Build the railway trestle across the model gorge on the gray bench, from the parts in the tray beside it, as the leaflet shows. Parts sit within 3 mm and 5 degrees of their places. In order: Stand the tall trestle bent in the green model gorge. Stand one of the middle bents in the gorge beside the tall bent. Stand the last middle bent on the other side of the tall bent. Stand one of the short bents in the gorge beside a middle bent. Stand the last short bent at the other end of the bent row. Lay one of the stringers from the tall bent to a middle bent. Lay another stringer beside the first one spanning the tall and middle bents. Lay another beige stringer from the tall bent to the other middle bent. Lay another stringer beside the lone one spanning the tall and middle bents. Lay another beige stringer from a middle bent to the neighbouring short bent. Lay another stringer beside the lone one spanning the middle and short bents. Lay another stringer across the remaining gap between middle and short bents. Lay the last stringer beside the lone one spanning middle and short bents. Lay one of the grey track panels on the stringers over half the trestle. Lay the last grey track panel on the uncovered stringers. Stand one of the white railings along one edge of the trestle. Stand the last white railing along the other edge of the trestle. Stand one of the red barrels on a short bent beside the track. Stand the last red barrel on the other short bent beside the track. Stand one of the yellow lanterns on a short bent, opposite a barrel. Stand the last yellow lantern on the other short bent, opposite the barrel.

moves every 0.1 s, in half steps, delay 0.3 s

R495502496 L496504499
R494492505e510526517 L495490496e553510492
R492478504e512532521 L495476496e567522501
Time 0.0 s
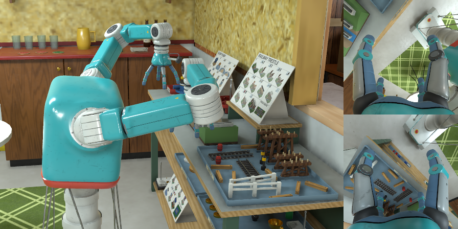C517 R517626619502600499482501598126t500427623i572500623m500572623r428500623e513582547 L488605707500600503520503402126t500573623i573500623m500427623r427500623e429563754

R493464502e512528524 L495464496e576524502
R494458501e509520522 L495458496500500500500e577522501
R493464502e506516522 L495462496e575524497
R493480502e504524521 L497478498e573538493
Re504530518 Le567544491
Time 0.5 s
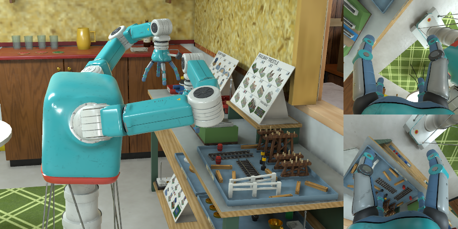C517 R517620619501600500482501598126t500427623i572500623m500572623r428500623e514584548 L488599707500600503520503402126t500573623i573500623m500427623r427500623e433565756

hold
hold
hold
hold
R492500487e502504491 L496500502498496499500
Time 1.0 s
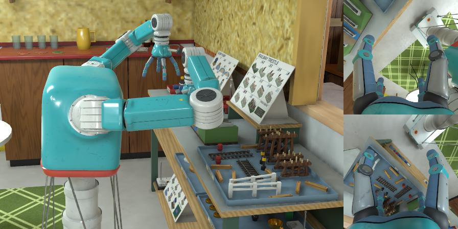C517 R517616619501600499482501598126t500427623i572500623m500572623r428500623e515586550 L488595707500600503520503402126t500573623i573500623m500427623r427500623e441570757

R487498468e497490468 L493504510496492499500e515510496
R481498448e491478446 L490508517496488499500e506506499
R477498435e485474431 L489508522497486498500e503504500
R475498421e479482422 L491508518497486498500e508504499
R475498411e476500419 L492506514496490499500e518506496
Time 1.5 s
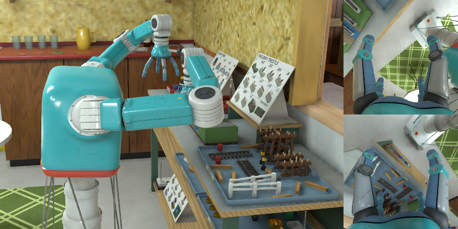C517 R516616614501600499482501598126t500427623i572500623m500572623r428500623e514583546 L488596708500600502524502403126t500573623i573500623m500427623r427500623e438569758

R473498407
R473498410 L494500501500498500500
R476498419
R476498432
R480498450
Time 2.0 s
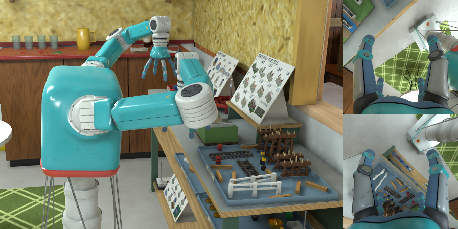C517 R511616593502600500482501598126t500427623i572500623m500572623r428500623e506576521 L487598713500600499533499405126t500573623i573500623m500427623r427500623e430568760

R485498466
R492498484
hold
hold
hold
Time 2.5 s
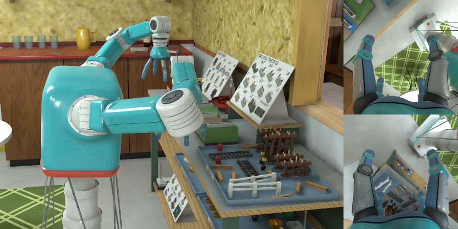C517 R507616575502600499482501598126t500427623i572500623m500572623r428500623e495576504 L487598713500600500533500406126t500573623i573500623m500427623r427500623e430568760

hold
hold
R492496504 L495496496
L494496495
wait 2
L496498499
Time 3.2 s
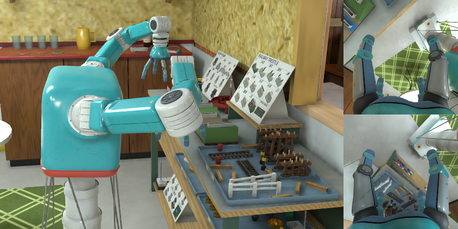C517 R507616575501600499482501598126t500427623i572500623m500572623r428500623e494576503 L487598713500600500533500406126t500573623i573500623m500427623r427500623e430567760

hold
B500500493
B500500480
R494498501 B500500461
L499498494498502499500 B500501446
R494498498 L496498495 B500502433
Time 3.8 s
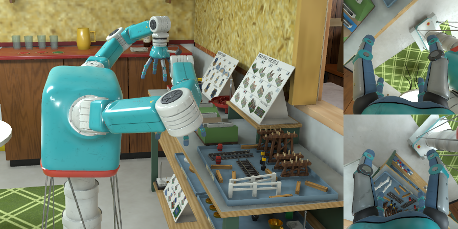C517 R506616575501600499482501598126t500427623i572500623m500572623r428500623e494576503 L487598712500600500533500406126t500573623i573500623m500427623r427500623e431567760

L495498496 B500502422
B500504419
B499505420
B500506423
B500508433
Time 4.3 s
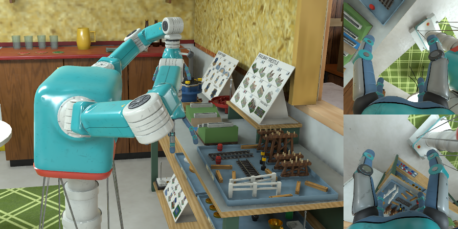C517 R498616558501600499499501600126t500427623i572500623m500572623r428500623e473576489 L502598697500600499516499401126t500573623i573500623m500427623r427500623e455567753

B500509446
R504502495 L504500491 B499507463
L520500463 B500504488
B509504494
R502500501 L499502502 B524503497
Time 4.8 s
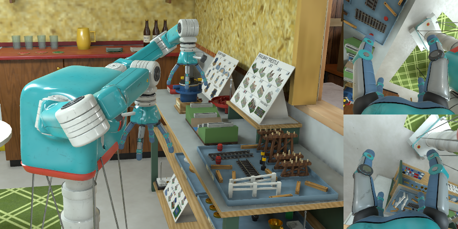C517 R478614545502600497522502598126t500427623i572500623m500572623r428500623e440577478 L514598678501600498493498400126t500573623i573500623m500427623r427500623e487568738

L496500502 B537504492
B544503489
B543503487
B534503486
B520502486
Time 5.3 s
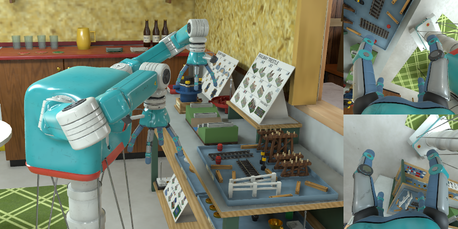C517 R490615539501600499522501598126t500427623i572500623m500572623r428500623e451578476 L526598672500600499493499400126t500573623i573500623m500427623r427500623e499568734

L471494518 B506502481
B501502466
R498502493 L498498489 B500502450
R516514475 L518502469503500502500 B498502441
B497500440
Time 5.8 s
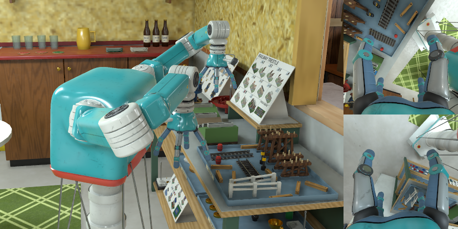C517 R506616535501600499522501598126t500427623i572500623m500572623r428500623e465576473 L542598669500600500493500400126t500573623i573500623m500427623r427500623e510568734

R509510484 B498499447
B499499460
B500498476
hold
L488498519
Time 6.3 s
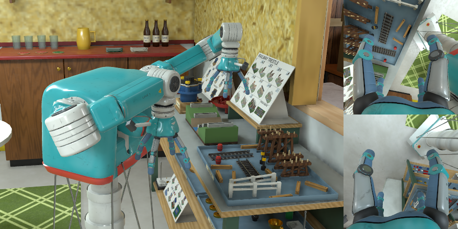C517 R493617523500600500540500592126t500427623i572500623m500572623r428500623e439578471 L553599647499600501474500403126t500573623i573500623m500427623r427500623e534568715

R507506490
hold
hold
hold
hold
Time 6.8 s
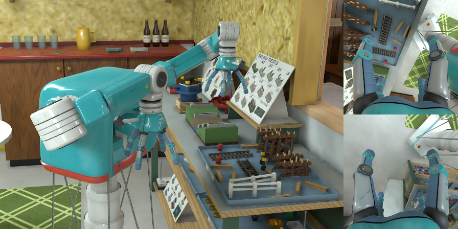C517 R485614526502600497542502591126t500427623i572500623m500572623r428500623e434577471 L549598649501600498472499404126t500573623i573500623m500427623r427500623e536568713

hold
hold
R502508491 L512512497502494501500t500497500i497500500m500503500r503500500 B500500500
R500510487502500501500 L524518498503488500500t500488500i488500500m500512500r512500500
L532520514500480500500t500488500i488500500m500512500r512500500
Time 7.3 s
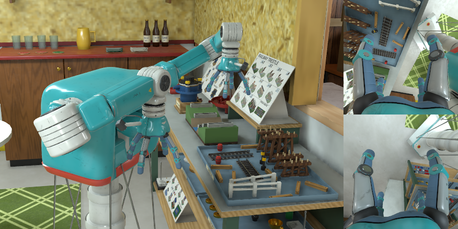C517 R487616523501600499542501591126t500427623i572500623m500572623r428500623e435577471 L551598646500600500471500404126t500573623i573500623m500427623r427500623e535568715

L536522529498474499500t500490500i489500500m500511500r511500500
L544528531498468499500t500493500i489500500m500511500r511500500
L554534525500466500500t500495500i489500500m500511500r511500500
L559536522501466498500t500495500i489500500m500511500r511500500
L558536523501466498500t500495500i489500500m500511500r511500500
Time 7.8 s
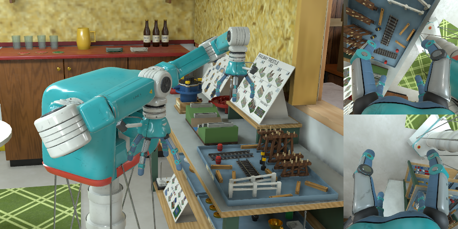C517 R487616523500600498542501591126t500427623i572500623m500572623r428500623e435577471 L559602650500600500485500401107t500560623i560500623m500440623r440500623e535570717

L554534528500466500500t500493500i489500500m500511500r511500500
L554534531500466500500t500492500i488500500m500511500r512500500
L557534528500466497500t500491500i495500500m500505500r505500500
L556534525500466497500t500491500i495500500m500505500r505500500
L556534525501464498500t500490500
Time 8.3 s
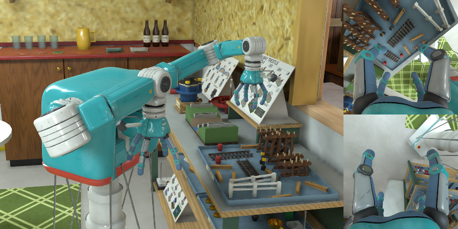C517 R487616523500600498542501591126t500427623i572500623m500572623r428500623e434577471 L575612657499600500518500402082t500551624i544500624m500456624r456500624e534574719

L555536527500464500500t500495499i489500498m500511498r511500498
L554536528498466499500t500497500i499500500m500501500r501500500
L555536527500466497500t500498500i501500500m500499500r499500500
L555536527501466498500
L554538525501466498500
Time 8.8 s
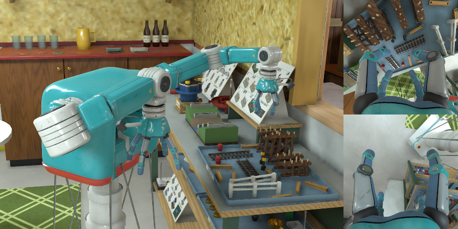C517 R487616523500600498542501591126t500427623i572500623m500572623r428500623e434577471 L591621664499600501547501412062t500538624i536500624m500463624r464500624e537578718

L549538524501468498500
L539536522500474500500
L523534512498484499500
L506532505500492497500
L497518500
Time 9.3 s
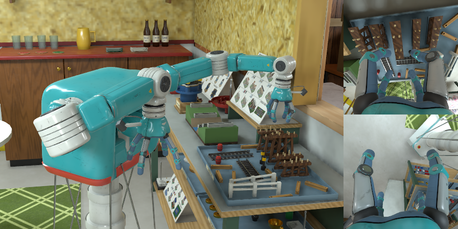C517 R487616523500600498542501591126t500427623i572500623m500572623r428500623e434577471 L609632673499600501575501434058t500536623i535500623m500465623r465500623e542583712

hold
hold
L494508498
L497516498
L497522498
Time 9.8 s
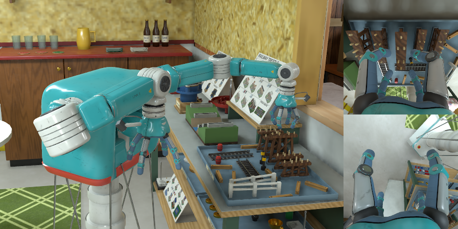C517 R487616523500600498542501591126t500427623i572500623m500572623r428500623e434577471 L613639675500600500580501440058t500536623i535500623m500464623r465500623e544586711

L497526498
L496528499
L496524499
L494520498
L493516500t500495500i496500500m500504500r504500500
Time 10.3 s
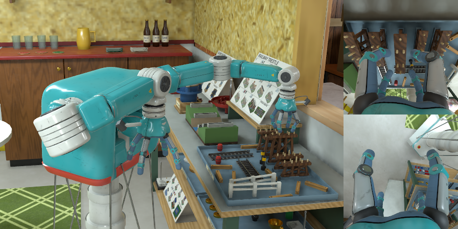C517 R487616523500600498542501591126t500427623i572500623m500572623r428500623e434577471 L613643674500600500580501440058t500536623i535500623m500464623r465500623e544588710

L493512500i495500500m500505500r505500500
L494508498t500494500i495500500m500505500r505500500
L494506498t500494500i495500500m500505500r505500500
Lt500494500i495500500m500505500r505500500
L494502501t500494500i495500500m500505500r505500500
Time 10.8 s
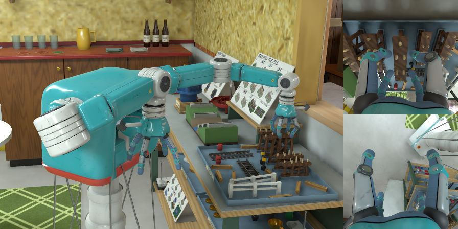C517 R487616523500600498542501591126t500427623i572500623m500572623r428500623e434577471 L613649674500600500580501440052t500532623i533500623m500467623r467500623e544590710

Lt500499500i499500500m500505500r505500500
Lt500498499i498500499m500502499r501500499
Lt500489495i484500494m500515494r514500494
Lt500479491i472500487m500527487r526500487
L494500498t500474486i465500480m500534480r534500480
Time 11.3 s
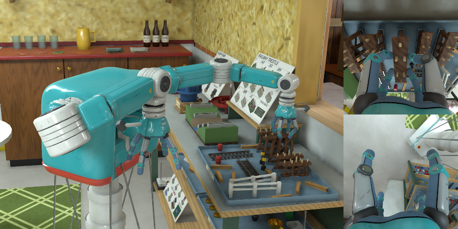C517 R487616523500600498542501591126t500427623i572500623m500572623r428500623e434577471 L613650674500600500580500440041t500526624i528500624m500472624r473500623e544590710

L494496498
L494482498t500476487r531500482e525506456
L494462498
L493438500
L493422500
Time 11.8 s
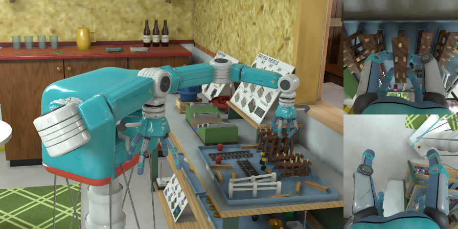C517 R487616523500600498542501591126t500427623i572500623m500572623r428500623e434577471 L613650674500600500580501440035t500524623i526500622m500475622r476500622e544591710

L490410507
L482404517
L473408532502498501500
L464420548503498502500
L455440564505500504500
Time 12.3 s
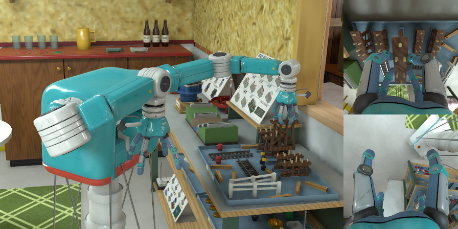C517 R487616523500600498542501591126t500427623i572500623m500572623r428500623e434577471 L613635675500600500580500440035t500524623i526500622m500475622r476500622e543583710

L446458575505500504500
L443476582506500502500
L442490584506500502500
L442502584505498504500
L441510585505498504500
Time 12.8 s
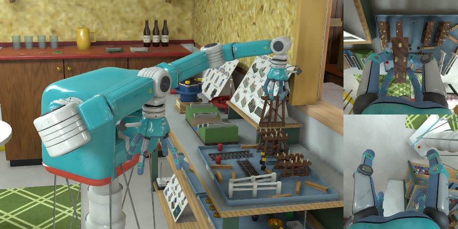C517 R487616523500600498542501591126t500427623i572500623m500572623r428500623e434577471 L604613690498600504580504441035t500524623i526500622m500475622r476500622e535575719

L442514584504500501500
L442516584506500502500
L443518585505500504500
L443520585505500504500
L442520584506498502500
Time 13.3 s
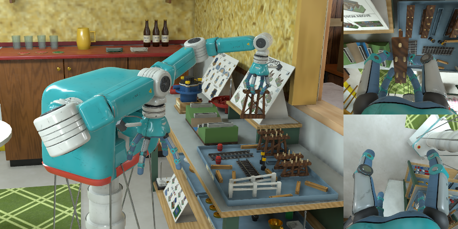C517 R487616523500600498542501591126t500427623i572500623m500572623r428500623e434577471 L589614714496600509581509441035t500524623i526500622m500475622r476500622e517573734

L442518584506498502500
L442518584506500502500
L442522584506500502500e494506505
L443522582505500504500
L445522583506500502500
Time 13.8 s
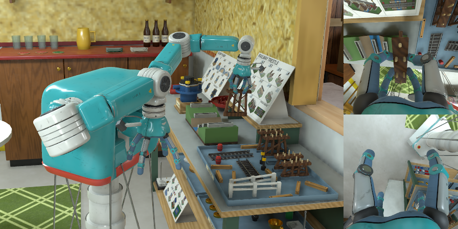C517 R487616523500600498542501591126t500427623i572500623m500572623r428500623e434577471 L574619737493599514581514443035t500524623i526500622m500475622r476500622e500568741

L442526584506498502500
L445528579506498502500
L453534570
L459538557503500502500
L472536534m501532481
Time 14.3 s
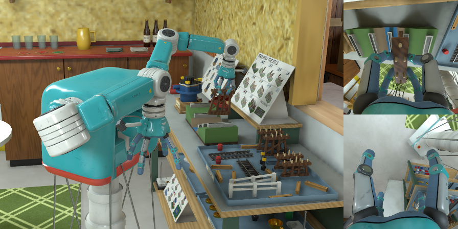C517 R487616523500600498542501591126t500427623i572500623m500572623r428500623e434577471 L559626761490598519581519444035t500524623i526500622m500475622r476500622e487566743

L486530512503500500500
L494518501
Lm501532481
Lm501532481
Lm501532481
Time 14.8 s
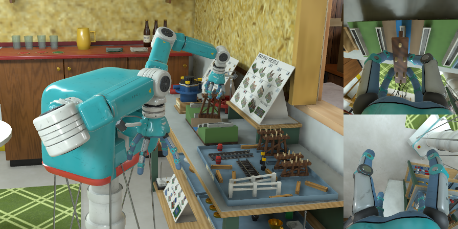C517 R487616523500600498542501591126t500427623i572500623m500572623r428500623e434577471 L551636774489597521581522445035t500524623i526500622m500475622r476500622e484565743

L496500499m501532481
L496506499m501532481
L496514499t500477488i468501481m501531482r530501483
L496516502498500499500t500478489i469501483m501530484r529501485
L496516502500500497500t500479489i470501483m501529484r528501485
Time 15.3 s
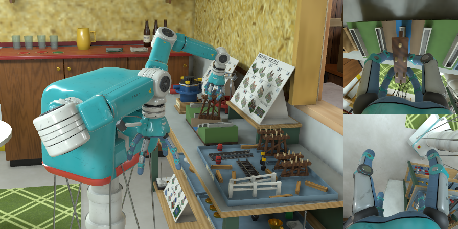C517 R487616523500600498542501591126t500427623i572500623m500572623r428500623e434577471 L551637774489597522581522445035t500524623i526500622m500475622r476500622e484565743

L496514499i471501484m502528485r527501486
L496514499t500480490i471501485m502528486r527501486
L496512499i471501485m502527486r526501487
L496510499i472501485m502527486r526501487
L498506499i472501485m502527486r526501487
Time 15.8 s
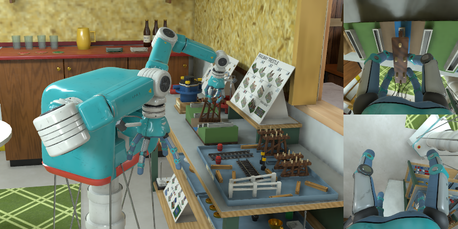C517 R487616523500600498542501591126t500427623i572500623m500572623r428500623e434577471 L551641774490597522581520445035t500524623i526500622m500475622r476500622e485565743

L502502497i472501485m502527486r526501487
L505502496i472501485m502527486r526501487
L504502498498500499500i472501485m502527486r526501487
L498500506492500497500i472501485m502527486r526501487
L492500514486500492500i472501485m502527486r526501487e532524504
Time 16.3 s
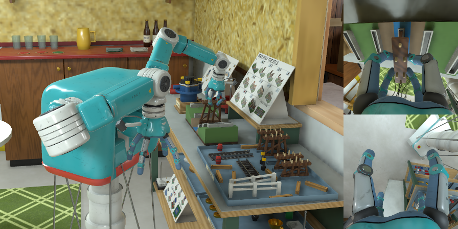C517 R487616523500600498542501591126t500427623i572500623m500572623r428500623e434577471 L552643774490597522581521445036t500524623i526500622m500475622r476500622e486566743

L486504519483498490500i472501485m502527486r526501487
L484504521481498488500i472501485m502527487r526501487
L483506522481500488500i472501485m502526487r526501487
L482506521481500488500i472501485m502527487r526501487
L486504512i472501485m502527487r526501487
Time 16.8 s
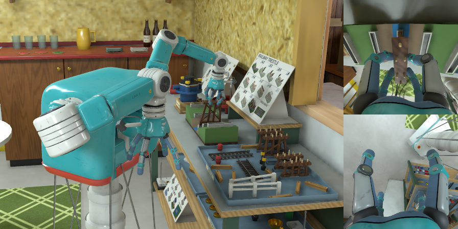C517 R487616523500600498542501591126t500427623i572500623m500572623r428500623e434577471 L552644775493599515582514444035t500524623i526500622m500475622r476500622e485568743

L493500502497500498500i472501485m502527487r526501487
Li472501485m502527486r526501487
Li472501485m502527486r526501487
L496500499i472501485m502527486r525501487
Li472501485m502527486r525501487
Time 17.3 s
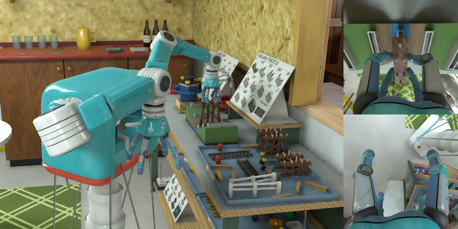C517 R487616523500600498542501591126t500427623i572500623m500572623r428500623e434577471 L549645780501600501582500443036t500524623i526500622m500475622r476500622e484569744

L494502498i472501485m502527486r525501487
L494506498i472501485m502527486r526501487
L493510500t500490496i485501494m501514495r514501495
L493508500t500501500i499500500m500501500r501500500
L496504499t500501500i501500500m500499500r499500500
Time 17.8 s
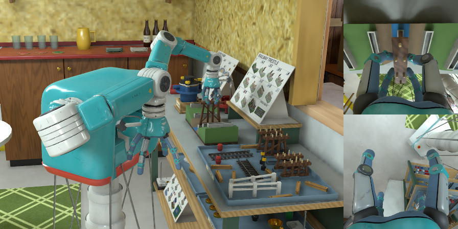C517 R487616523500600498542501591126t500427623i572500623m500572623r428500623e434577471 L549645780501600501582500443036t500524623i526500622m500475622r476500622e484569744

Lt500502500i502500500m500498500r498500500
R497500500 Lt500503500i503500500m500497500r497500500
Lt500508500i507500500m500492500r492500500
Lt500510500i509500500m500491500r491500500
L494500498t500507500i506500500m500494500r493500500
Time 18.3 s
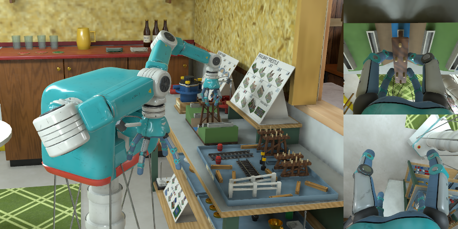C517 R487616523500600498542501591126t500427623i572500623m500572623r428500623e434577471 L549646780501600501583500443041t500526623i528500623m500472623r473500623e484569744

Lt500502500i502500500m500498500r497500500
hold
hold
hold
hold
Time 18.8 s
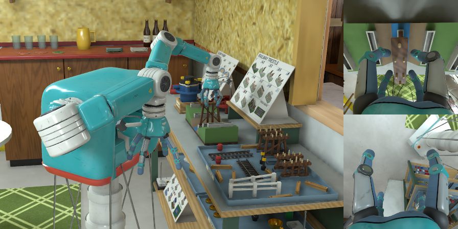C517 R487616523500600498542501591126t500427623i572500623m500572623r428500623e435577471 L549647780501600501582500443059t500536623i536500623m500464623r464500623e484569744

hold
L495500496
hold
hold
hold
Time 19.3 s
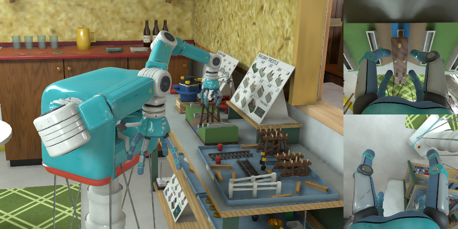C517 R487616523500600498542501591126t500427623i572500623m500572623r428500623e435577471 L549646780501600501582500443058t500535623i536500623m500464623r464500623e484569744

L496484499
L497464498
L500444490
L511434478
L532450454
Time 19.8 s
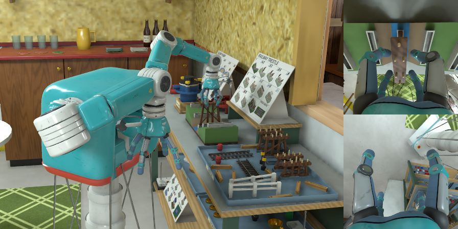C517 R487616523500600498542501591126t500427623i572500623m500572623r428500623e435577471 L549645780501600501582500443058t500535623i536500623m500464623r464500623e483569744

L553470430499502502500
L563482420
L564488418
L563492417
L561492419500502500500
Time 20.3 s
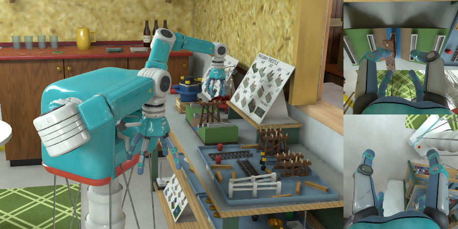C517 R487616523500600498542501591126t500427623i572500623m500572623r428500623e435577471 L555632773501600501582500443058t500535623i536500623m500464623r464500623e484566743

L563492420
L564492418
L563494417
L561494419500502500500
L561496419
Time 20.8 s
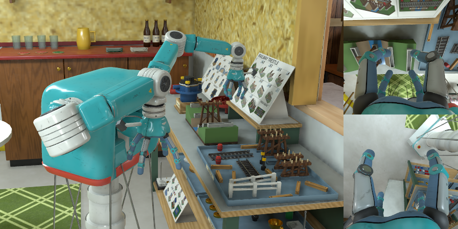C517 R487616523500600498542501591126t500427623i572500623m500572623r428500623e435577471 L575629748500600501581501442058t500535623i536500623m500464623r464500623e497568741

L563500417500502497500e611534446
L561506419e611530436
L560512420501502498500e612530424
L553534427500502500500
L544554438
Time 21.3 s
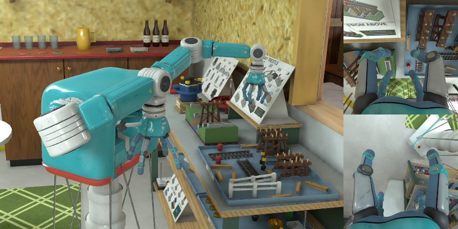C517 R487616523500600498542501591126t500427623i572500623m500572623r428500623e435577471 L594628726500600500581501441058t500535623i536500623m500464623r464500623e516574735

L524570465
L503576490
L493564500
L493544500
L494522498500500500500
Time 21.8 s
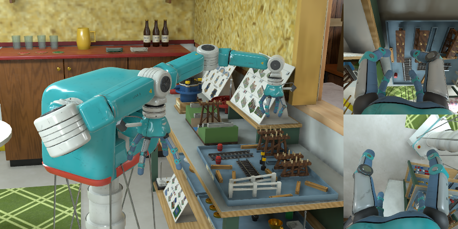C517 R487616523500600498542501591126t500427623i572500623m500572623r428500623e435577471 L608639709499600500580501440058t500535623i536500623m500464623r464500623e532580725

hold
hold
hold
hold
hold
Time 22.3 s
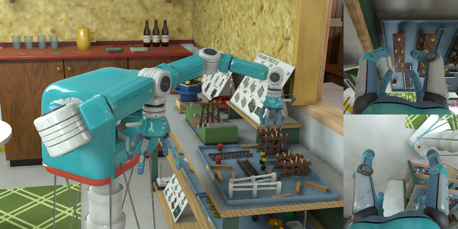C517 R487616523500600498542501591126t500427623i572500623m500572623r428500623e435577471 L608650708499600500580501440058t500535623i536500623m500464623r464500623e533583724

L494498501
hold
R496500499
L496500499
hold
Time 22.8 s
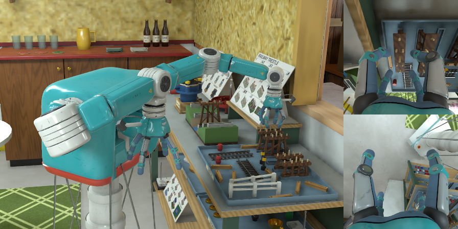C517 R487616523500600498542501591126t500427623i572500623m500572623r428500623e435577471 L608649709499600500580501440058t500535623i536500623m500464623r464500623e533583724

hold
L493512500
L493524500
L493526500
L496522499
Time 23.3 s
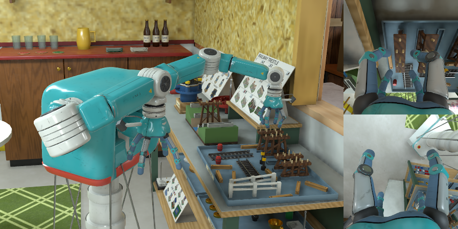C517 R487616523500600498542501591126t500427623i572500623m500572623r428500623e435577471 L609649709499600500580501440058t500535623i536500623m500464623r464500623e533583724

L494518498
L494516498t500496500i496500500m500504500r504500500
L494512498t500495500i495500500m500505500
L493510500t500495500i495500500r505500500
L493506500t500495500i495500500m500505500r504500500
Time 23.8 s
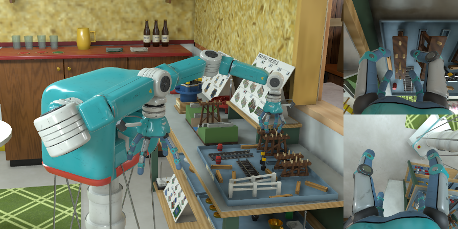C517 R487616523500600498542501591126t500427623i572500623m500572623r428500623e435577471 L609656709499600500580501440058t500535623i536500623m500464623r464500623e533585724

Lt500495500i495500500m500505500r504500500
L494500498t500495500i495500500r504500500
Lt500495500i495500500m500505500r504500500
L493500500t500501500i501500500m500500501r504500500
Lt500499500i499500500m500501500r501500500
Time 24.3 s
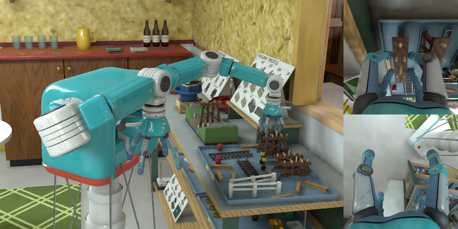C517 R487616523500600498542501591126t500427623i572500623m500572623r428500623e435577471 L609658709499600500580501440044t500528623i529500623m500471623r470500623e534586724

Lt500489496i485500495m500514495r513500496
Lt500479491i471500487m500527487r525500489
L496498499t500474486i464500479m500534480r533500481
L496482499i466500480
L491464498
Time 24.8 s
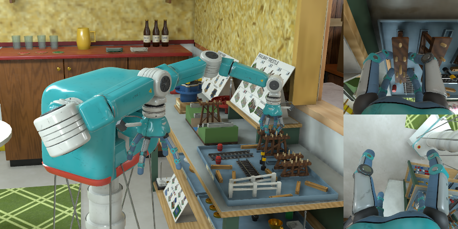C517 R487616523500600498542501591126t500427623i572500623m500572623r428500623e435577471 L608658709500600500580501440040t500526623i527500623m500473623r473500623e534586724

L472448501t500477487
L452436501r530500482
L438428503
L429426504
L423432512497498500500
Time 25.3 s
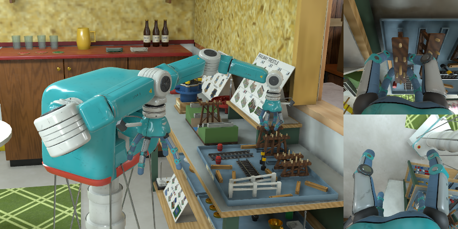C517 R487616523500600498542501591126t500427623i572500623m500572623r428500623e435577471 L608653709499600500580501440035t500524623i525500623m500475622r476500622e531583726

L422436524
L424448545494498501500
L426460562492498501500
L430472573490498503500
L434482581490498503500
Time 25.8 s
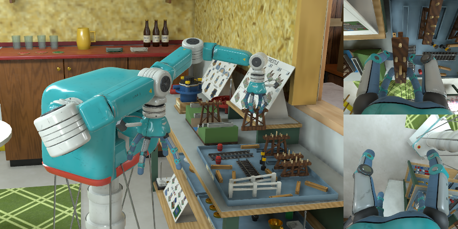C517 R487616523500600498542501591126t500427623i572500623m500572623r428500623e435577471 L588633712500600500581500441035t500524622i525500623m500475622r476500622e513573736

L439490584489498502500
L442494587489498502500e491506506
L445498589489498502500
L447504590489498502500
L447512590489498502500
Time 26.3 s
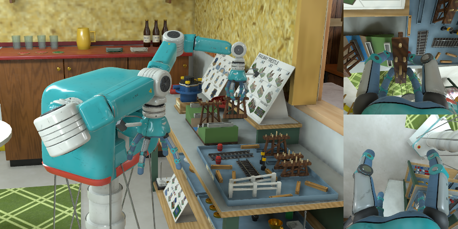C517 R487616523500600498542501591126t500427623i572500623m500572623r428500623e435577471 L572626730499600492582496442035t500524622i525500623m500475622r476500622e493567742

L449520584490498503500
L457532570492498501500
L468544553494500501500
L478544529497500500500
L490536507t500477488i467500480m501532482
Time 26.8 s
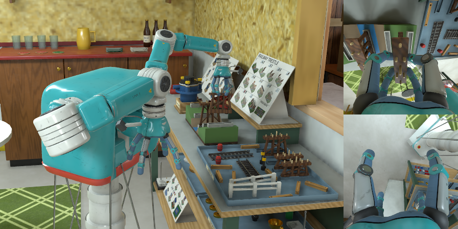C517 R487616523500600498542501591126t500427623i572500623m500572623r428500623e435577471 L557628757497598479583491445035t500524622i525500623m500475622r476500622e484567744

L496520499m501532482
Lm501532482
Lm501532482
L494498498m501532482
L494500498t500478488m502531482r529500483
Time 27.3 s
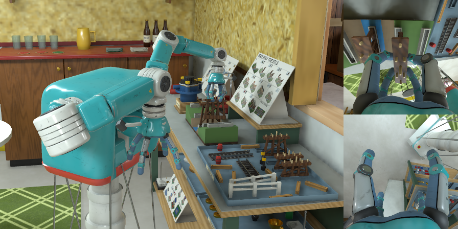C517 R487616523500600498542501591126t500427623i572500623m500572623r428500623e434577471 L553638764497597476583489446035t500524622i525500623m500475622r476500622e486569744

L494508498t500479489i469500482m502530483r528500484
L493514500500502497500t500480490i470500483m502529485r527500486
L493514500m502528485r526500486
L494512498m502528485
L496512499i471500484m502528486
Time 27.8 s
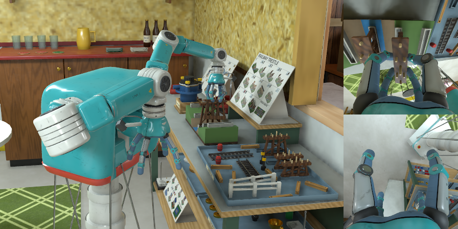C517 R487616523500600498542501591126t500427623i572500623m500572623r428500623e434577471 L553639764497597477583489446035t500524622i525500623m500475622r476500622e486569744

L496510499t500481491m502527486
L497506500m502527486r525500487
L502504501m502527486
L504502505m502527486
L502502504i472500485m502527486
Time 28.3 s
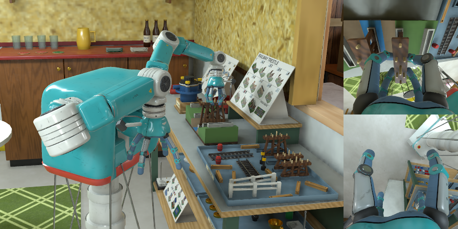C517 R487616523500600498542501591126t500427623i572500623m500572623r428500623e435577471 L553642764498597476583488445036t500524622i525500623m500475622r476500622e486569744

L499502494508500499500m502527486
L496502485516500499500m502526486e520510500
L493504482520500497500m502526487e514506501
L494504481522500497500m502526487
L493506480522500497500m502526487r524501488
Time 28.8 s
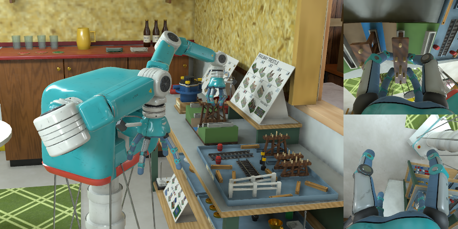C517 R487616523500600498542501591126t500427623i572500623m500572623r428500623e435577471 L554643765498598479582489444036t500524623i525500623m500475622r476500622e488569744

L493506480520500497500m503526487
L492504487512500497500i472501485m503526487
Li472501485m503526487
Li472501485m503526487
Li472501485m503526487r524501488
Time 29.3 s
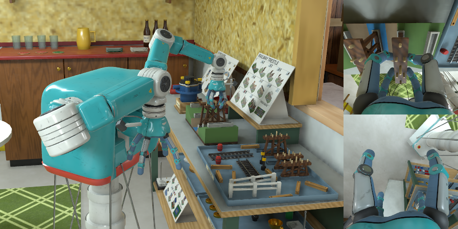C517 R487616523500600498542501591126t500427623i572500623m500572623r428500623e435577471 L553644760500600498582499443036t500524623i525500623m500475622r476500622e481567744

Li472501485m503526487r524501488
L497504498i472501485m503526487r524501488
L497508498t500486494i478501490m502520491r519501492
L496508499t500495499i492500498m501507498r507500498
L496504499t500501500i501500500m500499500r499500500
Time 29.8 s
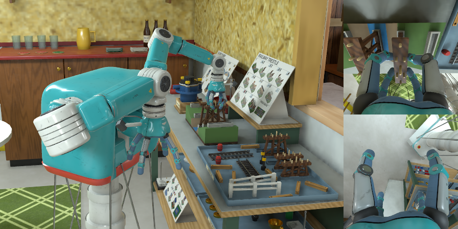C517 R487616523500600498542501591126t500427623i572500623m500572623r428500623e435577471 L553645760501600500582499443036t500524623i525500623m500475622r476500622e480566743

L496502499t500502500i502500500m500498500r498500500
Lt500503500i503500500m500497500r498500500
Lt500503500i503500500m500497500r497500500
Lt500509500i508500500m500492500r491500500
Li508500499m500492500r490500500
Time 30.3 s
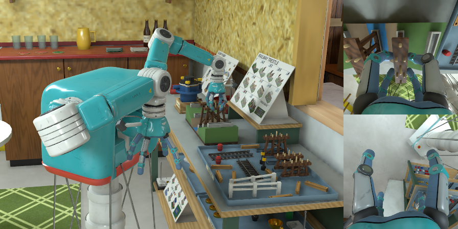C517 R487616523500600498542501591126t500427623i572500623m500572623r428500623e435577471 L553646759501600500582499443040t500526623i528500623m500473623r473500623e481566743

Li505500499m500495500r494500500
Lt500501500i502500500r498500500
hold
hold
hold
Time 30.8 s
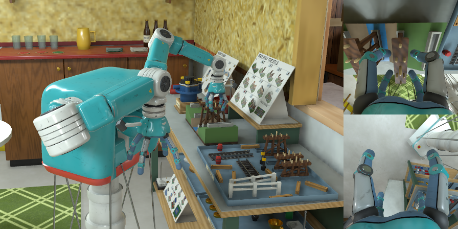C517 R487616523500600498542501591126t500427623i572500623m500572623r428500623e435577471 L553646759501600500582499443058t500536623i536500623m500464623r464500623e481566743

hold
L493500500
hold
hold
hold
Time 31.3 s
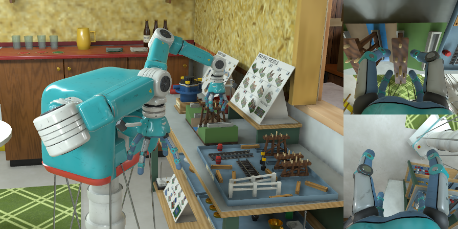C517 R487616523500600498542501591126t500427623i572500623m500572623r428500623e435577471 L553646759501600500582499443058t500535623i536500623m500464623r464500623e481566743

L496484499
L497464498
L506446489
L515438476
L535448454
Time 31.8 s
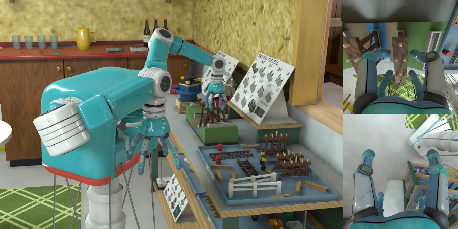C517 R487616523500600498542501591126t500427623i572500623m500572623r428500623e435577471 L553645759501600500582499443058t500535623i536500623m500464623r464500623e480566743

L552468434
L559488425502502501500
L561502423
L561510423500502500500
L562516424
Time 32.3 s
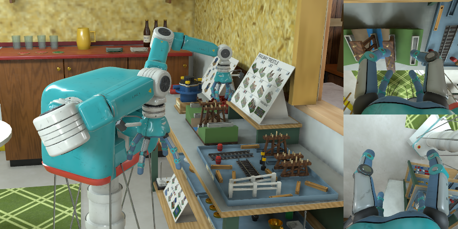C517 R487616523500600498542501591126t500427623i572500623m500572623r428500623e435577471 L561632750501600500582499443058t500535623i536500623m500464623r464500623e483565743

L562520424
L561520423
L559518425500502500500
L559520425
L559522425e612544441
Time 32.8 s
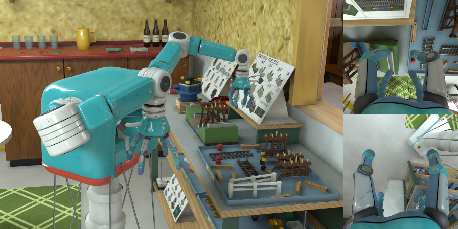C517 R487616523500600498542501591126t500427623i572500623m500572623r428500623e434577471 L577634731500600500582500442058t500535623i536500623m500464623r464500623e502569740

L559520425
L561518423501502498500
L557524425
L551526433
L541526443500502497500
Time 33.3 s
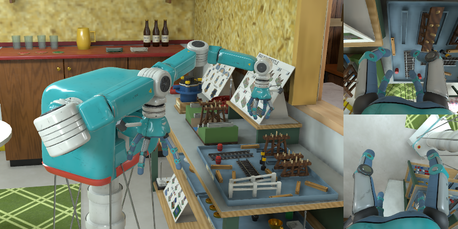C517 R487616523500600498542501591126t500427623i572500623m500572623r428500623e435577471 L597640708499600500581501441058t500535623i536500623m500464623r464500623e523577731

L521526466
L505526486
L497518498500500500500
hold
hold
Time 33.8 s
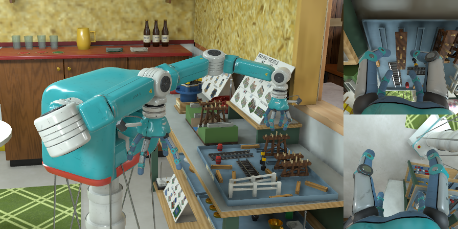C517 R487616523500600498542501591126t500427623i572500623m500572623r428500623e435577471 L610647692500600500580501440058t500535623i536500623m500464623r464500623e537584719

hold
hold
hold
L496498499
hold
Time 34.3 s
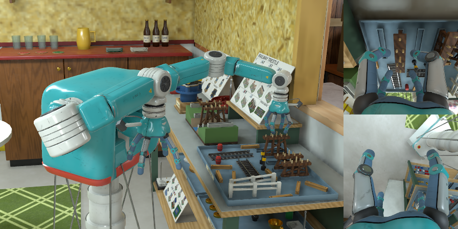C517 R487616523500600498542501591126t500427623i572500623m500572623r428500623e435577471 L611650691499600500580501440058t500535623i536500623m500464623r464500623e538585718

hold
hold
L494510501
L494522501
L493526500
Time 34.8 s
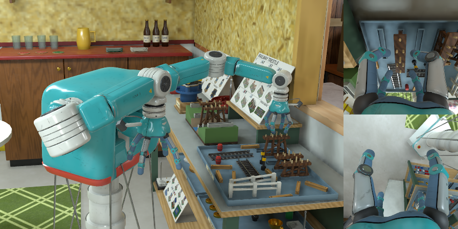C517 R487616523500600498542501591126t500427623i572500623m500572623r428500623e435577471 L611650692499600500580501440058t500535623i536500623m500464623r464500623e538585718

L494522498
L494518498
L494516501t500495500i496500500m500504500r504500500
L494512501i495500500m500505500
L493508500t500494500i495500500r504500500
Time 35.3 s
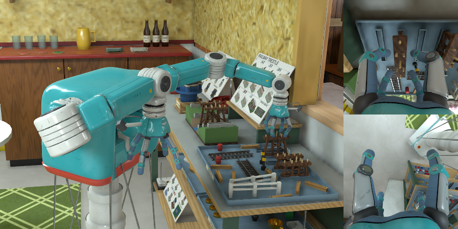C517 R487616523500600498542501591126t500427623i572500623m500572623r428500623e435577471 L611654692499600500580501440058t500535623i536500623m500464623r464500623e539587718

L493504500t500494500i495500500m500505500r504500500
L496502499t500495500i495500500m500504500r504500500
L496502499t500494500i495500500m500505500r504500500
Lt500499500i498500500m500505500r504500500
Li500500499m500499500r504500500
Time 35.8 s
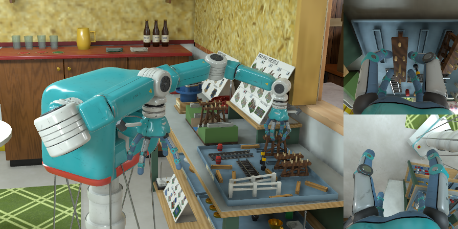C517 R487616523500600498542501591126t500427623i572500623m500572623r428500623e435577471 L611658692499600500580501440046t500528623i531500623m500469623r468500623e539588718

Lm500499500r504500501
Lt500497499i497500499m500502499r501500500
Lt500488496i484500495m500517494r513500495
L493498500t500479490i471500487m500530486r525500487
L493482500t500475486i465500480m500535480r533500480
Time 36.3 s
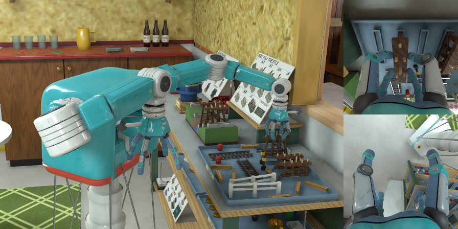C517 R487616523500600498542501591126t500427623i572500623m500572623r428500623e435577471 L611658692499600500580501440042t500527624i529500623m500471623r473500623e539588718

L494462498i467500481m500533481r531500481
L496438499r530500482
L496420499
L492406501
L487398508
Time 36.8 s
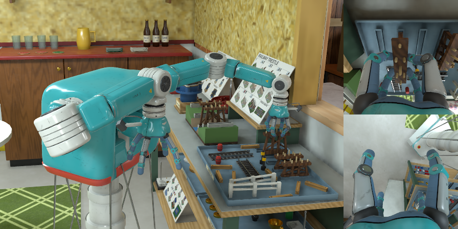C517 R487616523500600498542501591126t500427623i572500623m500572623r428500623e435577471 L611654692499600500580501440035t500523622i526500622m500475622r476500622e539587718

L480398520
L473404532502500501500
L465414546503498502500
L459424557503498502500e504482488
L452440567504500501500
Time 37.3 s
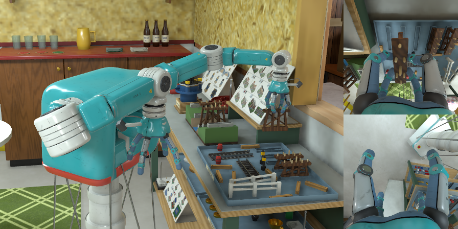C517 R487616523500600498542501591126t500427623i572500623m500572623r428500623e435577471 L609627695500600501580501440035t500523622i526500622m500475622r476500622e535578720

L449452574506500502500
L446466582505500504500
L443476582505500504500
L441486585505498504500
L439492587506498502500
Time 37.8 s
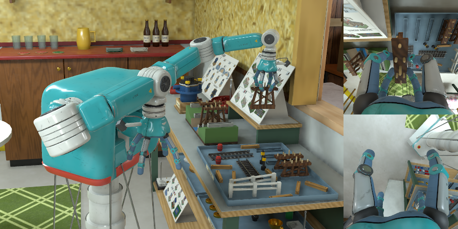C517 R487616523500600498542501591126t500427623i572500623m500572623r428500623e435577471 L598609713498600505580505441035t500523622i526500622m500475622r476500622e526572727

L442496587506500502500
L442498587505500504500
L441502585505498504500
L441502585506498502500
L442502587506500502500
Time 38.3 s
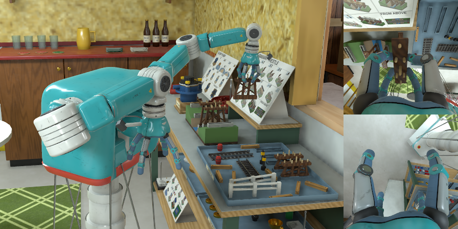C517 R487616523500600498542501591126t500427623i572500623m500572623r428500623e435577471 L583606738495599510581510442035t500523622i526500622m500475622r476500622e511571737

L442502587506500502500
L441506585506500502500
L441510585505498504500e508510499
L442516584505498504500
L445520583506500502500
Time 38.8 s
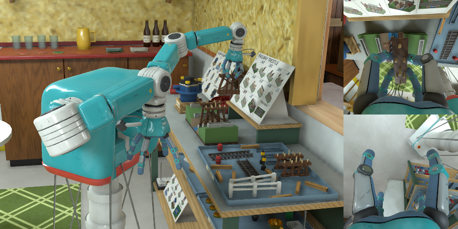C517 R487616523500600498542501591126t500427623i572500623m500572623r428500623e435577471 L568607762492599515581515443035t500523622i526500622m500475622r476500622e497570742

L444532581506500502500
L446542575504500501500t500477488m501533481
L452560567504500501500m501533481
L459574554503498502500i467499481m501532481r530499482
L473578532i467499481m501532481r530499482
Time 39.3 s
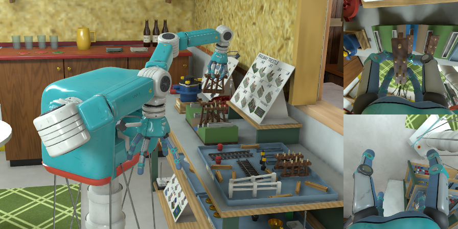C517 R487616523500600498542501591126t500427623i572500623m500572623r428500623e435577471 L553614786490598519581519444035t500523622i526500622m500475622r476500622e489570744

L485574514503500500500i467499481m501532481r530499482e544520498
L490560503i467499481m502532481r530499482
L492540497i467499481m502532481r530499482
L494522495i467499481m502532481r530499482
Li467499481m502532481r530499482
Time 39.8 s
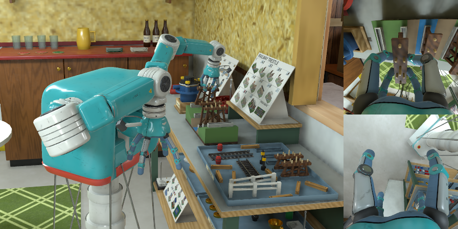C517 R487616523500600498542501591126t500427623i572500623m500572623r428500623e435577471 L547634797488597521581522445035t500523622i526500622m500475622r476500622e488572745

Li467499481m502532481r530499482
Li467499481m502532481r530499482
Li467499481m502532481r530499482
Li467499481m502532481r530499482
L495500494i467499481m502532481r530499482
Li467499481m502532481r530499482
Li467499481m502532481r530499482
Li467499481m502532481r530499482
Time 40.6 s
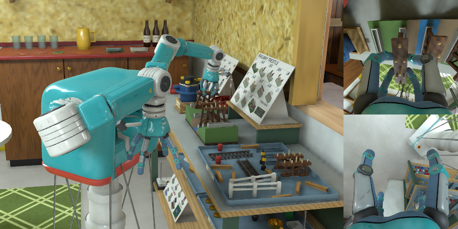C517 R487616523500600498542501591126t500427623i572500623m500572623r428500623e435577471 L547637797488597522581522446035t500523622i526500622m500475622r476500622e488573745

Li467499481m502532481r530499482
Li467499481m502532481r530499482
L492502497i467499481m502532481r530499482
L492508497i467499481m502532481r530499482
L494512498500502497500t500479489i469499483m502531483r528499484
L494514498t500480490i470499484m502530484r527499485
L494512498i471499485m502529485r527499486
L495512496i471499485m502528485r526499486
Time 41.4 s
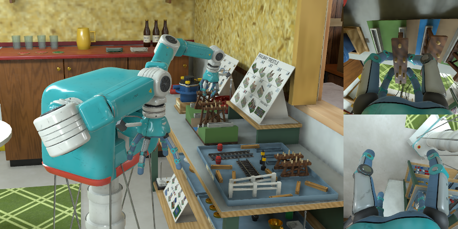C517 R487616523500600498542501591126t500427623i572500623m500572623r428500623e435577471 L546638797488597522581522446035t500523622i526500622m500475622r476500622e488573745

L495512496i472499485m503528485r526499486
L494512495t500481491i472499486m503528486r525499487
L496510495i472499486m503528486r525499487
L499506494i472499486m503527486r525499487
L502502494i473499486m503527486r525499487
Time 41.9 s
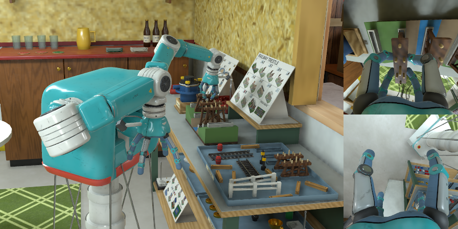C517 R487616523500600498542501591126t500427623i572500623m500572623r428500623e435577471 L546642797490597522581521445035t500523622i526500622m500475622r476500622e488573745

L504500491i473499486m503527486r525499487
L501502496497500498500t500482491i473499486m503527486r524499487
L493504502489500494500i473499487m503527487r524499488
L487504508482500491500i473499487m503526487r524499488
L484504508480498490500i473499487m503526487r524499488
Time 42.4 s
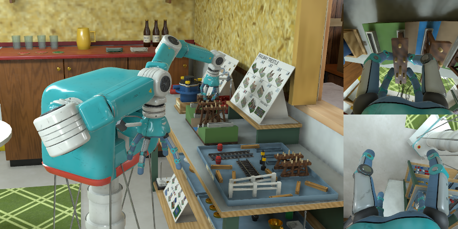C517 R487616523500600498542501591126t500427623i572500623m500572623r428500623e435577471 L548643796490597522581521445035t500523623i526500622m500475622r476500622e489574745

L484506508480498490500i473499487m503526487r525499487
L480506507477500490500i474499487m503526487r524499487e575512484
L484500505483500492500i474499487m503526487r524499487
L490498497494500495500i473499487m503526487r524499487
Li473499486m503527486r525499487
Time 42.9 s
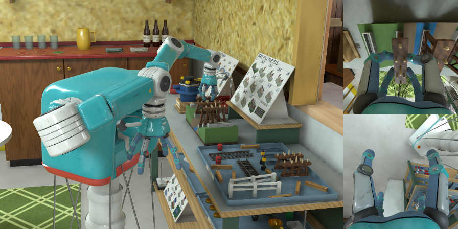C517 R487616523500600498542501591126t500427623i572500623m500572623r428500623e435577471 L546645800497600508582507444036t500524623i526500622m500475622r476500622e493576745

Li473499486m503527486r525499487
Li473499486m503526486r525499487
Li473499487m503526487r525499487
Li473499487m503526487r525499487
Li473499486m503526486r525499487
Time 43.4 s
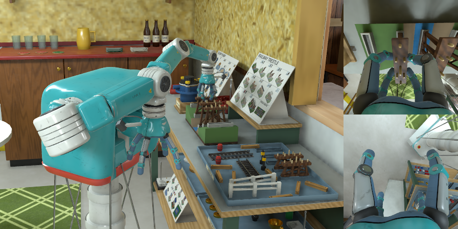C517 R487616523500600498542501591126t500427623i572500623m500572623r428500623e434577471 L545645801500600501582500443035t500524623i526500622m500475622r476500622e498577744

L490498487i473499486m503526486r525499487
Li473499487m503526487r524499487
Li473499487m503526487r525499487
Li473499487m503527487r525499487
Li473499486m503527486r525499487
L494500488i473499487m503526487r525499487
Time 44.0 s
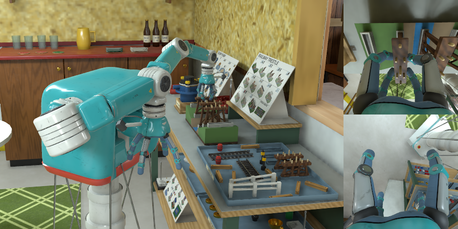C517 R487616523500600498542501591126t500427623i572500623m500572623r428500623e435577471 L545645801500600501582500443035t500524623i526500622m500475622r476500622e497576744

L493504490t500486494i479499491m502521491r519499491
L493504490t500495499i493500498m501507498r507500498
L491502488t500501500i501500500m500499500r499500500
L491500488t500502500i502500500m500498500r498500500
Lt500503500i502500500m500498500r497500500
Lt500504500i503500500m500497500r497500500
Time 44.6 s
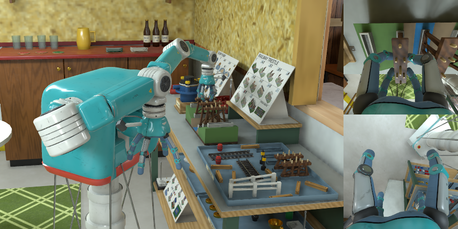C517 R487616523500600498542501591126t500427623i572500623m500572623r428500623e435577471 L545646801500600500582500443038t500525623i527500623m500474623r475500622e498577744

Lt500510499i508500500m500492500r491500500
Li509500500m500492500r491500500
Lt500505500i504500500m500495500r494500500
hold
hold
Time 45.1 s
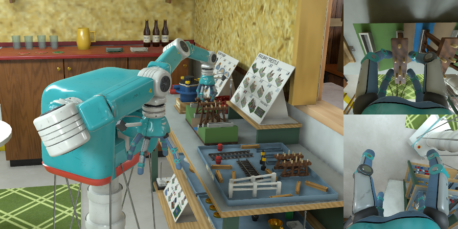C517 R487616523500600498542501591126t500427623i572500623m500572623r428500623e435577471 L545647801500600500582500443052t500533623i533500623m500467623r468500623e498577744

hold
L493480490
L492462487e522492491
L499450472
L510446453
L525454434
L535472416500500500500
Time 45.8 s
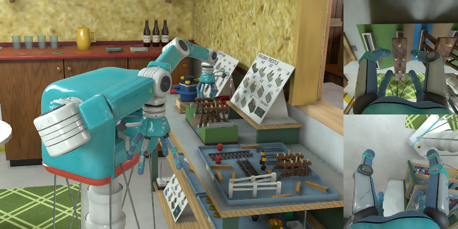C517 R487616523500600498542501591126t500427623i572500623m500572623r428500623e435577471 L546644801501600501582500443058t500536623i536500623m500464623r464500623e497575744

L541486406
L542494404
L541500406
L541504406
L541508406500502500500e559516495
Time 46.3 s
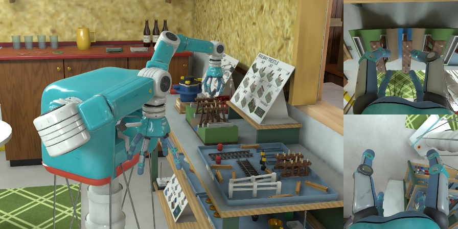C517 R487616523500600498542501591126t500427623i572500623m500572623r428500623e435577471 L554632783500600501582500443058t500536623i536500623m500464623r464500623e487569744

L541510406e568520493
L543510407e574516488
L541512406e581518486
L541512406498500499500
L541512408
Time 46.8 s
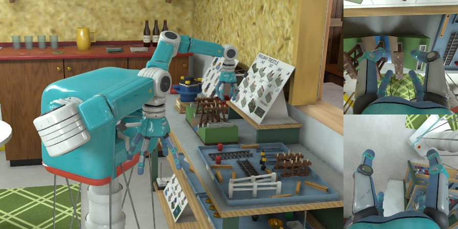C517 R487616523500600498542501591126t500427623i572500623m500572623r428500623e435577471 L567633757500600502582501442058t500536623i536500623m500464623r464500623e490569743

L540514407
L540514407500502500500
L540514407
L540514407
L541514408
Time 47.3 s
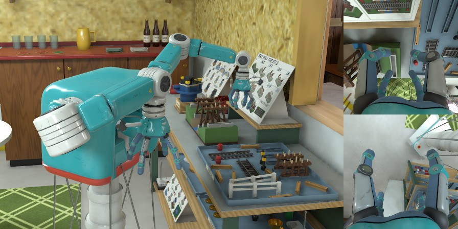C517 R487616523500600498542501591126t500427623i572500623m500572623r428500623e435577471 L579637732500600501582500442058t500536623i536500623m500464623r464500623e502571741

L541514408
L541514406
L540514407498502499500
L539516409
L539516409e592530411
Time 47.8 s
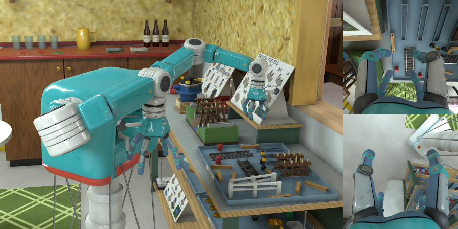C517 R487616523500600498542501591126t500427623i572500623m500572623r428500623e435577471 L592641706500600501581501442058t500536623i536500623m500464623r464500623e519575733

L540516407
L540516407
L537522408
L536524412500502500500
L532528421
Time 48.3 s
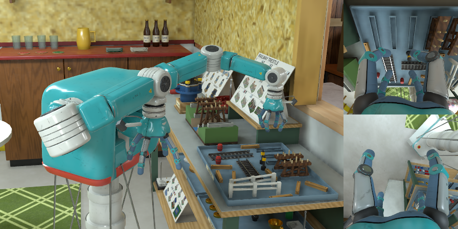C517 R487616523500600498542501591126t500427623i572500623m500572623r428500623e435577471 L604645681500600500581500441058t500536623i536500623m500464623r464500623e537580719

L522532434
L508534459
L498530483
L492518497
hold
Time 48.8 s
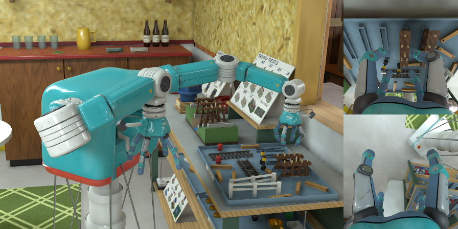C517 R487616523500600498542501591126t500427623i572500623m500572623r428500623e435577471 L614652660499600500580501440058t500536623i536500623m500464623r464500623e550586698

hold
hold
L488512496500504500500
L487522498
L487526498500504500500
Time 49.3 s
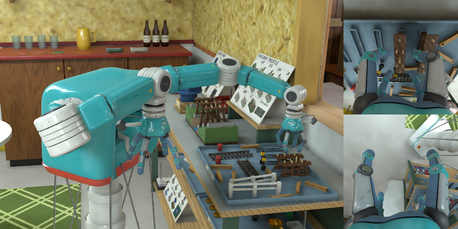C517 R487616523500600498542501591126t500427623i572500623m500572623r428500623e435577471 L616657657500600500581500441058t500536623i536500623m500464623r464500623e551589696

L488522496
L488520496
L488516496t500496500i496500500m500504500r503500500
L488512496t500495500r504500500
L486510495t500495500i496500500m500504500
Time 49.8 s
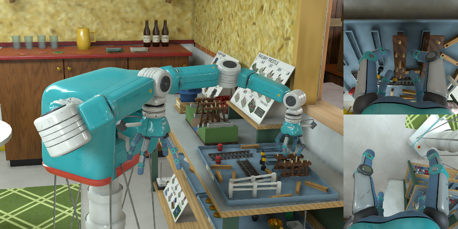C517 R487616523500600498542501591126t500427623i572500623m500572623r428500623e435577471 L616662657500600500580500440058t500536623i536500623m500464623r464500623e551591696

Lt500495500i496500500m500504500r504500500
L488504493t500495500i496500500m500504500r504500500
Lt500495500i496500500m500504500
Lt500495500i496500500m500504500r504500500
Lt500501500i501500500m500504500r504500500
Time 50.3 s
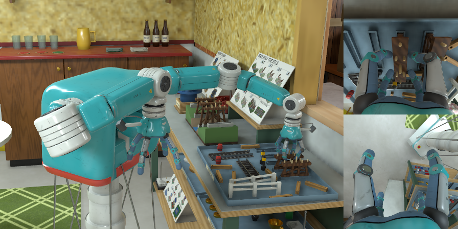C517 R487616523500600498542501591126t500427623i572500623m500572623r428500623e435577471 L616665657500600500580500440048t500530623i531500623m500469623r468500623e551593696

Lt500501500i501500500m500499500
Lr504500501
Lt500489497i486500496m500513496r511500497
Lt500480491i473500488m500527488r524500488
Lt500475487i465500481m500535480r532500480
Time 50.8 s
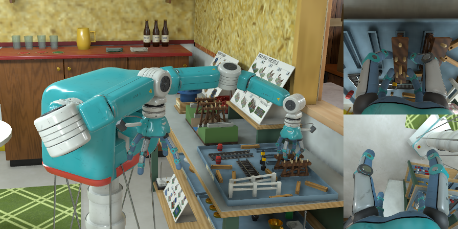C517 R487616523500600498542501591126t500427623i572500623m500572623r428500623e435577471 L616666657500600500580500440042t500527623i530500623m500472623r473500623e551593696

L486502495m500533481
L487502498i468500482
Lr530500483
hold
L488500493
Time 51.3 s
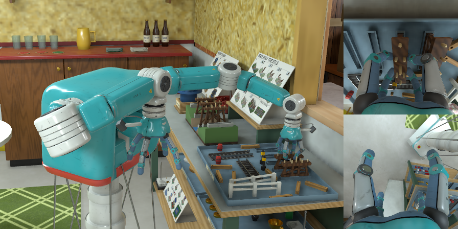C517 R487616523500600498542501591126t500427623i572500623m500572623r428500623e435577471 L616666657500600500580500440035t500523622i526500622m500474622r476500622e551593696

hold
L488490493
L486474495
L486450495
L488426493
L479422512499502502500
L458436546497500500500
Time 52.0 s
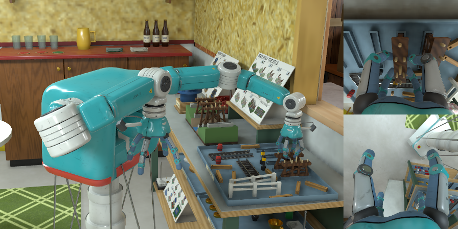C517 R487616523500600498542501591126t500427623i572500623m500572623r428500623e435577471 L616663657500600500580500440035t500523622i526500622m500474622r476500622e551592697

L441454568494500501500
L436468582494500501500
L437478587494498501500
L439482584493498502500
L437484583493498502500
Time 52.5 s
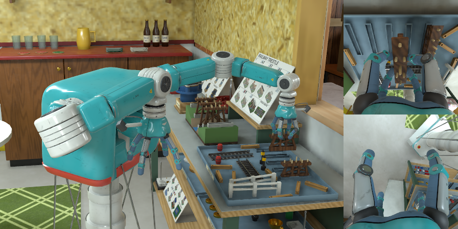C517 R487616523500600498542501591126t500427623i572500623m500572623r428500623e435577471 L611647664500600499580499440035t500523622i526500622m500474622r476500622e544582709

L435484586494498501500
L434484588494498501500
L435486586493498502500
L436486585493498502500
L437486587494498501500
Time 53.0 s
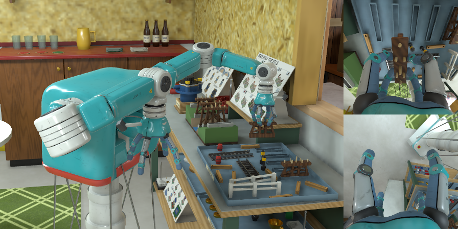C517 R487616523500600498542501591126t500427623i572500623m500572623r428500623e435577471 L593641690499600492581496442035t500523622i526500622m500474622r476500622e524577730

L437486587493498500500
L435488586492498501500
L435488586e473500510
L435490589494498501500
L439492584494500501500
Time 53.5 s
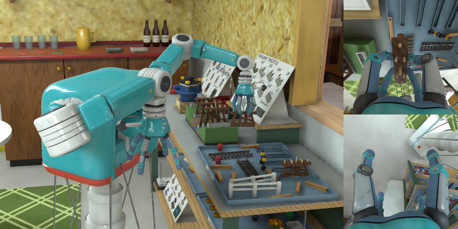C517 R487616523500600498542501591126t500427623i572500623m500572623r428500623e435577471 L576637714499599486582493444035t500523622i526500622m500474622r476500622e502570741

L442496577494500501500i468500481m499532481r529500484
L456504555496498502500m499532481
L474518531m499532481
L489520512m499532482
L493510502m499532482
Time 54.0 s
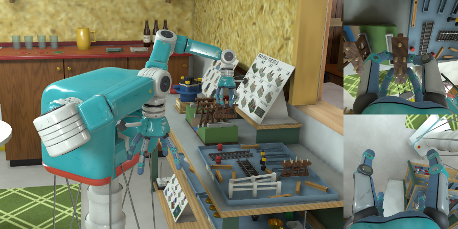C517 R487616523500600498542501591126t500427623i572500623m500572623r428500623e435577471 L560635737499598480583490445035t500523622i526500622m500474622r476500622e484567744

Lm499532482
Lm498532482
Lm498532481
L496502499498500499500t500479489i469500483m498531483r527500486
L493508500497502498500i470500484m498530484r526500487
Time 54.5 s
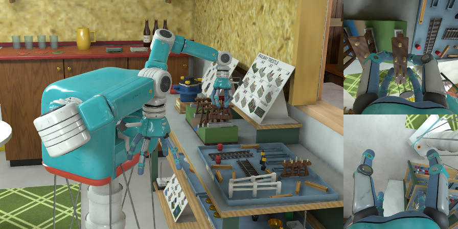C517 R487616523500600498542501591126t500427623i572500623m500572623r428500623e435577471 L557638741498598479583490445035t500523622i526500622m500475622r476500622e482567744

L490514500497502498500t500480490i471500484m498529484r525500487
L493514500i472500485m498529485
L496512499m498528485r525500488
L496510499t500481490m498528485
L497508500m498528486
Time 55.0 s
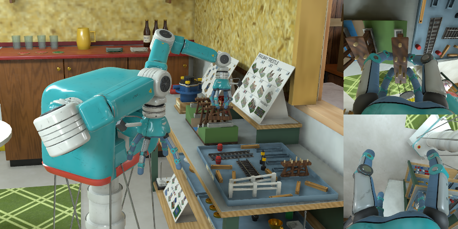C517 R487616523500600498542501591126t500427623i572500623m500572623r428500623e435577471 L557640741499597478583488445036t500523622i526500622m500475622r476500622e482567744

L500504503m498528486
L502502504t500481491m498528486
L502502507m498528486r524500488
L502502504504500498500i473500486m498528486
L499502494512500497500m498527486
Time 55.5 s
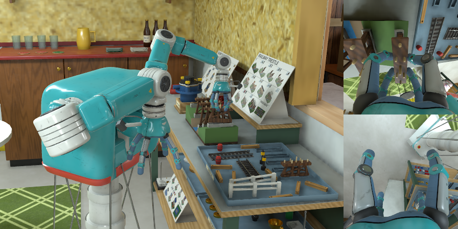C517 R487616523500600498542501591126t500427623i572500623m500572623r428500623e435577471 L557643742499597477583488445036t500523622i526500622m500474622r476500622e483567744

L498504489518500496500m497527486e533510500
L497506488521500496500m497527486
L497508488522500494500m497527486
L496508485524500495500m497527486
L495506486518500496500m497527486r523500489
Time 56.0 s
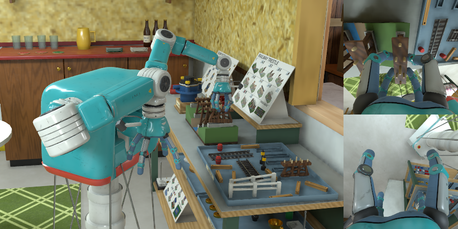C517 R487616523500600498542501591126t500427623i572500623m500572623r428500623e435577471 L558643741499599485582492444036t500524622i526500622m500474622r476500622e483567744

Lm497527486
Lm497527486
Lm497527486
Lm497527486
L497502500m497527486
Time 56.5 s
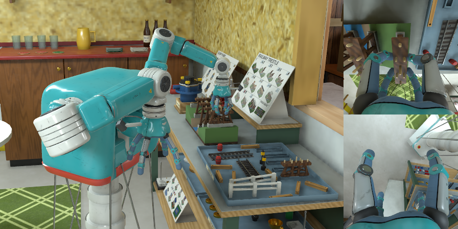C517 R487616523500600498542501591126t500427623i572500623m500572623r428500623e435577471 L557645738502600500582499443036t500524622i526500622m500474622r476500622e482566743

L497506500m497527486
L496510499500500500500t500490496i485500494m498514494r513500495
L496508499t500501500i499500500m500501500r501500500
L497506500t500501500i501500500m500499500r499500500
Lt500502500i502500500m500498500r498500500
Lt500503500i503500500m500497500r497500500
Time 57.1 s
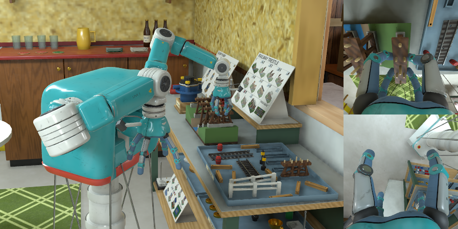C517 R487616523500600498542501591126t500427623i572500623m500572623r428500623e435577471 L557646738502600500582499443037t500524623i526500622m500474622r475500622e482566743

Lt500509500i508500500m500493500r492500500
Lt500510500i509500500m500491500r491500500
Lt500507500i506500500m500495500r493500500
Lt500502500i501500500r497500500
hold
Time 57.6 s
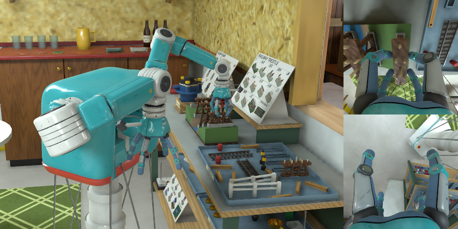C517 R487616523500600498542501591126t500427623i572500623m500572623r428500623e435577471 L557647738502600500582498443050t500532623i533500623m500468623r469500623e483566743

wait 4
L494498501
hold
hold
L497500500
hold
L496498499
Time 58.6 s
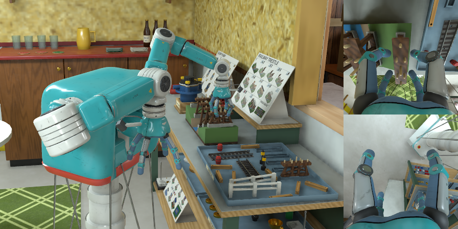C517 R487616523500600498542501591126t500427623i572500623m500572623r428500623e435577471 L557647739502600500582499443058t500536623i536500623m500464623r464500623e482566743

L494486501
L496472502500498500500
L498464506500488500500
L499460512500480500500
L500456517502474501500
L500456517500470503500
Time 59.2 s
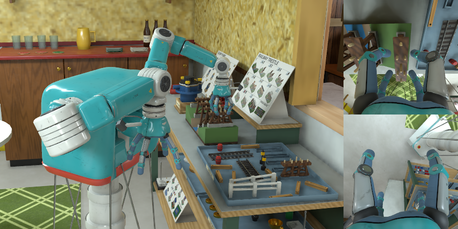C517 R487616523500600498542501591126t500427623i572500623m500572623r428500623e435577471 L557645739502600500582499443058t500536623i536500623m500464623r464500623e482566743

L500460517499470502500
L499466514500474500500
L499474512500480500500
L497482508499486502500
L496490505
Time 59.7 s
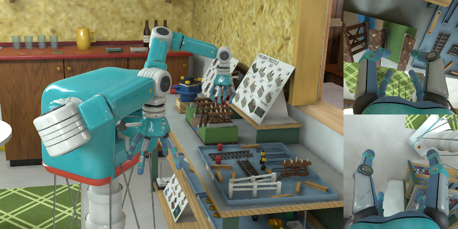C517 R487616523500600498542501591126t500427623i572500623m500572623r428500623e435577471 L558632743500600500594500465058t500536623i536500623m500464623r464500623e480564743

hold
hold
hold
B500500498
B500500491
B500500480
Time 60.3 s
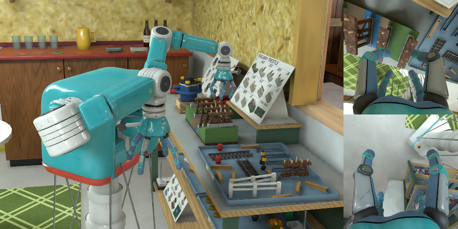C517 R487616523500600498542501591126t500427623i572500623m500572623r428500623e435577471 L558628745500600500597500476058t500536623i536500623m500464623r464500623e480564742

L498500496 B499500466
B499499455
R491500498 B499499445
L496500502 B499498435
B500498426
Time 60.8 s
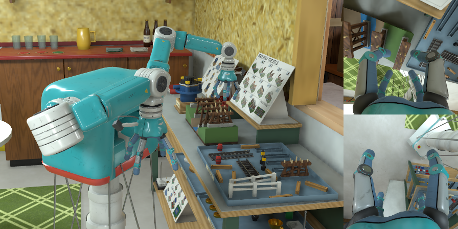C517 R485616522500600498545502589126t500427623i572500623m500572623r428500623e429577471 L562628742500600500596500473058t500536623i536500623m500464623r464500623e486564741

B500497421
B500497417
L493498502501500498500 B501496412
R498502496500502500500 B500494414
B499490423
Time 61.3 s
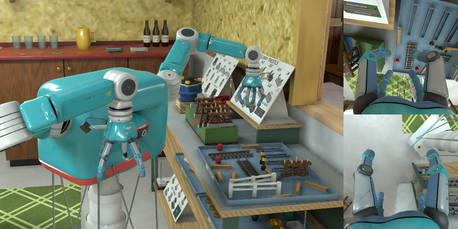C517 R464616514500600498563501577126t500427623i572500623m500572623r428500623e400577476 L588628711500600500588500452058t500536623i536500623m500464623r464500623e511564728

B500493426
B499494427
B498490437
B498488438
L493498490 B497488437
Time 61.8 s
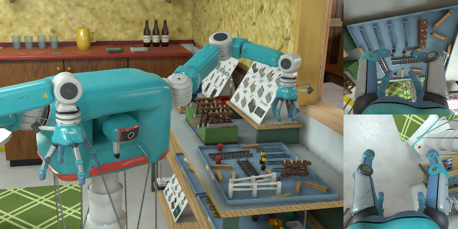C517 R432617510499600499585501552126t500427623i572500623m500572623r428500623e359579495 L612627656500600501568500427058t500536623i536500623m500464623r464500623e549565696

B496487442
B496485456
B496483464
R496504495 L494500498 B496482471
B497481481
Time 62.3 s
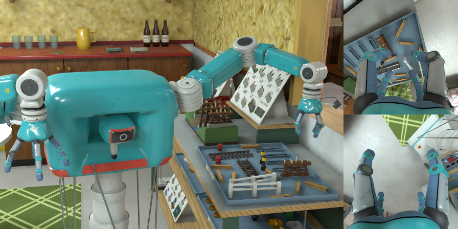C517 R411616515499600498595502532126t500427623i572500623m500572623r428500623e336579516 L620628618500600500550500413058t500536623i536500623m500464623r464500623e567564669

B496480492
L494498501 B487480499
B473480498
R494498511498498499500 B460483483
B451485478
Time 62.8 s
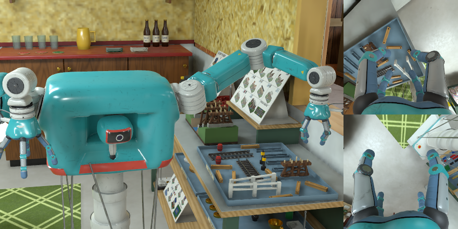C517 R404616517499600499597502524126t500427623i572500623m500572623r428500623e330579524 L620628603500600501543500410058t500536623i536500623m500464623r464500623e571564659

B446486478
B448486478
B455487478
B466487478
B481488478
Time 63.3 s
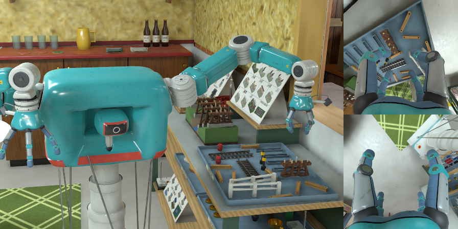C517 R402616534499600498596501529126t500427623i572500623m500572623r428500623e326579541 L614628628500600500546500411058t500536623i536500623m500464623r464500623e562564685

hold
hold
R500504497 L498500499
hold
hold
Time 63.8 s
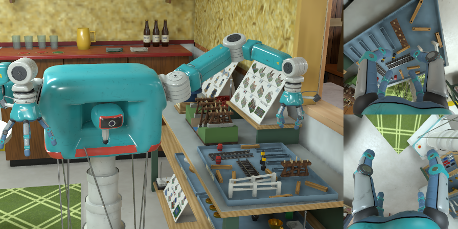C517 R394616551499600498596501526126t500427623i572500623m500572623r428500623e320579557 L609628640501600500544500410058t500536623i536500623m500464623r464500623e559564695

hold
hold
hold
hold
L499508502500494500500 B500500500
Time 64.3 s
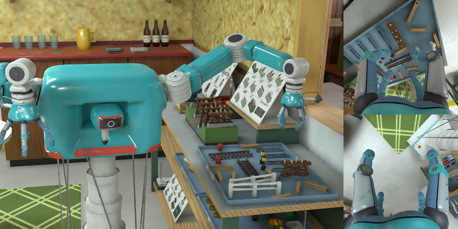C517 R393616552499600498597501525126t500427623i572500623m500572623r428500623e319579558 L609628638501600500543500410058t500536623i536500623m500464623r464500623e560564693

R496502499 L503518502500488500500
L506530502500484500500
L510540503500478500500
L513548502500472500500
L515554504498470499500
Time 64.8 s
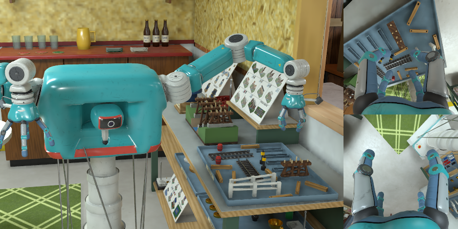C517 R393616552499600498597501525126t500427623i572500623m500572623r428500623e319579558 L610630638500600501547500412058t500536623i536500623m500464623r464500623e560564693

L515556504498468499500
L515556504500468500500
L512554504500472500500
L510550503500476500500
L503542502500486500500
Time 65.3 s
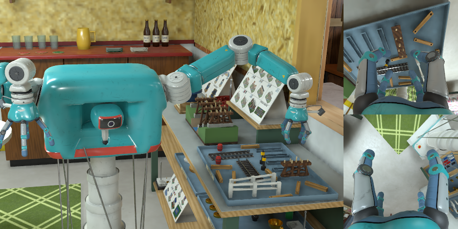C517 R393616552499600498597501525126t500427623i572500623m500572623r428500623e319579559 L615643639500600500568500427058t500536623i536500623m500464623r464500623e563566689

L499532502
L496518499
hold
hold
hold
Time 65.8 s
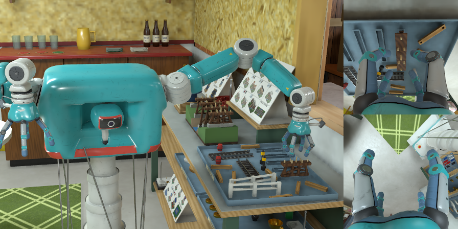C517 R393616552499600498597501525126t500427623i572500623m500572623r428500623e319579559 L618656640500600500580500439058t500536623i536500623m500464623r464500623e567568684

hold
hold
L492500497
hold
hold
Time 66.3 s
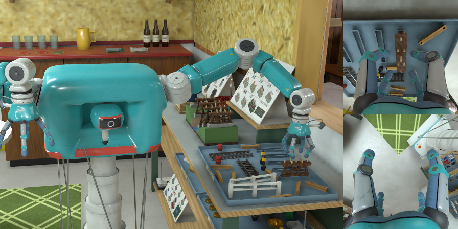C517 R393616552499600498597501525126t500427623i572500623m500572623r428500623e319579559 L618656640500600500579500439058t500536623i536500623m500464623r464500623e567568684

hold
L496516499500498500500
L496530499500496500500
L496530499
L496524499
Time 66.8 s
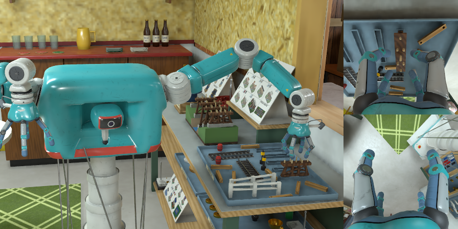C517 R393616552499600498597501525126t500427623i572500623m500572623r428500623e319579559 L618656640500600500579500439058t500536623i536500623m500464623r464500623e567568684

L494520501
L496516499t500496500i496500500m500503500r503500500
L496512499m500504500r504500500
L493510500t500496500i496500500
L493506500t500496500i496500500m500504500r504500500
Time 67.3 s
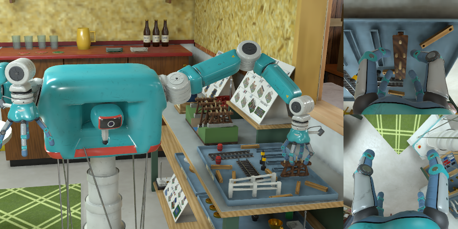C517 R393616552499600498597501525126t500427623i572500623m500572623r428500623e319579559 L618663640500600500580500441058t500536623i536500623m500464623r464500623e569570681

L494504501t500496500i496500500m500504500r504500500
Lt500496500i496500500r504500500
Lt500496500i496500500m500504500r504500500
L494500498t500496500i496500500r504500500
Lt500501500i501500500m500504500r504500500
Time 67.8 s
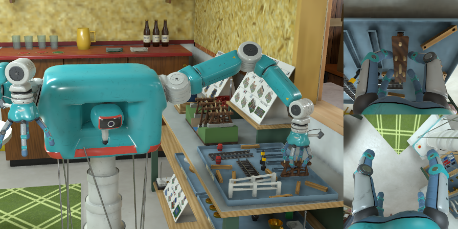C517 R393616552499600498597501525126t500427623i572500623m500572623r428500623e319579559 L618666639500600500580500441048t500530623i531500623m500469623r469500623e570571680

Lt500496499i494500499m500505499r505500499
Lt500486494i480500492m500518493r518500493
L494498501t500477489i469500484m500529485r529500485
L494484501t500476487i467500480m500532481r532500481
L493466500500502500500t500477488i468500481m500531482
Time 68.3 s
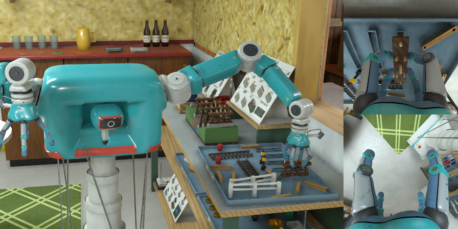C517 R393616552499600498597501525126t500427623i572500623m500572623r428500623e319579559 L618666639500600500580500441042t500527623i528500623m500472623r473500623e570571680

L487442500500510500500r530500482
L480422500500520500500m500530483e489494522
L476406499499526502500e484494528
L474398498499530502500e485492524
L473396500500532500500e486492519
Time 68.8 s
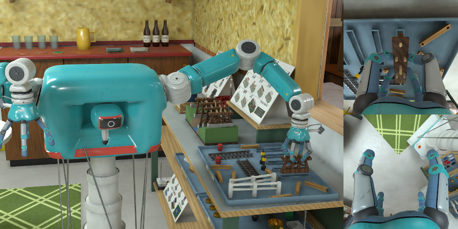C517 R393616552499600498597501525126t500427623i572500623m500572623r428500623e319579559 L618659639500600500578500438036t500524622i525500622m500475622r476500622e568568683

L473396500500532500500e489496514
L474404498502532501500
L477414498500528503500
L481432498499520502500
L486452499500514500500
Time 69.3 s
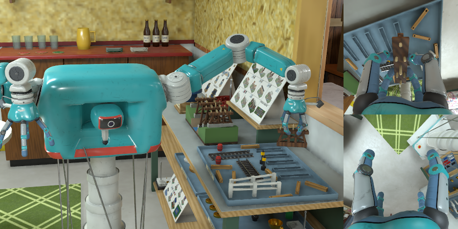C517 R393616552499600498597501525126t500427623i572500623m500572623r428500623e319579559 L612631640501600500558499418036t500524622i525500622m500475622r476500622e560564693

L493476500500508500500
L496494499
hold
hold
hold
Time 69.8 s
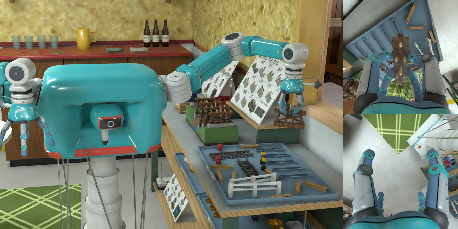C517 R393616552499600498597501525126t500427623i572500623m500572623r428500623e319579559 L608615640501600500542500409036t500524622i525500622m500475622r476500622e558563695

B500500505
B500500513
B500500523
R498502503 L496498505 B500501532
B500502540
B500502548
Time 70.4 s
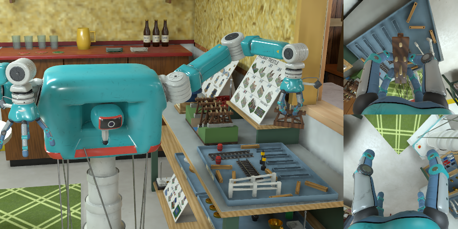C517 R394616551499600498596501526126t500427623i572500623m500572623r428500623e320579557 L608615641500600500543500410036t500524622i525500622m500475622r476500622e557563697

R497504498 L496502499 B500503556
B501505562
L496500499 B501506567
R500504497 B500508572
B500509575
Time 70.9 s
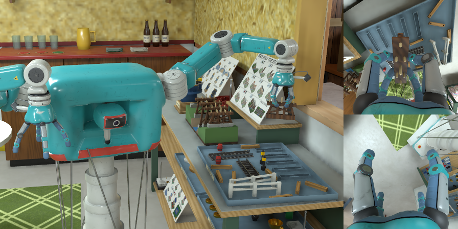C517 R409616547499600498591501541126t500427623i572500623m500572623r428500623e334579541 L605615670500600500557500418036t500524622i525500622m500475622r476500622e547563716

L496500499 B501512578
L498500499 B501514580
B502515580
B503517582
R498502499 B504520577
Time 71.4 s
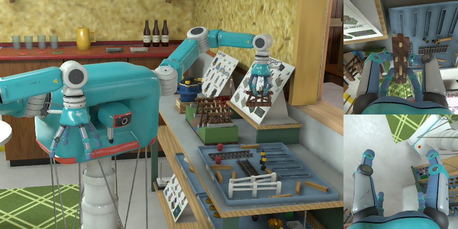C517 R435616543500600498577501564126t500427623i572500623m500572623r428500623e365579518 L591615715500600500577500436036t500524622i525500622m500475622r476500622e523563743

B504522569
B506524564
B509527558
B508529551
L486504519 B503529548
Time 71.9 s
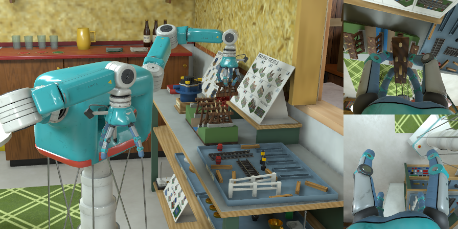C517 R466617547500600499554501584126t500427623i572500623m500572623r428500623e406579502 L562615758500600501593501463036t500524622i525500622m500475622r476500622e486563766

R484496505 Lt500478489i469501482m501530483r530501482 B500528556
Li469501482m501530483r530501482 B504530554
Li469501482m501530483r530501482 B509532534
L523508490i469501482m501530483r530501482 B504531510
R504510481 L513496480i469501482m501530483r530501482 B501531497
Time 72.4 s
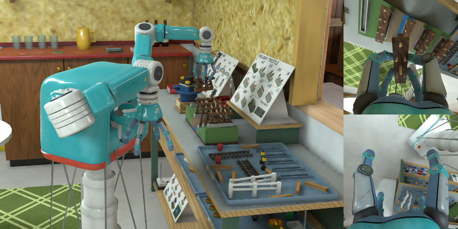C517 R482616555500600498538502593126t500427623i572500623m500572623r428500623e436577500 L540615779500600500598500480036t500524622i525500622m500475622r476500622e456563773

L493492490i469501482m501530483r530501482 B500531496
Li469501482m501530483r530501482 B507531496
Li469501482m501530483r530501482 B518531496
Li469501482m502530483r530501482 B524531489
Li469501482m502530483r530501482 B519531483
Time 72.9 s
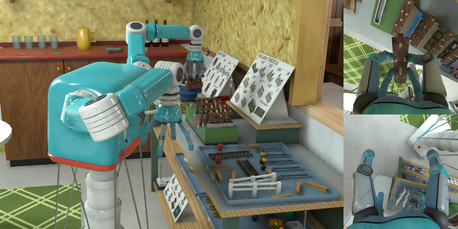C517 R496618558500600499527501596126t500427623i572500623m500572623r428500623e451578500 L528614788499600501600501491036t500524622i525500622m500475622r476500622e449563774

Li469501482m502530483r530501482
Li469501482m502530483r530501482
Li469501482m502530483r530501482
L460498527i469501482m502530483r530501482
Li469501482m502530483r530501482
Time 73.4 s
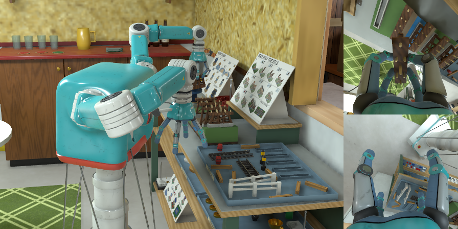C517 R506616560501600499524501597126t500427623i572500623m500572623r428500623e463579498 L532615790500600500600500494036t500524622i525500622m500475622r476500622e459563773

Li469501482m502530483r530501482
Li469501482m502530483r530501482
Li469501482m502530483r530501482
Li469501482m502530483r530501482
Li469501482m502530483r530501482
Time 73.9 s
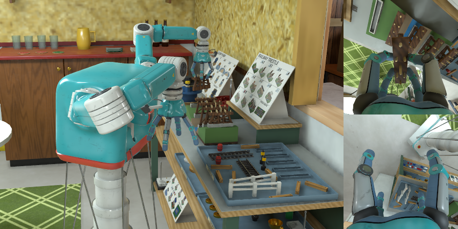C517 R499615561502600497529502596126t500427623i572500623m500572623r428500623e458577498 L537615790501600499599499489036t500524622i525500622m500475622r476500622e462563773

L490498500i469501482m502530483r530501482 B500500500
L477500520501504498500i469501482m502530483r530501482
L475508544503510500500i469501482m502530483r530501482
L487514550506516502500i469501482m502530483r530501482
L502514544509522504500i469501482m502530483r530501482
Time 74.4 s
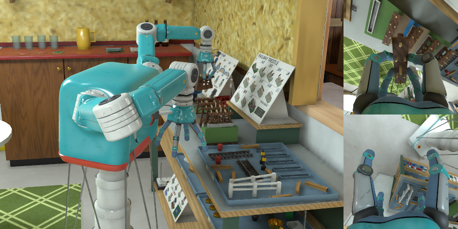C517 R506618556499600499528501596126t500427623i572500623m500572623r428500623e460578499 L541615786499600501599501490036t500524622i525500622m500475622r476500622e462563773

L514514541511526508500i469501482m502530483r530501482
L515518546511528508500i469501482m502530483r530501482
L508524556511530508500i469501482m502530483r530501482
L498526566511530508500i469501482m502530483r530501482
L498534566510528510500i469501482m502530483r530501482
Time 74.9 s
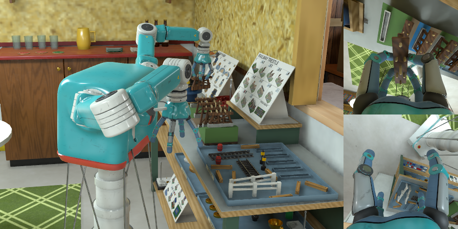C517 R503616559501600498528502596126t500427623i572500623m500572623r428500623e460578499 L539618799497600507596505474036t500524622i525500622m500475622r476500622e465563774

L505544554508526509500i469501482m502530483r530501482
L508552536508520506500i469501482m502530483r530501482
L502552524506514505500i469501482m502530483r530501482
L495544514i469501482m502530483r530501482
L494530505i469502482m502530483r530502482
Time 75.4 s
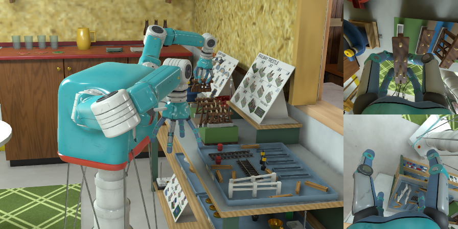C517 R503616560501600498528502596126t500427623i572500623m500572623r428500623e460577499 L541627816491598518585517450036t500524622i525500622m500475622r476500622e474566775

L496514499i469502482m502530483r530502482
Li469502482m502530483r530502482
Li469502482m502530483r530502482
Li469502482m503530483r530502482
L494500498i469502482m503530483r530502482
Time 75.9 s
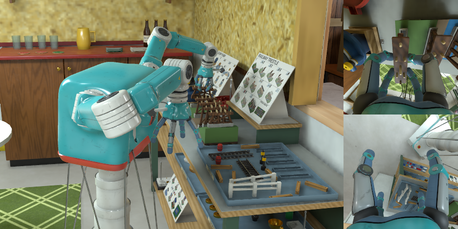C517 R503616559501600498528502596126t500427623i572500623m500572623r428500623e460577499 L542637820490597521581520446036t500524622i525500622m500475622r476500622e478568776

L493506500i469502482m503530483r530502482
L491510498t500480490i470502484m503528485r529502484
L491512498498500499500i471502485m503527486r527502485
L491512498t500481491i472502485m503526487r527502485
L493512500i473502486m503526487r526502486
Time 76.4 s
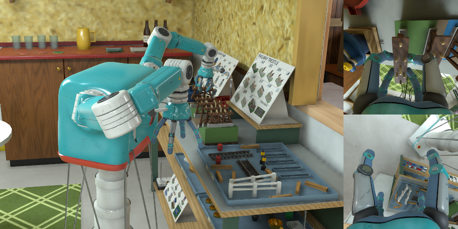C517 R503616559501600498528502596126t500427623i572500623m500572623r428500623e460577499 L542638820490597521582520446036t500524622i525500622m500475622r476500622e478568776

L496514499t500482491i473502486m503526487r526502486
L497512498t500482492i473502487m503525488r525502487
L497508498i474502487m503525488r525502487
L500506497i474502487m503525488r525502487
L502504497i474502487m503525488r525502487
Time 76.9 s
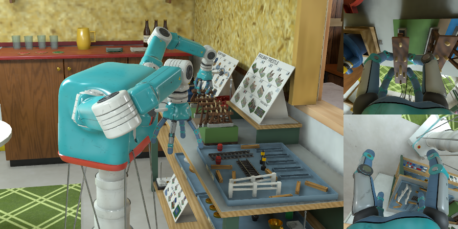C517 R503616559501600498528502596126t500427623i572500623m500572623r428500623e460577499 L541641820490597520582519446036t500524622i525500622m500475622r476500622e479568776

L504502495i474502487m503524488r525502487
L504500495498500499500t500483492i474502487m503524488r524502487
L499500502492500494500i474502487m503524489r524502487
L494504505484500491500i474502487m503524489r524502487
L491506508483500490500i474502487m503524489r524502487
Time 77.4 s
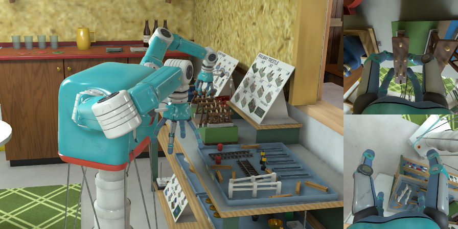C517 R503616559501600498528502596126t500427623i572500623m500572623r428500623e460577499 L542643819490597520582519446036t500524622i525500622m500475622r476500622e480569776

L491508508481500488500i475502487m503524489r524502487
L488508509480500490500i475502487m503524489r524502487
L488506509482502491500i475502487m503524489r524502487
Li475502487m503524489r524502487
L494500498497500498500i474502487m503524489r524502487
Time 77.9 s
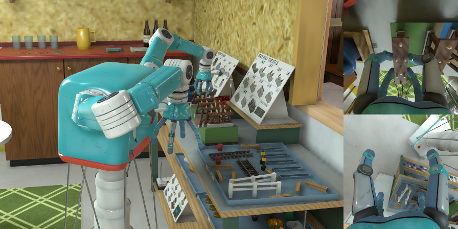C517 R503616559501600498528502596126t500427623i572500623m500572623r428500623e460577499 L542644821497600507583507445036t500524622i525500622m500475622r476500622e481570776

Li474502487m503524489r524502487
Lt500482492i474502487m503524489r524502487
L494502498i475502487m503524489r524502487
L494506498i475502487m503524489r524502487
L494508498t500488495i483502493m502516494r517502493
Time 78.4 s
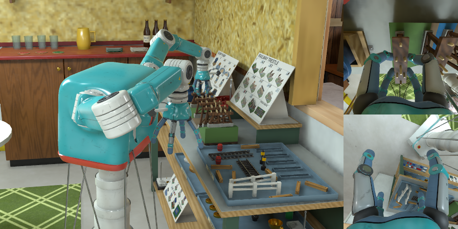C517 R503616559501600498528502596126t500427623i572500623m500572623r428500623e460577499 L541645822501600499583498444036t500524622i525500622m500475622r476500622e482571776

L494506498t500497499i496500499m501504499r504500499
L494504498t500501500i501500500m500499500r499500500
Lt500502500i502500500m500498500r498500500
Lt500503500i503500500m500497500r497500500
Lt500505500i505500500m500495500r495500500
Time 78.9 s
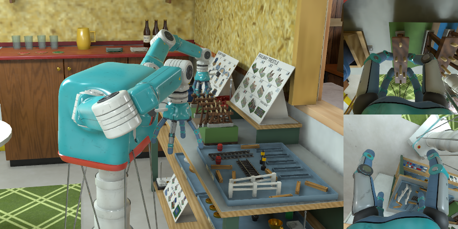C517 R503616559501600498528502596126t500427623i572500623m500572623r428500623e460577499 L541646823501600499583498444038t500525623i526500622m500474622r475500622e482571776

Lt500509500i508500500m500492500r492500500
Lt500507500i506500500
L497500498t500504500m500497500
hold
Lm500500501r499500501
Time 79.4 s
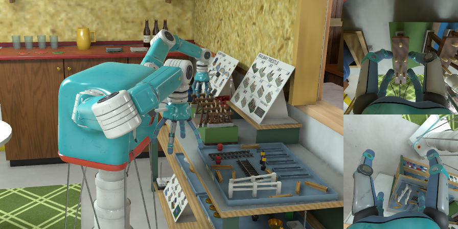C517 R503616559501600498528502596126t500427623i572500623m500572623r428500623e460577499 L540647823501600499583498444050t500532623i532500623m500468622r469500623e482571776

hold
hold
L494484498
L495468496
L497448490501498498500
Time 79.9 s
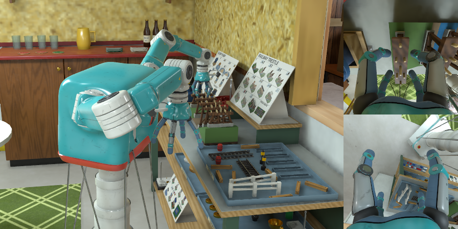C517 R503616559501600498528502596126t500427623i572500623m500572623r428500623e460577499 L541647823501600499583498444058t500536623i536500623m500464623r464500623e483571776

L501436478501494498500t500497501i497500501m500505500r505500500
L510446447500488500500t500489501i489500501m500512500r513500500
L519464419500482500500t500488500i489500500m500513500r513500500e510508503
L524478405500478500500t500494499i493500499m500503499r503500499
L525486401500476500500t500492497i488500496m500512496r512500496
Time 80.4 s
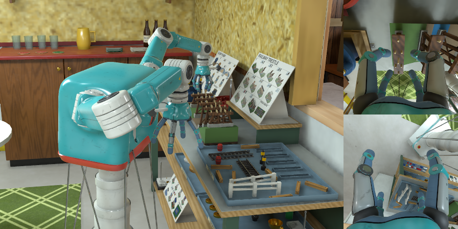C517 R503616559501600498528502596126t500427623i572500623m500572623r428500623e460577499 L541638821502600499583498445058t500536623i536500623m500465623r464500623e479568776

L523494400499476502500t500497500i497500500m500503500r503500500
L525498401500476500500t500496499i494500498m500507498r508500498
L525500401500476500500t500488495i484500493m500517492r517500492
L525500401500476500500t500499500i498500500m500502500r502500500
L523502402500476500500t500495499i493500498m500507498r507500498
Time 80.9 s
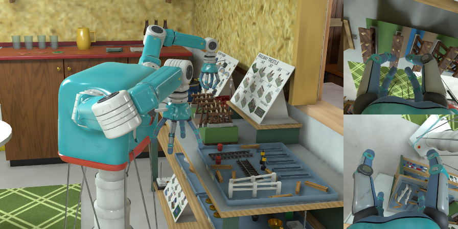C517 R503616559501600498528502596126t500427623i572500623m500572623r428500623e460577499 L548630796501600500593499463029t500521622i521500621m500480622r480500622e473566775

L525504401500476500500t500507504i509500505m500490505r489500505
L525502401500476500500t500505502
L525502401498476499500
L525502401498476499500m500496501
L525502401499476502500
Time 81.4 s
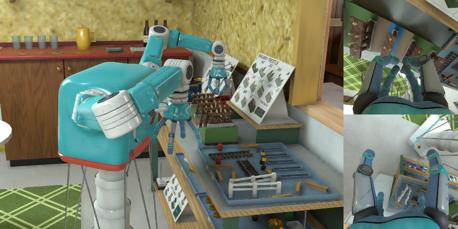C517 R503616559501600498528502596126t500427623i572500623m500572623r428500623e460577499 L556631769501600501599499485016t500516621i514500620m500487620r487500620e478566775

L523504402500478500500
L525504401500476500500
L525504401500476500500e610540463
L523506402500476500500
L523506410501478498500
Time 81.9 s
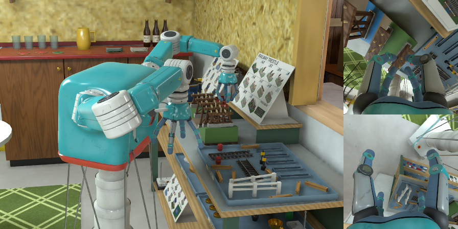C517 R503616559501600498528502596126t500427623i572500623m500572623r428500623e460577499 L563631744500600500600500505029t500521623i521500623m500479623r478500623e493572774

L518514423500482500500
L508524453498490499500
L499532484498496499500
L494522501
hold
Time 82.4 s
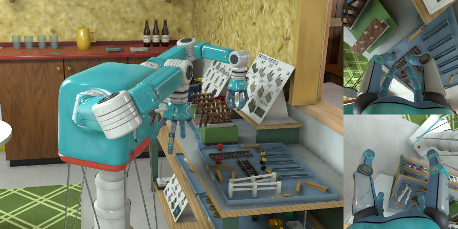C517 R503616559501600498528502596126t500427623i572500623m500572623r428500623e460577499 L571634717499600501596500527029t500521623i521500623m500479623r478500623e513578766

hold
hold
B496500500
B485500500
B475500500
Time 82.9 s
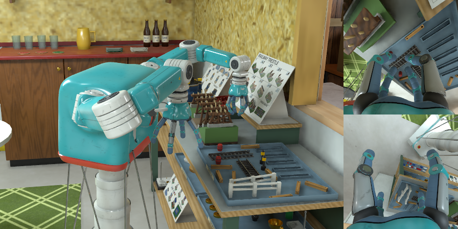C517 R503616559501600498528502596126t500427623i572500623m500572623r428500623e460577499 L572638715500600501596500529029t500521623i521500623m500479623r478500623e514580765

B475500500
B484500500
hold
hold
L511504486
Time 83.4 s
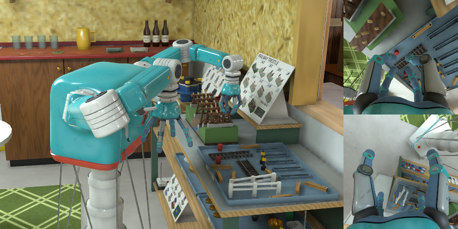C517 R495616561501600498528502596126t500427623i572500623m500572623r428500623e452577501 L564638717500600500596500529029t500521623i521500623m500479623r478500623e505579768

hold
hold
hold
hold
hold
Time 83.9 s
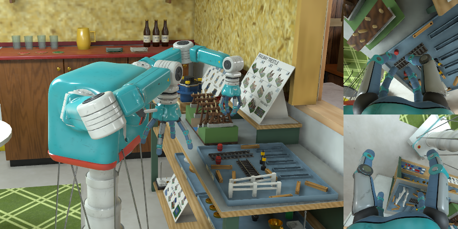C517 R496618560500600499528501596126t500427623i572500623m500572623r428500623e450578502 L564639716499600501596501528029t500521623i521500623m500479623r478500623e506580767

hold
R495504496500500500500 L500504483501496498500
L503508472500492497500
L516514452500486497500
L527518430500482497500
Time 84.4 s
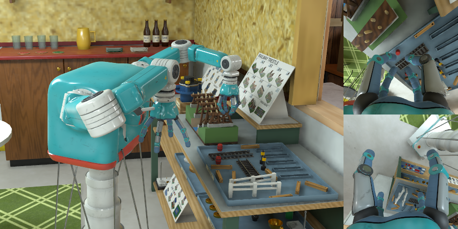C517 R494617561500600498528501596126t500427623i572500623m500572623r428500623e450577502 L563638717500600501596500529029t500521623i521500623m500479623r478500623e505580768

L535520414500478497500
L536522409501476496500
L535522411501476496500
L535522411499476494500
L534522408499474494500
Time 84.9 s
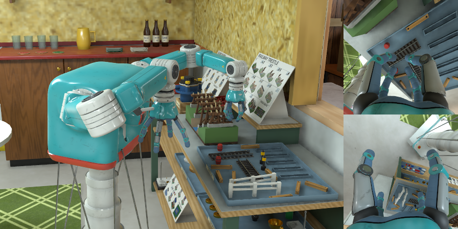C517 R493617562501600498528502596126t500427623i572500623m500572623r428500623e450577502 L569643703501600501591498542029t500521623i521500623m500479623r478500623e517584759

L535524406499474494500
L537522408499476494500
L535524411499476494500
L532526411499476494500
L532528411499476494500
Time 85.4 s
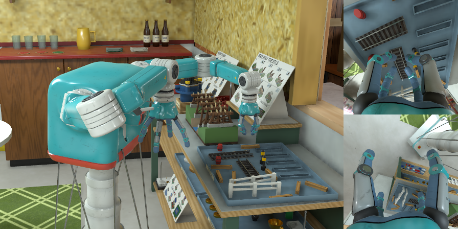C517 R493617562501600498528502596126t500427623i572500623m500572623r428500623e450577502 L580649678505600502578495562029t500521623i521500623m500479623r478500623e532591738

L531536413499478494500
L529542419498478496500
L521548436498482496500
L506552452498490496500
L495548474500496497500
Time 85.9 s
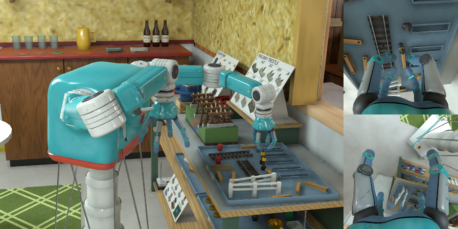C517 R493617562501600498528502596126t500427623i572500623m500572623r428500623e450577502 L590656656508600503563493577029t500521623i521500623m500479623r478500623e538597711

L487536488
L482516491498504499500
hold
hold
L474498488
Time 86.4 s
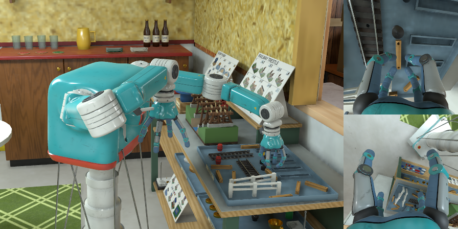C517 R493617562501600498528502596126t500427623i572500623m500572623r428500623e450577502 L597670644509599504552492585029t500521623i521500623m500479623r478500623e537604694

hold
L475498486
hold
L475498486
L472506487499510502500
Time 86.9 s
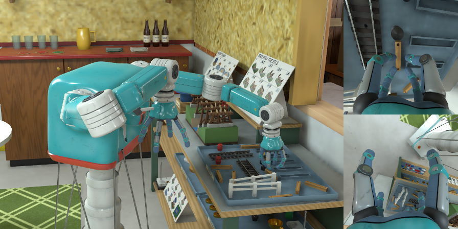C517 R493617562501600498528502596126t500427623i572500623m500572623r428500623e450577502 L597671644510599503551492585029t500521623i521500623m500479623r478500623e537605695

L469514484
L470518483500510500500
L474518485
L474518488
L474514488t500496500i495500500m500504500r504500500
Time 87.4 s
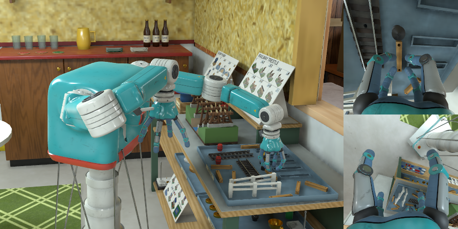C517 R493617562501600498528502596126t500427623i572500623m500572623r428500623e450577502 L596673643509600503553493585029t500521623i521500623m500479623r478500623e537606694

L474510488i494500500m500505500r505500500
L474506488t500496500m500505500r505500500
L474504488t500496500i494500500m500505500r506500500
L474500485497508500500t500501500i499500499m500505500r501500500
L474500485t500492496i486500493m500512494r513500493
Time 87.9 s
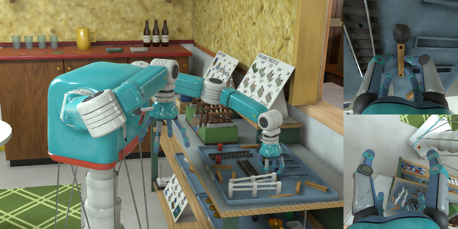C517 R493617562501600498528502596126t500427623i572500623m500572623r428500623e450577502 L596677643510599503553492584024t500519623i519500624m500481623r481500623e536608693

Lt500483490i475500484m500524485r525500484
Lt500477485i468500476m500531476r533500476
Lt500479486r531500477
Lt500480487r530500478
hold
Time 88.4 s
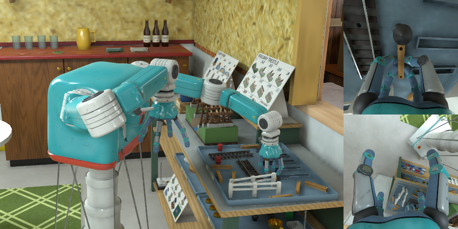C517 R493617562501600498528502596126t500427623i572500623m500572623r428500623e450577502 L596679643510599503554493584017t500516622i514500623m500485623r485500622e536609693

L472494487
L474480488
L477462488
L477438488500506500500
L476418492
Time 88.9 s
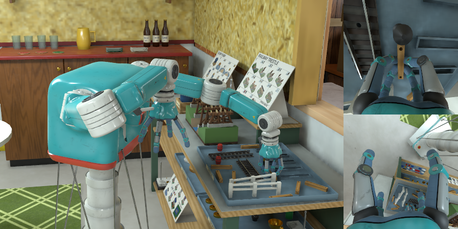C517 R493617562501600498528502596126t500427623i572500623m500572623r428500623e450577502 L596678643510599503554493584015t500514621i514500622m500486623r485500622e536609694

L476406502
L475402516499504502500
L469410534
L463420550
L462434567
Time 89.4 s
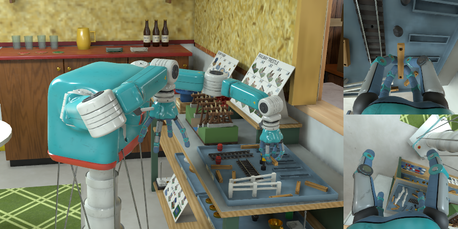C517 R493617562501600498528502596126t500427623i572500623m500572623r428500623e450577502 L596664644510599503554492584015t500514621i514500622m500486623r485500622e538599698

L463446580
L464458588
L463468592
L463474592
L462480594500500503500t500481489m500531476
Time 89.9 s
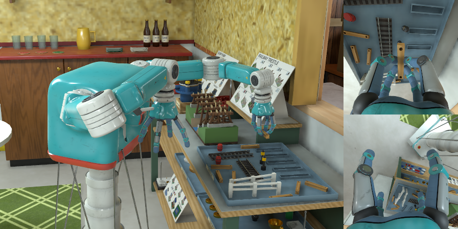C517 R493617562501600498528502596126t500427623i572500623m500572623r428500623e450577502 L588640660510599502555493583015t500514621i514500622m500486623r485500622e537588720

L461486596
L461490596
L461494596499500502500
R496500499 L461494596e458492553
L461496596e457494548
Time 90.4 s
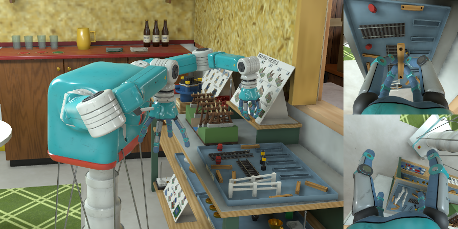C517 R493617562501600498528502596126t500427623i572500623m500572623r428500623e450577502 L579634686509600502555493583015t500514621i514500622m500486623r485500622e527584745

L461496596e455498544
L462498597500500503500
L462498597
L461498596
L459498597
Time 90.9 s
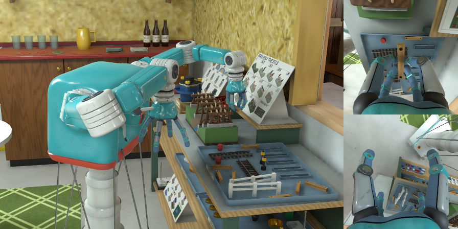C517 R493617562501600498528502596126t500427623i572500623m500572623r428500623e450577502 L570632711509600502555494583015t500514621i514500622m500486623r485500622e508579765

L459498597
L461498598499500502500
L462498597
L462498597
L459498597502500501500
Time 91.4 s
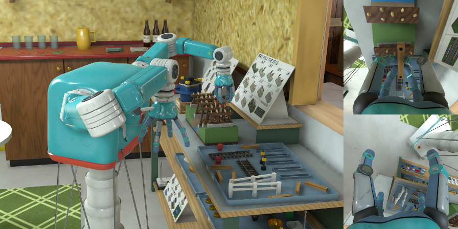C517 R493617562501600498528502596126t500427623i572500623m500572623r428500623e450577502 L559632741508600502555494583015t500514621i514500622m500486623r485500622e486573776

L459500597
L462502597
L461502596m500531475
L464504588
L469506574500500500500e525520506
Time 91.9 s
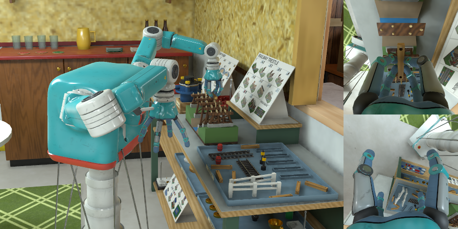C517 R493617562501600498528502596126t500427623i572500623m500572623r428500623e450578502 L549632768507600501555495583015t500514621i514500622m500486623r485500622e469567778

L480516547
L489522522
L492516507
hold
hold
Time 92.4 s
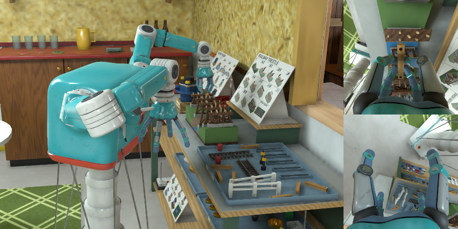C517 R493617562501600498528502596126t500427623i572500623m500572623r428500623e450578502 L542634789507600501555496583015t500514621i514500622m500486622r485500622e462566778

hold
hold
hold
L494498501
hold
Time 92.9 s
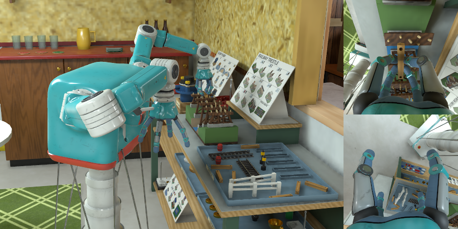C517 R493617562501600498528502596126t500427623i572500623m500572623r428500623e450578502 L541636790506600501555496583015t500514621i514500622m500486622r485500622e462566778

hold
hold
L497502498499500504500t500483490i470500479m500530476r528500481
L500504497497502508500i471500480m500529477
L500508497t500484491i472500481r527500483
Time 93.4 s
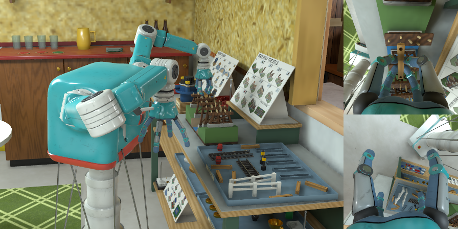C517 R493617562501600498528502596126t500427623i572500623m500572623r428500623e450578502 L541636790506600501555496583015t500514621i514500622m500486622r485500622e462565778

L497512498i473500481m500528478r526500483
L496512499t500485491
L496510499i473500482m500528479r525500484
L496510499
L496508499
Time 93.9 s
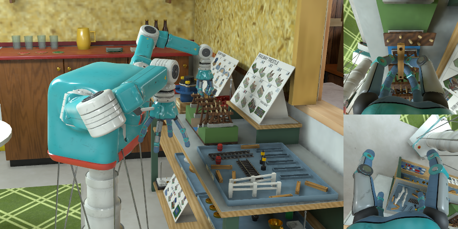C517 R493617562501600498528502596126t500427623i572500623m500572623r428500623e450578502 L542638790503600499556499583016t500515622i514500623m500486622r485500622e464566778

L496508499
L496508499
hold
hold
hold
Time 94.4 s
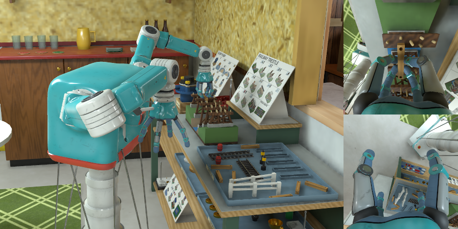C517 R493617562501600498528502596126t500427623i572500623m500572623r428500623e450578502 L542640790503600499556499583016t500515622i514500623m500486622r485500622e465566778

L496504499
L496508499t500489494i480500487m500522485r519500489
L496508499t500496498i493500497m500508496r507500497
L496506499t500501500i501500500m500499500r499500500
L496504499t500502500i502500500m500498500r498500500
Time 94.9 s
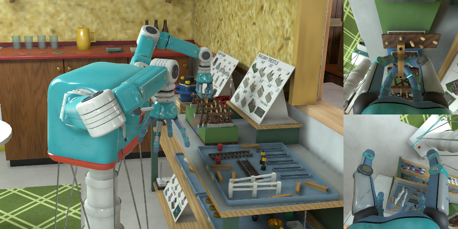C517 R493617562501600498528502596126t500427623i572500623m500572623r428500623e450578502 L542641790503600499556499583016t500515622i514500623m500486622r485500622e465567778

Lt500503500i503500500m500497500r497500500
Lt500504500i504500500m500496500r496500500
Lt500507500i508500500m500492500r494500500
Lt500506501r494500500
Lt500503501m500496500
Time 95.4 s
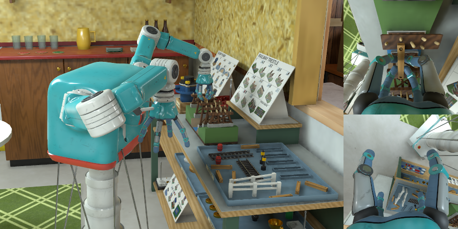C517 R493617562501600498528502596126t500427623i572500623m500572623r428500623e450578502 L542643790503600499556499583021t500518622i517500623m500483623r482500623e466567778

Lr498500501
hold
hold
L496482499
L496464495
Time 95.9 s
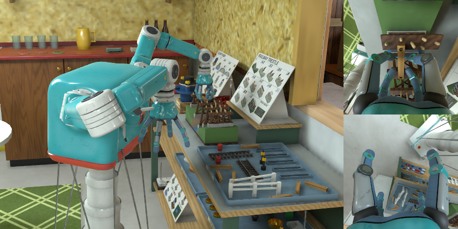C517 R493617562501600498528502596126t500427623i572500623m500572623r428500623e450578502 L542643790503600499556499583035t500524623i524500623m500476623r476500623e466567778

L498456473500510500500i499500500
L498456449502520501500
L500466427503528500500
L501478416503532500500
L501488413503534500500
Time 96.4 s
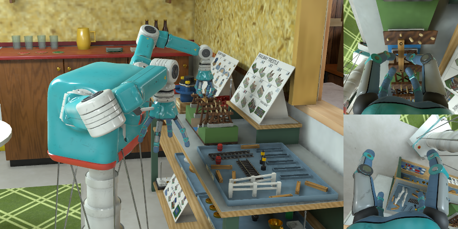C517 R493617562501600498528502596126t500427623i572500623m500572623r428500623e450578502 L542637788503600499559499581035t500524623i525500623m500476623r476500623e464566778

L501496413504534501500
L502500411503534502500
L502502411502534501500
L501502413502536501500
L501504413502536501500
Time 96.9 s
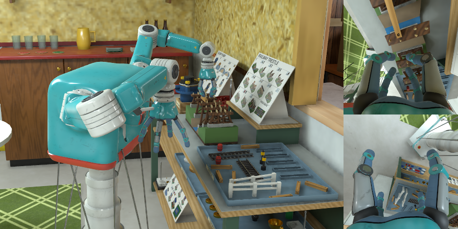C517 R493617562501600498528502596126t500427623i572500623m500572623r428500623e450578502 L543631768503600502578497563035t500524623i524500623m500476623r476500623e465565778

L500506410502534501500
L501506413502534501500
L501506413502534501500
L502508411502534501500e605538474
L502508411503534502500
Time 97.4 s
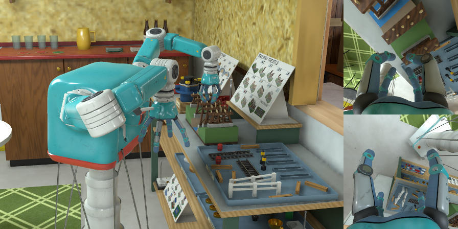C517 R493617562501600498528502596126t500427623i572500623m500572623r428500623e450578502 L544632741502600504595497531035t500524623i524500623m500476623r476500623e476569777

L502506411503534502500
L500508410500534503500
L499508412502534501500
L501510413503534502500
L500512410502534504500
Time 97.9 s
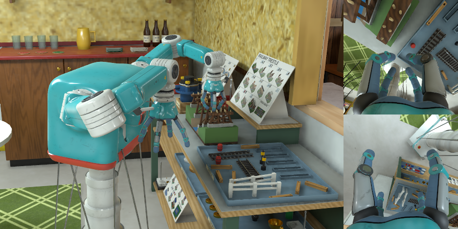C517 R493617562501600498528502596126t500427623i572500623m500572623r428500623e450578502 L546635717501600506600499498035t500524623i524500623m500476623r476500623e496576772

L501516408500534503500
L502520411500534503500
L499524412502534504500e571530413
L499528412503534502500e562532414
L500538410502534501500e557540411
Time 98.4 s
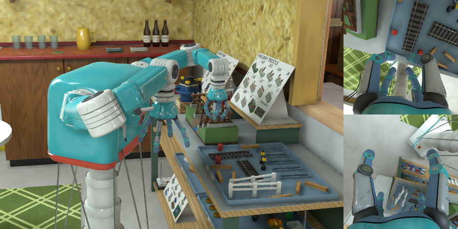C517 R493617562501600498528502596126t500427623i572500623m500572623r428500623e450578502 L547637696501600508595502469035t500524623i524500623m500476623r476500623e517583758

L501550413502534504500
L499564424500530503500
L497576438500524503500
L497580460500516500500
L496576479500508500500
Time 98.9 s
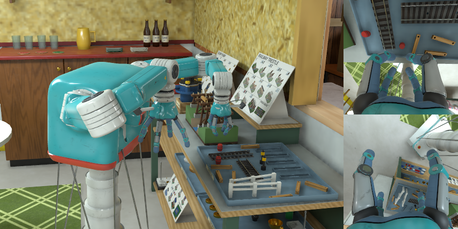C517 R493617562501600498528502596126t500427623i572500623m500572623r428500623e450577502 L548646672501599510580506440035t500524623i524500623m500476623r476500623e532590735

L496560492
L495540496
L497520498
hold
L496500499
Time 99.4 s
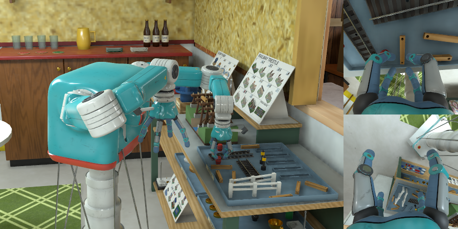C517 R493617562501600498528502596126t500427623i572500623m500572623r428500623e450577502 L549667660500599511569508428035t500524623i524500623m500476623r476500623e536602725

hold
L496502499
L500512500
L503522500
L501526498
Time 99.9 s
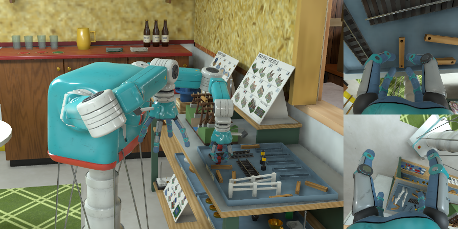C517 R493617562501600498528502596126t500427623i572500623m500572623r428500623e450577502 L549670660500599511569508428035t500524623i524500623m500476623r476500623e536603725

L498524499
L498520499
L497516498t500496500i496500500m500503500r505500499
L496514499m500504500r506500499
L496510499t500495500i495500500r505500500
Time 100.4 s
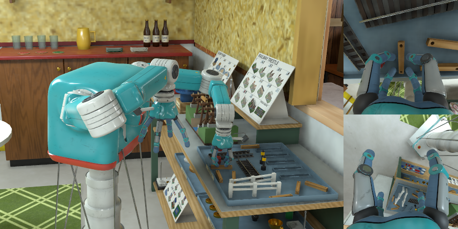C517 R493617562501600498528502596126t500427623i572500623m500572623r428500623e450577502 L550675660500599511569508428035t500524623i524500623m500476623r476500623e536606725

L496506499t500495500i495500500m500504500r505500500
L496504499t500495500i495500500m500504500r504500500
Lt500495500i495500500m500504500r505500500
L496502499t500501500i500500499m500504500r505500500
Lt500496498i493500497m500506497r506500497
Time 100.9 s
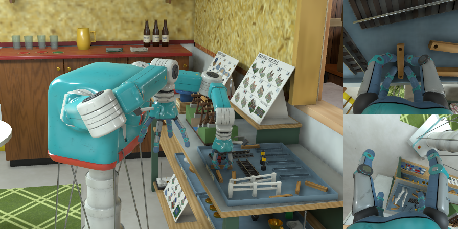C517 R493617562501600498528502596126t500427623i572500623m500572623r428500623e450577502 L550678660500599511569508428025t500519623i519500623m500480623r481500623e535608724

Lt500487493i480500489m500519490r518500489
Lt500478487i470500480m500529481r528500480
Lt500477485i469500477m500530478r530500477
L494498498i470500478m500529479
L494484498t500479486
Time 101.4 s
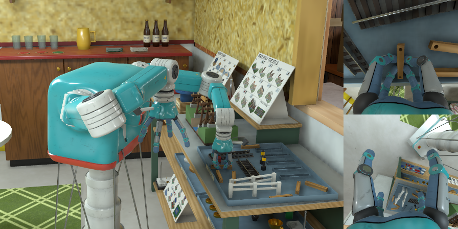C517 R493617562501600498528502596126t500427623i572500623m500572623r428500623e450577502 L550678660500599511569508428019t500516623i517500623m500483623r485500623e535608725

L497462498
L497438500500498500500
L496418505500496500500
L496408519500492500500
L496406535498486499500
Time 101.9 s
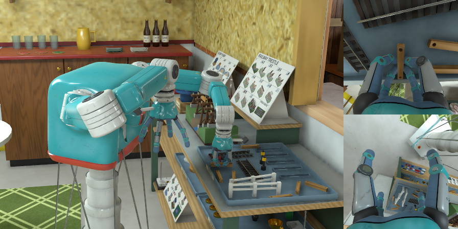C517 R493617562501600498528502596126t500427623i572500623m500572623r428500623e450577502 L550675660500599511569508428016t500514622i515500622m500485622r486500622e536606725

L496416555498478499500
L497428570498470499500
L499440582498466499500
L497452588498466499500
L495462589498464499500e456480565
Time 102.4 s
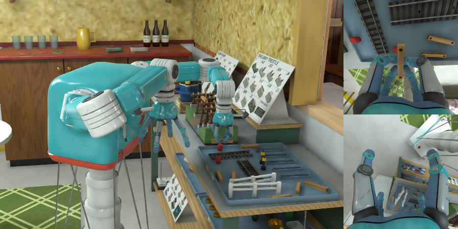C517 R493617562501600498528502596126t500427623i572500623m500572623r428500623e450577502 L550651668500600510577506436016t500514622i515500622m500485622r486500622e533593735

L498468589498464499500e456480555
L498474589498466499500
L498478589498464499500
L498482589500464500500
L498484589500464500500
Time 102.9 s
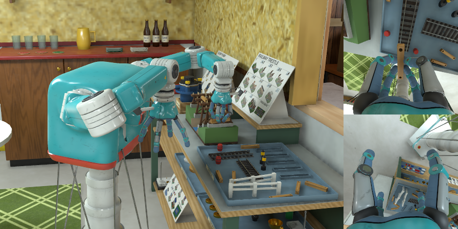C517 R493616562501600498528502596126t500427623i572500623m500572623r428500623e450577502 L550639690499600507592504462015t500514622i515500622m500485622r486500622e519583756

L498486589500464500500
L498488589498466499500
L498488589498466499500
L497486590500464500500
L498488589500464500500
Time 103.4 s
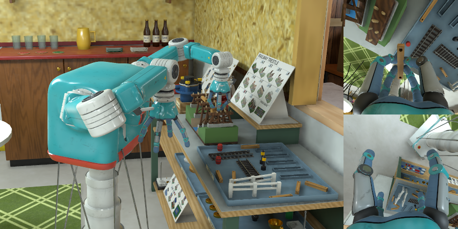C517 R493617562501600498528502596126t500427623i572500623m500572623r428500623e450577502 L551633717497600505600503498015t500514622i515500622m500485622r486500622e500577770

L498488589500464500500
L497488590500466500500
L497488590500466500500
L498490589500464500500
L498492589500464500500
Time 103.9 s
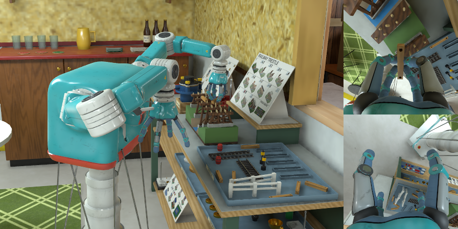C517 R493617562501600498528502596126t500427623i572500623m500572623r428500623e450577502 L551630742495600503595503532015t500514622i515500622m500485622r486500622e484572776

L497494590500464500500
L497496590500464500500i470501479r530501477
L497500590502466501500
L497508588502466501500
L495518579500468500500
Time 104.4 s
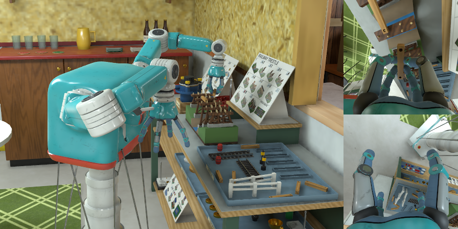C517 R493617562501600498528502596126t500427623i572500623m500572623r428500623e450577502 L552628768494600500579504562015t500514622i515500622m500485622r486500622e476569778

L495528566500474500500
L496534539502486501500
L495534514502494501500
L496520499
L495506496
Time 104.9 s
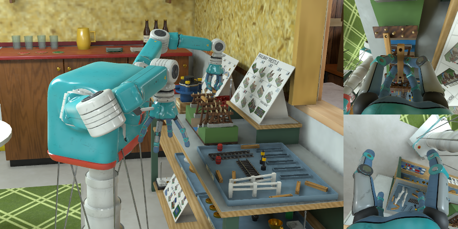C517 R493617562501600498528502596126t500427623i572500623m500572623r428500623e450577502 L552631790493600497556506582015t500514622i515500622m500485622r486500622e478571778

hold
hold
L496502499499502494500t500480487i471501481r530501478
L496504499499502492500t500481488i473501482m500527481r529501479
L493508500i473501483m500526482r528501480
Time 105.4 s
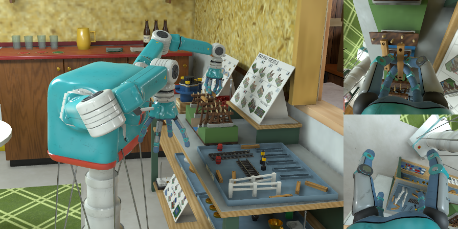C517 R493617562501600498528502596126t500427623i572500623m500572623r428500623e450577502 L552636792493600498554506584015t500514622i515500622m500485622r486500622e479571778

L493514500500500497500t500482489i474501484m500526483r527501481
L496514499i475501484m500525483r527501481
L496510499t500483489i475501484r526501481
L497508498t500483490i475501485m500524484r526501482
L497508498i476501485r526501482
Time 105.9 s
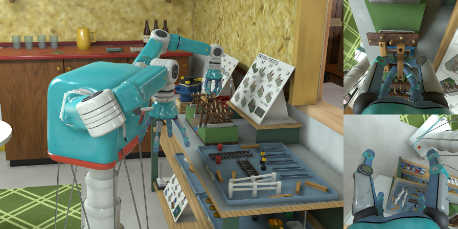C517 R493617562501600498528502596126t500427623i572500623m500572623r428500623e450577502 L552638792496600497555505584016t500514622i515500622m500485622r486500622e478571778

L496508499i476501485r526501482
L494508498i476501485r526501482
L494506498i476501485m500524485r526501482
Li476501485r525501482
Li476501485r525501482
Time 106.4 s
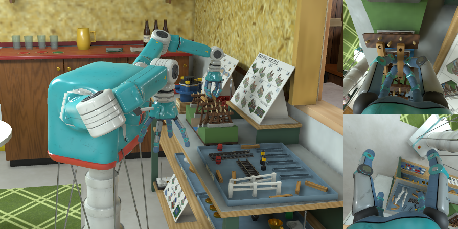C517 R493617562501600498528502596126t500427623i572500623m500572623r428500623e450577502 L552640792497600497555505584016t500514622i515500622m500485622r486500622e478571778

Li476501486r525501483
Li476502486m500523485r525501483
L496504499i476502486r525501483
L496508499t500487493i482501490m500518490r520501488
L496510499t500496498i493500497m500507497r507500497
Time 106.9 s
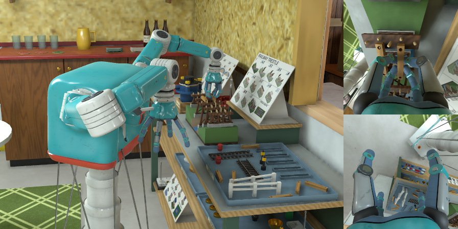C517 R493617562501600498528502596126t500427623i572500623m500572623r428500623e450577502 L552641792497600497555505584016t500514622i515500622m500485622r486500622e478571778

L496506499t500501500i501500500m500499500r499500500
Lt500502500i502500500m500498500r498500500
L496502499t500503500i503500500m500497500r497500500
Lt500504500i504500500m500496500r496500500
Lt500507500i507500500m500493500r493500500
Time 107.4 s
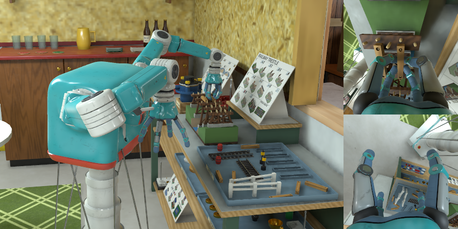C517 R493617562501600498528502596126t500427623i572500623m500572623r428500623e450577502 L552643792497600497555505584018t500515623i516500623m500484622r485500623e479571778

hold
Lm500497500
Lm500499501
hold
hold
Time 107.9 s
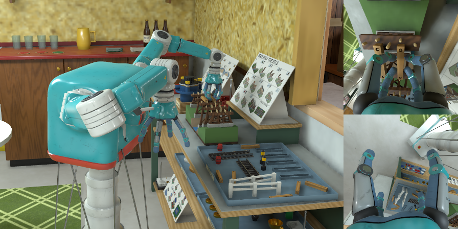C517 R493617562501600498528502596126t500427623i572500623m500572623r428500623e450577502 L552643792497600497555505584032t500523623i523500623m500477622r478500623e479572778

L494482498
L494464495
L497448478501502498500
L499442454501504498500
L500452427501504498500
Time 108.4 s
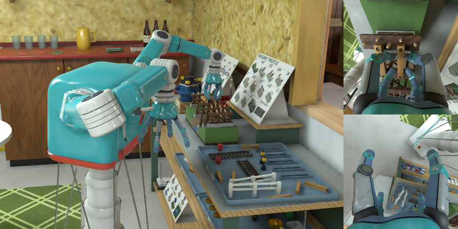C517 R493617562501600498528502596126t500427623i572500623m500572623r428500623e450577502 L552642792496600497555505584035t500524623i524500623m500476623r476500623e478571778

L499470404498506499500
L501486396500506500500
L502496394501506498500
L501504393500506497500
L499508394498506499500
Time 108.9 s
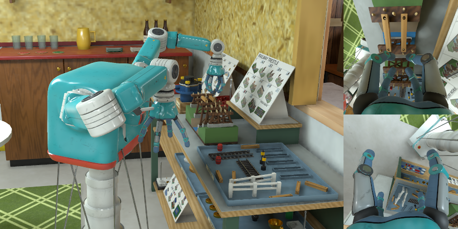C517 R493617562501600498528502596126t500427623i572500623m500572623r428500623e450577502 L552629777497600497558504582035t500524623i525500623m500476623r476500623e475569777

L499508394500506500500
L502510394500508500500e586536482
L503512392498508499500
L503512392500506497500
L499518394501506498500
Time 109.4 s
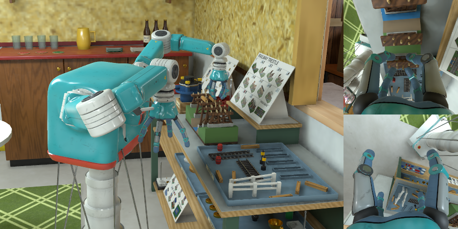C517 R493617562501600498528502596126t500427623i572500623m500572623r428500623e450577502 L554630748498600498562503578035t500524623i525500623m500476623r476500623e482571777

L499516394500506500500
L499514394498506499500
L501516393498506499500
L502516394500506500500
L502516394500506500500e590530420
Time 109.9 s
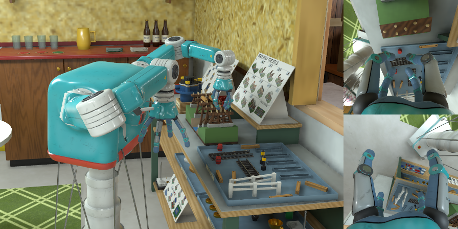C517 R493617562501600498528502596126t500427623i572500623m500572623r428500623e450577502 L555634719498600499567502574035t500524623i525500623m500476623r476500623e499577771

L501516393500506497500
L499516394500506497500
L500520397500506500500
L501524396500506500500
L501526396501506498500
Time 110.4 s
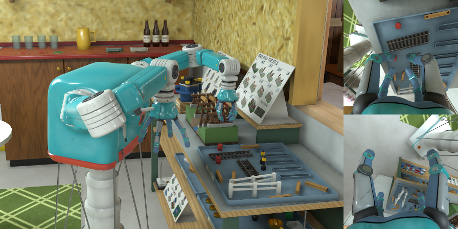C517 R493617562501600498528502596126t500427623i572500623m500572623r428500623e450578502 L557639690499600499571501570035t500524623i525500623m500476623r476500623e519583755

L500530397500506497500
L499534399498506499500
L499540402500506500500
L500552407501506498500
L498562416500506497500
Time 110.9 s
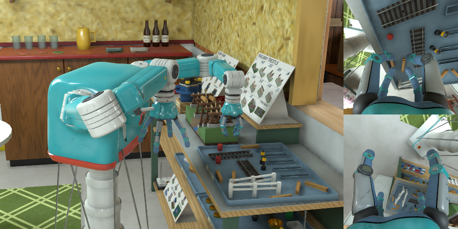C517 R493617562501600498528502596126t500427623i572500623m500572623r428500623e450577502 L558645662499600500575500566035t500524623i525500623m500476623r476500623e534589732

L499570439
L496572462498502499500
L495558484
L495542496
L496522499
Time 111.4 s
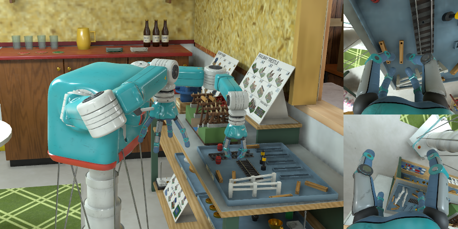C517 R493617562501600498528502596126t500427623i572500623m500572623r428500623e450577502 L559661638500600501578500562035t500524623i525500623m500476623r476500623e538599709

hold
hold
L496510499
L494520501
L494524501
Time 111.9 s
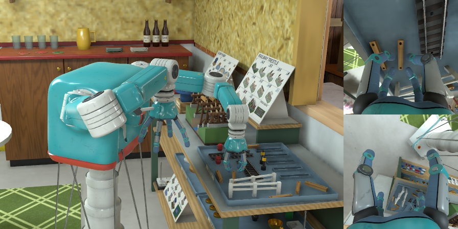C517 R493617562501600498528502596126t500427623i572500623m500572623r428500623e450577502 L559670636500600500579500562035t500524623i525500623m500476623r476500623e538604706

L496522499
L496520499
L496516499t500497501i497500501m500504500r503500501
L496512499t500496501i496500501m500505500r504500501
L496510499t500496500i495500500m500505500r504500500
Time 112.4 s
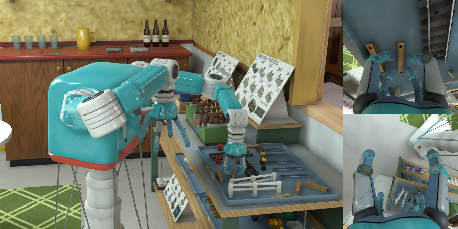C517 R493617562501600498528502596126t500427623i572500623m500572623r428500623e450577502 L559674637500600500579500562035t500524623i525500623m500476623r476500623e538607706

L496506499t500494500i494500500m500506500r506500500
L496504499t500494500i494500500m500506500r506500500
Lt500495500i494500500m500506500r505500500
Lt500499500m500501500r501500500
Lt500491495i486500493m500514493r514500493
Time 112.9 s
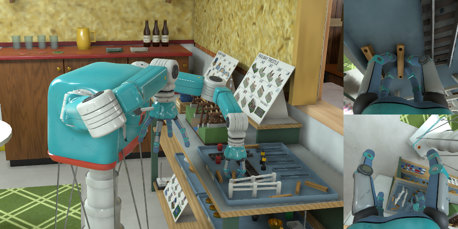C517 R493617562501600498528502596126t500427623i572500623m500572623r428500623e450577502 L559678637500600500579500562025t500519623i520500623m500481623r480500623e537609706

Lt500482489i475500483m500526483r526500483
Lt500476484i468500475m500533475r533500475
Li470500478r531500477
L494498501
L494482501t500479486i470500478
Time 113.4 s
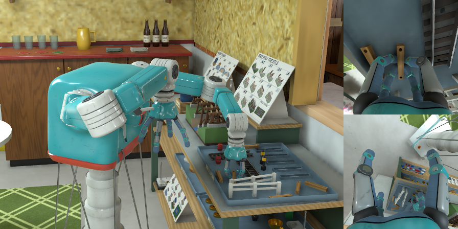C517 R493617562501600498528502596126t500427623i572500623m500572623r428500623e450577502 L559679637500600500579500562016t500515623i515500623m500486623r485500623e537609706

L496464502
L493448520
L490438543500498500500
L488438566500494500500
L489442582502494501500
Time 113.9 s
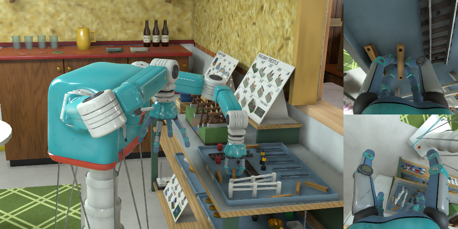C517 R493617562501600498528502596126t500427623i572500623m500572623r428500623e450577502 L559676637500600500579500562014t500514622i514500622m500486622r486500622e538607707

L487450590502494501500
L486454592500494500500
L486458595500494500500
L486460595502494501500e468476576
L486464595502494501500e464476571
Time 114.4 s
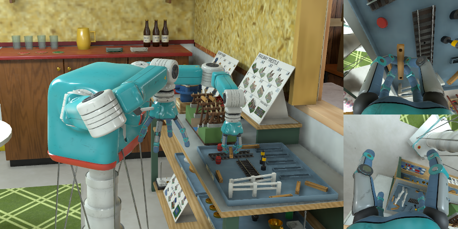C517 R493617562501600498528502596126t500427623i572500623m500572623r428500623e450577502 L557659656500600500576500565015t500514622i514500622m500486622r486500622e536597726

L486464595500494500500
L487466598500492500500
L487466598502492501500
L487466598502494501500
L487466598500494500500
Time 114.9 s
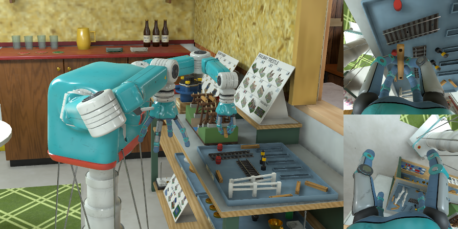C517 R493616562501600498528502596126t500427623i572500623m500572623r428500623e450577502 L555648683501600500572500569015t500514622i514500622m500486623r485500622e524587751

L487466598500494500500
L487466598500494500500
L487466598500492500500
L487466598500492500500
L487468598500494500500
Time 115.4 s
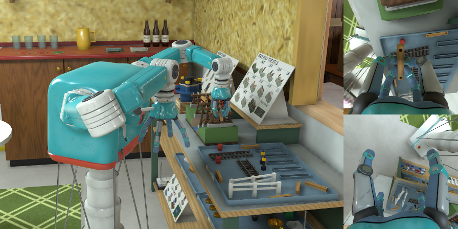C517 R493617562501600498528502596126t500427623i572500623m500572623r428500623e450577502 L552639710501600500568500574015t500514622i514500622m500486623r485500622e503579769

L487470600500494500500
L486474602502494501500
L486478602503492500500
L486486602501492498500
L485498599500494500500
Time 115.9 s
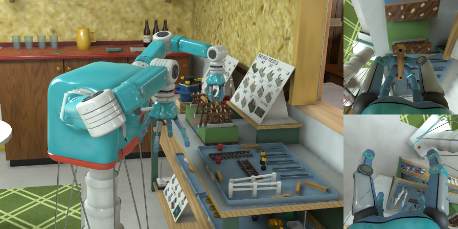C517 R493617562501600498528502596126t500427623i572500623m500572623r428500623e450577502 L549630738500600499563500578015t500514622i514500622m500486623r485500622e481571777

L486520585500496500500
L490538563500496500500
L495542534
L494536511
L496520499
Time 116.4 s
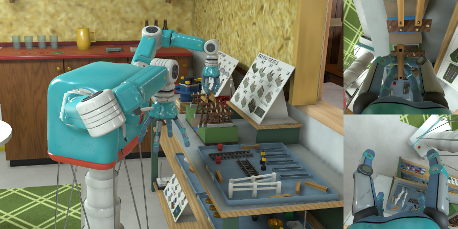C517 R493617562501600498528502596126t500427623i572500623m500572623r428500623e450577502 L546629765500600499558501582015t500514622i514500622m500486623r485500622e469566778

L496506499501500498500
L496500499
hold
hold
L497500498499500502500
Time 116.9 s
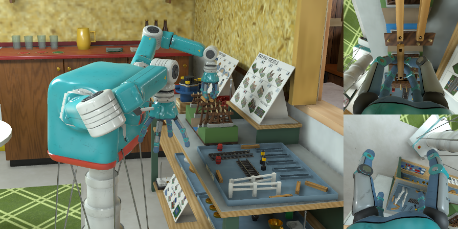C517 R493617562501600498528502596126t500427623i572500623m500572623r428500623e450577502 L546636769500600499557500582015t500514622i514500622m500486623r485500622e469566778

L496502499498498503500
L496508499
L496512499
L496512499
L496510499t500479487m499532476
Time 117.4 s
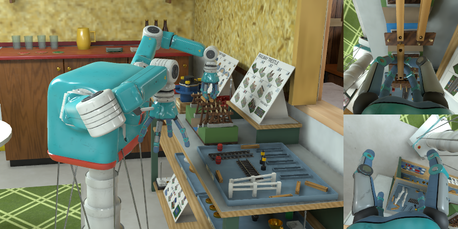C517 R493617562501600498528502596126t500427623i572500623m500572623r428500623e450577502 L546636769499600498556502583015t500514622i514500622m500486623r485500622e469567778

L496508499m499532476
L496508499m499532476
L496508499m499532476
L496508499m499532476
Lm499532475
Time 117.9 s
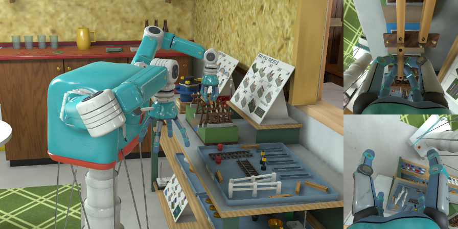C517 R493617562501600498528502596126t500427623i572500623m500572623r428500623e450577502 L546640769499600498556502583015t500514622i514500622m500486623r485500622e470567778

Lm499532475
Lm499532475
Lm499532475
L497500500m498532475
L497506500m498532475
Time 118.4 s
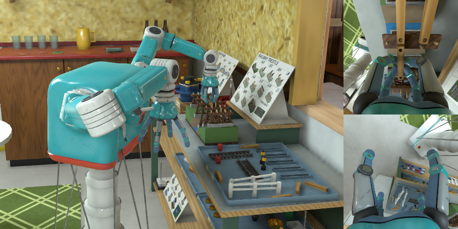C517 R493617562501600498528502596126t500427623i572500623m500572623r428500623e450577502 L546641769499600498556502583015t500514622i514500622m500486623r485500622e471567778

L496510499t500484491i476500485m499525483r525500484
L496510499t500494498i491500496m499510496r509500496
L496508499t500501500i501500500m500499500r499500500
Lt500502500i502500500m500498500r498500500
Lt500503500i503500500m500497500r497500500
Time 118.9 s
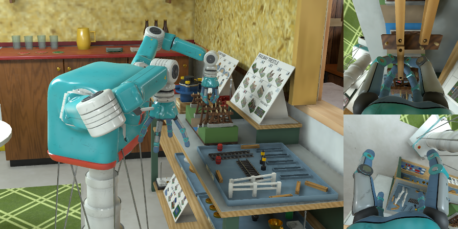C517 R493617562501600498528502596126t500427623i572500623m500572623r428500623e450577502 L546642769499600498556502583015t500514622i514500622m500486623r485500622e471567778

Lt500504500i504500500m500496500r496500500
Lt500507500i507500500m500492500r493500500
Lt500507500i507500500r493500500
Lt500504500i504500500m500496500r496500500
hold
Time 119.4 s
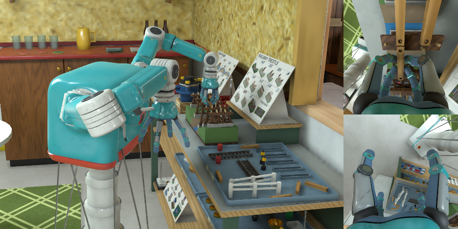C517 R493617562501600498528502596126t500427623i572500623m500572623r428500623e450577502 L546643769499600498556502583023t500518623i518500623m500482623r482500623e471567778

hold
hold
L497484500498502499500
L497470500500504500500
L503466500501512498500
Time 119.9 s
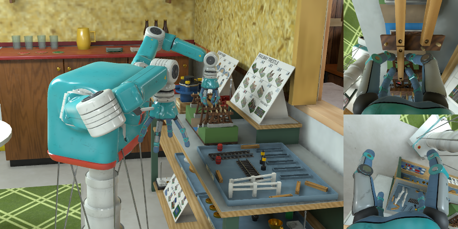C517 R493617562501600498528502596126t500427623i572500623m500572623r428500623e450577502 L546643769499600498556502583035t500524623i524500623m500476623r476500623e471567778

L508468499501522498500
L514470498501530498500
L517470498501534498500
L514472498503532500500
L511476498503528500500
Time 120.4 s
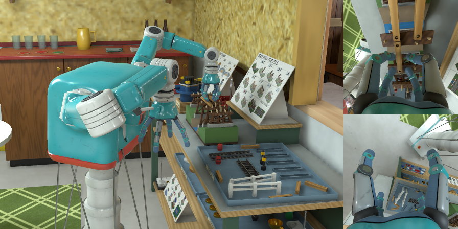C517 R493617562501600498528502596126t500427623i572500623m500572623r428500623e450577502 L547637769499600498564502577035t500524623i524500623m500476623r476500623e471567778

L508484499501522498500
L506488499501516498500
hold
L497498500500502500500
hold
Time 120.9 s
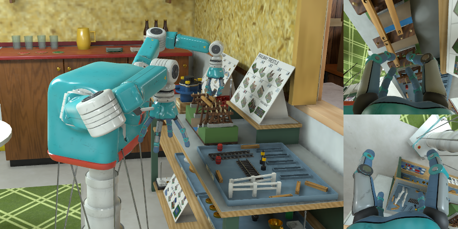C517 R493617562501600498528502596126t500427623i572500623m500572623r428500623e450577502 L552630769500600500582500557035t500524623i524500623m500476623r476500623e474568778

hold
hold
B500500495
B500500486
B499500473
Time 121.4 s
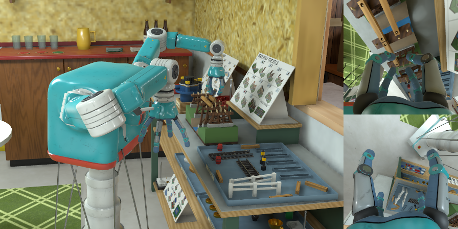C517 R493617562501600498528502596126t500427623i572500623m500572623r428500623e450577502 L553629769500600500584500554035t500524623i524500623m500476623r476500623e475569778

L496500495 B499500460
L496498495 B499499450
R493500500 B499498441
B499498432
L497500498 B500497424
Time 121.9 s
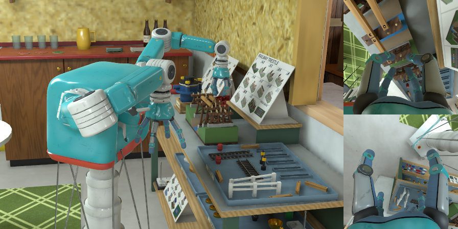C517 R489617559500600498533502595126t500427623i572500623m500572623r428500623e443577501 L560629762499600500587500549035t500524623i524500623m500476623r476500623e482569775

B500497419
R494500498 L496500499 B500496414
B500495408
L496498499 B501495406
L498500496 B500495408
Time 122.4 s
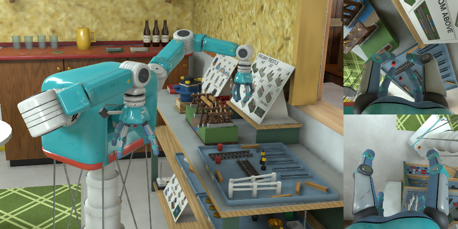C517 R472617550500600498550502587126t500427623i572500623m500572623r428500623e413577502 L580629736500600500595500532035t500524623i524500623m500476623r476500623e509569762

B498490420
B499487425
L500500467 B499491430
B498490438
R499496512 B498487446
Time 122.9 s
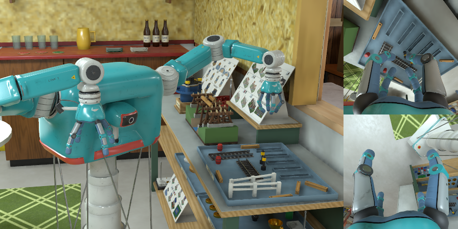C517 R439615545500600496576503565126t500427623i572500623m500572623r428500623e370579515 L603629684500600499600500499035t500524623i524500623m500476623r476500623e547570729

B498485449
L494500491 B497485453
B497484461
B497482474
R495504496 B496481484
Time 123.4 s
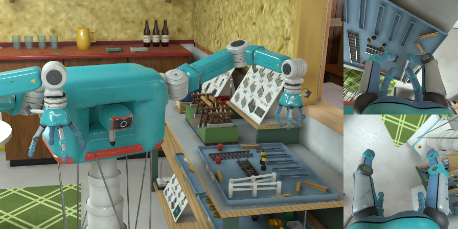C517 R417617541499600498589502545126t500427623i572500623m500572623r428500623e343579532 L609629638500600501597500475035t500524623i524500623m500476623r476500623e566571698

L496502499 B496480492
hold
hold
hold
hold
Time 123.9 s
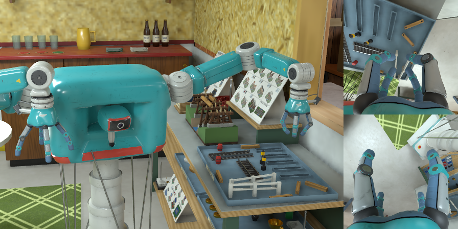C517 R409616543499600498593502537126t500427623i572500623m500572623r428500623e335579540 L609629622500600501594500466035t500524623i524500623m500476623r476500623e572571685

hold
hold
hold
L496500499
hold
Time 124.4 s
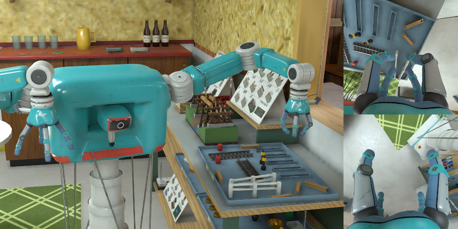C517 R409616544499600498593502537126t500427623i572500623m500572623r428500623e335579540 L609629623500600500594500466035t500524623i524500623m500476623r476500623e571571685

R494502501 L497500500 B500500500
L500506500501506498500
L505514496501512498500
L507518500501518498500
L511524498502526497500
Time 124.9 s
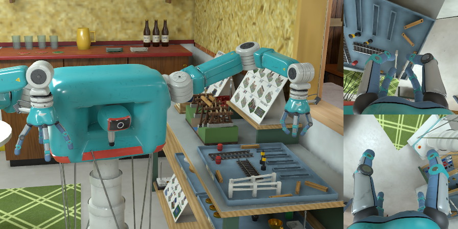C517 R409616544499600498593502537126t500427623i572500623m500572623r428500623e335579540 L609629623500600500594500466035t500524623i524500623m500476623r476500623e572571685

L516532492504532498500
L519534492504534498500
L518534493505534496500
L518534499505534496500
L518536496506534499500
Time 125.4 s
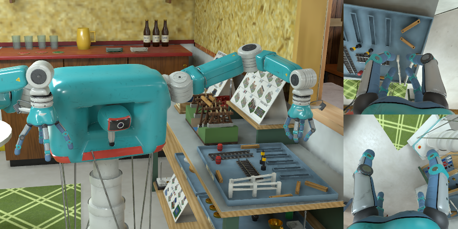C517 R409616544499600498593502537126t500427623i572500623m500572623r428500623e335579540 L613635622502600502585499448035t500524623i524500623m500476623r476500623e573573683

L519534494507534498500
L518534493507536498500
L518534496506534499500
L518536496506534499500
L519536494507534498500
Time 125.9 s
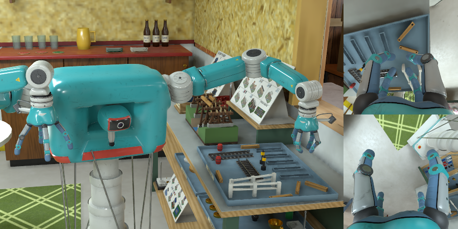C517 R409616544499600498593502537126t500427623i572500623m500572623r428500623e334579541 L619644621505600506567501425035t500524623i524500623m500476623r476500623e576577678

L518536493507534498500
L518536493507534500500
L518538496507534500500
L518538496507534500500
L516536495507532500500
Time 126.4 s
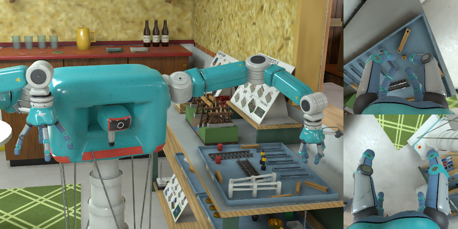C517 R409616544499600498593502537126t500427623i572500623m500572623r428500623e334579541 L626654620510599510536506407035t500524623i524500623m500476623r476500623e579582672

L514536495506528499500
L507536498503518500500
L500532500503508500500
L496520499
hold
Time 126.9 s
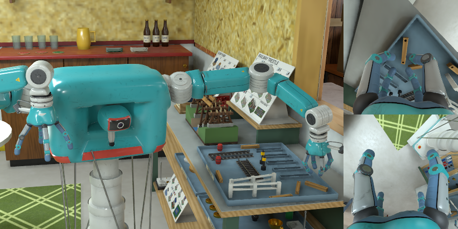C517 R409616544499600498593502537126t500427623i572500623m500572623r428500623e334579541 L632665618513598513506513401035t500524623i524500623m500476623r476500623e581589666

hold
hold
hold
hold
L496500499
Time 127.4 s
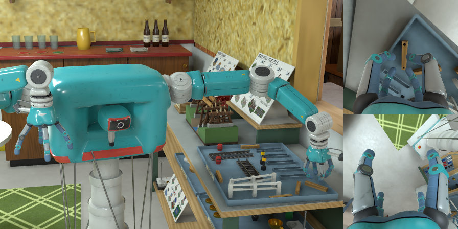C517 R409616544499600498593502537126t500427623i572500623m500572623r428500623e334579541 L633669618514598514502514401035t500524623i524500623m500476623r476500623e581591664

hold
hold
L491512498500502500500
L488524499
L490528500
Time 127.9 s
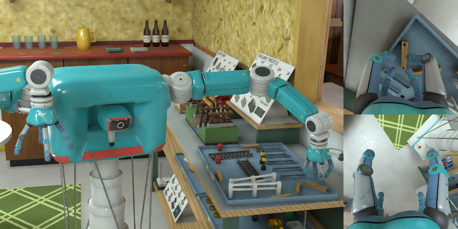C517 R409616544499600498593502537126t500427623i572500623m500572623r428500623e334579541 L633669618514598514502514401035t500524623i524500623m500476623r476500623e581591664

L494524501
L494518501
L494516501t500496500i496500500m500504500r503500500
L494514501i495500500m500505500r504500500
L494510501t500496500m500505500r504500500
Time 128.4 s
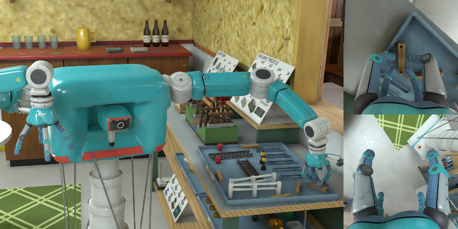C517 R409616544499600498593502537126t500427623i572500623m500572623r428500623e334579541 L632675618514598514501514401035t500524623i524500623m500476623r476500623e581594663

L494504501t500496500i495500500m500505500r504500500
L494502501t500496500i495500500m500505500r504500500
L496502499t500496500i495500500m500505500r504500500
Lt500499500i497500500m500506500r505500500
Lt500496498i493500496m500508496r506500497
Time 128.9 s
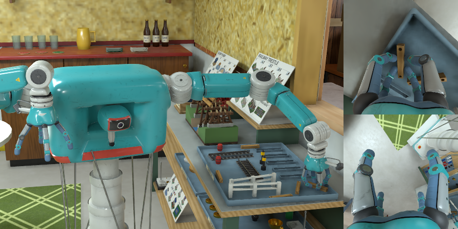C517 R409616544499600498593502537126t500427623i572500623m500572623r428500623e334579541 L632678618514598514501514401025t500519623i519500623m500481623r480500623e581595663

L496502502t500487493i480500488m500520488r519500489
Lt500479487i470500479m500530478r529500480
Lt500478486i470500479m500530477r531500478
Lm500529478r531500478
Li472500480
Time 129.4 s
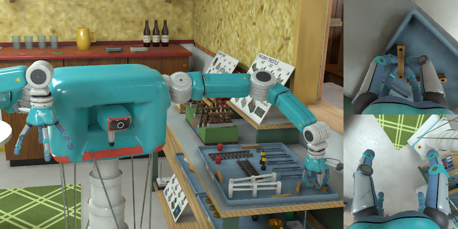C517 R409616544499600498593502537126t500427623i572500623m500572623r428500623e334579541 L632678618514598514501514401017t500516622i515500622m500486623r484500623e581595663

L494490501
L494476501
L494462505499508502500
L489454514499518504500
L486450525500528507500
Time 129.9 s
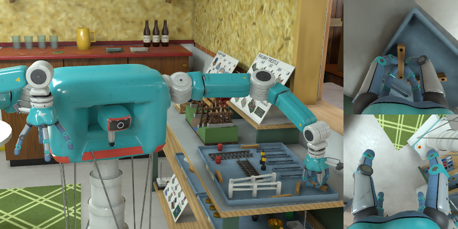C517 R409616544499600498593502537126t500427623i572500623m500572623r428500623e334579541 L632677618514598514501514401015t500515622i514500621m500487622r484500622e581595663

L484448528500532510500
L483446530500534510500
L484446528498536509500
L483448530500536507500
L483448530500534507500
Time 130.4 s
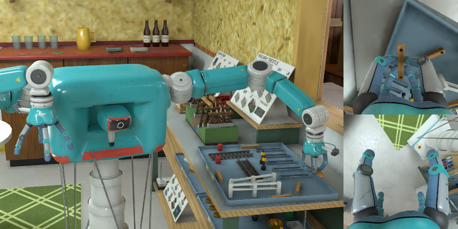C517 R409616544499600498593502537126t500427623i572500623m500572623r428500623e334579541 L630665623511599511482513402015t500515622i514500621m500487622r484500622e580587670

L484448528498534509500r531501477
L484448528498536509500
L483450530498536506500
L484450531498536506500
L484448531497534508500
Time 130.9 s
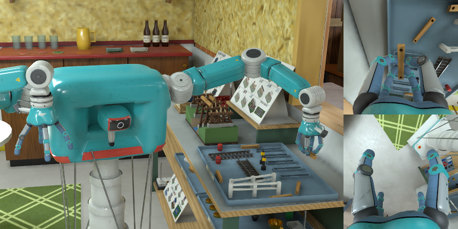C517 R409616544499600498593502537126t500427623i572500623m500572623r428500623e334579541 L626649631507600507447509416015t500515622i514500621m500487622r484500622e575577680

L484448528497534508500
L484450528498534506500i472501481m499529479r531501477
L484454525496532505500e491496516
L487462520496528505500
L489472514498520503500i472501481m499529479r531501477
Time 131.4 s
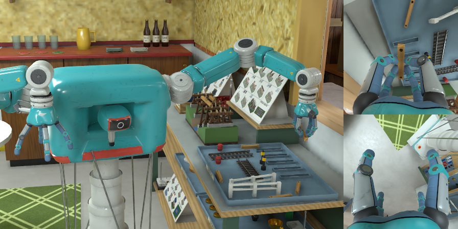C517 R409616544499600498593502537126t500427623i572500623m500572623r428500623e334579541 L622635639503600502421504438015t500515622i513500621m500487622r484500622e569568688

L493482510499512502500i472501481m499529479r531501477
Li473501481m499529478r531501476
Li473501481m499529479r531501476
Li473501481m499529479r531501476
Li473501481m499529479r531501476
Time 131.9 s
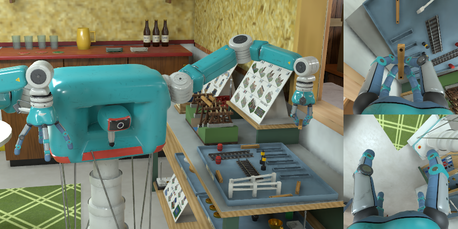C517 R409616544499600498593502537126t500427623i572500623m500572623r428500623e334579541 L620627644500600500411500455015t500515622i513500622m500487622r484500622e565565693

Li473502481m498529479r531501476
Li473502481m498529479r531501476
Li473502481m498529479r531501476 B500500506
Li473502482m498529479r531502476 B500500516
Li473502482m498529479r531502476 B500500528
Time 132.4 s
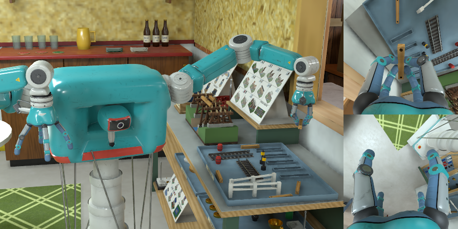C517 R409616544499600498593502537126t500427623i572500623m500572623r428500623e334579541 L620627644500600500411500455015t500515622i513500622m500487622r484500622e565565693

R499502502 L495500504i473502482m498529479r531502476 B500501539
L496500502i473502482m498529479r532502476 B500502548
L497500500i473502482m498529479r532502476 B500503557
Li473502482m498529479r532502476 B501504565
Li473502482m498529479r532502476 B501506570
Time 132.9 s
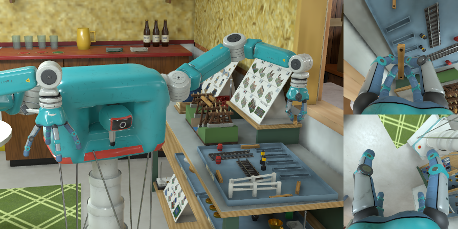C517 R417616542499600498589502545126t500427623i572500623m500572623r428500623e342579533 L619627661500600500415500447015t500515622i513500622m500487622r484500622e560565703

Li473502482m498529479r532502476 B500508574
R500504497 L497502498i473502482m498529479r532502475 B500510576
L494500501i473502482m498529479r532502475 B501512576
Li473502482m498529479r532502475 B501515575
Li473502482m498529479r532502475 B503517574
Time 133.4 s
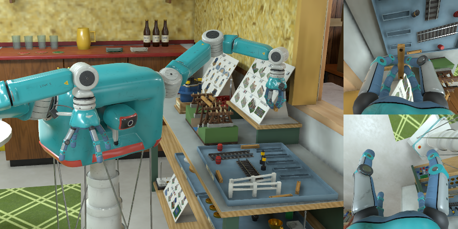C517 R442616539500600498575502566126t500427623i572500623m500572623r428500623e369579513 L606627706500600500431500427015t500515622i513500622m500487622r484500622e540565730

Li473502482m498529479r532502475 B506520568
L489500512i473502482m498529479r532502475 B510523554
R487492518 Li473502482m498529479r532502475 B509525541
L488500513i473502482m498529479r532502475 B504525534
L488496503i473502482m498529479r532502474 B501524536
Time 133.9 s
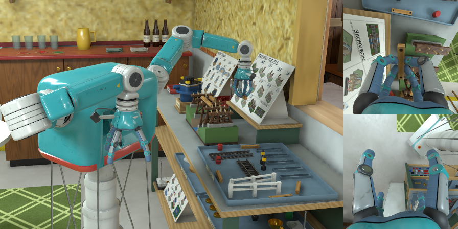C517 R468618542499600499555501584126t500427623i572500623m500572623r428500623e408579498 L581627746500600501453501412015t500515622i513500622m500487622r484500622e505564757

Li473502482m498529479r532502474 B503525530
R500502500500500500500 Lt499479486i473502482m497529479r532502474 B505527510
L502502494t499479486i474502482m497528479r532502474
R490502493 L495494494t499479486i474502482m497528479r532502474
Lt499479486i474502482m497528479r532502474
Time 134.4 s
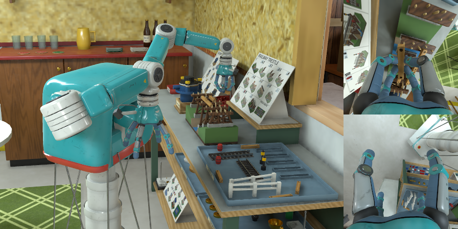C517 R483616549500600497541502591126t500427623i572500623m500572623r428500623e432577495 L564627769500600500468500405015t500515622i513500622m500487622r484500622e486563765

Lt499479486i474502482m497528479r532502474
Lt499479486i474503483m497528480r532502474
Lt499479486i474503483m497528480r532502474
Lt499479486i474503483m497528480r532502474
Lt499479486i474503483m497528480r533502474
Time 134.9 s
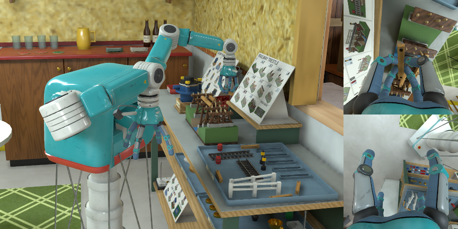C517 R482616548500600497542502591126t500427623i572500623m500572623r428500623e431577495 L567627766500600500466500406015t500515622i514500622m500487622r484500622e489563764

Lt499479486i474503483m497528480r533502474
Lt499479486i474503483m497528480r533502474
R496504499500500500500 L490502500500502500500t499479486i474503483m497528479r533502473 B500500500
R497504498 L482506504501508498500t499479486i474503483m497528480r533502473
L473510510502516497500t499479486i474503483m497528480r533502473
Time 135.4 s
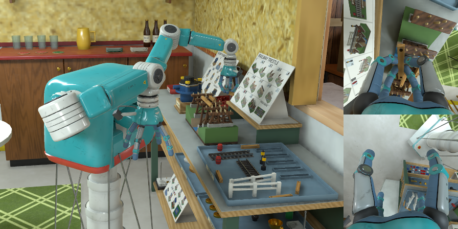C517 R482617547500600497543502590126t500427623i572500623m500572623r428500623e430577495 L568627765500600500466500406015t500515622i514500622m500487622r484500622e489563763

L458510519502522497500t499479486i474503483m497528480r533502473
L454516525502524497500t499479486i474503483m497528480r533502473
L455522524502524497500t499479486i474503483m497528480r533502473
L465526516502520497500t499479486i474503483m497528480r533502473
L478528509501512498500t499479486i474503483m497528480r533502473
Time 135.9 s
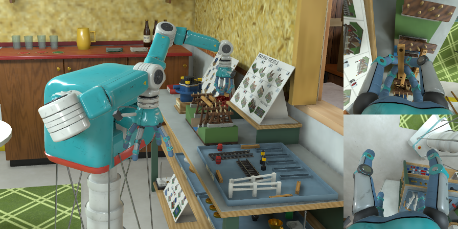C517 R482617547500600497543503590126t500427623i572500623m500572623r428500623e430578495 L563629767502600501456502410015t500515622i514500622m500487622r484500622e485561763

L489522504t499479486i474503484m497528480r533502473
L494512501t499479486i475503484m497528480r533502473
Lt499479486i475503484m497528480r533502473
Lt499479486i474503483m497528480r533502473
Lt499479486i475503484m497528480r533502473
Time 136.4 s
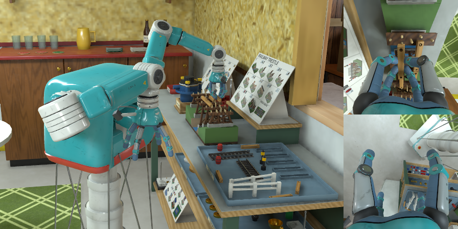C517 R482617547500600497543503590126t500427623i572500623m500572623r428500623e430578495 L556636771504600502444504417015t500515622i514500622m500486622r484500622e479559763

Lt499479486i475503484m497528480r533502473
Lt499479486i475503484m497528480r533502473
L495500504t499479486i475503484m497528480r533502473
Lt499479486i475503484m497528480r533502473
Lt499478486i475503484m497528480r533503473
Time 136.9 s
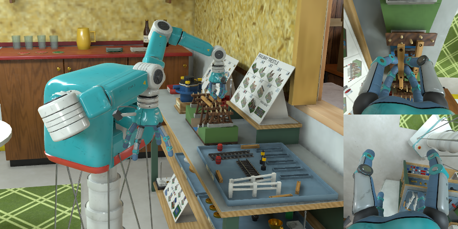C517 R482617547500600497543503590126t500427623i572500623m500572623r428500623e430578495 L556636771503600502444504417015t500515622i514500622m500486622r484500622e479559763

Lt499478486i475503484m497528481r533503473
Lt499478486i475503484m497528480r533503472
Lt499480487i476503485m497527481r532503474
L495498496501500498500t499481488i477503486m496526483r531503476
L494500495502500497500t499482489i478503487m496525484r530503477
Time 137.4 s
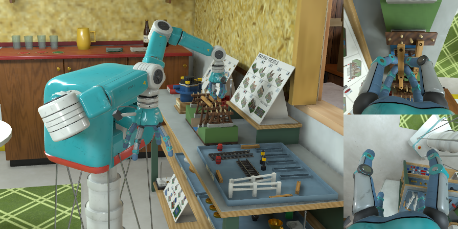C517 R482617547500600497543503590126t500427623i572500623m500572623r428500623e430578495 L556636771503600502444504417015t500515622i514500622m500486622r484500622e479559763

L495506496t499482489i479503488m496524484r529503477
L497512500t499482489i480503488m496523485r529503478
L497514500t499483489i480503488m496523485r529503478
L494510501t499483490i480503489m496523486r528503479
L496508499t499482490i480503489m496523486r528503479
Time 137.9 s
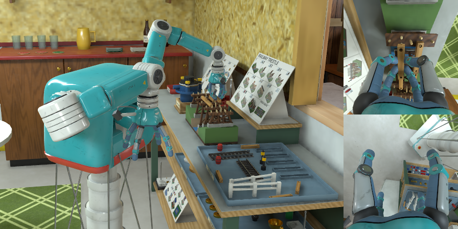C517 R482617547500600497543503590126t500427623i572500623m500572623r428500623e430578495 L556637771505600503444505417015t500515622i514500622m500486622r484500622e479559763

L496508499t499482489i480503489m496523485r528503479
L496508499t499482489i480503489m496523486r528503479
L496506502t499483490i481503489m496523486r528503479
L497504500t499483490i481504489m496522486r527503479
Lt499483490i481504490m496522487r527503480
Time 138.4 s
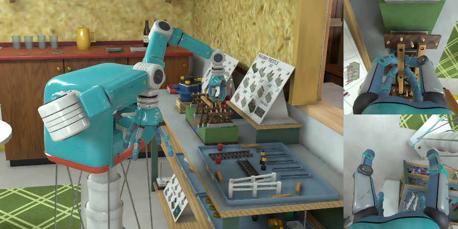C517 R482617547500600497543503590126t500427623i572500623m500572623r428500623e430578495 L556640771505600503444505417015t500515622i514500622m500486622r485500622e480559763

Lt499483490i482504490m496522487r527503480
Lt499483490i482504490m496522487r527503480
Lt499483490i482504490m496521487r527503480
L496504499t499483490i482504490m496521487r527503480
L496510499t499487493i486503493m498517491r521502486
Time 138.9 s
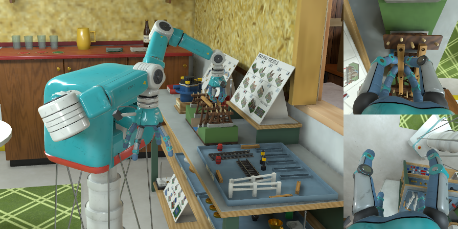C517 R482617547500600497543503590126t500427623i572500623m500572623r428500623e430578495 L556641771505600503444505417015t500515622i514500622m500486622r485500622e480560763

L494510501t500495498i495501498m499506497r508501496
L496506502t500501500i501500500m500499500r499500500
Lt500502500i502500500m500498500r498500500
Lt500503500i503500500m500497500r497500500
L496502499t500504500i504500500m500496500r496500500
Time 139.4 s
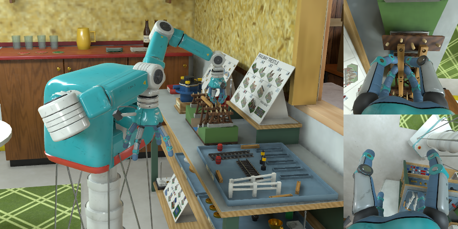C517 R482617547500600497543503590126t500427623i572500623m500572623r428500623e430578495 L556642771505600503444505417017t500516622i515500622m500485623r484500622e481560763

Lt500506500i508500500m500492500r494500500
Lt500506500
Lt500503501r497500501
Li502500501
hold
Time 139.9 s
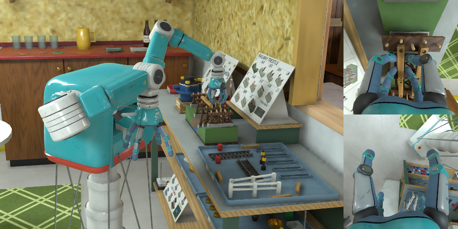C517 R482617547500600497543503590126t500427623i572500623m500572623r428500623e430578495 L556643771505600503444505417030t500522622i521500622m500479623r478500622e481560763

hold
hold
L496482502
L496462499
L494442488
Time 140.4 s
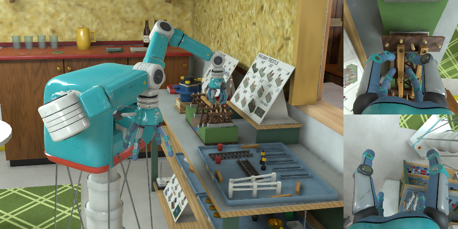C517 R482617547500600497543503590126t500427623i572500623m500572623r428500623e430578495 L556643771505600503444505417035t500524623i524500623m500475623r476500623e481560763

L493432472499500502500t500498500i497500500m500503501r502500500
L492444444499502504500t500496499i494500498m500504499r505500498
L491466416500502507500t500498500i498500500m500502500r502500500e546518505
L490490400500502507500m500501500
L490506397500504507500
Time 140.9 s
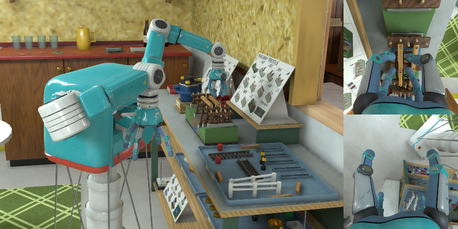C517 R482617547500600497543503590126t500427623i572500623m500572623r428500623e430578495 L555630766504600503444504417033t500523623i523500623m500476623r477500623e477558762

L487518398498504509500
L487524400498502509500
L489528402498502509500
L489530402497504508500
L489532402498504506500
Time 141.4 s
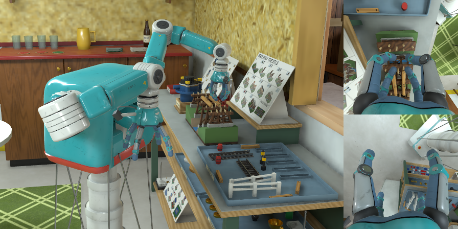C517 R482617547500600497543503590126t500427623i572500623m500572623r428500623e430578495 L553630739496600502441499419030t500522623i522500623m500478623r478500623e482559762

L489534402498502506500
L489534402497502508500
L489534404497502508500
L489534402498502506500
L489534402498502506500e614584445
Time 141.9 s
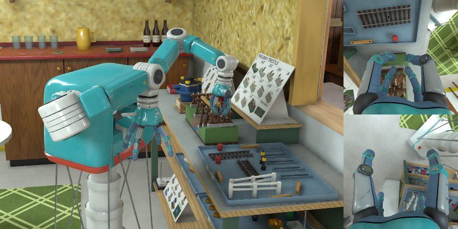C517 R482617547500600497543503590126t500427623i572500623m500572623r428500623e430578495 L551639711489599501440494421030t500522623i522500623m500478623r478500623e499567762

L489534402498502506500
L490534400498504506500
L490536400498504509500
L489536402498502509500
L487536400497502508500
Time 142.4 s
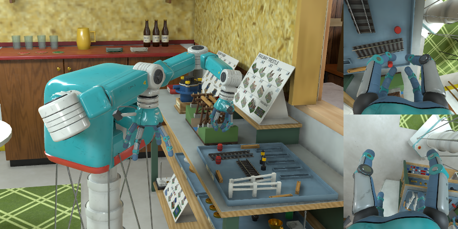C517 R482617547500600497543503590126t500427623i572500623m500572623r428500623e430578495 L549648684482598500438488422030t500522623i522500623m500478623r478500623e523584753

L487536400498502506500
L489536402498502506500
L489538404498502506500
L489538412496502505500e529542404
L488536426496502505500
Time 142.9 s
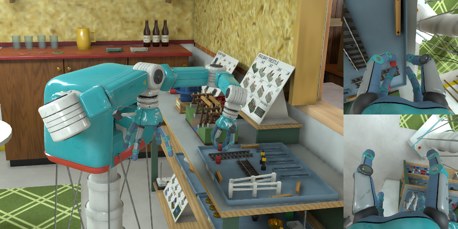C517 R482617547500600497543503590126t500427623i572500623m500572623r428500623e430578495 L547658657474597499438483424030t500522623i522500623m500478623r478500623e541600732

R494500501 L492532454
L494530481
L496518495
L496506499500500500500
hold
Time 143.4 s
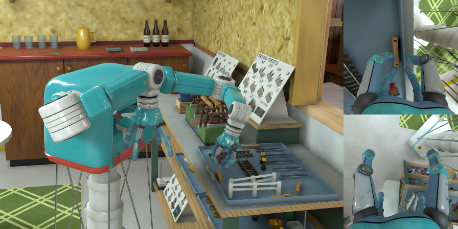C517 R482617547500600497543503590126t500427623i572500623m500572623r428500623e430578495 L546667639470595498437479425030t500522623i522500623m500478623r478500623e548609713

hold
L498510499
L501520498500498500500
L500524497
L498524499
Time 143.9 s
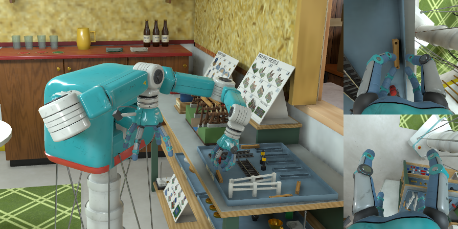C517 R482617547500600497543503590126t500427623i572500623m500572623r428500623e430578495 L546669638469595498437478425030t500522623i522500623m500478623r478500623e548611712

L497520498
L496516499t500495500i495500500m500504500r504500500
L496512499m500505500r505500500
L497510500t500495500i494500500m500505500r505500500
L496506499t500495500i494500500m500505500r505500500
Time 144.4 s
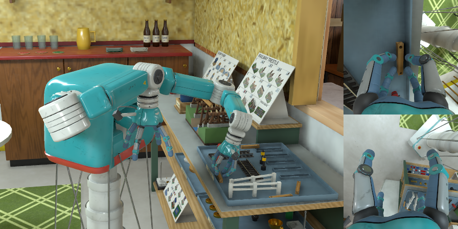C517 R482617547500600497543503590126t500427623i572500623m500572623r428500623e430578495 L547676638469595498438478425030t500521623i522500623m500478623r478500623e547614711

L496504499t500499500i494500500m500505500r505500500
L496504499t500498499i497500499m500501499r502500499
L496506499t500489494i485500491m500514492r514500492
Lt500480489i473500482m500525484r526500483
Lt500476484i466500474m500532477r533500476
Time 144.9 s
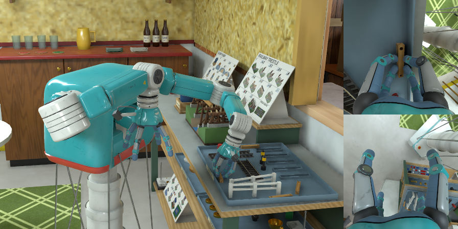C517 R482617547500600497543503590126t500427623i572500623m500572623r428500623e430578495 L547677638469595498438478425020t500517624i516500625m500484624r483500624e547615711

Lt500480487i469500476m500530478r530500478
Lt500479486i468500475m500531477r531500477
Li468500476
L496502499t500486491i476500484m500523485r523500485
L497500500t500499498i493500495m500507496r507500496
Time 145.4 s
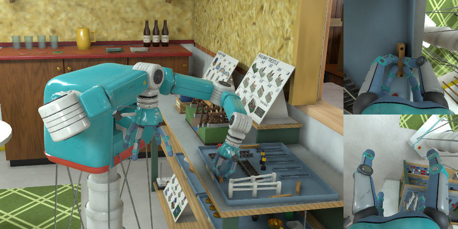C517 R482617547500600497543503590126t500427623i572500623m500572623r428500623e430578495 L547677638469595498438478425014t500513622i515500623m500485622r485500622e547615711

Lt500508501i506500500m500494500r494500500
L496500499t500510502i508500500m500492501r492500501
L494504498t500511502i509500501m500491501r491500501
L493508500t500499501i498500501m500502501r501500501
L494508501i496500500m500504500
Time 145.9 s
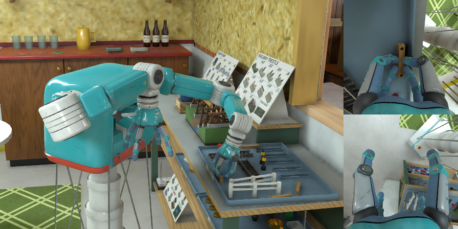C517 R482617547500600497543503590126t500427623i572500623m500572623r428500623e430578495 L547677638469595498438478425019t500516622i516500622m500484622r484500622e547615711

hold
L494506501t500495500i496500500m500504500r505500500
Lt500495498i494500498m500506498r507500497
Lt500486492i482500490m500518490r519500489
Lt500479486i471500480m500528480r529500479
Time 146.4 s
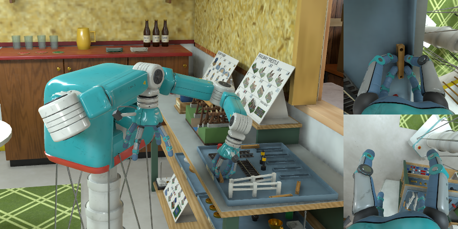C517 R482617547500600497543503590126t500427623i572500623m500572623r428500623e430578495 L547678638469595498438478425023t500519623i518500623m500482623r481500623e547615711

L496500499t500479486i469500477m500531477r530500478
L494486501t500481488r528500481
L496466499t500484490i472500481m500528481r525500484
L496440499t500488493i478500486m500522486r519500489
L495420506
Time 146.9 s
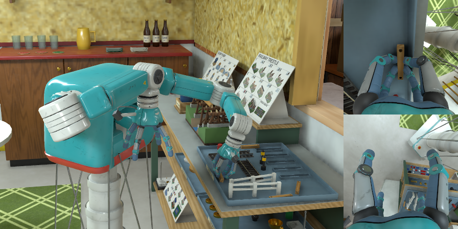C517 R482617547500600497543503590126t500427623i572500623m500572623r428500623e430578495 L547678638469595498438478425016t500514621i515500622m500485622r486500621e547615711

L495412524m501522486r519499489
L495412544i478499486m501522486r519499489
L493422562501498498500t500487493i476499485m501524485r521499488
L492434577t500485491i473499482m501527482r523499486
L492446587501498498500t500482490i471499479m501529479r526499483
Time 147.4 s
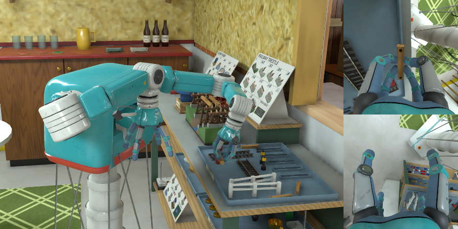C517 R482617547500600497543503590126t500427623i572500623m500572623r428500623e430578495 L546659642469595498438478425016t500514621i515500622m500485622r486500621e548607714

L492456594t500481488i469499477m501530477r527499481
L491464596501498498500i470499477m501530477r527499481
L491470598t500487493i476499484m501524484r520499488
L491474601501498498500t500489494i477498486m501523486r519498490
L491478601i477498486m501523486r519498490
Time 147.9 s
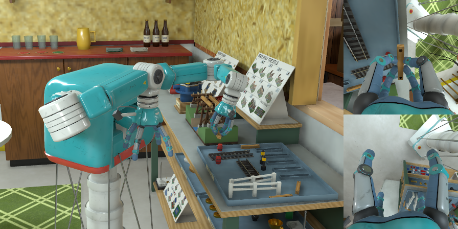C517 R482617547500600497543503590126t500427623i572500623m500572623r428500623e430578495 L545643665471596498439480423016t500514621i515500622m500485622r486500621e540594735

L491482601501498498500i477498486m502523486r519498490
L493484602i477498485m502523485r519498489
L492486604501498498500i477498485m502523485r519498489
L491488606500498497500i477498485m502523485r519498489
L491490606500498497500i477498485m502523485r519498489
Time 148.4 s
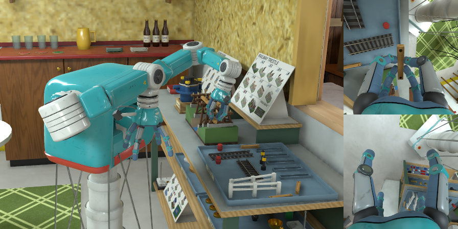C517 R482617547500600497543503590126t500427623i572500623m500572623r428500623e430578495 L544637693473596498440481422016t500514622i515500622m500485622r486500621e518580756

L492490607502498497500i477498485m502523485r518498489
L492492604i477498485m502523485r518498490e475488504
L491490606501500498500i477498485m502523485r518498490e484498505
L491490606500498497500i477498485m502523485r518497490e492502504
L491492606i477497485m502523485r518497490
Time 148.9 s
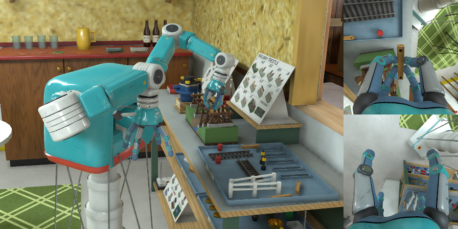C517 R482617547500600497543503590126t500427623i572500623m500572623r428500623e430578495 L543634719475597497441482421016t500514622i515500622m500485622r486500621e493562762

L492492604502500497500i477497485m503523485r518497490
L492492604i477497485m503523485r518497490
L489492604503498500500i477497485m503523485r518497490
L489492604501498498500i477497485m503523485r518497490
L490494603i477497484m503523484r518497490
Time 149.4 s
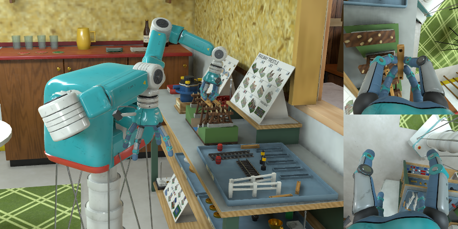C517 R482617547500600497543503590126t500427623i572500623m500572623r428500623e430578495 L541632748477597497442483420016t500514622i515500622m500485622r486500621e479556761

L490494603502498497500t501489494i476497484m503524484r518497490
L492496604t501489494i476497484m503524484r518497490
L492496604t501489494i476497484m503524484r518497490
L490500603501498498500t501488494i475497483m503525483r519497490
L490502603502498497500i475497483m503525483r519497490
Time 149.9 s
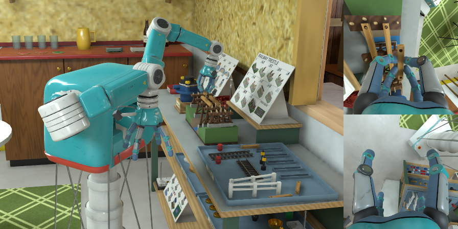C517 R482617547500600497543503590126t500427623i572500623m500572623r428500623e430578495 L539630779479598497444485419016t500514622i515500622m500485622r486500621e478556761

L490508593t501488493i475497482m503525482r519497489
R496500499 L491514578t501485492i472497480m503528480r522497487
L494524548t501483490i470497477m503530477r525497484
L494528518t501489494i476497484m503524484r517497491
L495518504i476497484m503524484r517497491
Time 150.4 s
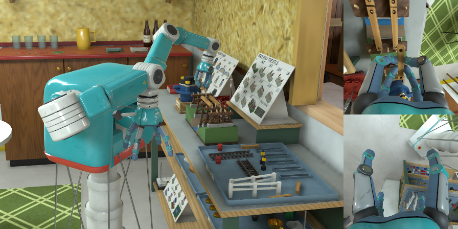C517 R482617547500600497543503590126t500427623i572500623m500572623r428500623e430578495 L538631807480598497445486418016t500514622i515500622m500485622r485500622e486562764

L496506499501500498500i476497484m503524484r517497491
Li476497484m503524484r517496491
Li476497484m503524484r517496491
Li476497484m503524484r517496491
Lt501489494i476497483m503524483r517496491
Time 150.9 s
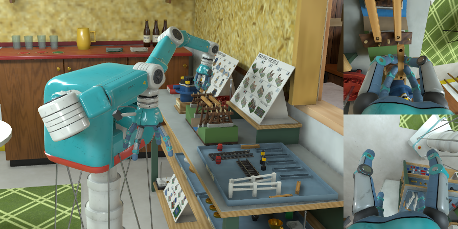C517 R482617547500600497543503590126t500427623i572500623m500572623r428500623e430578495 L538635811480598497445487418016t500514622i515500622m500485622r485500622e491566764

L495500496t501489494i476497483m503524483r517496491
Lt501489494i476497483m503524483r517496491
Lt501489494i476497483m503524483r517496491
Lt501489494i476497483m503524483r517496491
Lt501489494i476497483m503524483r517496491
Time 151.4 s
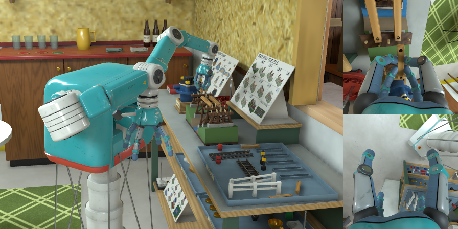C517 R482617547500600497543503590126t500427623i572500623m500572623r428500623e430578495 L538635811481598497445487418016t500515622i515500622m500485622r485500622e491566764

Lt501489495i475497483m503525483r517496491
L496502499502500497500t501489495i475497483m503525483r516496491
L494500498503500490500t501489495i475497483m503525483r516496492
L492498497505500484500t501489494i475497483m503525483r516496491
L494498498506498482500t501489494i475497483m504525483r516496491
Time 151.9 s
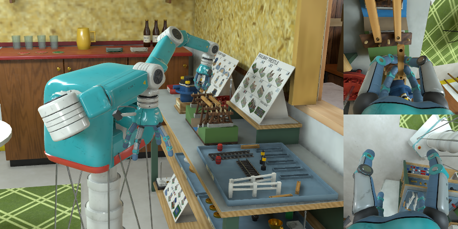C517 R482617547500600497543503590126t500427623i572500623m500572623r428500623e430578495 L538635811481598497445487418016t500515622i515500622m500485622r485500622e491566764

L494502498504498485500t501489494i475497483m504525483r516496491
L496506499i475496483m504525483r516496492
L496506499i475496483m504525483r516496492
Lt501489495i475496483m504525483r516496492
Lt501489495i475496483m504525483r516496492
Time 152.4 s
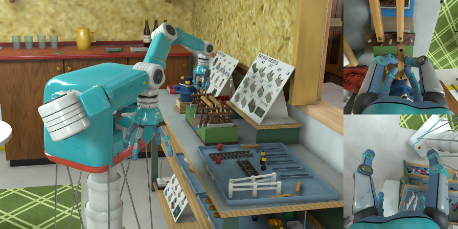C517 R482617547500600497543503590126t500427623i572500623m500572623r428500623e430578495 L538636811493600501445497417016t500515622i515500622m500485622r485500622e484562764

L496500499t501489495i475496483m504525483r516496492
Lt501489494i475496483m504525483r516496492
L496502499501500498500t501490494i476496483m504524483r515496492
L494502501501500496500t501490495i476496484m504524484r514496493
L494504501502502494500t501491495i477496484m504524484r514496493e522522507
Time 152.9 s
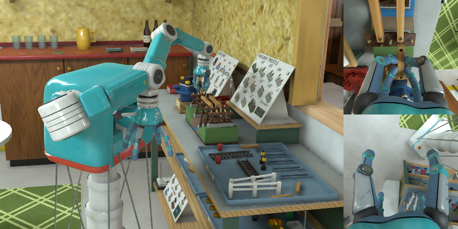C517 R482617547500600497543503590126t500427623i572500623m500572623r428500623e430578495 L538636811494600501444497417016t500515622i515500622m500485622r485500622e484562764

L496510499501502496500t501490495i476496483m504524483r515496492
L497514500t501490495i476496483m504524483r515496492
L497512500t501490495i476496483m504524483r515496492
L496510499t501490495i476496483m504525483r515496493
L494508498t501490495i476496483m504525483r515496493
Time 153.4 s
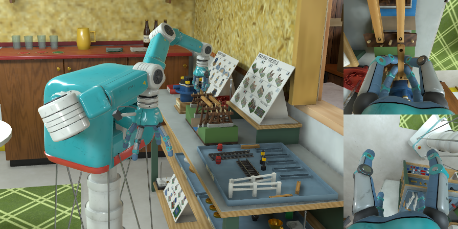C517 R482617547500600497543503590126t500427623i572500623m500572623r428500623e430578495 L538638811497600501444499417016t500515622i515500622m500485622r485500622e482562764

L496508499t501490495i476496483m504525483r515496493
L496510499t501490495i476496483m504524483r515496492
L496508499t501490495i476496483m504524483r515496492
Lt501490495i476496483m504524483r515496492
Lt501490495i476496483m504524483r515496493
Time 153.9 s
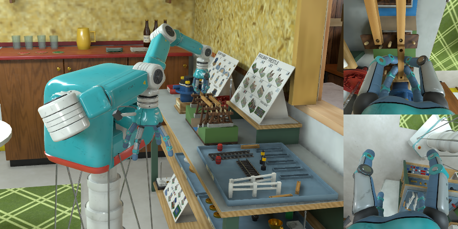C517 R482617547500600497543503590126t500427623i572500623m500572623r428500623e430578495 L538641811497600501444499417016t500515622i514500622m500485622r485500622e483563765

Lt501490495i476496483m504524483r515496493
Lt501490495i476496483m504525483r515496493
L496502499t501490495i476496483m504525483r515496493
L496506499t501490495i476496483m504524483r515496493
L496508499t500495498i487498493m502513493r508498497
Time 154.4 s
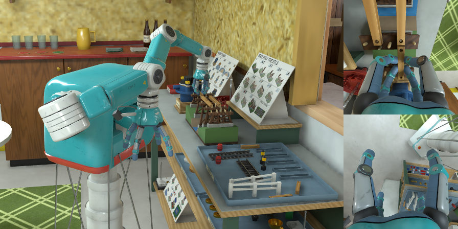C517 R482617547500600497543503590126t500427623i572500623m500572623r428500623e430578495 L538641811497600501444499417016t500515622i514500622m500485622r485500622e483563765

L497506500t500499500i499500500m500500501r501500500
L497504500t500501500i501500500m500498500r499500500
Lt500503500i503500500m500497500r497500500
Lt500504499i503500499m500497499r496500499
Lt500506500i506500500m500495500r494500500
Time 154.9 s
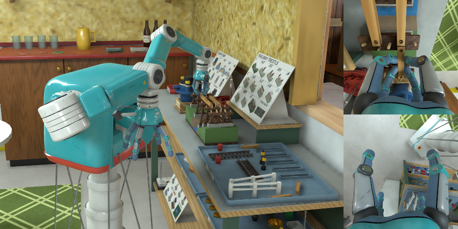C517 R482617547500600497543503590126t500427623i572500623m500572623r428500623e430578495 L538643811497600501444499417018t500516623i516500622m500484623r484500622e483564765

Lt500506501i507500501m500494501r494500501
Lt500504501i505500501
hold
hold
L496482499i501500501m500499500
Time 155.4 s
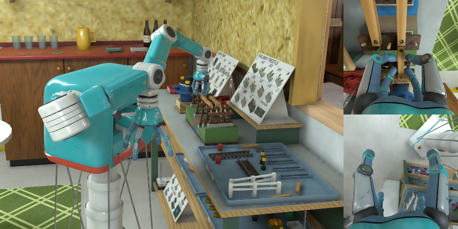C517 R482617547500600497543503590126t500427623i572500623m500572623r428500623e430578495 L538643811497600501444499417031t500523623i522500622m500478622r477500623e484564765

L495464494500498500500
L496452475501490498500
L499448452501482496500
L499456432501474496500
L500470417500468493500
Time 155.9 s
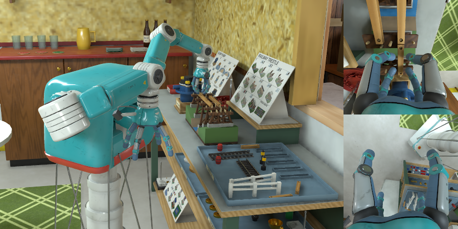C517 R482617547500600497543503590126t500427623i572500623m500572623r428500623e430578495 L538638810497600501445499416034t500524623i524500623m500476623r476500623e482563764

L500482410500466493500
L499488412499466494500
L501492413498466493500
L502494411499466492500
L499496412499466492500e520488493
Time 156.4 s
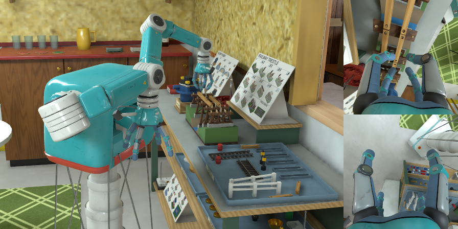C517 R482617547500600497543503590126t500427623i572500623m500572623r428500623e430578495 L539629789501600502470503405034t500524623i524500623m500476623r476500623e471552759

L499498412498464493500e524494498
L501498416498464493500e524508508
L499490424500462490500e519514512
L499486429501462488500e528506506
L501488433500462490500e539504504
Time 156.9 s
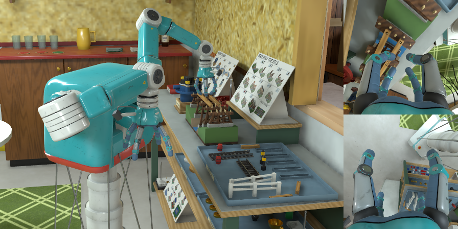C517 R482617547500600497543503590126t500427623i572500623m500572623r428500623e430577495 L541630763506600501501501400034t500524623i524500623m500476623r476500623e466546754

L508492436500460490500e551506508
L515500434499462492500e568516516
L523512430498464493500e591530526
L531524428495466494500e610538527
L542532434494466495500e625546524
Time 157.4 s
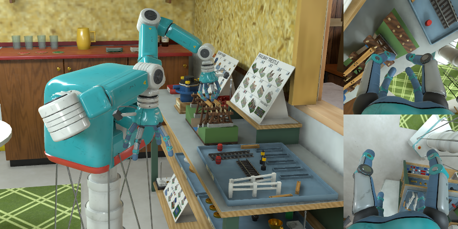C517 R482617547500600497543503590126t500427623i572500623m500572623r428500623e430578495 L545630742513599503535498406034t500524623i524500623m500476623r476500623e466546754

L555538441494466495500
L565546457495470496500
L573554470495472496500
L574558481497474498500
L574560488497478498500
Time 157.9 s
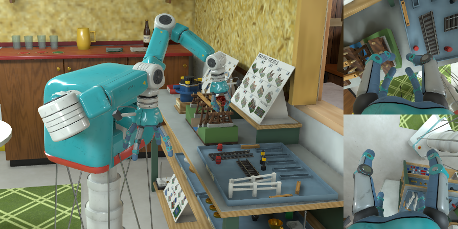C517 R482617547500600497543503590126t500427623i572500623m500572623r428500623e430578495 L556637725516599503560493420034t500524623i524500623m500476623r476500623e484552757

L573566490497482498500
L569570492497484498500
L555570494500486497500
L540566497500490497500
L523552500
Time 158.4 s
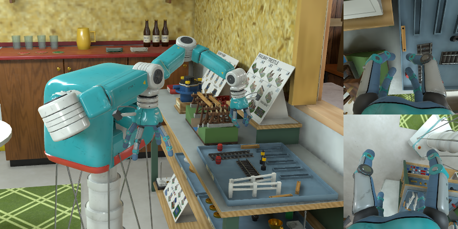C517 R482617547500600497543503590126t500427623i572500623m500572623r428500623e430577495 L580655719516599502577489437034t500524623i524500623m500476623r476500623e509576761

L509536502
L500518503
hold
hold
hold
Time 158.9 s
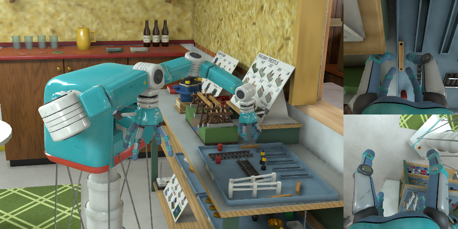C517 R482617547500600497543503590126t500427623i572500623m500572623r428500623e430577495 L588670718516599503581488442034t500524623i524500623m500476623r476500623e518593759

hold
hold
L496496502
hold
L498498503
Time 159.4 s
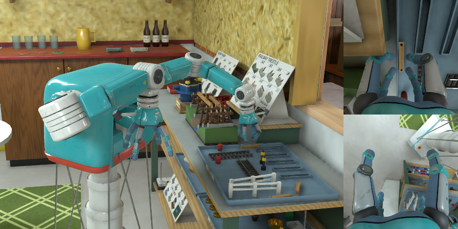C517 R482617547500600497543503590126t500427623i572500623m500572623r428500623e430577495 L588670719517599503581488442034t500524623i524500623m500476623r476500623e518593759

hold
hold
L494512501
L496524499
L497526500
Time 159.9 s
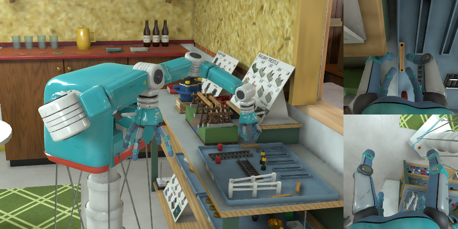C517 R482617547500600497543503590126t500427623i572500623m500572623r428500623e430578495 L589669719517599503581488442034t500524623i524500623m500476623r476500623e518593759

L497522500
L496518502
L496516502t500496500i495500500m500503500r504500500
L494514501t500495500i494500500m500499500r505500500
L496510499t500495500i494500500r505500500
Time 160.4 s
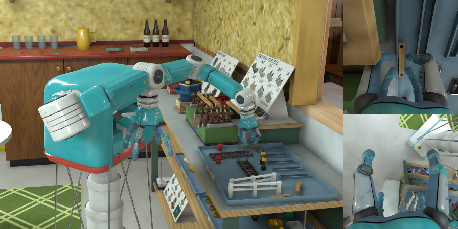C517 R482617547500600497543503590126t500427623i572500623m500572623r428500623e430578495 L589675719517599503581488442034t500524623i524500623m500476623r476500623e519596758

Lt500495500i500500499r505500500
L497504500t500501500i500500499r505500500
Lr506500500
Lt500495498i491500497m500506498r506500497
L496502502t500484493i478500490m500520492r519500489
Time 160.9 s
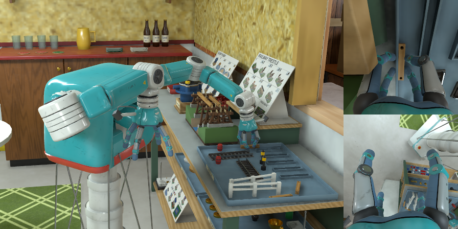C517 R482617547500600497543503590126t500427623i572500623m500572623r428500623e430578495 L588678719517599503581488442031t500519624i523500624m500475623r481500624e519598758

Lt500477487i467500480m500530483r529500479
Li468500480m500529483r529500480
Lt500483490i471500483m500525486r526500483
Lt500485492i474500486m500522489r523500486
hold
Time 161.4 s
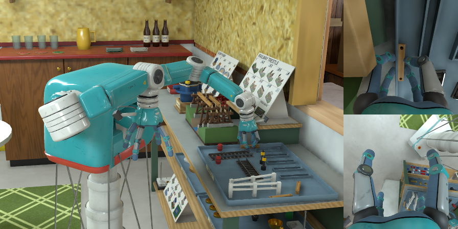C517 R482617547500600497543503590126t500427623i572500623m500572623r428500623e430578495 L589678719517599503581488442025t500516622i521500623m500478622r485500622e519598758

L494492501
L490476500
L484452501500498497500t500484491i473500485m500524488r524500485
L477432500500496497500t500481489i470500482m500527485r527500482
L462420504498492499500t500479487i467500479m500529483r530500479
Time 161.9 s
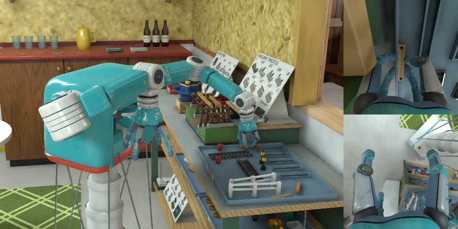C517 R482617547500600497543503590126t500427623i572500623m500572623r428500623e430578495 L588678719516599503581488442025t500516622i521500623m500478622r484500622e519598758

L448412509497488498500t500478486i466500477m500531481r531500477
L436410515497486498500
L431410518496482499500
L424420521496480499500t500490494i482500488m500515490r522500483
L424430521496480499500t500490495m500514491r522500484
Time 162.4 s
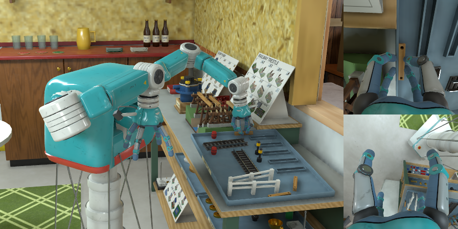C517 R482617547500600497543503590126t500427623i572500623m500572623r428500623e430577495 L581662719517599504584488447026t500517623i520500623m500478622r484500623e512583761

L426430525497480500500t500508507i507500507m500492508r496500505
L428428533497476500500t500507507i506500507
L435438543496472502500t500505505i504500505m500494506r499500503e452472491
L460466533499482502500t500499502i498500502m500501502r503500501e492502504
L485490514t500496500i495500500m500504500r504500500
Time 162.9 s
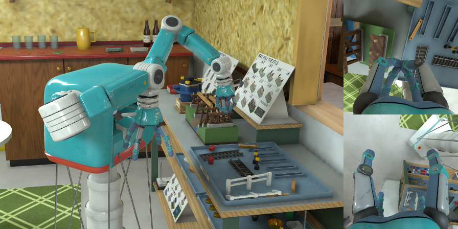C517 R482617547500600497543503590126t500427623i572500623m500572623r428500623e430578495 L560639725517598504593485466003t500507620i509500620m500491619r491500621e491554757

Lt500495500i494500500m500505500r505500500
Lt500495500i494500500m500505500r505500500
L496498502500500500500t500495499i494500499m500505500
Lt500495499m500506500
Lt500496498i494500497m500505498r506500497
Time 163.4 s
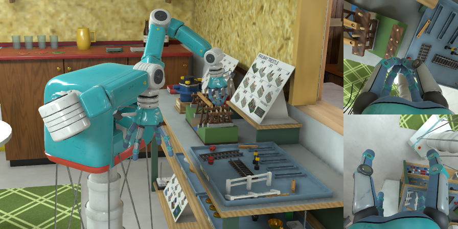C517 R482617547500600497543503590126t500427623i572500623m500572623r428500623e430578495 L554632730516599504596485477005t500508624i509500624m500490623r492500624e478546754

Lt500493496i490500495m500507496r510500495
R494504498500500500500 L498502499500502500500t500493496i491500495r509500495
L508508496500506503500t500498498i496500497m500502498r504500497
L522514491502514504500t500504499i504500498m500497499r496500498
R497500500 L538522483504522505500t500508499i508500499m500494500r492500499
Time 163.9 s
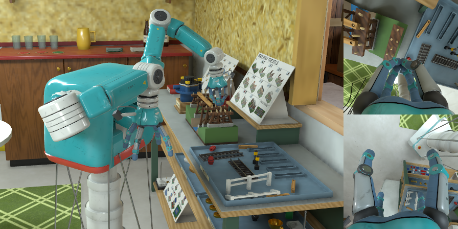C517 R482617547500600497543503590126t500427623i572500623m500572623r428500623e430578495 L554632730516599504596485477002t500507625i507500625m500492624r493500625e479547754

L548530479502528507500
L557534478501532508500m500496500
L561538476501536508500r497500500
L562542474501536508500
L562548474501534508500m500499500
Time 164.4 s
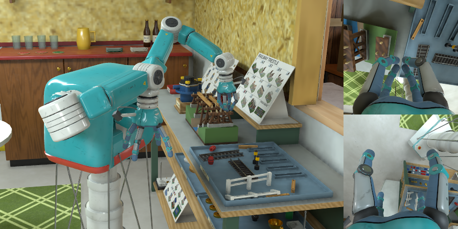C517 R482617547500600497543503590126t500427623i572500623m500572623r428500623e430578495 L564638726511599502591491460014t500514623i513500623m500487624r487500623e491555757

L561562476501534508500
L554574478500530507500
L537580480499522504500
L520574487499514502500
L505558496
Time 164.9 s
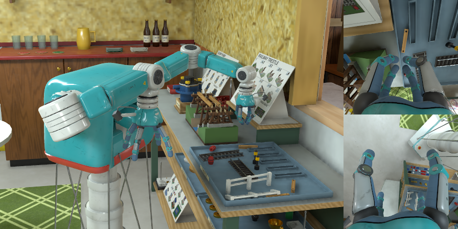C517 R482617547500600497543503590126t500427623i572500623m500572623r428500623e430578495 L583653719502600501574499433016t500515623i515500623m500486623r485500623e514584760

L497538500
L496516502
L496504502
hold
hold
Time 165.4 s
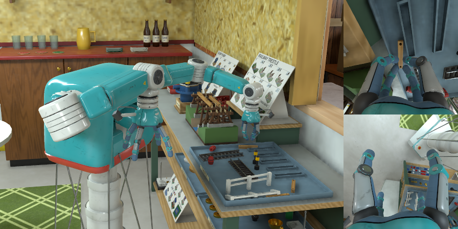C517 R482617547500600497543503590126t500427623i572500623m500572623r428500623e430578495 L587668717499600500568500426016t500515623i515500623m500485623r485500623e522600756

L492510501
L489522502
L492526501
L494524501
L496518502
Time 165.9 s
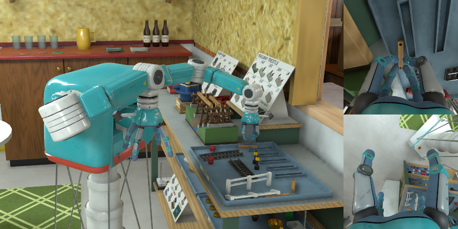C517 R482617547500600497543503590126t500427623i572500623m500572623r428500623e430578495 L587670717500600500568500427016t500515623i515500623m500485623r485500623e522600756

L496512502
L496508502
L494506501
L493502500501498498500
L490502500500496500500
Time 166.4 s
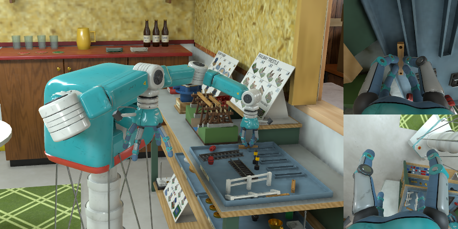C517 R482617547500600497543503590126t500427623i572500623m500572623r428500623e430578495 L586676717500600500568500427016t500515623i515500623m500485623r485500623e522603756

L486502499500492500500
L480502497498488499500t500499500
L478502496498486499500
L478502496500484500500
L478502496500484500500
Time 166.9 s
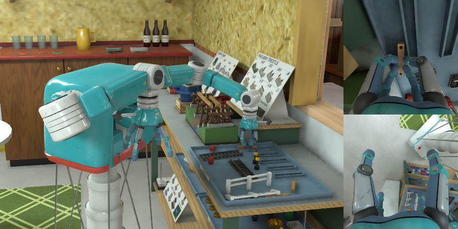C517 R482617547500600497543503590126t500427623i572500623m500572623r428500623e430578495 L585676716500600500571500429016t500515623i515500623m500485623r485500623e522603756

L477502498500486500500
L477502498500486500500t500500499
L480502497500488500500
L484502498500492500500i499500499
L488502499501494498500t500499500
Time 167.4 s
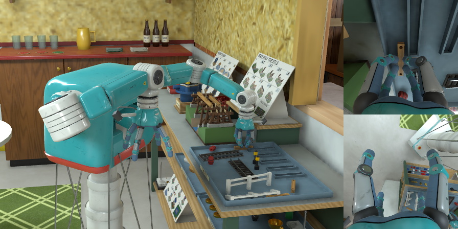C517 R482617547500600497543503590126t500427623i572500623m500572623r428500623e430578495 L580676715500600500580500439016t500515624i515500623m500485623r485500623e520601758

hold
hold
hold
L496494502
L494486501t500504500i505500501m500495500r495500501
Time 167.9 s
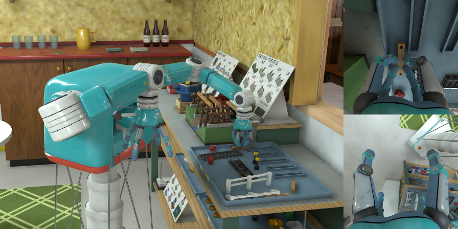C517 R482617547500600497543503590126t500427623i572500623m500572623r428500623e430578495 L578676714500600501583500444016t500515623i514500623m500485623r485500623e519600758

L494476501503500500500t500507500i508500501m500492500r492500500
L492470501507500500500m500493500r494500500
L488476499512500501500i504500500m500496500
L487486498516498502500
L490492497
L494496501503500500500
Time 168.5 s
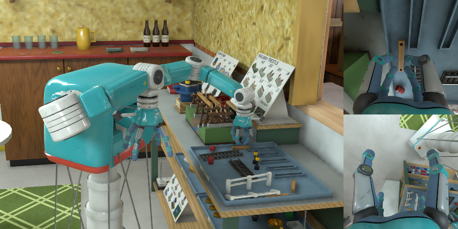C517 R482617547500600497543503590126t500427623i572500623m500572623r428500623e430578495 L578672714500600503583502444027t500520623i520500623m500480623r480500623e519597758

hold
L496500502
hold
hold
L496500499
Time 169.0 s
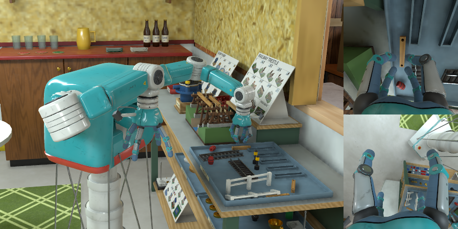C517 R482617547500600497543503590126t500427623i572500623m500572623r428500623e430578495 L576670714498599510583507444030t500521623i522500623m500478623r479500623e520598757

L496502499
hold
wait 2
L496510502500502500500
L496520502
L496524502
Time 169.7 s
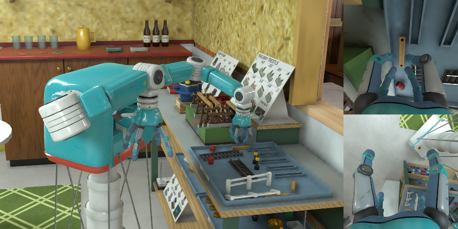C517 R482617547500600497543503590126t500427623i572500623m500572623r428500623e430578495 L576670713498599510583507444030t500521623i522500623m500478623r479500623e520598757

L497522500
L497520500
L496518502t500496500i496500500m500504500r505500500
L496512502t500495500i495500500m500505500
L496508502t500495500i495500500m500505500r506500500
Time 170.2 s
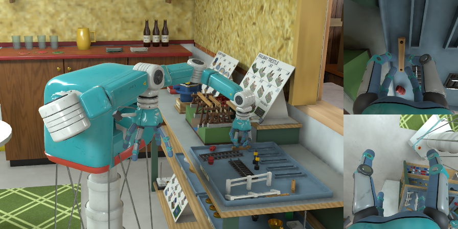C517 R482617547500600497543503590126t500427623i572500623m500572623r428500623e430578495 L576675714498599510582508444030t500521623i522500623m500478623r479500623e521601757

L497506500t500495500i495500500m500505500r506500500
Lt500499500i499500500m500501500r501500500
L496502502t500492496i486500493m500514493r513500493
Lt500483489i474500483m500526483r525500483
Lt500477484i467500475m500533475r532500475
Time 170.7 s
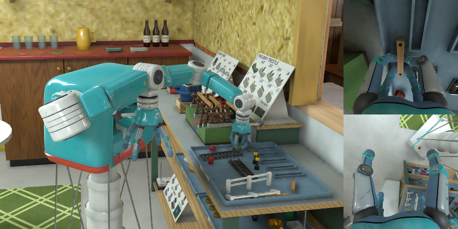C517 R482617547500600497543503590126t500427623i572500623m500572623r428500623e430578495 L576678714498599510582508444021t500516623i518500624m500482624r484500624e521603756

Lt500479486i469500478m500530478r531500477
Li470500478
hold
L496498499r531500477
L496482499
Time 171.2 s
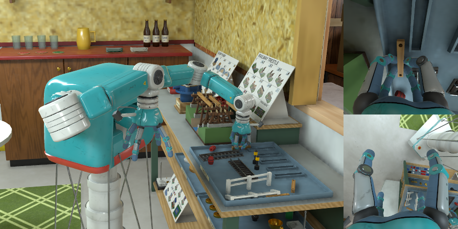C517 R482617547500600497543503590126t500427623i572500623m500572623r428500623e430578495 L576679714498599510582508444015t500514622i515500622m500485622r486500622e521603756

L497462500
L498438503
L495418504
L494404511498496499500
L492400521498492499500
L486400535500486497500
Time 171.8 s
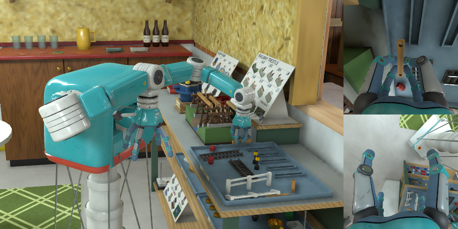C517 R482617547500600497543503590126t500427623i572500623m500572623r428500623e430578495 L576669714498599510582508444015t500514622i515500622m500485622r486500622e521599757

L480408550500478497500
L475422566498470499500
L475436576497466498500
L473450580497466498500
L471460578498466499500
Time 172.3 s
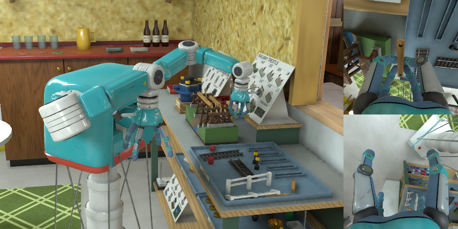C517 R482617547500600497543503590126t500427623i572500623m500572623r428500623e430578495 L573643722498600509589506455015t500514622i515500622m500485622r486500622e512580760

L471470578500466500500e492500504
L472480577500466500500
L473486575498466499500
L471490576500466500500
L472492574500466500500
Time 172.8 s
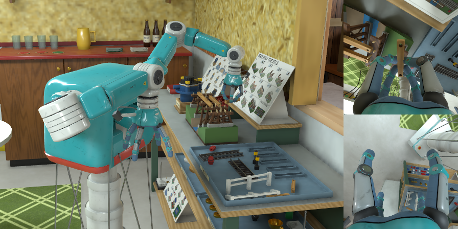C517 R482617547500600497543503590126t500427623i572500623m500572623r428500623e430578495 L568632741496600506599505484015t500514622i515500622m500485622r486500622e496560759

L473492575500466500500
L473492575500466500500
L472492574500466500500
L473492572500466500500
L473494572500466500500
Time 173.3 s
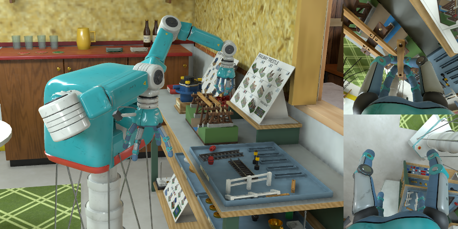C517 R482617547500600497543503590126t500427623i572500623m500572623r428500623e430578495 L562628764495600503598504521015t500514622i515500622m500485622r486500622e489553757

L475494574502466501500
L475496574502466501500
L473498572502464501500
L472500574500466503500
L472506574499466502500
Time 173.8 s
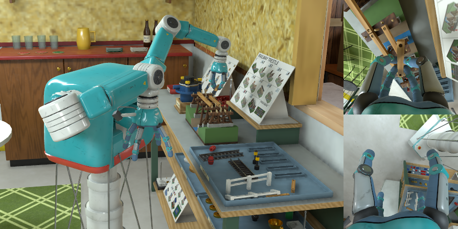C517 R482617547500600497543503590126t500427623i572500623m500572623r428500623e430578495 L556627785494600500585505552015t500514622i515500622m500485622r486500622e488553757

L473514570499466502500
L475524564502470501500
L478534553502476501500
L484538531502486501500t500480487r531500476
L491536508
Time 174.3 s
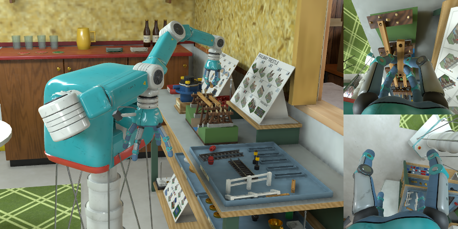C517 R482617547500600497543503590126t500427623i572500623m500572623r428500623e430578495 L550628803493600497565507576015t500514622i515500622m500485622r486500622e493559760

L492522497
hold
L494500498500500500500
hold
hold
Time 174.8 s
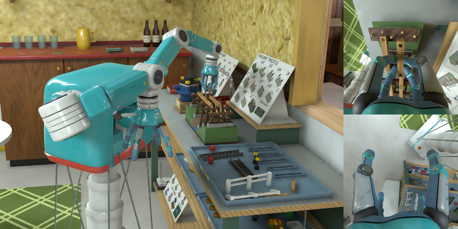C517 R482617547500600497543503590126t500427623i572500623m500572623r428500623e430578495 L548636811492600497555507583015t500514622i515500622m500485622r486500622e497566762

L494504498500502497500t500481488i471499480m500529480r531499477
L494506498499502494500t500482488i472499481m500528481r529499478
L494510498499502494500t500483489i473499482m500527482r528499479
L495514496t500483490i474499483m500526483r528499480
L495514496r527499481
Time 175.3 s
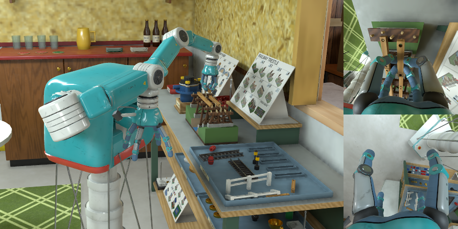C517 R482617547500600497543503590126t500427623i572500623m500572623r428500623e430578495 L548637811494600496555507583015t500514622i515500622m500485622r486500622e497566762

L494512498i475499484m500525484r527499481
L494510498
L494510498
L492510497t500484491i476499485m500524485r526499482
L492510497i476499485r526499482
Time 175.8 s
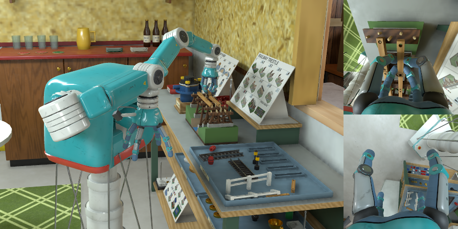C517 R482617547500600497543503590126t500427623i572500623m500572623r428500623e430578495 L548640811495600496555506583016t500514622i515500622m500485622r486500622e497566762

Li476499485r526499482
L495504496i476499485r526499482
Li476499485r526499482
hold
Lt500485491i477499486m500523486r525499483
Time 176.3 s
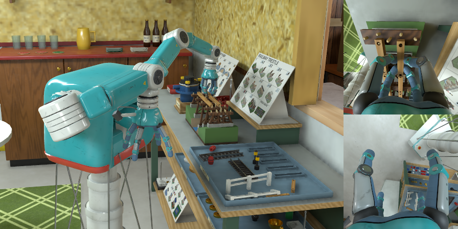C517 R482617547500600497543503590126t500427623i572500623m500572623r428500623e430578495 L548641811495600496555506583016t500514622i515500622m500485622r486500622e498567762

L494504498
L494510498t500488494i482499490m500518490r520499488
L494510498t500496498i494500497m500506497r507500497
L495508496t500501500i501500500m500499500r499500500
Lt500502500i502500500m500498500r498500500
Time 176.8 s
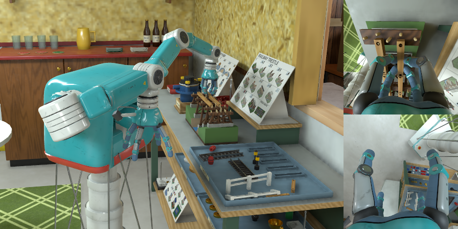C517 R482617547500600497543503590126t500427623i572500623m500572623r428500623e430578495 L548642811495600496555506583016t500514622i515500622m500485622r486500622e498567762

Lt500503500i503500500m500497500r497500500
L494504498t500504500i503500500m500497500r496500500
Lt500507500i506500500m500494500r492500500
Li506500500m500494500
Li504500501m500496501
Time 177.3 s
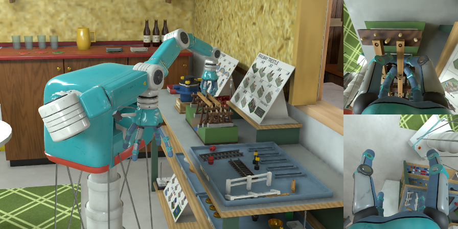C517 R482617547500600497543503590126t500427623i572500623m500572623r428500623e430578495 L548643811495600496555506583022t500517622i518500622m500482622r483500623e498567762

Lt500501501
Lt500501501
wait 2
L494486498
L495470494
L499454484
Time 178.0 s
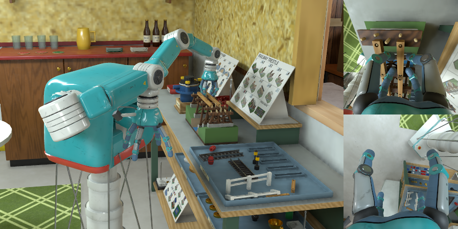C517 R482617547500600497543503590126t500427623i572500623m500572623r428500623e430578495 L548643811495600496555506583035t500524623i524500623m500476623r475500623e498567762

L506444469
L518450443501502498500
L528464423
L533478412501502498500
L534492408501502498500
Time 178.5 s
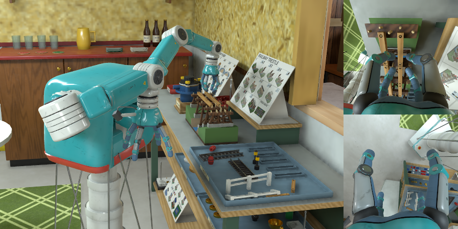C517 R482617547500600497543503590126t500427623i572500623m500572623r428500623e430578495 L550634808495600496555506583035t500524623i524500623m500476623r475500623e496563761

L534502408501502498500e524522505
L534506408501504498500
L534508408502504497500
L533512407
L533512407500502497500
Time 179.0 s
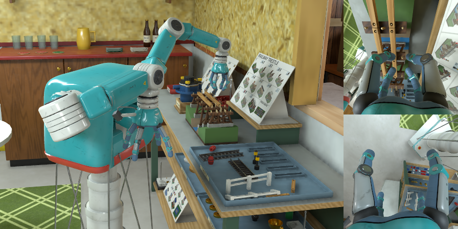C517 R482617547500600497543503590126t500427623i572500623m500572623r428500623e430578495 L560629785496600498556504583035t500524623i524500623m500476623r475500623e492556758

L533512410500502497500
L532510411502504497500
L529510412
L526508419
L523508430500500497500
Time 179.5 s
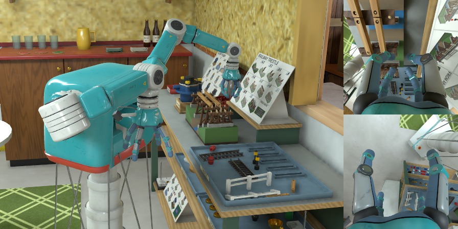C517 R482617547500600497543503590126t500427623i572500623m500572623r428500623e430578495 L570631762498600499558502582035t500524623i524500623m500476623r475500623e496558758

L517506448
L509504464500502497500
L500502483
L492500497
hold
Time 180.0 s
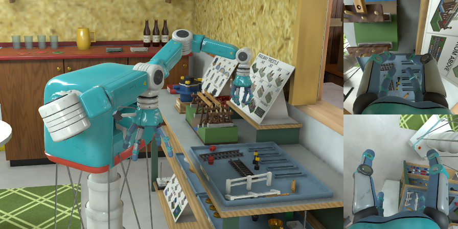C517 R482617547500600497543503590126t500427623i572500623m500572623r428500623e430578495 L580634739499600500558500581035t500524623i524500623m500476623r475500623e505570760

hold
hold
hold
hold
L491500506
hold
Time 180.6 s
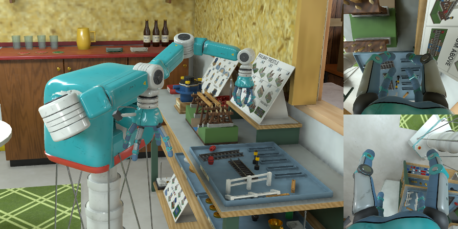C517 R482617547500600497543503590126t500427623i572500623m500572623r428500623e430578495 L581634737500600500559500581035t500524623i524500623m500476623r475500623e507572760

hold
B500500499
L489500504 B500500492
B500500478
B499500459
R494502495 L493500500 B499499443
B499498431
B499498422
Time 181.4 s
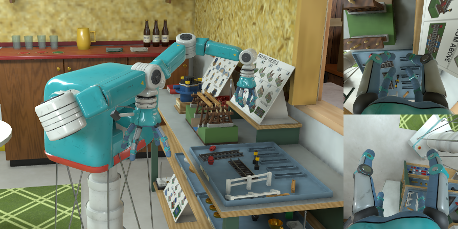C517 R480617546500600497545503589126t500427623i572500623m500572623r428500623e428578495 L585634732500600500561501579035t500524623i524500623m500476623r475500623e509572759

L492500504 B500497419
L493500502 B500497421
R494500501 B501496427
B501496437
L502502491 B499492462
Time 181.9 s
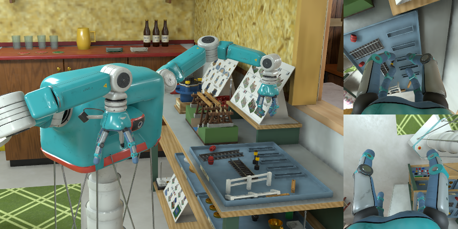C517 R458617538499600497564503577126t500427623i572500623m500572623r428500623e398578499 L602634696499600500577500564035t500524623i524500623m500476623r475500623e533573741

R510516467 B499491475
hold
R499498504
L495500504
L498500493
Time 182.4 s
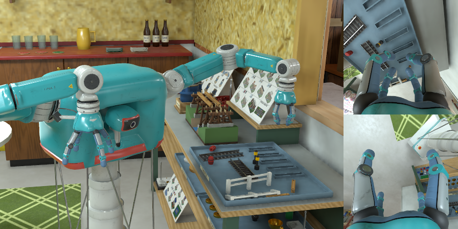C517 R442617535499600498576503565126t500427623i572500623m500572623r428500623e373579508 L610634668500600500587500550035t500524623i524500623m500476623r475500623e556578719

R499506494
hold
hold
hold
hold
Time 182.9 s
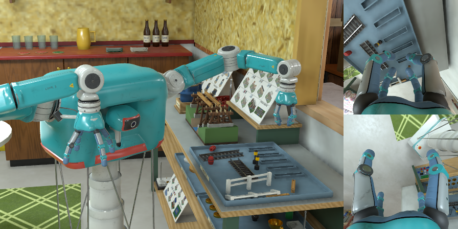C517 R443617536498600497576503565126t500427623i572500623m500572623r428500623e373579508 L611634668500600500587500550035t500524623i524500623m500476623r475500623e557579718

hold
L496508485 B500500500
L495520466
R498504496 L499536442
R496502499 L496544429500502500500
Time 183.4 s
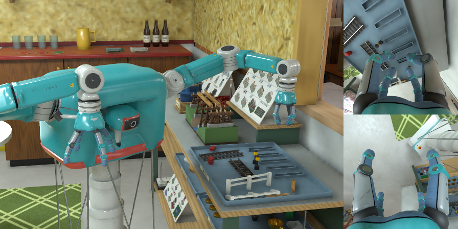C517 R443617536499600497576503565126t500427623i572500623m500572623r428500623e374580508 L611634669500600500587500550035t500524623i524500623m500476623r475500623e557579718

L495550416
L495554406501502498500
L497558405
L495556406
L496556409498502499500
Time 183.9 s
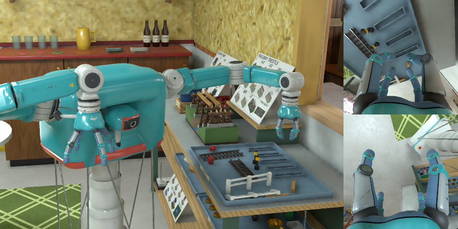C517 R443617536499600497576503565126t500427623i572500623m500572623r428500623e374579508 L611643653500600500587500549035t500524623i524500623m500476623r475500623e565593709

L497556410
L496556419
L496552432
L496546459500502500500
R496502499 L496536482
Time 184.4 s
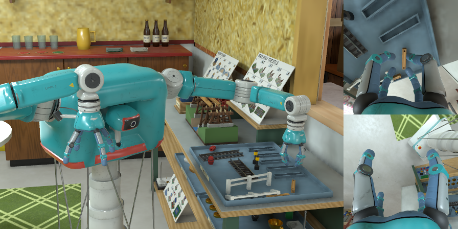C517 R443617536499600497576503565126t500427623i572500623m500572623r428500623e374579508 L611661626500600500588500548035t500524623i524500623m500476623r475500623e571608688

L496520495
hold
hold
hold
hold
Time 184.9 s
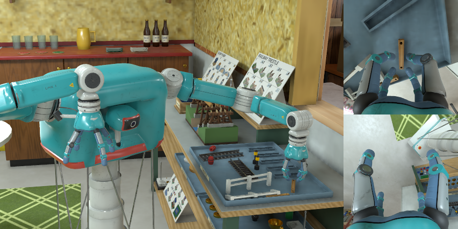C517 R442617536499600497576503565126t500427623i572500623m500572623r428500623e374579508 L611670618500600500588500547035t500524623i524500623m500476623r475500623e571614678

hold
L497498498
hold
hold
hold
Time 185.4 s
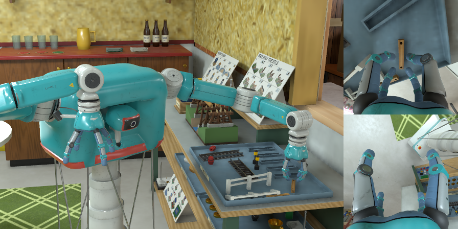C517 R442617536499600497576503565126t500427623i572500623m500572623r428500623e374579508 L610670618500600500588500547035t500524623i524500623m500476623r475500623e571614678

L497514500
L498526503500498500500
L498530503
L497524500
L496520499
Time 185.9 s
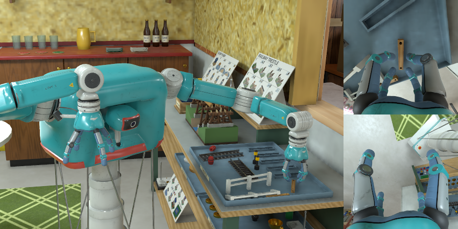C517 R442617536499600497576503565126t500427623i572500623m500572623r428500623e374579508 L611672618500600500588500547035t500524623i524500623m500476623r475500623e571615678

L497516500t500495500i495500500m500505500r503500501
L497512500t500494500i494500500r504500501
L497510500t500494500i494500500m500506500r505500500
L496508499t500494500i494500500m500506500r506500500
Lt500494500i494500500m500506500r506500500
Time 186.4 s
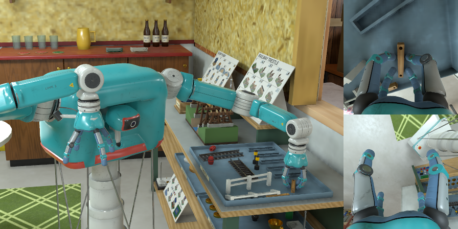C517 R442617536499600497576503565126t500427623i572500623m500572623r428500623e374579508 L611678618500600500588500548031t500522623i522500624m500478623r476500623e570617677

Lt500498500i496500500m500506500r506500500
L497504500t500500499i499500499m500501499r506500499
Lt500492496i490500495m500509495r509500495
Lt500483491i477500487m500521487r521500488
Lt500476485i468500477m500531478r530500479
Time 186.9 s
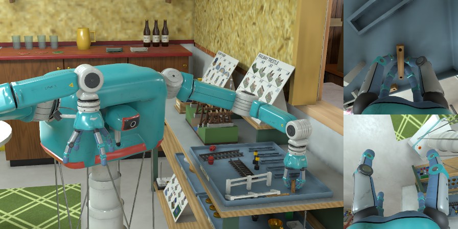C517 R442617536499600497576503565126t500427623i572500623m500572623r428500623e374579508 L611679618500600500588500548019t500517624i517500624m500484624r483500624e570618677

Lt500476484i467500475m500533476r531500477
L496500502
L496486502t500477485i468500476
L495468506
L491456528
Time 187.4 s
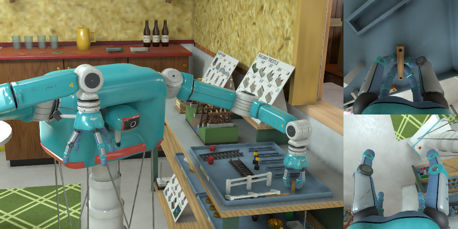C517 R442617536499600497576503565126t500427623i572500623m500572623r428500623e374579508 L611679618500600500588500548015t500514622i515500623m500485622r485500622e570618677

L487454560500498500500
L484450581
L484446588
L483446590500498500500
L481448591
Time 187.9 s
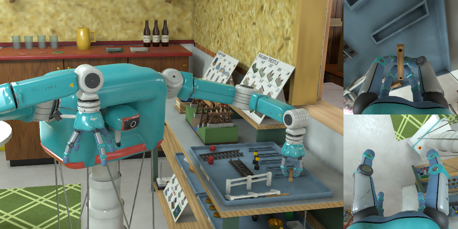C517 R442617536499600497576503565126t500427623i572500623m500572623r428500623e374579508 L610671625500600500587500548015t500514622i515500623m500486622r485500622e570613685

L483448592
L483446592
L483446592500498503500
L481448591
L483448590
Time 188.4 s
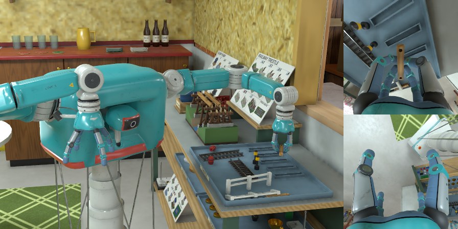C517 R442617536499600497576503565126t500427623i572500623m500572623r428500623e374579508 L606655653501600500587499549015t500514622i515500623m500486622r485500622e565597709

L484446591500498500500
L485444594
L484444591e443428502
L485448586
L485456579502498501500
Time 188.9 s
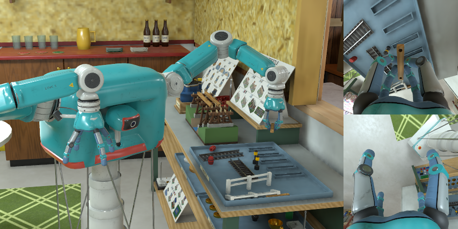C517 R442617536499600497576503565126t500427623i572500623m500572623r428500623e374579508 L601641678500600500586500551015t500514622i515500623m500486622r485500622e548565720

L488466559
L491476538
L493488520m501532476
Lm501532476
Lm501532476
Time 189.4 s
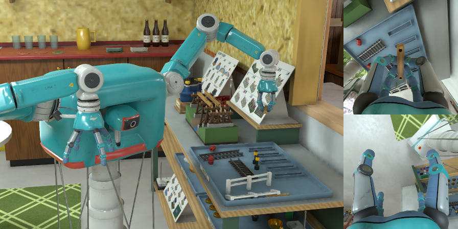C517 R442617536499600497576503565126t500427623i572500623m500572623r428500623e374579508 L598629698500600500586500551015t500514622i515500623m500486622r485500622e533548720

Lm501532476
Lm501532476
Lm502532476
Lm502532476
L498502496m502532476
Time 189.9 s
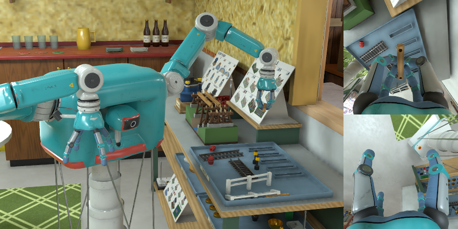C517 R442617536499600497576503565126t500427623i572500623m500572623r428500623e374579508 L598628700500600500586500551015t500514622i515500623m500486622r485500622e531547721

Lm502532476
Lm502532476
Lm502532476
Lm502532476
Lm502532476 B500500496
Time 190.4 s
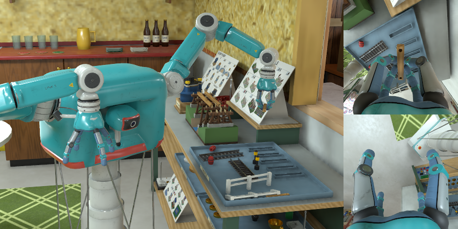C517 R442617536499600497576503565126t500427623i572500623m500572623r428500623e374579508 L598628700500600500586500551015t500514622i515500623m500486622r485500622e531547721

Lm502532476 B500500484
Lm502532476 B500500467
L498498496m502532476 B500499452
R495504496 Lm502532476 B500498441
L499502494m502532476 B500497434
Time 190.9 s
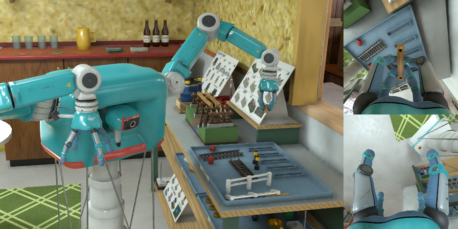C517 R440617536498600497578503563126t500427623i572500623m500572623r428500623e372579509 L600628695500600500587500549015t500514622i515500623m500486622r485500622e533547719

Lm502532476 B500496433
L497500498m502532476 B500494437
Lm502532476 B500493446
Lm502532476 B499491459
L497500500498500499500m502532476 B499490476
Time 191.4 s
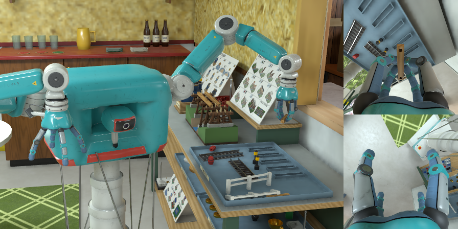C517 R420617538498600497589503546126t500427623i572500623m500572623r428500623e347579526 L610628661500600500595500531015t500514622i515500623m500486622r485500622e550547697

Lm502532476 B501488491
R498502499 L496500505t501477486m502532476 B510488500
R500504497 L496500502t501477486m502532476 B521488505
Lm502532476 B524489517
Lt501477485m503532476 B515489521
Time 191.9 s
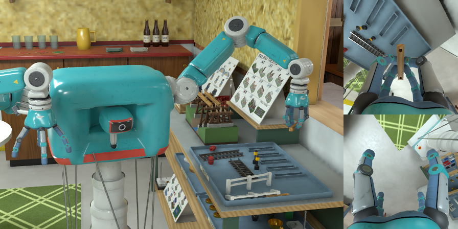C517 R408617540498600498594503533126t500427623i572500623m500572623r428500623e334579538 L613628635500600500599500517015t500514622i515500623m500486622r485500622e558547680

Lt501477485m503532476 B504489525
Lt501477485m503532476 B499490523
Lt501477485m503532476 B499492521
Lt501477485m503532476 B499492531
L498502499t501477485m503532476 B499492544
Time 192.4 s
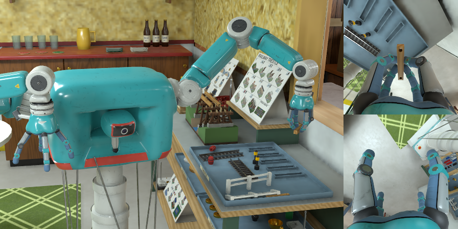C517 R412617531498600498593503536126t500427623i572500623m500572623r428500623e338579528 L615628632500600500598500519015t500514623i515500623m500486622r485500622e559547673

R495500504 Lt501477485m503532476 B499493552
Lt501477485m503532476 B499495557
Lt501477485m503532476 B499496567
L497502500t501477485m503532476 B499497575
R496502499 L493498502500498500500t501477485m503532476 B500500576
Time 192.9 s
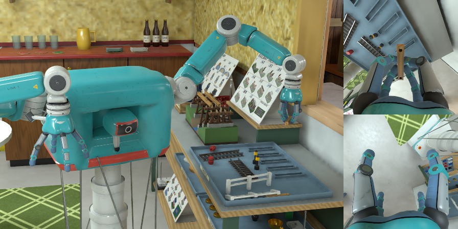C517 R424617528498600497588503547126t500427623i572500623m500572623r428500623e351579515 L612628654500600500595500531015t500514623i515500623m500486622r485500622e551547688

Lt501477485m503532476 B501503576
Lt501477485m503532476 B501504580
L494500501t501477485m503532476 B502505581
R488498509 Lt501477485m503532476 B504508578
Lt501477485m503532476 B506511572
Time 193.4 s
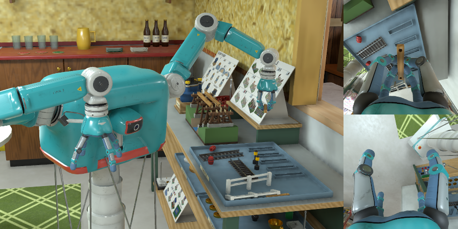C517 R452617526498600497571503570126t500427623i572500623m500572623r428500623e381579496 L596628700499600500582500558015t500514623i515500623m500486622r485500622e530547714

Lt501477485m503532476 B502511563
Lt501477485m503532476 B496509562
Lt501477485m503532476 B498510560
Lt501477485m503532476 B505512547
L512510497t501477485m503532476 B504512521
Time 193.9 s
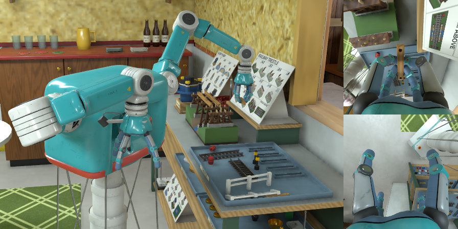C517 R475617532499600497554503584126t500427623i572500623m500572623r428500623e415578486 L576629734499600499566501575015t500514623i515500623m500486622r485500622e505546733

R504508485 L508498483t501477485m503532476 B501511506
R489506482 L495488484503502500500t501477485m503532476r530500478
R489498504 Lt501477485m503532476
Lt501477485m503532476
Lt501477485m503532476
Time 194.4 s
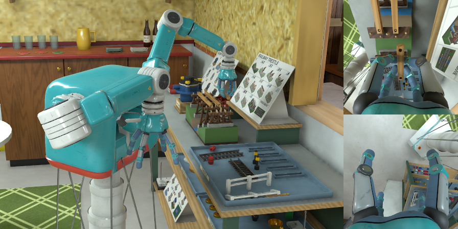C517 R486618535499600497544503590126t500427623i572500623m500572623r428500623e433578484 L563628748500600500557500582015t500514623i515500623m500486622r485500622e490546741

Lt501477485m503532476
Lt501477485m503532476
Lt501477485m503532476
Lt501477485m503532476
Lt501477485m503532476
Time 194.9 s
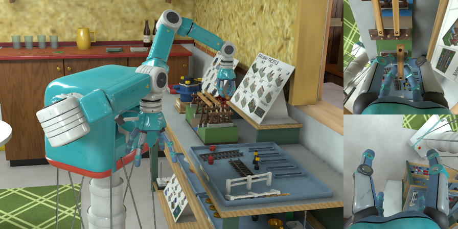C517 R485617536500600497544503590126t500427623i572500623m500572623r428500623e433578484 L563628748500600500558500582015t500514623i515500623m500486622r485500622e490546741

R494502501500500500500 L492502504500500500500t501477485m503532476 B500500500
L493506500500500500500t501477485m504532476
L486512502t501477485m504532476
L480522510500500500500t501477485m504532476
L480532513t501477485m504532476
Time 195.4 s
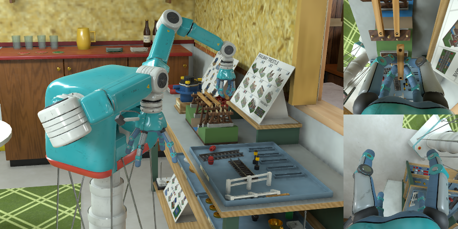C517 R485618536499600497543503590126t500427623i572500623m500572623r428500623e433578484 L562628749500600499557501582015t500514623i515500623m500486622r485500622e490546741

L487532508t501477485m504532476
R497502498 L493524500t501477485m504532476
L497514498t501477485m504532476
Lt501477485m504532476
Lt501477485m504532476
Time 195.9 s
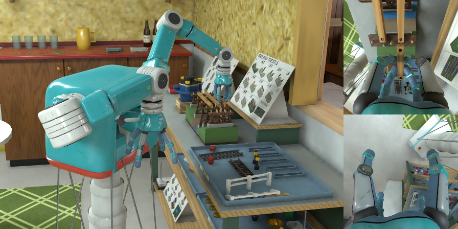C517 R485618536499600497543503590126t500427623i572500623m500572623r428500623e433578484 L560635751500600499557501582015t500514623i515500623m500486622r485500622e490547741

Lt501477485m504532476
Lt501477485m504532476
L495500496499502502500t501477485m504532476
L495502494t501477485m504532476
L495506496499502502500t501477485m504532476
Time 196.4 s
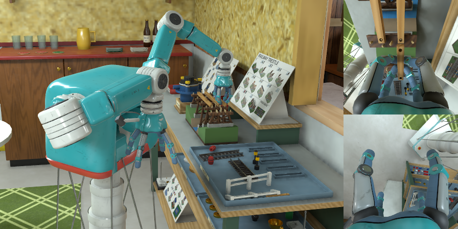C517 R485618536499600497543503590126t500427623i572500623m500572623r428500623e433578484 L560637751500600499557501582015t500514623i515500623m500486622r485500622e491547742

L496512499t501477485m504532476
L494512501t501477485m504532476
L494510501t501477485m504532476
L494510501t501477485m504532476r529500479
L496510499t501477485m504532476
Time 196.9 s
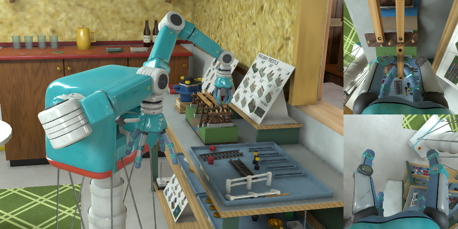C517 R485618536499600497544503590126t500427623i572500623m500572623r428500623e433578484 L560638750498600498557503582015t500514623i515500623m500486622r485500622e492548742

L494508498t501477485m504532476
L494506498t501477485m504532476
L494504501t501477485m504532476
Lt501477485m504532476
Lt501477485m504532476
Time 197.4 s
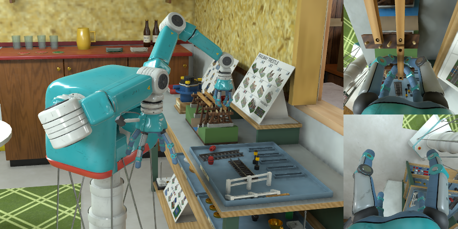C517 R485618536499600497544503590126t500427623i572500623m500572623r428500623e433578484 L560641750498600498557503582015t500514623i515500623m500486622r485500622e493549742

Lt501477485m504532476
Lt501477485m504532476
Lt501477485m504532476
L494500501t501477485m504532476
L492498501t501477485m504532476
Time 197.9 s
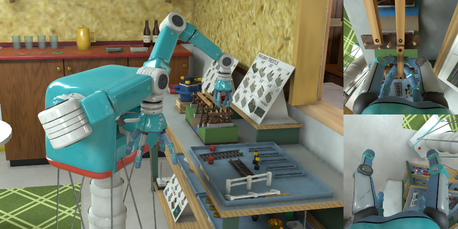C517 R485618536499600497544503590126t500427623i572500623m500572623r428500623e433578484 L560641750498600498557503582015t500514623i515500623m500486622r485500622e493549743

L492498501t501477485m504532476
Lt501477485m504532476
L494500501t501477485m504532476
Lt501477485m504532476
L494502501t501477485m504532476
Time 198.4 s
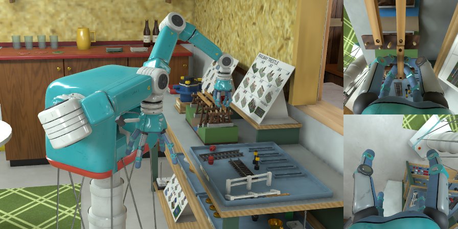C517 R485618536499600497544503590126t500427623i572500623m500572623r428500623e433578484 L559641750499600498557502582015t500514623i515500623m500486622r485500622e493549742

L494506501t501477485m504532476
L494510501t501483491i476500485m502524485r522500487
L494510501t500495498i492500497m501508497r507500497
L494506501t500501500i501500500m500499500r499500500
Lt500502500i502500500m500498500r498500500
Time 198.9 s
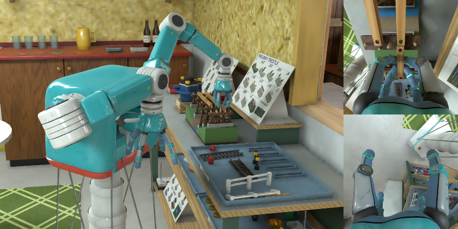C517 R485618536499600497544503590126t500427623i572500623m500572623r428500623e433578484 L559642750499600498557502582015t500514623i515500623m500486622r485500622e493549743

Lt500503499i503500499m500497499r497500499
Lt500504500i504500500m500496500r496500500
Lt500508500i508500500m500492500r492500500
Lt500507500r492500500
Lt500504500i504500500m500496500r496500500
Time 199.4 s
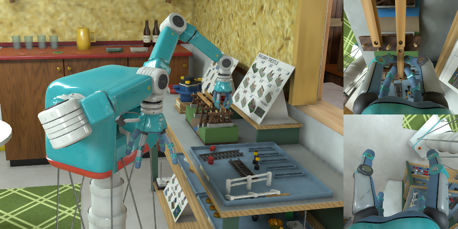C517 R485618536499600497544503590126t500427623i572500623m500572623r428500623e433578484 L559643750498600498557502582021t500517623i517500623m500483623r483500623e493549743

L496500499
hold
hold
L494486501
L494472498
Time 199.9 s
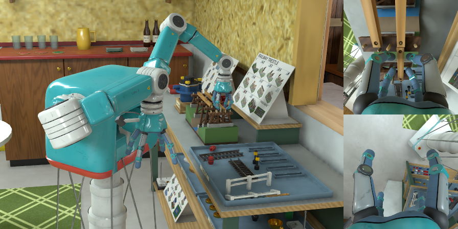C517 R485618536499600497544503590126t500427623i572500623m500572623r428500623e433578484 L559643750498600498557502582035t500524623i524500623m500476623r475500623e494550743

L501456486500506500500
L509450472501512498500t500496500i496500500m500504500r503500500
L519458452501520498500t500495500i495500500r504500500
L526472432501528498500t500495500m500504500
L526486429501530498500t500495500i495500500m500505500r504500500
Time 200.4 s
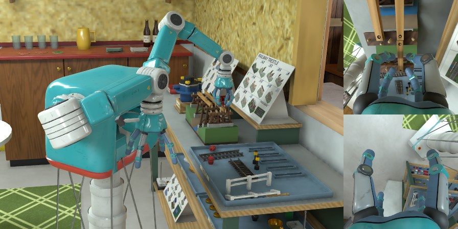C517 R485618536499600497544503590126t500427623i572500623m500572623r428500623e433578484 L560637748499600498560502580035t500524623i524500623m500476623r476500623e492548742

L521494438501526498500t500495500i495500500r504500500
L515498454501520498500t500495500i495500500m500505500r504500500
L508500469501514498500t500495500i495500500m500505500r504500500
L500500483501508498500t500495500i495500500m500505500r504500500
Lt500495500i495500500m500505500r504500500
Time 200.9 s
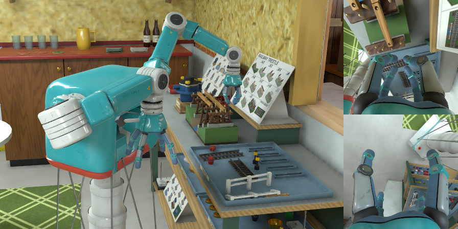C517 R485618536499600497544503590126t500427623i572500623m500572623r428500623e433578484 L568631732500600499576501565020t500516623i517500623m500482623r481500623e494549742

L493500500500502500500t500495500i495500500m500505500r504500500
Lt500495500i494500500m500505500r504500500
Lt500495500i494500500m500505500r504500500
Lt500495500i494500500m500506500r505500501 B497500499
Li494500499m500506499r505500500 B489500499
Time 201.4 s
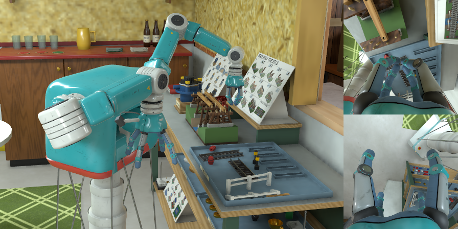C517 R485618536499600497544503590126t500427623i572500623m500572623r428500623e433578484 L569631729500600500579500561008t500509623i511500623m500488623r486500623e496550742

L490498503r506500500 B484500499
Lm500505499r507500499 B488500499
Lt500494497i491500496m500506497r506500497 B495500495
Li490500495m500508496r507500496 B499500484
Lm500507496r506500496 B500500466
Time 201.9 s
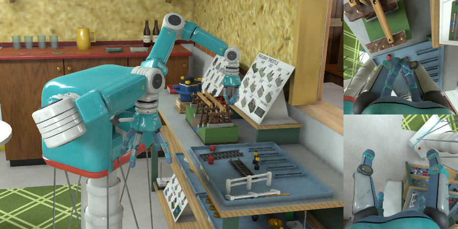C517 R480618538499600497544503590126t500427623i572500623m500572623r428500623e429578485 L565631731500600499579500561000t500506625i508500625m500493624r491500625e493550744

L498500489i490500495m500507496 B500499450
R491500498 Lr507500496 B500498438
L486498512 B500498427
L488498509t500494496 B502497416
R499506492 Lm500508496 B502497420
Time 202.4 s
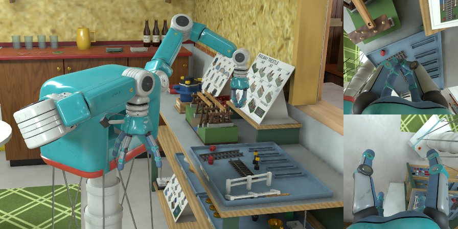C517 R475619534498600497550503586126t500427623i572500623m500572623r428500623e418578487 L573631720500600500583500555000t500505625i508500625m500494624r491500624e501551740

B500496431
B499494447
R506510479 Lt500495497i491500495 B500491462
Lm500507496 B500492475
R500502497 L500502497
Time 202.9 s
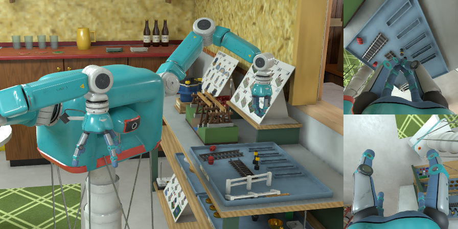C517 R447616531499600496571504570126t500427623i572500623m500572623r428500623e384579496 L592631684500600499595500531000t500505624i508500625m500494624r492500624e530552720

R498498506 L496500509498498499500
hold
hold
L500502497t500495497i492500496
hold
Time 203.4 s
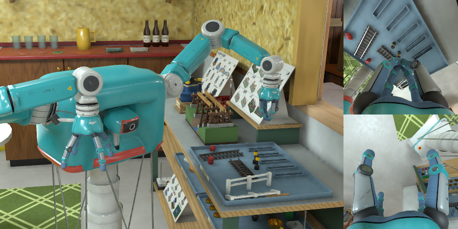C517 R443617528498600497575503566126t500427623i572500623m500572623r428500623e374580499 L596631673500600500597500526000t500506624i508500625m500494624r492500624e539553712

Lr506500497
hold
hold
Lt500496497
R496502499 L496504492500502500500m500506496 B500500500
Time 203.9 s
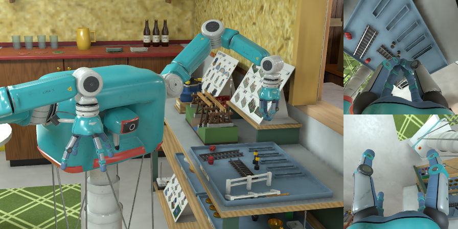C517 R443617527498600497575503566126t500427623i572500623m500572623r428500623e375580499 L596631672500600500597500526000t500506624i508500625m500494624r492500624e538553712

L497510478500506500500i493500496
L501520456500512500500
L500528437500518500500
L499534422500524500500
L500540410500528500500
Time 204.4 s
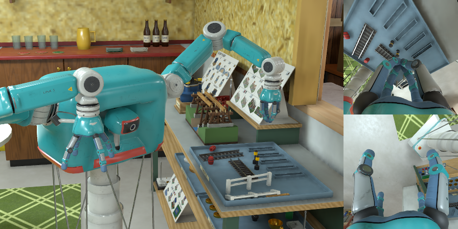C517 R443617527498600497575503566126t500427623i572500623m500572623r428500623e375580499 L596633668500600500597500523000t500506623i508500625m500494623r492500624e540555712

L502542404500528500500e576658472
L502542401500528500500e564634445
L500540397500528500500
L499542399500528500500
L499544402500530500500
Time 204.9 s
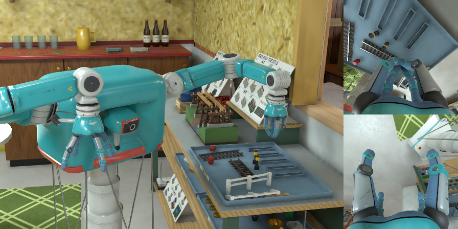C517 R443617528498600497575503566126t500427623i572500623m500572623r428500623e375580499 L597642647500600500600500499000t500506623i508500624m500494623r492500624e558585710

L499544404500530500500m500506497
L499542404498528499500t500496497i494500496
L498542406498528499500
L499544412500526500500
L500542420500524500500
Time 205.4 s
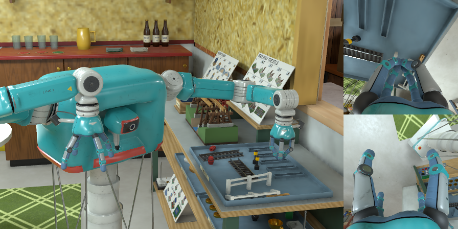C517 R443617527498600497575503566126t500427623i572500623m500572623r428500623e375580499 L598653622500600500597500474000t500506623i508500624m500494623r492500624e569607686

L500540440498518499500
L498536469498510499500
L497528490i494500497
hold
Lt500497498
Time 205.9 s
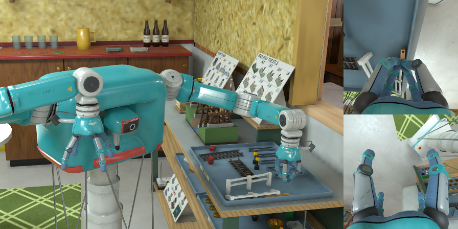C517 R443617527498600497575503566126t500427623i572500623m500572623r428500623e375580499 L599665599500600500588501452000t500506622i508500624m500494623r492500624e570616665

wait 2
Lm500505497
hold
L497502498
hold
L497500498r505500497
hold
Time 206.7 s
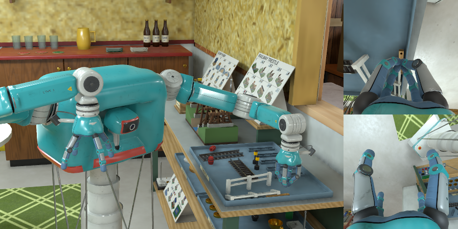C517 R443617527498600497575503566126t500427623i572500623m500572623r428500623e375580499 L599668599500600500587500452000t500506622i508500624m500494623r492500624e569617664

hold
L498514499509502502500
L500526497518506503500
L498530496513504502500
L497526498
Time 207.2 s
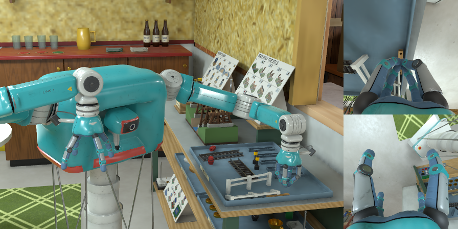C517 R443617527498600497575503566126t500427623i572500623m500572623r428500623e375580499 L599668599500600501587501451000t500506622i508500624m500494623r492500623e569617663

L496520502
L497516500
L497512500
L497508500
L499508502502500501500
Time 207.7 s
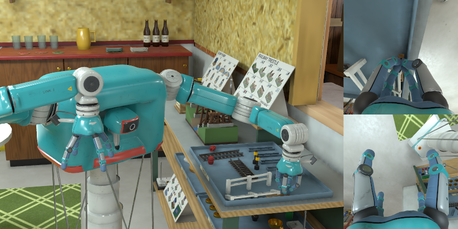C517 R443617528498600497575503566126t500427623i572500623m500572623r428500623e375580499 L599674598498600508586506450000t500506622i508500624m500494623r492500623e568619658

L502508504
L510508507
L516508512
L518508516t500492496i489500494m500511494r510500495
L520508517t500483489i476500483m500523483r523500484
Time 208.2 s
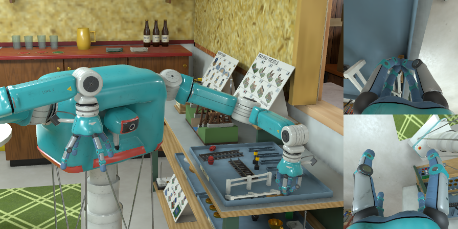C517 R443617527498600497575503566126t500427623i572500623m500572623r428500623e375580499 L600675599498600509586506450000t500506622i508500623m500494623r492500623e568620658

L518508516t500483490i475500484m500523484r522500485
L516508515t500488494i481500490m500516490r516500491
L510506510i481500489m500517490r516500491
Lt500486493i479500488m500518489r517500490
L499508504t500485491i477500485m500520487r519500488
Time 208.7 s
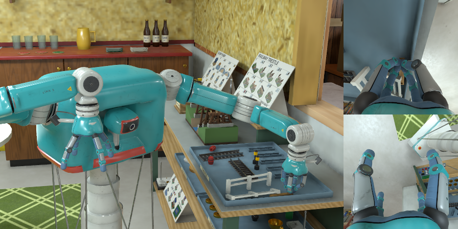C517 R443617527498600497575503566126t500427623i572500623m500572623r428500623e375580499 L605676602498600509586506450000t500504622i507500623m500495622r493500622e569619658

Lt500484490i476500484m500521486r520500487
Li475500483m500522485r522500486
L502508507t500483489i474500481m500524484r523500485
L508506509t500482489i472500480m500525483r524500484
L516506515t500481488i471500479m500526482r525500483
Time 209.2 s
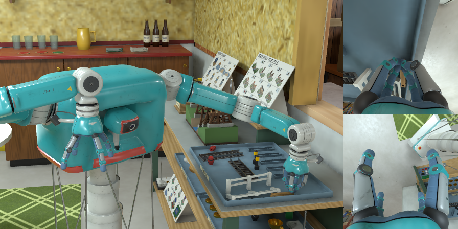C517 R443617527498600497575503566126t500427623i572500623m500572623r428500623e375580499 L606675602498600508586506450000t500504623i507500624m500495623r493500623e569618659

L523506520t500479487i470500478m500527480r526500481
L524506521t500479485i469500476m500528478r527500480
L522500517i468500475m500529477r528500479
L518498513t500478483i467500473m500530475r529500477
L514498511i466500472m500531474r530500476
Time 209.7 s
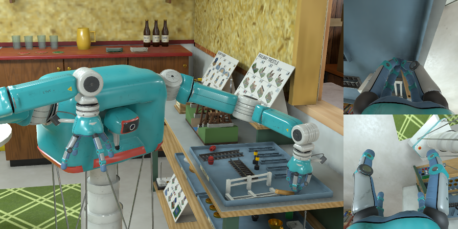C517 R443617527498600497575503566126t500427623i572500623m500572623r428500623e375580499 L610676605497600509586507450000t500504624i507500625m500495624r493500623e569618659

L508498509t500483488i474500481m500524482r522500484
L502498504t500490494i483500490m500514491r513500492
L499492502t500496498i492500496m500505497r504500498
L496484499i493500496
L487476498497494498500t500502498i499500497m500500498r499500498
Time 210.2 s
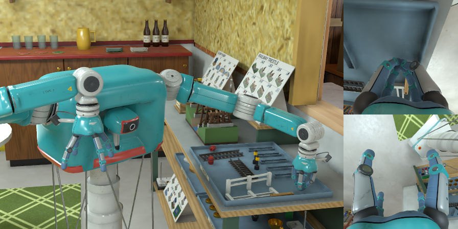C517 R443617527498600497575503566126t500427623i572500623m500572623r428500623e375580499 L615676609498600509586507450000t500504624i507500625m500495624r493500623e569617659

L479474494492488497500t500513499i510500498m500489499r490500499
L474482491491484498500t500519499i517500499m500482499r484500500
L474492488491482498500t500517500i516500500m500483500r485500501
L479498492492486497500
L484498495494490498500t500503500i505500500
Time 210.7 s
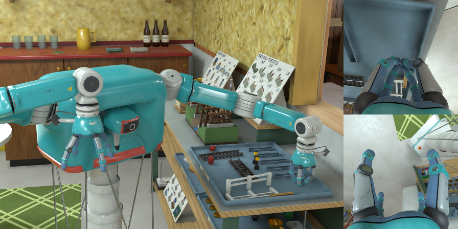C517 R443617527498600497575503566126t500427623i572500623m500572623r428500623e375580499 L613671608499600505589503455009t500512623i512500623m500490623r487500622e570615662

L490500497
Lr500500499
Li500500499
Lt500499500i499500499
Li499500500m500501500r501500500
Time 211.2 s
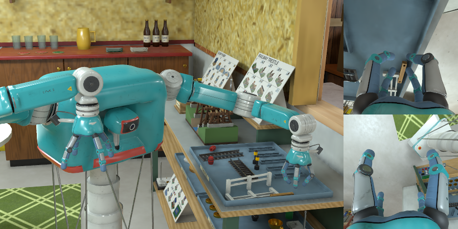C517 R443617527498600497575503566126t500427623i572500623m500572623r428500623e375580499 L610670606500600500593500464036t500525623i525500624m500476623r475500624e570616666

hold
L494500498t500496500i497500500m500503500r503500500
L483502492500506500500t500490500i490500500m500510500r510500500
L471504486500512500500t500494498i491500497m500508497r508500497
L463506480500516500500t500498500i498500500m500502500r502500500
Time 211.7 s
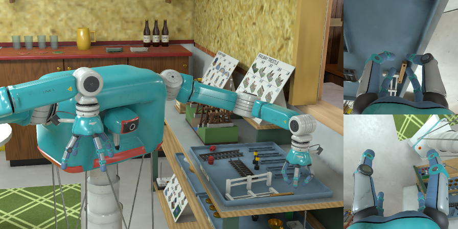C517 R443617527498600497575503566126t500427623i572500623m500572623r428500623e375580499 L610670606500600500593500464035t500524623i524500623m500476623r476500623e570616666

L461508478500518500500t500499500i498500500m500502500r502500500
L464506481500516500500t500490496i486500494m500513494r513500494
L471506486500512500500t500498501i498500501m500501501r501500501
L480508490500508500500t500497499i495500498m500504498r504500498
L489512494500504500500t500491495i487500492m500513493r513500493
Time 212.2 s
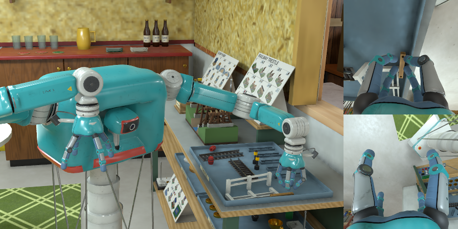C517 R443617527498600497575503566126t500427623i572500623m500572623r428500623e375580499 L603672602500600500588500453022t500517623i518500623m500482622r482500622e569617665

L494514498500502500500t500499500i499500500m500500501r500500501
L496514499t500496498i493500497m500506497r506500497
L496512499t500506503i507500504m500494504r493500504
L497510500
L497506500r494500504
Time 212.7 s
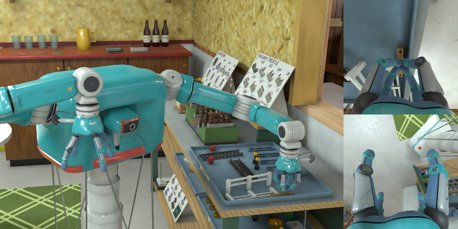C517 R443617527498600497575503566126t500427623i572500623m500572623r428500623e375580499 L599674600500600500585500447003t500509620i507500619m500492619r493500619e569619664

L497504500i504500502m500497502
L499506502t500500501m500497502r497500502
L500506503i503500502m500496502
L504506508i504500502r496500502
L509506512m500495502r496500502
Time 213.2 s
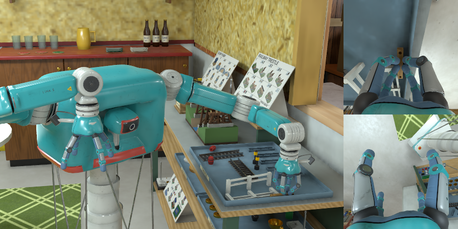C517 R443617527498600497575503566126t500427623i572500623m500572623r428500623e375579499 L599676600500600500585500447013t500514622i512500622m500488622r488500622e569620664

L512508514
L514508515i501500501m500499501
L514508515i499500500m500501500
L514508515m500502499
L509508512i499500499
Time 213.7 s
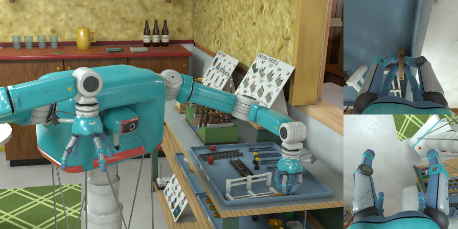C517 R443617527498600497575503566126t500427623i572500623m500572623r428500623e375580499 L601675601500600499585500447017t500514623i515500624m500484624r486500623e569619665

L506506509
L501502506t500500499
L499494504t500504499i504500500m500496500r494500501
L494482501t500511499i510500500m500490500r487500501
L492472497t500509500r489500500
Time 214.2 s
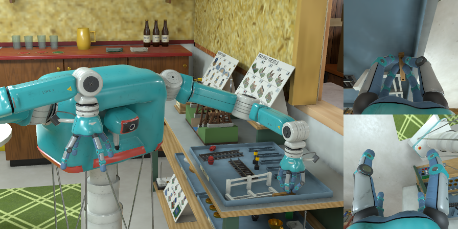C517 R443617527498600497575503566126t500427623i572500623m500572623r428500623e375580499 L604675604500600499585500447015t500514624i514500623m500486623r485500623e569619666

L491476498r495500499
L493486500
hold
hold
L496500499
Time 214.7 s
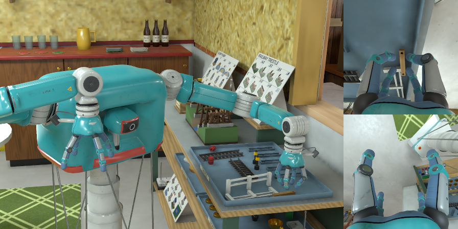C517 R443617527498600497575503566126t500427623i572500623m500572623r428500623e375580499 L603671604500600500585500447034t500524623i523500623m500477623r475500623e570617667

hold
hold
hold
L492502497488496506500t500499500i497500499m500503499r503500499e495516524
L488504496473492512500t500493498i489500496m500511496r511500496
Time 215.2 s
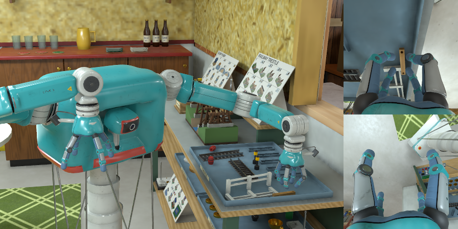C517 R443617527498600497575503566126t500427623i572500623m500572623r428500623e375580499 L603670604500600500585500447035t500524623i524500623m500476623r475500623e570616667

L487510498471490516500t500498499i496500499m500504499r503500499
L488512496475492514500t500492497i489500496m500511496r511500496
L492518497484496508500t500500501i501500501m500499501r499500501
L496522499492498504500t500496499i494500498m500506498r506500498
L496522499t500504502i507500503m500493503r494500503
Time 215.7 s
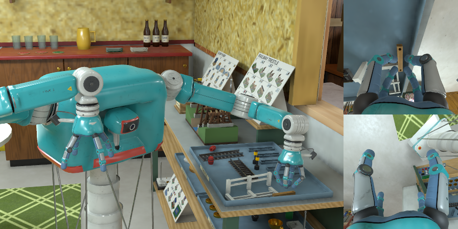C517 R443617528498600497575503566126t500427623i572500623m500572623r428500623e375580499 L601672603491598483588499452025t500520622i518500621m500482621r482500621e569619673

L497518498t500500502i501500503m500499503r498500503
L497514500t500499502i500500503m500500503r499500503
L496516499t500496501i501500503m500503501r503500501
L496516499t500495500i501500503m500506500r505500500
L494514498t500494500i503500504m500506500r506500500
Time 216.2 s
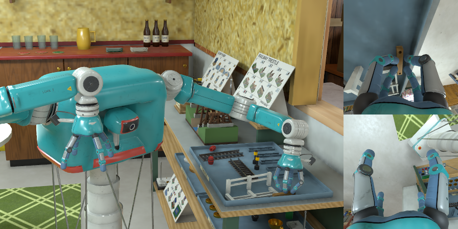C517 R443617528498600497575503566126t500427623i572500623m500572623r428500623e375580499 L601676602489597477589499454024t500519623i513500620m500482623r482500623e568622675

L494514498t500499500i503500505m500506500r505500500
Lt500500499i503500504m500501499r501500500
Li502500504
Li502500504
Li502500504
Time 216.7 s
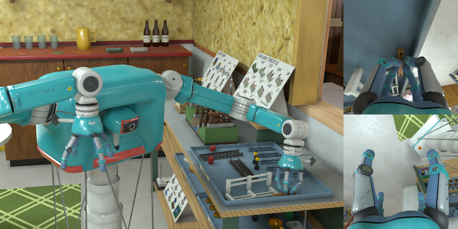C517 R443617528498600497575503566126t500427623i572500623m500572623r428500623e375580499 L601676602490597476589498454016t500515624i506500620m500486625r486500624e568623675

Li502500504
Lt500502500i514500504m500497499r496500499
L496508499t500508500i527500504m500491499r490500499
L497502500t500509500i531500503m500490499
L499500502t500506500i532500504r494500500
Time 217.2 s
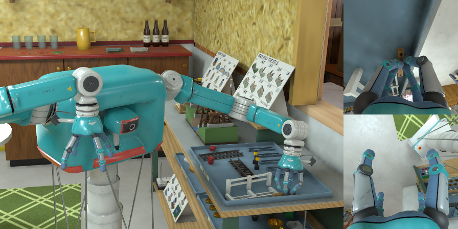C517 R443617528498600497575503566126t500427623i572500623m500572623r428500623e375580499 L601676602489597476589498454017t500516623i500500620m500485624r486500624e567623675

Lt500501500i528500504m500498500r498500500
L494514501t500498500i524500505m500501501
L493522500t500496500i514500505m500503501r503500500
L494518498500500500500t500495500i502500502m500504500r504500500
Lt500495500m500505500r504500500
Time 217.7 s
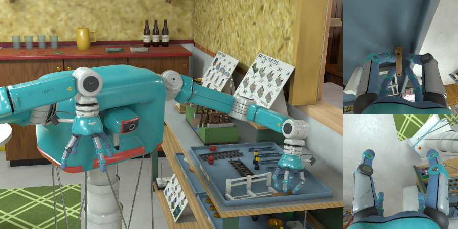C517 R443617527498600497575503566126t500427623i572500623m500572623r428500623e375580499 L601676602489597476589499454035t500524623i522500618m500476622r477500623e568622675

Lt500495500i498500502m500505500r504500500
Lt500495500i498500502m500505500r504500500
Lt500495500i498500502m500505500r504500500
Lt500495500i498500502m500503500r505500500
Lt500500499i498500502m500500499r499500500
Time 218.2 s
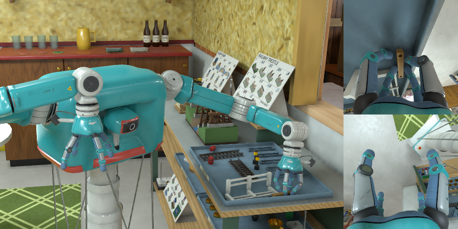C517 R443617528498600497575503566126t500427623i572500623m500572623r428500623e375580499 L601678603490597477589498454021t500517623i530500621m500482623r482500623e567623675

Lt500501499i497500501m500500499
Li497500501
Li497500501
Li497500501
Li497500501
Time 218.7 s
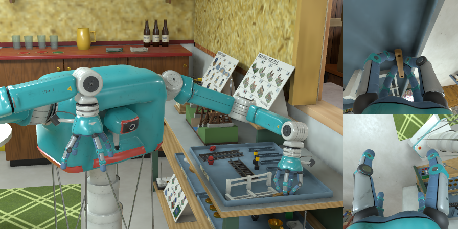C517 R443617527498600497575503566126t500427623i572500623m500572623r428500623e375580499 L601678602490597477589498454019t500515623i524500622m500483623r483500623e567623675

Lt500496498i496500499m500507497r507500497
Lt500487493i485500492m500520489r520500489
Lt500479487i474500484m500530480r530500480
Lt500479486i472500482m500531477r531500478
Lm500532477r528500480
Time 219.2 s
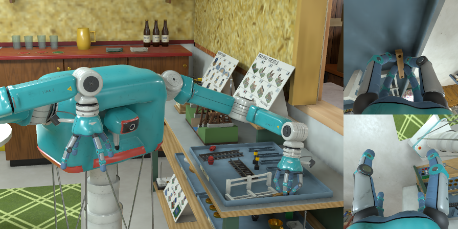C517 R443617527498600497575503566126t500427623i572500623m500572623r428500623e375580499 L601678602490597477589498454017t500514622i520500622m500484623r483500623e567623675

Lm500531477
Lt500481488
hold
L497500498
L497488498
L494470501t500484490i476500485m500529481r525500484
L493448520503494500500t500488493i481499490m500523486r519499489
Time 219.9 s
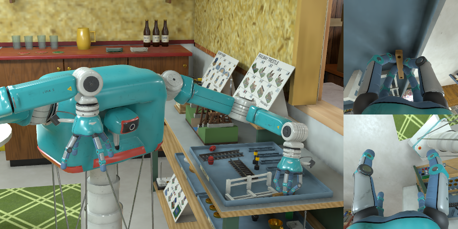C517 R443617527498600497575503566126t500427623i572500623m500572623r428500623e375580499 L601678602489597477589499454013t500511621i518500621m500484622r486500621e567624675

L492436541504488501500i481499490m500524485r519499489
L492438564506482502500i481499490r519499489
L489442582509478502500i481499490r519499489
L487448590510476503500
L487452593510474503500t500486492i480499488m500526483r520499488
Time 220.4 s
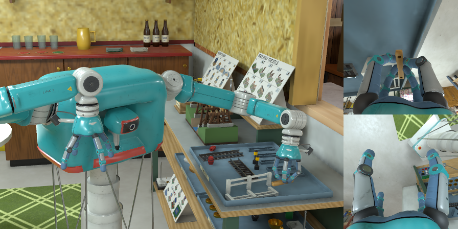C517 R443617527498600497575503566126t500427623i572500623m500572623r428500623e375580499 L600667608490597478591500459014t500512621i518500621m500484622r486500621e568618680

L487454593509474502500t500484490i477499485m500529480r523499485
L488456596509474502500t500482488i474499482m500531477r526499482
L488458596509472502500t500483489i475499484m500530479r524499484
L487460593509474502500t500488493i481499489m500524484r519499489
L487464583509478502500i481499489r519499489
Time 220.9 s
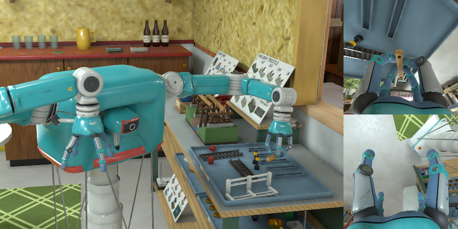C517 R443617527498600497575503566126t500427623i572500623m500572623r428500623e375580499 L597653634494599485598504483014t500512621i518500621m500484622r486500621e564603701

L488470569507480500500i481499489r519498489
L491470566507480500500i481498489r519498489e450372477
L491462581508476499500t500486492i480498488m501526483r520498488e447402480
L492458594507474498500t500488493i481498489m501524485r519498490
L488458599507472498500i481498489r518498490
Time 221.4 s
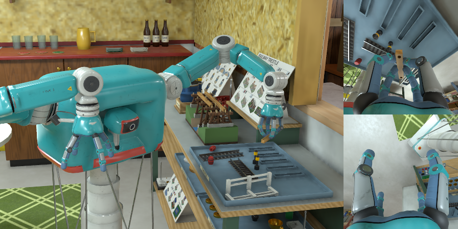C517 R443617528498600497575503566126t500427623i572500623m500572623r428500623e375580499 L595644657495599491600505505014t500512621i518500621m500485622r486500621e550568711

L486458595508472499500i481498489m501525484r518498489
L487462588508476499500i481498489m501525484r518498489
L488466579507478498500i481498489m501525484r518498489
L490474560507482498500i481498489m501525484r518498490e488506519
L493482540506488499500i481498489m501525484r518498490e501518526
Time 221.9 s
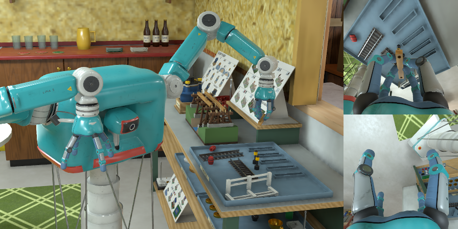C517 R443617527498600497575503566126t500427623i572500623m500572623r428500623e375580499 L593632683499600497595502531014t500512621i518500621m500485622r486500621e533545707

L497494518i481498489m501525484r518498490
Li481498489m501525484r518498490
Li481498489m501525484r518498490
L497500498i481498489m501525484r518498490
Li481498489m501525484r518498490 B500500501
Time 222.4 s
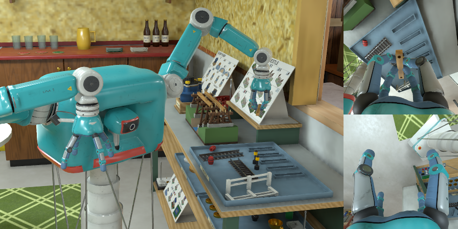C517 R443617528498600497575503566126t500427623i572500623m500572623r428500623e375580499 L591627695500600500591500541014t500512621i518500621m500485622r486500622e525541710

Li481498489m501525484r518497490 B500500509
Li481497489m501525484r518497490 B500500524
L496500502i481497489m501525484r518497490 B500500541
R497502500 Li481497489m501525484r518497490 B500501554
L498500499i481497489m501525484r518497490 B500503563
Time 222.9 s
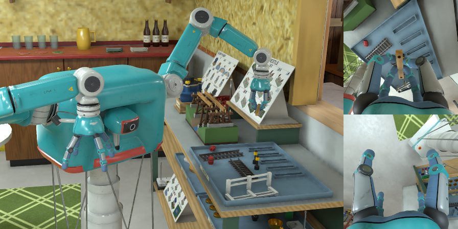C517 R444617527498600497575503566126t500427623i572500623m500572623r428500623e375580499 L591627696500600500591500542014t500512621i518500621m500485622r486500622e524541710

R500504497 L496500499i481497489m501525484r518497490 B501504569
Li481497489m501525484r518497490 B503507572
Li481497489m501525484r518497490 B505509567
Li481497488m501525483r518497490 B505511553
L488502516498500499500t500486492i478497486m501528481r521497488 B500510547
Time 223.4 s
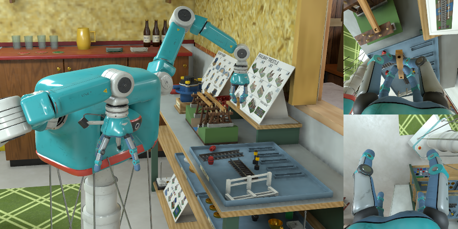C517 R465619529498600498558503581126t500427623i572500623m500572623r428500623e400579489 L571627726499600501579500561014t500512621i518500621m500485622r486500622e504541725

Lt500488493i481497488m501525483r518497490 B498510544
L491496498i481497488m501525483r518497490 B502512528
R502502497 Li481497488m501525483r518497490
R502504491 L507502490i481497488m501525483r518497490
Li481497488m501525483r518497490
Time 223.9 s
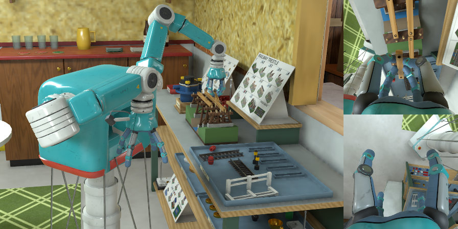C517 R479617537500600496543503590126t500427623i572500623m500572623r428500623e427578485 L549627750501600500567499574014t500512621i518500621m500485622r486500622e482541736

Li481497488m501525483r518497490
Li480497488m501525483r518497490
Li480497488m501525483r517496490
Li480497488m501525483r517496490
L495498496i480497488m501526483r517496490
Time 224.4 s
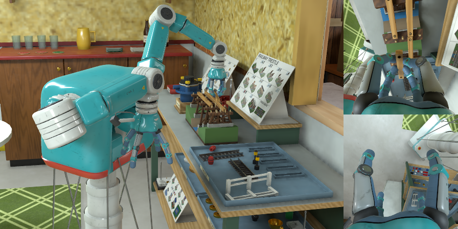C517 R481617536499600497543503590126t500427623i572500623m500572623r428500623e430578484 L552627749500600500567500574014t500512621i518500621m500485622r486500622e482541736

Li480497489m501526483r517496491
R493502502 L493502502i480497489m501526483r517496491 B500500500
L492502501497498498500i480496489m501526483r517496491
R498502496500500500500 L493506502494498495500t500488494i480496489m501526483r517496491
L488508506488496493500i480496488m501526483r517496491
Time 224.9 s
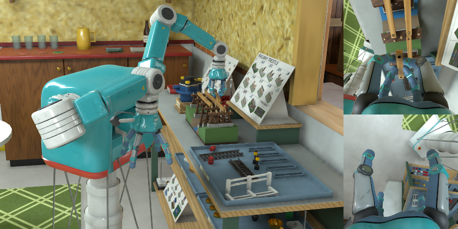C517 R481618536499600497544503590126t500427623i572500623m500572623r428500623e430578484 L553628748500600500567500574014t500512621i518500621m500485622r486500622e482541736

L484512511484494491500i480496488m501526483r517496491
L486520512483494490500i480496488m501526483r517496491
L486524509483494490500i480496488m501526483r517496491
L491526506489496494500i480496488m501526483r517496491
L493526502496498499500i480496488m501526483r517496491
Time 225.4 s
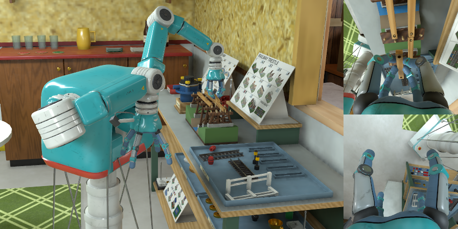C517 R481618536499600496544504590126t500427623i572500623m500572623r428500623e430578484 L552630749506599491564503576014t500512622i518500621m500485622r486500622e480542738

L494518501i480496488m501526483r517496491
L494508501i480496488m501526482r517496491
Li480496488m501526482r517496491
Li480496488m501526482r517496491
Li480496488m501526482r517496491
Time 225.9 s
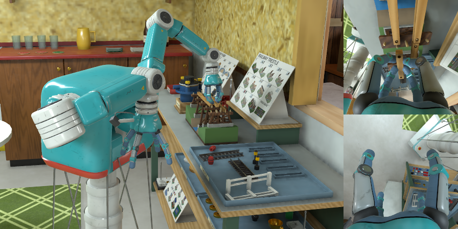C517 R481618536499600496544504590126t500427623i572500623m500572623r428500623e429578484 L550636750510598482562508578014t500512622i518500621m500485622r486500622e479546742

Li480496488m501526482r517496491
L494498501i480496488m501526482r517496491
L493498502i480496488m501526482r517496491
L493498502i480496488m501526482r517496491
Li480496488m501526482r517496491
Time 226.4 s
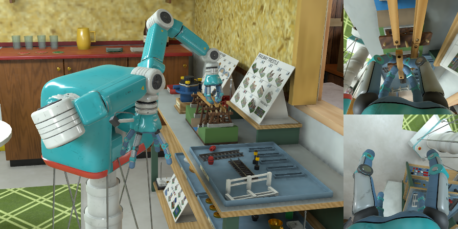C517 R481618536499600496544504590126t500427623i572500623m500572623r428500623e429578484 L550636750510598482562507578014t500512622i518500621m500485622r486500622e479546742

Li480496488m501526482r517496491
Li480496488m501526482r517496491
L494500501t500489494i481496489m502524484r515496492
L493500502500502503500t500490494i482496489m502523485r514496493
L493502502t500490495i483496490m501524485r513496494
L493508502500500503500t500491495i483496490m501524485r513496494
L494512501i483496490m501524485r513496494
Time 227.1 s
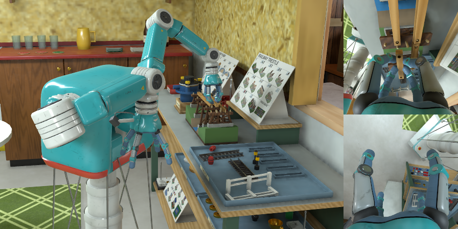C517 R481618536499600496544504590126t500427623i572500623m500572623r428500623e429578484 L550636751510598483562507578014t500512622i518500621m500485622r486500622e479545742

L494512501i484496491m501523485r513496494
L494510501i484496491m501523485r513496494
L494508501i484496491m501523485r513496494
L496508499i484496491m501523485r513496494
L496508499i484496491m501523485r513496494
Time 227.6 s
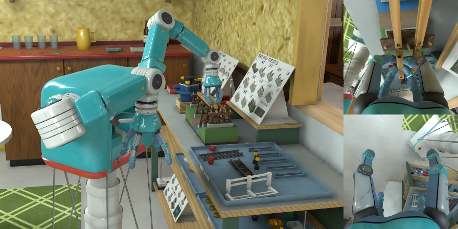C517 R481618536499600496544504590126t500427623i572500623m500572623r428500623e429578484 L549638751508598482562509578014t500513622i518500621m500485622r486500622e480546742

L494506501i485496491m501523485r513496494
L494504501i485496491m501523485r513496494
Li485496491m501523485r513496493
Li485496491m501523485r513496493
Li485496491m501523485r513496493
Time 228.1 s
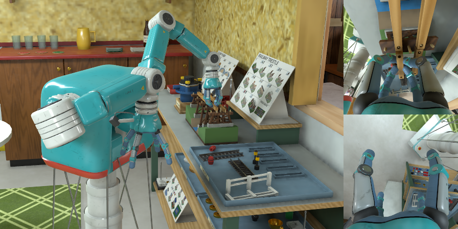C517 R481618536499600496544504590126t500427623i572500623m500572623r428500623e429578484 L549641751508598482562509578014t500513622i518500621m500485622r486500622e481547743

Li484496491m501523485r513496493
L496504502i484496492m501523485r513496494
L496508502t500494497i490497495m501515492r508497496
L496508499t500499499i498500499m500503499r501500499
L496506499t500501500i501500500m500499500r499500500
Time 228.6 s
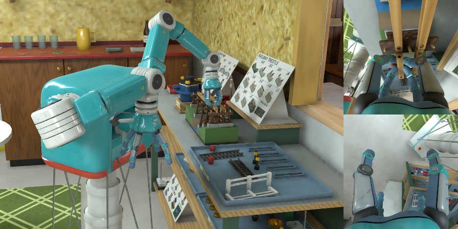C517 R481618536499600496544504590126t500427623i572500623m500572623r428500623e429578484 L549641751508598482562509578014t500513622i518500621m500485622r486500622e481547743

Lt500502500i503500500m500498500r498500500
Lt500503500i503500500m500497500r497500500
Lt500508500i506500500m500494500r494500500
Lt500509500i509500501m500493500r492500500
Lt500507501i511500502m500495500r494500501
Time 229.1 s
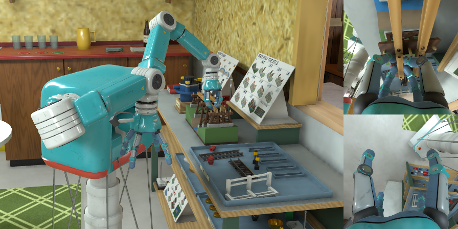C517 R481618536499600496544504590126t500427623i572500623m500572623r428500623e429578484 L550642751508598482562509578018t500515622i520500621m500483623r484500622e482547743

Lt500503501i511500503
Li510500503
Li511500503
Li511500503
Li512500503
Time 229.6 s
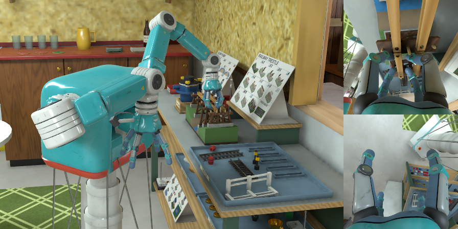C517 R481618535499600496544504590126t500427623i572500623m500572623r428500623e429578484 L550642751508598483562509578035t500524623i526500621m500476623r476500623e482547743

Li512500503
Li512500503
L493498502i513500503
R496500502 L493484502
L494466498501504498500
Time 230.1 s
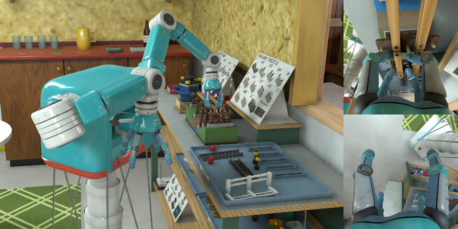C517 R481618535499600496544504590126t500427623i572500623m500572623r428500623e429578484 L550642751508598483562508578035t500524623i527500622m500476623r476500623e482547743

L496452485502512497500i501500500
L498452469504520498500t500508500i501500499m500492501r492500500
L498466459507528498500t500517500i507500498m500483500r484500500
L498482453507532498500t500516500i507500499m500484500r484500500
L498494449505534496500i503500499
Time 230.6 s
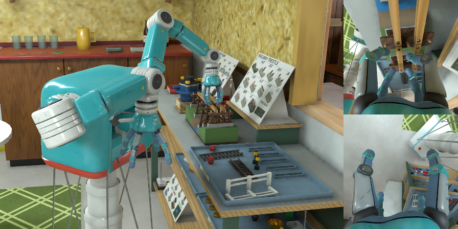C517 R481618536499600496544504590126t500427623i572500623m500572623r428500623e430578484 L550636750509598483565508576035t500524623i539500625m500476623r476500623e479545741

L498500449505534496500i499500500
L497502450507536498500
L497504450507534498500i499500500
L498508449507534498500
L500510450507534498500
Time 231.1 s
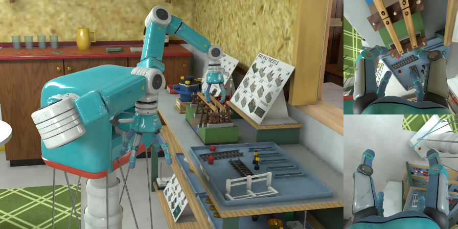C517 R481618536499600496544504590126t500427623i572500623m500572623r428500623e430578484 L550631736507599486584502554069t500541623i543500623m500459623r459500623e477542739

L499510452506534499500e560532520
L497508450506534499500
L497508450506536499500
L497510450506536499500
L497512450506534499500
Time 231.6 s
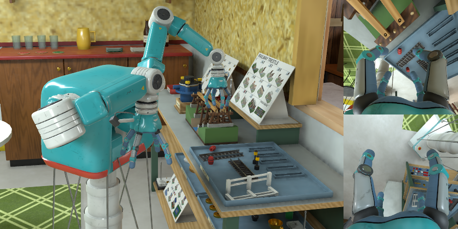C517 R481618536499600496544504590126t500427623i572500623m500572623r428500623e430578484 L551633723504599491597498524070t500542623i542500623m500459623r459500623e480543739

L496516452506534499500
L496522452506536502500
L498530453506536502500
L498542453504534501500
L496556455503532500500
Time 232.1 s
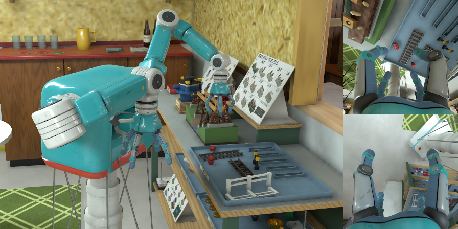C517 R481618536499600496544504590126t500427623i572500623m500572623r428500623e430578484 L552637709503600495600497491070t500542623i542500623m500459623r459500623e488547741

L496574462504528498500
L498586473504522498500
L495586486501512498500
L494574495500506500500
L496554499
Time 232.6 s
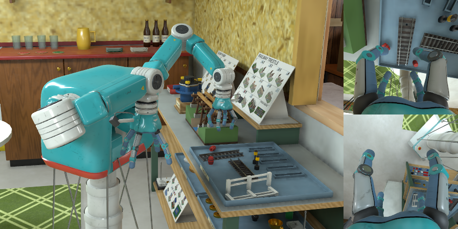C517 R481618536499600496544504590126t500427623i572500623m500572623r428500623e430578484 L553648696500600499593499464070t500542623i542500623m500459623r459500623e505564747

L497534500
L496514502
L495502504
hold
hold
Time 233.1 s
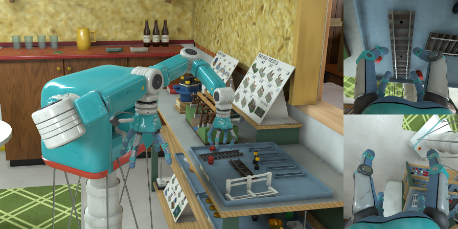C517 R481618536499600496544504590126t500427623i572500623m500572623r428500623e430578484 L553669693500600500590500456070t500542623i542500623m500459623r459500623e513588751

hold
hold
L498498506
hold
hold
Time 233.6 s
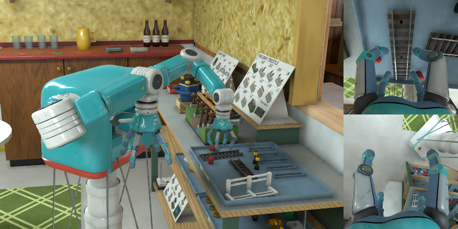C517 R481618536499600496544504590126t500427623i572500623m500572623r428500623e430578484 L553669693500600500590500456070t500542623i542500623m500459623r459500623e513589751

hold
L497510500
L500522497
L498526499
L497522500
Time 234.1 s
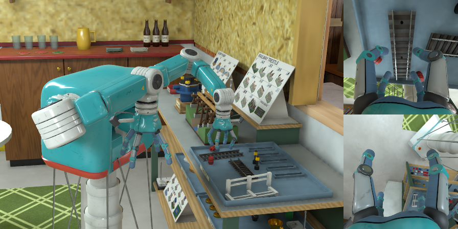C517 R481618536499600496544504590126t500427623i572500623m500572623r428500623e430578484 L553669693500600500590500456070t500542623i542500623m500459623r459500623e512588751

L496518502
L498516503t500496500i496500500m500504500r504500500
L498512503t500495500i495500500m500505500r505500500
L496508502t500495500i495500500m500505500r505500500
L496506502t500495500i495500500m500505500r505500500
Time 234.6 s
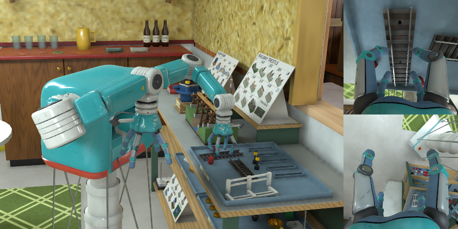C517 R481618536499600496544504590126t500427623i572500623m500572623r428500623e430578484 L554675692500600500590500456070t500542623i542500623m500459623r459500623e514595751

Lt500495500i495500500m500505500r505500500
Lt500495500i499500500m500505500r505500500
L496504502t500494500m500499500r505500500
Lt500499500i498500500m500501500r502500500
Lt500494498i489500497m500510497r510500497
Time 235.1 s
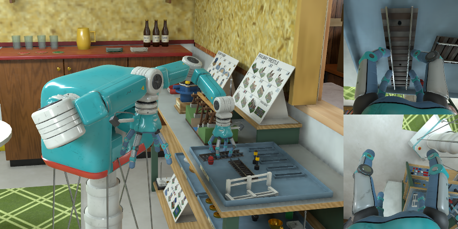C517 R481618536499600496544504590126t500427623i572500623m500572623r428500623e430578484 L554677692500600500590500456058t500536623i536500623m500464623r465500623e514597751

Lt500488496i480500494m500520494r518500494
Lt500485494i476500492m500524492r524500491
L498498503t500486495
L496482505i477500492m500523492
L496460505
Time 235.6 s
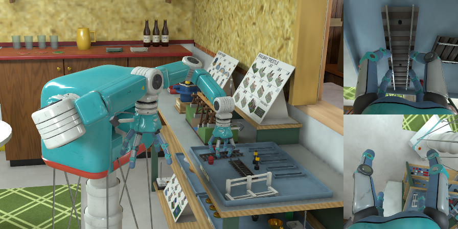C517 R481618536499600496544504590126t500427623i572500623m500572623r428500623e430578484 L554678692500600500590500456052t500531623i534500623m500466623r467500623e514597751

L496434505
L497416508
L496402519500508497500
L493396530501518498500
L493404540500526500500e474424485
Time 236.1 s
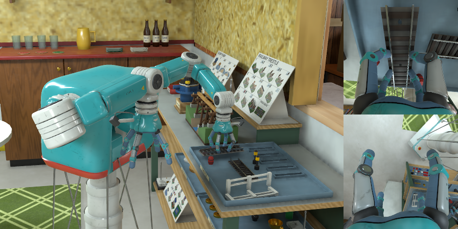C517 R481618536499600496544504590126t500427623i572500623m500572623r428500623e430578484 L554670692500600500590500456051t500531623i534500623m500467623r467500623e513590751

L493416550500532500500
L493434552500538500500
L492452551500540500500
L493464550500540500500
L496472549500538500500
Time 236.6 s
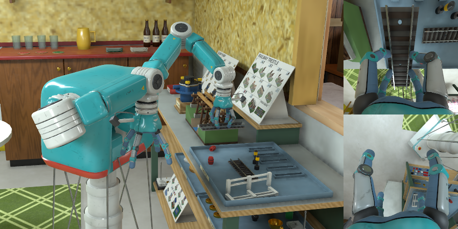C517 R481618536499600496544504590126t500427623i572500623m500572623r428500623e430578484 L554645700500600500581500441051t500531623i534500623m500467623r467500623e500556744

L496478549502538501500
L494480548502538501500
L494484548502538501500
L496486549503538500500
L494486548501536498500
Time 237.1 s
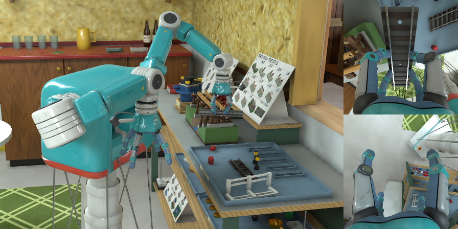C517 R481618536499600496543504590126t500427623i572500623m500572623r428500623e430578484 L554635713500600499555499417051t500531623i534500623m500466623r467500623e489548742

L494486548500536500500
L494486548502538501500
L496488549503538500500
L497488548501538498500
L495486546500536500500
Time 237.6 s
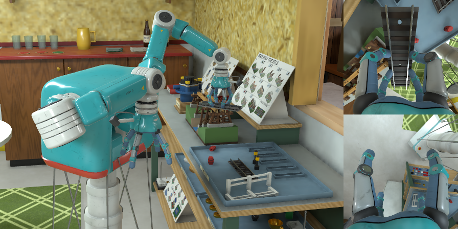C517 R481618536499600496544504590126t500427623i572500623m500572623r428500623e430578484 L553632725500600499528499404052t500531623i534500623m500466623r467500623e483547743

L494488548500536500500
L496490549500538500500
L494490548502538501500
L495492546503536500500
L495494546501536498500
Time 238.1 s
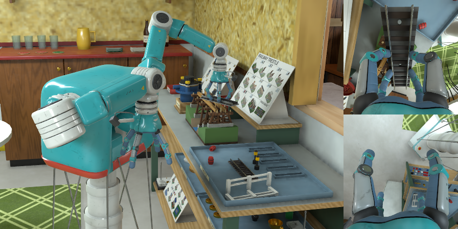C517 R481618536499600496544504590126t500427623i572500623m500572623r428500623e430578484 L553628739500600499490499401052t500531623i534500623m500466623r467500623e479548744

L495496546500536500500
L495504544500534500500
L497512538503530500500
L496522525503518500500
L494528511500508500500
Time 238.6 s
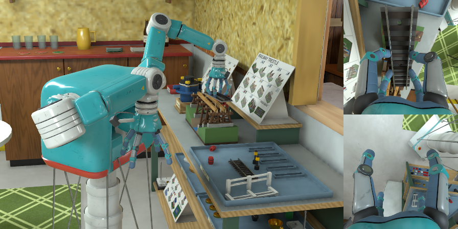C517 R481618536499600496544504590126t500427623i572500623m500572623r428500623e430578484 L553627752500600499456500410052t500531623i534500623m500466623r467500623e478551746

L496520502
hold
hold
hold
hold
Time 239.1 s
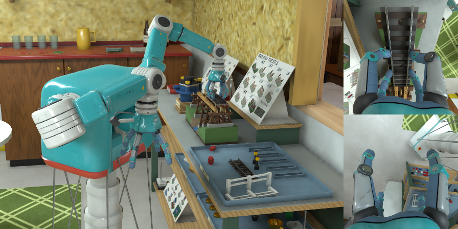C517 R481618536499600496543504590126t500427623i572500623m500572623r428500623e430578484 L553632758500600499443500418052t500531623i534500623m500466623r467500623e480553748

hold
L493498500
hold
hold
L496500499
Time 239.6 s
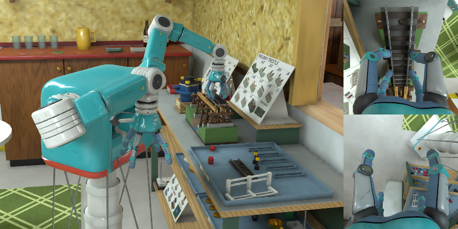C517 R481618536499600496544504590126t500427623i572500623m500572623r428500623e430578484 L553632758500600500443500417052t500531623i534500623m500466623r467500623e480553748

hold
hold
L494502498501502498500
L492504497
L494508498
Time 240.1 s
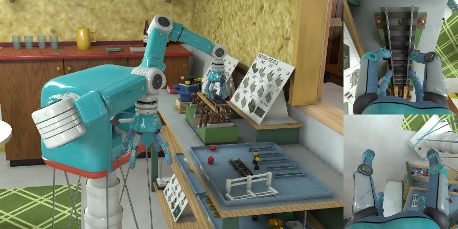C517 R481618536499600496543504590126t500427623i572500623m500572623r428500623e430578484 L553632758500600500444500417052t500531623i534500623m500466623r467500623e479553748

L496510499
L496512499
L494510501
L494508501
L494508501
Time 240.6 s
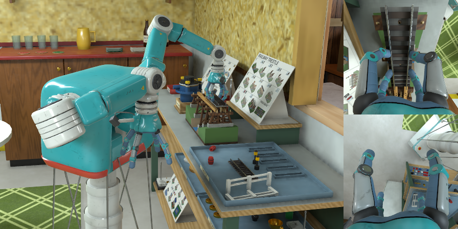C517 R481618536499600496543504590126t500427623i572500623m500572623r428500623e430578484 L553634757501600500443500418052t500531623i534500623m500466623r467500623e479553748

L496508499
L497506500
L496504502
hold
hold
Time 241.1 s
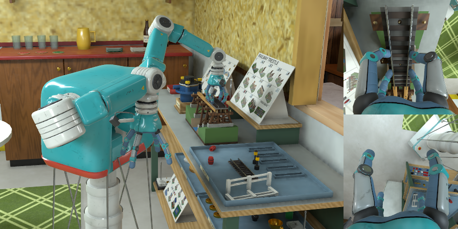C517 R481618536499600496543504590126t500427623i572500623m500572623r428500623e430578484 L553637757501600500443500418052t500531623i534500623m500466623r467500623e480553748

L496498499
hold
L496500499
L496502499t500486495m500522492r522500492
L494504501t500490497i483500495m500517495r517500495
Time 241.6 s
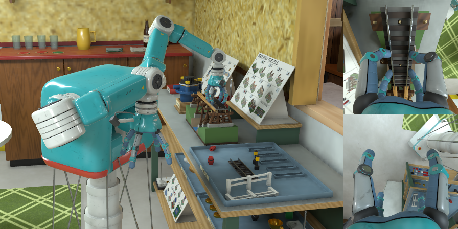C517 R481618536499600496543504590126t500427623i572500623m500572623r428500623e430578484 L553638757501600500443500418052t500531623i534500623m500466623r467500623e481553748

Lt500499499i494500498m500506498r505500498
L496498499t500508500i504500500m500495500r494500500
L496494499t500509500i506500500m500494500r493500500
Lt500509500i506500500m500493500r492500500
Lt500503500m500496500r496500500
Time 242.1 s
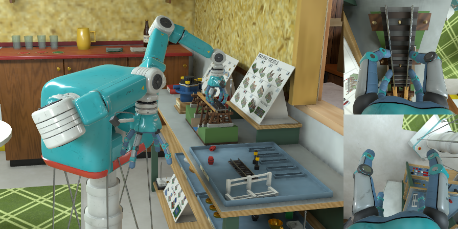C517 R481618536499600496543504590126t500427623i572500623m500572623r428500623e430578484 L553638757501600500443501418052t500531623i534500623m500466623r467500623e481553748

Li501500500m500499500r499500500
hold
L494496501
L494482501
L497464498
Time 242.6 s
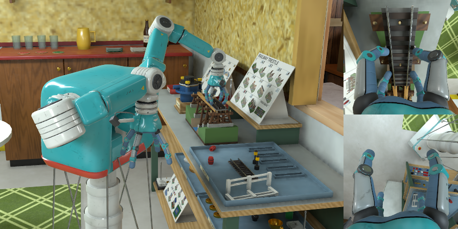C517 R481618536499600496543504590126t500427623i572500623m500572623r428500623e430578484 L553637757501600500443500418067t500540623i540500623m500460623r460500623e480553748

L499448484
L502442464t500501500i502500500m500498500r498500500
L507462435
L512488411500498500500
L513512402
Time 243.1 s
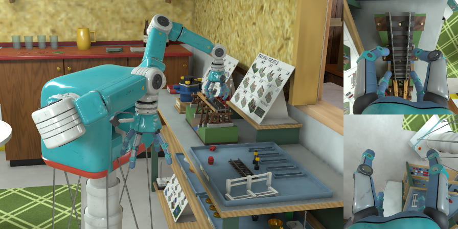C517 R481618536499600496543504590126t500427623i572500623m500572623r428500623e430578484 L553630756501600500443500418067t500540623i540500623m500460623r460500623e478552747

L513524402
L512532404500498500500
L511536406
L513538407
L513540407
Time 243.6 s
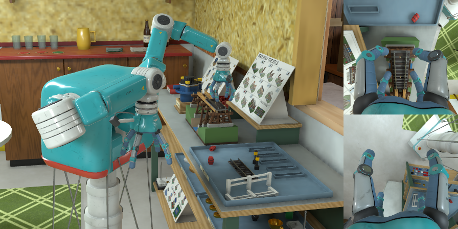C517 R481618536499600496544504590126t500427623i572500623m500572623r428500623e430578484 L557628733501600500444500417069t500541623i542500623m500459623r459500623e482551747

L511540408
L511540408500498497500
L511540408
L513540407500498500500
L513542407e612628457
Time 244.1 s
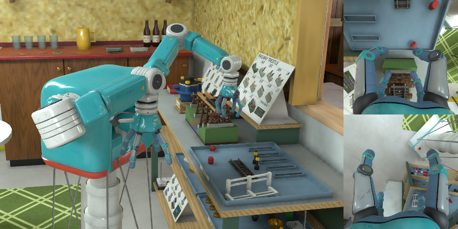C517 R481618536499600496543504590126t500427623i572500623m500572623r428500623e430578484 L562639706500600500445500417069t500541623i542500623m500459623r458500623e500563749

L513546407498498499500
L511552408
L510558417
L507562430
L504560448
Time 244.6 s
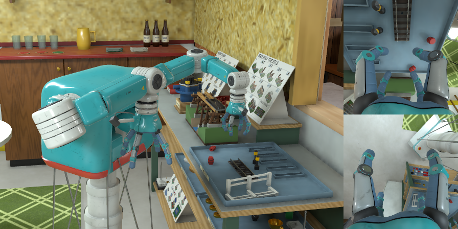C517 R481618536499600496543504590126t500427623i572500623m500572623r428500623e430578484 L566650681500600500446500416069t500541623i542500623m500459623r458500623e524589744

L499552472
L496538492
L496520499
L497506500
hold
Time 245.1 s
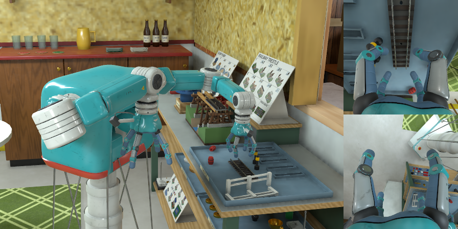C517 R481618536499600496544504590126t500427623i572500623m500572623r428500623e430578484 L569666664500600500447500415069t500541623i542500623m500459623r458500623e535605732

L497498500500498500500
hold
hold
L496512499
L493524500
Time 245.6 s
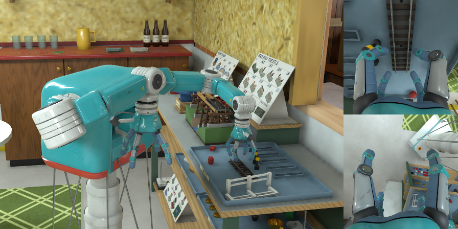C517 R481618536499600496543504590126t500427623i572500623m500572623r428500623e430578484 L569669665500600500447500415069t500541623i542500623m500459623r458500623e535607732

L493526500
L496522499
L496520499
L496516499t500496500i496500500m500504500r504500500
L497512500t500495500i495500500m500505500r505500500
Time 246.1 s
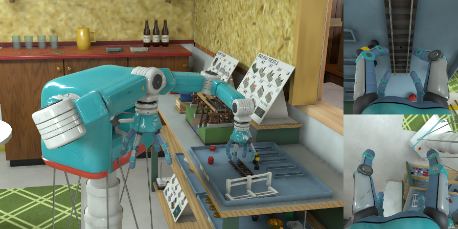C517 R481618536499600496543504590126t500427623i572500623m500572623r428500623e430578484 L569673665500600500447500415069t500541623i542500623m500459623r458500623e535609731

L497510500i495500500r505500500
L496506499t500496500i495500500m500505500r505500500
L496504499t500496500i495500500m500505500r505500500
Lt500496500i495500500m500505500r505500500
Lt500496500i495500500m500505500r505500500
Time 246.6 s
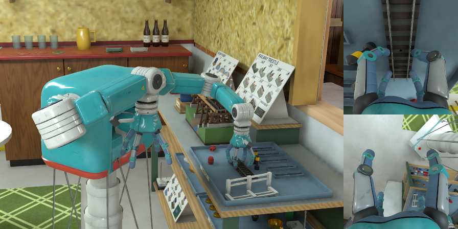C517 R481618536499600496543504590126t500427623i572500623m500572623r428500623e430578484 L569677665500600500447500415061t500537623i538500623m500462623r462500623e535611731

Lt500498499i497500499m500503499r504500499
Lt500493498i488500497m500512497r512500497
Lt500487496i480500493m500520493r520500493
Lt500485495i476500491m500523492r523500491
Li477500492m500522492r522500492
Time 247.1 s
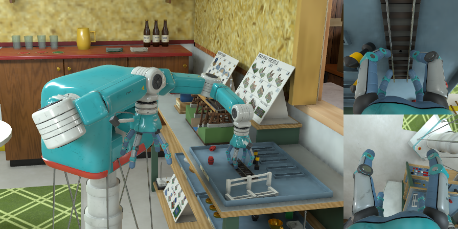C517 R481618536499600496543504590126t500427623i572500623m500572623r428500623e430578484 L569678665500600500447500415054t500533623i534500623m500466623r466500624e535611731

hold
L498502499
hold
hold
L498484499
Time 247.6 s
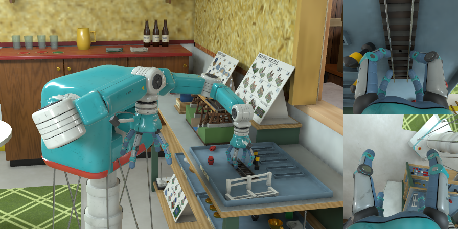C517 R481618536499600496543504590126t500427623i572500623m500572623r428500623e430578484 L569678665500600500447500415052t500532622i534500623m500466623r467500623e535611731

L498462499
L496436499
L496416502
L493404512500492500500
L493400522500484500500
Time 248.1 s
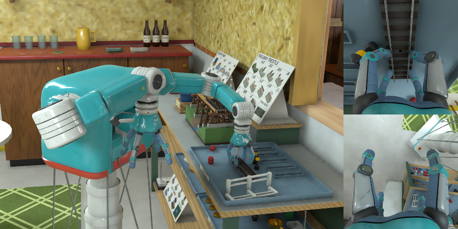C517 R481618536499600496543504590126t500427623i572500623m500572623r428500623e430578484 L569674664500600500447500415052t500532622i534500623m500466623r467500623e535609731

L491408536500474500500
L487422548500468500500
L486438552498464499500
L488452553498464499500
L488464553500464500500
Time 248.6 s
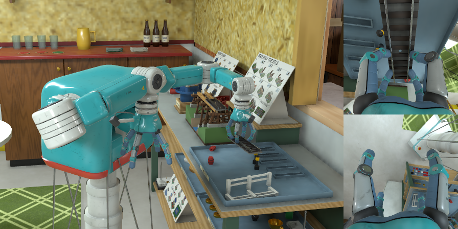C517 R481618536499600496543504590126t500427623i572500623m500572623r428500623e430578484 L568649669500600500457500410052t500532622i534500623m500466623r467500623e532596736

L488470553500464500500
L488474553500464500500
L488476553500464500500
L488480556500464500500
L488482556500464500500
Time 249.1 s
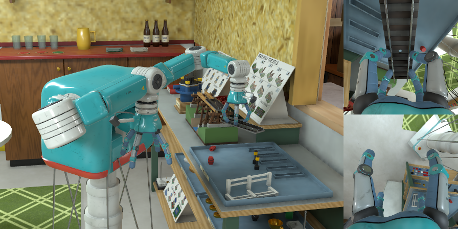C517 R481618536499600496543504590126t500427623i572500623m500572623r428500623e430578484 L565637684500600500490500400052t500532622i534500623m500466623r467500623e519582745

L486484555500464497500
L486488555500466497500
L485490556500466500500
L486490555500464500500
L485492554500466500500
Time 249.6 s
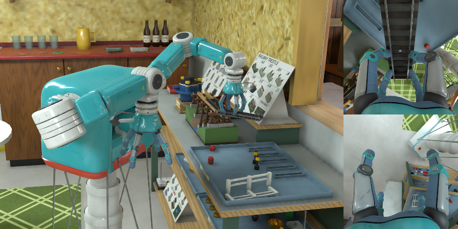C517 R481618536499600496543504590126t500427623i572500623m500572623r428500623e430578484 L563632698500600500525500403052t500532622i534500623m500466623r467500623e505568749

L485492554500466500500
L485494554501464498500
L485494554501464498500
L485494554502466501500
L485496554502466501500
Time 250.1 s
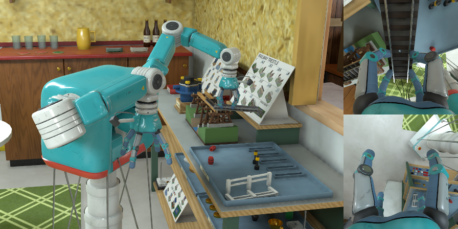C517 R481618536499600496543504590126t500427623i572500623m500572623r428500623e430578484 L561630712500600499553500415052t500532622i534500623m500466623r467500623e492557748

L488496553501466498500
L486496552501466498500
L485494554500464500500e526518509
L485494554500464500500
L488496553503466500500
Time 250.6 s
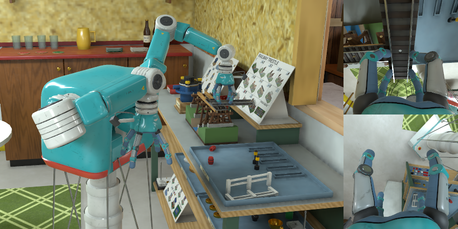C517 R481618536499600496543504590126t500427623i572500623m500572623r428500623e430578484 L558628728500600500581500441052t500532622i534500623m500466623r467500623e484552746

L486496552503466500500
L486496552500466500500
L486494555500464500500
L486494552503464500500
L486496552503466500500
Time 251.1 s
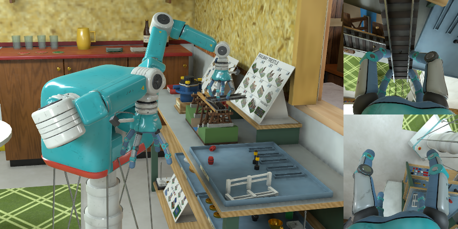C517 R481618536499600496543504590126t500427623i572500623m500572623r428500623e430578484 L555627742500600500596500471052t500532622i534500623m500466623r467500623e480549745

L486496552500466500500
L486496552500466500500
L486496552503464500500
L486498552503464500500
L486498552500466500500
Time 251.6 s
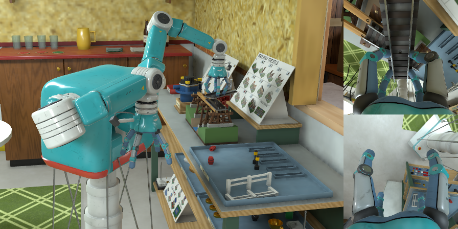C517 R481618536499600496543504590126t500427623i572500623m500572623r428500623e430578484 L553626757500600499600500505052t500532622i534500623m500466623r467500623e479548744

L486498552500466500500
L486498552503464500500
L486498552503464500500
L486500552500466500500
L486502552500466500500
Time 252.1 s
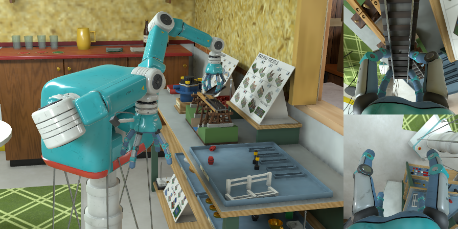C517 R481618536499600496543504590126t500427623i572500623m500572623r428500623e430578484 L550626771500600499592500539052t500532622i534500623m500466623r467500623e480549745

L487504550503464500500
L487504550503466500500
L487510548502468501500
L489514542500472500500
L491522526500484500500
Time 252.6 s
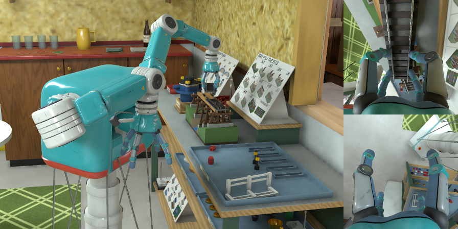C517 R481618536499600496543504590126t500427623i572500623m500572623r428500623e430578484 L548626786500600500574500568052t500532622i534500623m500466623r467500623e484551746

L493528510503492500500
L496518502503498500500
L496506499
hold
hold
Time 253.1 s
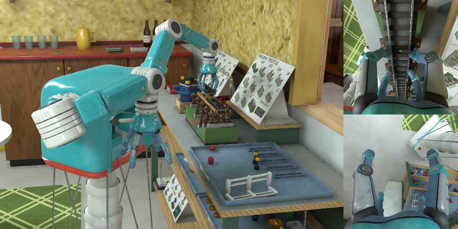C517 R481618536499600496543504590126t500427623i572500623m500572623r428500623e430578484 L546631795500600499558500581052t500532622i534500623m500466623r467500623e489556748

L496500499498500499500
L496502499
L496508499
L497512498
L497512498
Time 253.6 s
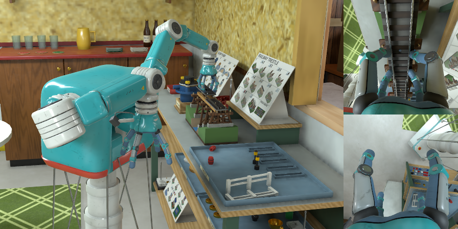C517 R481618536499600496543504590126t500427623i572500623m500572623r428500623e430578484 L546633795500600499557500582052t500532622i534500623m500466623r467500623e489556749

L496510499
L494508501
L494508498
L496508499
L496508499
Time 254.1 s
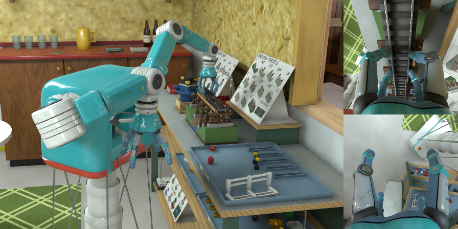C517 R481618536499600496543504590126t500427623i572500623m500572623r428500623e430578484 L546636795500600499557500582052t500532622i534500623m500466623r467500623e490557749

hold
hold
hold
hold
L496502499
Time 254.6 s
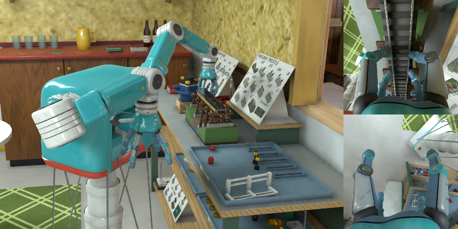C517 R481618536499600496543504590126t500427623i572500623m500572623r428500623e430578484 L546637795500600499557500582052t500532622i534500623m500466623r467500623e490558749

L496504499
L496504499t500491497i483500495m500516495r516500495
Lt500499500i494500499m500505499r504500499
L496498499t500507501i504500500m500495500r494500500
L496494499t500508501i506500500m500494500r492500500
Lt500508500i506500500m500493500r492500500
Lt500503500m500496500r496500500
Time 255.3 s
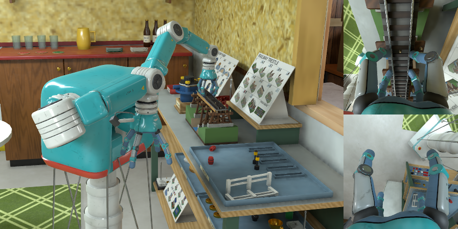C517 R481618536499600496543504590126t500427623i572500623m500572623r428500623e430578484 L546638795500600499557500582053t500532623i535500623m500466623r467500623e491558749

Li501500500m500499500r499500500
hold
L494498498
L495482496
L496464492500502500500
L501458466500508500500
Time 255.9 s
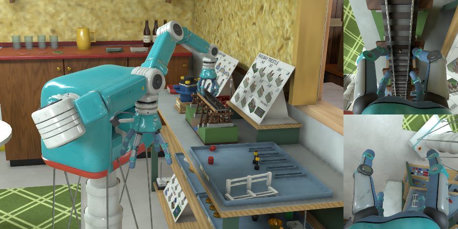C517 R481618536499600496543504590126t500427623i572500623m500572623r428500623e430578484 L546637795500600499557500582067t500540623i540500623m500460623r460500623e491558749

L507462435500514500500t500496500i496500500m500504500r504500500e499492494
L511472413500520500500t500488500i488500500m500512500r512500500
L514484398501524498500t500488500i488500500m500512500r512500500
L513494392500524500500t500488500i488500500m500512500r512500500
L513498392500522500500t500491500i491500500m500509500r509500500
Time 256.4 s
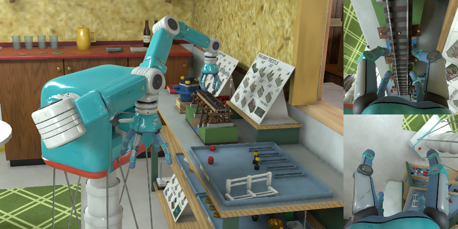C517 R481618536499600496543504590126t500427623i572500623m500572623r428500623e430578484 L548628785500600499563500578063t500538623i538500623m500462623r462500623e486553747

L514502395500524500500t500495498i493500498m500506498r507500498
L514506395498524499500t500497500i497500500m500503500r503500500
L512508394498524499500t500497499i496500499m500503499r504500499
L512508394500524500500t500492497i489500496m500511496r511500496
L513508392500524500500t500499500i499500500m500501500r501500500
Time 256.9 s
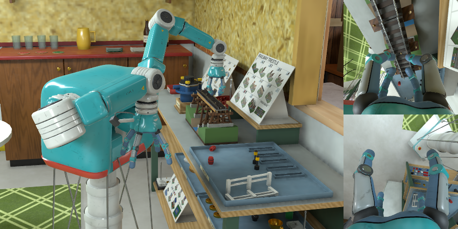C517 R481618536499600496544504590126t500427623i572500623m500572623r428500623e430578484 L552627759500600500577500563033t500523623i524500623m500476623r476500623e481546742

L512510394500524500500t500496499i493500498m500506498r506500498e570542520
L513510397500524500500t500503502i503500502m500497502r497500502
L511512396500524500500t500498499i496500499m500503499r504500499
L508512396500524500500t500503501i504500502m500497502r497500502
L509512399500524500500t500502501
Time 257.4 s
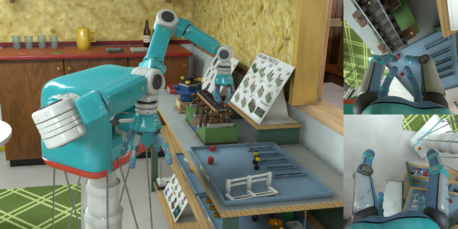C517 R481618536499600496543504590126t500427623i572500623m500572623r428500623e430578484 L558630726500600500591500542021t500517621i517500621m500483621r483500621e485546741

L507510410500522500500
L508508423498518499500e616684539
L509508424498516496500e622708517
L513512402498522496500e641708469
L515512391498524499500
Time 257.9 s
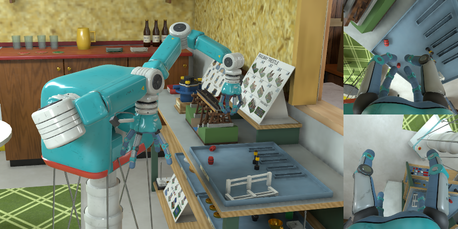C517 R481618536499600496544504590126t500427623i572500623m500572623r428500623e430578484 L562634699499600500597501523026t500520623i520500623m500480623r481500623e502559746

L514512385500524500500e619602402
L513514387500524500500e597556398
L512514391498524499500e581538399
L512516394498524499500e570528397
L512518394498524499500e561522393
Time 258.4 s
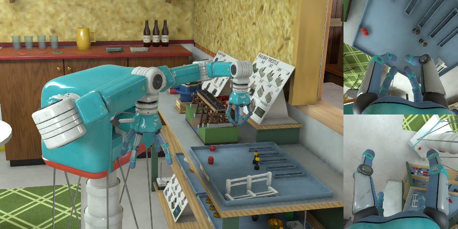C517 R481618535499600496544504590126t500427623i572500623m500572623r428500623e430578484 L567637672500600500600500504027t500520623i520500623m500480623r480500623e529596739

L512522394498522499500e551526393
L513526397498522499500
L513530397500522500500
L511536398500522500500
L510544410498520499500
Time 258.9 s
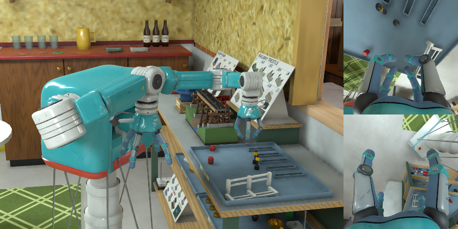C517 R481618536499600496544504590126t500427623i572500623m500572623r428500623e430578484 L572642643500600500598500481027t500520623i520500623m500480623r480500623e546601714

L507554428498516499500
L503554452498510499500
L497546478
L495532494
L496516499
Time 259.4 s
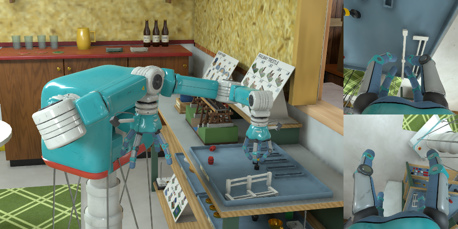C517 R481618536499600496544504590126t500427623i572500623m500572623r428500623e430578484 L576655619500600500593500464027t500520623i520500623m500480623r480500623e551607690

hold
hold
hold
L493510502500502500500
L493520502
L493524502
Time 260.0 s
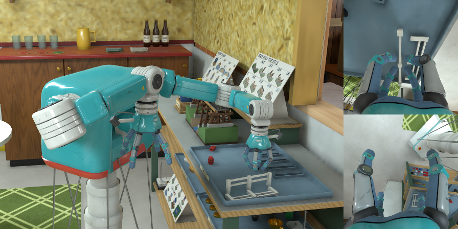C517 R481618536499600496543504590126t500427623i572500623m500572623r428500623e430578484 L576660617500600500593500463027t500520623i520500623m500480623r480500623e551611687

L493524500
L494520498
L496516499t500496500i496500500m500503500r504500500
L496512499t500495500i495500500m500504500r505500500
L496510499t500495500i495500500m500504500r505500500
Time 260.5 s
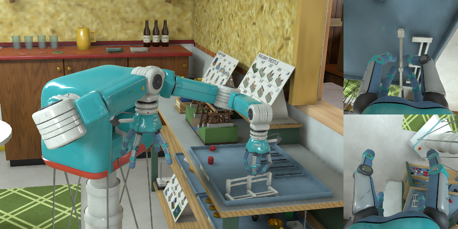C517 R481618536499600496543504590126t500427623i572500623m500572623r428500623e430578484 L576665618500600500593500462027t500520623i520500623m500480623r480500623e550613688

L496506499t500495500i495500500m500505500r505500500
Lt500495500i495500500m500504500r505500500
L493502500t500495500i495500500m500505500r505500500
Lt500495500i494500500m500505500r505500500
Lt500501500i499500500m500503500r502500500
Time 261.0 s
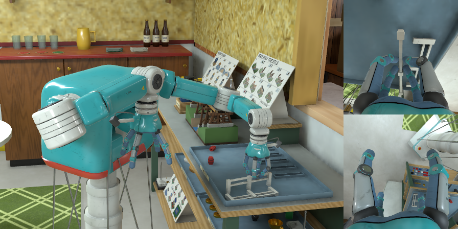C517 R481618536499600496543504590126t500427623i572500623m500572623r428500623e430578484 L576669617500600500593500462017t500515623i515500623m500484623r485500623e550615688

L496500499t500491495i486500492m500512493r513500492
Lt500482488i474500481m500524483r525500482
Lt500477483i468500473m500531474r532500473
L496496499m500529476r530500475
L496482499t500479485i470500476m500528478r529500476
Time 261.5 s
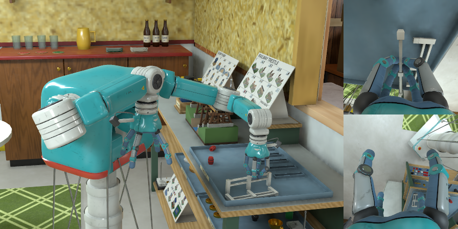C517 R481618536499600496543504590126t500427623i572500623m500572623r428500623e430578484 L576669617500600500593500462011t500512624i512500624m500488624r489500624e550615688

L495466504
L493450522500496500500t500480486
L491440546500490500500
L489442567500484500500
L487448583500480500500
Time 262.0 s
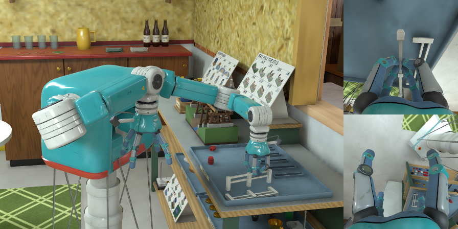C517 R481618536499600496543504590126t500427623i572500623m500572623r428500623e430578484 L576665618500600500593500462005t500509622i509500622m500490621r491500622e550613688

L485454589500480500500
L486458592500478503500
L487462593500478503500
L486464595500478500500
L486464595500478500500
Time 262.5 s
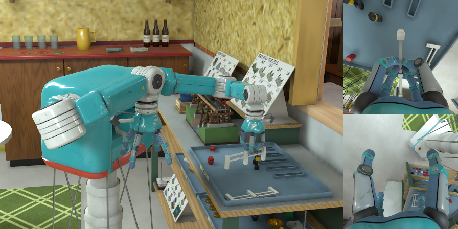C517 R481618536499600496543504590126t500427623i572500623m500572623r428500623e430578484 L574650637501600499597499476005t500509622i509500622m500490621r491500622e548605707

L486466595502478501500
L488468596502478501500
L488468596500478500500
L487468598500478500500
L485470599500476500500
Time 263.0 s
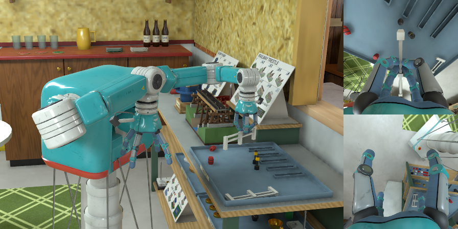C517 R481618536499600496543504590126t500427623i572500623m500572623r428500623e430578484 L571641663500600500600500497005t500509622i509500622m500490621r491500622e537596730

L487470600500476500500
L486468602500478500500
L486468602500478500500
L486470602500478500500
L486470602503478500500
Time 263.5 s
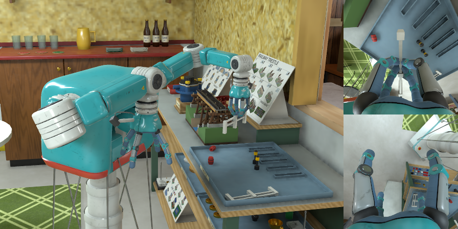C517 R481618536499600496543504590126t500427623i572500623m500572623r428500623e430578484 L569632690500600500598500519005t500509622i509500622m500490621r491500622e516579747

L484470601503478500500
L484470601500478500500
L484470601500478500500
L484472598503478500500
L484472598503478500500
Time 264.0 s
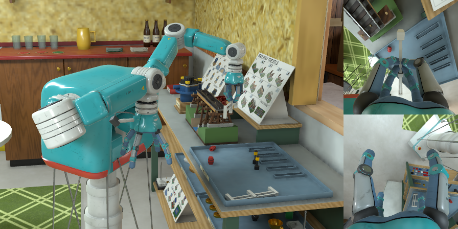C517 R481618536499600496543504590126t500427623i572500623m500572623r428500623e430578484 L566624717500600500592500540005t500509622i509500622m500490621r491500622e495559749

L485474599502478501500
L485478599502478501500
L485480599503478500500
L485482599503478500500
L484488601502478501500
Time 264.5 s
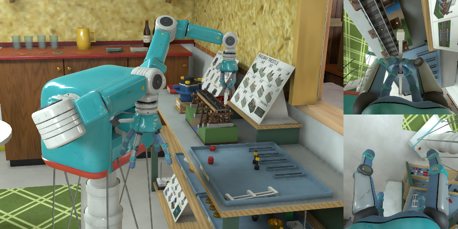C517 R481618536499600496543504590126t500427623i572500623m500572623r428500623e430578484 L563616745499600500581501559005t500509622i509500622m500490621r491500622e485553747

L483496600502478501500e557546518
L484508598503478500500
L486520592503480500500
L488542569503484500500
L490558540501490498500
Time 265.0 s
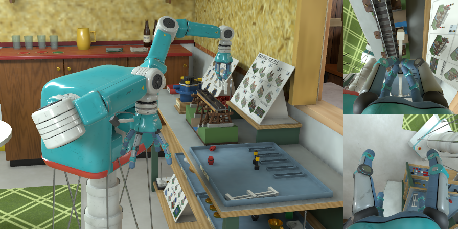C517 R481618536499600496543504590126t500427623i572500623m500572623r428500623e430578484 L561613770499600500568501574005t500509622i509500622m500490621r491500622e486555748

L492552517
L494538505
L496520499t500480485i470501476r529501477
L495506496
hold
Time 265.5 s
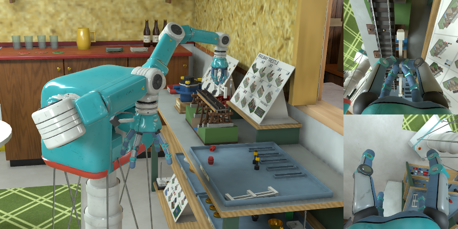C517 R481618536499600496543504590126t500427623i572500623m500572623r428500623e430578484 L559624789500600500556500583005t500509622i509500622m500490621r491500622e492561750

hold
L494504501
L494508501500502500500
L496512499i470501476r529501477
L496512499i470501476r529501477
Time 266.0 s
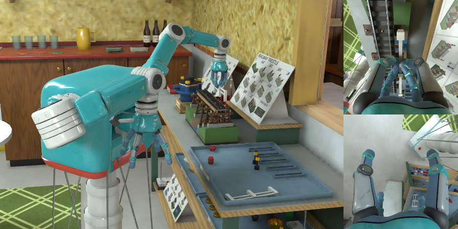C517 R481618536499600496543504590126t500427623i572500623m500572623r428500623e430578484 L559626789500600500556500583005t500508621i509500622m500490621r491500622e493561750

L494512498i470501476r529501477
L495512496i470501476r529501477
L495510496i470501476r529501477
L494510498i470501476r529501477
L494508498i470501476r529501477
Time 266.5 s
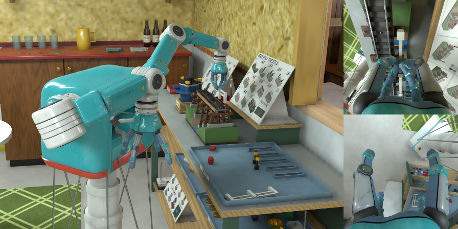C517 R481618536499600496543504590126t500427623i572500623m500572623r428500623e430578484 L559629790499600500556500583005t500508621i509500622m500490621r491500622e493562751

L496508499i470501476r529501477
Li470501476r529501477
Li470501476r529501477
L494500498i470501476r529501477
Li470501476r529501477
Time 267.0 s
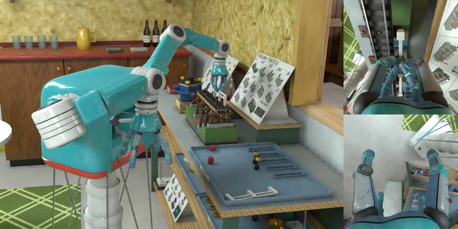C517 R481618536499600496543504590126t500427623i572500623m500572623r428500623e430578484 L559632790500600500556500583005t500508621i509500622m500490621r491500622e494562751

Li470502476r529502477
L494504498i470502476r529502477
L494510498t500484490i476501484m500522485r523501484
L496510499t500494497i491501496m500508496r509501496
L496508499t500501500i501500500m500499500r499500500
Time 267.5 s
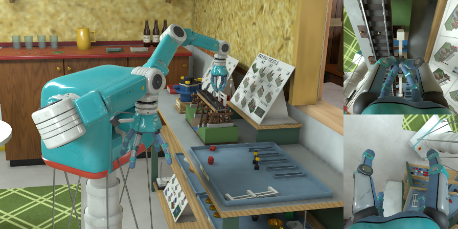C517 R481618536499600496543504590126t500427623i572500623m500572623r428500623e430578484 L559632790499600500556500583005t500508621i509500622m500490621r491500622e494562751

Lt500502500i502500500m500498500r498500500
Lt500503499i502500499m500498499r497500499
Lt500503499i503500499m500497499r497500499
Lt500506500i506500500m500494500r493500500
Lt500507501i507500500m500493501r492500501
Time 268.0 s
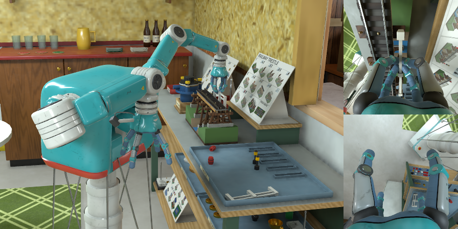C517 R481618536499600496543504590126t500427623i572500623m500572623r428500623e430578484 L559633789500600500556500583009t500511622i512500623m500488622r489500623e494562751

Lt500504501i505500501m500496501r495500501
Lt500502501i502500501m500498501r498500501
Lm500500501
hold
hold
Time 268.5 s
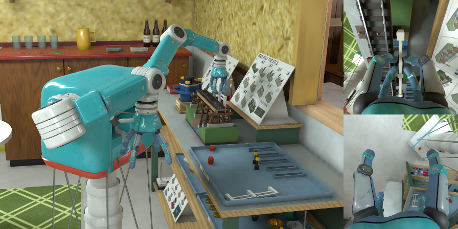C517 R481618536499600496543504590126t500427623i572500623m500572623r428500623e430578484 L559634790499600500556500583023t500518622i518500622m500482622r481500623e494563751

L494482498
L495464494498502499500
L498452476498510499500
L501452456500520500500t500504500i504500500m500495500r496500500
L503466437501528498500t500512500i512500500m500488500r488500500
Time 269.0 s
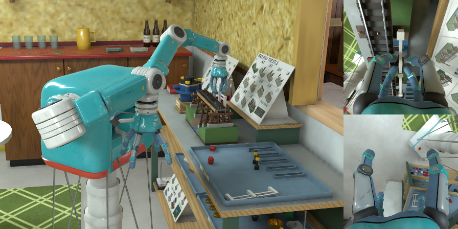C517 R481618536499600496543504590126t500427623i572500623m500572623r428500623e430578484 L559632790499600500556501583024t500519623i519500623m500481623r481500623e494562751

L504484425501534498500t500511500i511500500r489500500
L506496422500538500500
L506504422500538500500
L505508421500536500500
L505510421500536500500e536528509
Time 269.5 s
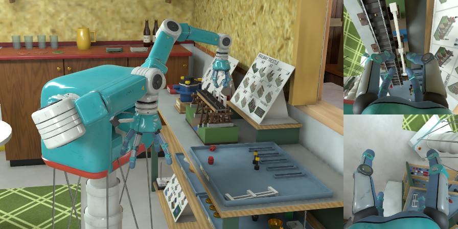C517 R481618536499600496543504590126t500427623i572500623m500572623r428500623e430578484 L560623777500600500571500570042t500528623i527500623m500473623r473500623e488556749

L506512419498536499500
L507514420498536499500
L505516421500536500500
L503516422500536500500
L505518424500536500500
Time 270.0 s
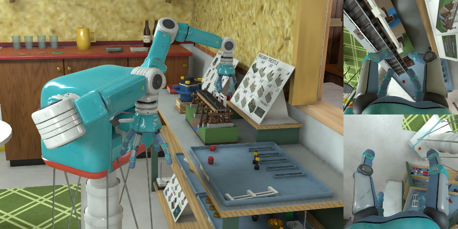C517 R481618536499600496543504590126t500427623i572500623m500572623r428500623e430578484 L563624757500600500590500544048t500531623i530500623m500470623r470500623e486555749

L506518422498536499500
L506518422498538499500
L505520424501538498500
L503520422501536498500
L505520421500536500500
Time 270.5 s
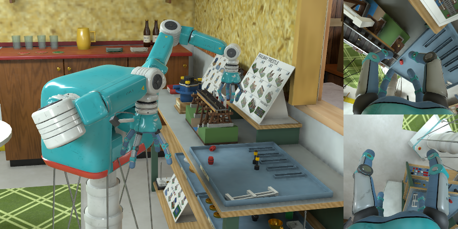C517 R481618536499600496543504590126t500427623i572500623m500572623r428500623e430578484 L566630733500600500600500508048t500531623i530500623m500470623r470500623e491558749

L506520422498536499500
L505522424498536499500
L505522424498536499500
L506520422500536500500
L506520422500536500500
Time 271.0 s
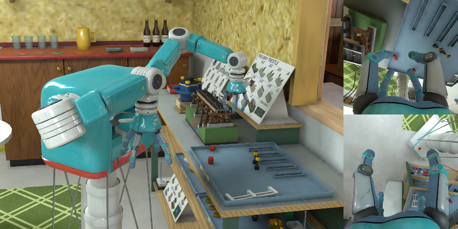C517 R481618536499600496543504590126t500427623i572500623m500572623r428500623e430578484 L569635711500600500596500474048t500531623i530500623m500470623r470500623e502566750

L506522422498536499500e592582457
L505522421498536499500e586572449
L505520421501536498500e583572443
L506520422501536498500
L506520422498536499500
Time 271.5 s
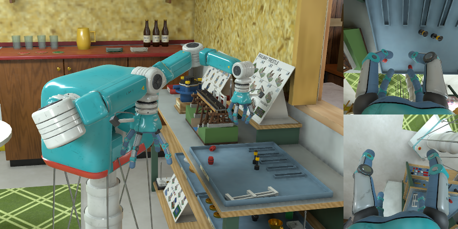C517 R481618536499600496544504590126t500427623i572500623m500572623r428500623e430578484 L572641690500600500582500442048t500531623i530500623m500470623r470500623e519581746

L506522422498536499500
L506522422500536500500
R496500499 L505522421500536500500
L505520421498536499500
L506520422498534499500
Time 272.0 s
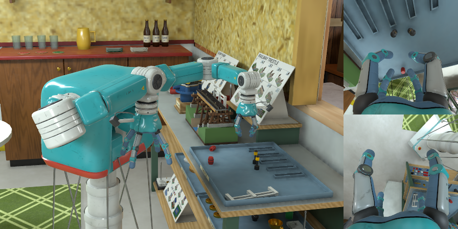C517 R481618536499600496544504590126t500427623i572500623m500572623r428500623e430578484 L574646670500600500560500420048t500531623i530500623m500470623r470500623e534594733

L506522422500534500500
L505522421500536500500
L505522421498536499500
L505522421498536499500
L506522422500536497500
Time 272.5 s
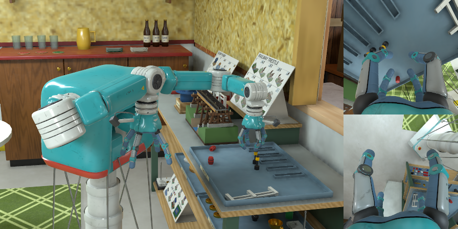C517 R481618536499600496543504590126t500427623i572500623m500572623r428500623e430578484 L577653646500600500526500404048t500531623i530500623m500470623r470500623e545603715

L505522421500536497500
L503522422500536500500
L505522421500536500500
L503524422500534500500
L503524430498532499500
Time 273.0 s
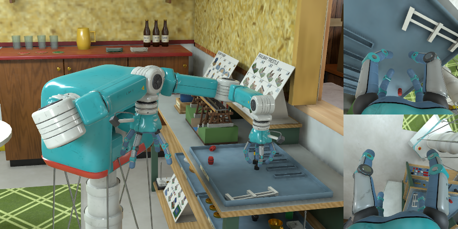C517 R481618536499600496544504590126t500427623i572500623m500572623r428500623e430578484 L580659625500600500492500400048t500531623i530500623m500470623r470500623e550608694

L500524440498528499500
L499526462500518500500
L496526482498510499500
L494516495498504499500
hold
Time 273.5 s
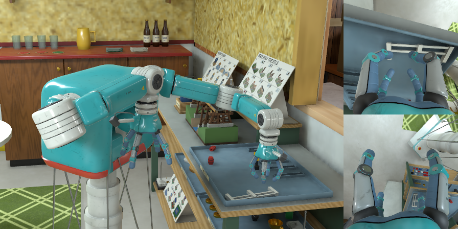C517 R481618536499600496544504590126t500427623i572500623m500572623r428500623e430578484 L582666606500600500463500407048t500531623i530500623m500470623r470500623e550610673

hold
hold
L494512501500498500500
L496524502
L495526504500498500500
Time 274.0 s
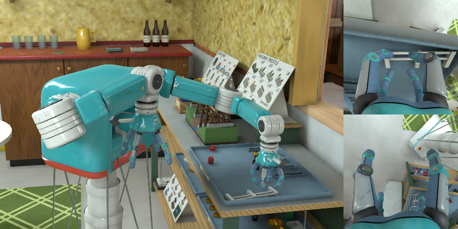C517 R481618536499600496543504590126t500427623i572500623m500572623r428500623e430578484 L582670602500600500457500410048t500531623i530500623m500470623r470500623e549611670

L493524502
L494520501
L494514501t500496500i495500500m500504500r504500500
L493510500t500495500m500505500r505500500
L493508500t500495500i495500500m500505500r505500500
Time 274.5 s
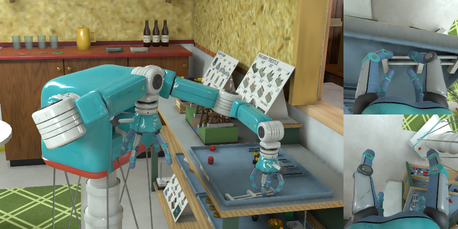C517 R481618536499600496543504590126t500427623i572500623m500572623r428500623e430578484 L582676602500600500458500409048t500531623i530500623m500470623r470500623e549614670

L494506501t500495500i495500500m500505500r505500500
L493504502t500495500i495500500m500505500r505500500
Lt500499500i498500500m500501500r501500500
Lt500491496i486500494m500514494r514500494
L494502501t500482491i473500486m500526486r526500486
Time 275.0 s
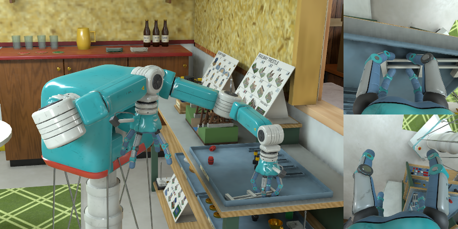C517 R481618536499600496543504590126t500427623i572500623m500572623r428500623e430578484 L583679602500600500458500409036t500525623i525500624m500475623r475500623e548615670

Lt500476487i467500479m500533479r533500479
Lt500478487
Lt500479488m500531481r531500481
Lt500484491i476500486m500524487r524500487
Lt500494498i491500497m500509497r509500497
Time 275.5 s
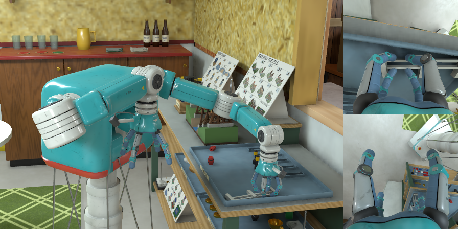C517 R481618536499600496543504590126t500427623i572500623m500572623r428500623e430578484 L583679602500600500458500409031t500522622i522500622m500478622r478500622e548616670

Lt500501500i501500500m500499500r499500500
Lt500502500i502500500m500498500r498500500
Lt500503500i503500500m500498500r498500500
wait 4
Lm500499499r499500499
Lt500497500i501500500m500503500r503500500
L494502501t500497501m500503501r503500501
Lt500499501
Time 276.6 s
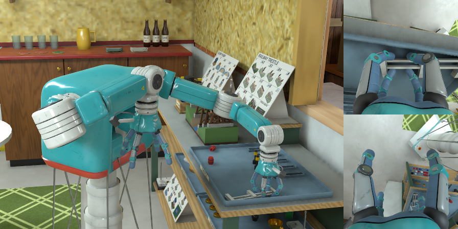C517 R481618536499600496543504590126t500427623i572500623m500572623r428500623e430578484 L583679602500600500458500409038t500526622i526500623m500474623r474500623e548616670

Lt500496498i493500498m500506498r506500498
Lt500490495i484500494m500514493r514500493
Lt500485492i477500490m500521489r521500489
Lt500486494i480500491m500519491
Lr518500491
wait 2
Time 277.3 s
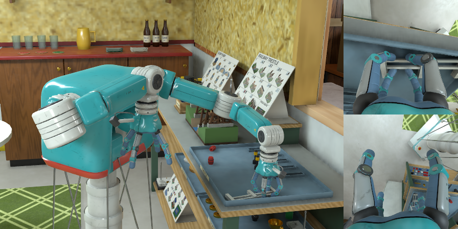C517 R481618536499600496543504590126t500427623i572500623m500572623r428500623e430578484 L583679602500600500458500409032t500523622i523500622m500477622r477500622e548616669

L493484502
L494468505
L504452518500494500500
L514444538500486500500
L522436554500480500500
L527432563500476500500
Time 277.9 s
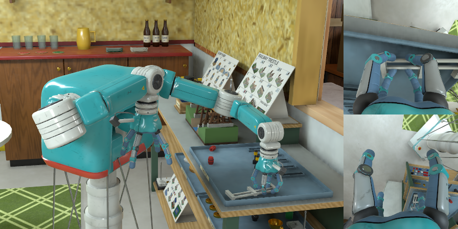C517 R481618536499600496543504590126t500427623i572500623m500572623r428500623e430578484 L583676603500600500458500409031t500523622i523500622m500478622r478500621e549614670

L531430566500476500500
L531428568500476500500
L529428567500476500500
L529430567500476500500
L529430567500476500500
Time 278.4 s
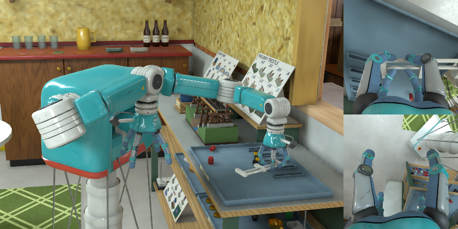C517 R481618536499600496543504590126t500427623i572500623m500572623r428500623e430578484 L591657619500600500478500403031t500523622i523500622m500478622r478500621e551605683

L529428567500476500500
L529428567502476501500
L528430566500476500500
L526436562500478500500
L522442554500480500500
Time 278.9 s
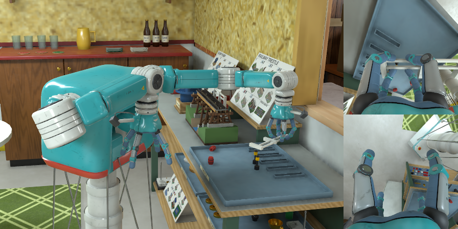C517 R481618536499600496543504590126t500427623i572500623m500572623r428500623e430578484 L601637638500600500500500400031t500523622i523500622m500478622r478500621e551595695

L513456540500486500500
L504470525500492500500
L499484512500496500500
hold
hold
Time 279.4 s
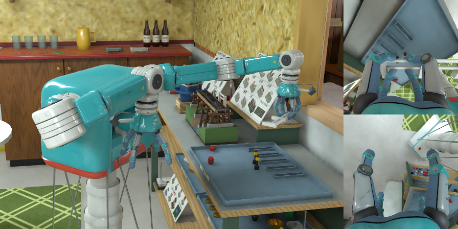C517 R481618536499600496543504590126t500427623i572500623m500572623r428500623e430578484 L609622653500600500519500402031t500523622i523500622m500478622r478500621e550586699

hold
Lt500487494i482501492m499518492r518501492
Li482501492m499518492r518501492
Li482501492m499518492r518501492
L488502493i482501492m499518491r518501491
Li482501492m499518491r518501491
Li482501492m498518491r518501491
Li482501492m498518492r518501492
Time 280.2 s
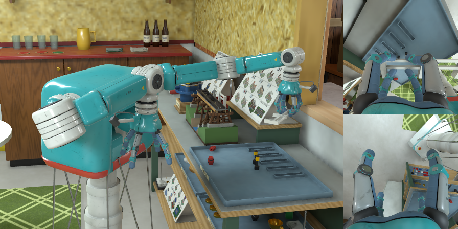C517 R481618536499600496543504590126t500427623i572500623m500572623r428500623e430578484 L610621654500600500520500402031t500523622i523500622m500478622r478500622e550585699

Li482501492m498518492r518501492
Li482501492m498518492r518501492 B500500497
Li482501492m498518491r518501491 B500500487
Li482501492m498518491r518501491 B500500470
L489500492i482501492m498518491r518501491 B499500452
R494502495 L488498489i482501492m498518492r518501492 B499499438
Li482501492m498518492r518501492 B499499427
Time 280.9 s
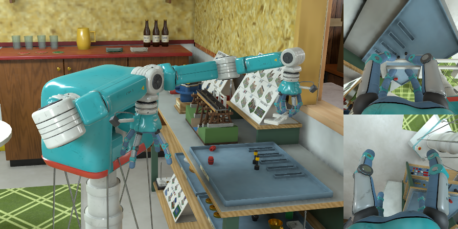C517 R481618536499600496544504590126t500427623i572500623m500572623r428500623e429578484 L610621653500600500520500402031t500523622i523500622m500478622r478500622e550585699

R493500500 L486500495i482502492m498518492r518501492 B500498418
Li482502492m498518491r518502491 B501498415
Li482502492m498518491r518502491 B501498416
L493502492i482502492m498518491r518502491 B500496427
L510510477502498501500i482502492m498518492r518502492 B500491444
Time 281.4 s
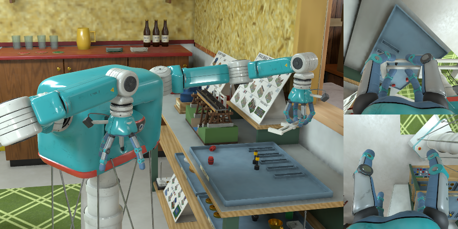C517 R462618528498600496560504580126t500427623i572500623m500572623r428500623e401578488 L611621619500600500501500400031t500523622i523500622m500478622r478500622e562585675

Li482502492m498518492r518502492 B500492452
Li482502492m498518492r518502492 B500493466
L500494517498498499500i482502492m498518491r518502491 B499491485
R497502500 L501496506i482502492m498518491r518502491 B496489497
Li482502492m498518491r518502491 B485489498
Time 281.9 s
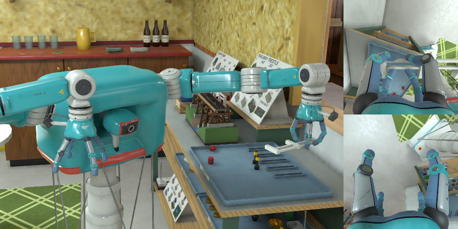C517 R437619523498600498579503561126t500427623i572500623m500572623r428500623e368580501 L604621572499600500474500403031t500523622i523500622m500478622r478500621e569585633

Li482502492m498518492r518502492 B470489497
Li482502492m498518492r518502492 B457493480
R485498506 Li482502492m498518492r518502492 B449495475
L494500495i482502492m497518491r518502491 B445496475
R503506492 Li482502492m497518491r518502491 B447497475
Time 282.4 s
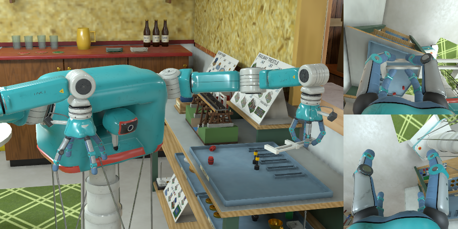C517 R437618528497600498578504563126t500427623i572500623m500572623r428500623e366580504 L604622580499600500476500403031t500523622i523500622m500478621r478500621e566585641

Li482502492m497518491r518502491 B455497475
Li482502493m497518492r518502492 B467497476
Li482502493m497518492r518502492 B483497477
Li482502492m497518492r518502492 B494498483
L500506493i482502492m497518492r518502492 B497498502
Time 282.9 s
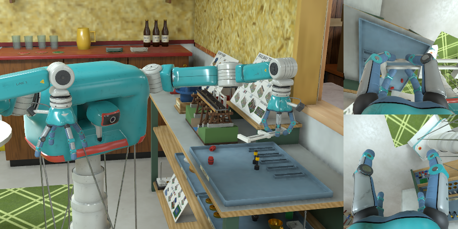C517 R419618550498600497578504562126t500427623i572500623m500572623r428500623e350580524 L586620601500600500476500403031t500523622i523500622m500478621r478500621e549585659

Li482502492m497518492r518502492 B498498516
Li482502492m497518492r518502492 B499498529
L496500499i482502491m497518491r518502491 B499499541
R501504496 Li482502491m497518491r518502491 B500500549
L498502503i482502492m497518492r518502492 B500501554
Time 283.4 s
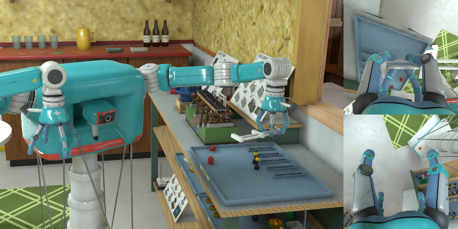C517 R415618552498600497579504561126t500427623i572500623m500572623r428500623e345580528 L583621601500600500475500403031t500523622i523500622m500478622r478500621e547585661

R498502499 Li482502492m497518492r518502492 B500503559
L497500500i482502492m497518492r518502492 B501505564
Li482502492m497518491r518502491 B501508569
L498502499500498500500i482502492m497518491r518502491 B501510572
L496500499i482502492m497518491r518502491 B501512575
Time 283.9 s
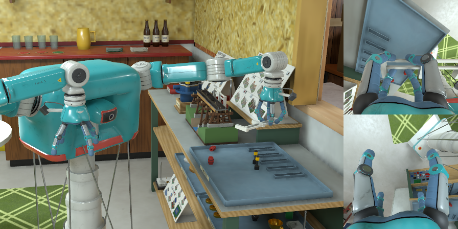C517 R431618554498600497567504574126t500427623i572500623m500572623r428500623e368580517 L587620632500600500492500400031t500523622i523500622m500478622r478500622e542585684

Li482502492m497518491r518502491 B500515581
R484498508 L482492514i482503492m497518491r518502491 B500518582
Li482503492m497518491r518502491 B500523571
R498504493 Li482503492m497517491r518503491 B500527566
Li482503492m497517492r518503492 B500530572
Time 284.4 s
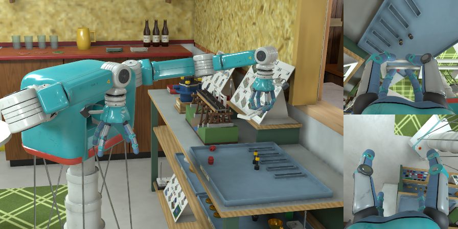C517 R457619557498600497546503589126t500427623i572500623m500572623r428500623e407579507 L589622672499600500518501402031t500523622i523500622m500478622r478500621e526585719

Li482503492m497517492r518503492 B500534567
R485494514 Li482503492m497517492r518503492 B501536564
L474494511i482503492m497517492r518503491 B496535571
L477492498i482503492m497517492r518503491 B494535587
L488498496i482503492m497517492r518503491 B498536588
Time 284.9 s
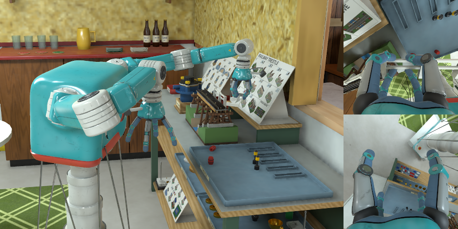C517 R485619572499600497516503599126t500427623i572500623m500572623r428500623e449578509 L575622722499600501548501412031t500523622i523500622m500478621r478500621e503585748

Li482503492m497517492r518503491 B500532552
L474496475t500486493i482503492m497517492r518503491 B498529528
R477496480 L476476442504516495500i482503492m497517492r518503491 B498530532
L495508466502518497500i483503492m497517492r518503491 B498530526
L499516464503520500500i483503492m497517492r518503491 B497528510
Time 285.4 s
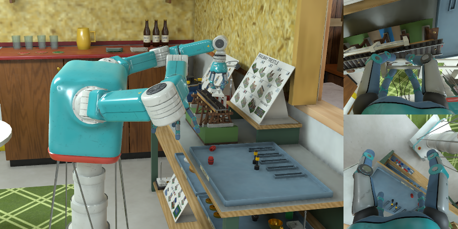C517 R503619595500600496493504600126t500427623i572500623m500572623r428500623e483577524 L555623765498600498570500429031t500523622i523500622m500478621r478500621e474585772

L487486440505520496500i483503492m497517492r519503491 B496528510
L488492453i483503492m497517492r519503491
R497498510 L493508472501516498500i483503492m497517492r519503491
L492504467i483503492m497517492r519503491
L490496460i483503492m497517492r519503491
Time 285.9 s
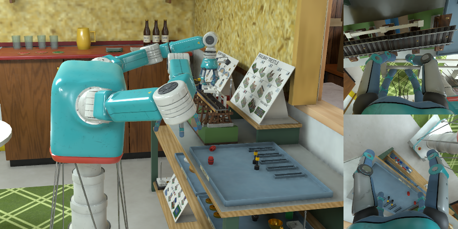C517 R504618599501600497486504599126t500427623i572500623m500572623r428500623e492577530 L544619771500600500573500432031t500522622i523500622m500478621r478500621e466585777

L491500466i483503492m496517492r519503491
L493504470501514498500i483503492m496517492r519503491
Li483503492m496517492r519503491
Li483503492m496517492r519503491
Li483503492m496517492r519503491
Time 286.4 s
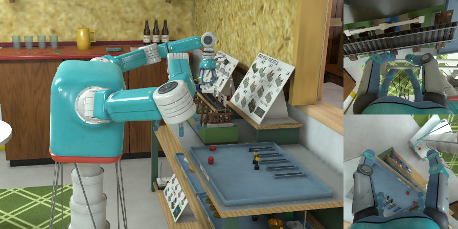C517 R504618601501600496485504599126t500427623i572500623m500572623r428500623e492577530 L542620772500600500573500432031t500522622i523500622m500478621r478500621e465585778

R494502498500500500500 L490500470i483503492m496517492r519503491 B500500500
L489500472502512494500i483503492m496517492r519503491
L488498476504510488500i483503492m496517492r519503491
L486498482504508481500i483503492m496517492r519503491
L483498492505504474500i483503492m496517492r519503491
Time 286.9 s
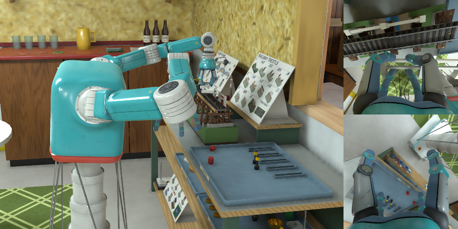C517 R504619601501600496485504599126t500427623i572500623m500572623r428500623e492577530 L542621772500600500573500431031t500522622i523500622m500478621r478500621e465585778

L484498498504502468500i483503492m496517492r519503491
L484496505505500464500i483503492m496517492r519503491
L483496510503498462500i483503492m496517492r519503491
L484496511503496462500i483503492m496517492r519503491
L486498512505496464500i483503492m496517492r519503491
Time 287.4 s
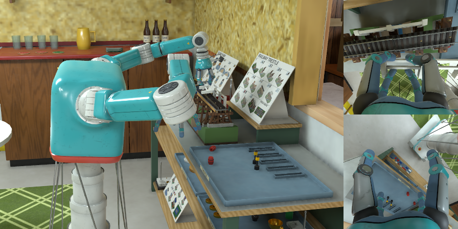C517 R504619601501600496485504599126t500427623i572500623m500572623r428500623e492577530 L541620775519598503573488433031t500522622i523500622m500478621r478500621e454586785

L485500514505496464500i483503492m496517492r518503491
L484500515503496462500i483503492m496517492r518503491
L484500515503496462500i483503492m496517492r519503491
L485502516503498462500i483503492m496517492r519503491
L485502516503498462500i483503492m496517492r519503491
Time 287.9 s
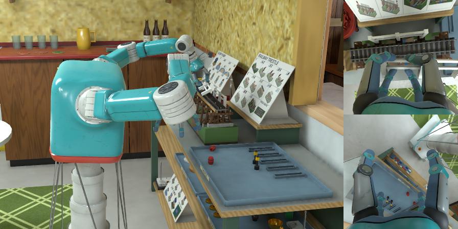C517 R504619601501600496485504599126t500427623i572500623m500572623r428500623e492577530 L539619778550586510568468434031t500522622i523500622m500478621r478500621e436586793

L484502518502496461500i483503492m496517492r518503491
L482502517502496461500i483503492m496517492r518503491
L481504518503498462500i483503492m496516492r519503491
L480506520503496462500i483503492m496516492r519503491
L479508522502496464500i483503492m496516492r518503491
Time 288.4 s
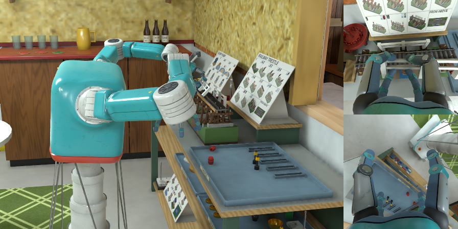C517 R504619601501600496485504599126t500427623i572500623m500572623r428500623e492577530 L537619781574566514556451434031t500522622i523500622m500478621r478500621e419583796

L479508522502496467500i483503493m496517493r518503492
L480508517503496470500i483503492m496517492r518503491e522612514
L488510503500500473500i483503492m496517492r518503491e520680513
L484512515501498476500i483503492m496517492r518503491e517716498
L482508521500496477500i483503492m496517492r518503491e524706475
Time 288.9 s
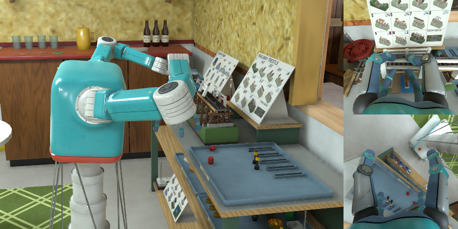C517 R504619601501600496485504599126t500427623i572500623m500572623r428500623e492577530 L534620785592535517537436433031t500522622i523500622m500478621r478500621e410582796

L485506514500498477500i483503492m496517492r518503492e539682454
L490506510502500474500i483503492m496517492r518503492e548670436
L490510510503500472500i483503492m496517492r518503491e551644428
L491510508502498477500i483503492m496517492r519503491e552598441
R496498502 L492512507501498486500i483503492m496517492r519503491e551560458
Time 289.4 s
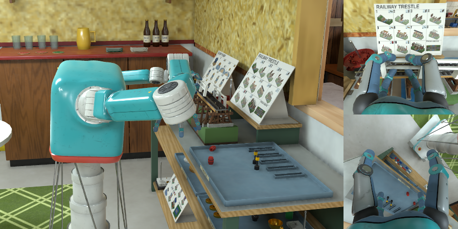C517 R504619601501600496485504599126t500427623i572500623m500572623r428500623e492577530 L533621787597516518524431432031t500522622i523500622m500478622r478500621e404626793

L499522504i483503492m496517492r518503491e554542468
L504532505500500497500i483503492m496517492r518503491e556534472
L508536503i483503492m496517492r518503491e556530472
L504530501i483503492m496517492r518503491e554522478
L499516502i483503493m496517493r518503492
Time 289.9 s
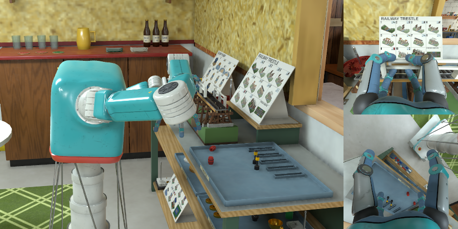C517 R504619601501600496485504599126t500427623i572500623m500572623r428500623e492577530 L532623789598498518512429431031t500522622i523500622m500478622r478500621e406650779

L496506502i483503493m495517493r518503492
Li483503492m495517492r518503491
Li483503493m495517492r519503492
Lt499487494i483503493m495517492r519503492
Lt499487494i483503493m495517492r518503492
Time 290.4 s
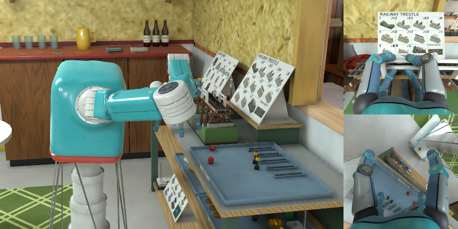C517 R504619601501600496485504599126t500427623i572500623m500572623r428500623e492577530 L534630789598498518511429430031t500522622i523500622m500478622r478500621e407655775

L494502505i483503493m495517492r519503491
Lt499486493i483503492m495517492r519503490
Lt499486493i483503492m495517492r519503490
Lt499487494i483503492m495517492r518503491
Lt499487494i483503492m495517492r517503492
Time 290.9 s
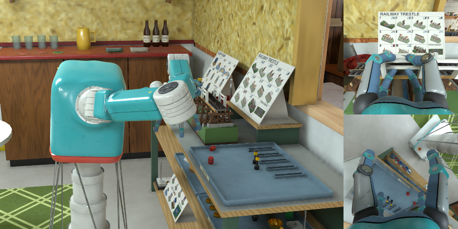C517 R504619601501600496485504599126t500427623i572500623m500572623r428500623e492577530 L534630790598498518511429430031t500522622i523500622m500478622r478500622e407655775

Lt499487494i483503493m495517492r517503492
L492502504498498499500i483503493m495517492r518503492
L490506507498496499500i483503493m495517492r518503492
L490510507i483503493m495517492r518503492e545512486
L493514502i483503492m495517492r519503491e546514485
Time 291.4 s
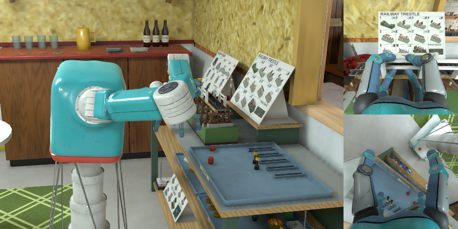C517 R504619601501600496485504599126t500427623i572500623m500572623r428500623e492577530 L534630790598498518511429430031t500522622i523500622m500478622r478500622e407655775

L494514501i483503492m495517492r519503491e547510488
L494512501i483504492m495517492r519503491e547508490
L494510501i484504493m495517492r518503492e547508490
L496512499i484504493m495517492r518503492
L497510500i484504493m495517492r519503491
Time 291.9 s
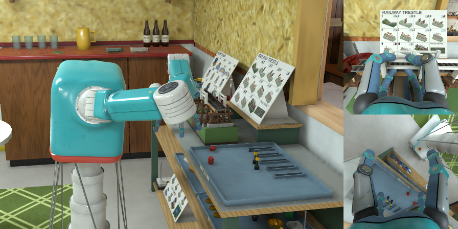C517 R504619601501600496485504599126t500427623i572500623m500572623r428500623e492577530 L533632791598498520512429431031t500522622i523500622m500478622r478500622e407658772

L497510500i484504493m495517492r519503491e549506492
L496508499i484504493m495517492r519503491
L496506499t499487494i484504492m495516492r520503490
Lt499487494i484504492m495516492r520503490
Lt499487494i484504492m495516492r519503490
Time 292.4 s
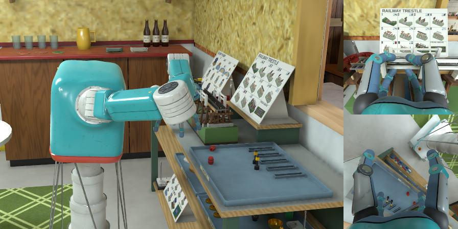C517 R504619601501600496485504599126t500427623i572500623m500572623r428500623e492577530 L533634791598497520512429431031t500523622i523500622m500478622r478500622e407660769

Lt499487494i483504493m495516492r519504491
L496500502t499487494i483504493m495516492r518504491
L496490502t499487494i483504493m495516492r518504491
L494480501t499487494i483504493m495516493r518504492e556500499
L494474501t499487494i483504493m495516493r517504492e558502496
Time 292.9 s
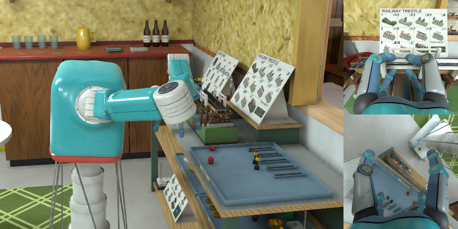C517 R504619601501600496485504599126t500427623i572500623m500572623r428500623e492577530 L533634791598497520512429431031t500523622i523500622m500478621r478500621e408661768

L496480499t499487494i484504493m495516493r518504492
L496488499t499486494i484504493m495516493r518504492
Lt499486494i484504493m495516493r518504492
L496506502i484504493m495516492r519504491
L496510502t499486493i484504493m495516492r519504491e547506490
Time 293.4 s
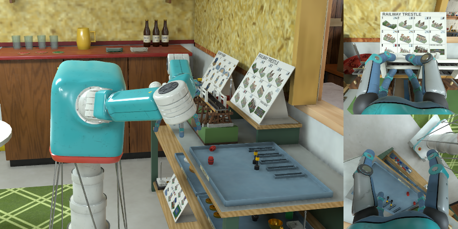C517 R504619601501600496485504599126t500427623i572500623m500572623r428500623e492577530 L533629791598498520512429431031t500523622i523500622m500478622r478500622e410661768

Lt499486493i484504493m495516492r519504491e548506489
Li484504493m495516493r519504491
Lt499487494i484504493m495516493r518504491
Lt499487494i484504493m495516493r518504492
L496502499t499487494i484504493m495516493r518504491
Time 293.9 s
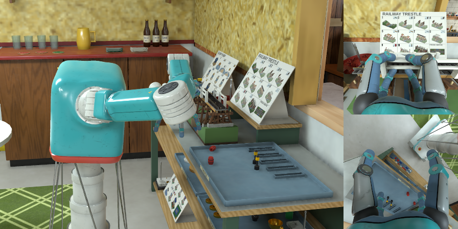C517 R504619601501600496485504599126t500427623i572500623m500572623r428500623e492577530 L533630791598497520512429431031t500522622i523500622m500478621r478500622e410662767

L497506498498500499500t499487494i484504493m495516493r519504491
L497510498i484504493m495516493r519504491
L496514499i484504493m495516492r519504491
L494514501i484504493m495516492r518504491
L496512502i484504493m495516492r518504491
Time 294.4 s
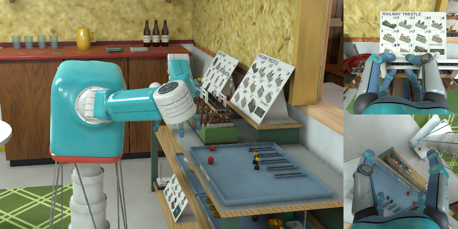C517 R504619601501600496485504599126t500427623i572500623m500572623r428500623e492577530 L533631791598497520512428431031t500522622i523500622m500478622r478500622e411663766

L497512500t499487494i484504493m495516493r519504491
L496510499t499487494i484504493m495516493r518504491
L494508501498500499500t499487494i484504493m495516493r518504491
L496508502i484504493m495516492r518504491e545502494
L497508500i484504493m495516492r518504491e548502493
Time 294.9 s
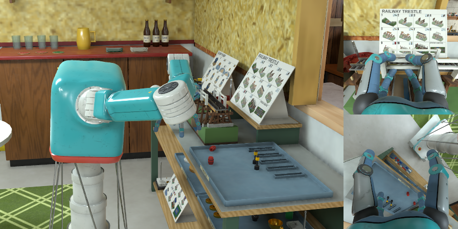C517 R504619601501600496485504599126t500427623i572500623m500572623r428500623e492577530 L533634791598497520512428431031t500522622i523500622m500478621r478500622e410663765

Lt499487494i484504493m495516493r518504491e547500498
Lt499487494i484504493m495515493r518504491
Lt499487494i484504493m495515493r518504491
Lt499487494i484504494m495515493r518504492
L494504501t499487494i484504494m495515493r518504492
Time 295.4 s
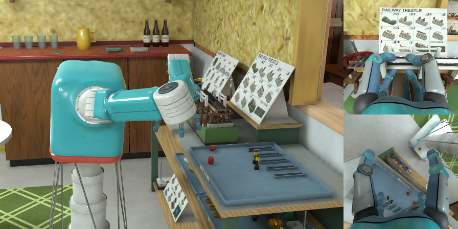C517 R504619601501600496485504599126t500427623i572500623m500572623r428500623e492577530 L533635791598497519512428431031t500522622i523500622m500478621r478500621e410664764

L494508501t499487494i484504493m495515493r518504491
L496512499t500493497i492502497m497508497r510502496
L497510500t500500499i500500499m500501500r501500500
L497506500t500501500i501500500m500499500r499500500
Lt500502500i502500500m500498500r498500500
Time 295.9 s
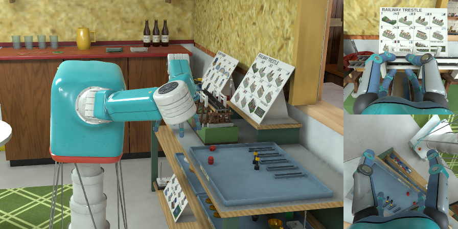C517 R504619601501600496485504599126t500427623i572500623m500572623r428500623e492577530 L533636791598497519511428431031t500523622i523500622m500478621r478500622e410665763

Lt500503500i503500500m500497500r497500500
Lt500503500i503500500m500496500r497500500
L494502501t500503500i503500500r497500500
Lt500501500
Li501500500r499500500
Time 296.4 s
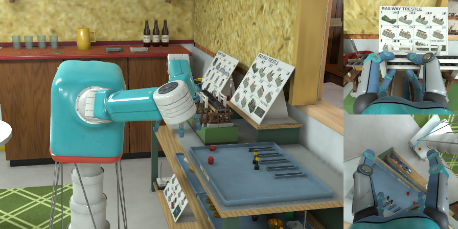C517 R504619601501600496485504599126t500427623i572500623m500572623r428500623e492577530 L533637791598497519511428431039t500527622i527500622m500475622r474500622e409665763

Lt500501500m500499500r499500500
Lt500502501i501500501m500498501r498500501
Lm500497501r497500501
Lt500502501i502500501
Lt500501500i501500500
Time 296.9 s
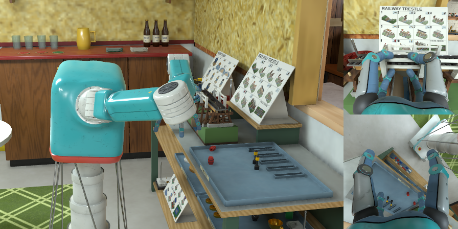C517 R504619601501600496485504599126t500427623i572500623m500572623r428500623e492577530 L533637791598497519511428432043t500529622i529500623m500472622r472500622e409665763

hold
hold
L490502500m500498501
L481502498
L466504495m500499500
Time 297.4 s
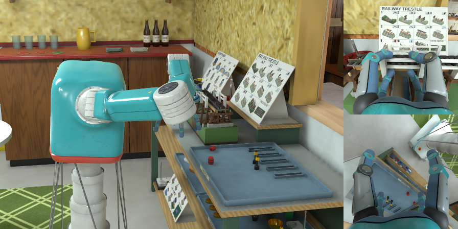C517 R504619601501600496485504599126t500427623i572500623m500572623r428500623e492577530 L533637791598497519511428432047t500531623i531500623m500470623r470500623e409665763

L452504491
L440504490
L437500490
L459478494500502500500
L488450499502502501500
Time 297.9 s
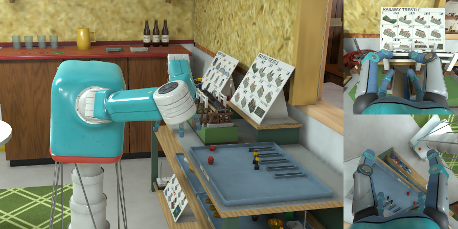C517 R504619601501600496485504599126t500427623i572500623m500572623r428500623e492577530 L525637789598497519512428432049t500531623i531500623m500469623r469500623e403665762

L503440502502500507500
L505442504499500512500
L505446504498500519500
L506452505498500526500
L505456506497500530500
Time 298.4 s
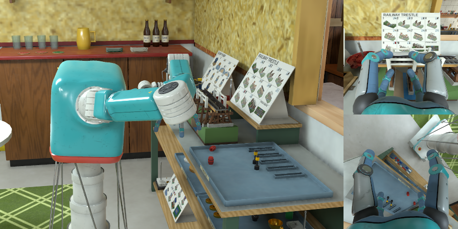C517 R504619601501600496485504599126t500427623i572500623m500572623r428500623e492577530 L520629788598500519513429431049t500531623i531500623m500469623r469500623e399663764

L504460505495500534500
L504466505495500536500
L504472505495500536500
L505478504496502535500
L505482504495502536500
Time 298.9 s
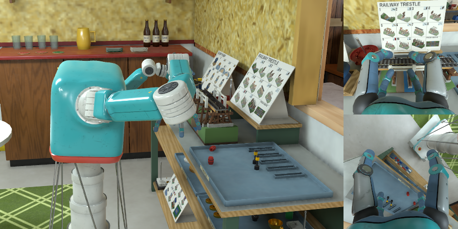C517 R504619601501600496485504599126t500427623i572500623m500572623r428500623e492577530 L523615788594528517532434432049t500531623i531500623m500469623r469500623e411650779

L504488505495502536500
L504492505495502536500
L505496504495502536500
L505498504495502536500
L505498504494502535500
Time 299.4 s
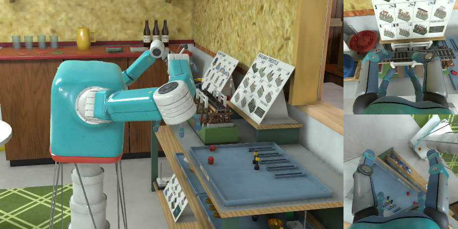C517 R504619601501600496485504599126t500427623i572500623m500572623r428500623e492577530 L525610789579559515552446434049t500531623i531500623m500469623r469500623e423629791

L505498504494502535500
L506500502495504534500e588446479
L506502502495504534500e582440477
L505500504494502535500e580434473
L505500504492502534500e586440465
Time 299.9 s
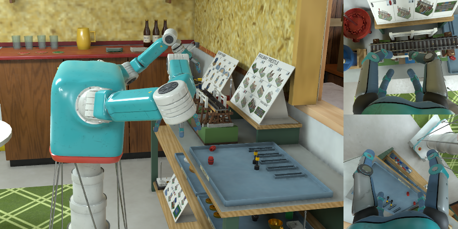C517 R504619601501600496485504599126t500427623i572500623m500572623r428500623e492577530 L528610790557581511565463434049t500531623i531500623m500469623r469500623e436613793

L506502502492502534500e594448455
L508502496495506534500e601452446
L507498490497508530500e603456440
Re520516517 L508498486497510528500e602460431
L508500483499510522500e596466429
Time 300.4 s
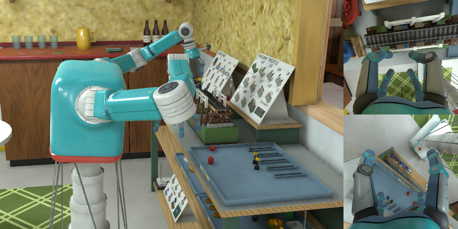C517 R504619601501600496485504599126t500427623i572500623m500572623r428500623e492577530 L530610790523597504573485433049t500531623i531500623m500469623r469500623e446595790

L507498478500510513500
L502496477502510504500
L498500476503512500500
L498500473
hold
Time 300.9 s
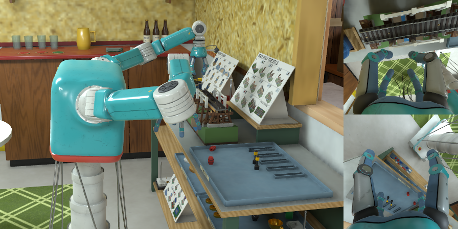C517 R504619601501600496485504599126t500427623i572500623m500572623r428500623e492576530 L533609790501600500573499432049t500531623i531500623m500469623r469500623e458585783

hold
L498504473
L498510473
Le551498458
hold
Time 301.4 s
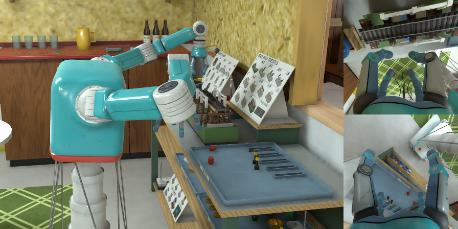C517 R504619601501600496485504599126t500427623i572500623m500572623r428500623e492576530 L533610791500600500573500431049t500531623i531500623m500469623r469500623e459585782

L495498474
hold
hold
hold
hold
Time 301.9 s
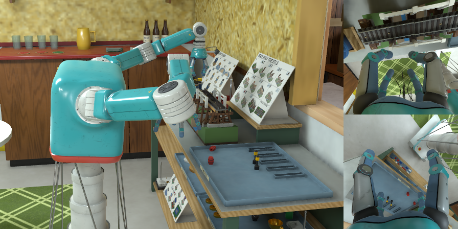C517 R504619601501600496485504599126t500427623i572500623m500572623r428500623e492577530 L533611791500600500573500431049t500531623i531500623m500469623r469500623e458585783

L499498472
L500500470
hold
hold
hold
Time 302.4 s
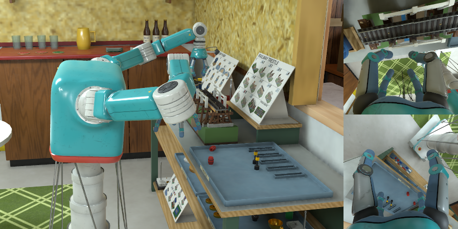C517 R504619601501600496485504599126t500427623i572500623m500572623r428500623e492577530 L533611791500600500573500431049t500531623i531500623m500469623r469500623e458585783

B504500500
L496498472 B515500500
B529500500
B538500500
B539500500
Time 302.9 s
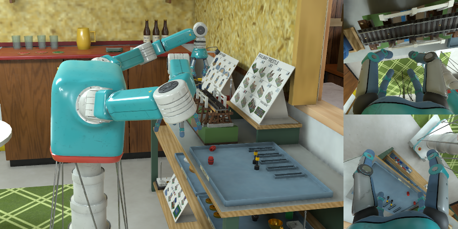C517 R505619601502600496485504599126t500427623i572500623m500572623r428500623e492577530 L534611791500600500573500431049t500531623i531500623m500469623r469500623e459585783

L509498474501506498500 B531500500
L521516508498494503500 B517500500
R514504508499500502500 L509520524495490504500 B506500494
L484496515497492500500 B502500481
L486490502 B501500465
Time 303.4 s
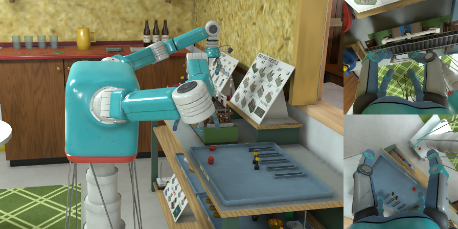C517 R520618603502600497485504599126t500427623i572500623m500572623r428500623e511578534 L549609789503600502569499428049t500531623i531500623m500469623r469500623e480585783

L504502498 B500499449
R503500500 B499497438
L494494495 B499494436
B500491438
B500488440
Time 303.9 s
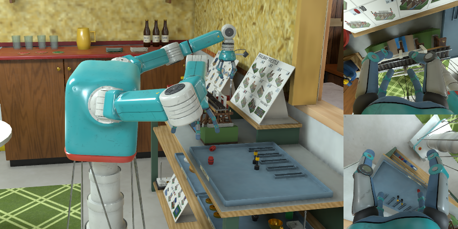C517 R519619597501600496494504600126t500427623i572500623m500572623r428500623e501578529 L567612782500600499566500425049t500531623i531500623m500469623r469500623e496585777

B498486440
B498484441
B497482445
L482498501 B497481450
hold
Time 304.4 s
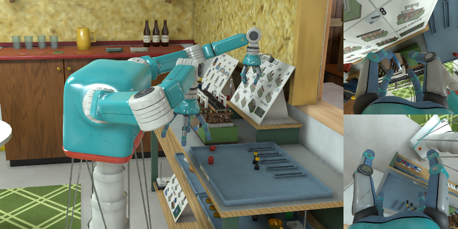C517 R511620584499600496513504599126t500427623i572500623m500572623r428500623e478578521 L592613758499600500551501414049t500531623i531500623m500469623r469500623e518584767

L493502482
L488498489
hold
hold
L490500490
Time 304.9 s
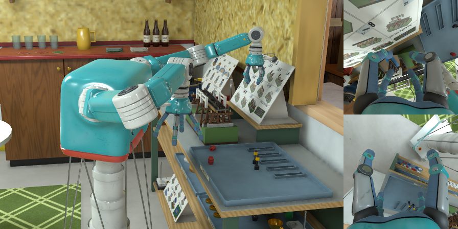C517 R505619582500600496518504598126t500427623i572500623m500572623r428500623e469578519 L594612751500600500546500411049t500531623i531500623m500469623r469500623e523584765

hold
hold
hold
R493502500500500500500 L485498496 B500500500
L488496493
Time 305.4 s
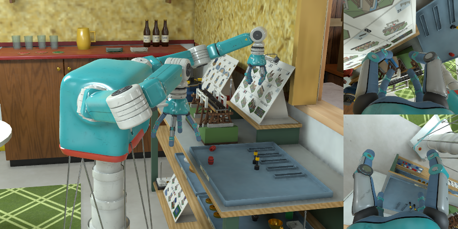C517 R503619581500600496520504598126t500427623i572500623m500572623r428500623e465578518 L596611748500600500545500411049t500531623i531500623m500469623r469500623e525584764

hold
hold
hold
hold
L489500492 B500500500
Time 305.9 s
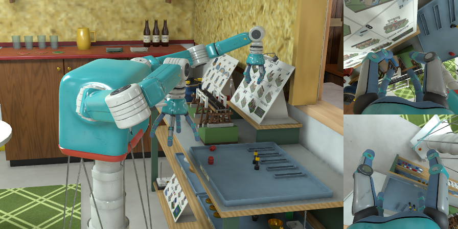C517 R502619581500600495520505598126t500427623i572500623m500572623r428500623e465578518 L595611749500600500545500411049t500531623i531500623m500469623r469500623e524584764

B492500500
B480500500
L482496491 B475500500
L483496490 B480500500
B492500497
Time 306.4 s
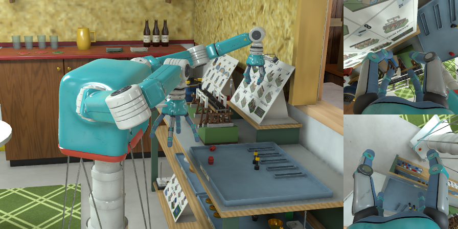C517 R500620581499600496520505598126t500427623i572500623m500572623r428500623e463578519 L593612750499600500546500411049t500531623i531500623m500469623r469500623e522584765

B498500485
L513510482 B499500467
R503506490 B499499452
R484498501 L482496501 B499498446
R474488515498500496500 B499497443
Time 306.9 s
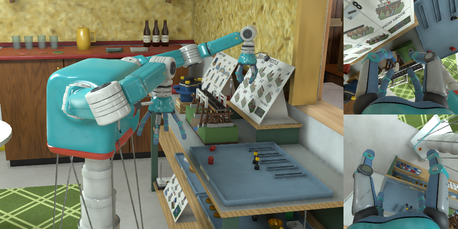C517 R492619582500600495522505597126t500427623i572500623m500572623r428500623e454578520 L588611747500600500543500410049t500531623i531500623m500469623r469500623e517584763

B501497453
L489500482
L509510464
R521514478 L514514481
L502504494500498500500
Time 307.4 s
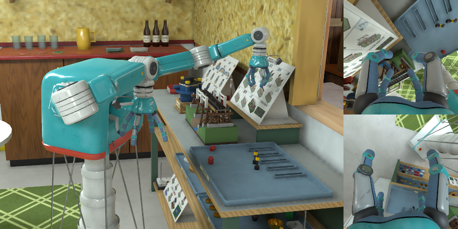C517 R476617576501600494535505593126t500427623i572500623m500572623r428500623e434577518 L595609727501600499530498405049t500531623i531500623m500469623r469500623e529584752

L482494511
hold
hold
R496498505 L486502489
L497504460501508498500
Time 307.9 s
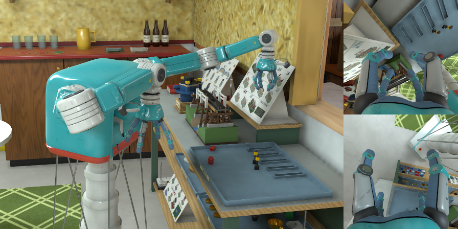C517 R481620571498600496536504593126t500427623i572500623m500572623r428500623e433578517 L600611723499600500532501405049t500531623i531500623m500469623r469500623e531584750

hold
R498504499500500500500 L498506499500498500500 B500500500
Le509486472
L476494512498500499500e508472466
L488498493e512474457
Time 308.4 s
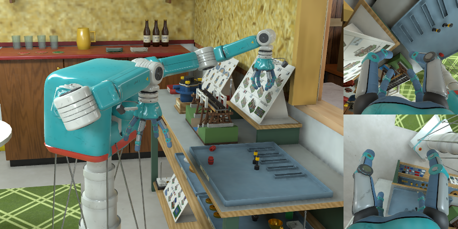C517 R481620572498600496536504593126t500427623i572500623m500572623r428500623e433578517 L599611722500600500529500404049t500531623i531500623m500469623r469500623e531584750

Le514478455
Le512480457
R494498501 Le511482458
Le515486454
Le518488449
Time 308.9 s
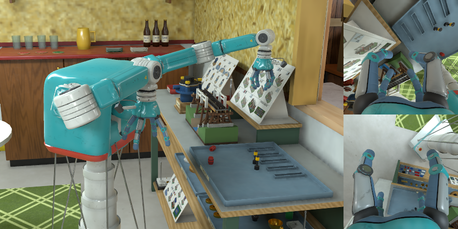C517 R480620573499600495536505593126t500427623i572500623m500572623r428500623e433578517 L599611724500600500531500405049t500531623i531500623m500469623r469500623e528577752

L488504486e518488449
L488504486502504501500e520492447
L486502495e521494446
Le522496444
Le523496442
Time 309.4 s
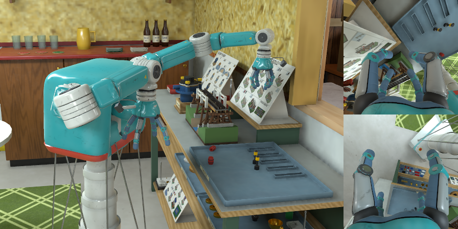C517 R479619573499600495536505593126t500427623i572500623m500572623r428500623e433578517 L598611724500600500531500405049t500531623i531500623m500469623r469500623e526569753

L488502493e525498441
L486502495502502501500e526502442
Le528508443
hold
hold
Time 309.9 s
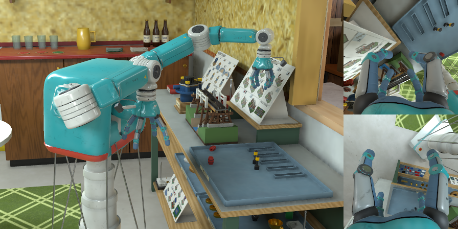C517 R479619573499600495536505593126t500427623i572500623m500572623r428500623e433578517 L598611725501600500531499405049t500531623i531500623m500469623r469500623e523561750

hold
L478514489502500501500t500496500i496500500m500504500r504500500
L465524476502498501500t500495500i495500500m500505500r505500500
L452534464i495500500m500505500r505500500
L444544455500496500500t500495500i495500500m500505500r505500500
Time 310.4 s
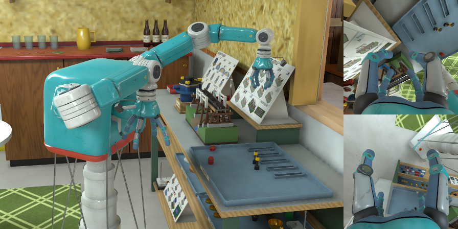C517 R479619573499600495536505593126t500427623i572500623m500572623r428500623e433578517 L598611724501600500531499405049t500531623i531500623m500469623r469500623e523558749

L438550446500494500500t500498499i496500499m500503499r503500499
L435554441500494500500t500493497i489500496m500511496r511500496
L431556438t500499500i497500499m500503499r503500499e523512470
L430558440500496500500t500494498i492500497m500508497r508500497e525510464
L430556440500494500500t500502502i504500502m500497502r496500502
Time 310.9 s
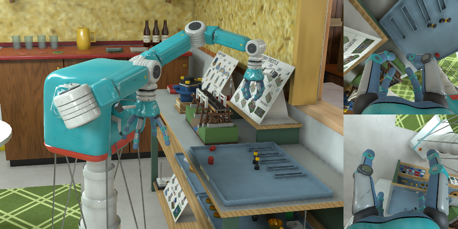C517 R479619574499600495536505593126t500427623i572500623m500572623r428500623e433578517 L585622712500600500534500406035t500524622i524500623m500476623r476500623e520558753

L433556439500494500500t500499500i497500500m500502500r502500500
L433558439500496500500t500503502i505500503m500495503r495500503
L431558438500496500500i504500501
L430558440502494501500i504500501m500497501r496500501e535520436
L432558441e536522429
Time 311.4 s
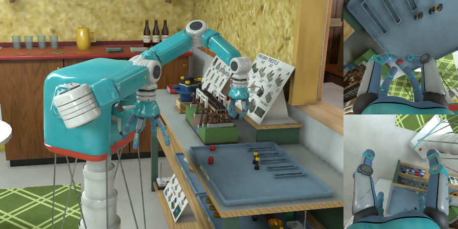C517 R479619573499600495536505593126t500427623i572500623m500572623r428500623e433578517 L570637697500600500538500407028t500521622i519500622m500480622r480500622e521557751

L433558439500496500500e535528426
L435558441500494500500e534534428
L440556447e531538428
L448552456500496500500e528542436
L466544472e524542455
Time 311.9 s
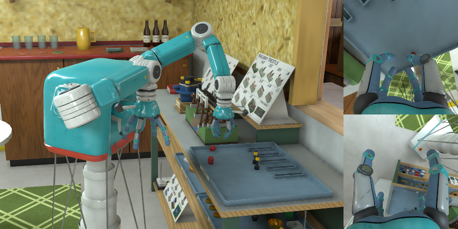C517 R479619573499600495536505593126t500427623i572500623m500572623r428500623e433578517 L551655679500600501542501409032t500523623i523500623m500477623r477500623e526557737

L484536488e520542473
L492520497
hold
L496500499
hold
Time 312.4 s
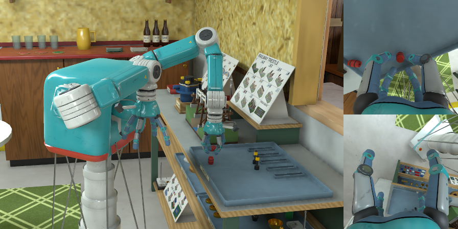C517 R479619573499600495536505593126t500427623i572500623m500572623r428500623e433578517 L542667671499600501544501410032t500523623i523500623m500477623r477500623e530561723

hold
L493502502
L489504504
L488508503
L488514503
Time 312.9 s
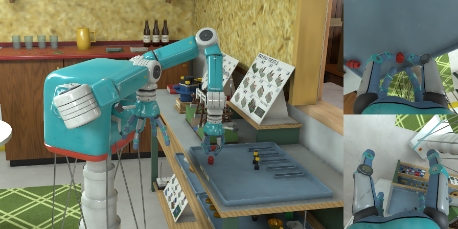C517 R479619573499600495536505593126t500427623i572500623m500572623r428500623e433578517 L542667671499600501544501410032t500523623i523500623m500477623r477500623e530562723

L490520503
L493524500
L493522500
L494518501t500495500i496500500m500504500r504500500
L496514499i495500500
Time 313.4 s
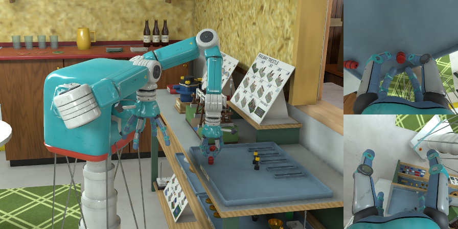C517 R479619573499600495536505593126t500427623i572500623m500572623r428500623e433578517 L540670672499600501544501410032t500523623i523500623m500477623r477500623e531563723

L496510499t500494500i495500500m500505500r505500500
L496506499t500495500i495500500m500505500r505500500
L496504499t500495500i495500500m500505500r505500500
L494504501t500495500i495500500m500505500r505500500
Lt500500499i495500500m500500499r505500500
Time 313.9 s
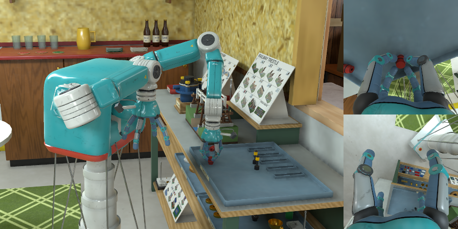C517 R479619573499600495536505593126t500427623i572500623m500572623r428500623e433578517 L540674672499600501544501410022t500517623i518500623m500481623r481500623e532566721

Lt500494497i493500497m500508497r507500497
Lt500485492i480500488m500521489r519500489
Lt500477486i470500478m500531479r529500479
Lt500476484i468500475m500532476r531500476
L494500498
L494484498i469500476
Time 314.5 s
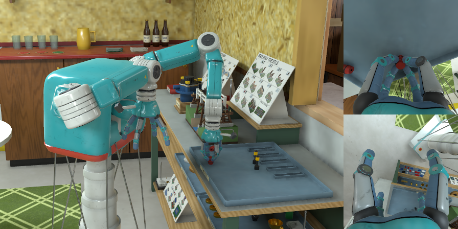C517 R479619573499600495536505593126t500427623i572500623m500572623r428500623e433578517 L540675672500600501544501410016t500514623i515500623m500484623r485500623e532566721

L493464502
L487446520500498500500
L479432542500496500500
L475422554500494500500e479484584
L474418561501494498500e472488594
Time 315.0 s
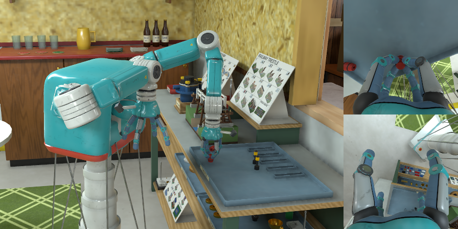C517 R479619573499600495536505593126t500427623i572500623m500572623r428500623e433578517 L540671672500600501544501410014t500513623i514500623m500485622r486500622e531564723

L472418564501494498500e464486588
L472420564500494500500e458490586
L474424568502494501500e457512593
L479428574502492501500
L486436582502490501500
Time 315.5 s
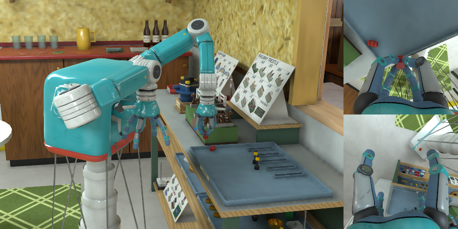C517 R479619574499600495536505593126t500427623i572500623m500572623r428500623e433578517 L535650687500600500549500413014t500513623i514500623m500485622r486500622e521553747

L491444588502490501500
L496454595502490501500
L501460598502490501500
L504466601502490501500
L509470602501490498500
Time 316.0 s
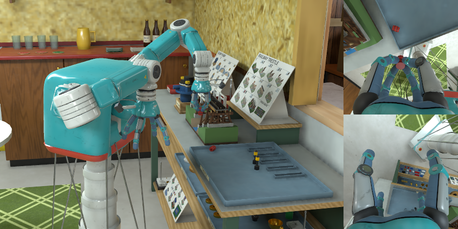C517 R479619573499600495536505593126t500427623i572500623m500572623r428500623e433578517 L531631709500600500555500416014t500513623i514500623m500485622r486500622e502559775

L513476602501490498500
L515482604502490501500
L516486605502488501500e483522510
L519490604502488501500e492510504
L519494604503490500500e498490499
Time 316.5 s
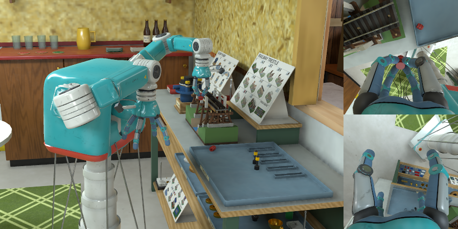C517 R479619574499600495536505593126t500427623i572500623m500572623r428500623e433578517 L533622737500600500562500422014t500513623i514500623m500485622r486500622e482577793

L520496603503490500500e504484498
L520498603500490500500
L521500601500490500500
L521500601501490498500
L521500601501490498500e540474490
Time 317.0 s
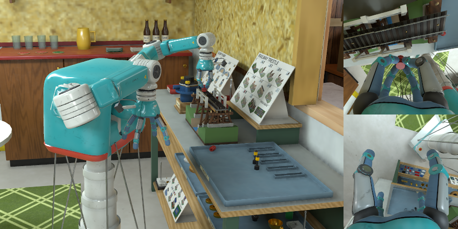C517 R479619573499600495536505593126t500427623i572500623m500572623r428500623e433578517 L539620766499600501570501429014t500513623i514500623m500485622r486500622e471585797

L520504600500490500500
L521508598500492500500
L518514596501492498500
L517518593501492498500
L515526584500492500500
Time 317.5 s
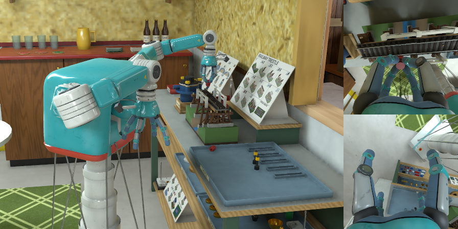C517 R479619573499600495536505593126t500427623i572500623m500572623r428500623e433578517 L546620792499600500577500436014t500513623i514500623m500485622r486500622e471585797

L509534567500492500500
L501534536
L494530508503498500500
L489520494
hold
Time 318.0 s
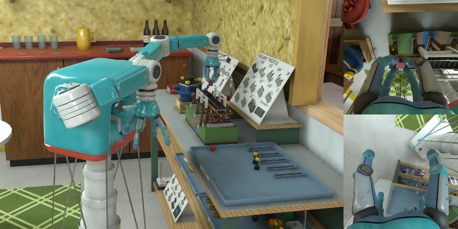C517 R479619574499600495536505593126t500427623i572500623m500572623r428500623e433578517 L552627821499600499582501443014t500513623i514500623m500485622r486500622e480578794

hold
hold
hold
hold
L487494488
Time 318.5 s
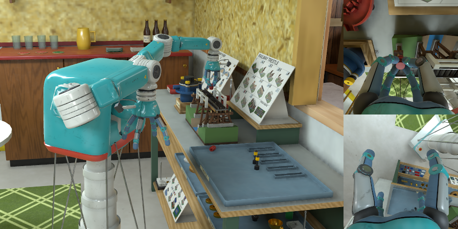C517 R479619574499600495536505593126t500427623i572500623m500572623r428500623e433578517 L553632823499600501583501444014t500513623i514500623m500485622r486500622e481577793

L486494485
L485496486
hold
hold
L485500494498502499500
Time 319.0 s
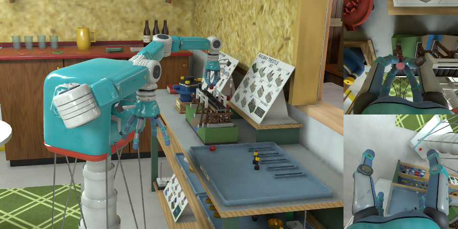C517 R479619573499600495536505593126t500427623i572500623m500572623r428500623e433578517 L553632823499600501583501444014t500513623i514500623m500485622r486500622e481577793

L482500497497502498500
L482502501
L484504501497500500500
L488506496
L489508492
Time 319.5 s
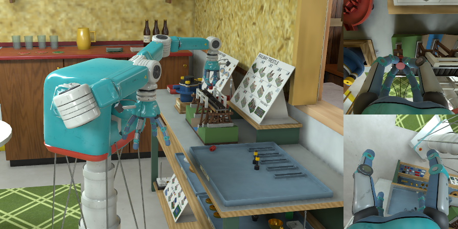C517 R479619573499600495536505593126t500427623i572500623m500572623r428500623e433578517 L552632823500600500583500444014t500513623i514500623m500485622r486500622e480578794

L487510490
L487510490
L487506490498500499500
L487504490
L486506489
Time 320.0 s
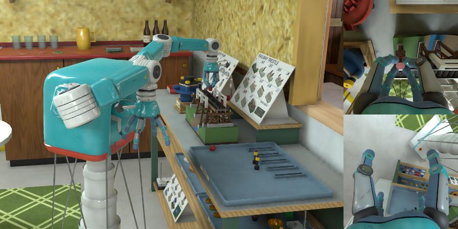C517 R479619573499600495536505593126t500427623i572500623m500572623r428500623e433578517 L552635825500600500583500444014t500513623i514500623m500485622r486500622e481577793

L486506489
L487502490
hold
hold
hold
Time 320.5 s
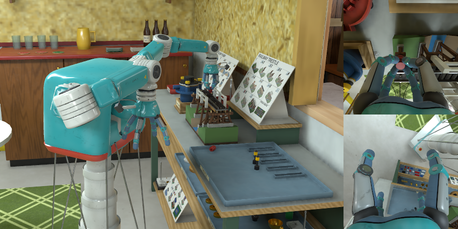C517 R479619573499600495536505593126t500427623i572500623m500572623r428500623e433578517 L552637825501600499583499444014t500513623i514500623m500485622r486500622e480578793

L485498486
L485500486t500483489i475500483m501525484r524500484
L486502489t500494497i491500496m500509496r509500496
Lt500501500i501500500m500499500r499500500
Lt500502500i502500500m500498500r498500500
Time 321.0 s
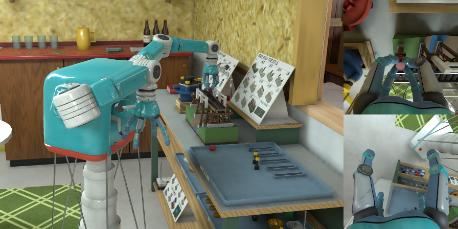C517 R479619573499600495536505593126t500427623i572500623m500572623r428500623e433578517 L552637825501600499583499444014t500513623i514500623m500485622r486500622e480578794

Lt500503500i503500500m500497500r497500500
Lt500503499i503500499m500497499r497500499
Lt500503500
Lt500503500i502500500m500499500r498500500
Li502500501m500499501
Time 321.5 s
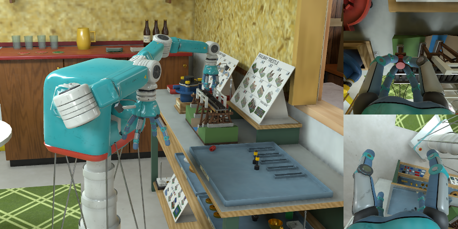C517 R479619573499600495536505593126t500427623i572500623m500572623r428500623e433578517 L552638825501600499583499444020t500516623i517500623m500482623r483500623e480578794

Lr499500501
hold
L488498489
Lm500499500
L487494490
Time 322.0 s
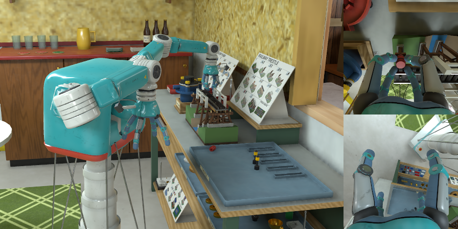C517 R479619573499600495536505593126t500427623i572500623m500572623r428500623e433578517 L552638825501600499583499444026t500520623i520500623m500481623r481500623e480578794

L487480490
L490464487
L489446474500498500500
L489436454499494502500t500496500i496500500m500504500r504500500e526478485
L487446428499488502500t500497499i494500498m500505498r505500498e516476489
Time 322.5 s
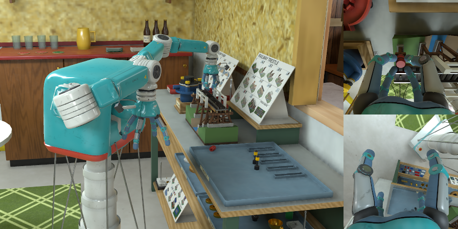C517 R479619574499600495536505593126t500427623i572500623m500572623r428500623e433578517 L552637825501600499583499444026t500520623i520500623m500480623r480500623e480578794

L488466406499482502500t500490495i483500492m500516493r516500492e516482492
L490480397500480500500t500499500i496500499m500503499r503500499e522492494
L491490396500478500500t500493497i490500495m500509496r510500496
L489496394499478502500t500503503i507500504m500494504r494500504
L489502394497478500500t500499500i499500500m500502500r501500500
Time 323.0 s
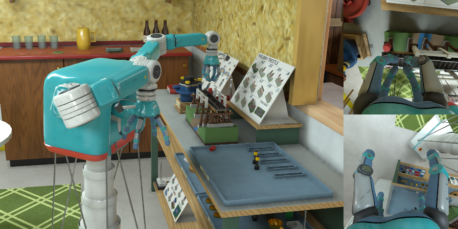C517 R479619573499600495536505593126t500427623i572500623m500572623r428500623e433578517 L551624814501600500587499450020t500517622i516500622m500483622r484500622e474577795

L489506394498478499500t500504503i508500504m500494504r493500504
L489508394499478502500m500496502r495500502
L491508396499478502500
L491508396498478499500
L489508394498478499500
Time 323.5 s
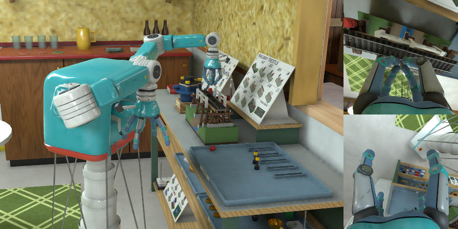C517 R479619573499600495536505593126t500427623i572500623m500572623r428500623e433578517 L550622786501600501595499469011t500513622i511500621m500489621r489500621e472577795

L489510394499478502500
L490512397499478502500
L491514398498478499500
L490520400498478499500
L490528400500478500500e592472444
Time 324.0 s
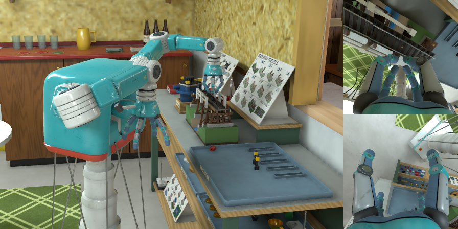C517 R479619574499600495536505593126t500427623i572500623m500572623r428500623e433578517 L548625754500600501600500491018t500516623i516500623m500484623r484500623e480573792

L491536403500478500500
L491542408500480500500
L490560417499482502500
L490570427500484500500
L491582446498488499500
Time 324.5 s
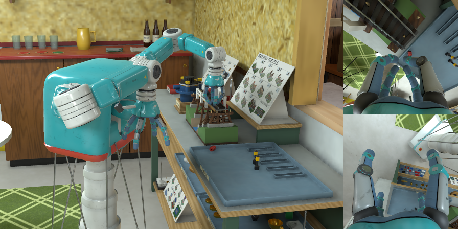C517 R479619574499600495536505593126t500427623i572500623m500572623r428500623e433578517 L547632727501600501599499512018t500516624i516500623m500484623r484500623e497568784

L493590460498490499500
L494588478
L494580491e550534457
L494560498e538530466
L494540501e530524470
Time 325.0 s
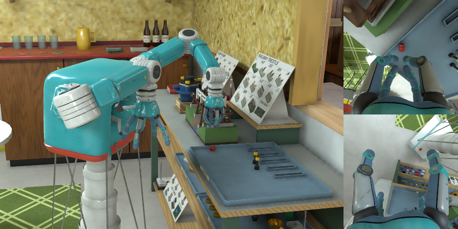C517 R479619573499600495536505593126t500427623i572500623m500572623r428500623e433578517 L546653709500600501597500525018t500516624i516500623m500484623r484500623e514569770

L494520501
L496506499
R496500499
hold
hold
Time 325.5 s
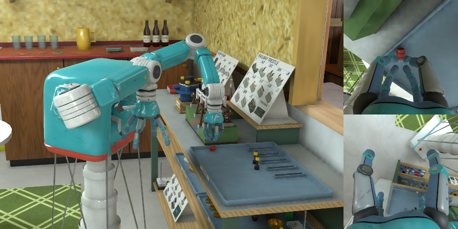C517 R479619574499600495536505593126t500427623i572500623m500572623r428500623e433578517 L545667708500600501597500526018t500516624i516500623m500484623r484500623e519573766

hold
L496500502
L496500505
hold
hold
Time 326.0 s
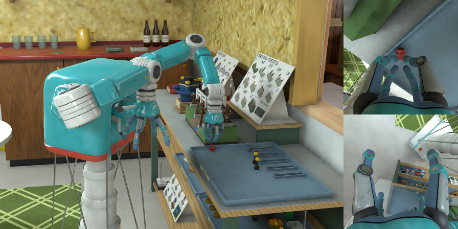C517 R479619573499600495536505593126t500427623i572500623m500572623r428500623e433578517 L546667708500600501597500526018t500516624i516500623m500484623r484500623e519573766

hold
L496516499
L496530499500498500500
L494530501
L494524501
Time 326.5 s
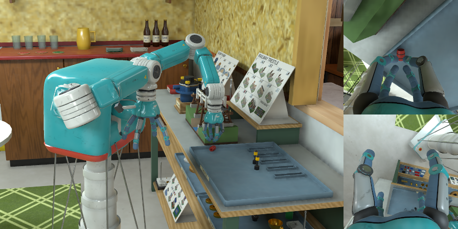C517 R479619573499600495536505593126t500427623i572500623m500572623r428500623e433578517 L546667709500600501597500526018t500516624i516500623m500484623r484500623e519573766

L496518499
L494514498
L494510501
L496506499
L496504499
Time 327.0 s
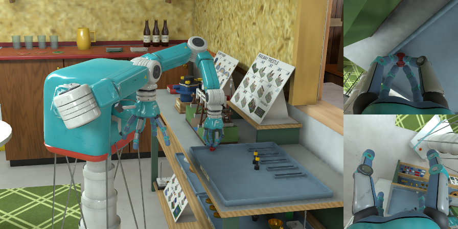C517 R479619573499600495536505593126t500427623i572500623m500572623r428500623e433578517 L546674709500600500596500527018t500516624i516500623m500484623r484500623e521577765

L500504497
L503504492
L508504486t500501500
L514504481
L517502480t500501499i498500499
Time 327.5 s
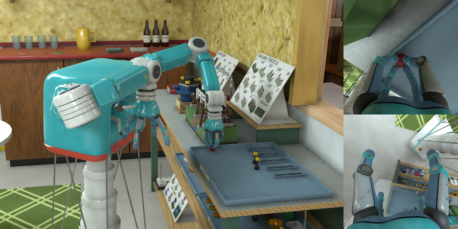C517 R479619574499600495536505593126t500427623i572500623m500572623r428500623e433578517 L546675708500600500596500527018t500516623i516500623m500484623r484500623e522577764

L518502479
L520502477m500502500
L517502478t500499500i498500499
L516502479t500498499i495500498m500505498r504500499
L514502481t500494498i490500496m500509496r508500497
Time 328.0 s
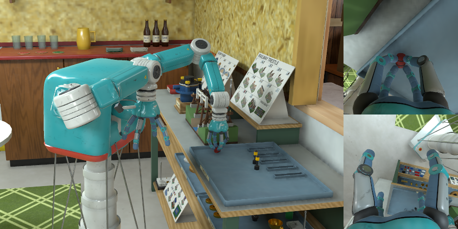C517 R479619573499600495536505593126t500427623i572500623m500572623r428500623e433578517 L551675704500600500596500527020t500517623i517500623m500483623r484500623e525578759

L512502484
L507502488t500495498
L503504492r506500497
L501506496m500508496
Lt500498499i492500497m500507497r504500498
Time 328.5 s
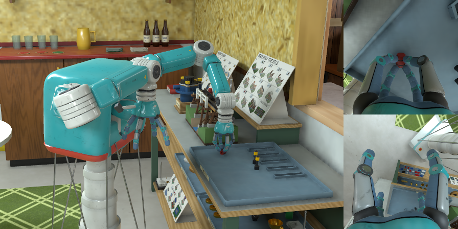C517 R479619573499600495536505593126t500427623i572500623m500572623r428500623e433578517 L556675699500600500596500527019t500516623i517500623m500484623r485500623e528579754

L497502498m500506497
L496496499t500499499i493500497r503500498
L496486499
L496480502i496500498m500503499e509502482
L498478509t500505501i504500501m500495501r495500501e507504488
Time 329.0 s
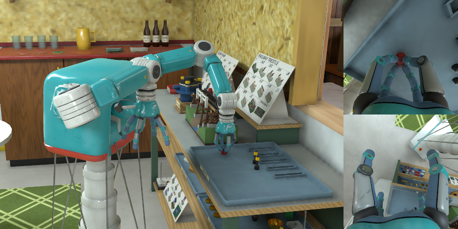C517 R479619574499600495536505593126t500427623i572500623m500572623r428500623e433578517 L557675697500600500596500527017t500515622i517500623m500485623r486500622e529579753

L504482515t500513502i515500503m500485503r486500503e505506494
L506490519t500517501i521500502m500479502r480500502e506516495
L507496518t500514501r483500501e509518492
L502500511
Li505500500m500495500
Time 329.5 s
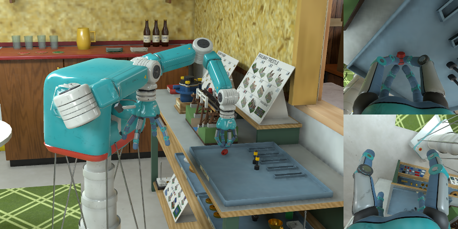C517 R479619573499600495536505593126t500427623i572500623m500572623r428500623e433578517 L558670699500600500596500527021t500519622i515500622m500485622r484500622e527576755

hold
hold
hold
L497510500502504501500
L499520502502508501500
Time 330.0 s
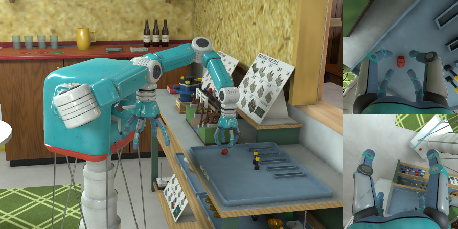C517 R479619573499600495536505593126t500427623i572500623m500572623r428500623e433578517 L560670702500600500596500527052t500533623i532500623m500468623r468500623e526576757

L496524502
L494524501501502498500
L494520501
L494516501t500495500i496500500m500504500r503500500
L494514501i495500500m500505500r504500500
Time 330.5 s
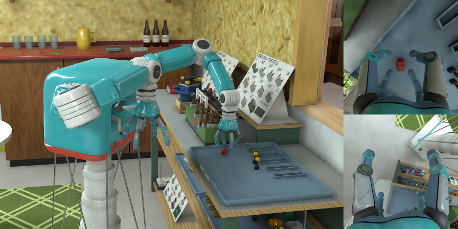C517 R479619573499600495536505593126t500427623i572500623m500572623r428500623e433578517 L560673702499600501597501523052t500533623i533500623m500467623r467500623e527578756

L496510499t500495500r504500500
L496506499t500495500i495500500m500505500r504500500
Lt500495500i495500500m500505500r504500500
L494502501r504500500
Lt500499500i499500500m500501500r501500500
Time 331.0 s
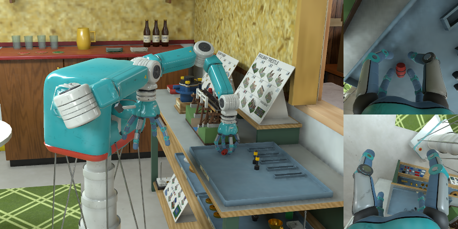C517 R479619573499600495536505593126t500427623i572500623m500572623r428500623e433577517 L560677702500600501597500523044t500528623i529500623m500471623r470500623e528580755

Lt500495498i494500498m500506498r506500498
Lt500500499i499500500m500501500r502500500
Lt500501500
Lr501500501
hold
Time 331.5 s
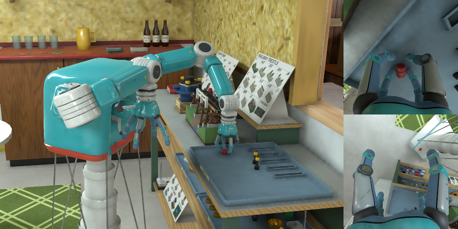C517 R479619573499600495536505593126t500427623i572500623m500572623r428500623e433577517 L560678702500600501597500523033t500523623i524500623m500476623r475500623e528580754

L496492499
L496474499r502500500
L496450499
L496428499
L497424498510500497500m500501500
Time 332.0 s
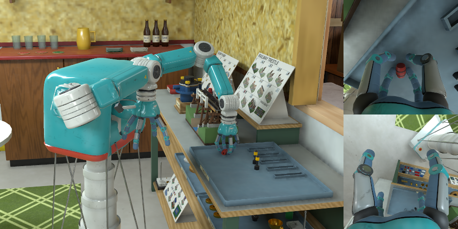C517 R479619573499600495536505593126t500427623i572500623m500572623r428500623e433578517 L560677702500600501597500523034t500524623i523500623m500476623r476500623e528580755

L501438496523498492500
L504460491531496488500
L504478491534494488500e532496424
L505488494534494488500m500502500e531500418
L504494495532494487500e530506417
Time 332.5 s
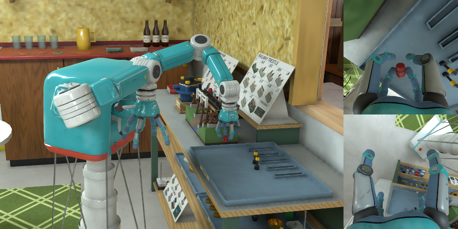C517 R479619574499600495536505593126t500427623i572500623m500572623r428500623e433577517 L561661702503600509597495523035t500524623i523500623m500476623r476500624e525572755

L502498494534494485500r502500499
L503502492534496485500
L505504494532496487500m500502499
L505506494532496484500
L502508494532496484500
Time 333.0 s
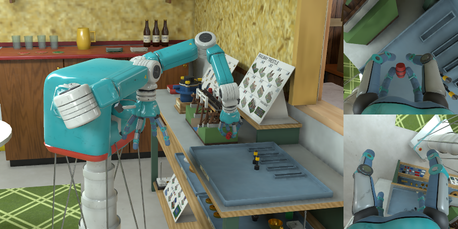C517 R479619574499600495536505593126t500427623i572500623m500572623r428500623e433578517 L563657701513591539594476524034t500524623i523500623m500476624r476500624e531568738

L502508494532496484500m500502499
L505510494532496484500
L505512494532496484500
L504514495532496484500
L502514494532496484500
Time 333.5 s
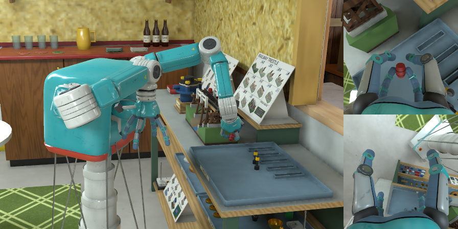C517 R479619573499600495536505593126t500427623i572500623m500572623r428500623e433578517 L566658700522572565588457518034t500524623i523500623m500476623r477500623e534571719

L501514496532498484500r501500499
L504514495530498483500
L504516495529498484500
L502514497528498486500r501500500
L500512497522500487500
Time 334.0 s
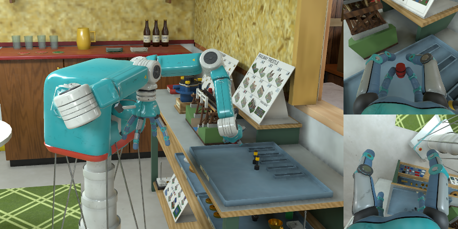C517 R479619573499600495536505593126t500427623i572500623m500572623r428500623e433578517 L568661699529545585580440504034t500524623i523500623m500476623r477500623e534582702

L497508498516500489500
L496514499509500494500r502500500
L494530501
L495530504
L494516501
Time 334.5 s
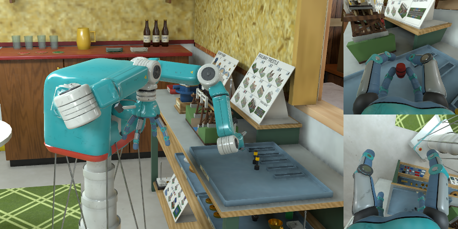C517 R479619573499600495536505593126t500427623i572500623m500572623r428500623e433578517 L570664698532522592573432491034t500524623i523500623m500477623r476500623e532594692

hold
Lr502500499
hold
L495504504
L494512505
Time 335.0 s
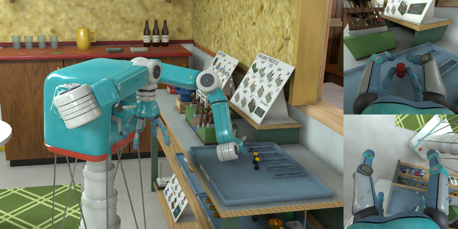C517 R479619573499600495536505593126t500427623i572500623m500572623r428500623e433578517 L570669698532519593572431489034t500524623i523500623m500477623r476500623e531600690

L495516504
L494514501
L494510501
L493508502
Lt500507500i507500500m500494499r495500499
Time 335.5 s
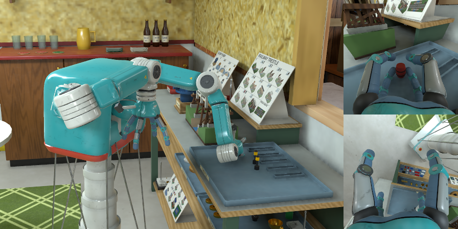C517 R479619573499600495536505593126t500427623i572500623m500572623r428500623e433578517 L570671699532519593572431490034t500524623i523500623m500477623r476500623e531601690

Lm500493499r493500499
Lt500505500m500492500r493500500
Lm500496501r493500501
hold
Lr495500500
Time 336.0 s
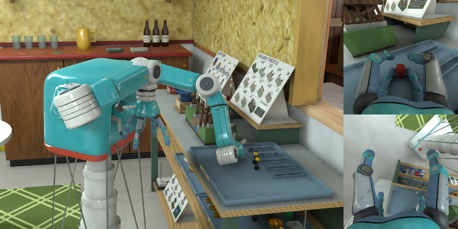C517 R479619573499600495536505593126t500427623i572500623m500572623r428500623e433578517 L570673699532519593572431490042t500529623i527500623m500473622r474500622e531603690

Lr496500500
hold
Lm500501500
L494502495r497500501
L491498488
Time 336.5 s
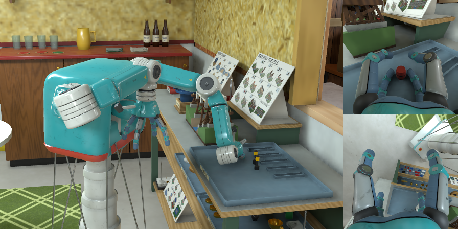C517 R479619573499600495536505593126t500427623i572500623m500572623r428500623e433578517 L570673699532519593571431490048t500530623i530500623m500469623r470500623e531603690

L484494478
L481488466
L478484456r502500500
L476484449
L480470463
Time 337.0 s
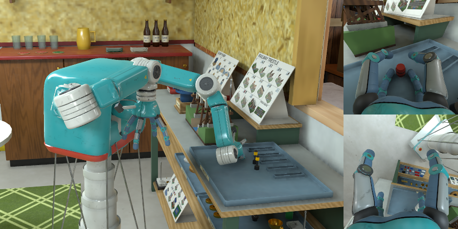C517 R479619573499600495536505593126t500427623i572500623m500572623r428500623e433578517 L569672696532519593572431490047t500530623i530500623m500470623r467500624e530603689

L490446490
L497434508497500500500
L499436512493500502500
L500442510487498508500
L500450510482498511500
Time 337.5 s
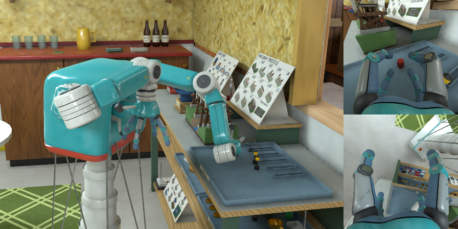C517 R479619573499600495536505593126t500427623i572500623m500572623r428500623e433578517 L566664686532519593572431489047t500530623i530500623m500470623r469500624e528598684

L499456512475500514500
L497462510471502516500
L497468510470502517500e506466545
L499476512470502517500
L500484510468502516500
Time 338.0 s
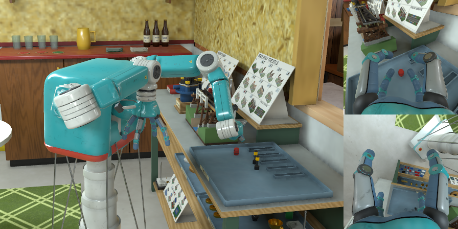C517 R479619573499600495536505593126t500427623i572500623m500572623r428500623e433578517 L567649689530535589577436499047t500530623i530500623m500470623r469500624e531579694

L500490510468502516500
L500494510468504516500
L497498510468504516500
L499502512469504514500
L499502512468504513500
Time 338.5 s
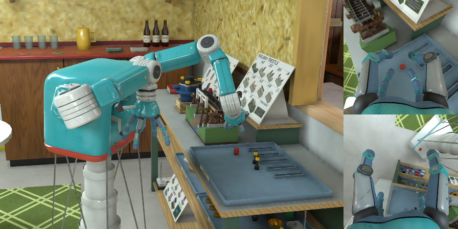C517 R479619573499600495536505593126t500427623i572500623m500572623r428500623e433578517 L568644691525561575585449513047t500530623i530500623m500470623r469500624e532566710

L499502512468504513500
L499502512468504516500
L499504512468504516500
L499504512468504513500
L499502512468504513500
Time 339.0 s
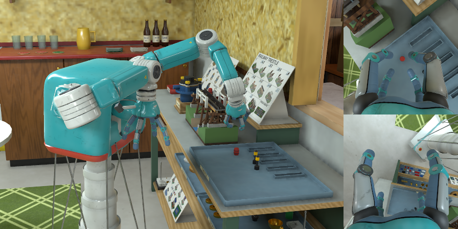C517 R479619573499600495536505593126t500427623i572500623m500572623r428500623e433578517 L569644694517586549592469522047t500530623i530500623m500470623r469500624e531564729

L499502512468506513500
L499504512468506513500
L500502510468504513500
L498502509476504509500
L496500505488502503500
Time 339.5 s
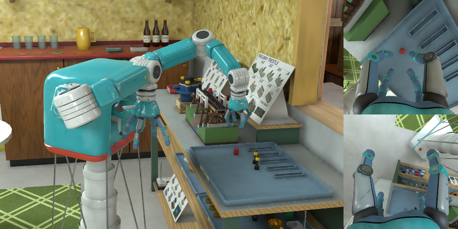C517 R479619573499600495536505593126t500427623i572500623m500572623r428500623e433578517 L570645697506598519596489524047t500530623i530500623m500470623r469500624e527567747

hold
hold
hold
L496512499502506501500t500495500i495500500m500505500r506500500
L496524499500512500500
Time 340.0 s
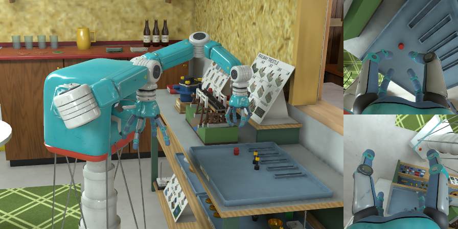C517 R479619574499600495536505593126t500427623i572500623m500572623r428500623e433578517 L570646698500600501597500522047t500530623i530500623m500470623r469500624e524570755

L496540499500520500500m500505500r506500500
L495550496500528500500t500499500i499500500m500502499r503500499
L495558496500530500500t500494498i491500497m500509497r510500496e529540464
L496560499500526500500t500498500i498500500m500502500r502500500
L496550499500518500500t500496499i494500498m500506498r506500498
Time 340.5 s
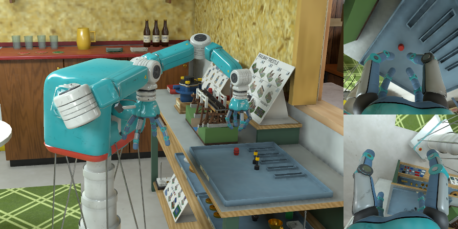C517 R479619573499600495536505593126t500427623i572500623m500572623r428500623e433578517 L571649698500600501599500516039t500526623i526500623m500474623r474500624e526572755

L494540501t500502501i502500501m500498501r497500501
L496522499t500501501m500498501r497500501
L494506501501500498500
Li501500501
hold
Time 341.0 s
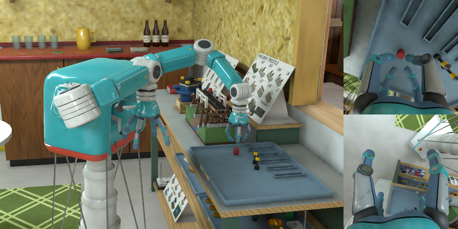C517 R479619573499600495536505593126t500427623i572500623m500572623r428500623e433577517 L571665698499600501600501494029t500522622i521500622m500480622r480500622e529578752

L496500499
L497510498
L495520496
L494524498
L496522499
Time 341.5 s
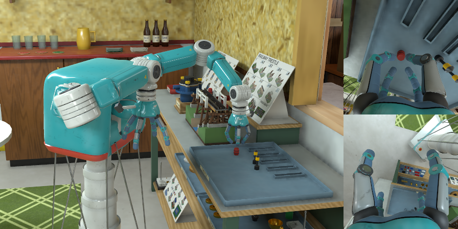C517 R479619574499600495536505593126t500427623i572500623m500572623r428500623e433577517 L571666698500600501600500494033t500523623i523500623m500477623r477500623e529578752

L494518501
L494516501t500496500i496500500m500504500r504500500
L494512501t500495500i495500500r505500500
L496508499t500495500i495500500m500505500
L496506499t500495500i495500500m500505500r505500500
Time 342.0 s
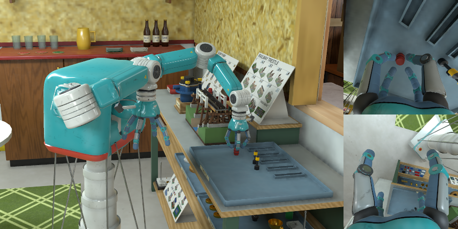C517 R479619573499600495536505593126t500427623i572500623m500572623r428500623e433577517 L571672698499600501600501494033t500523623i523500623m500477623r477500623e530581751

L496504499t500495500i495500500m500505500r505500500
Lt500495500i495500500m500505500r505500500
L494502501t500499500m500501500r505500500
Lt500495497i492500496m500507496r507500496
L494502501t500486492i479500488m500520488r519500488
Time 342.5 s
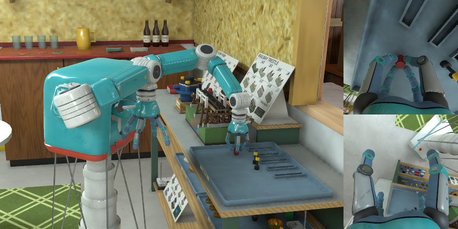C517 R479619573499600495536505593126t500427623i572500623m500572623r428500623e433577517 L571674698500600501600501494019t500516623i517500623m500483623r483500623e531582750

Lt500478486i469500478m500530479r529500479
Lt500477484i468500475m500532476r531500476
L496498499m500531477r531500477
L496484499t500478485i469500476
L496466499500502500500
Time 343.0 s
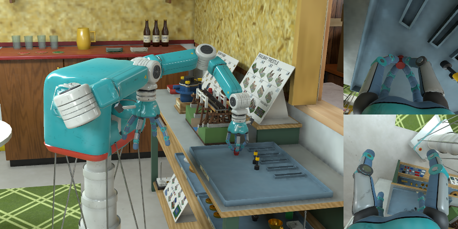C517 R479619573499600495536505593126t500427623i572500623m500572623r428500623e433577517 L571674698500600501600500494015t500514623i514500623m500485622r486500622e531583750

L493444502
L490428507500504500500
L483418520500508500500
L473416532500512500500
L465420544501518498500e476476529
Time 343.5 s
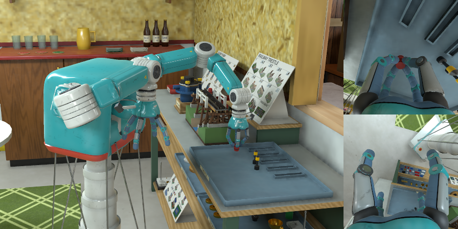C517 R479619573499600495536505593126t500427623i572500623m500572623r428500623e433577517 L570667698499600501600501493014t500513622i514500623m500486622r486500622e529579752

L460426553501522498500e470478533
L455434559502524501500
L453440562502524501500
L455440564500526500500
L452442564502526501500
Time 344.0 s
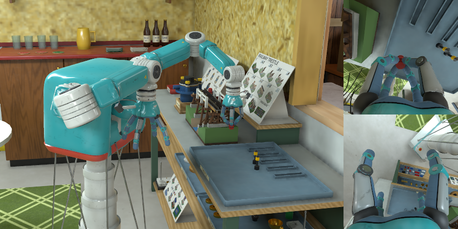C517 R479619574499600495536505593126t500427623i572500623m500572623r428500623e433578517 L564646708501600501598499479014t500513622i514500623m500486622r486500622e518569765

L451446566502526501500
L451454566500526500500
L455482559502524501500
L464510545500520503500
L479526524
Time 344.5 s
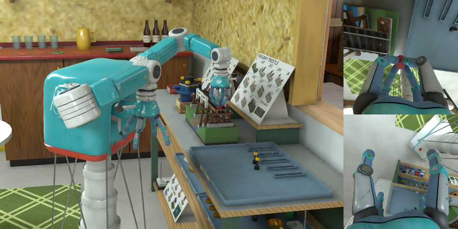C517 R479619574499600495536505593126t500427623i572500623m500572623r428500623e433578517 L553631724501600501591500458014t500513622i514500622m500486622r486500622e500568782

L492530507
L496520499
hold
hold
hold
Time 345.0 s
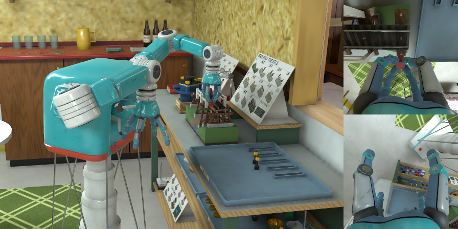C517 R479619574499600495536505593126t500427623i572500623m500572623r428500623e433578517 L545632736501600501583500444014t500513622i514500622m500486622r486500622e489571789

L497498498500502500500
hold
L495498496500500497500
L495498496
L497500498498500496500
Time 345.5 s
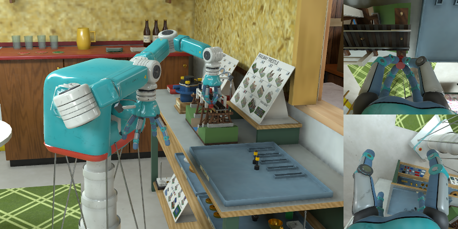C517 R479619574499600495536505593126t500427623i572500623m500572623r428500623e433578517 L545632736501600501582500443014t500513622i514500622m500486622r486500622e489571789

L497508498
L496512499
L496512499
L496510499
L496508499
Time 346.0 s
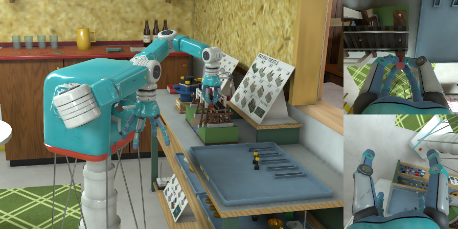C517 R479619574499600495536505593126t500427623i572500623m500572623r428500623e433578517 L545633736503600500582498443014t500513622i514500623m500486622r486500622e489571789

L496506499
L496508499
L494506498
hold
hold
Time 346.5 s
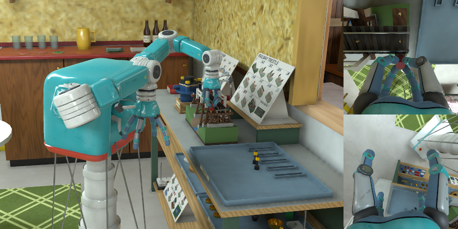C517 R479619574499600495536505593126t500427623i572500623m500572623r428500623e433578517 L545636736503600500582498443014t500513622i514500622m500486622r486500622e489572789

hold
hold
L496504499
L496506499t500483490i475500483m500524485r524500485
L496506499t500494497i490500495m500509496r509500496
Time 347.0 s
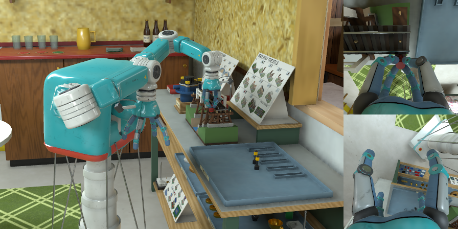C517 R479619574499600495536505593126t500427623i572500623m500572623r428500623e433578517 L545637736503600500582498443014t500513622i514500622m500486622r486500622e489572789

L496504499t500501500i501500500m500499500r499500500
Lt500502500i502500500m500498500r498500500
Lt500503500i503500500m500497500r497500500
hold
Lm500498500
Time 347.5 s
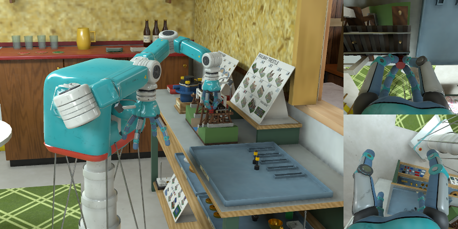C517 R479619573499600495536505593126t500427623i572500623m500572623r428500623e433578517 L545638736503600500582498443018t500515623i516500623m500484623r484500623e489572789

Lt500502500i502500500r498500500
Lt500502500i502500500r498500500
Lt500502500i502500500m500499500r498500500
Lt500502500
hold
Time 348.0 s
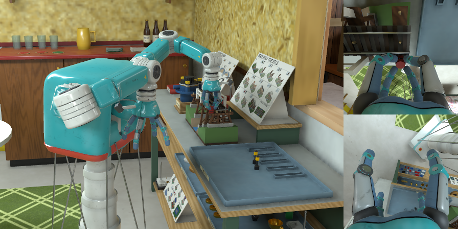C517 R479619574499600495536505593126t500427623i572500623m500572623r428500623e433578517 L545638736503600500582498443023t500518623i518500623m500481623r482500623e489572789

hold
hold
L496482495
L501466488
L516468462m500499500
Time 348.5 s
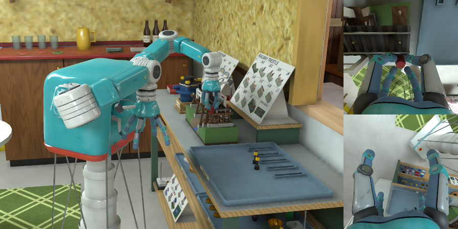C517 R479619574499600495536505593126t500427623i572500623m500572623r428500623e433578517 L545638736503600500582498443026t500520623i519500623m500480623r480500623e489572789

L531480433t500501500i501500500r499500500
L541498413500500503500m500499500e610478420
L544510405i501500500e611480406
L545516404e606492399
L545520406
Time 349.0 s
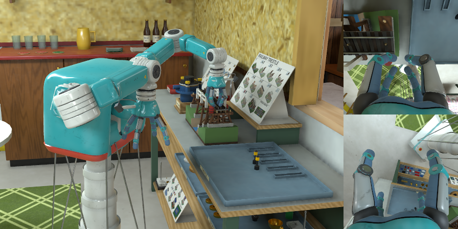C517 R479619574499600495536505593126t500427623i572500623m500572623r428500623e433578517 L551632726503600500582498443028t500521623i520500623m500480623r480500623e497570784

L544524408500500500500
L544524405
L545524404500498500500
L544526405
L541528408500500500500
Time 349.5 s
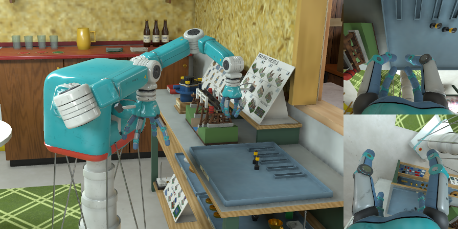C517 R479619574499600495536505593126t500427623i572500623m500572623r428500623e433578517 L565638700501600501582500443028t500521623i521500623m500479623r479500623e519566762

L541528408
L540534410
L539542414500500500500
L531552428
L520556447
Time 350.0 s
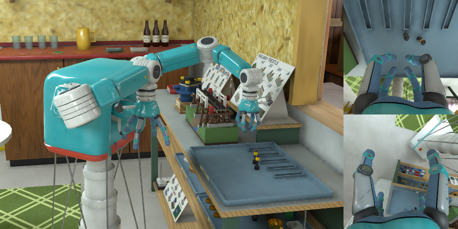C517 R479619573499600495536505593126t500427623i572500623m500572623r428500623e433577517 L578645674500600501583501444029t500521623i521500623m500479623r479500623e533572736

L508550473
L498540493
L493520500
L490506500
hold
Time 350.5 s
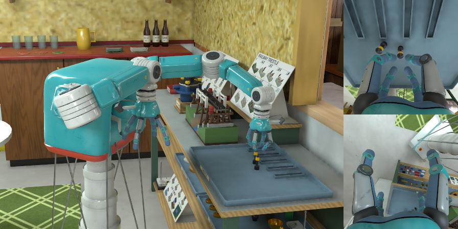C517 R479619573499600495536505593126t500427623i572500623m500572623r428500623e433577517 L585658659499600501583502444029t500521623i521500623m500479623r479500623e537584714

hold
hold
hold
hold
L487502498
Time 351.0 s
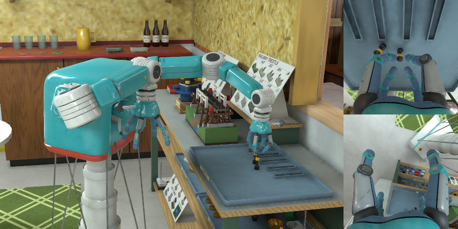C517 R479619573499600495536505593126t500427623i572500623m500572623r428500623e433577517 L586661659500600501583501445029t500521623i521500623m500479623r479500623e537586714

hold
hold
hold
L484510501
L482522501
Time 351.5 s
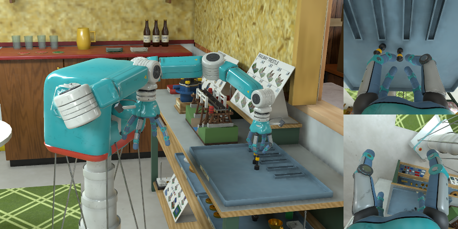C517 R479619573499600495536505593126t500427623i572500623m500572623r428500623e433577517 L586661659500600501583501445029t500521623i521500623m500479623r479500623e537586714

L484526501
L487524500502504501500
L487520500
L487516500500502500500t500497500i496500500m500503500r503500500
L488512499t500496500i495500500m500504500r504500500
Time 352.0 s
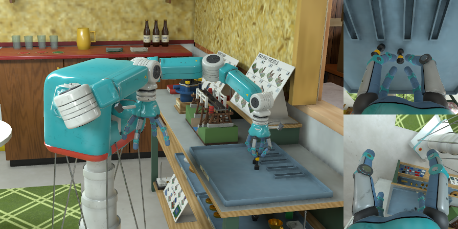C517 R479619573499600495536505593126t500427623i572500623m500572623r428500623e433577517 L585665659500600501583501444029t500521623i521500623m500479623r479500623e537588714

L488510499t500496500r504500500
L487508498t500496500i495500500m500504500r504500500
Lt500496500i495500500m500504500r504500500
L486502499t500496500i495500500m500504500r505500500
Lt500496500i495500500m500504500r505500500
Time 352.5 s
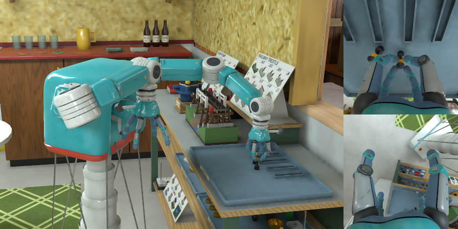C517 R479619573499600495536505593126t500427623i572500623m500572623r428500623e433577517 L585669659499600501583501444021t500517623i517500623m500483623r483500623e537590714

Lt500496500i495500500m500504500r505500500
Li500500499m500499500r500500499
Lt500492496i486500492m500513493r513500493
Lt500484489i474500481m500525483r525500482
Lt500478484i467500474m500532475r533500475
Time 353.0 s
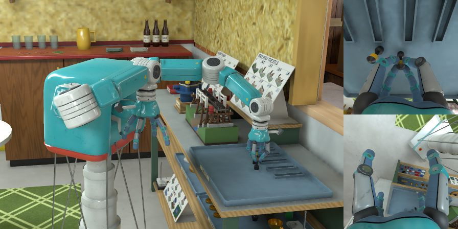C517 R479619573499600495536505593126t500427623i572500623m500572623r428500623e433577517 L585669659499600501583501444013t500512623i512500624m500487624r487500624e537590714

Lt500479485
L488492499r531500476
L488476499i469500475
L489452502
L488430506e497486480
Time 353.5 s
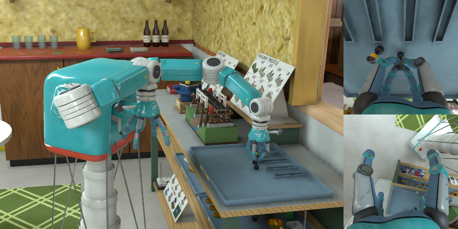C517 R479619573499600495536505593126t500427623i572500623m500572623r428500623e433577517 L585669659499600501583501444008t500510622i510500622m500488622r489500622e537591714

L484420521
L480418540
L476424562500500500500
L478436576
L478448586
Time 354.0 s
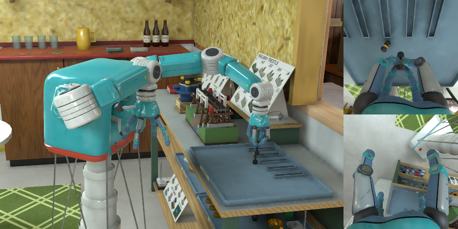C517 R479619573499600495536505593126t500427623i572500623m500572623r428500623e433578517 L584653663500600501583501444008t500510622i510500622m500488622r489500622e536581718

L477458590
L477464593
L475470596
L473472595500500500500
L475472596
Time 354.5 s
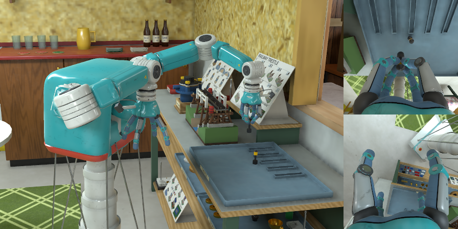C517 R479619573499600495536505593126t500427623i572500623m500572623r428500623e433578517 L579637685500600500583500444008t500510622i510500622m500488622r489500622e531570740

L475472596e475500544
L475474596
L475474596
L474476598
L475478594499500502500
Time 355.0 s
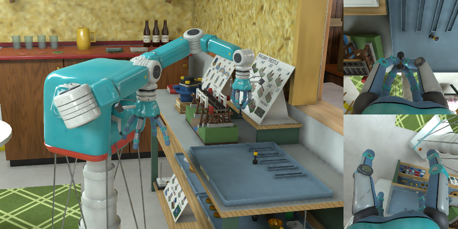C517 R479619574499600495536505593126t500427623i572500623m500572623r428500623e433578517 L574630712500600500583500444008t500510622i510500622m500488622r489500622e519567763

L476482582
L481496561
L488514533
L493518512
hold
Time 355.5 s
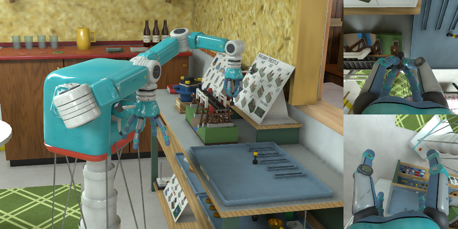C517 R479619574499600495536505593126t500427623i572500623m500572623r428500623e433578517 L568624737500600499583499444008t500510622i510500622m500488622r489500622e504568779

hold
L494500498
hold
hold
L497502498
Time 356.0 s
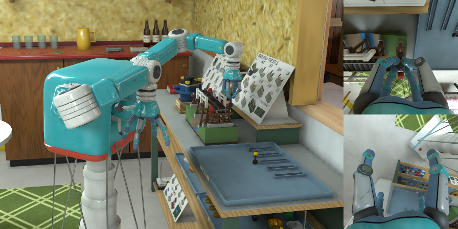C517 R479619573499600495536505593126t500427623i572500623m500572623r428500623e433578517 L568627740500600500583500444008t500510622i510500622m500488622r489500622e501569781

L497506498
L496512499i469499476r530499477
L493512500
L494510498
L496508499
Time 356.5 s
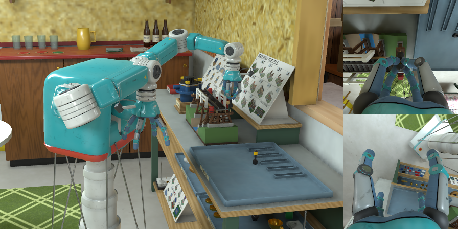C517 R479619573499600495536505593126t500427623i572500623m500572623r428500623e433578517 L568628740500600500583500444008t500510622i510500622m500488622r489500622e501569781

L496508499
L496508499
L494508498t500480485i469499476r530499477
L494506498i469499476r530499477
Li469499476r530499477
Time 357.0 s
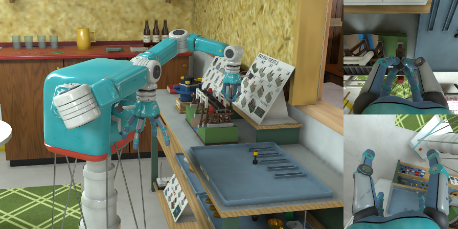C517 R479619573499600495536505593126t500427623i572500623m500572623r428500623e433578517 L568631740500600500583500444008t500510622i510500622m500488622r489500622e502570781

Li469499476r530499477
Li469499476r530499477
Li469499476r530499477
Li469499476r530499477
Li469499476r530499477
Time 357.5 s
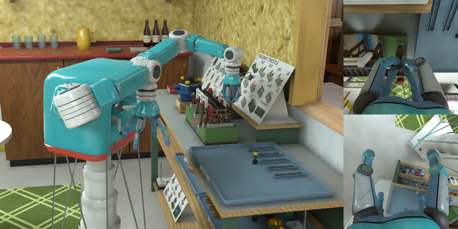C517 R479619574499600495536505593126t500427623i572500623m500572623r428500623e433578517 L568632740500600500583500444008t500510621i510500622m500488622r489500622e502570781

L496498499i469499476r530499477
Li469499476r530499477
Li469498476r530498477
Lt500480486i469498476r530498477
Li469498476r530498477
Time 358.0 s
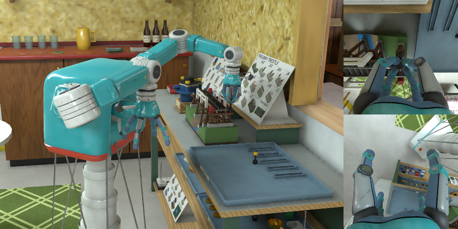C517 R479619574499600495536505593126t500427623i572500623m500572623r428500623e433578517 L568632740500600500583500444008t500510621i510500622m500488622r489500622e502570781

Li469498476r530498477
L496504499i469498476r530498477
L496508499t500485490i476499483m500524483r524499484
L496508499t500494497i491499496m500509496r509499496
L494506498t500501500i501500500m500499500r499500500
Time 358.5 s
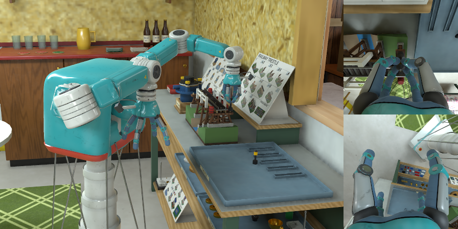C517 R479619574499600495536505593126t500427623i572500623m500572623r428500623e433578517 L568632740500600500583500444008t500510622i510500622m500488622r489500622e502570781

L494504498t500502500i502500500m500498500r498500500
Lt500503500i503500500m500497500r497500500
Lt500504500i503500500m500496500r496500500
Li503500500
Li504500500r497500500
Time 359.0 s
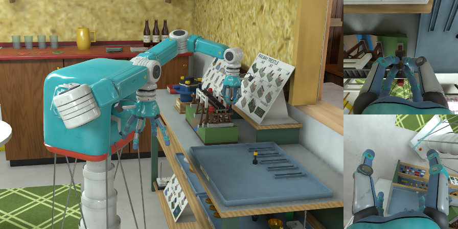C517 R479619573499600495536505593126t500427623i572500623m500572623r428500623e433578517 L568634740500600500583500444013t500513622i513500623m500486622r486500623e502570781

Lt500502500i504500500m500498500r498500500
Lr498500500
Lt500502501
Lm500499501
hold
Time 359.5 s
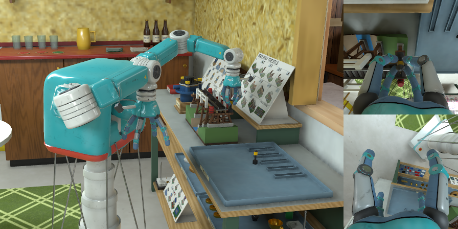C517 R479619574499600495536505593126t500427623i572500623m500572623r428500623e433578517 L568634740500600500583500444021t500517622i518500623m500482622r482500623e502570781

Lt500501500
hold
L496496499
L496482499
L494464498
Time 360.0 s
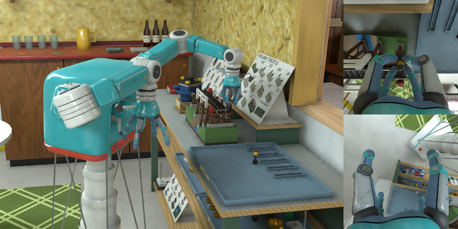C517 R479619574499600495536505593126t500427623i572500623m500572623r428500623e433578517 L568634740500600500583500444024t500519623i519500623m500481623r481500623e502570781

L495452496
L498450493t500502500i502500500m500498499r498500500
L503470470e547488458
L511494443501500498500i502500500m500498500
L517518420
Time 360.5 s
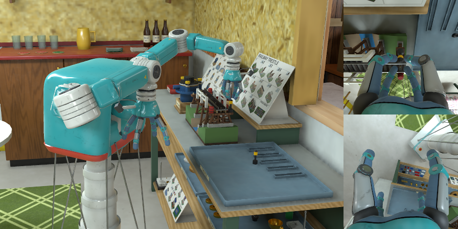C517 R479619574499600495536505593126t500427623i572500623m500572623r428500623e433578517 L568626740500600500583500444025t500519623i519500623m500481623r481500623e501569781

L519538409
L518548406
L520550407500500500500
L520548407
L520548407
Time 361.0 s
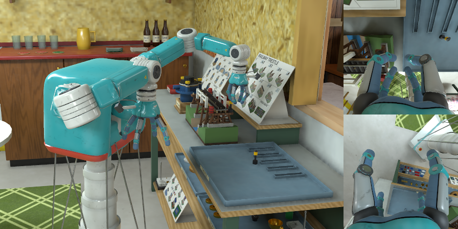C517 R479619573499600495536505593126t500427623i572500623m500572623r428500623e433578517 L572628724500600500583500444029t500521623i521500623m500479623r479500623e511567772

L519550409
L519550409e561540389
L519550409500500500500
L517550410
L515550421501500498500
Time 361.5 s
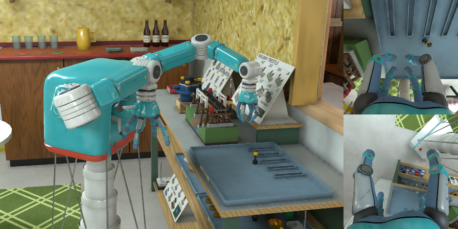C517 R479619573499600495536505593126t500427623i572500623m500572623r428500623e433578517 L580643696500600500583500444029t500521623i521500623m500479623r479500623e527571752

L511548433
L504540458
L498534483
L497518498
hold
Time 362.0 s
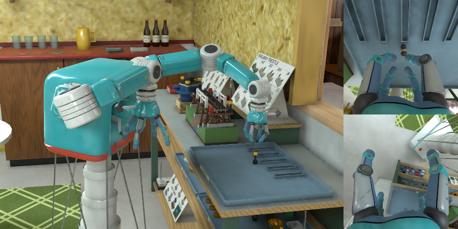C517 R479619573499600495536505593126t500427623i572500623m500572623r428500623e433578517 L585657674499600501583501444029t500521623i521500623m500479623r479500623e535579730

hold
hold
hold
hold
L494500501
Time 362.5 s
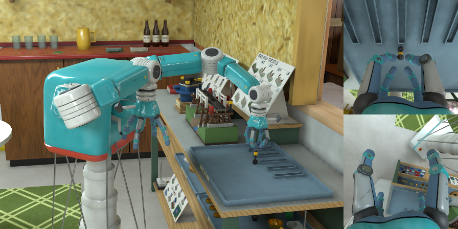C517 R479619573499600495536505593126t500427623i572500623m500572623r428500623e433578517 L586660673500600501583501444029t500521623i521500623m500479623r479500623e536583727

hold
hold
hold
L494510501
L497522500
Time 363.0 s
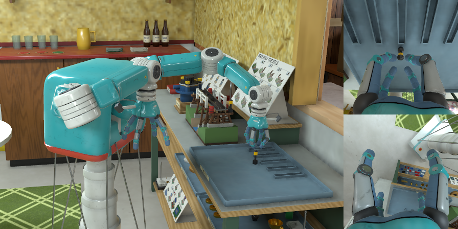C517 R479619573499600495536505593126t500427623i572500623m500572623r428500623e433578517 L586661674500600501583501444029t500521623i521500623m500479623r479500623e536583727

L497526500500498500500
L494522501
L493518500
L494514501501500498500t500496500i496500500m500504500r503500500
L494512501t500495500m500505500r504500500
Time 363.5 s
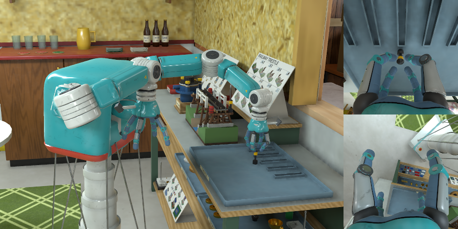C517 R479619573499600495536505593126t500427623i572500623m500572623r428500623e433578517 L587665674499600500583501444029t500521623i521500623m500479623r479500623e537585726

L494510501t500495500i495500500m500505500
L494506501t500495500i495500500m500505500r504500500
L494502501t500495500i495500500m500505500r504500500
Lt500495500i495500500m500505500r504500500
L493500500t500495500i495500500m500506500r504500500
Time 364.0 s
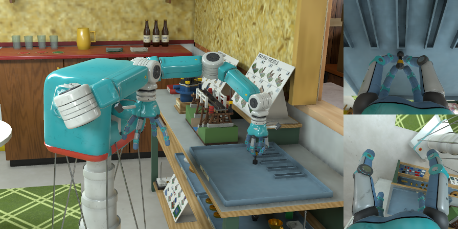C517 R479619573499600495536505593126t500427623i572500623m500572623r428500623e433578517 L587669674500600501583501444020t500516623i517500623m500483623r483500623e537587725

Lt500500499i495500500m500501499r505500500
L494500501t500501500i500500499r505500500
Lt500493497i491500495m500511495r507500496
Lt500484491i478500486m500524486r520500487
Lt500481489i474500483m500527483r524500483
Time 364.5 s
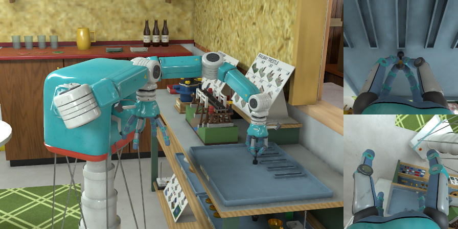C517 R479619573499600495536505593126t500427623i572500623m500572623r428500623e433578517 L586669673500600501583501444013t500513623i513500624m500486624r487500624e537588725

Lr523500484
L493490500
L493472500r522500485
L494448501
L494428501
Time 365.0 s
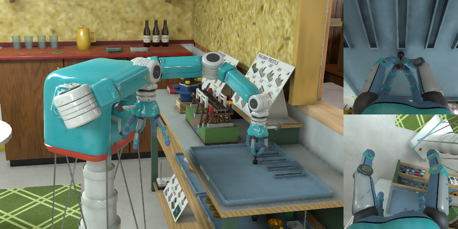C517 R479619573499600495536505593126t500427623i572500623m500572623r428500623e433578517 L587669674500600501583501444009t500511623i511500623m500488623r489500622e537588725

L493412502
L491402508
L486400519
L482404534
L476412549
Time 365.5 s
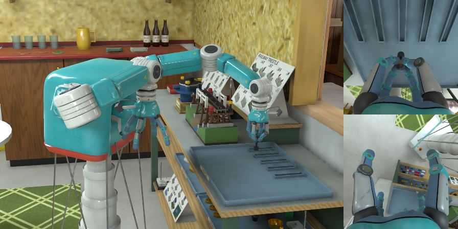C517 R479619573499600495536505593126t500427623i572500623m500572623r428500623e433578517 L586651674500600501583500444009t500510623i511500623m500488623r489500622e536580728

L471422561e487476528
L469432572
L465442579
L461454586
L460464590
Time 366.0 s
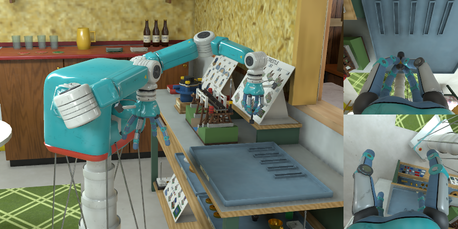C517 R479619573499600495536505593126t500427623i572500623m500572623r428500623e433577517 L582627687500600501583500444009t500510623i511500623m500488623r489500622e529566740

L459470592t500482489i475500483m500528481r523500485
L457476593t500483489i476500484m500526482r521500486
L459480594
L459486594
L458490596
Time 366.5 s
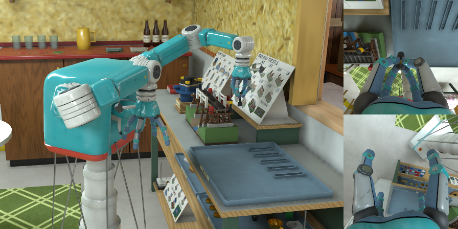C517 R479619574499600495536505593126t500427623i572500623m500572623r428500623e433577517 L572616711500600501583500444009t500510623i511500623m500488623r489500622e517562762

L458492596
L459492594
L457494593
L456494595502500501500
L458494596
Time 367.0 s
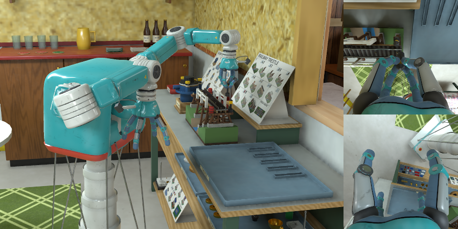C517 R479619574499600495536505593126t500427623i572500623m500572623r428500623e433577517 L562613738500600501583500444009t500510623i511500623m500488623r489500622e500566781

L459494594
L459494594
L459494594e483516510
L458496596
L459498594
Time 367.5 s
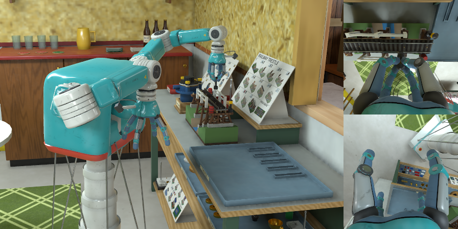C517 R479619574499600495536505593126t500427623i572500623m500572623r428500623e433577517 L551612765500600501583501444009t500510623i511500623m500488623r489500622e481572792

L456502595502502501500
L459504594m499527481r521499487
L459506594
L460512593
L459520592
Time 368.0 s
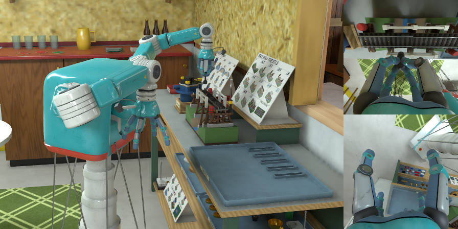C517 R479619574499600495536505593126t500427623i572500623m500572623r428500623e433578517 L542612789500600502583501444009t500510623i511500623m500488623r489500622e467579796

L461534581
L470546563
L480550540
L491544516
L494530501
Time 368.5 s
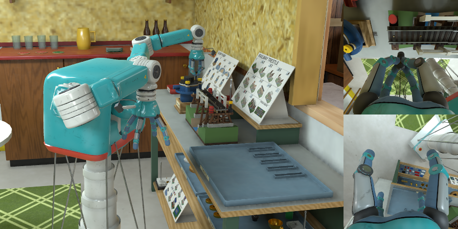C517 R479619574499600495536505593126t500427623i572500623m500572623r428500623e433578517 L532617815500600502583501444009t500511623i511500623m500488623r489500623e457580797

hold
hold
Lt500482489i476499485m499527481r520499488
hold
hold
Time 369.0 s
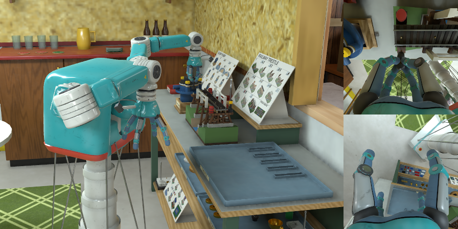C517 R479619573499600495536505593126t500427623i572500623m500572623r428500623e433578517 L529626821500600502583502444009t500511623i511500623m500488623r489500623e455581797

hold
L496502495m499527481
Lm499527481r520499488
Lm499527481r520499488
L495500496m499527481r520499488
Lm499527481r520499488
Lm499527481r520499488
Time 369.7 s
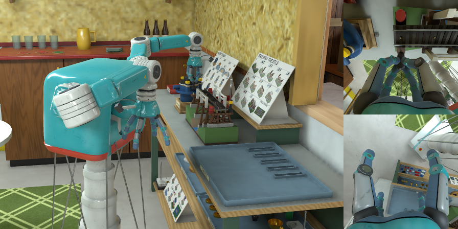C517 R479619574499600495536505593126t500427623i572500623m500572623r428500623e433578517 L530626820500600502583501444009t500510623i511500623m500488623r489500623e455581797

L494504498498500499500m498527481r520499488
L493508500m498528481r520499488
L493512500500500497500m498528481r520499488
L494514498i477499484m498528480r520499488
L497514498498500499500i477499484m498528480r520499488
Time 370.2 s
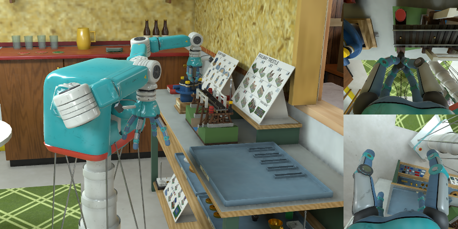C517 R479619574499600495536505593126t500427623i572500623m500572623r428500623e433578517 L529627820500600502583501444009t500510623i511500623m500488623r489500623e455581797

L497512498i477499484m498528480r520499488
L497510498i477499484m498528480r520499488
L495508496i477499484m498528480r520499488
L495508496i477499484m498528480r520499488
L495508496t499482488i477499484m498528480r520499488
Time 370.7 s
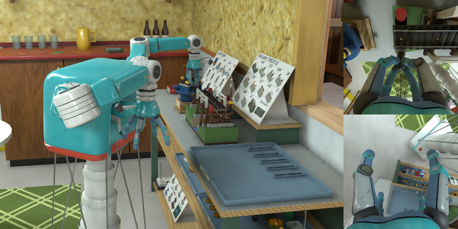C517 R479619574499600495536505593126t500427623i572500623m500572623r428500623e433578517 L529630821501600502583500444009t500511623i511500623m500488623r488500623e454582797

L495506496t499482488i477499485m498528480r519499488
Lt499482488i477499485m498528480r519499488
Li477499485m498528480r519499489
Lt499482489i477499485m498528480r519499489
Lt499482489i477499485m498528480r519499489
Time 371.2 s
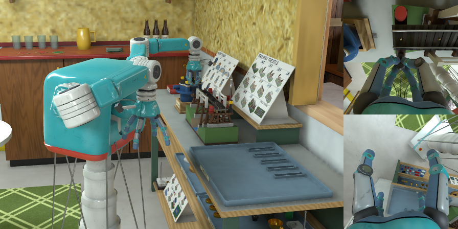C517 R479619574499600495536505593126t500427623i572500623m500572623r428500623e433578517 L529632821501600502583500444009t500510623i511500623m500488623r488500623e454582797

L497504498i477499485m498528480r519499489
L497510498t499486492i482499489m498522486r515499492
L495510496t500495498i494500497m499508496r505500498
L495506496t500501500i501500500m500499500r499500500
Lt500502500i502500500m500498500r498500500
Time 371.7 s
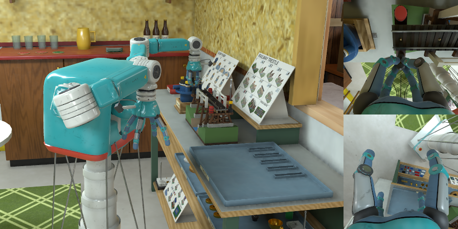C517 R479619574499600495536505593126t500427623i572500623m500572623r428500623e433578517 L529632821501600502583500444009t500511623i511500623m500488623r488500623e454582797

Lt500503499i503500499m500497499r497500499
Lt500504499i503500499m500497499r496500499
L495502496t500505500i506500500m500495500r494500500
Lr496500500
Lt500503500
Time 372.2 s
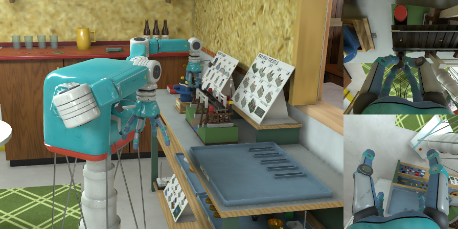C517 R479619574499600495536505593126t500427623i572500623m500572623r428500623e433578517 L529633821501600502583500444015t500514623i514500623m500485623r486500623e454582797

Li501500500r499500500
Lt500501500
hold
hold
L497484498
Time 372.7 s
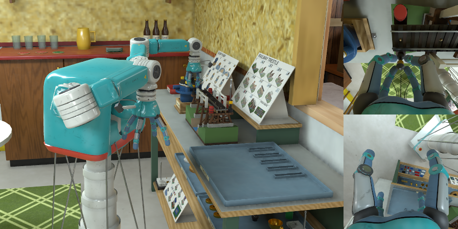C517 R479619574499600495536505593126t500427623i572500623m500572623r428500623e433578517 L529634820501600502583500444025t500519623i519500623m500481623r481500623e454582797

L495464496
L496444485e546488499
L496434469e543490500
L492442441
L489458414499500502500e528474496
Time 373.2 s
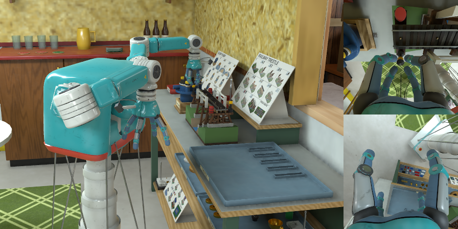C517 R479619574499600495536505593126t500427623i572500623m500572623r428500623e433578517 L529628820501600502583500444025t500519623i519500623m500481623r481500623e454581797

L490474400
L490486397
L490488407
L489490419497500500500
L491492438
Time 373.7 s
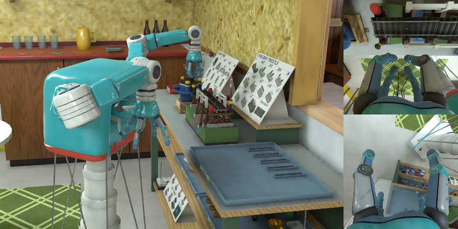C517 R479619574499600495536505593126t500427623i572500623m500572623r428500623e433578517 L528616803500600502583501444025t500519623i519500623m500481623r481500623e451579796

L494494458e552492501
L496496479
hold
L496500499
hold
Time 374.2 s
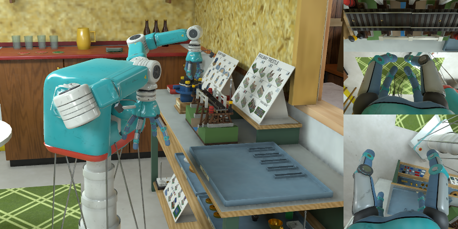C517 R479619573499600495536505593126t500427623i572500623m500572623r428500623e433578517 L527614783500600501583501444025t500519623i519500623m500481623r481500623e452579796

hold
hold
hold
hold
L496498499
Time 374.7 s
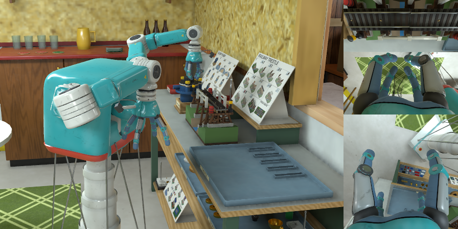C517 R479619574499600495536505593126t500427623i572500623m500572623r428500623e433578517 L527614783500600501583500444025t500519623i519500623m500481623r481500623e452579796

hold
hold
hold
hold
hold
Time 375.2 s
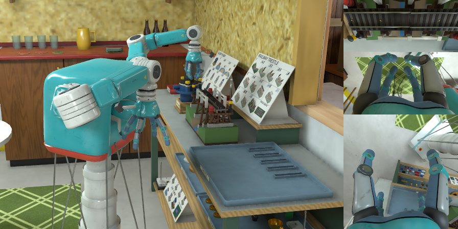C517 R479619574499600495536505593126t500427623i572500623m500572623r428500623e433578517 L527614783500600501583500444025t500519623i519500623m500481623r481500623e452579796

hold
hold
hold
hold
hold
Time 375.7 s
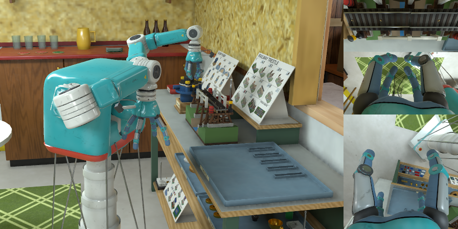C517 R479619574499600495536505593126t500427623i572500623m500572623r428500623e433578517 L527614783500600501583500444025t500519623i519500623m500481623r481500623e452579796

hold
hold
hold
hold
hold
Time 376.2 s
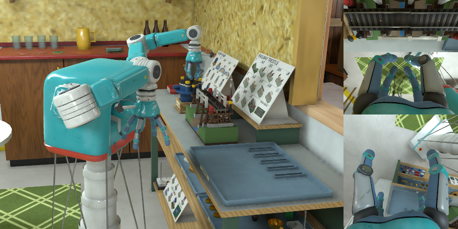C517 R479619574499600495536505593126t500427623i572500623m500572623r428500623e433578517 L527614783500600501583500444025t500519623i519500623m500481623r481500623e452579796

hold
hold
hold
hold
hold
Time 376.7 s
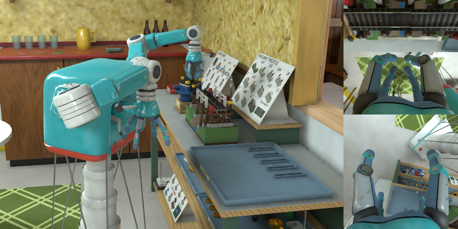C517 R479619574499600495536505593126t500427623i572500623m500572623r428500623e433578517 L527614783500600501583500444025t500519623i519500623m500481623r481500623e452579796

done
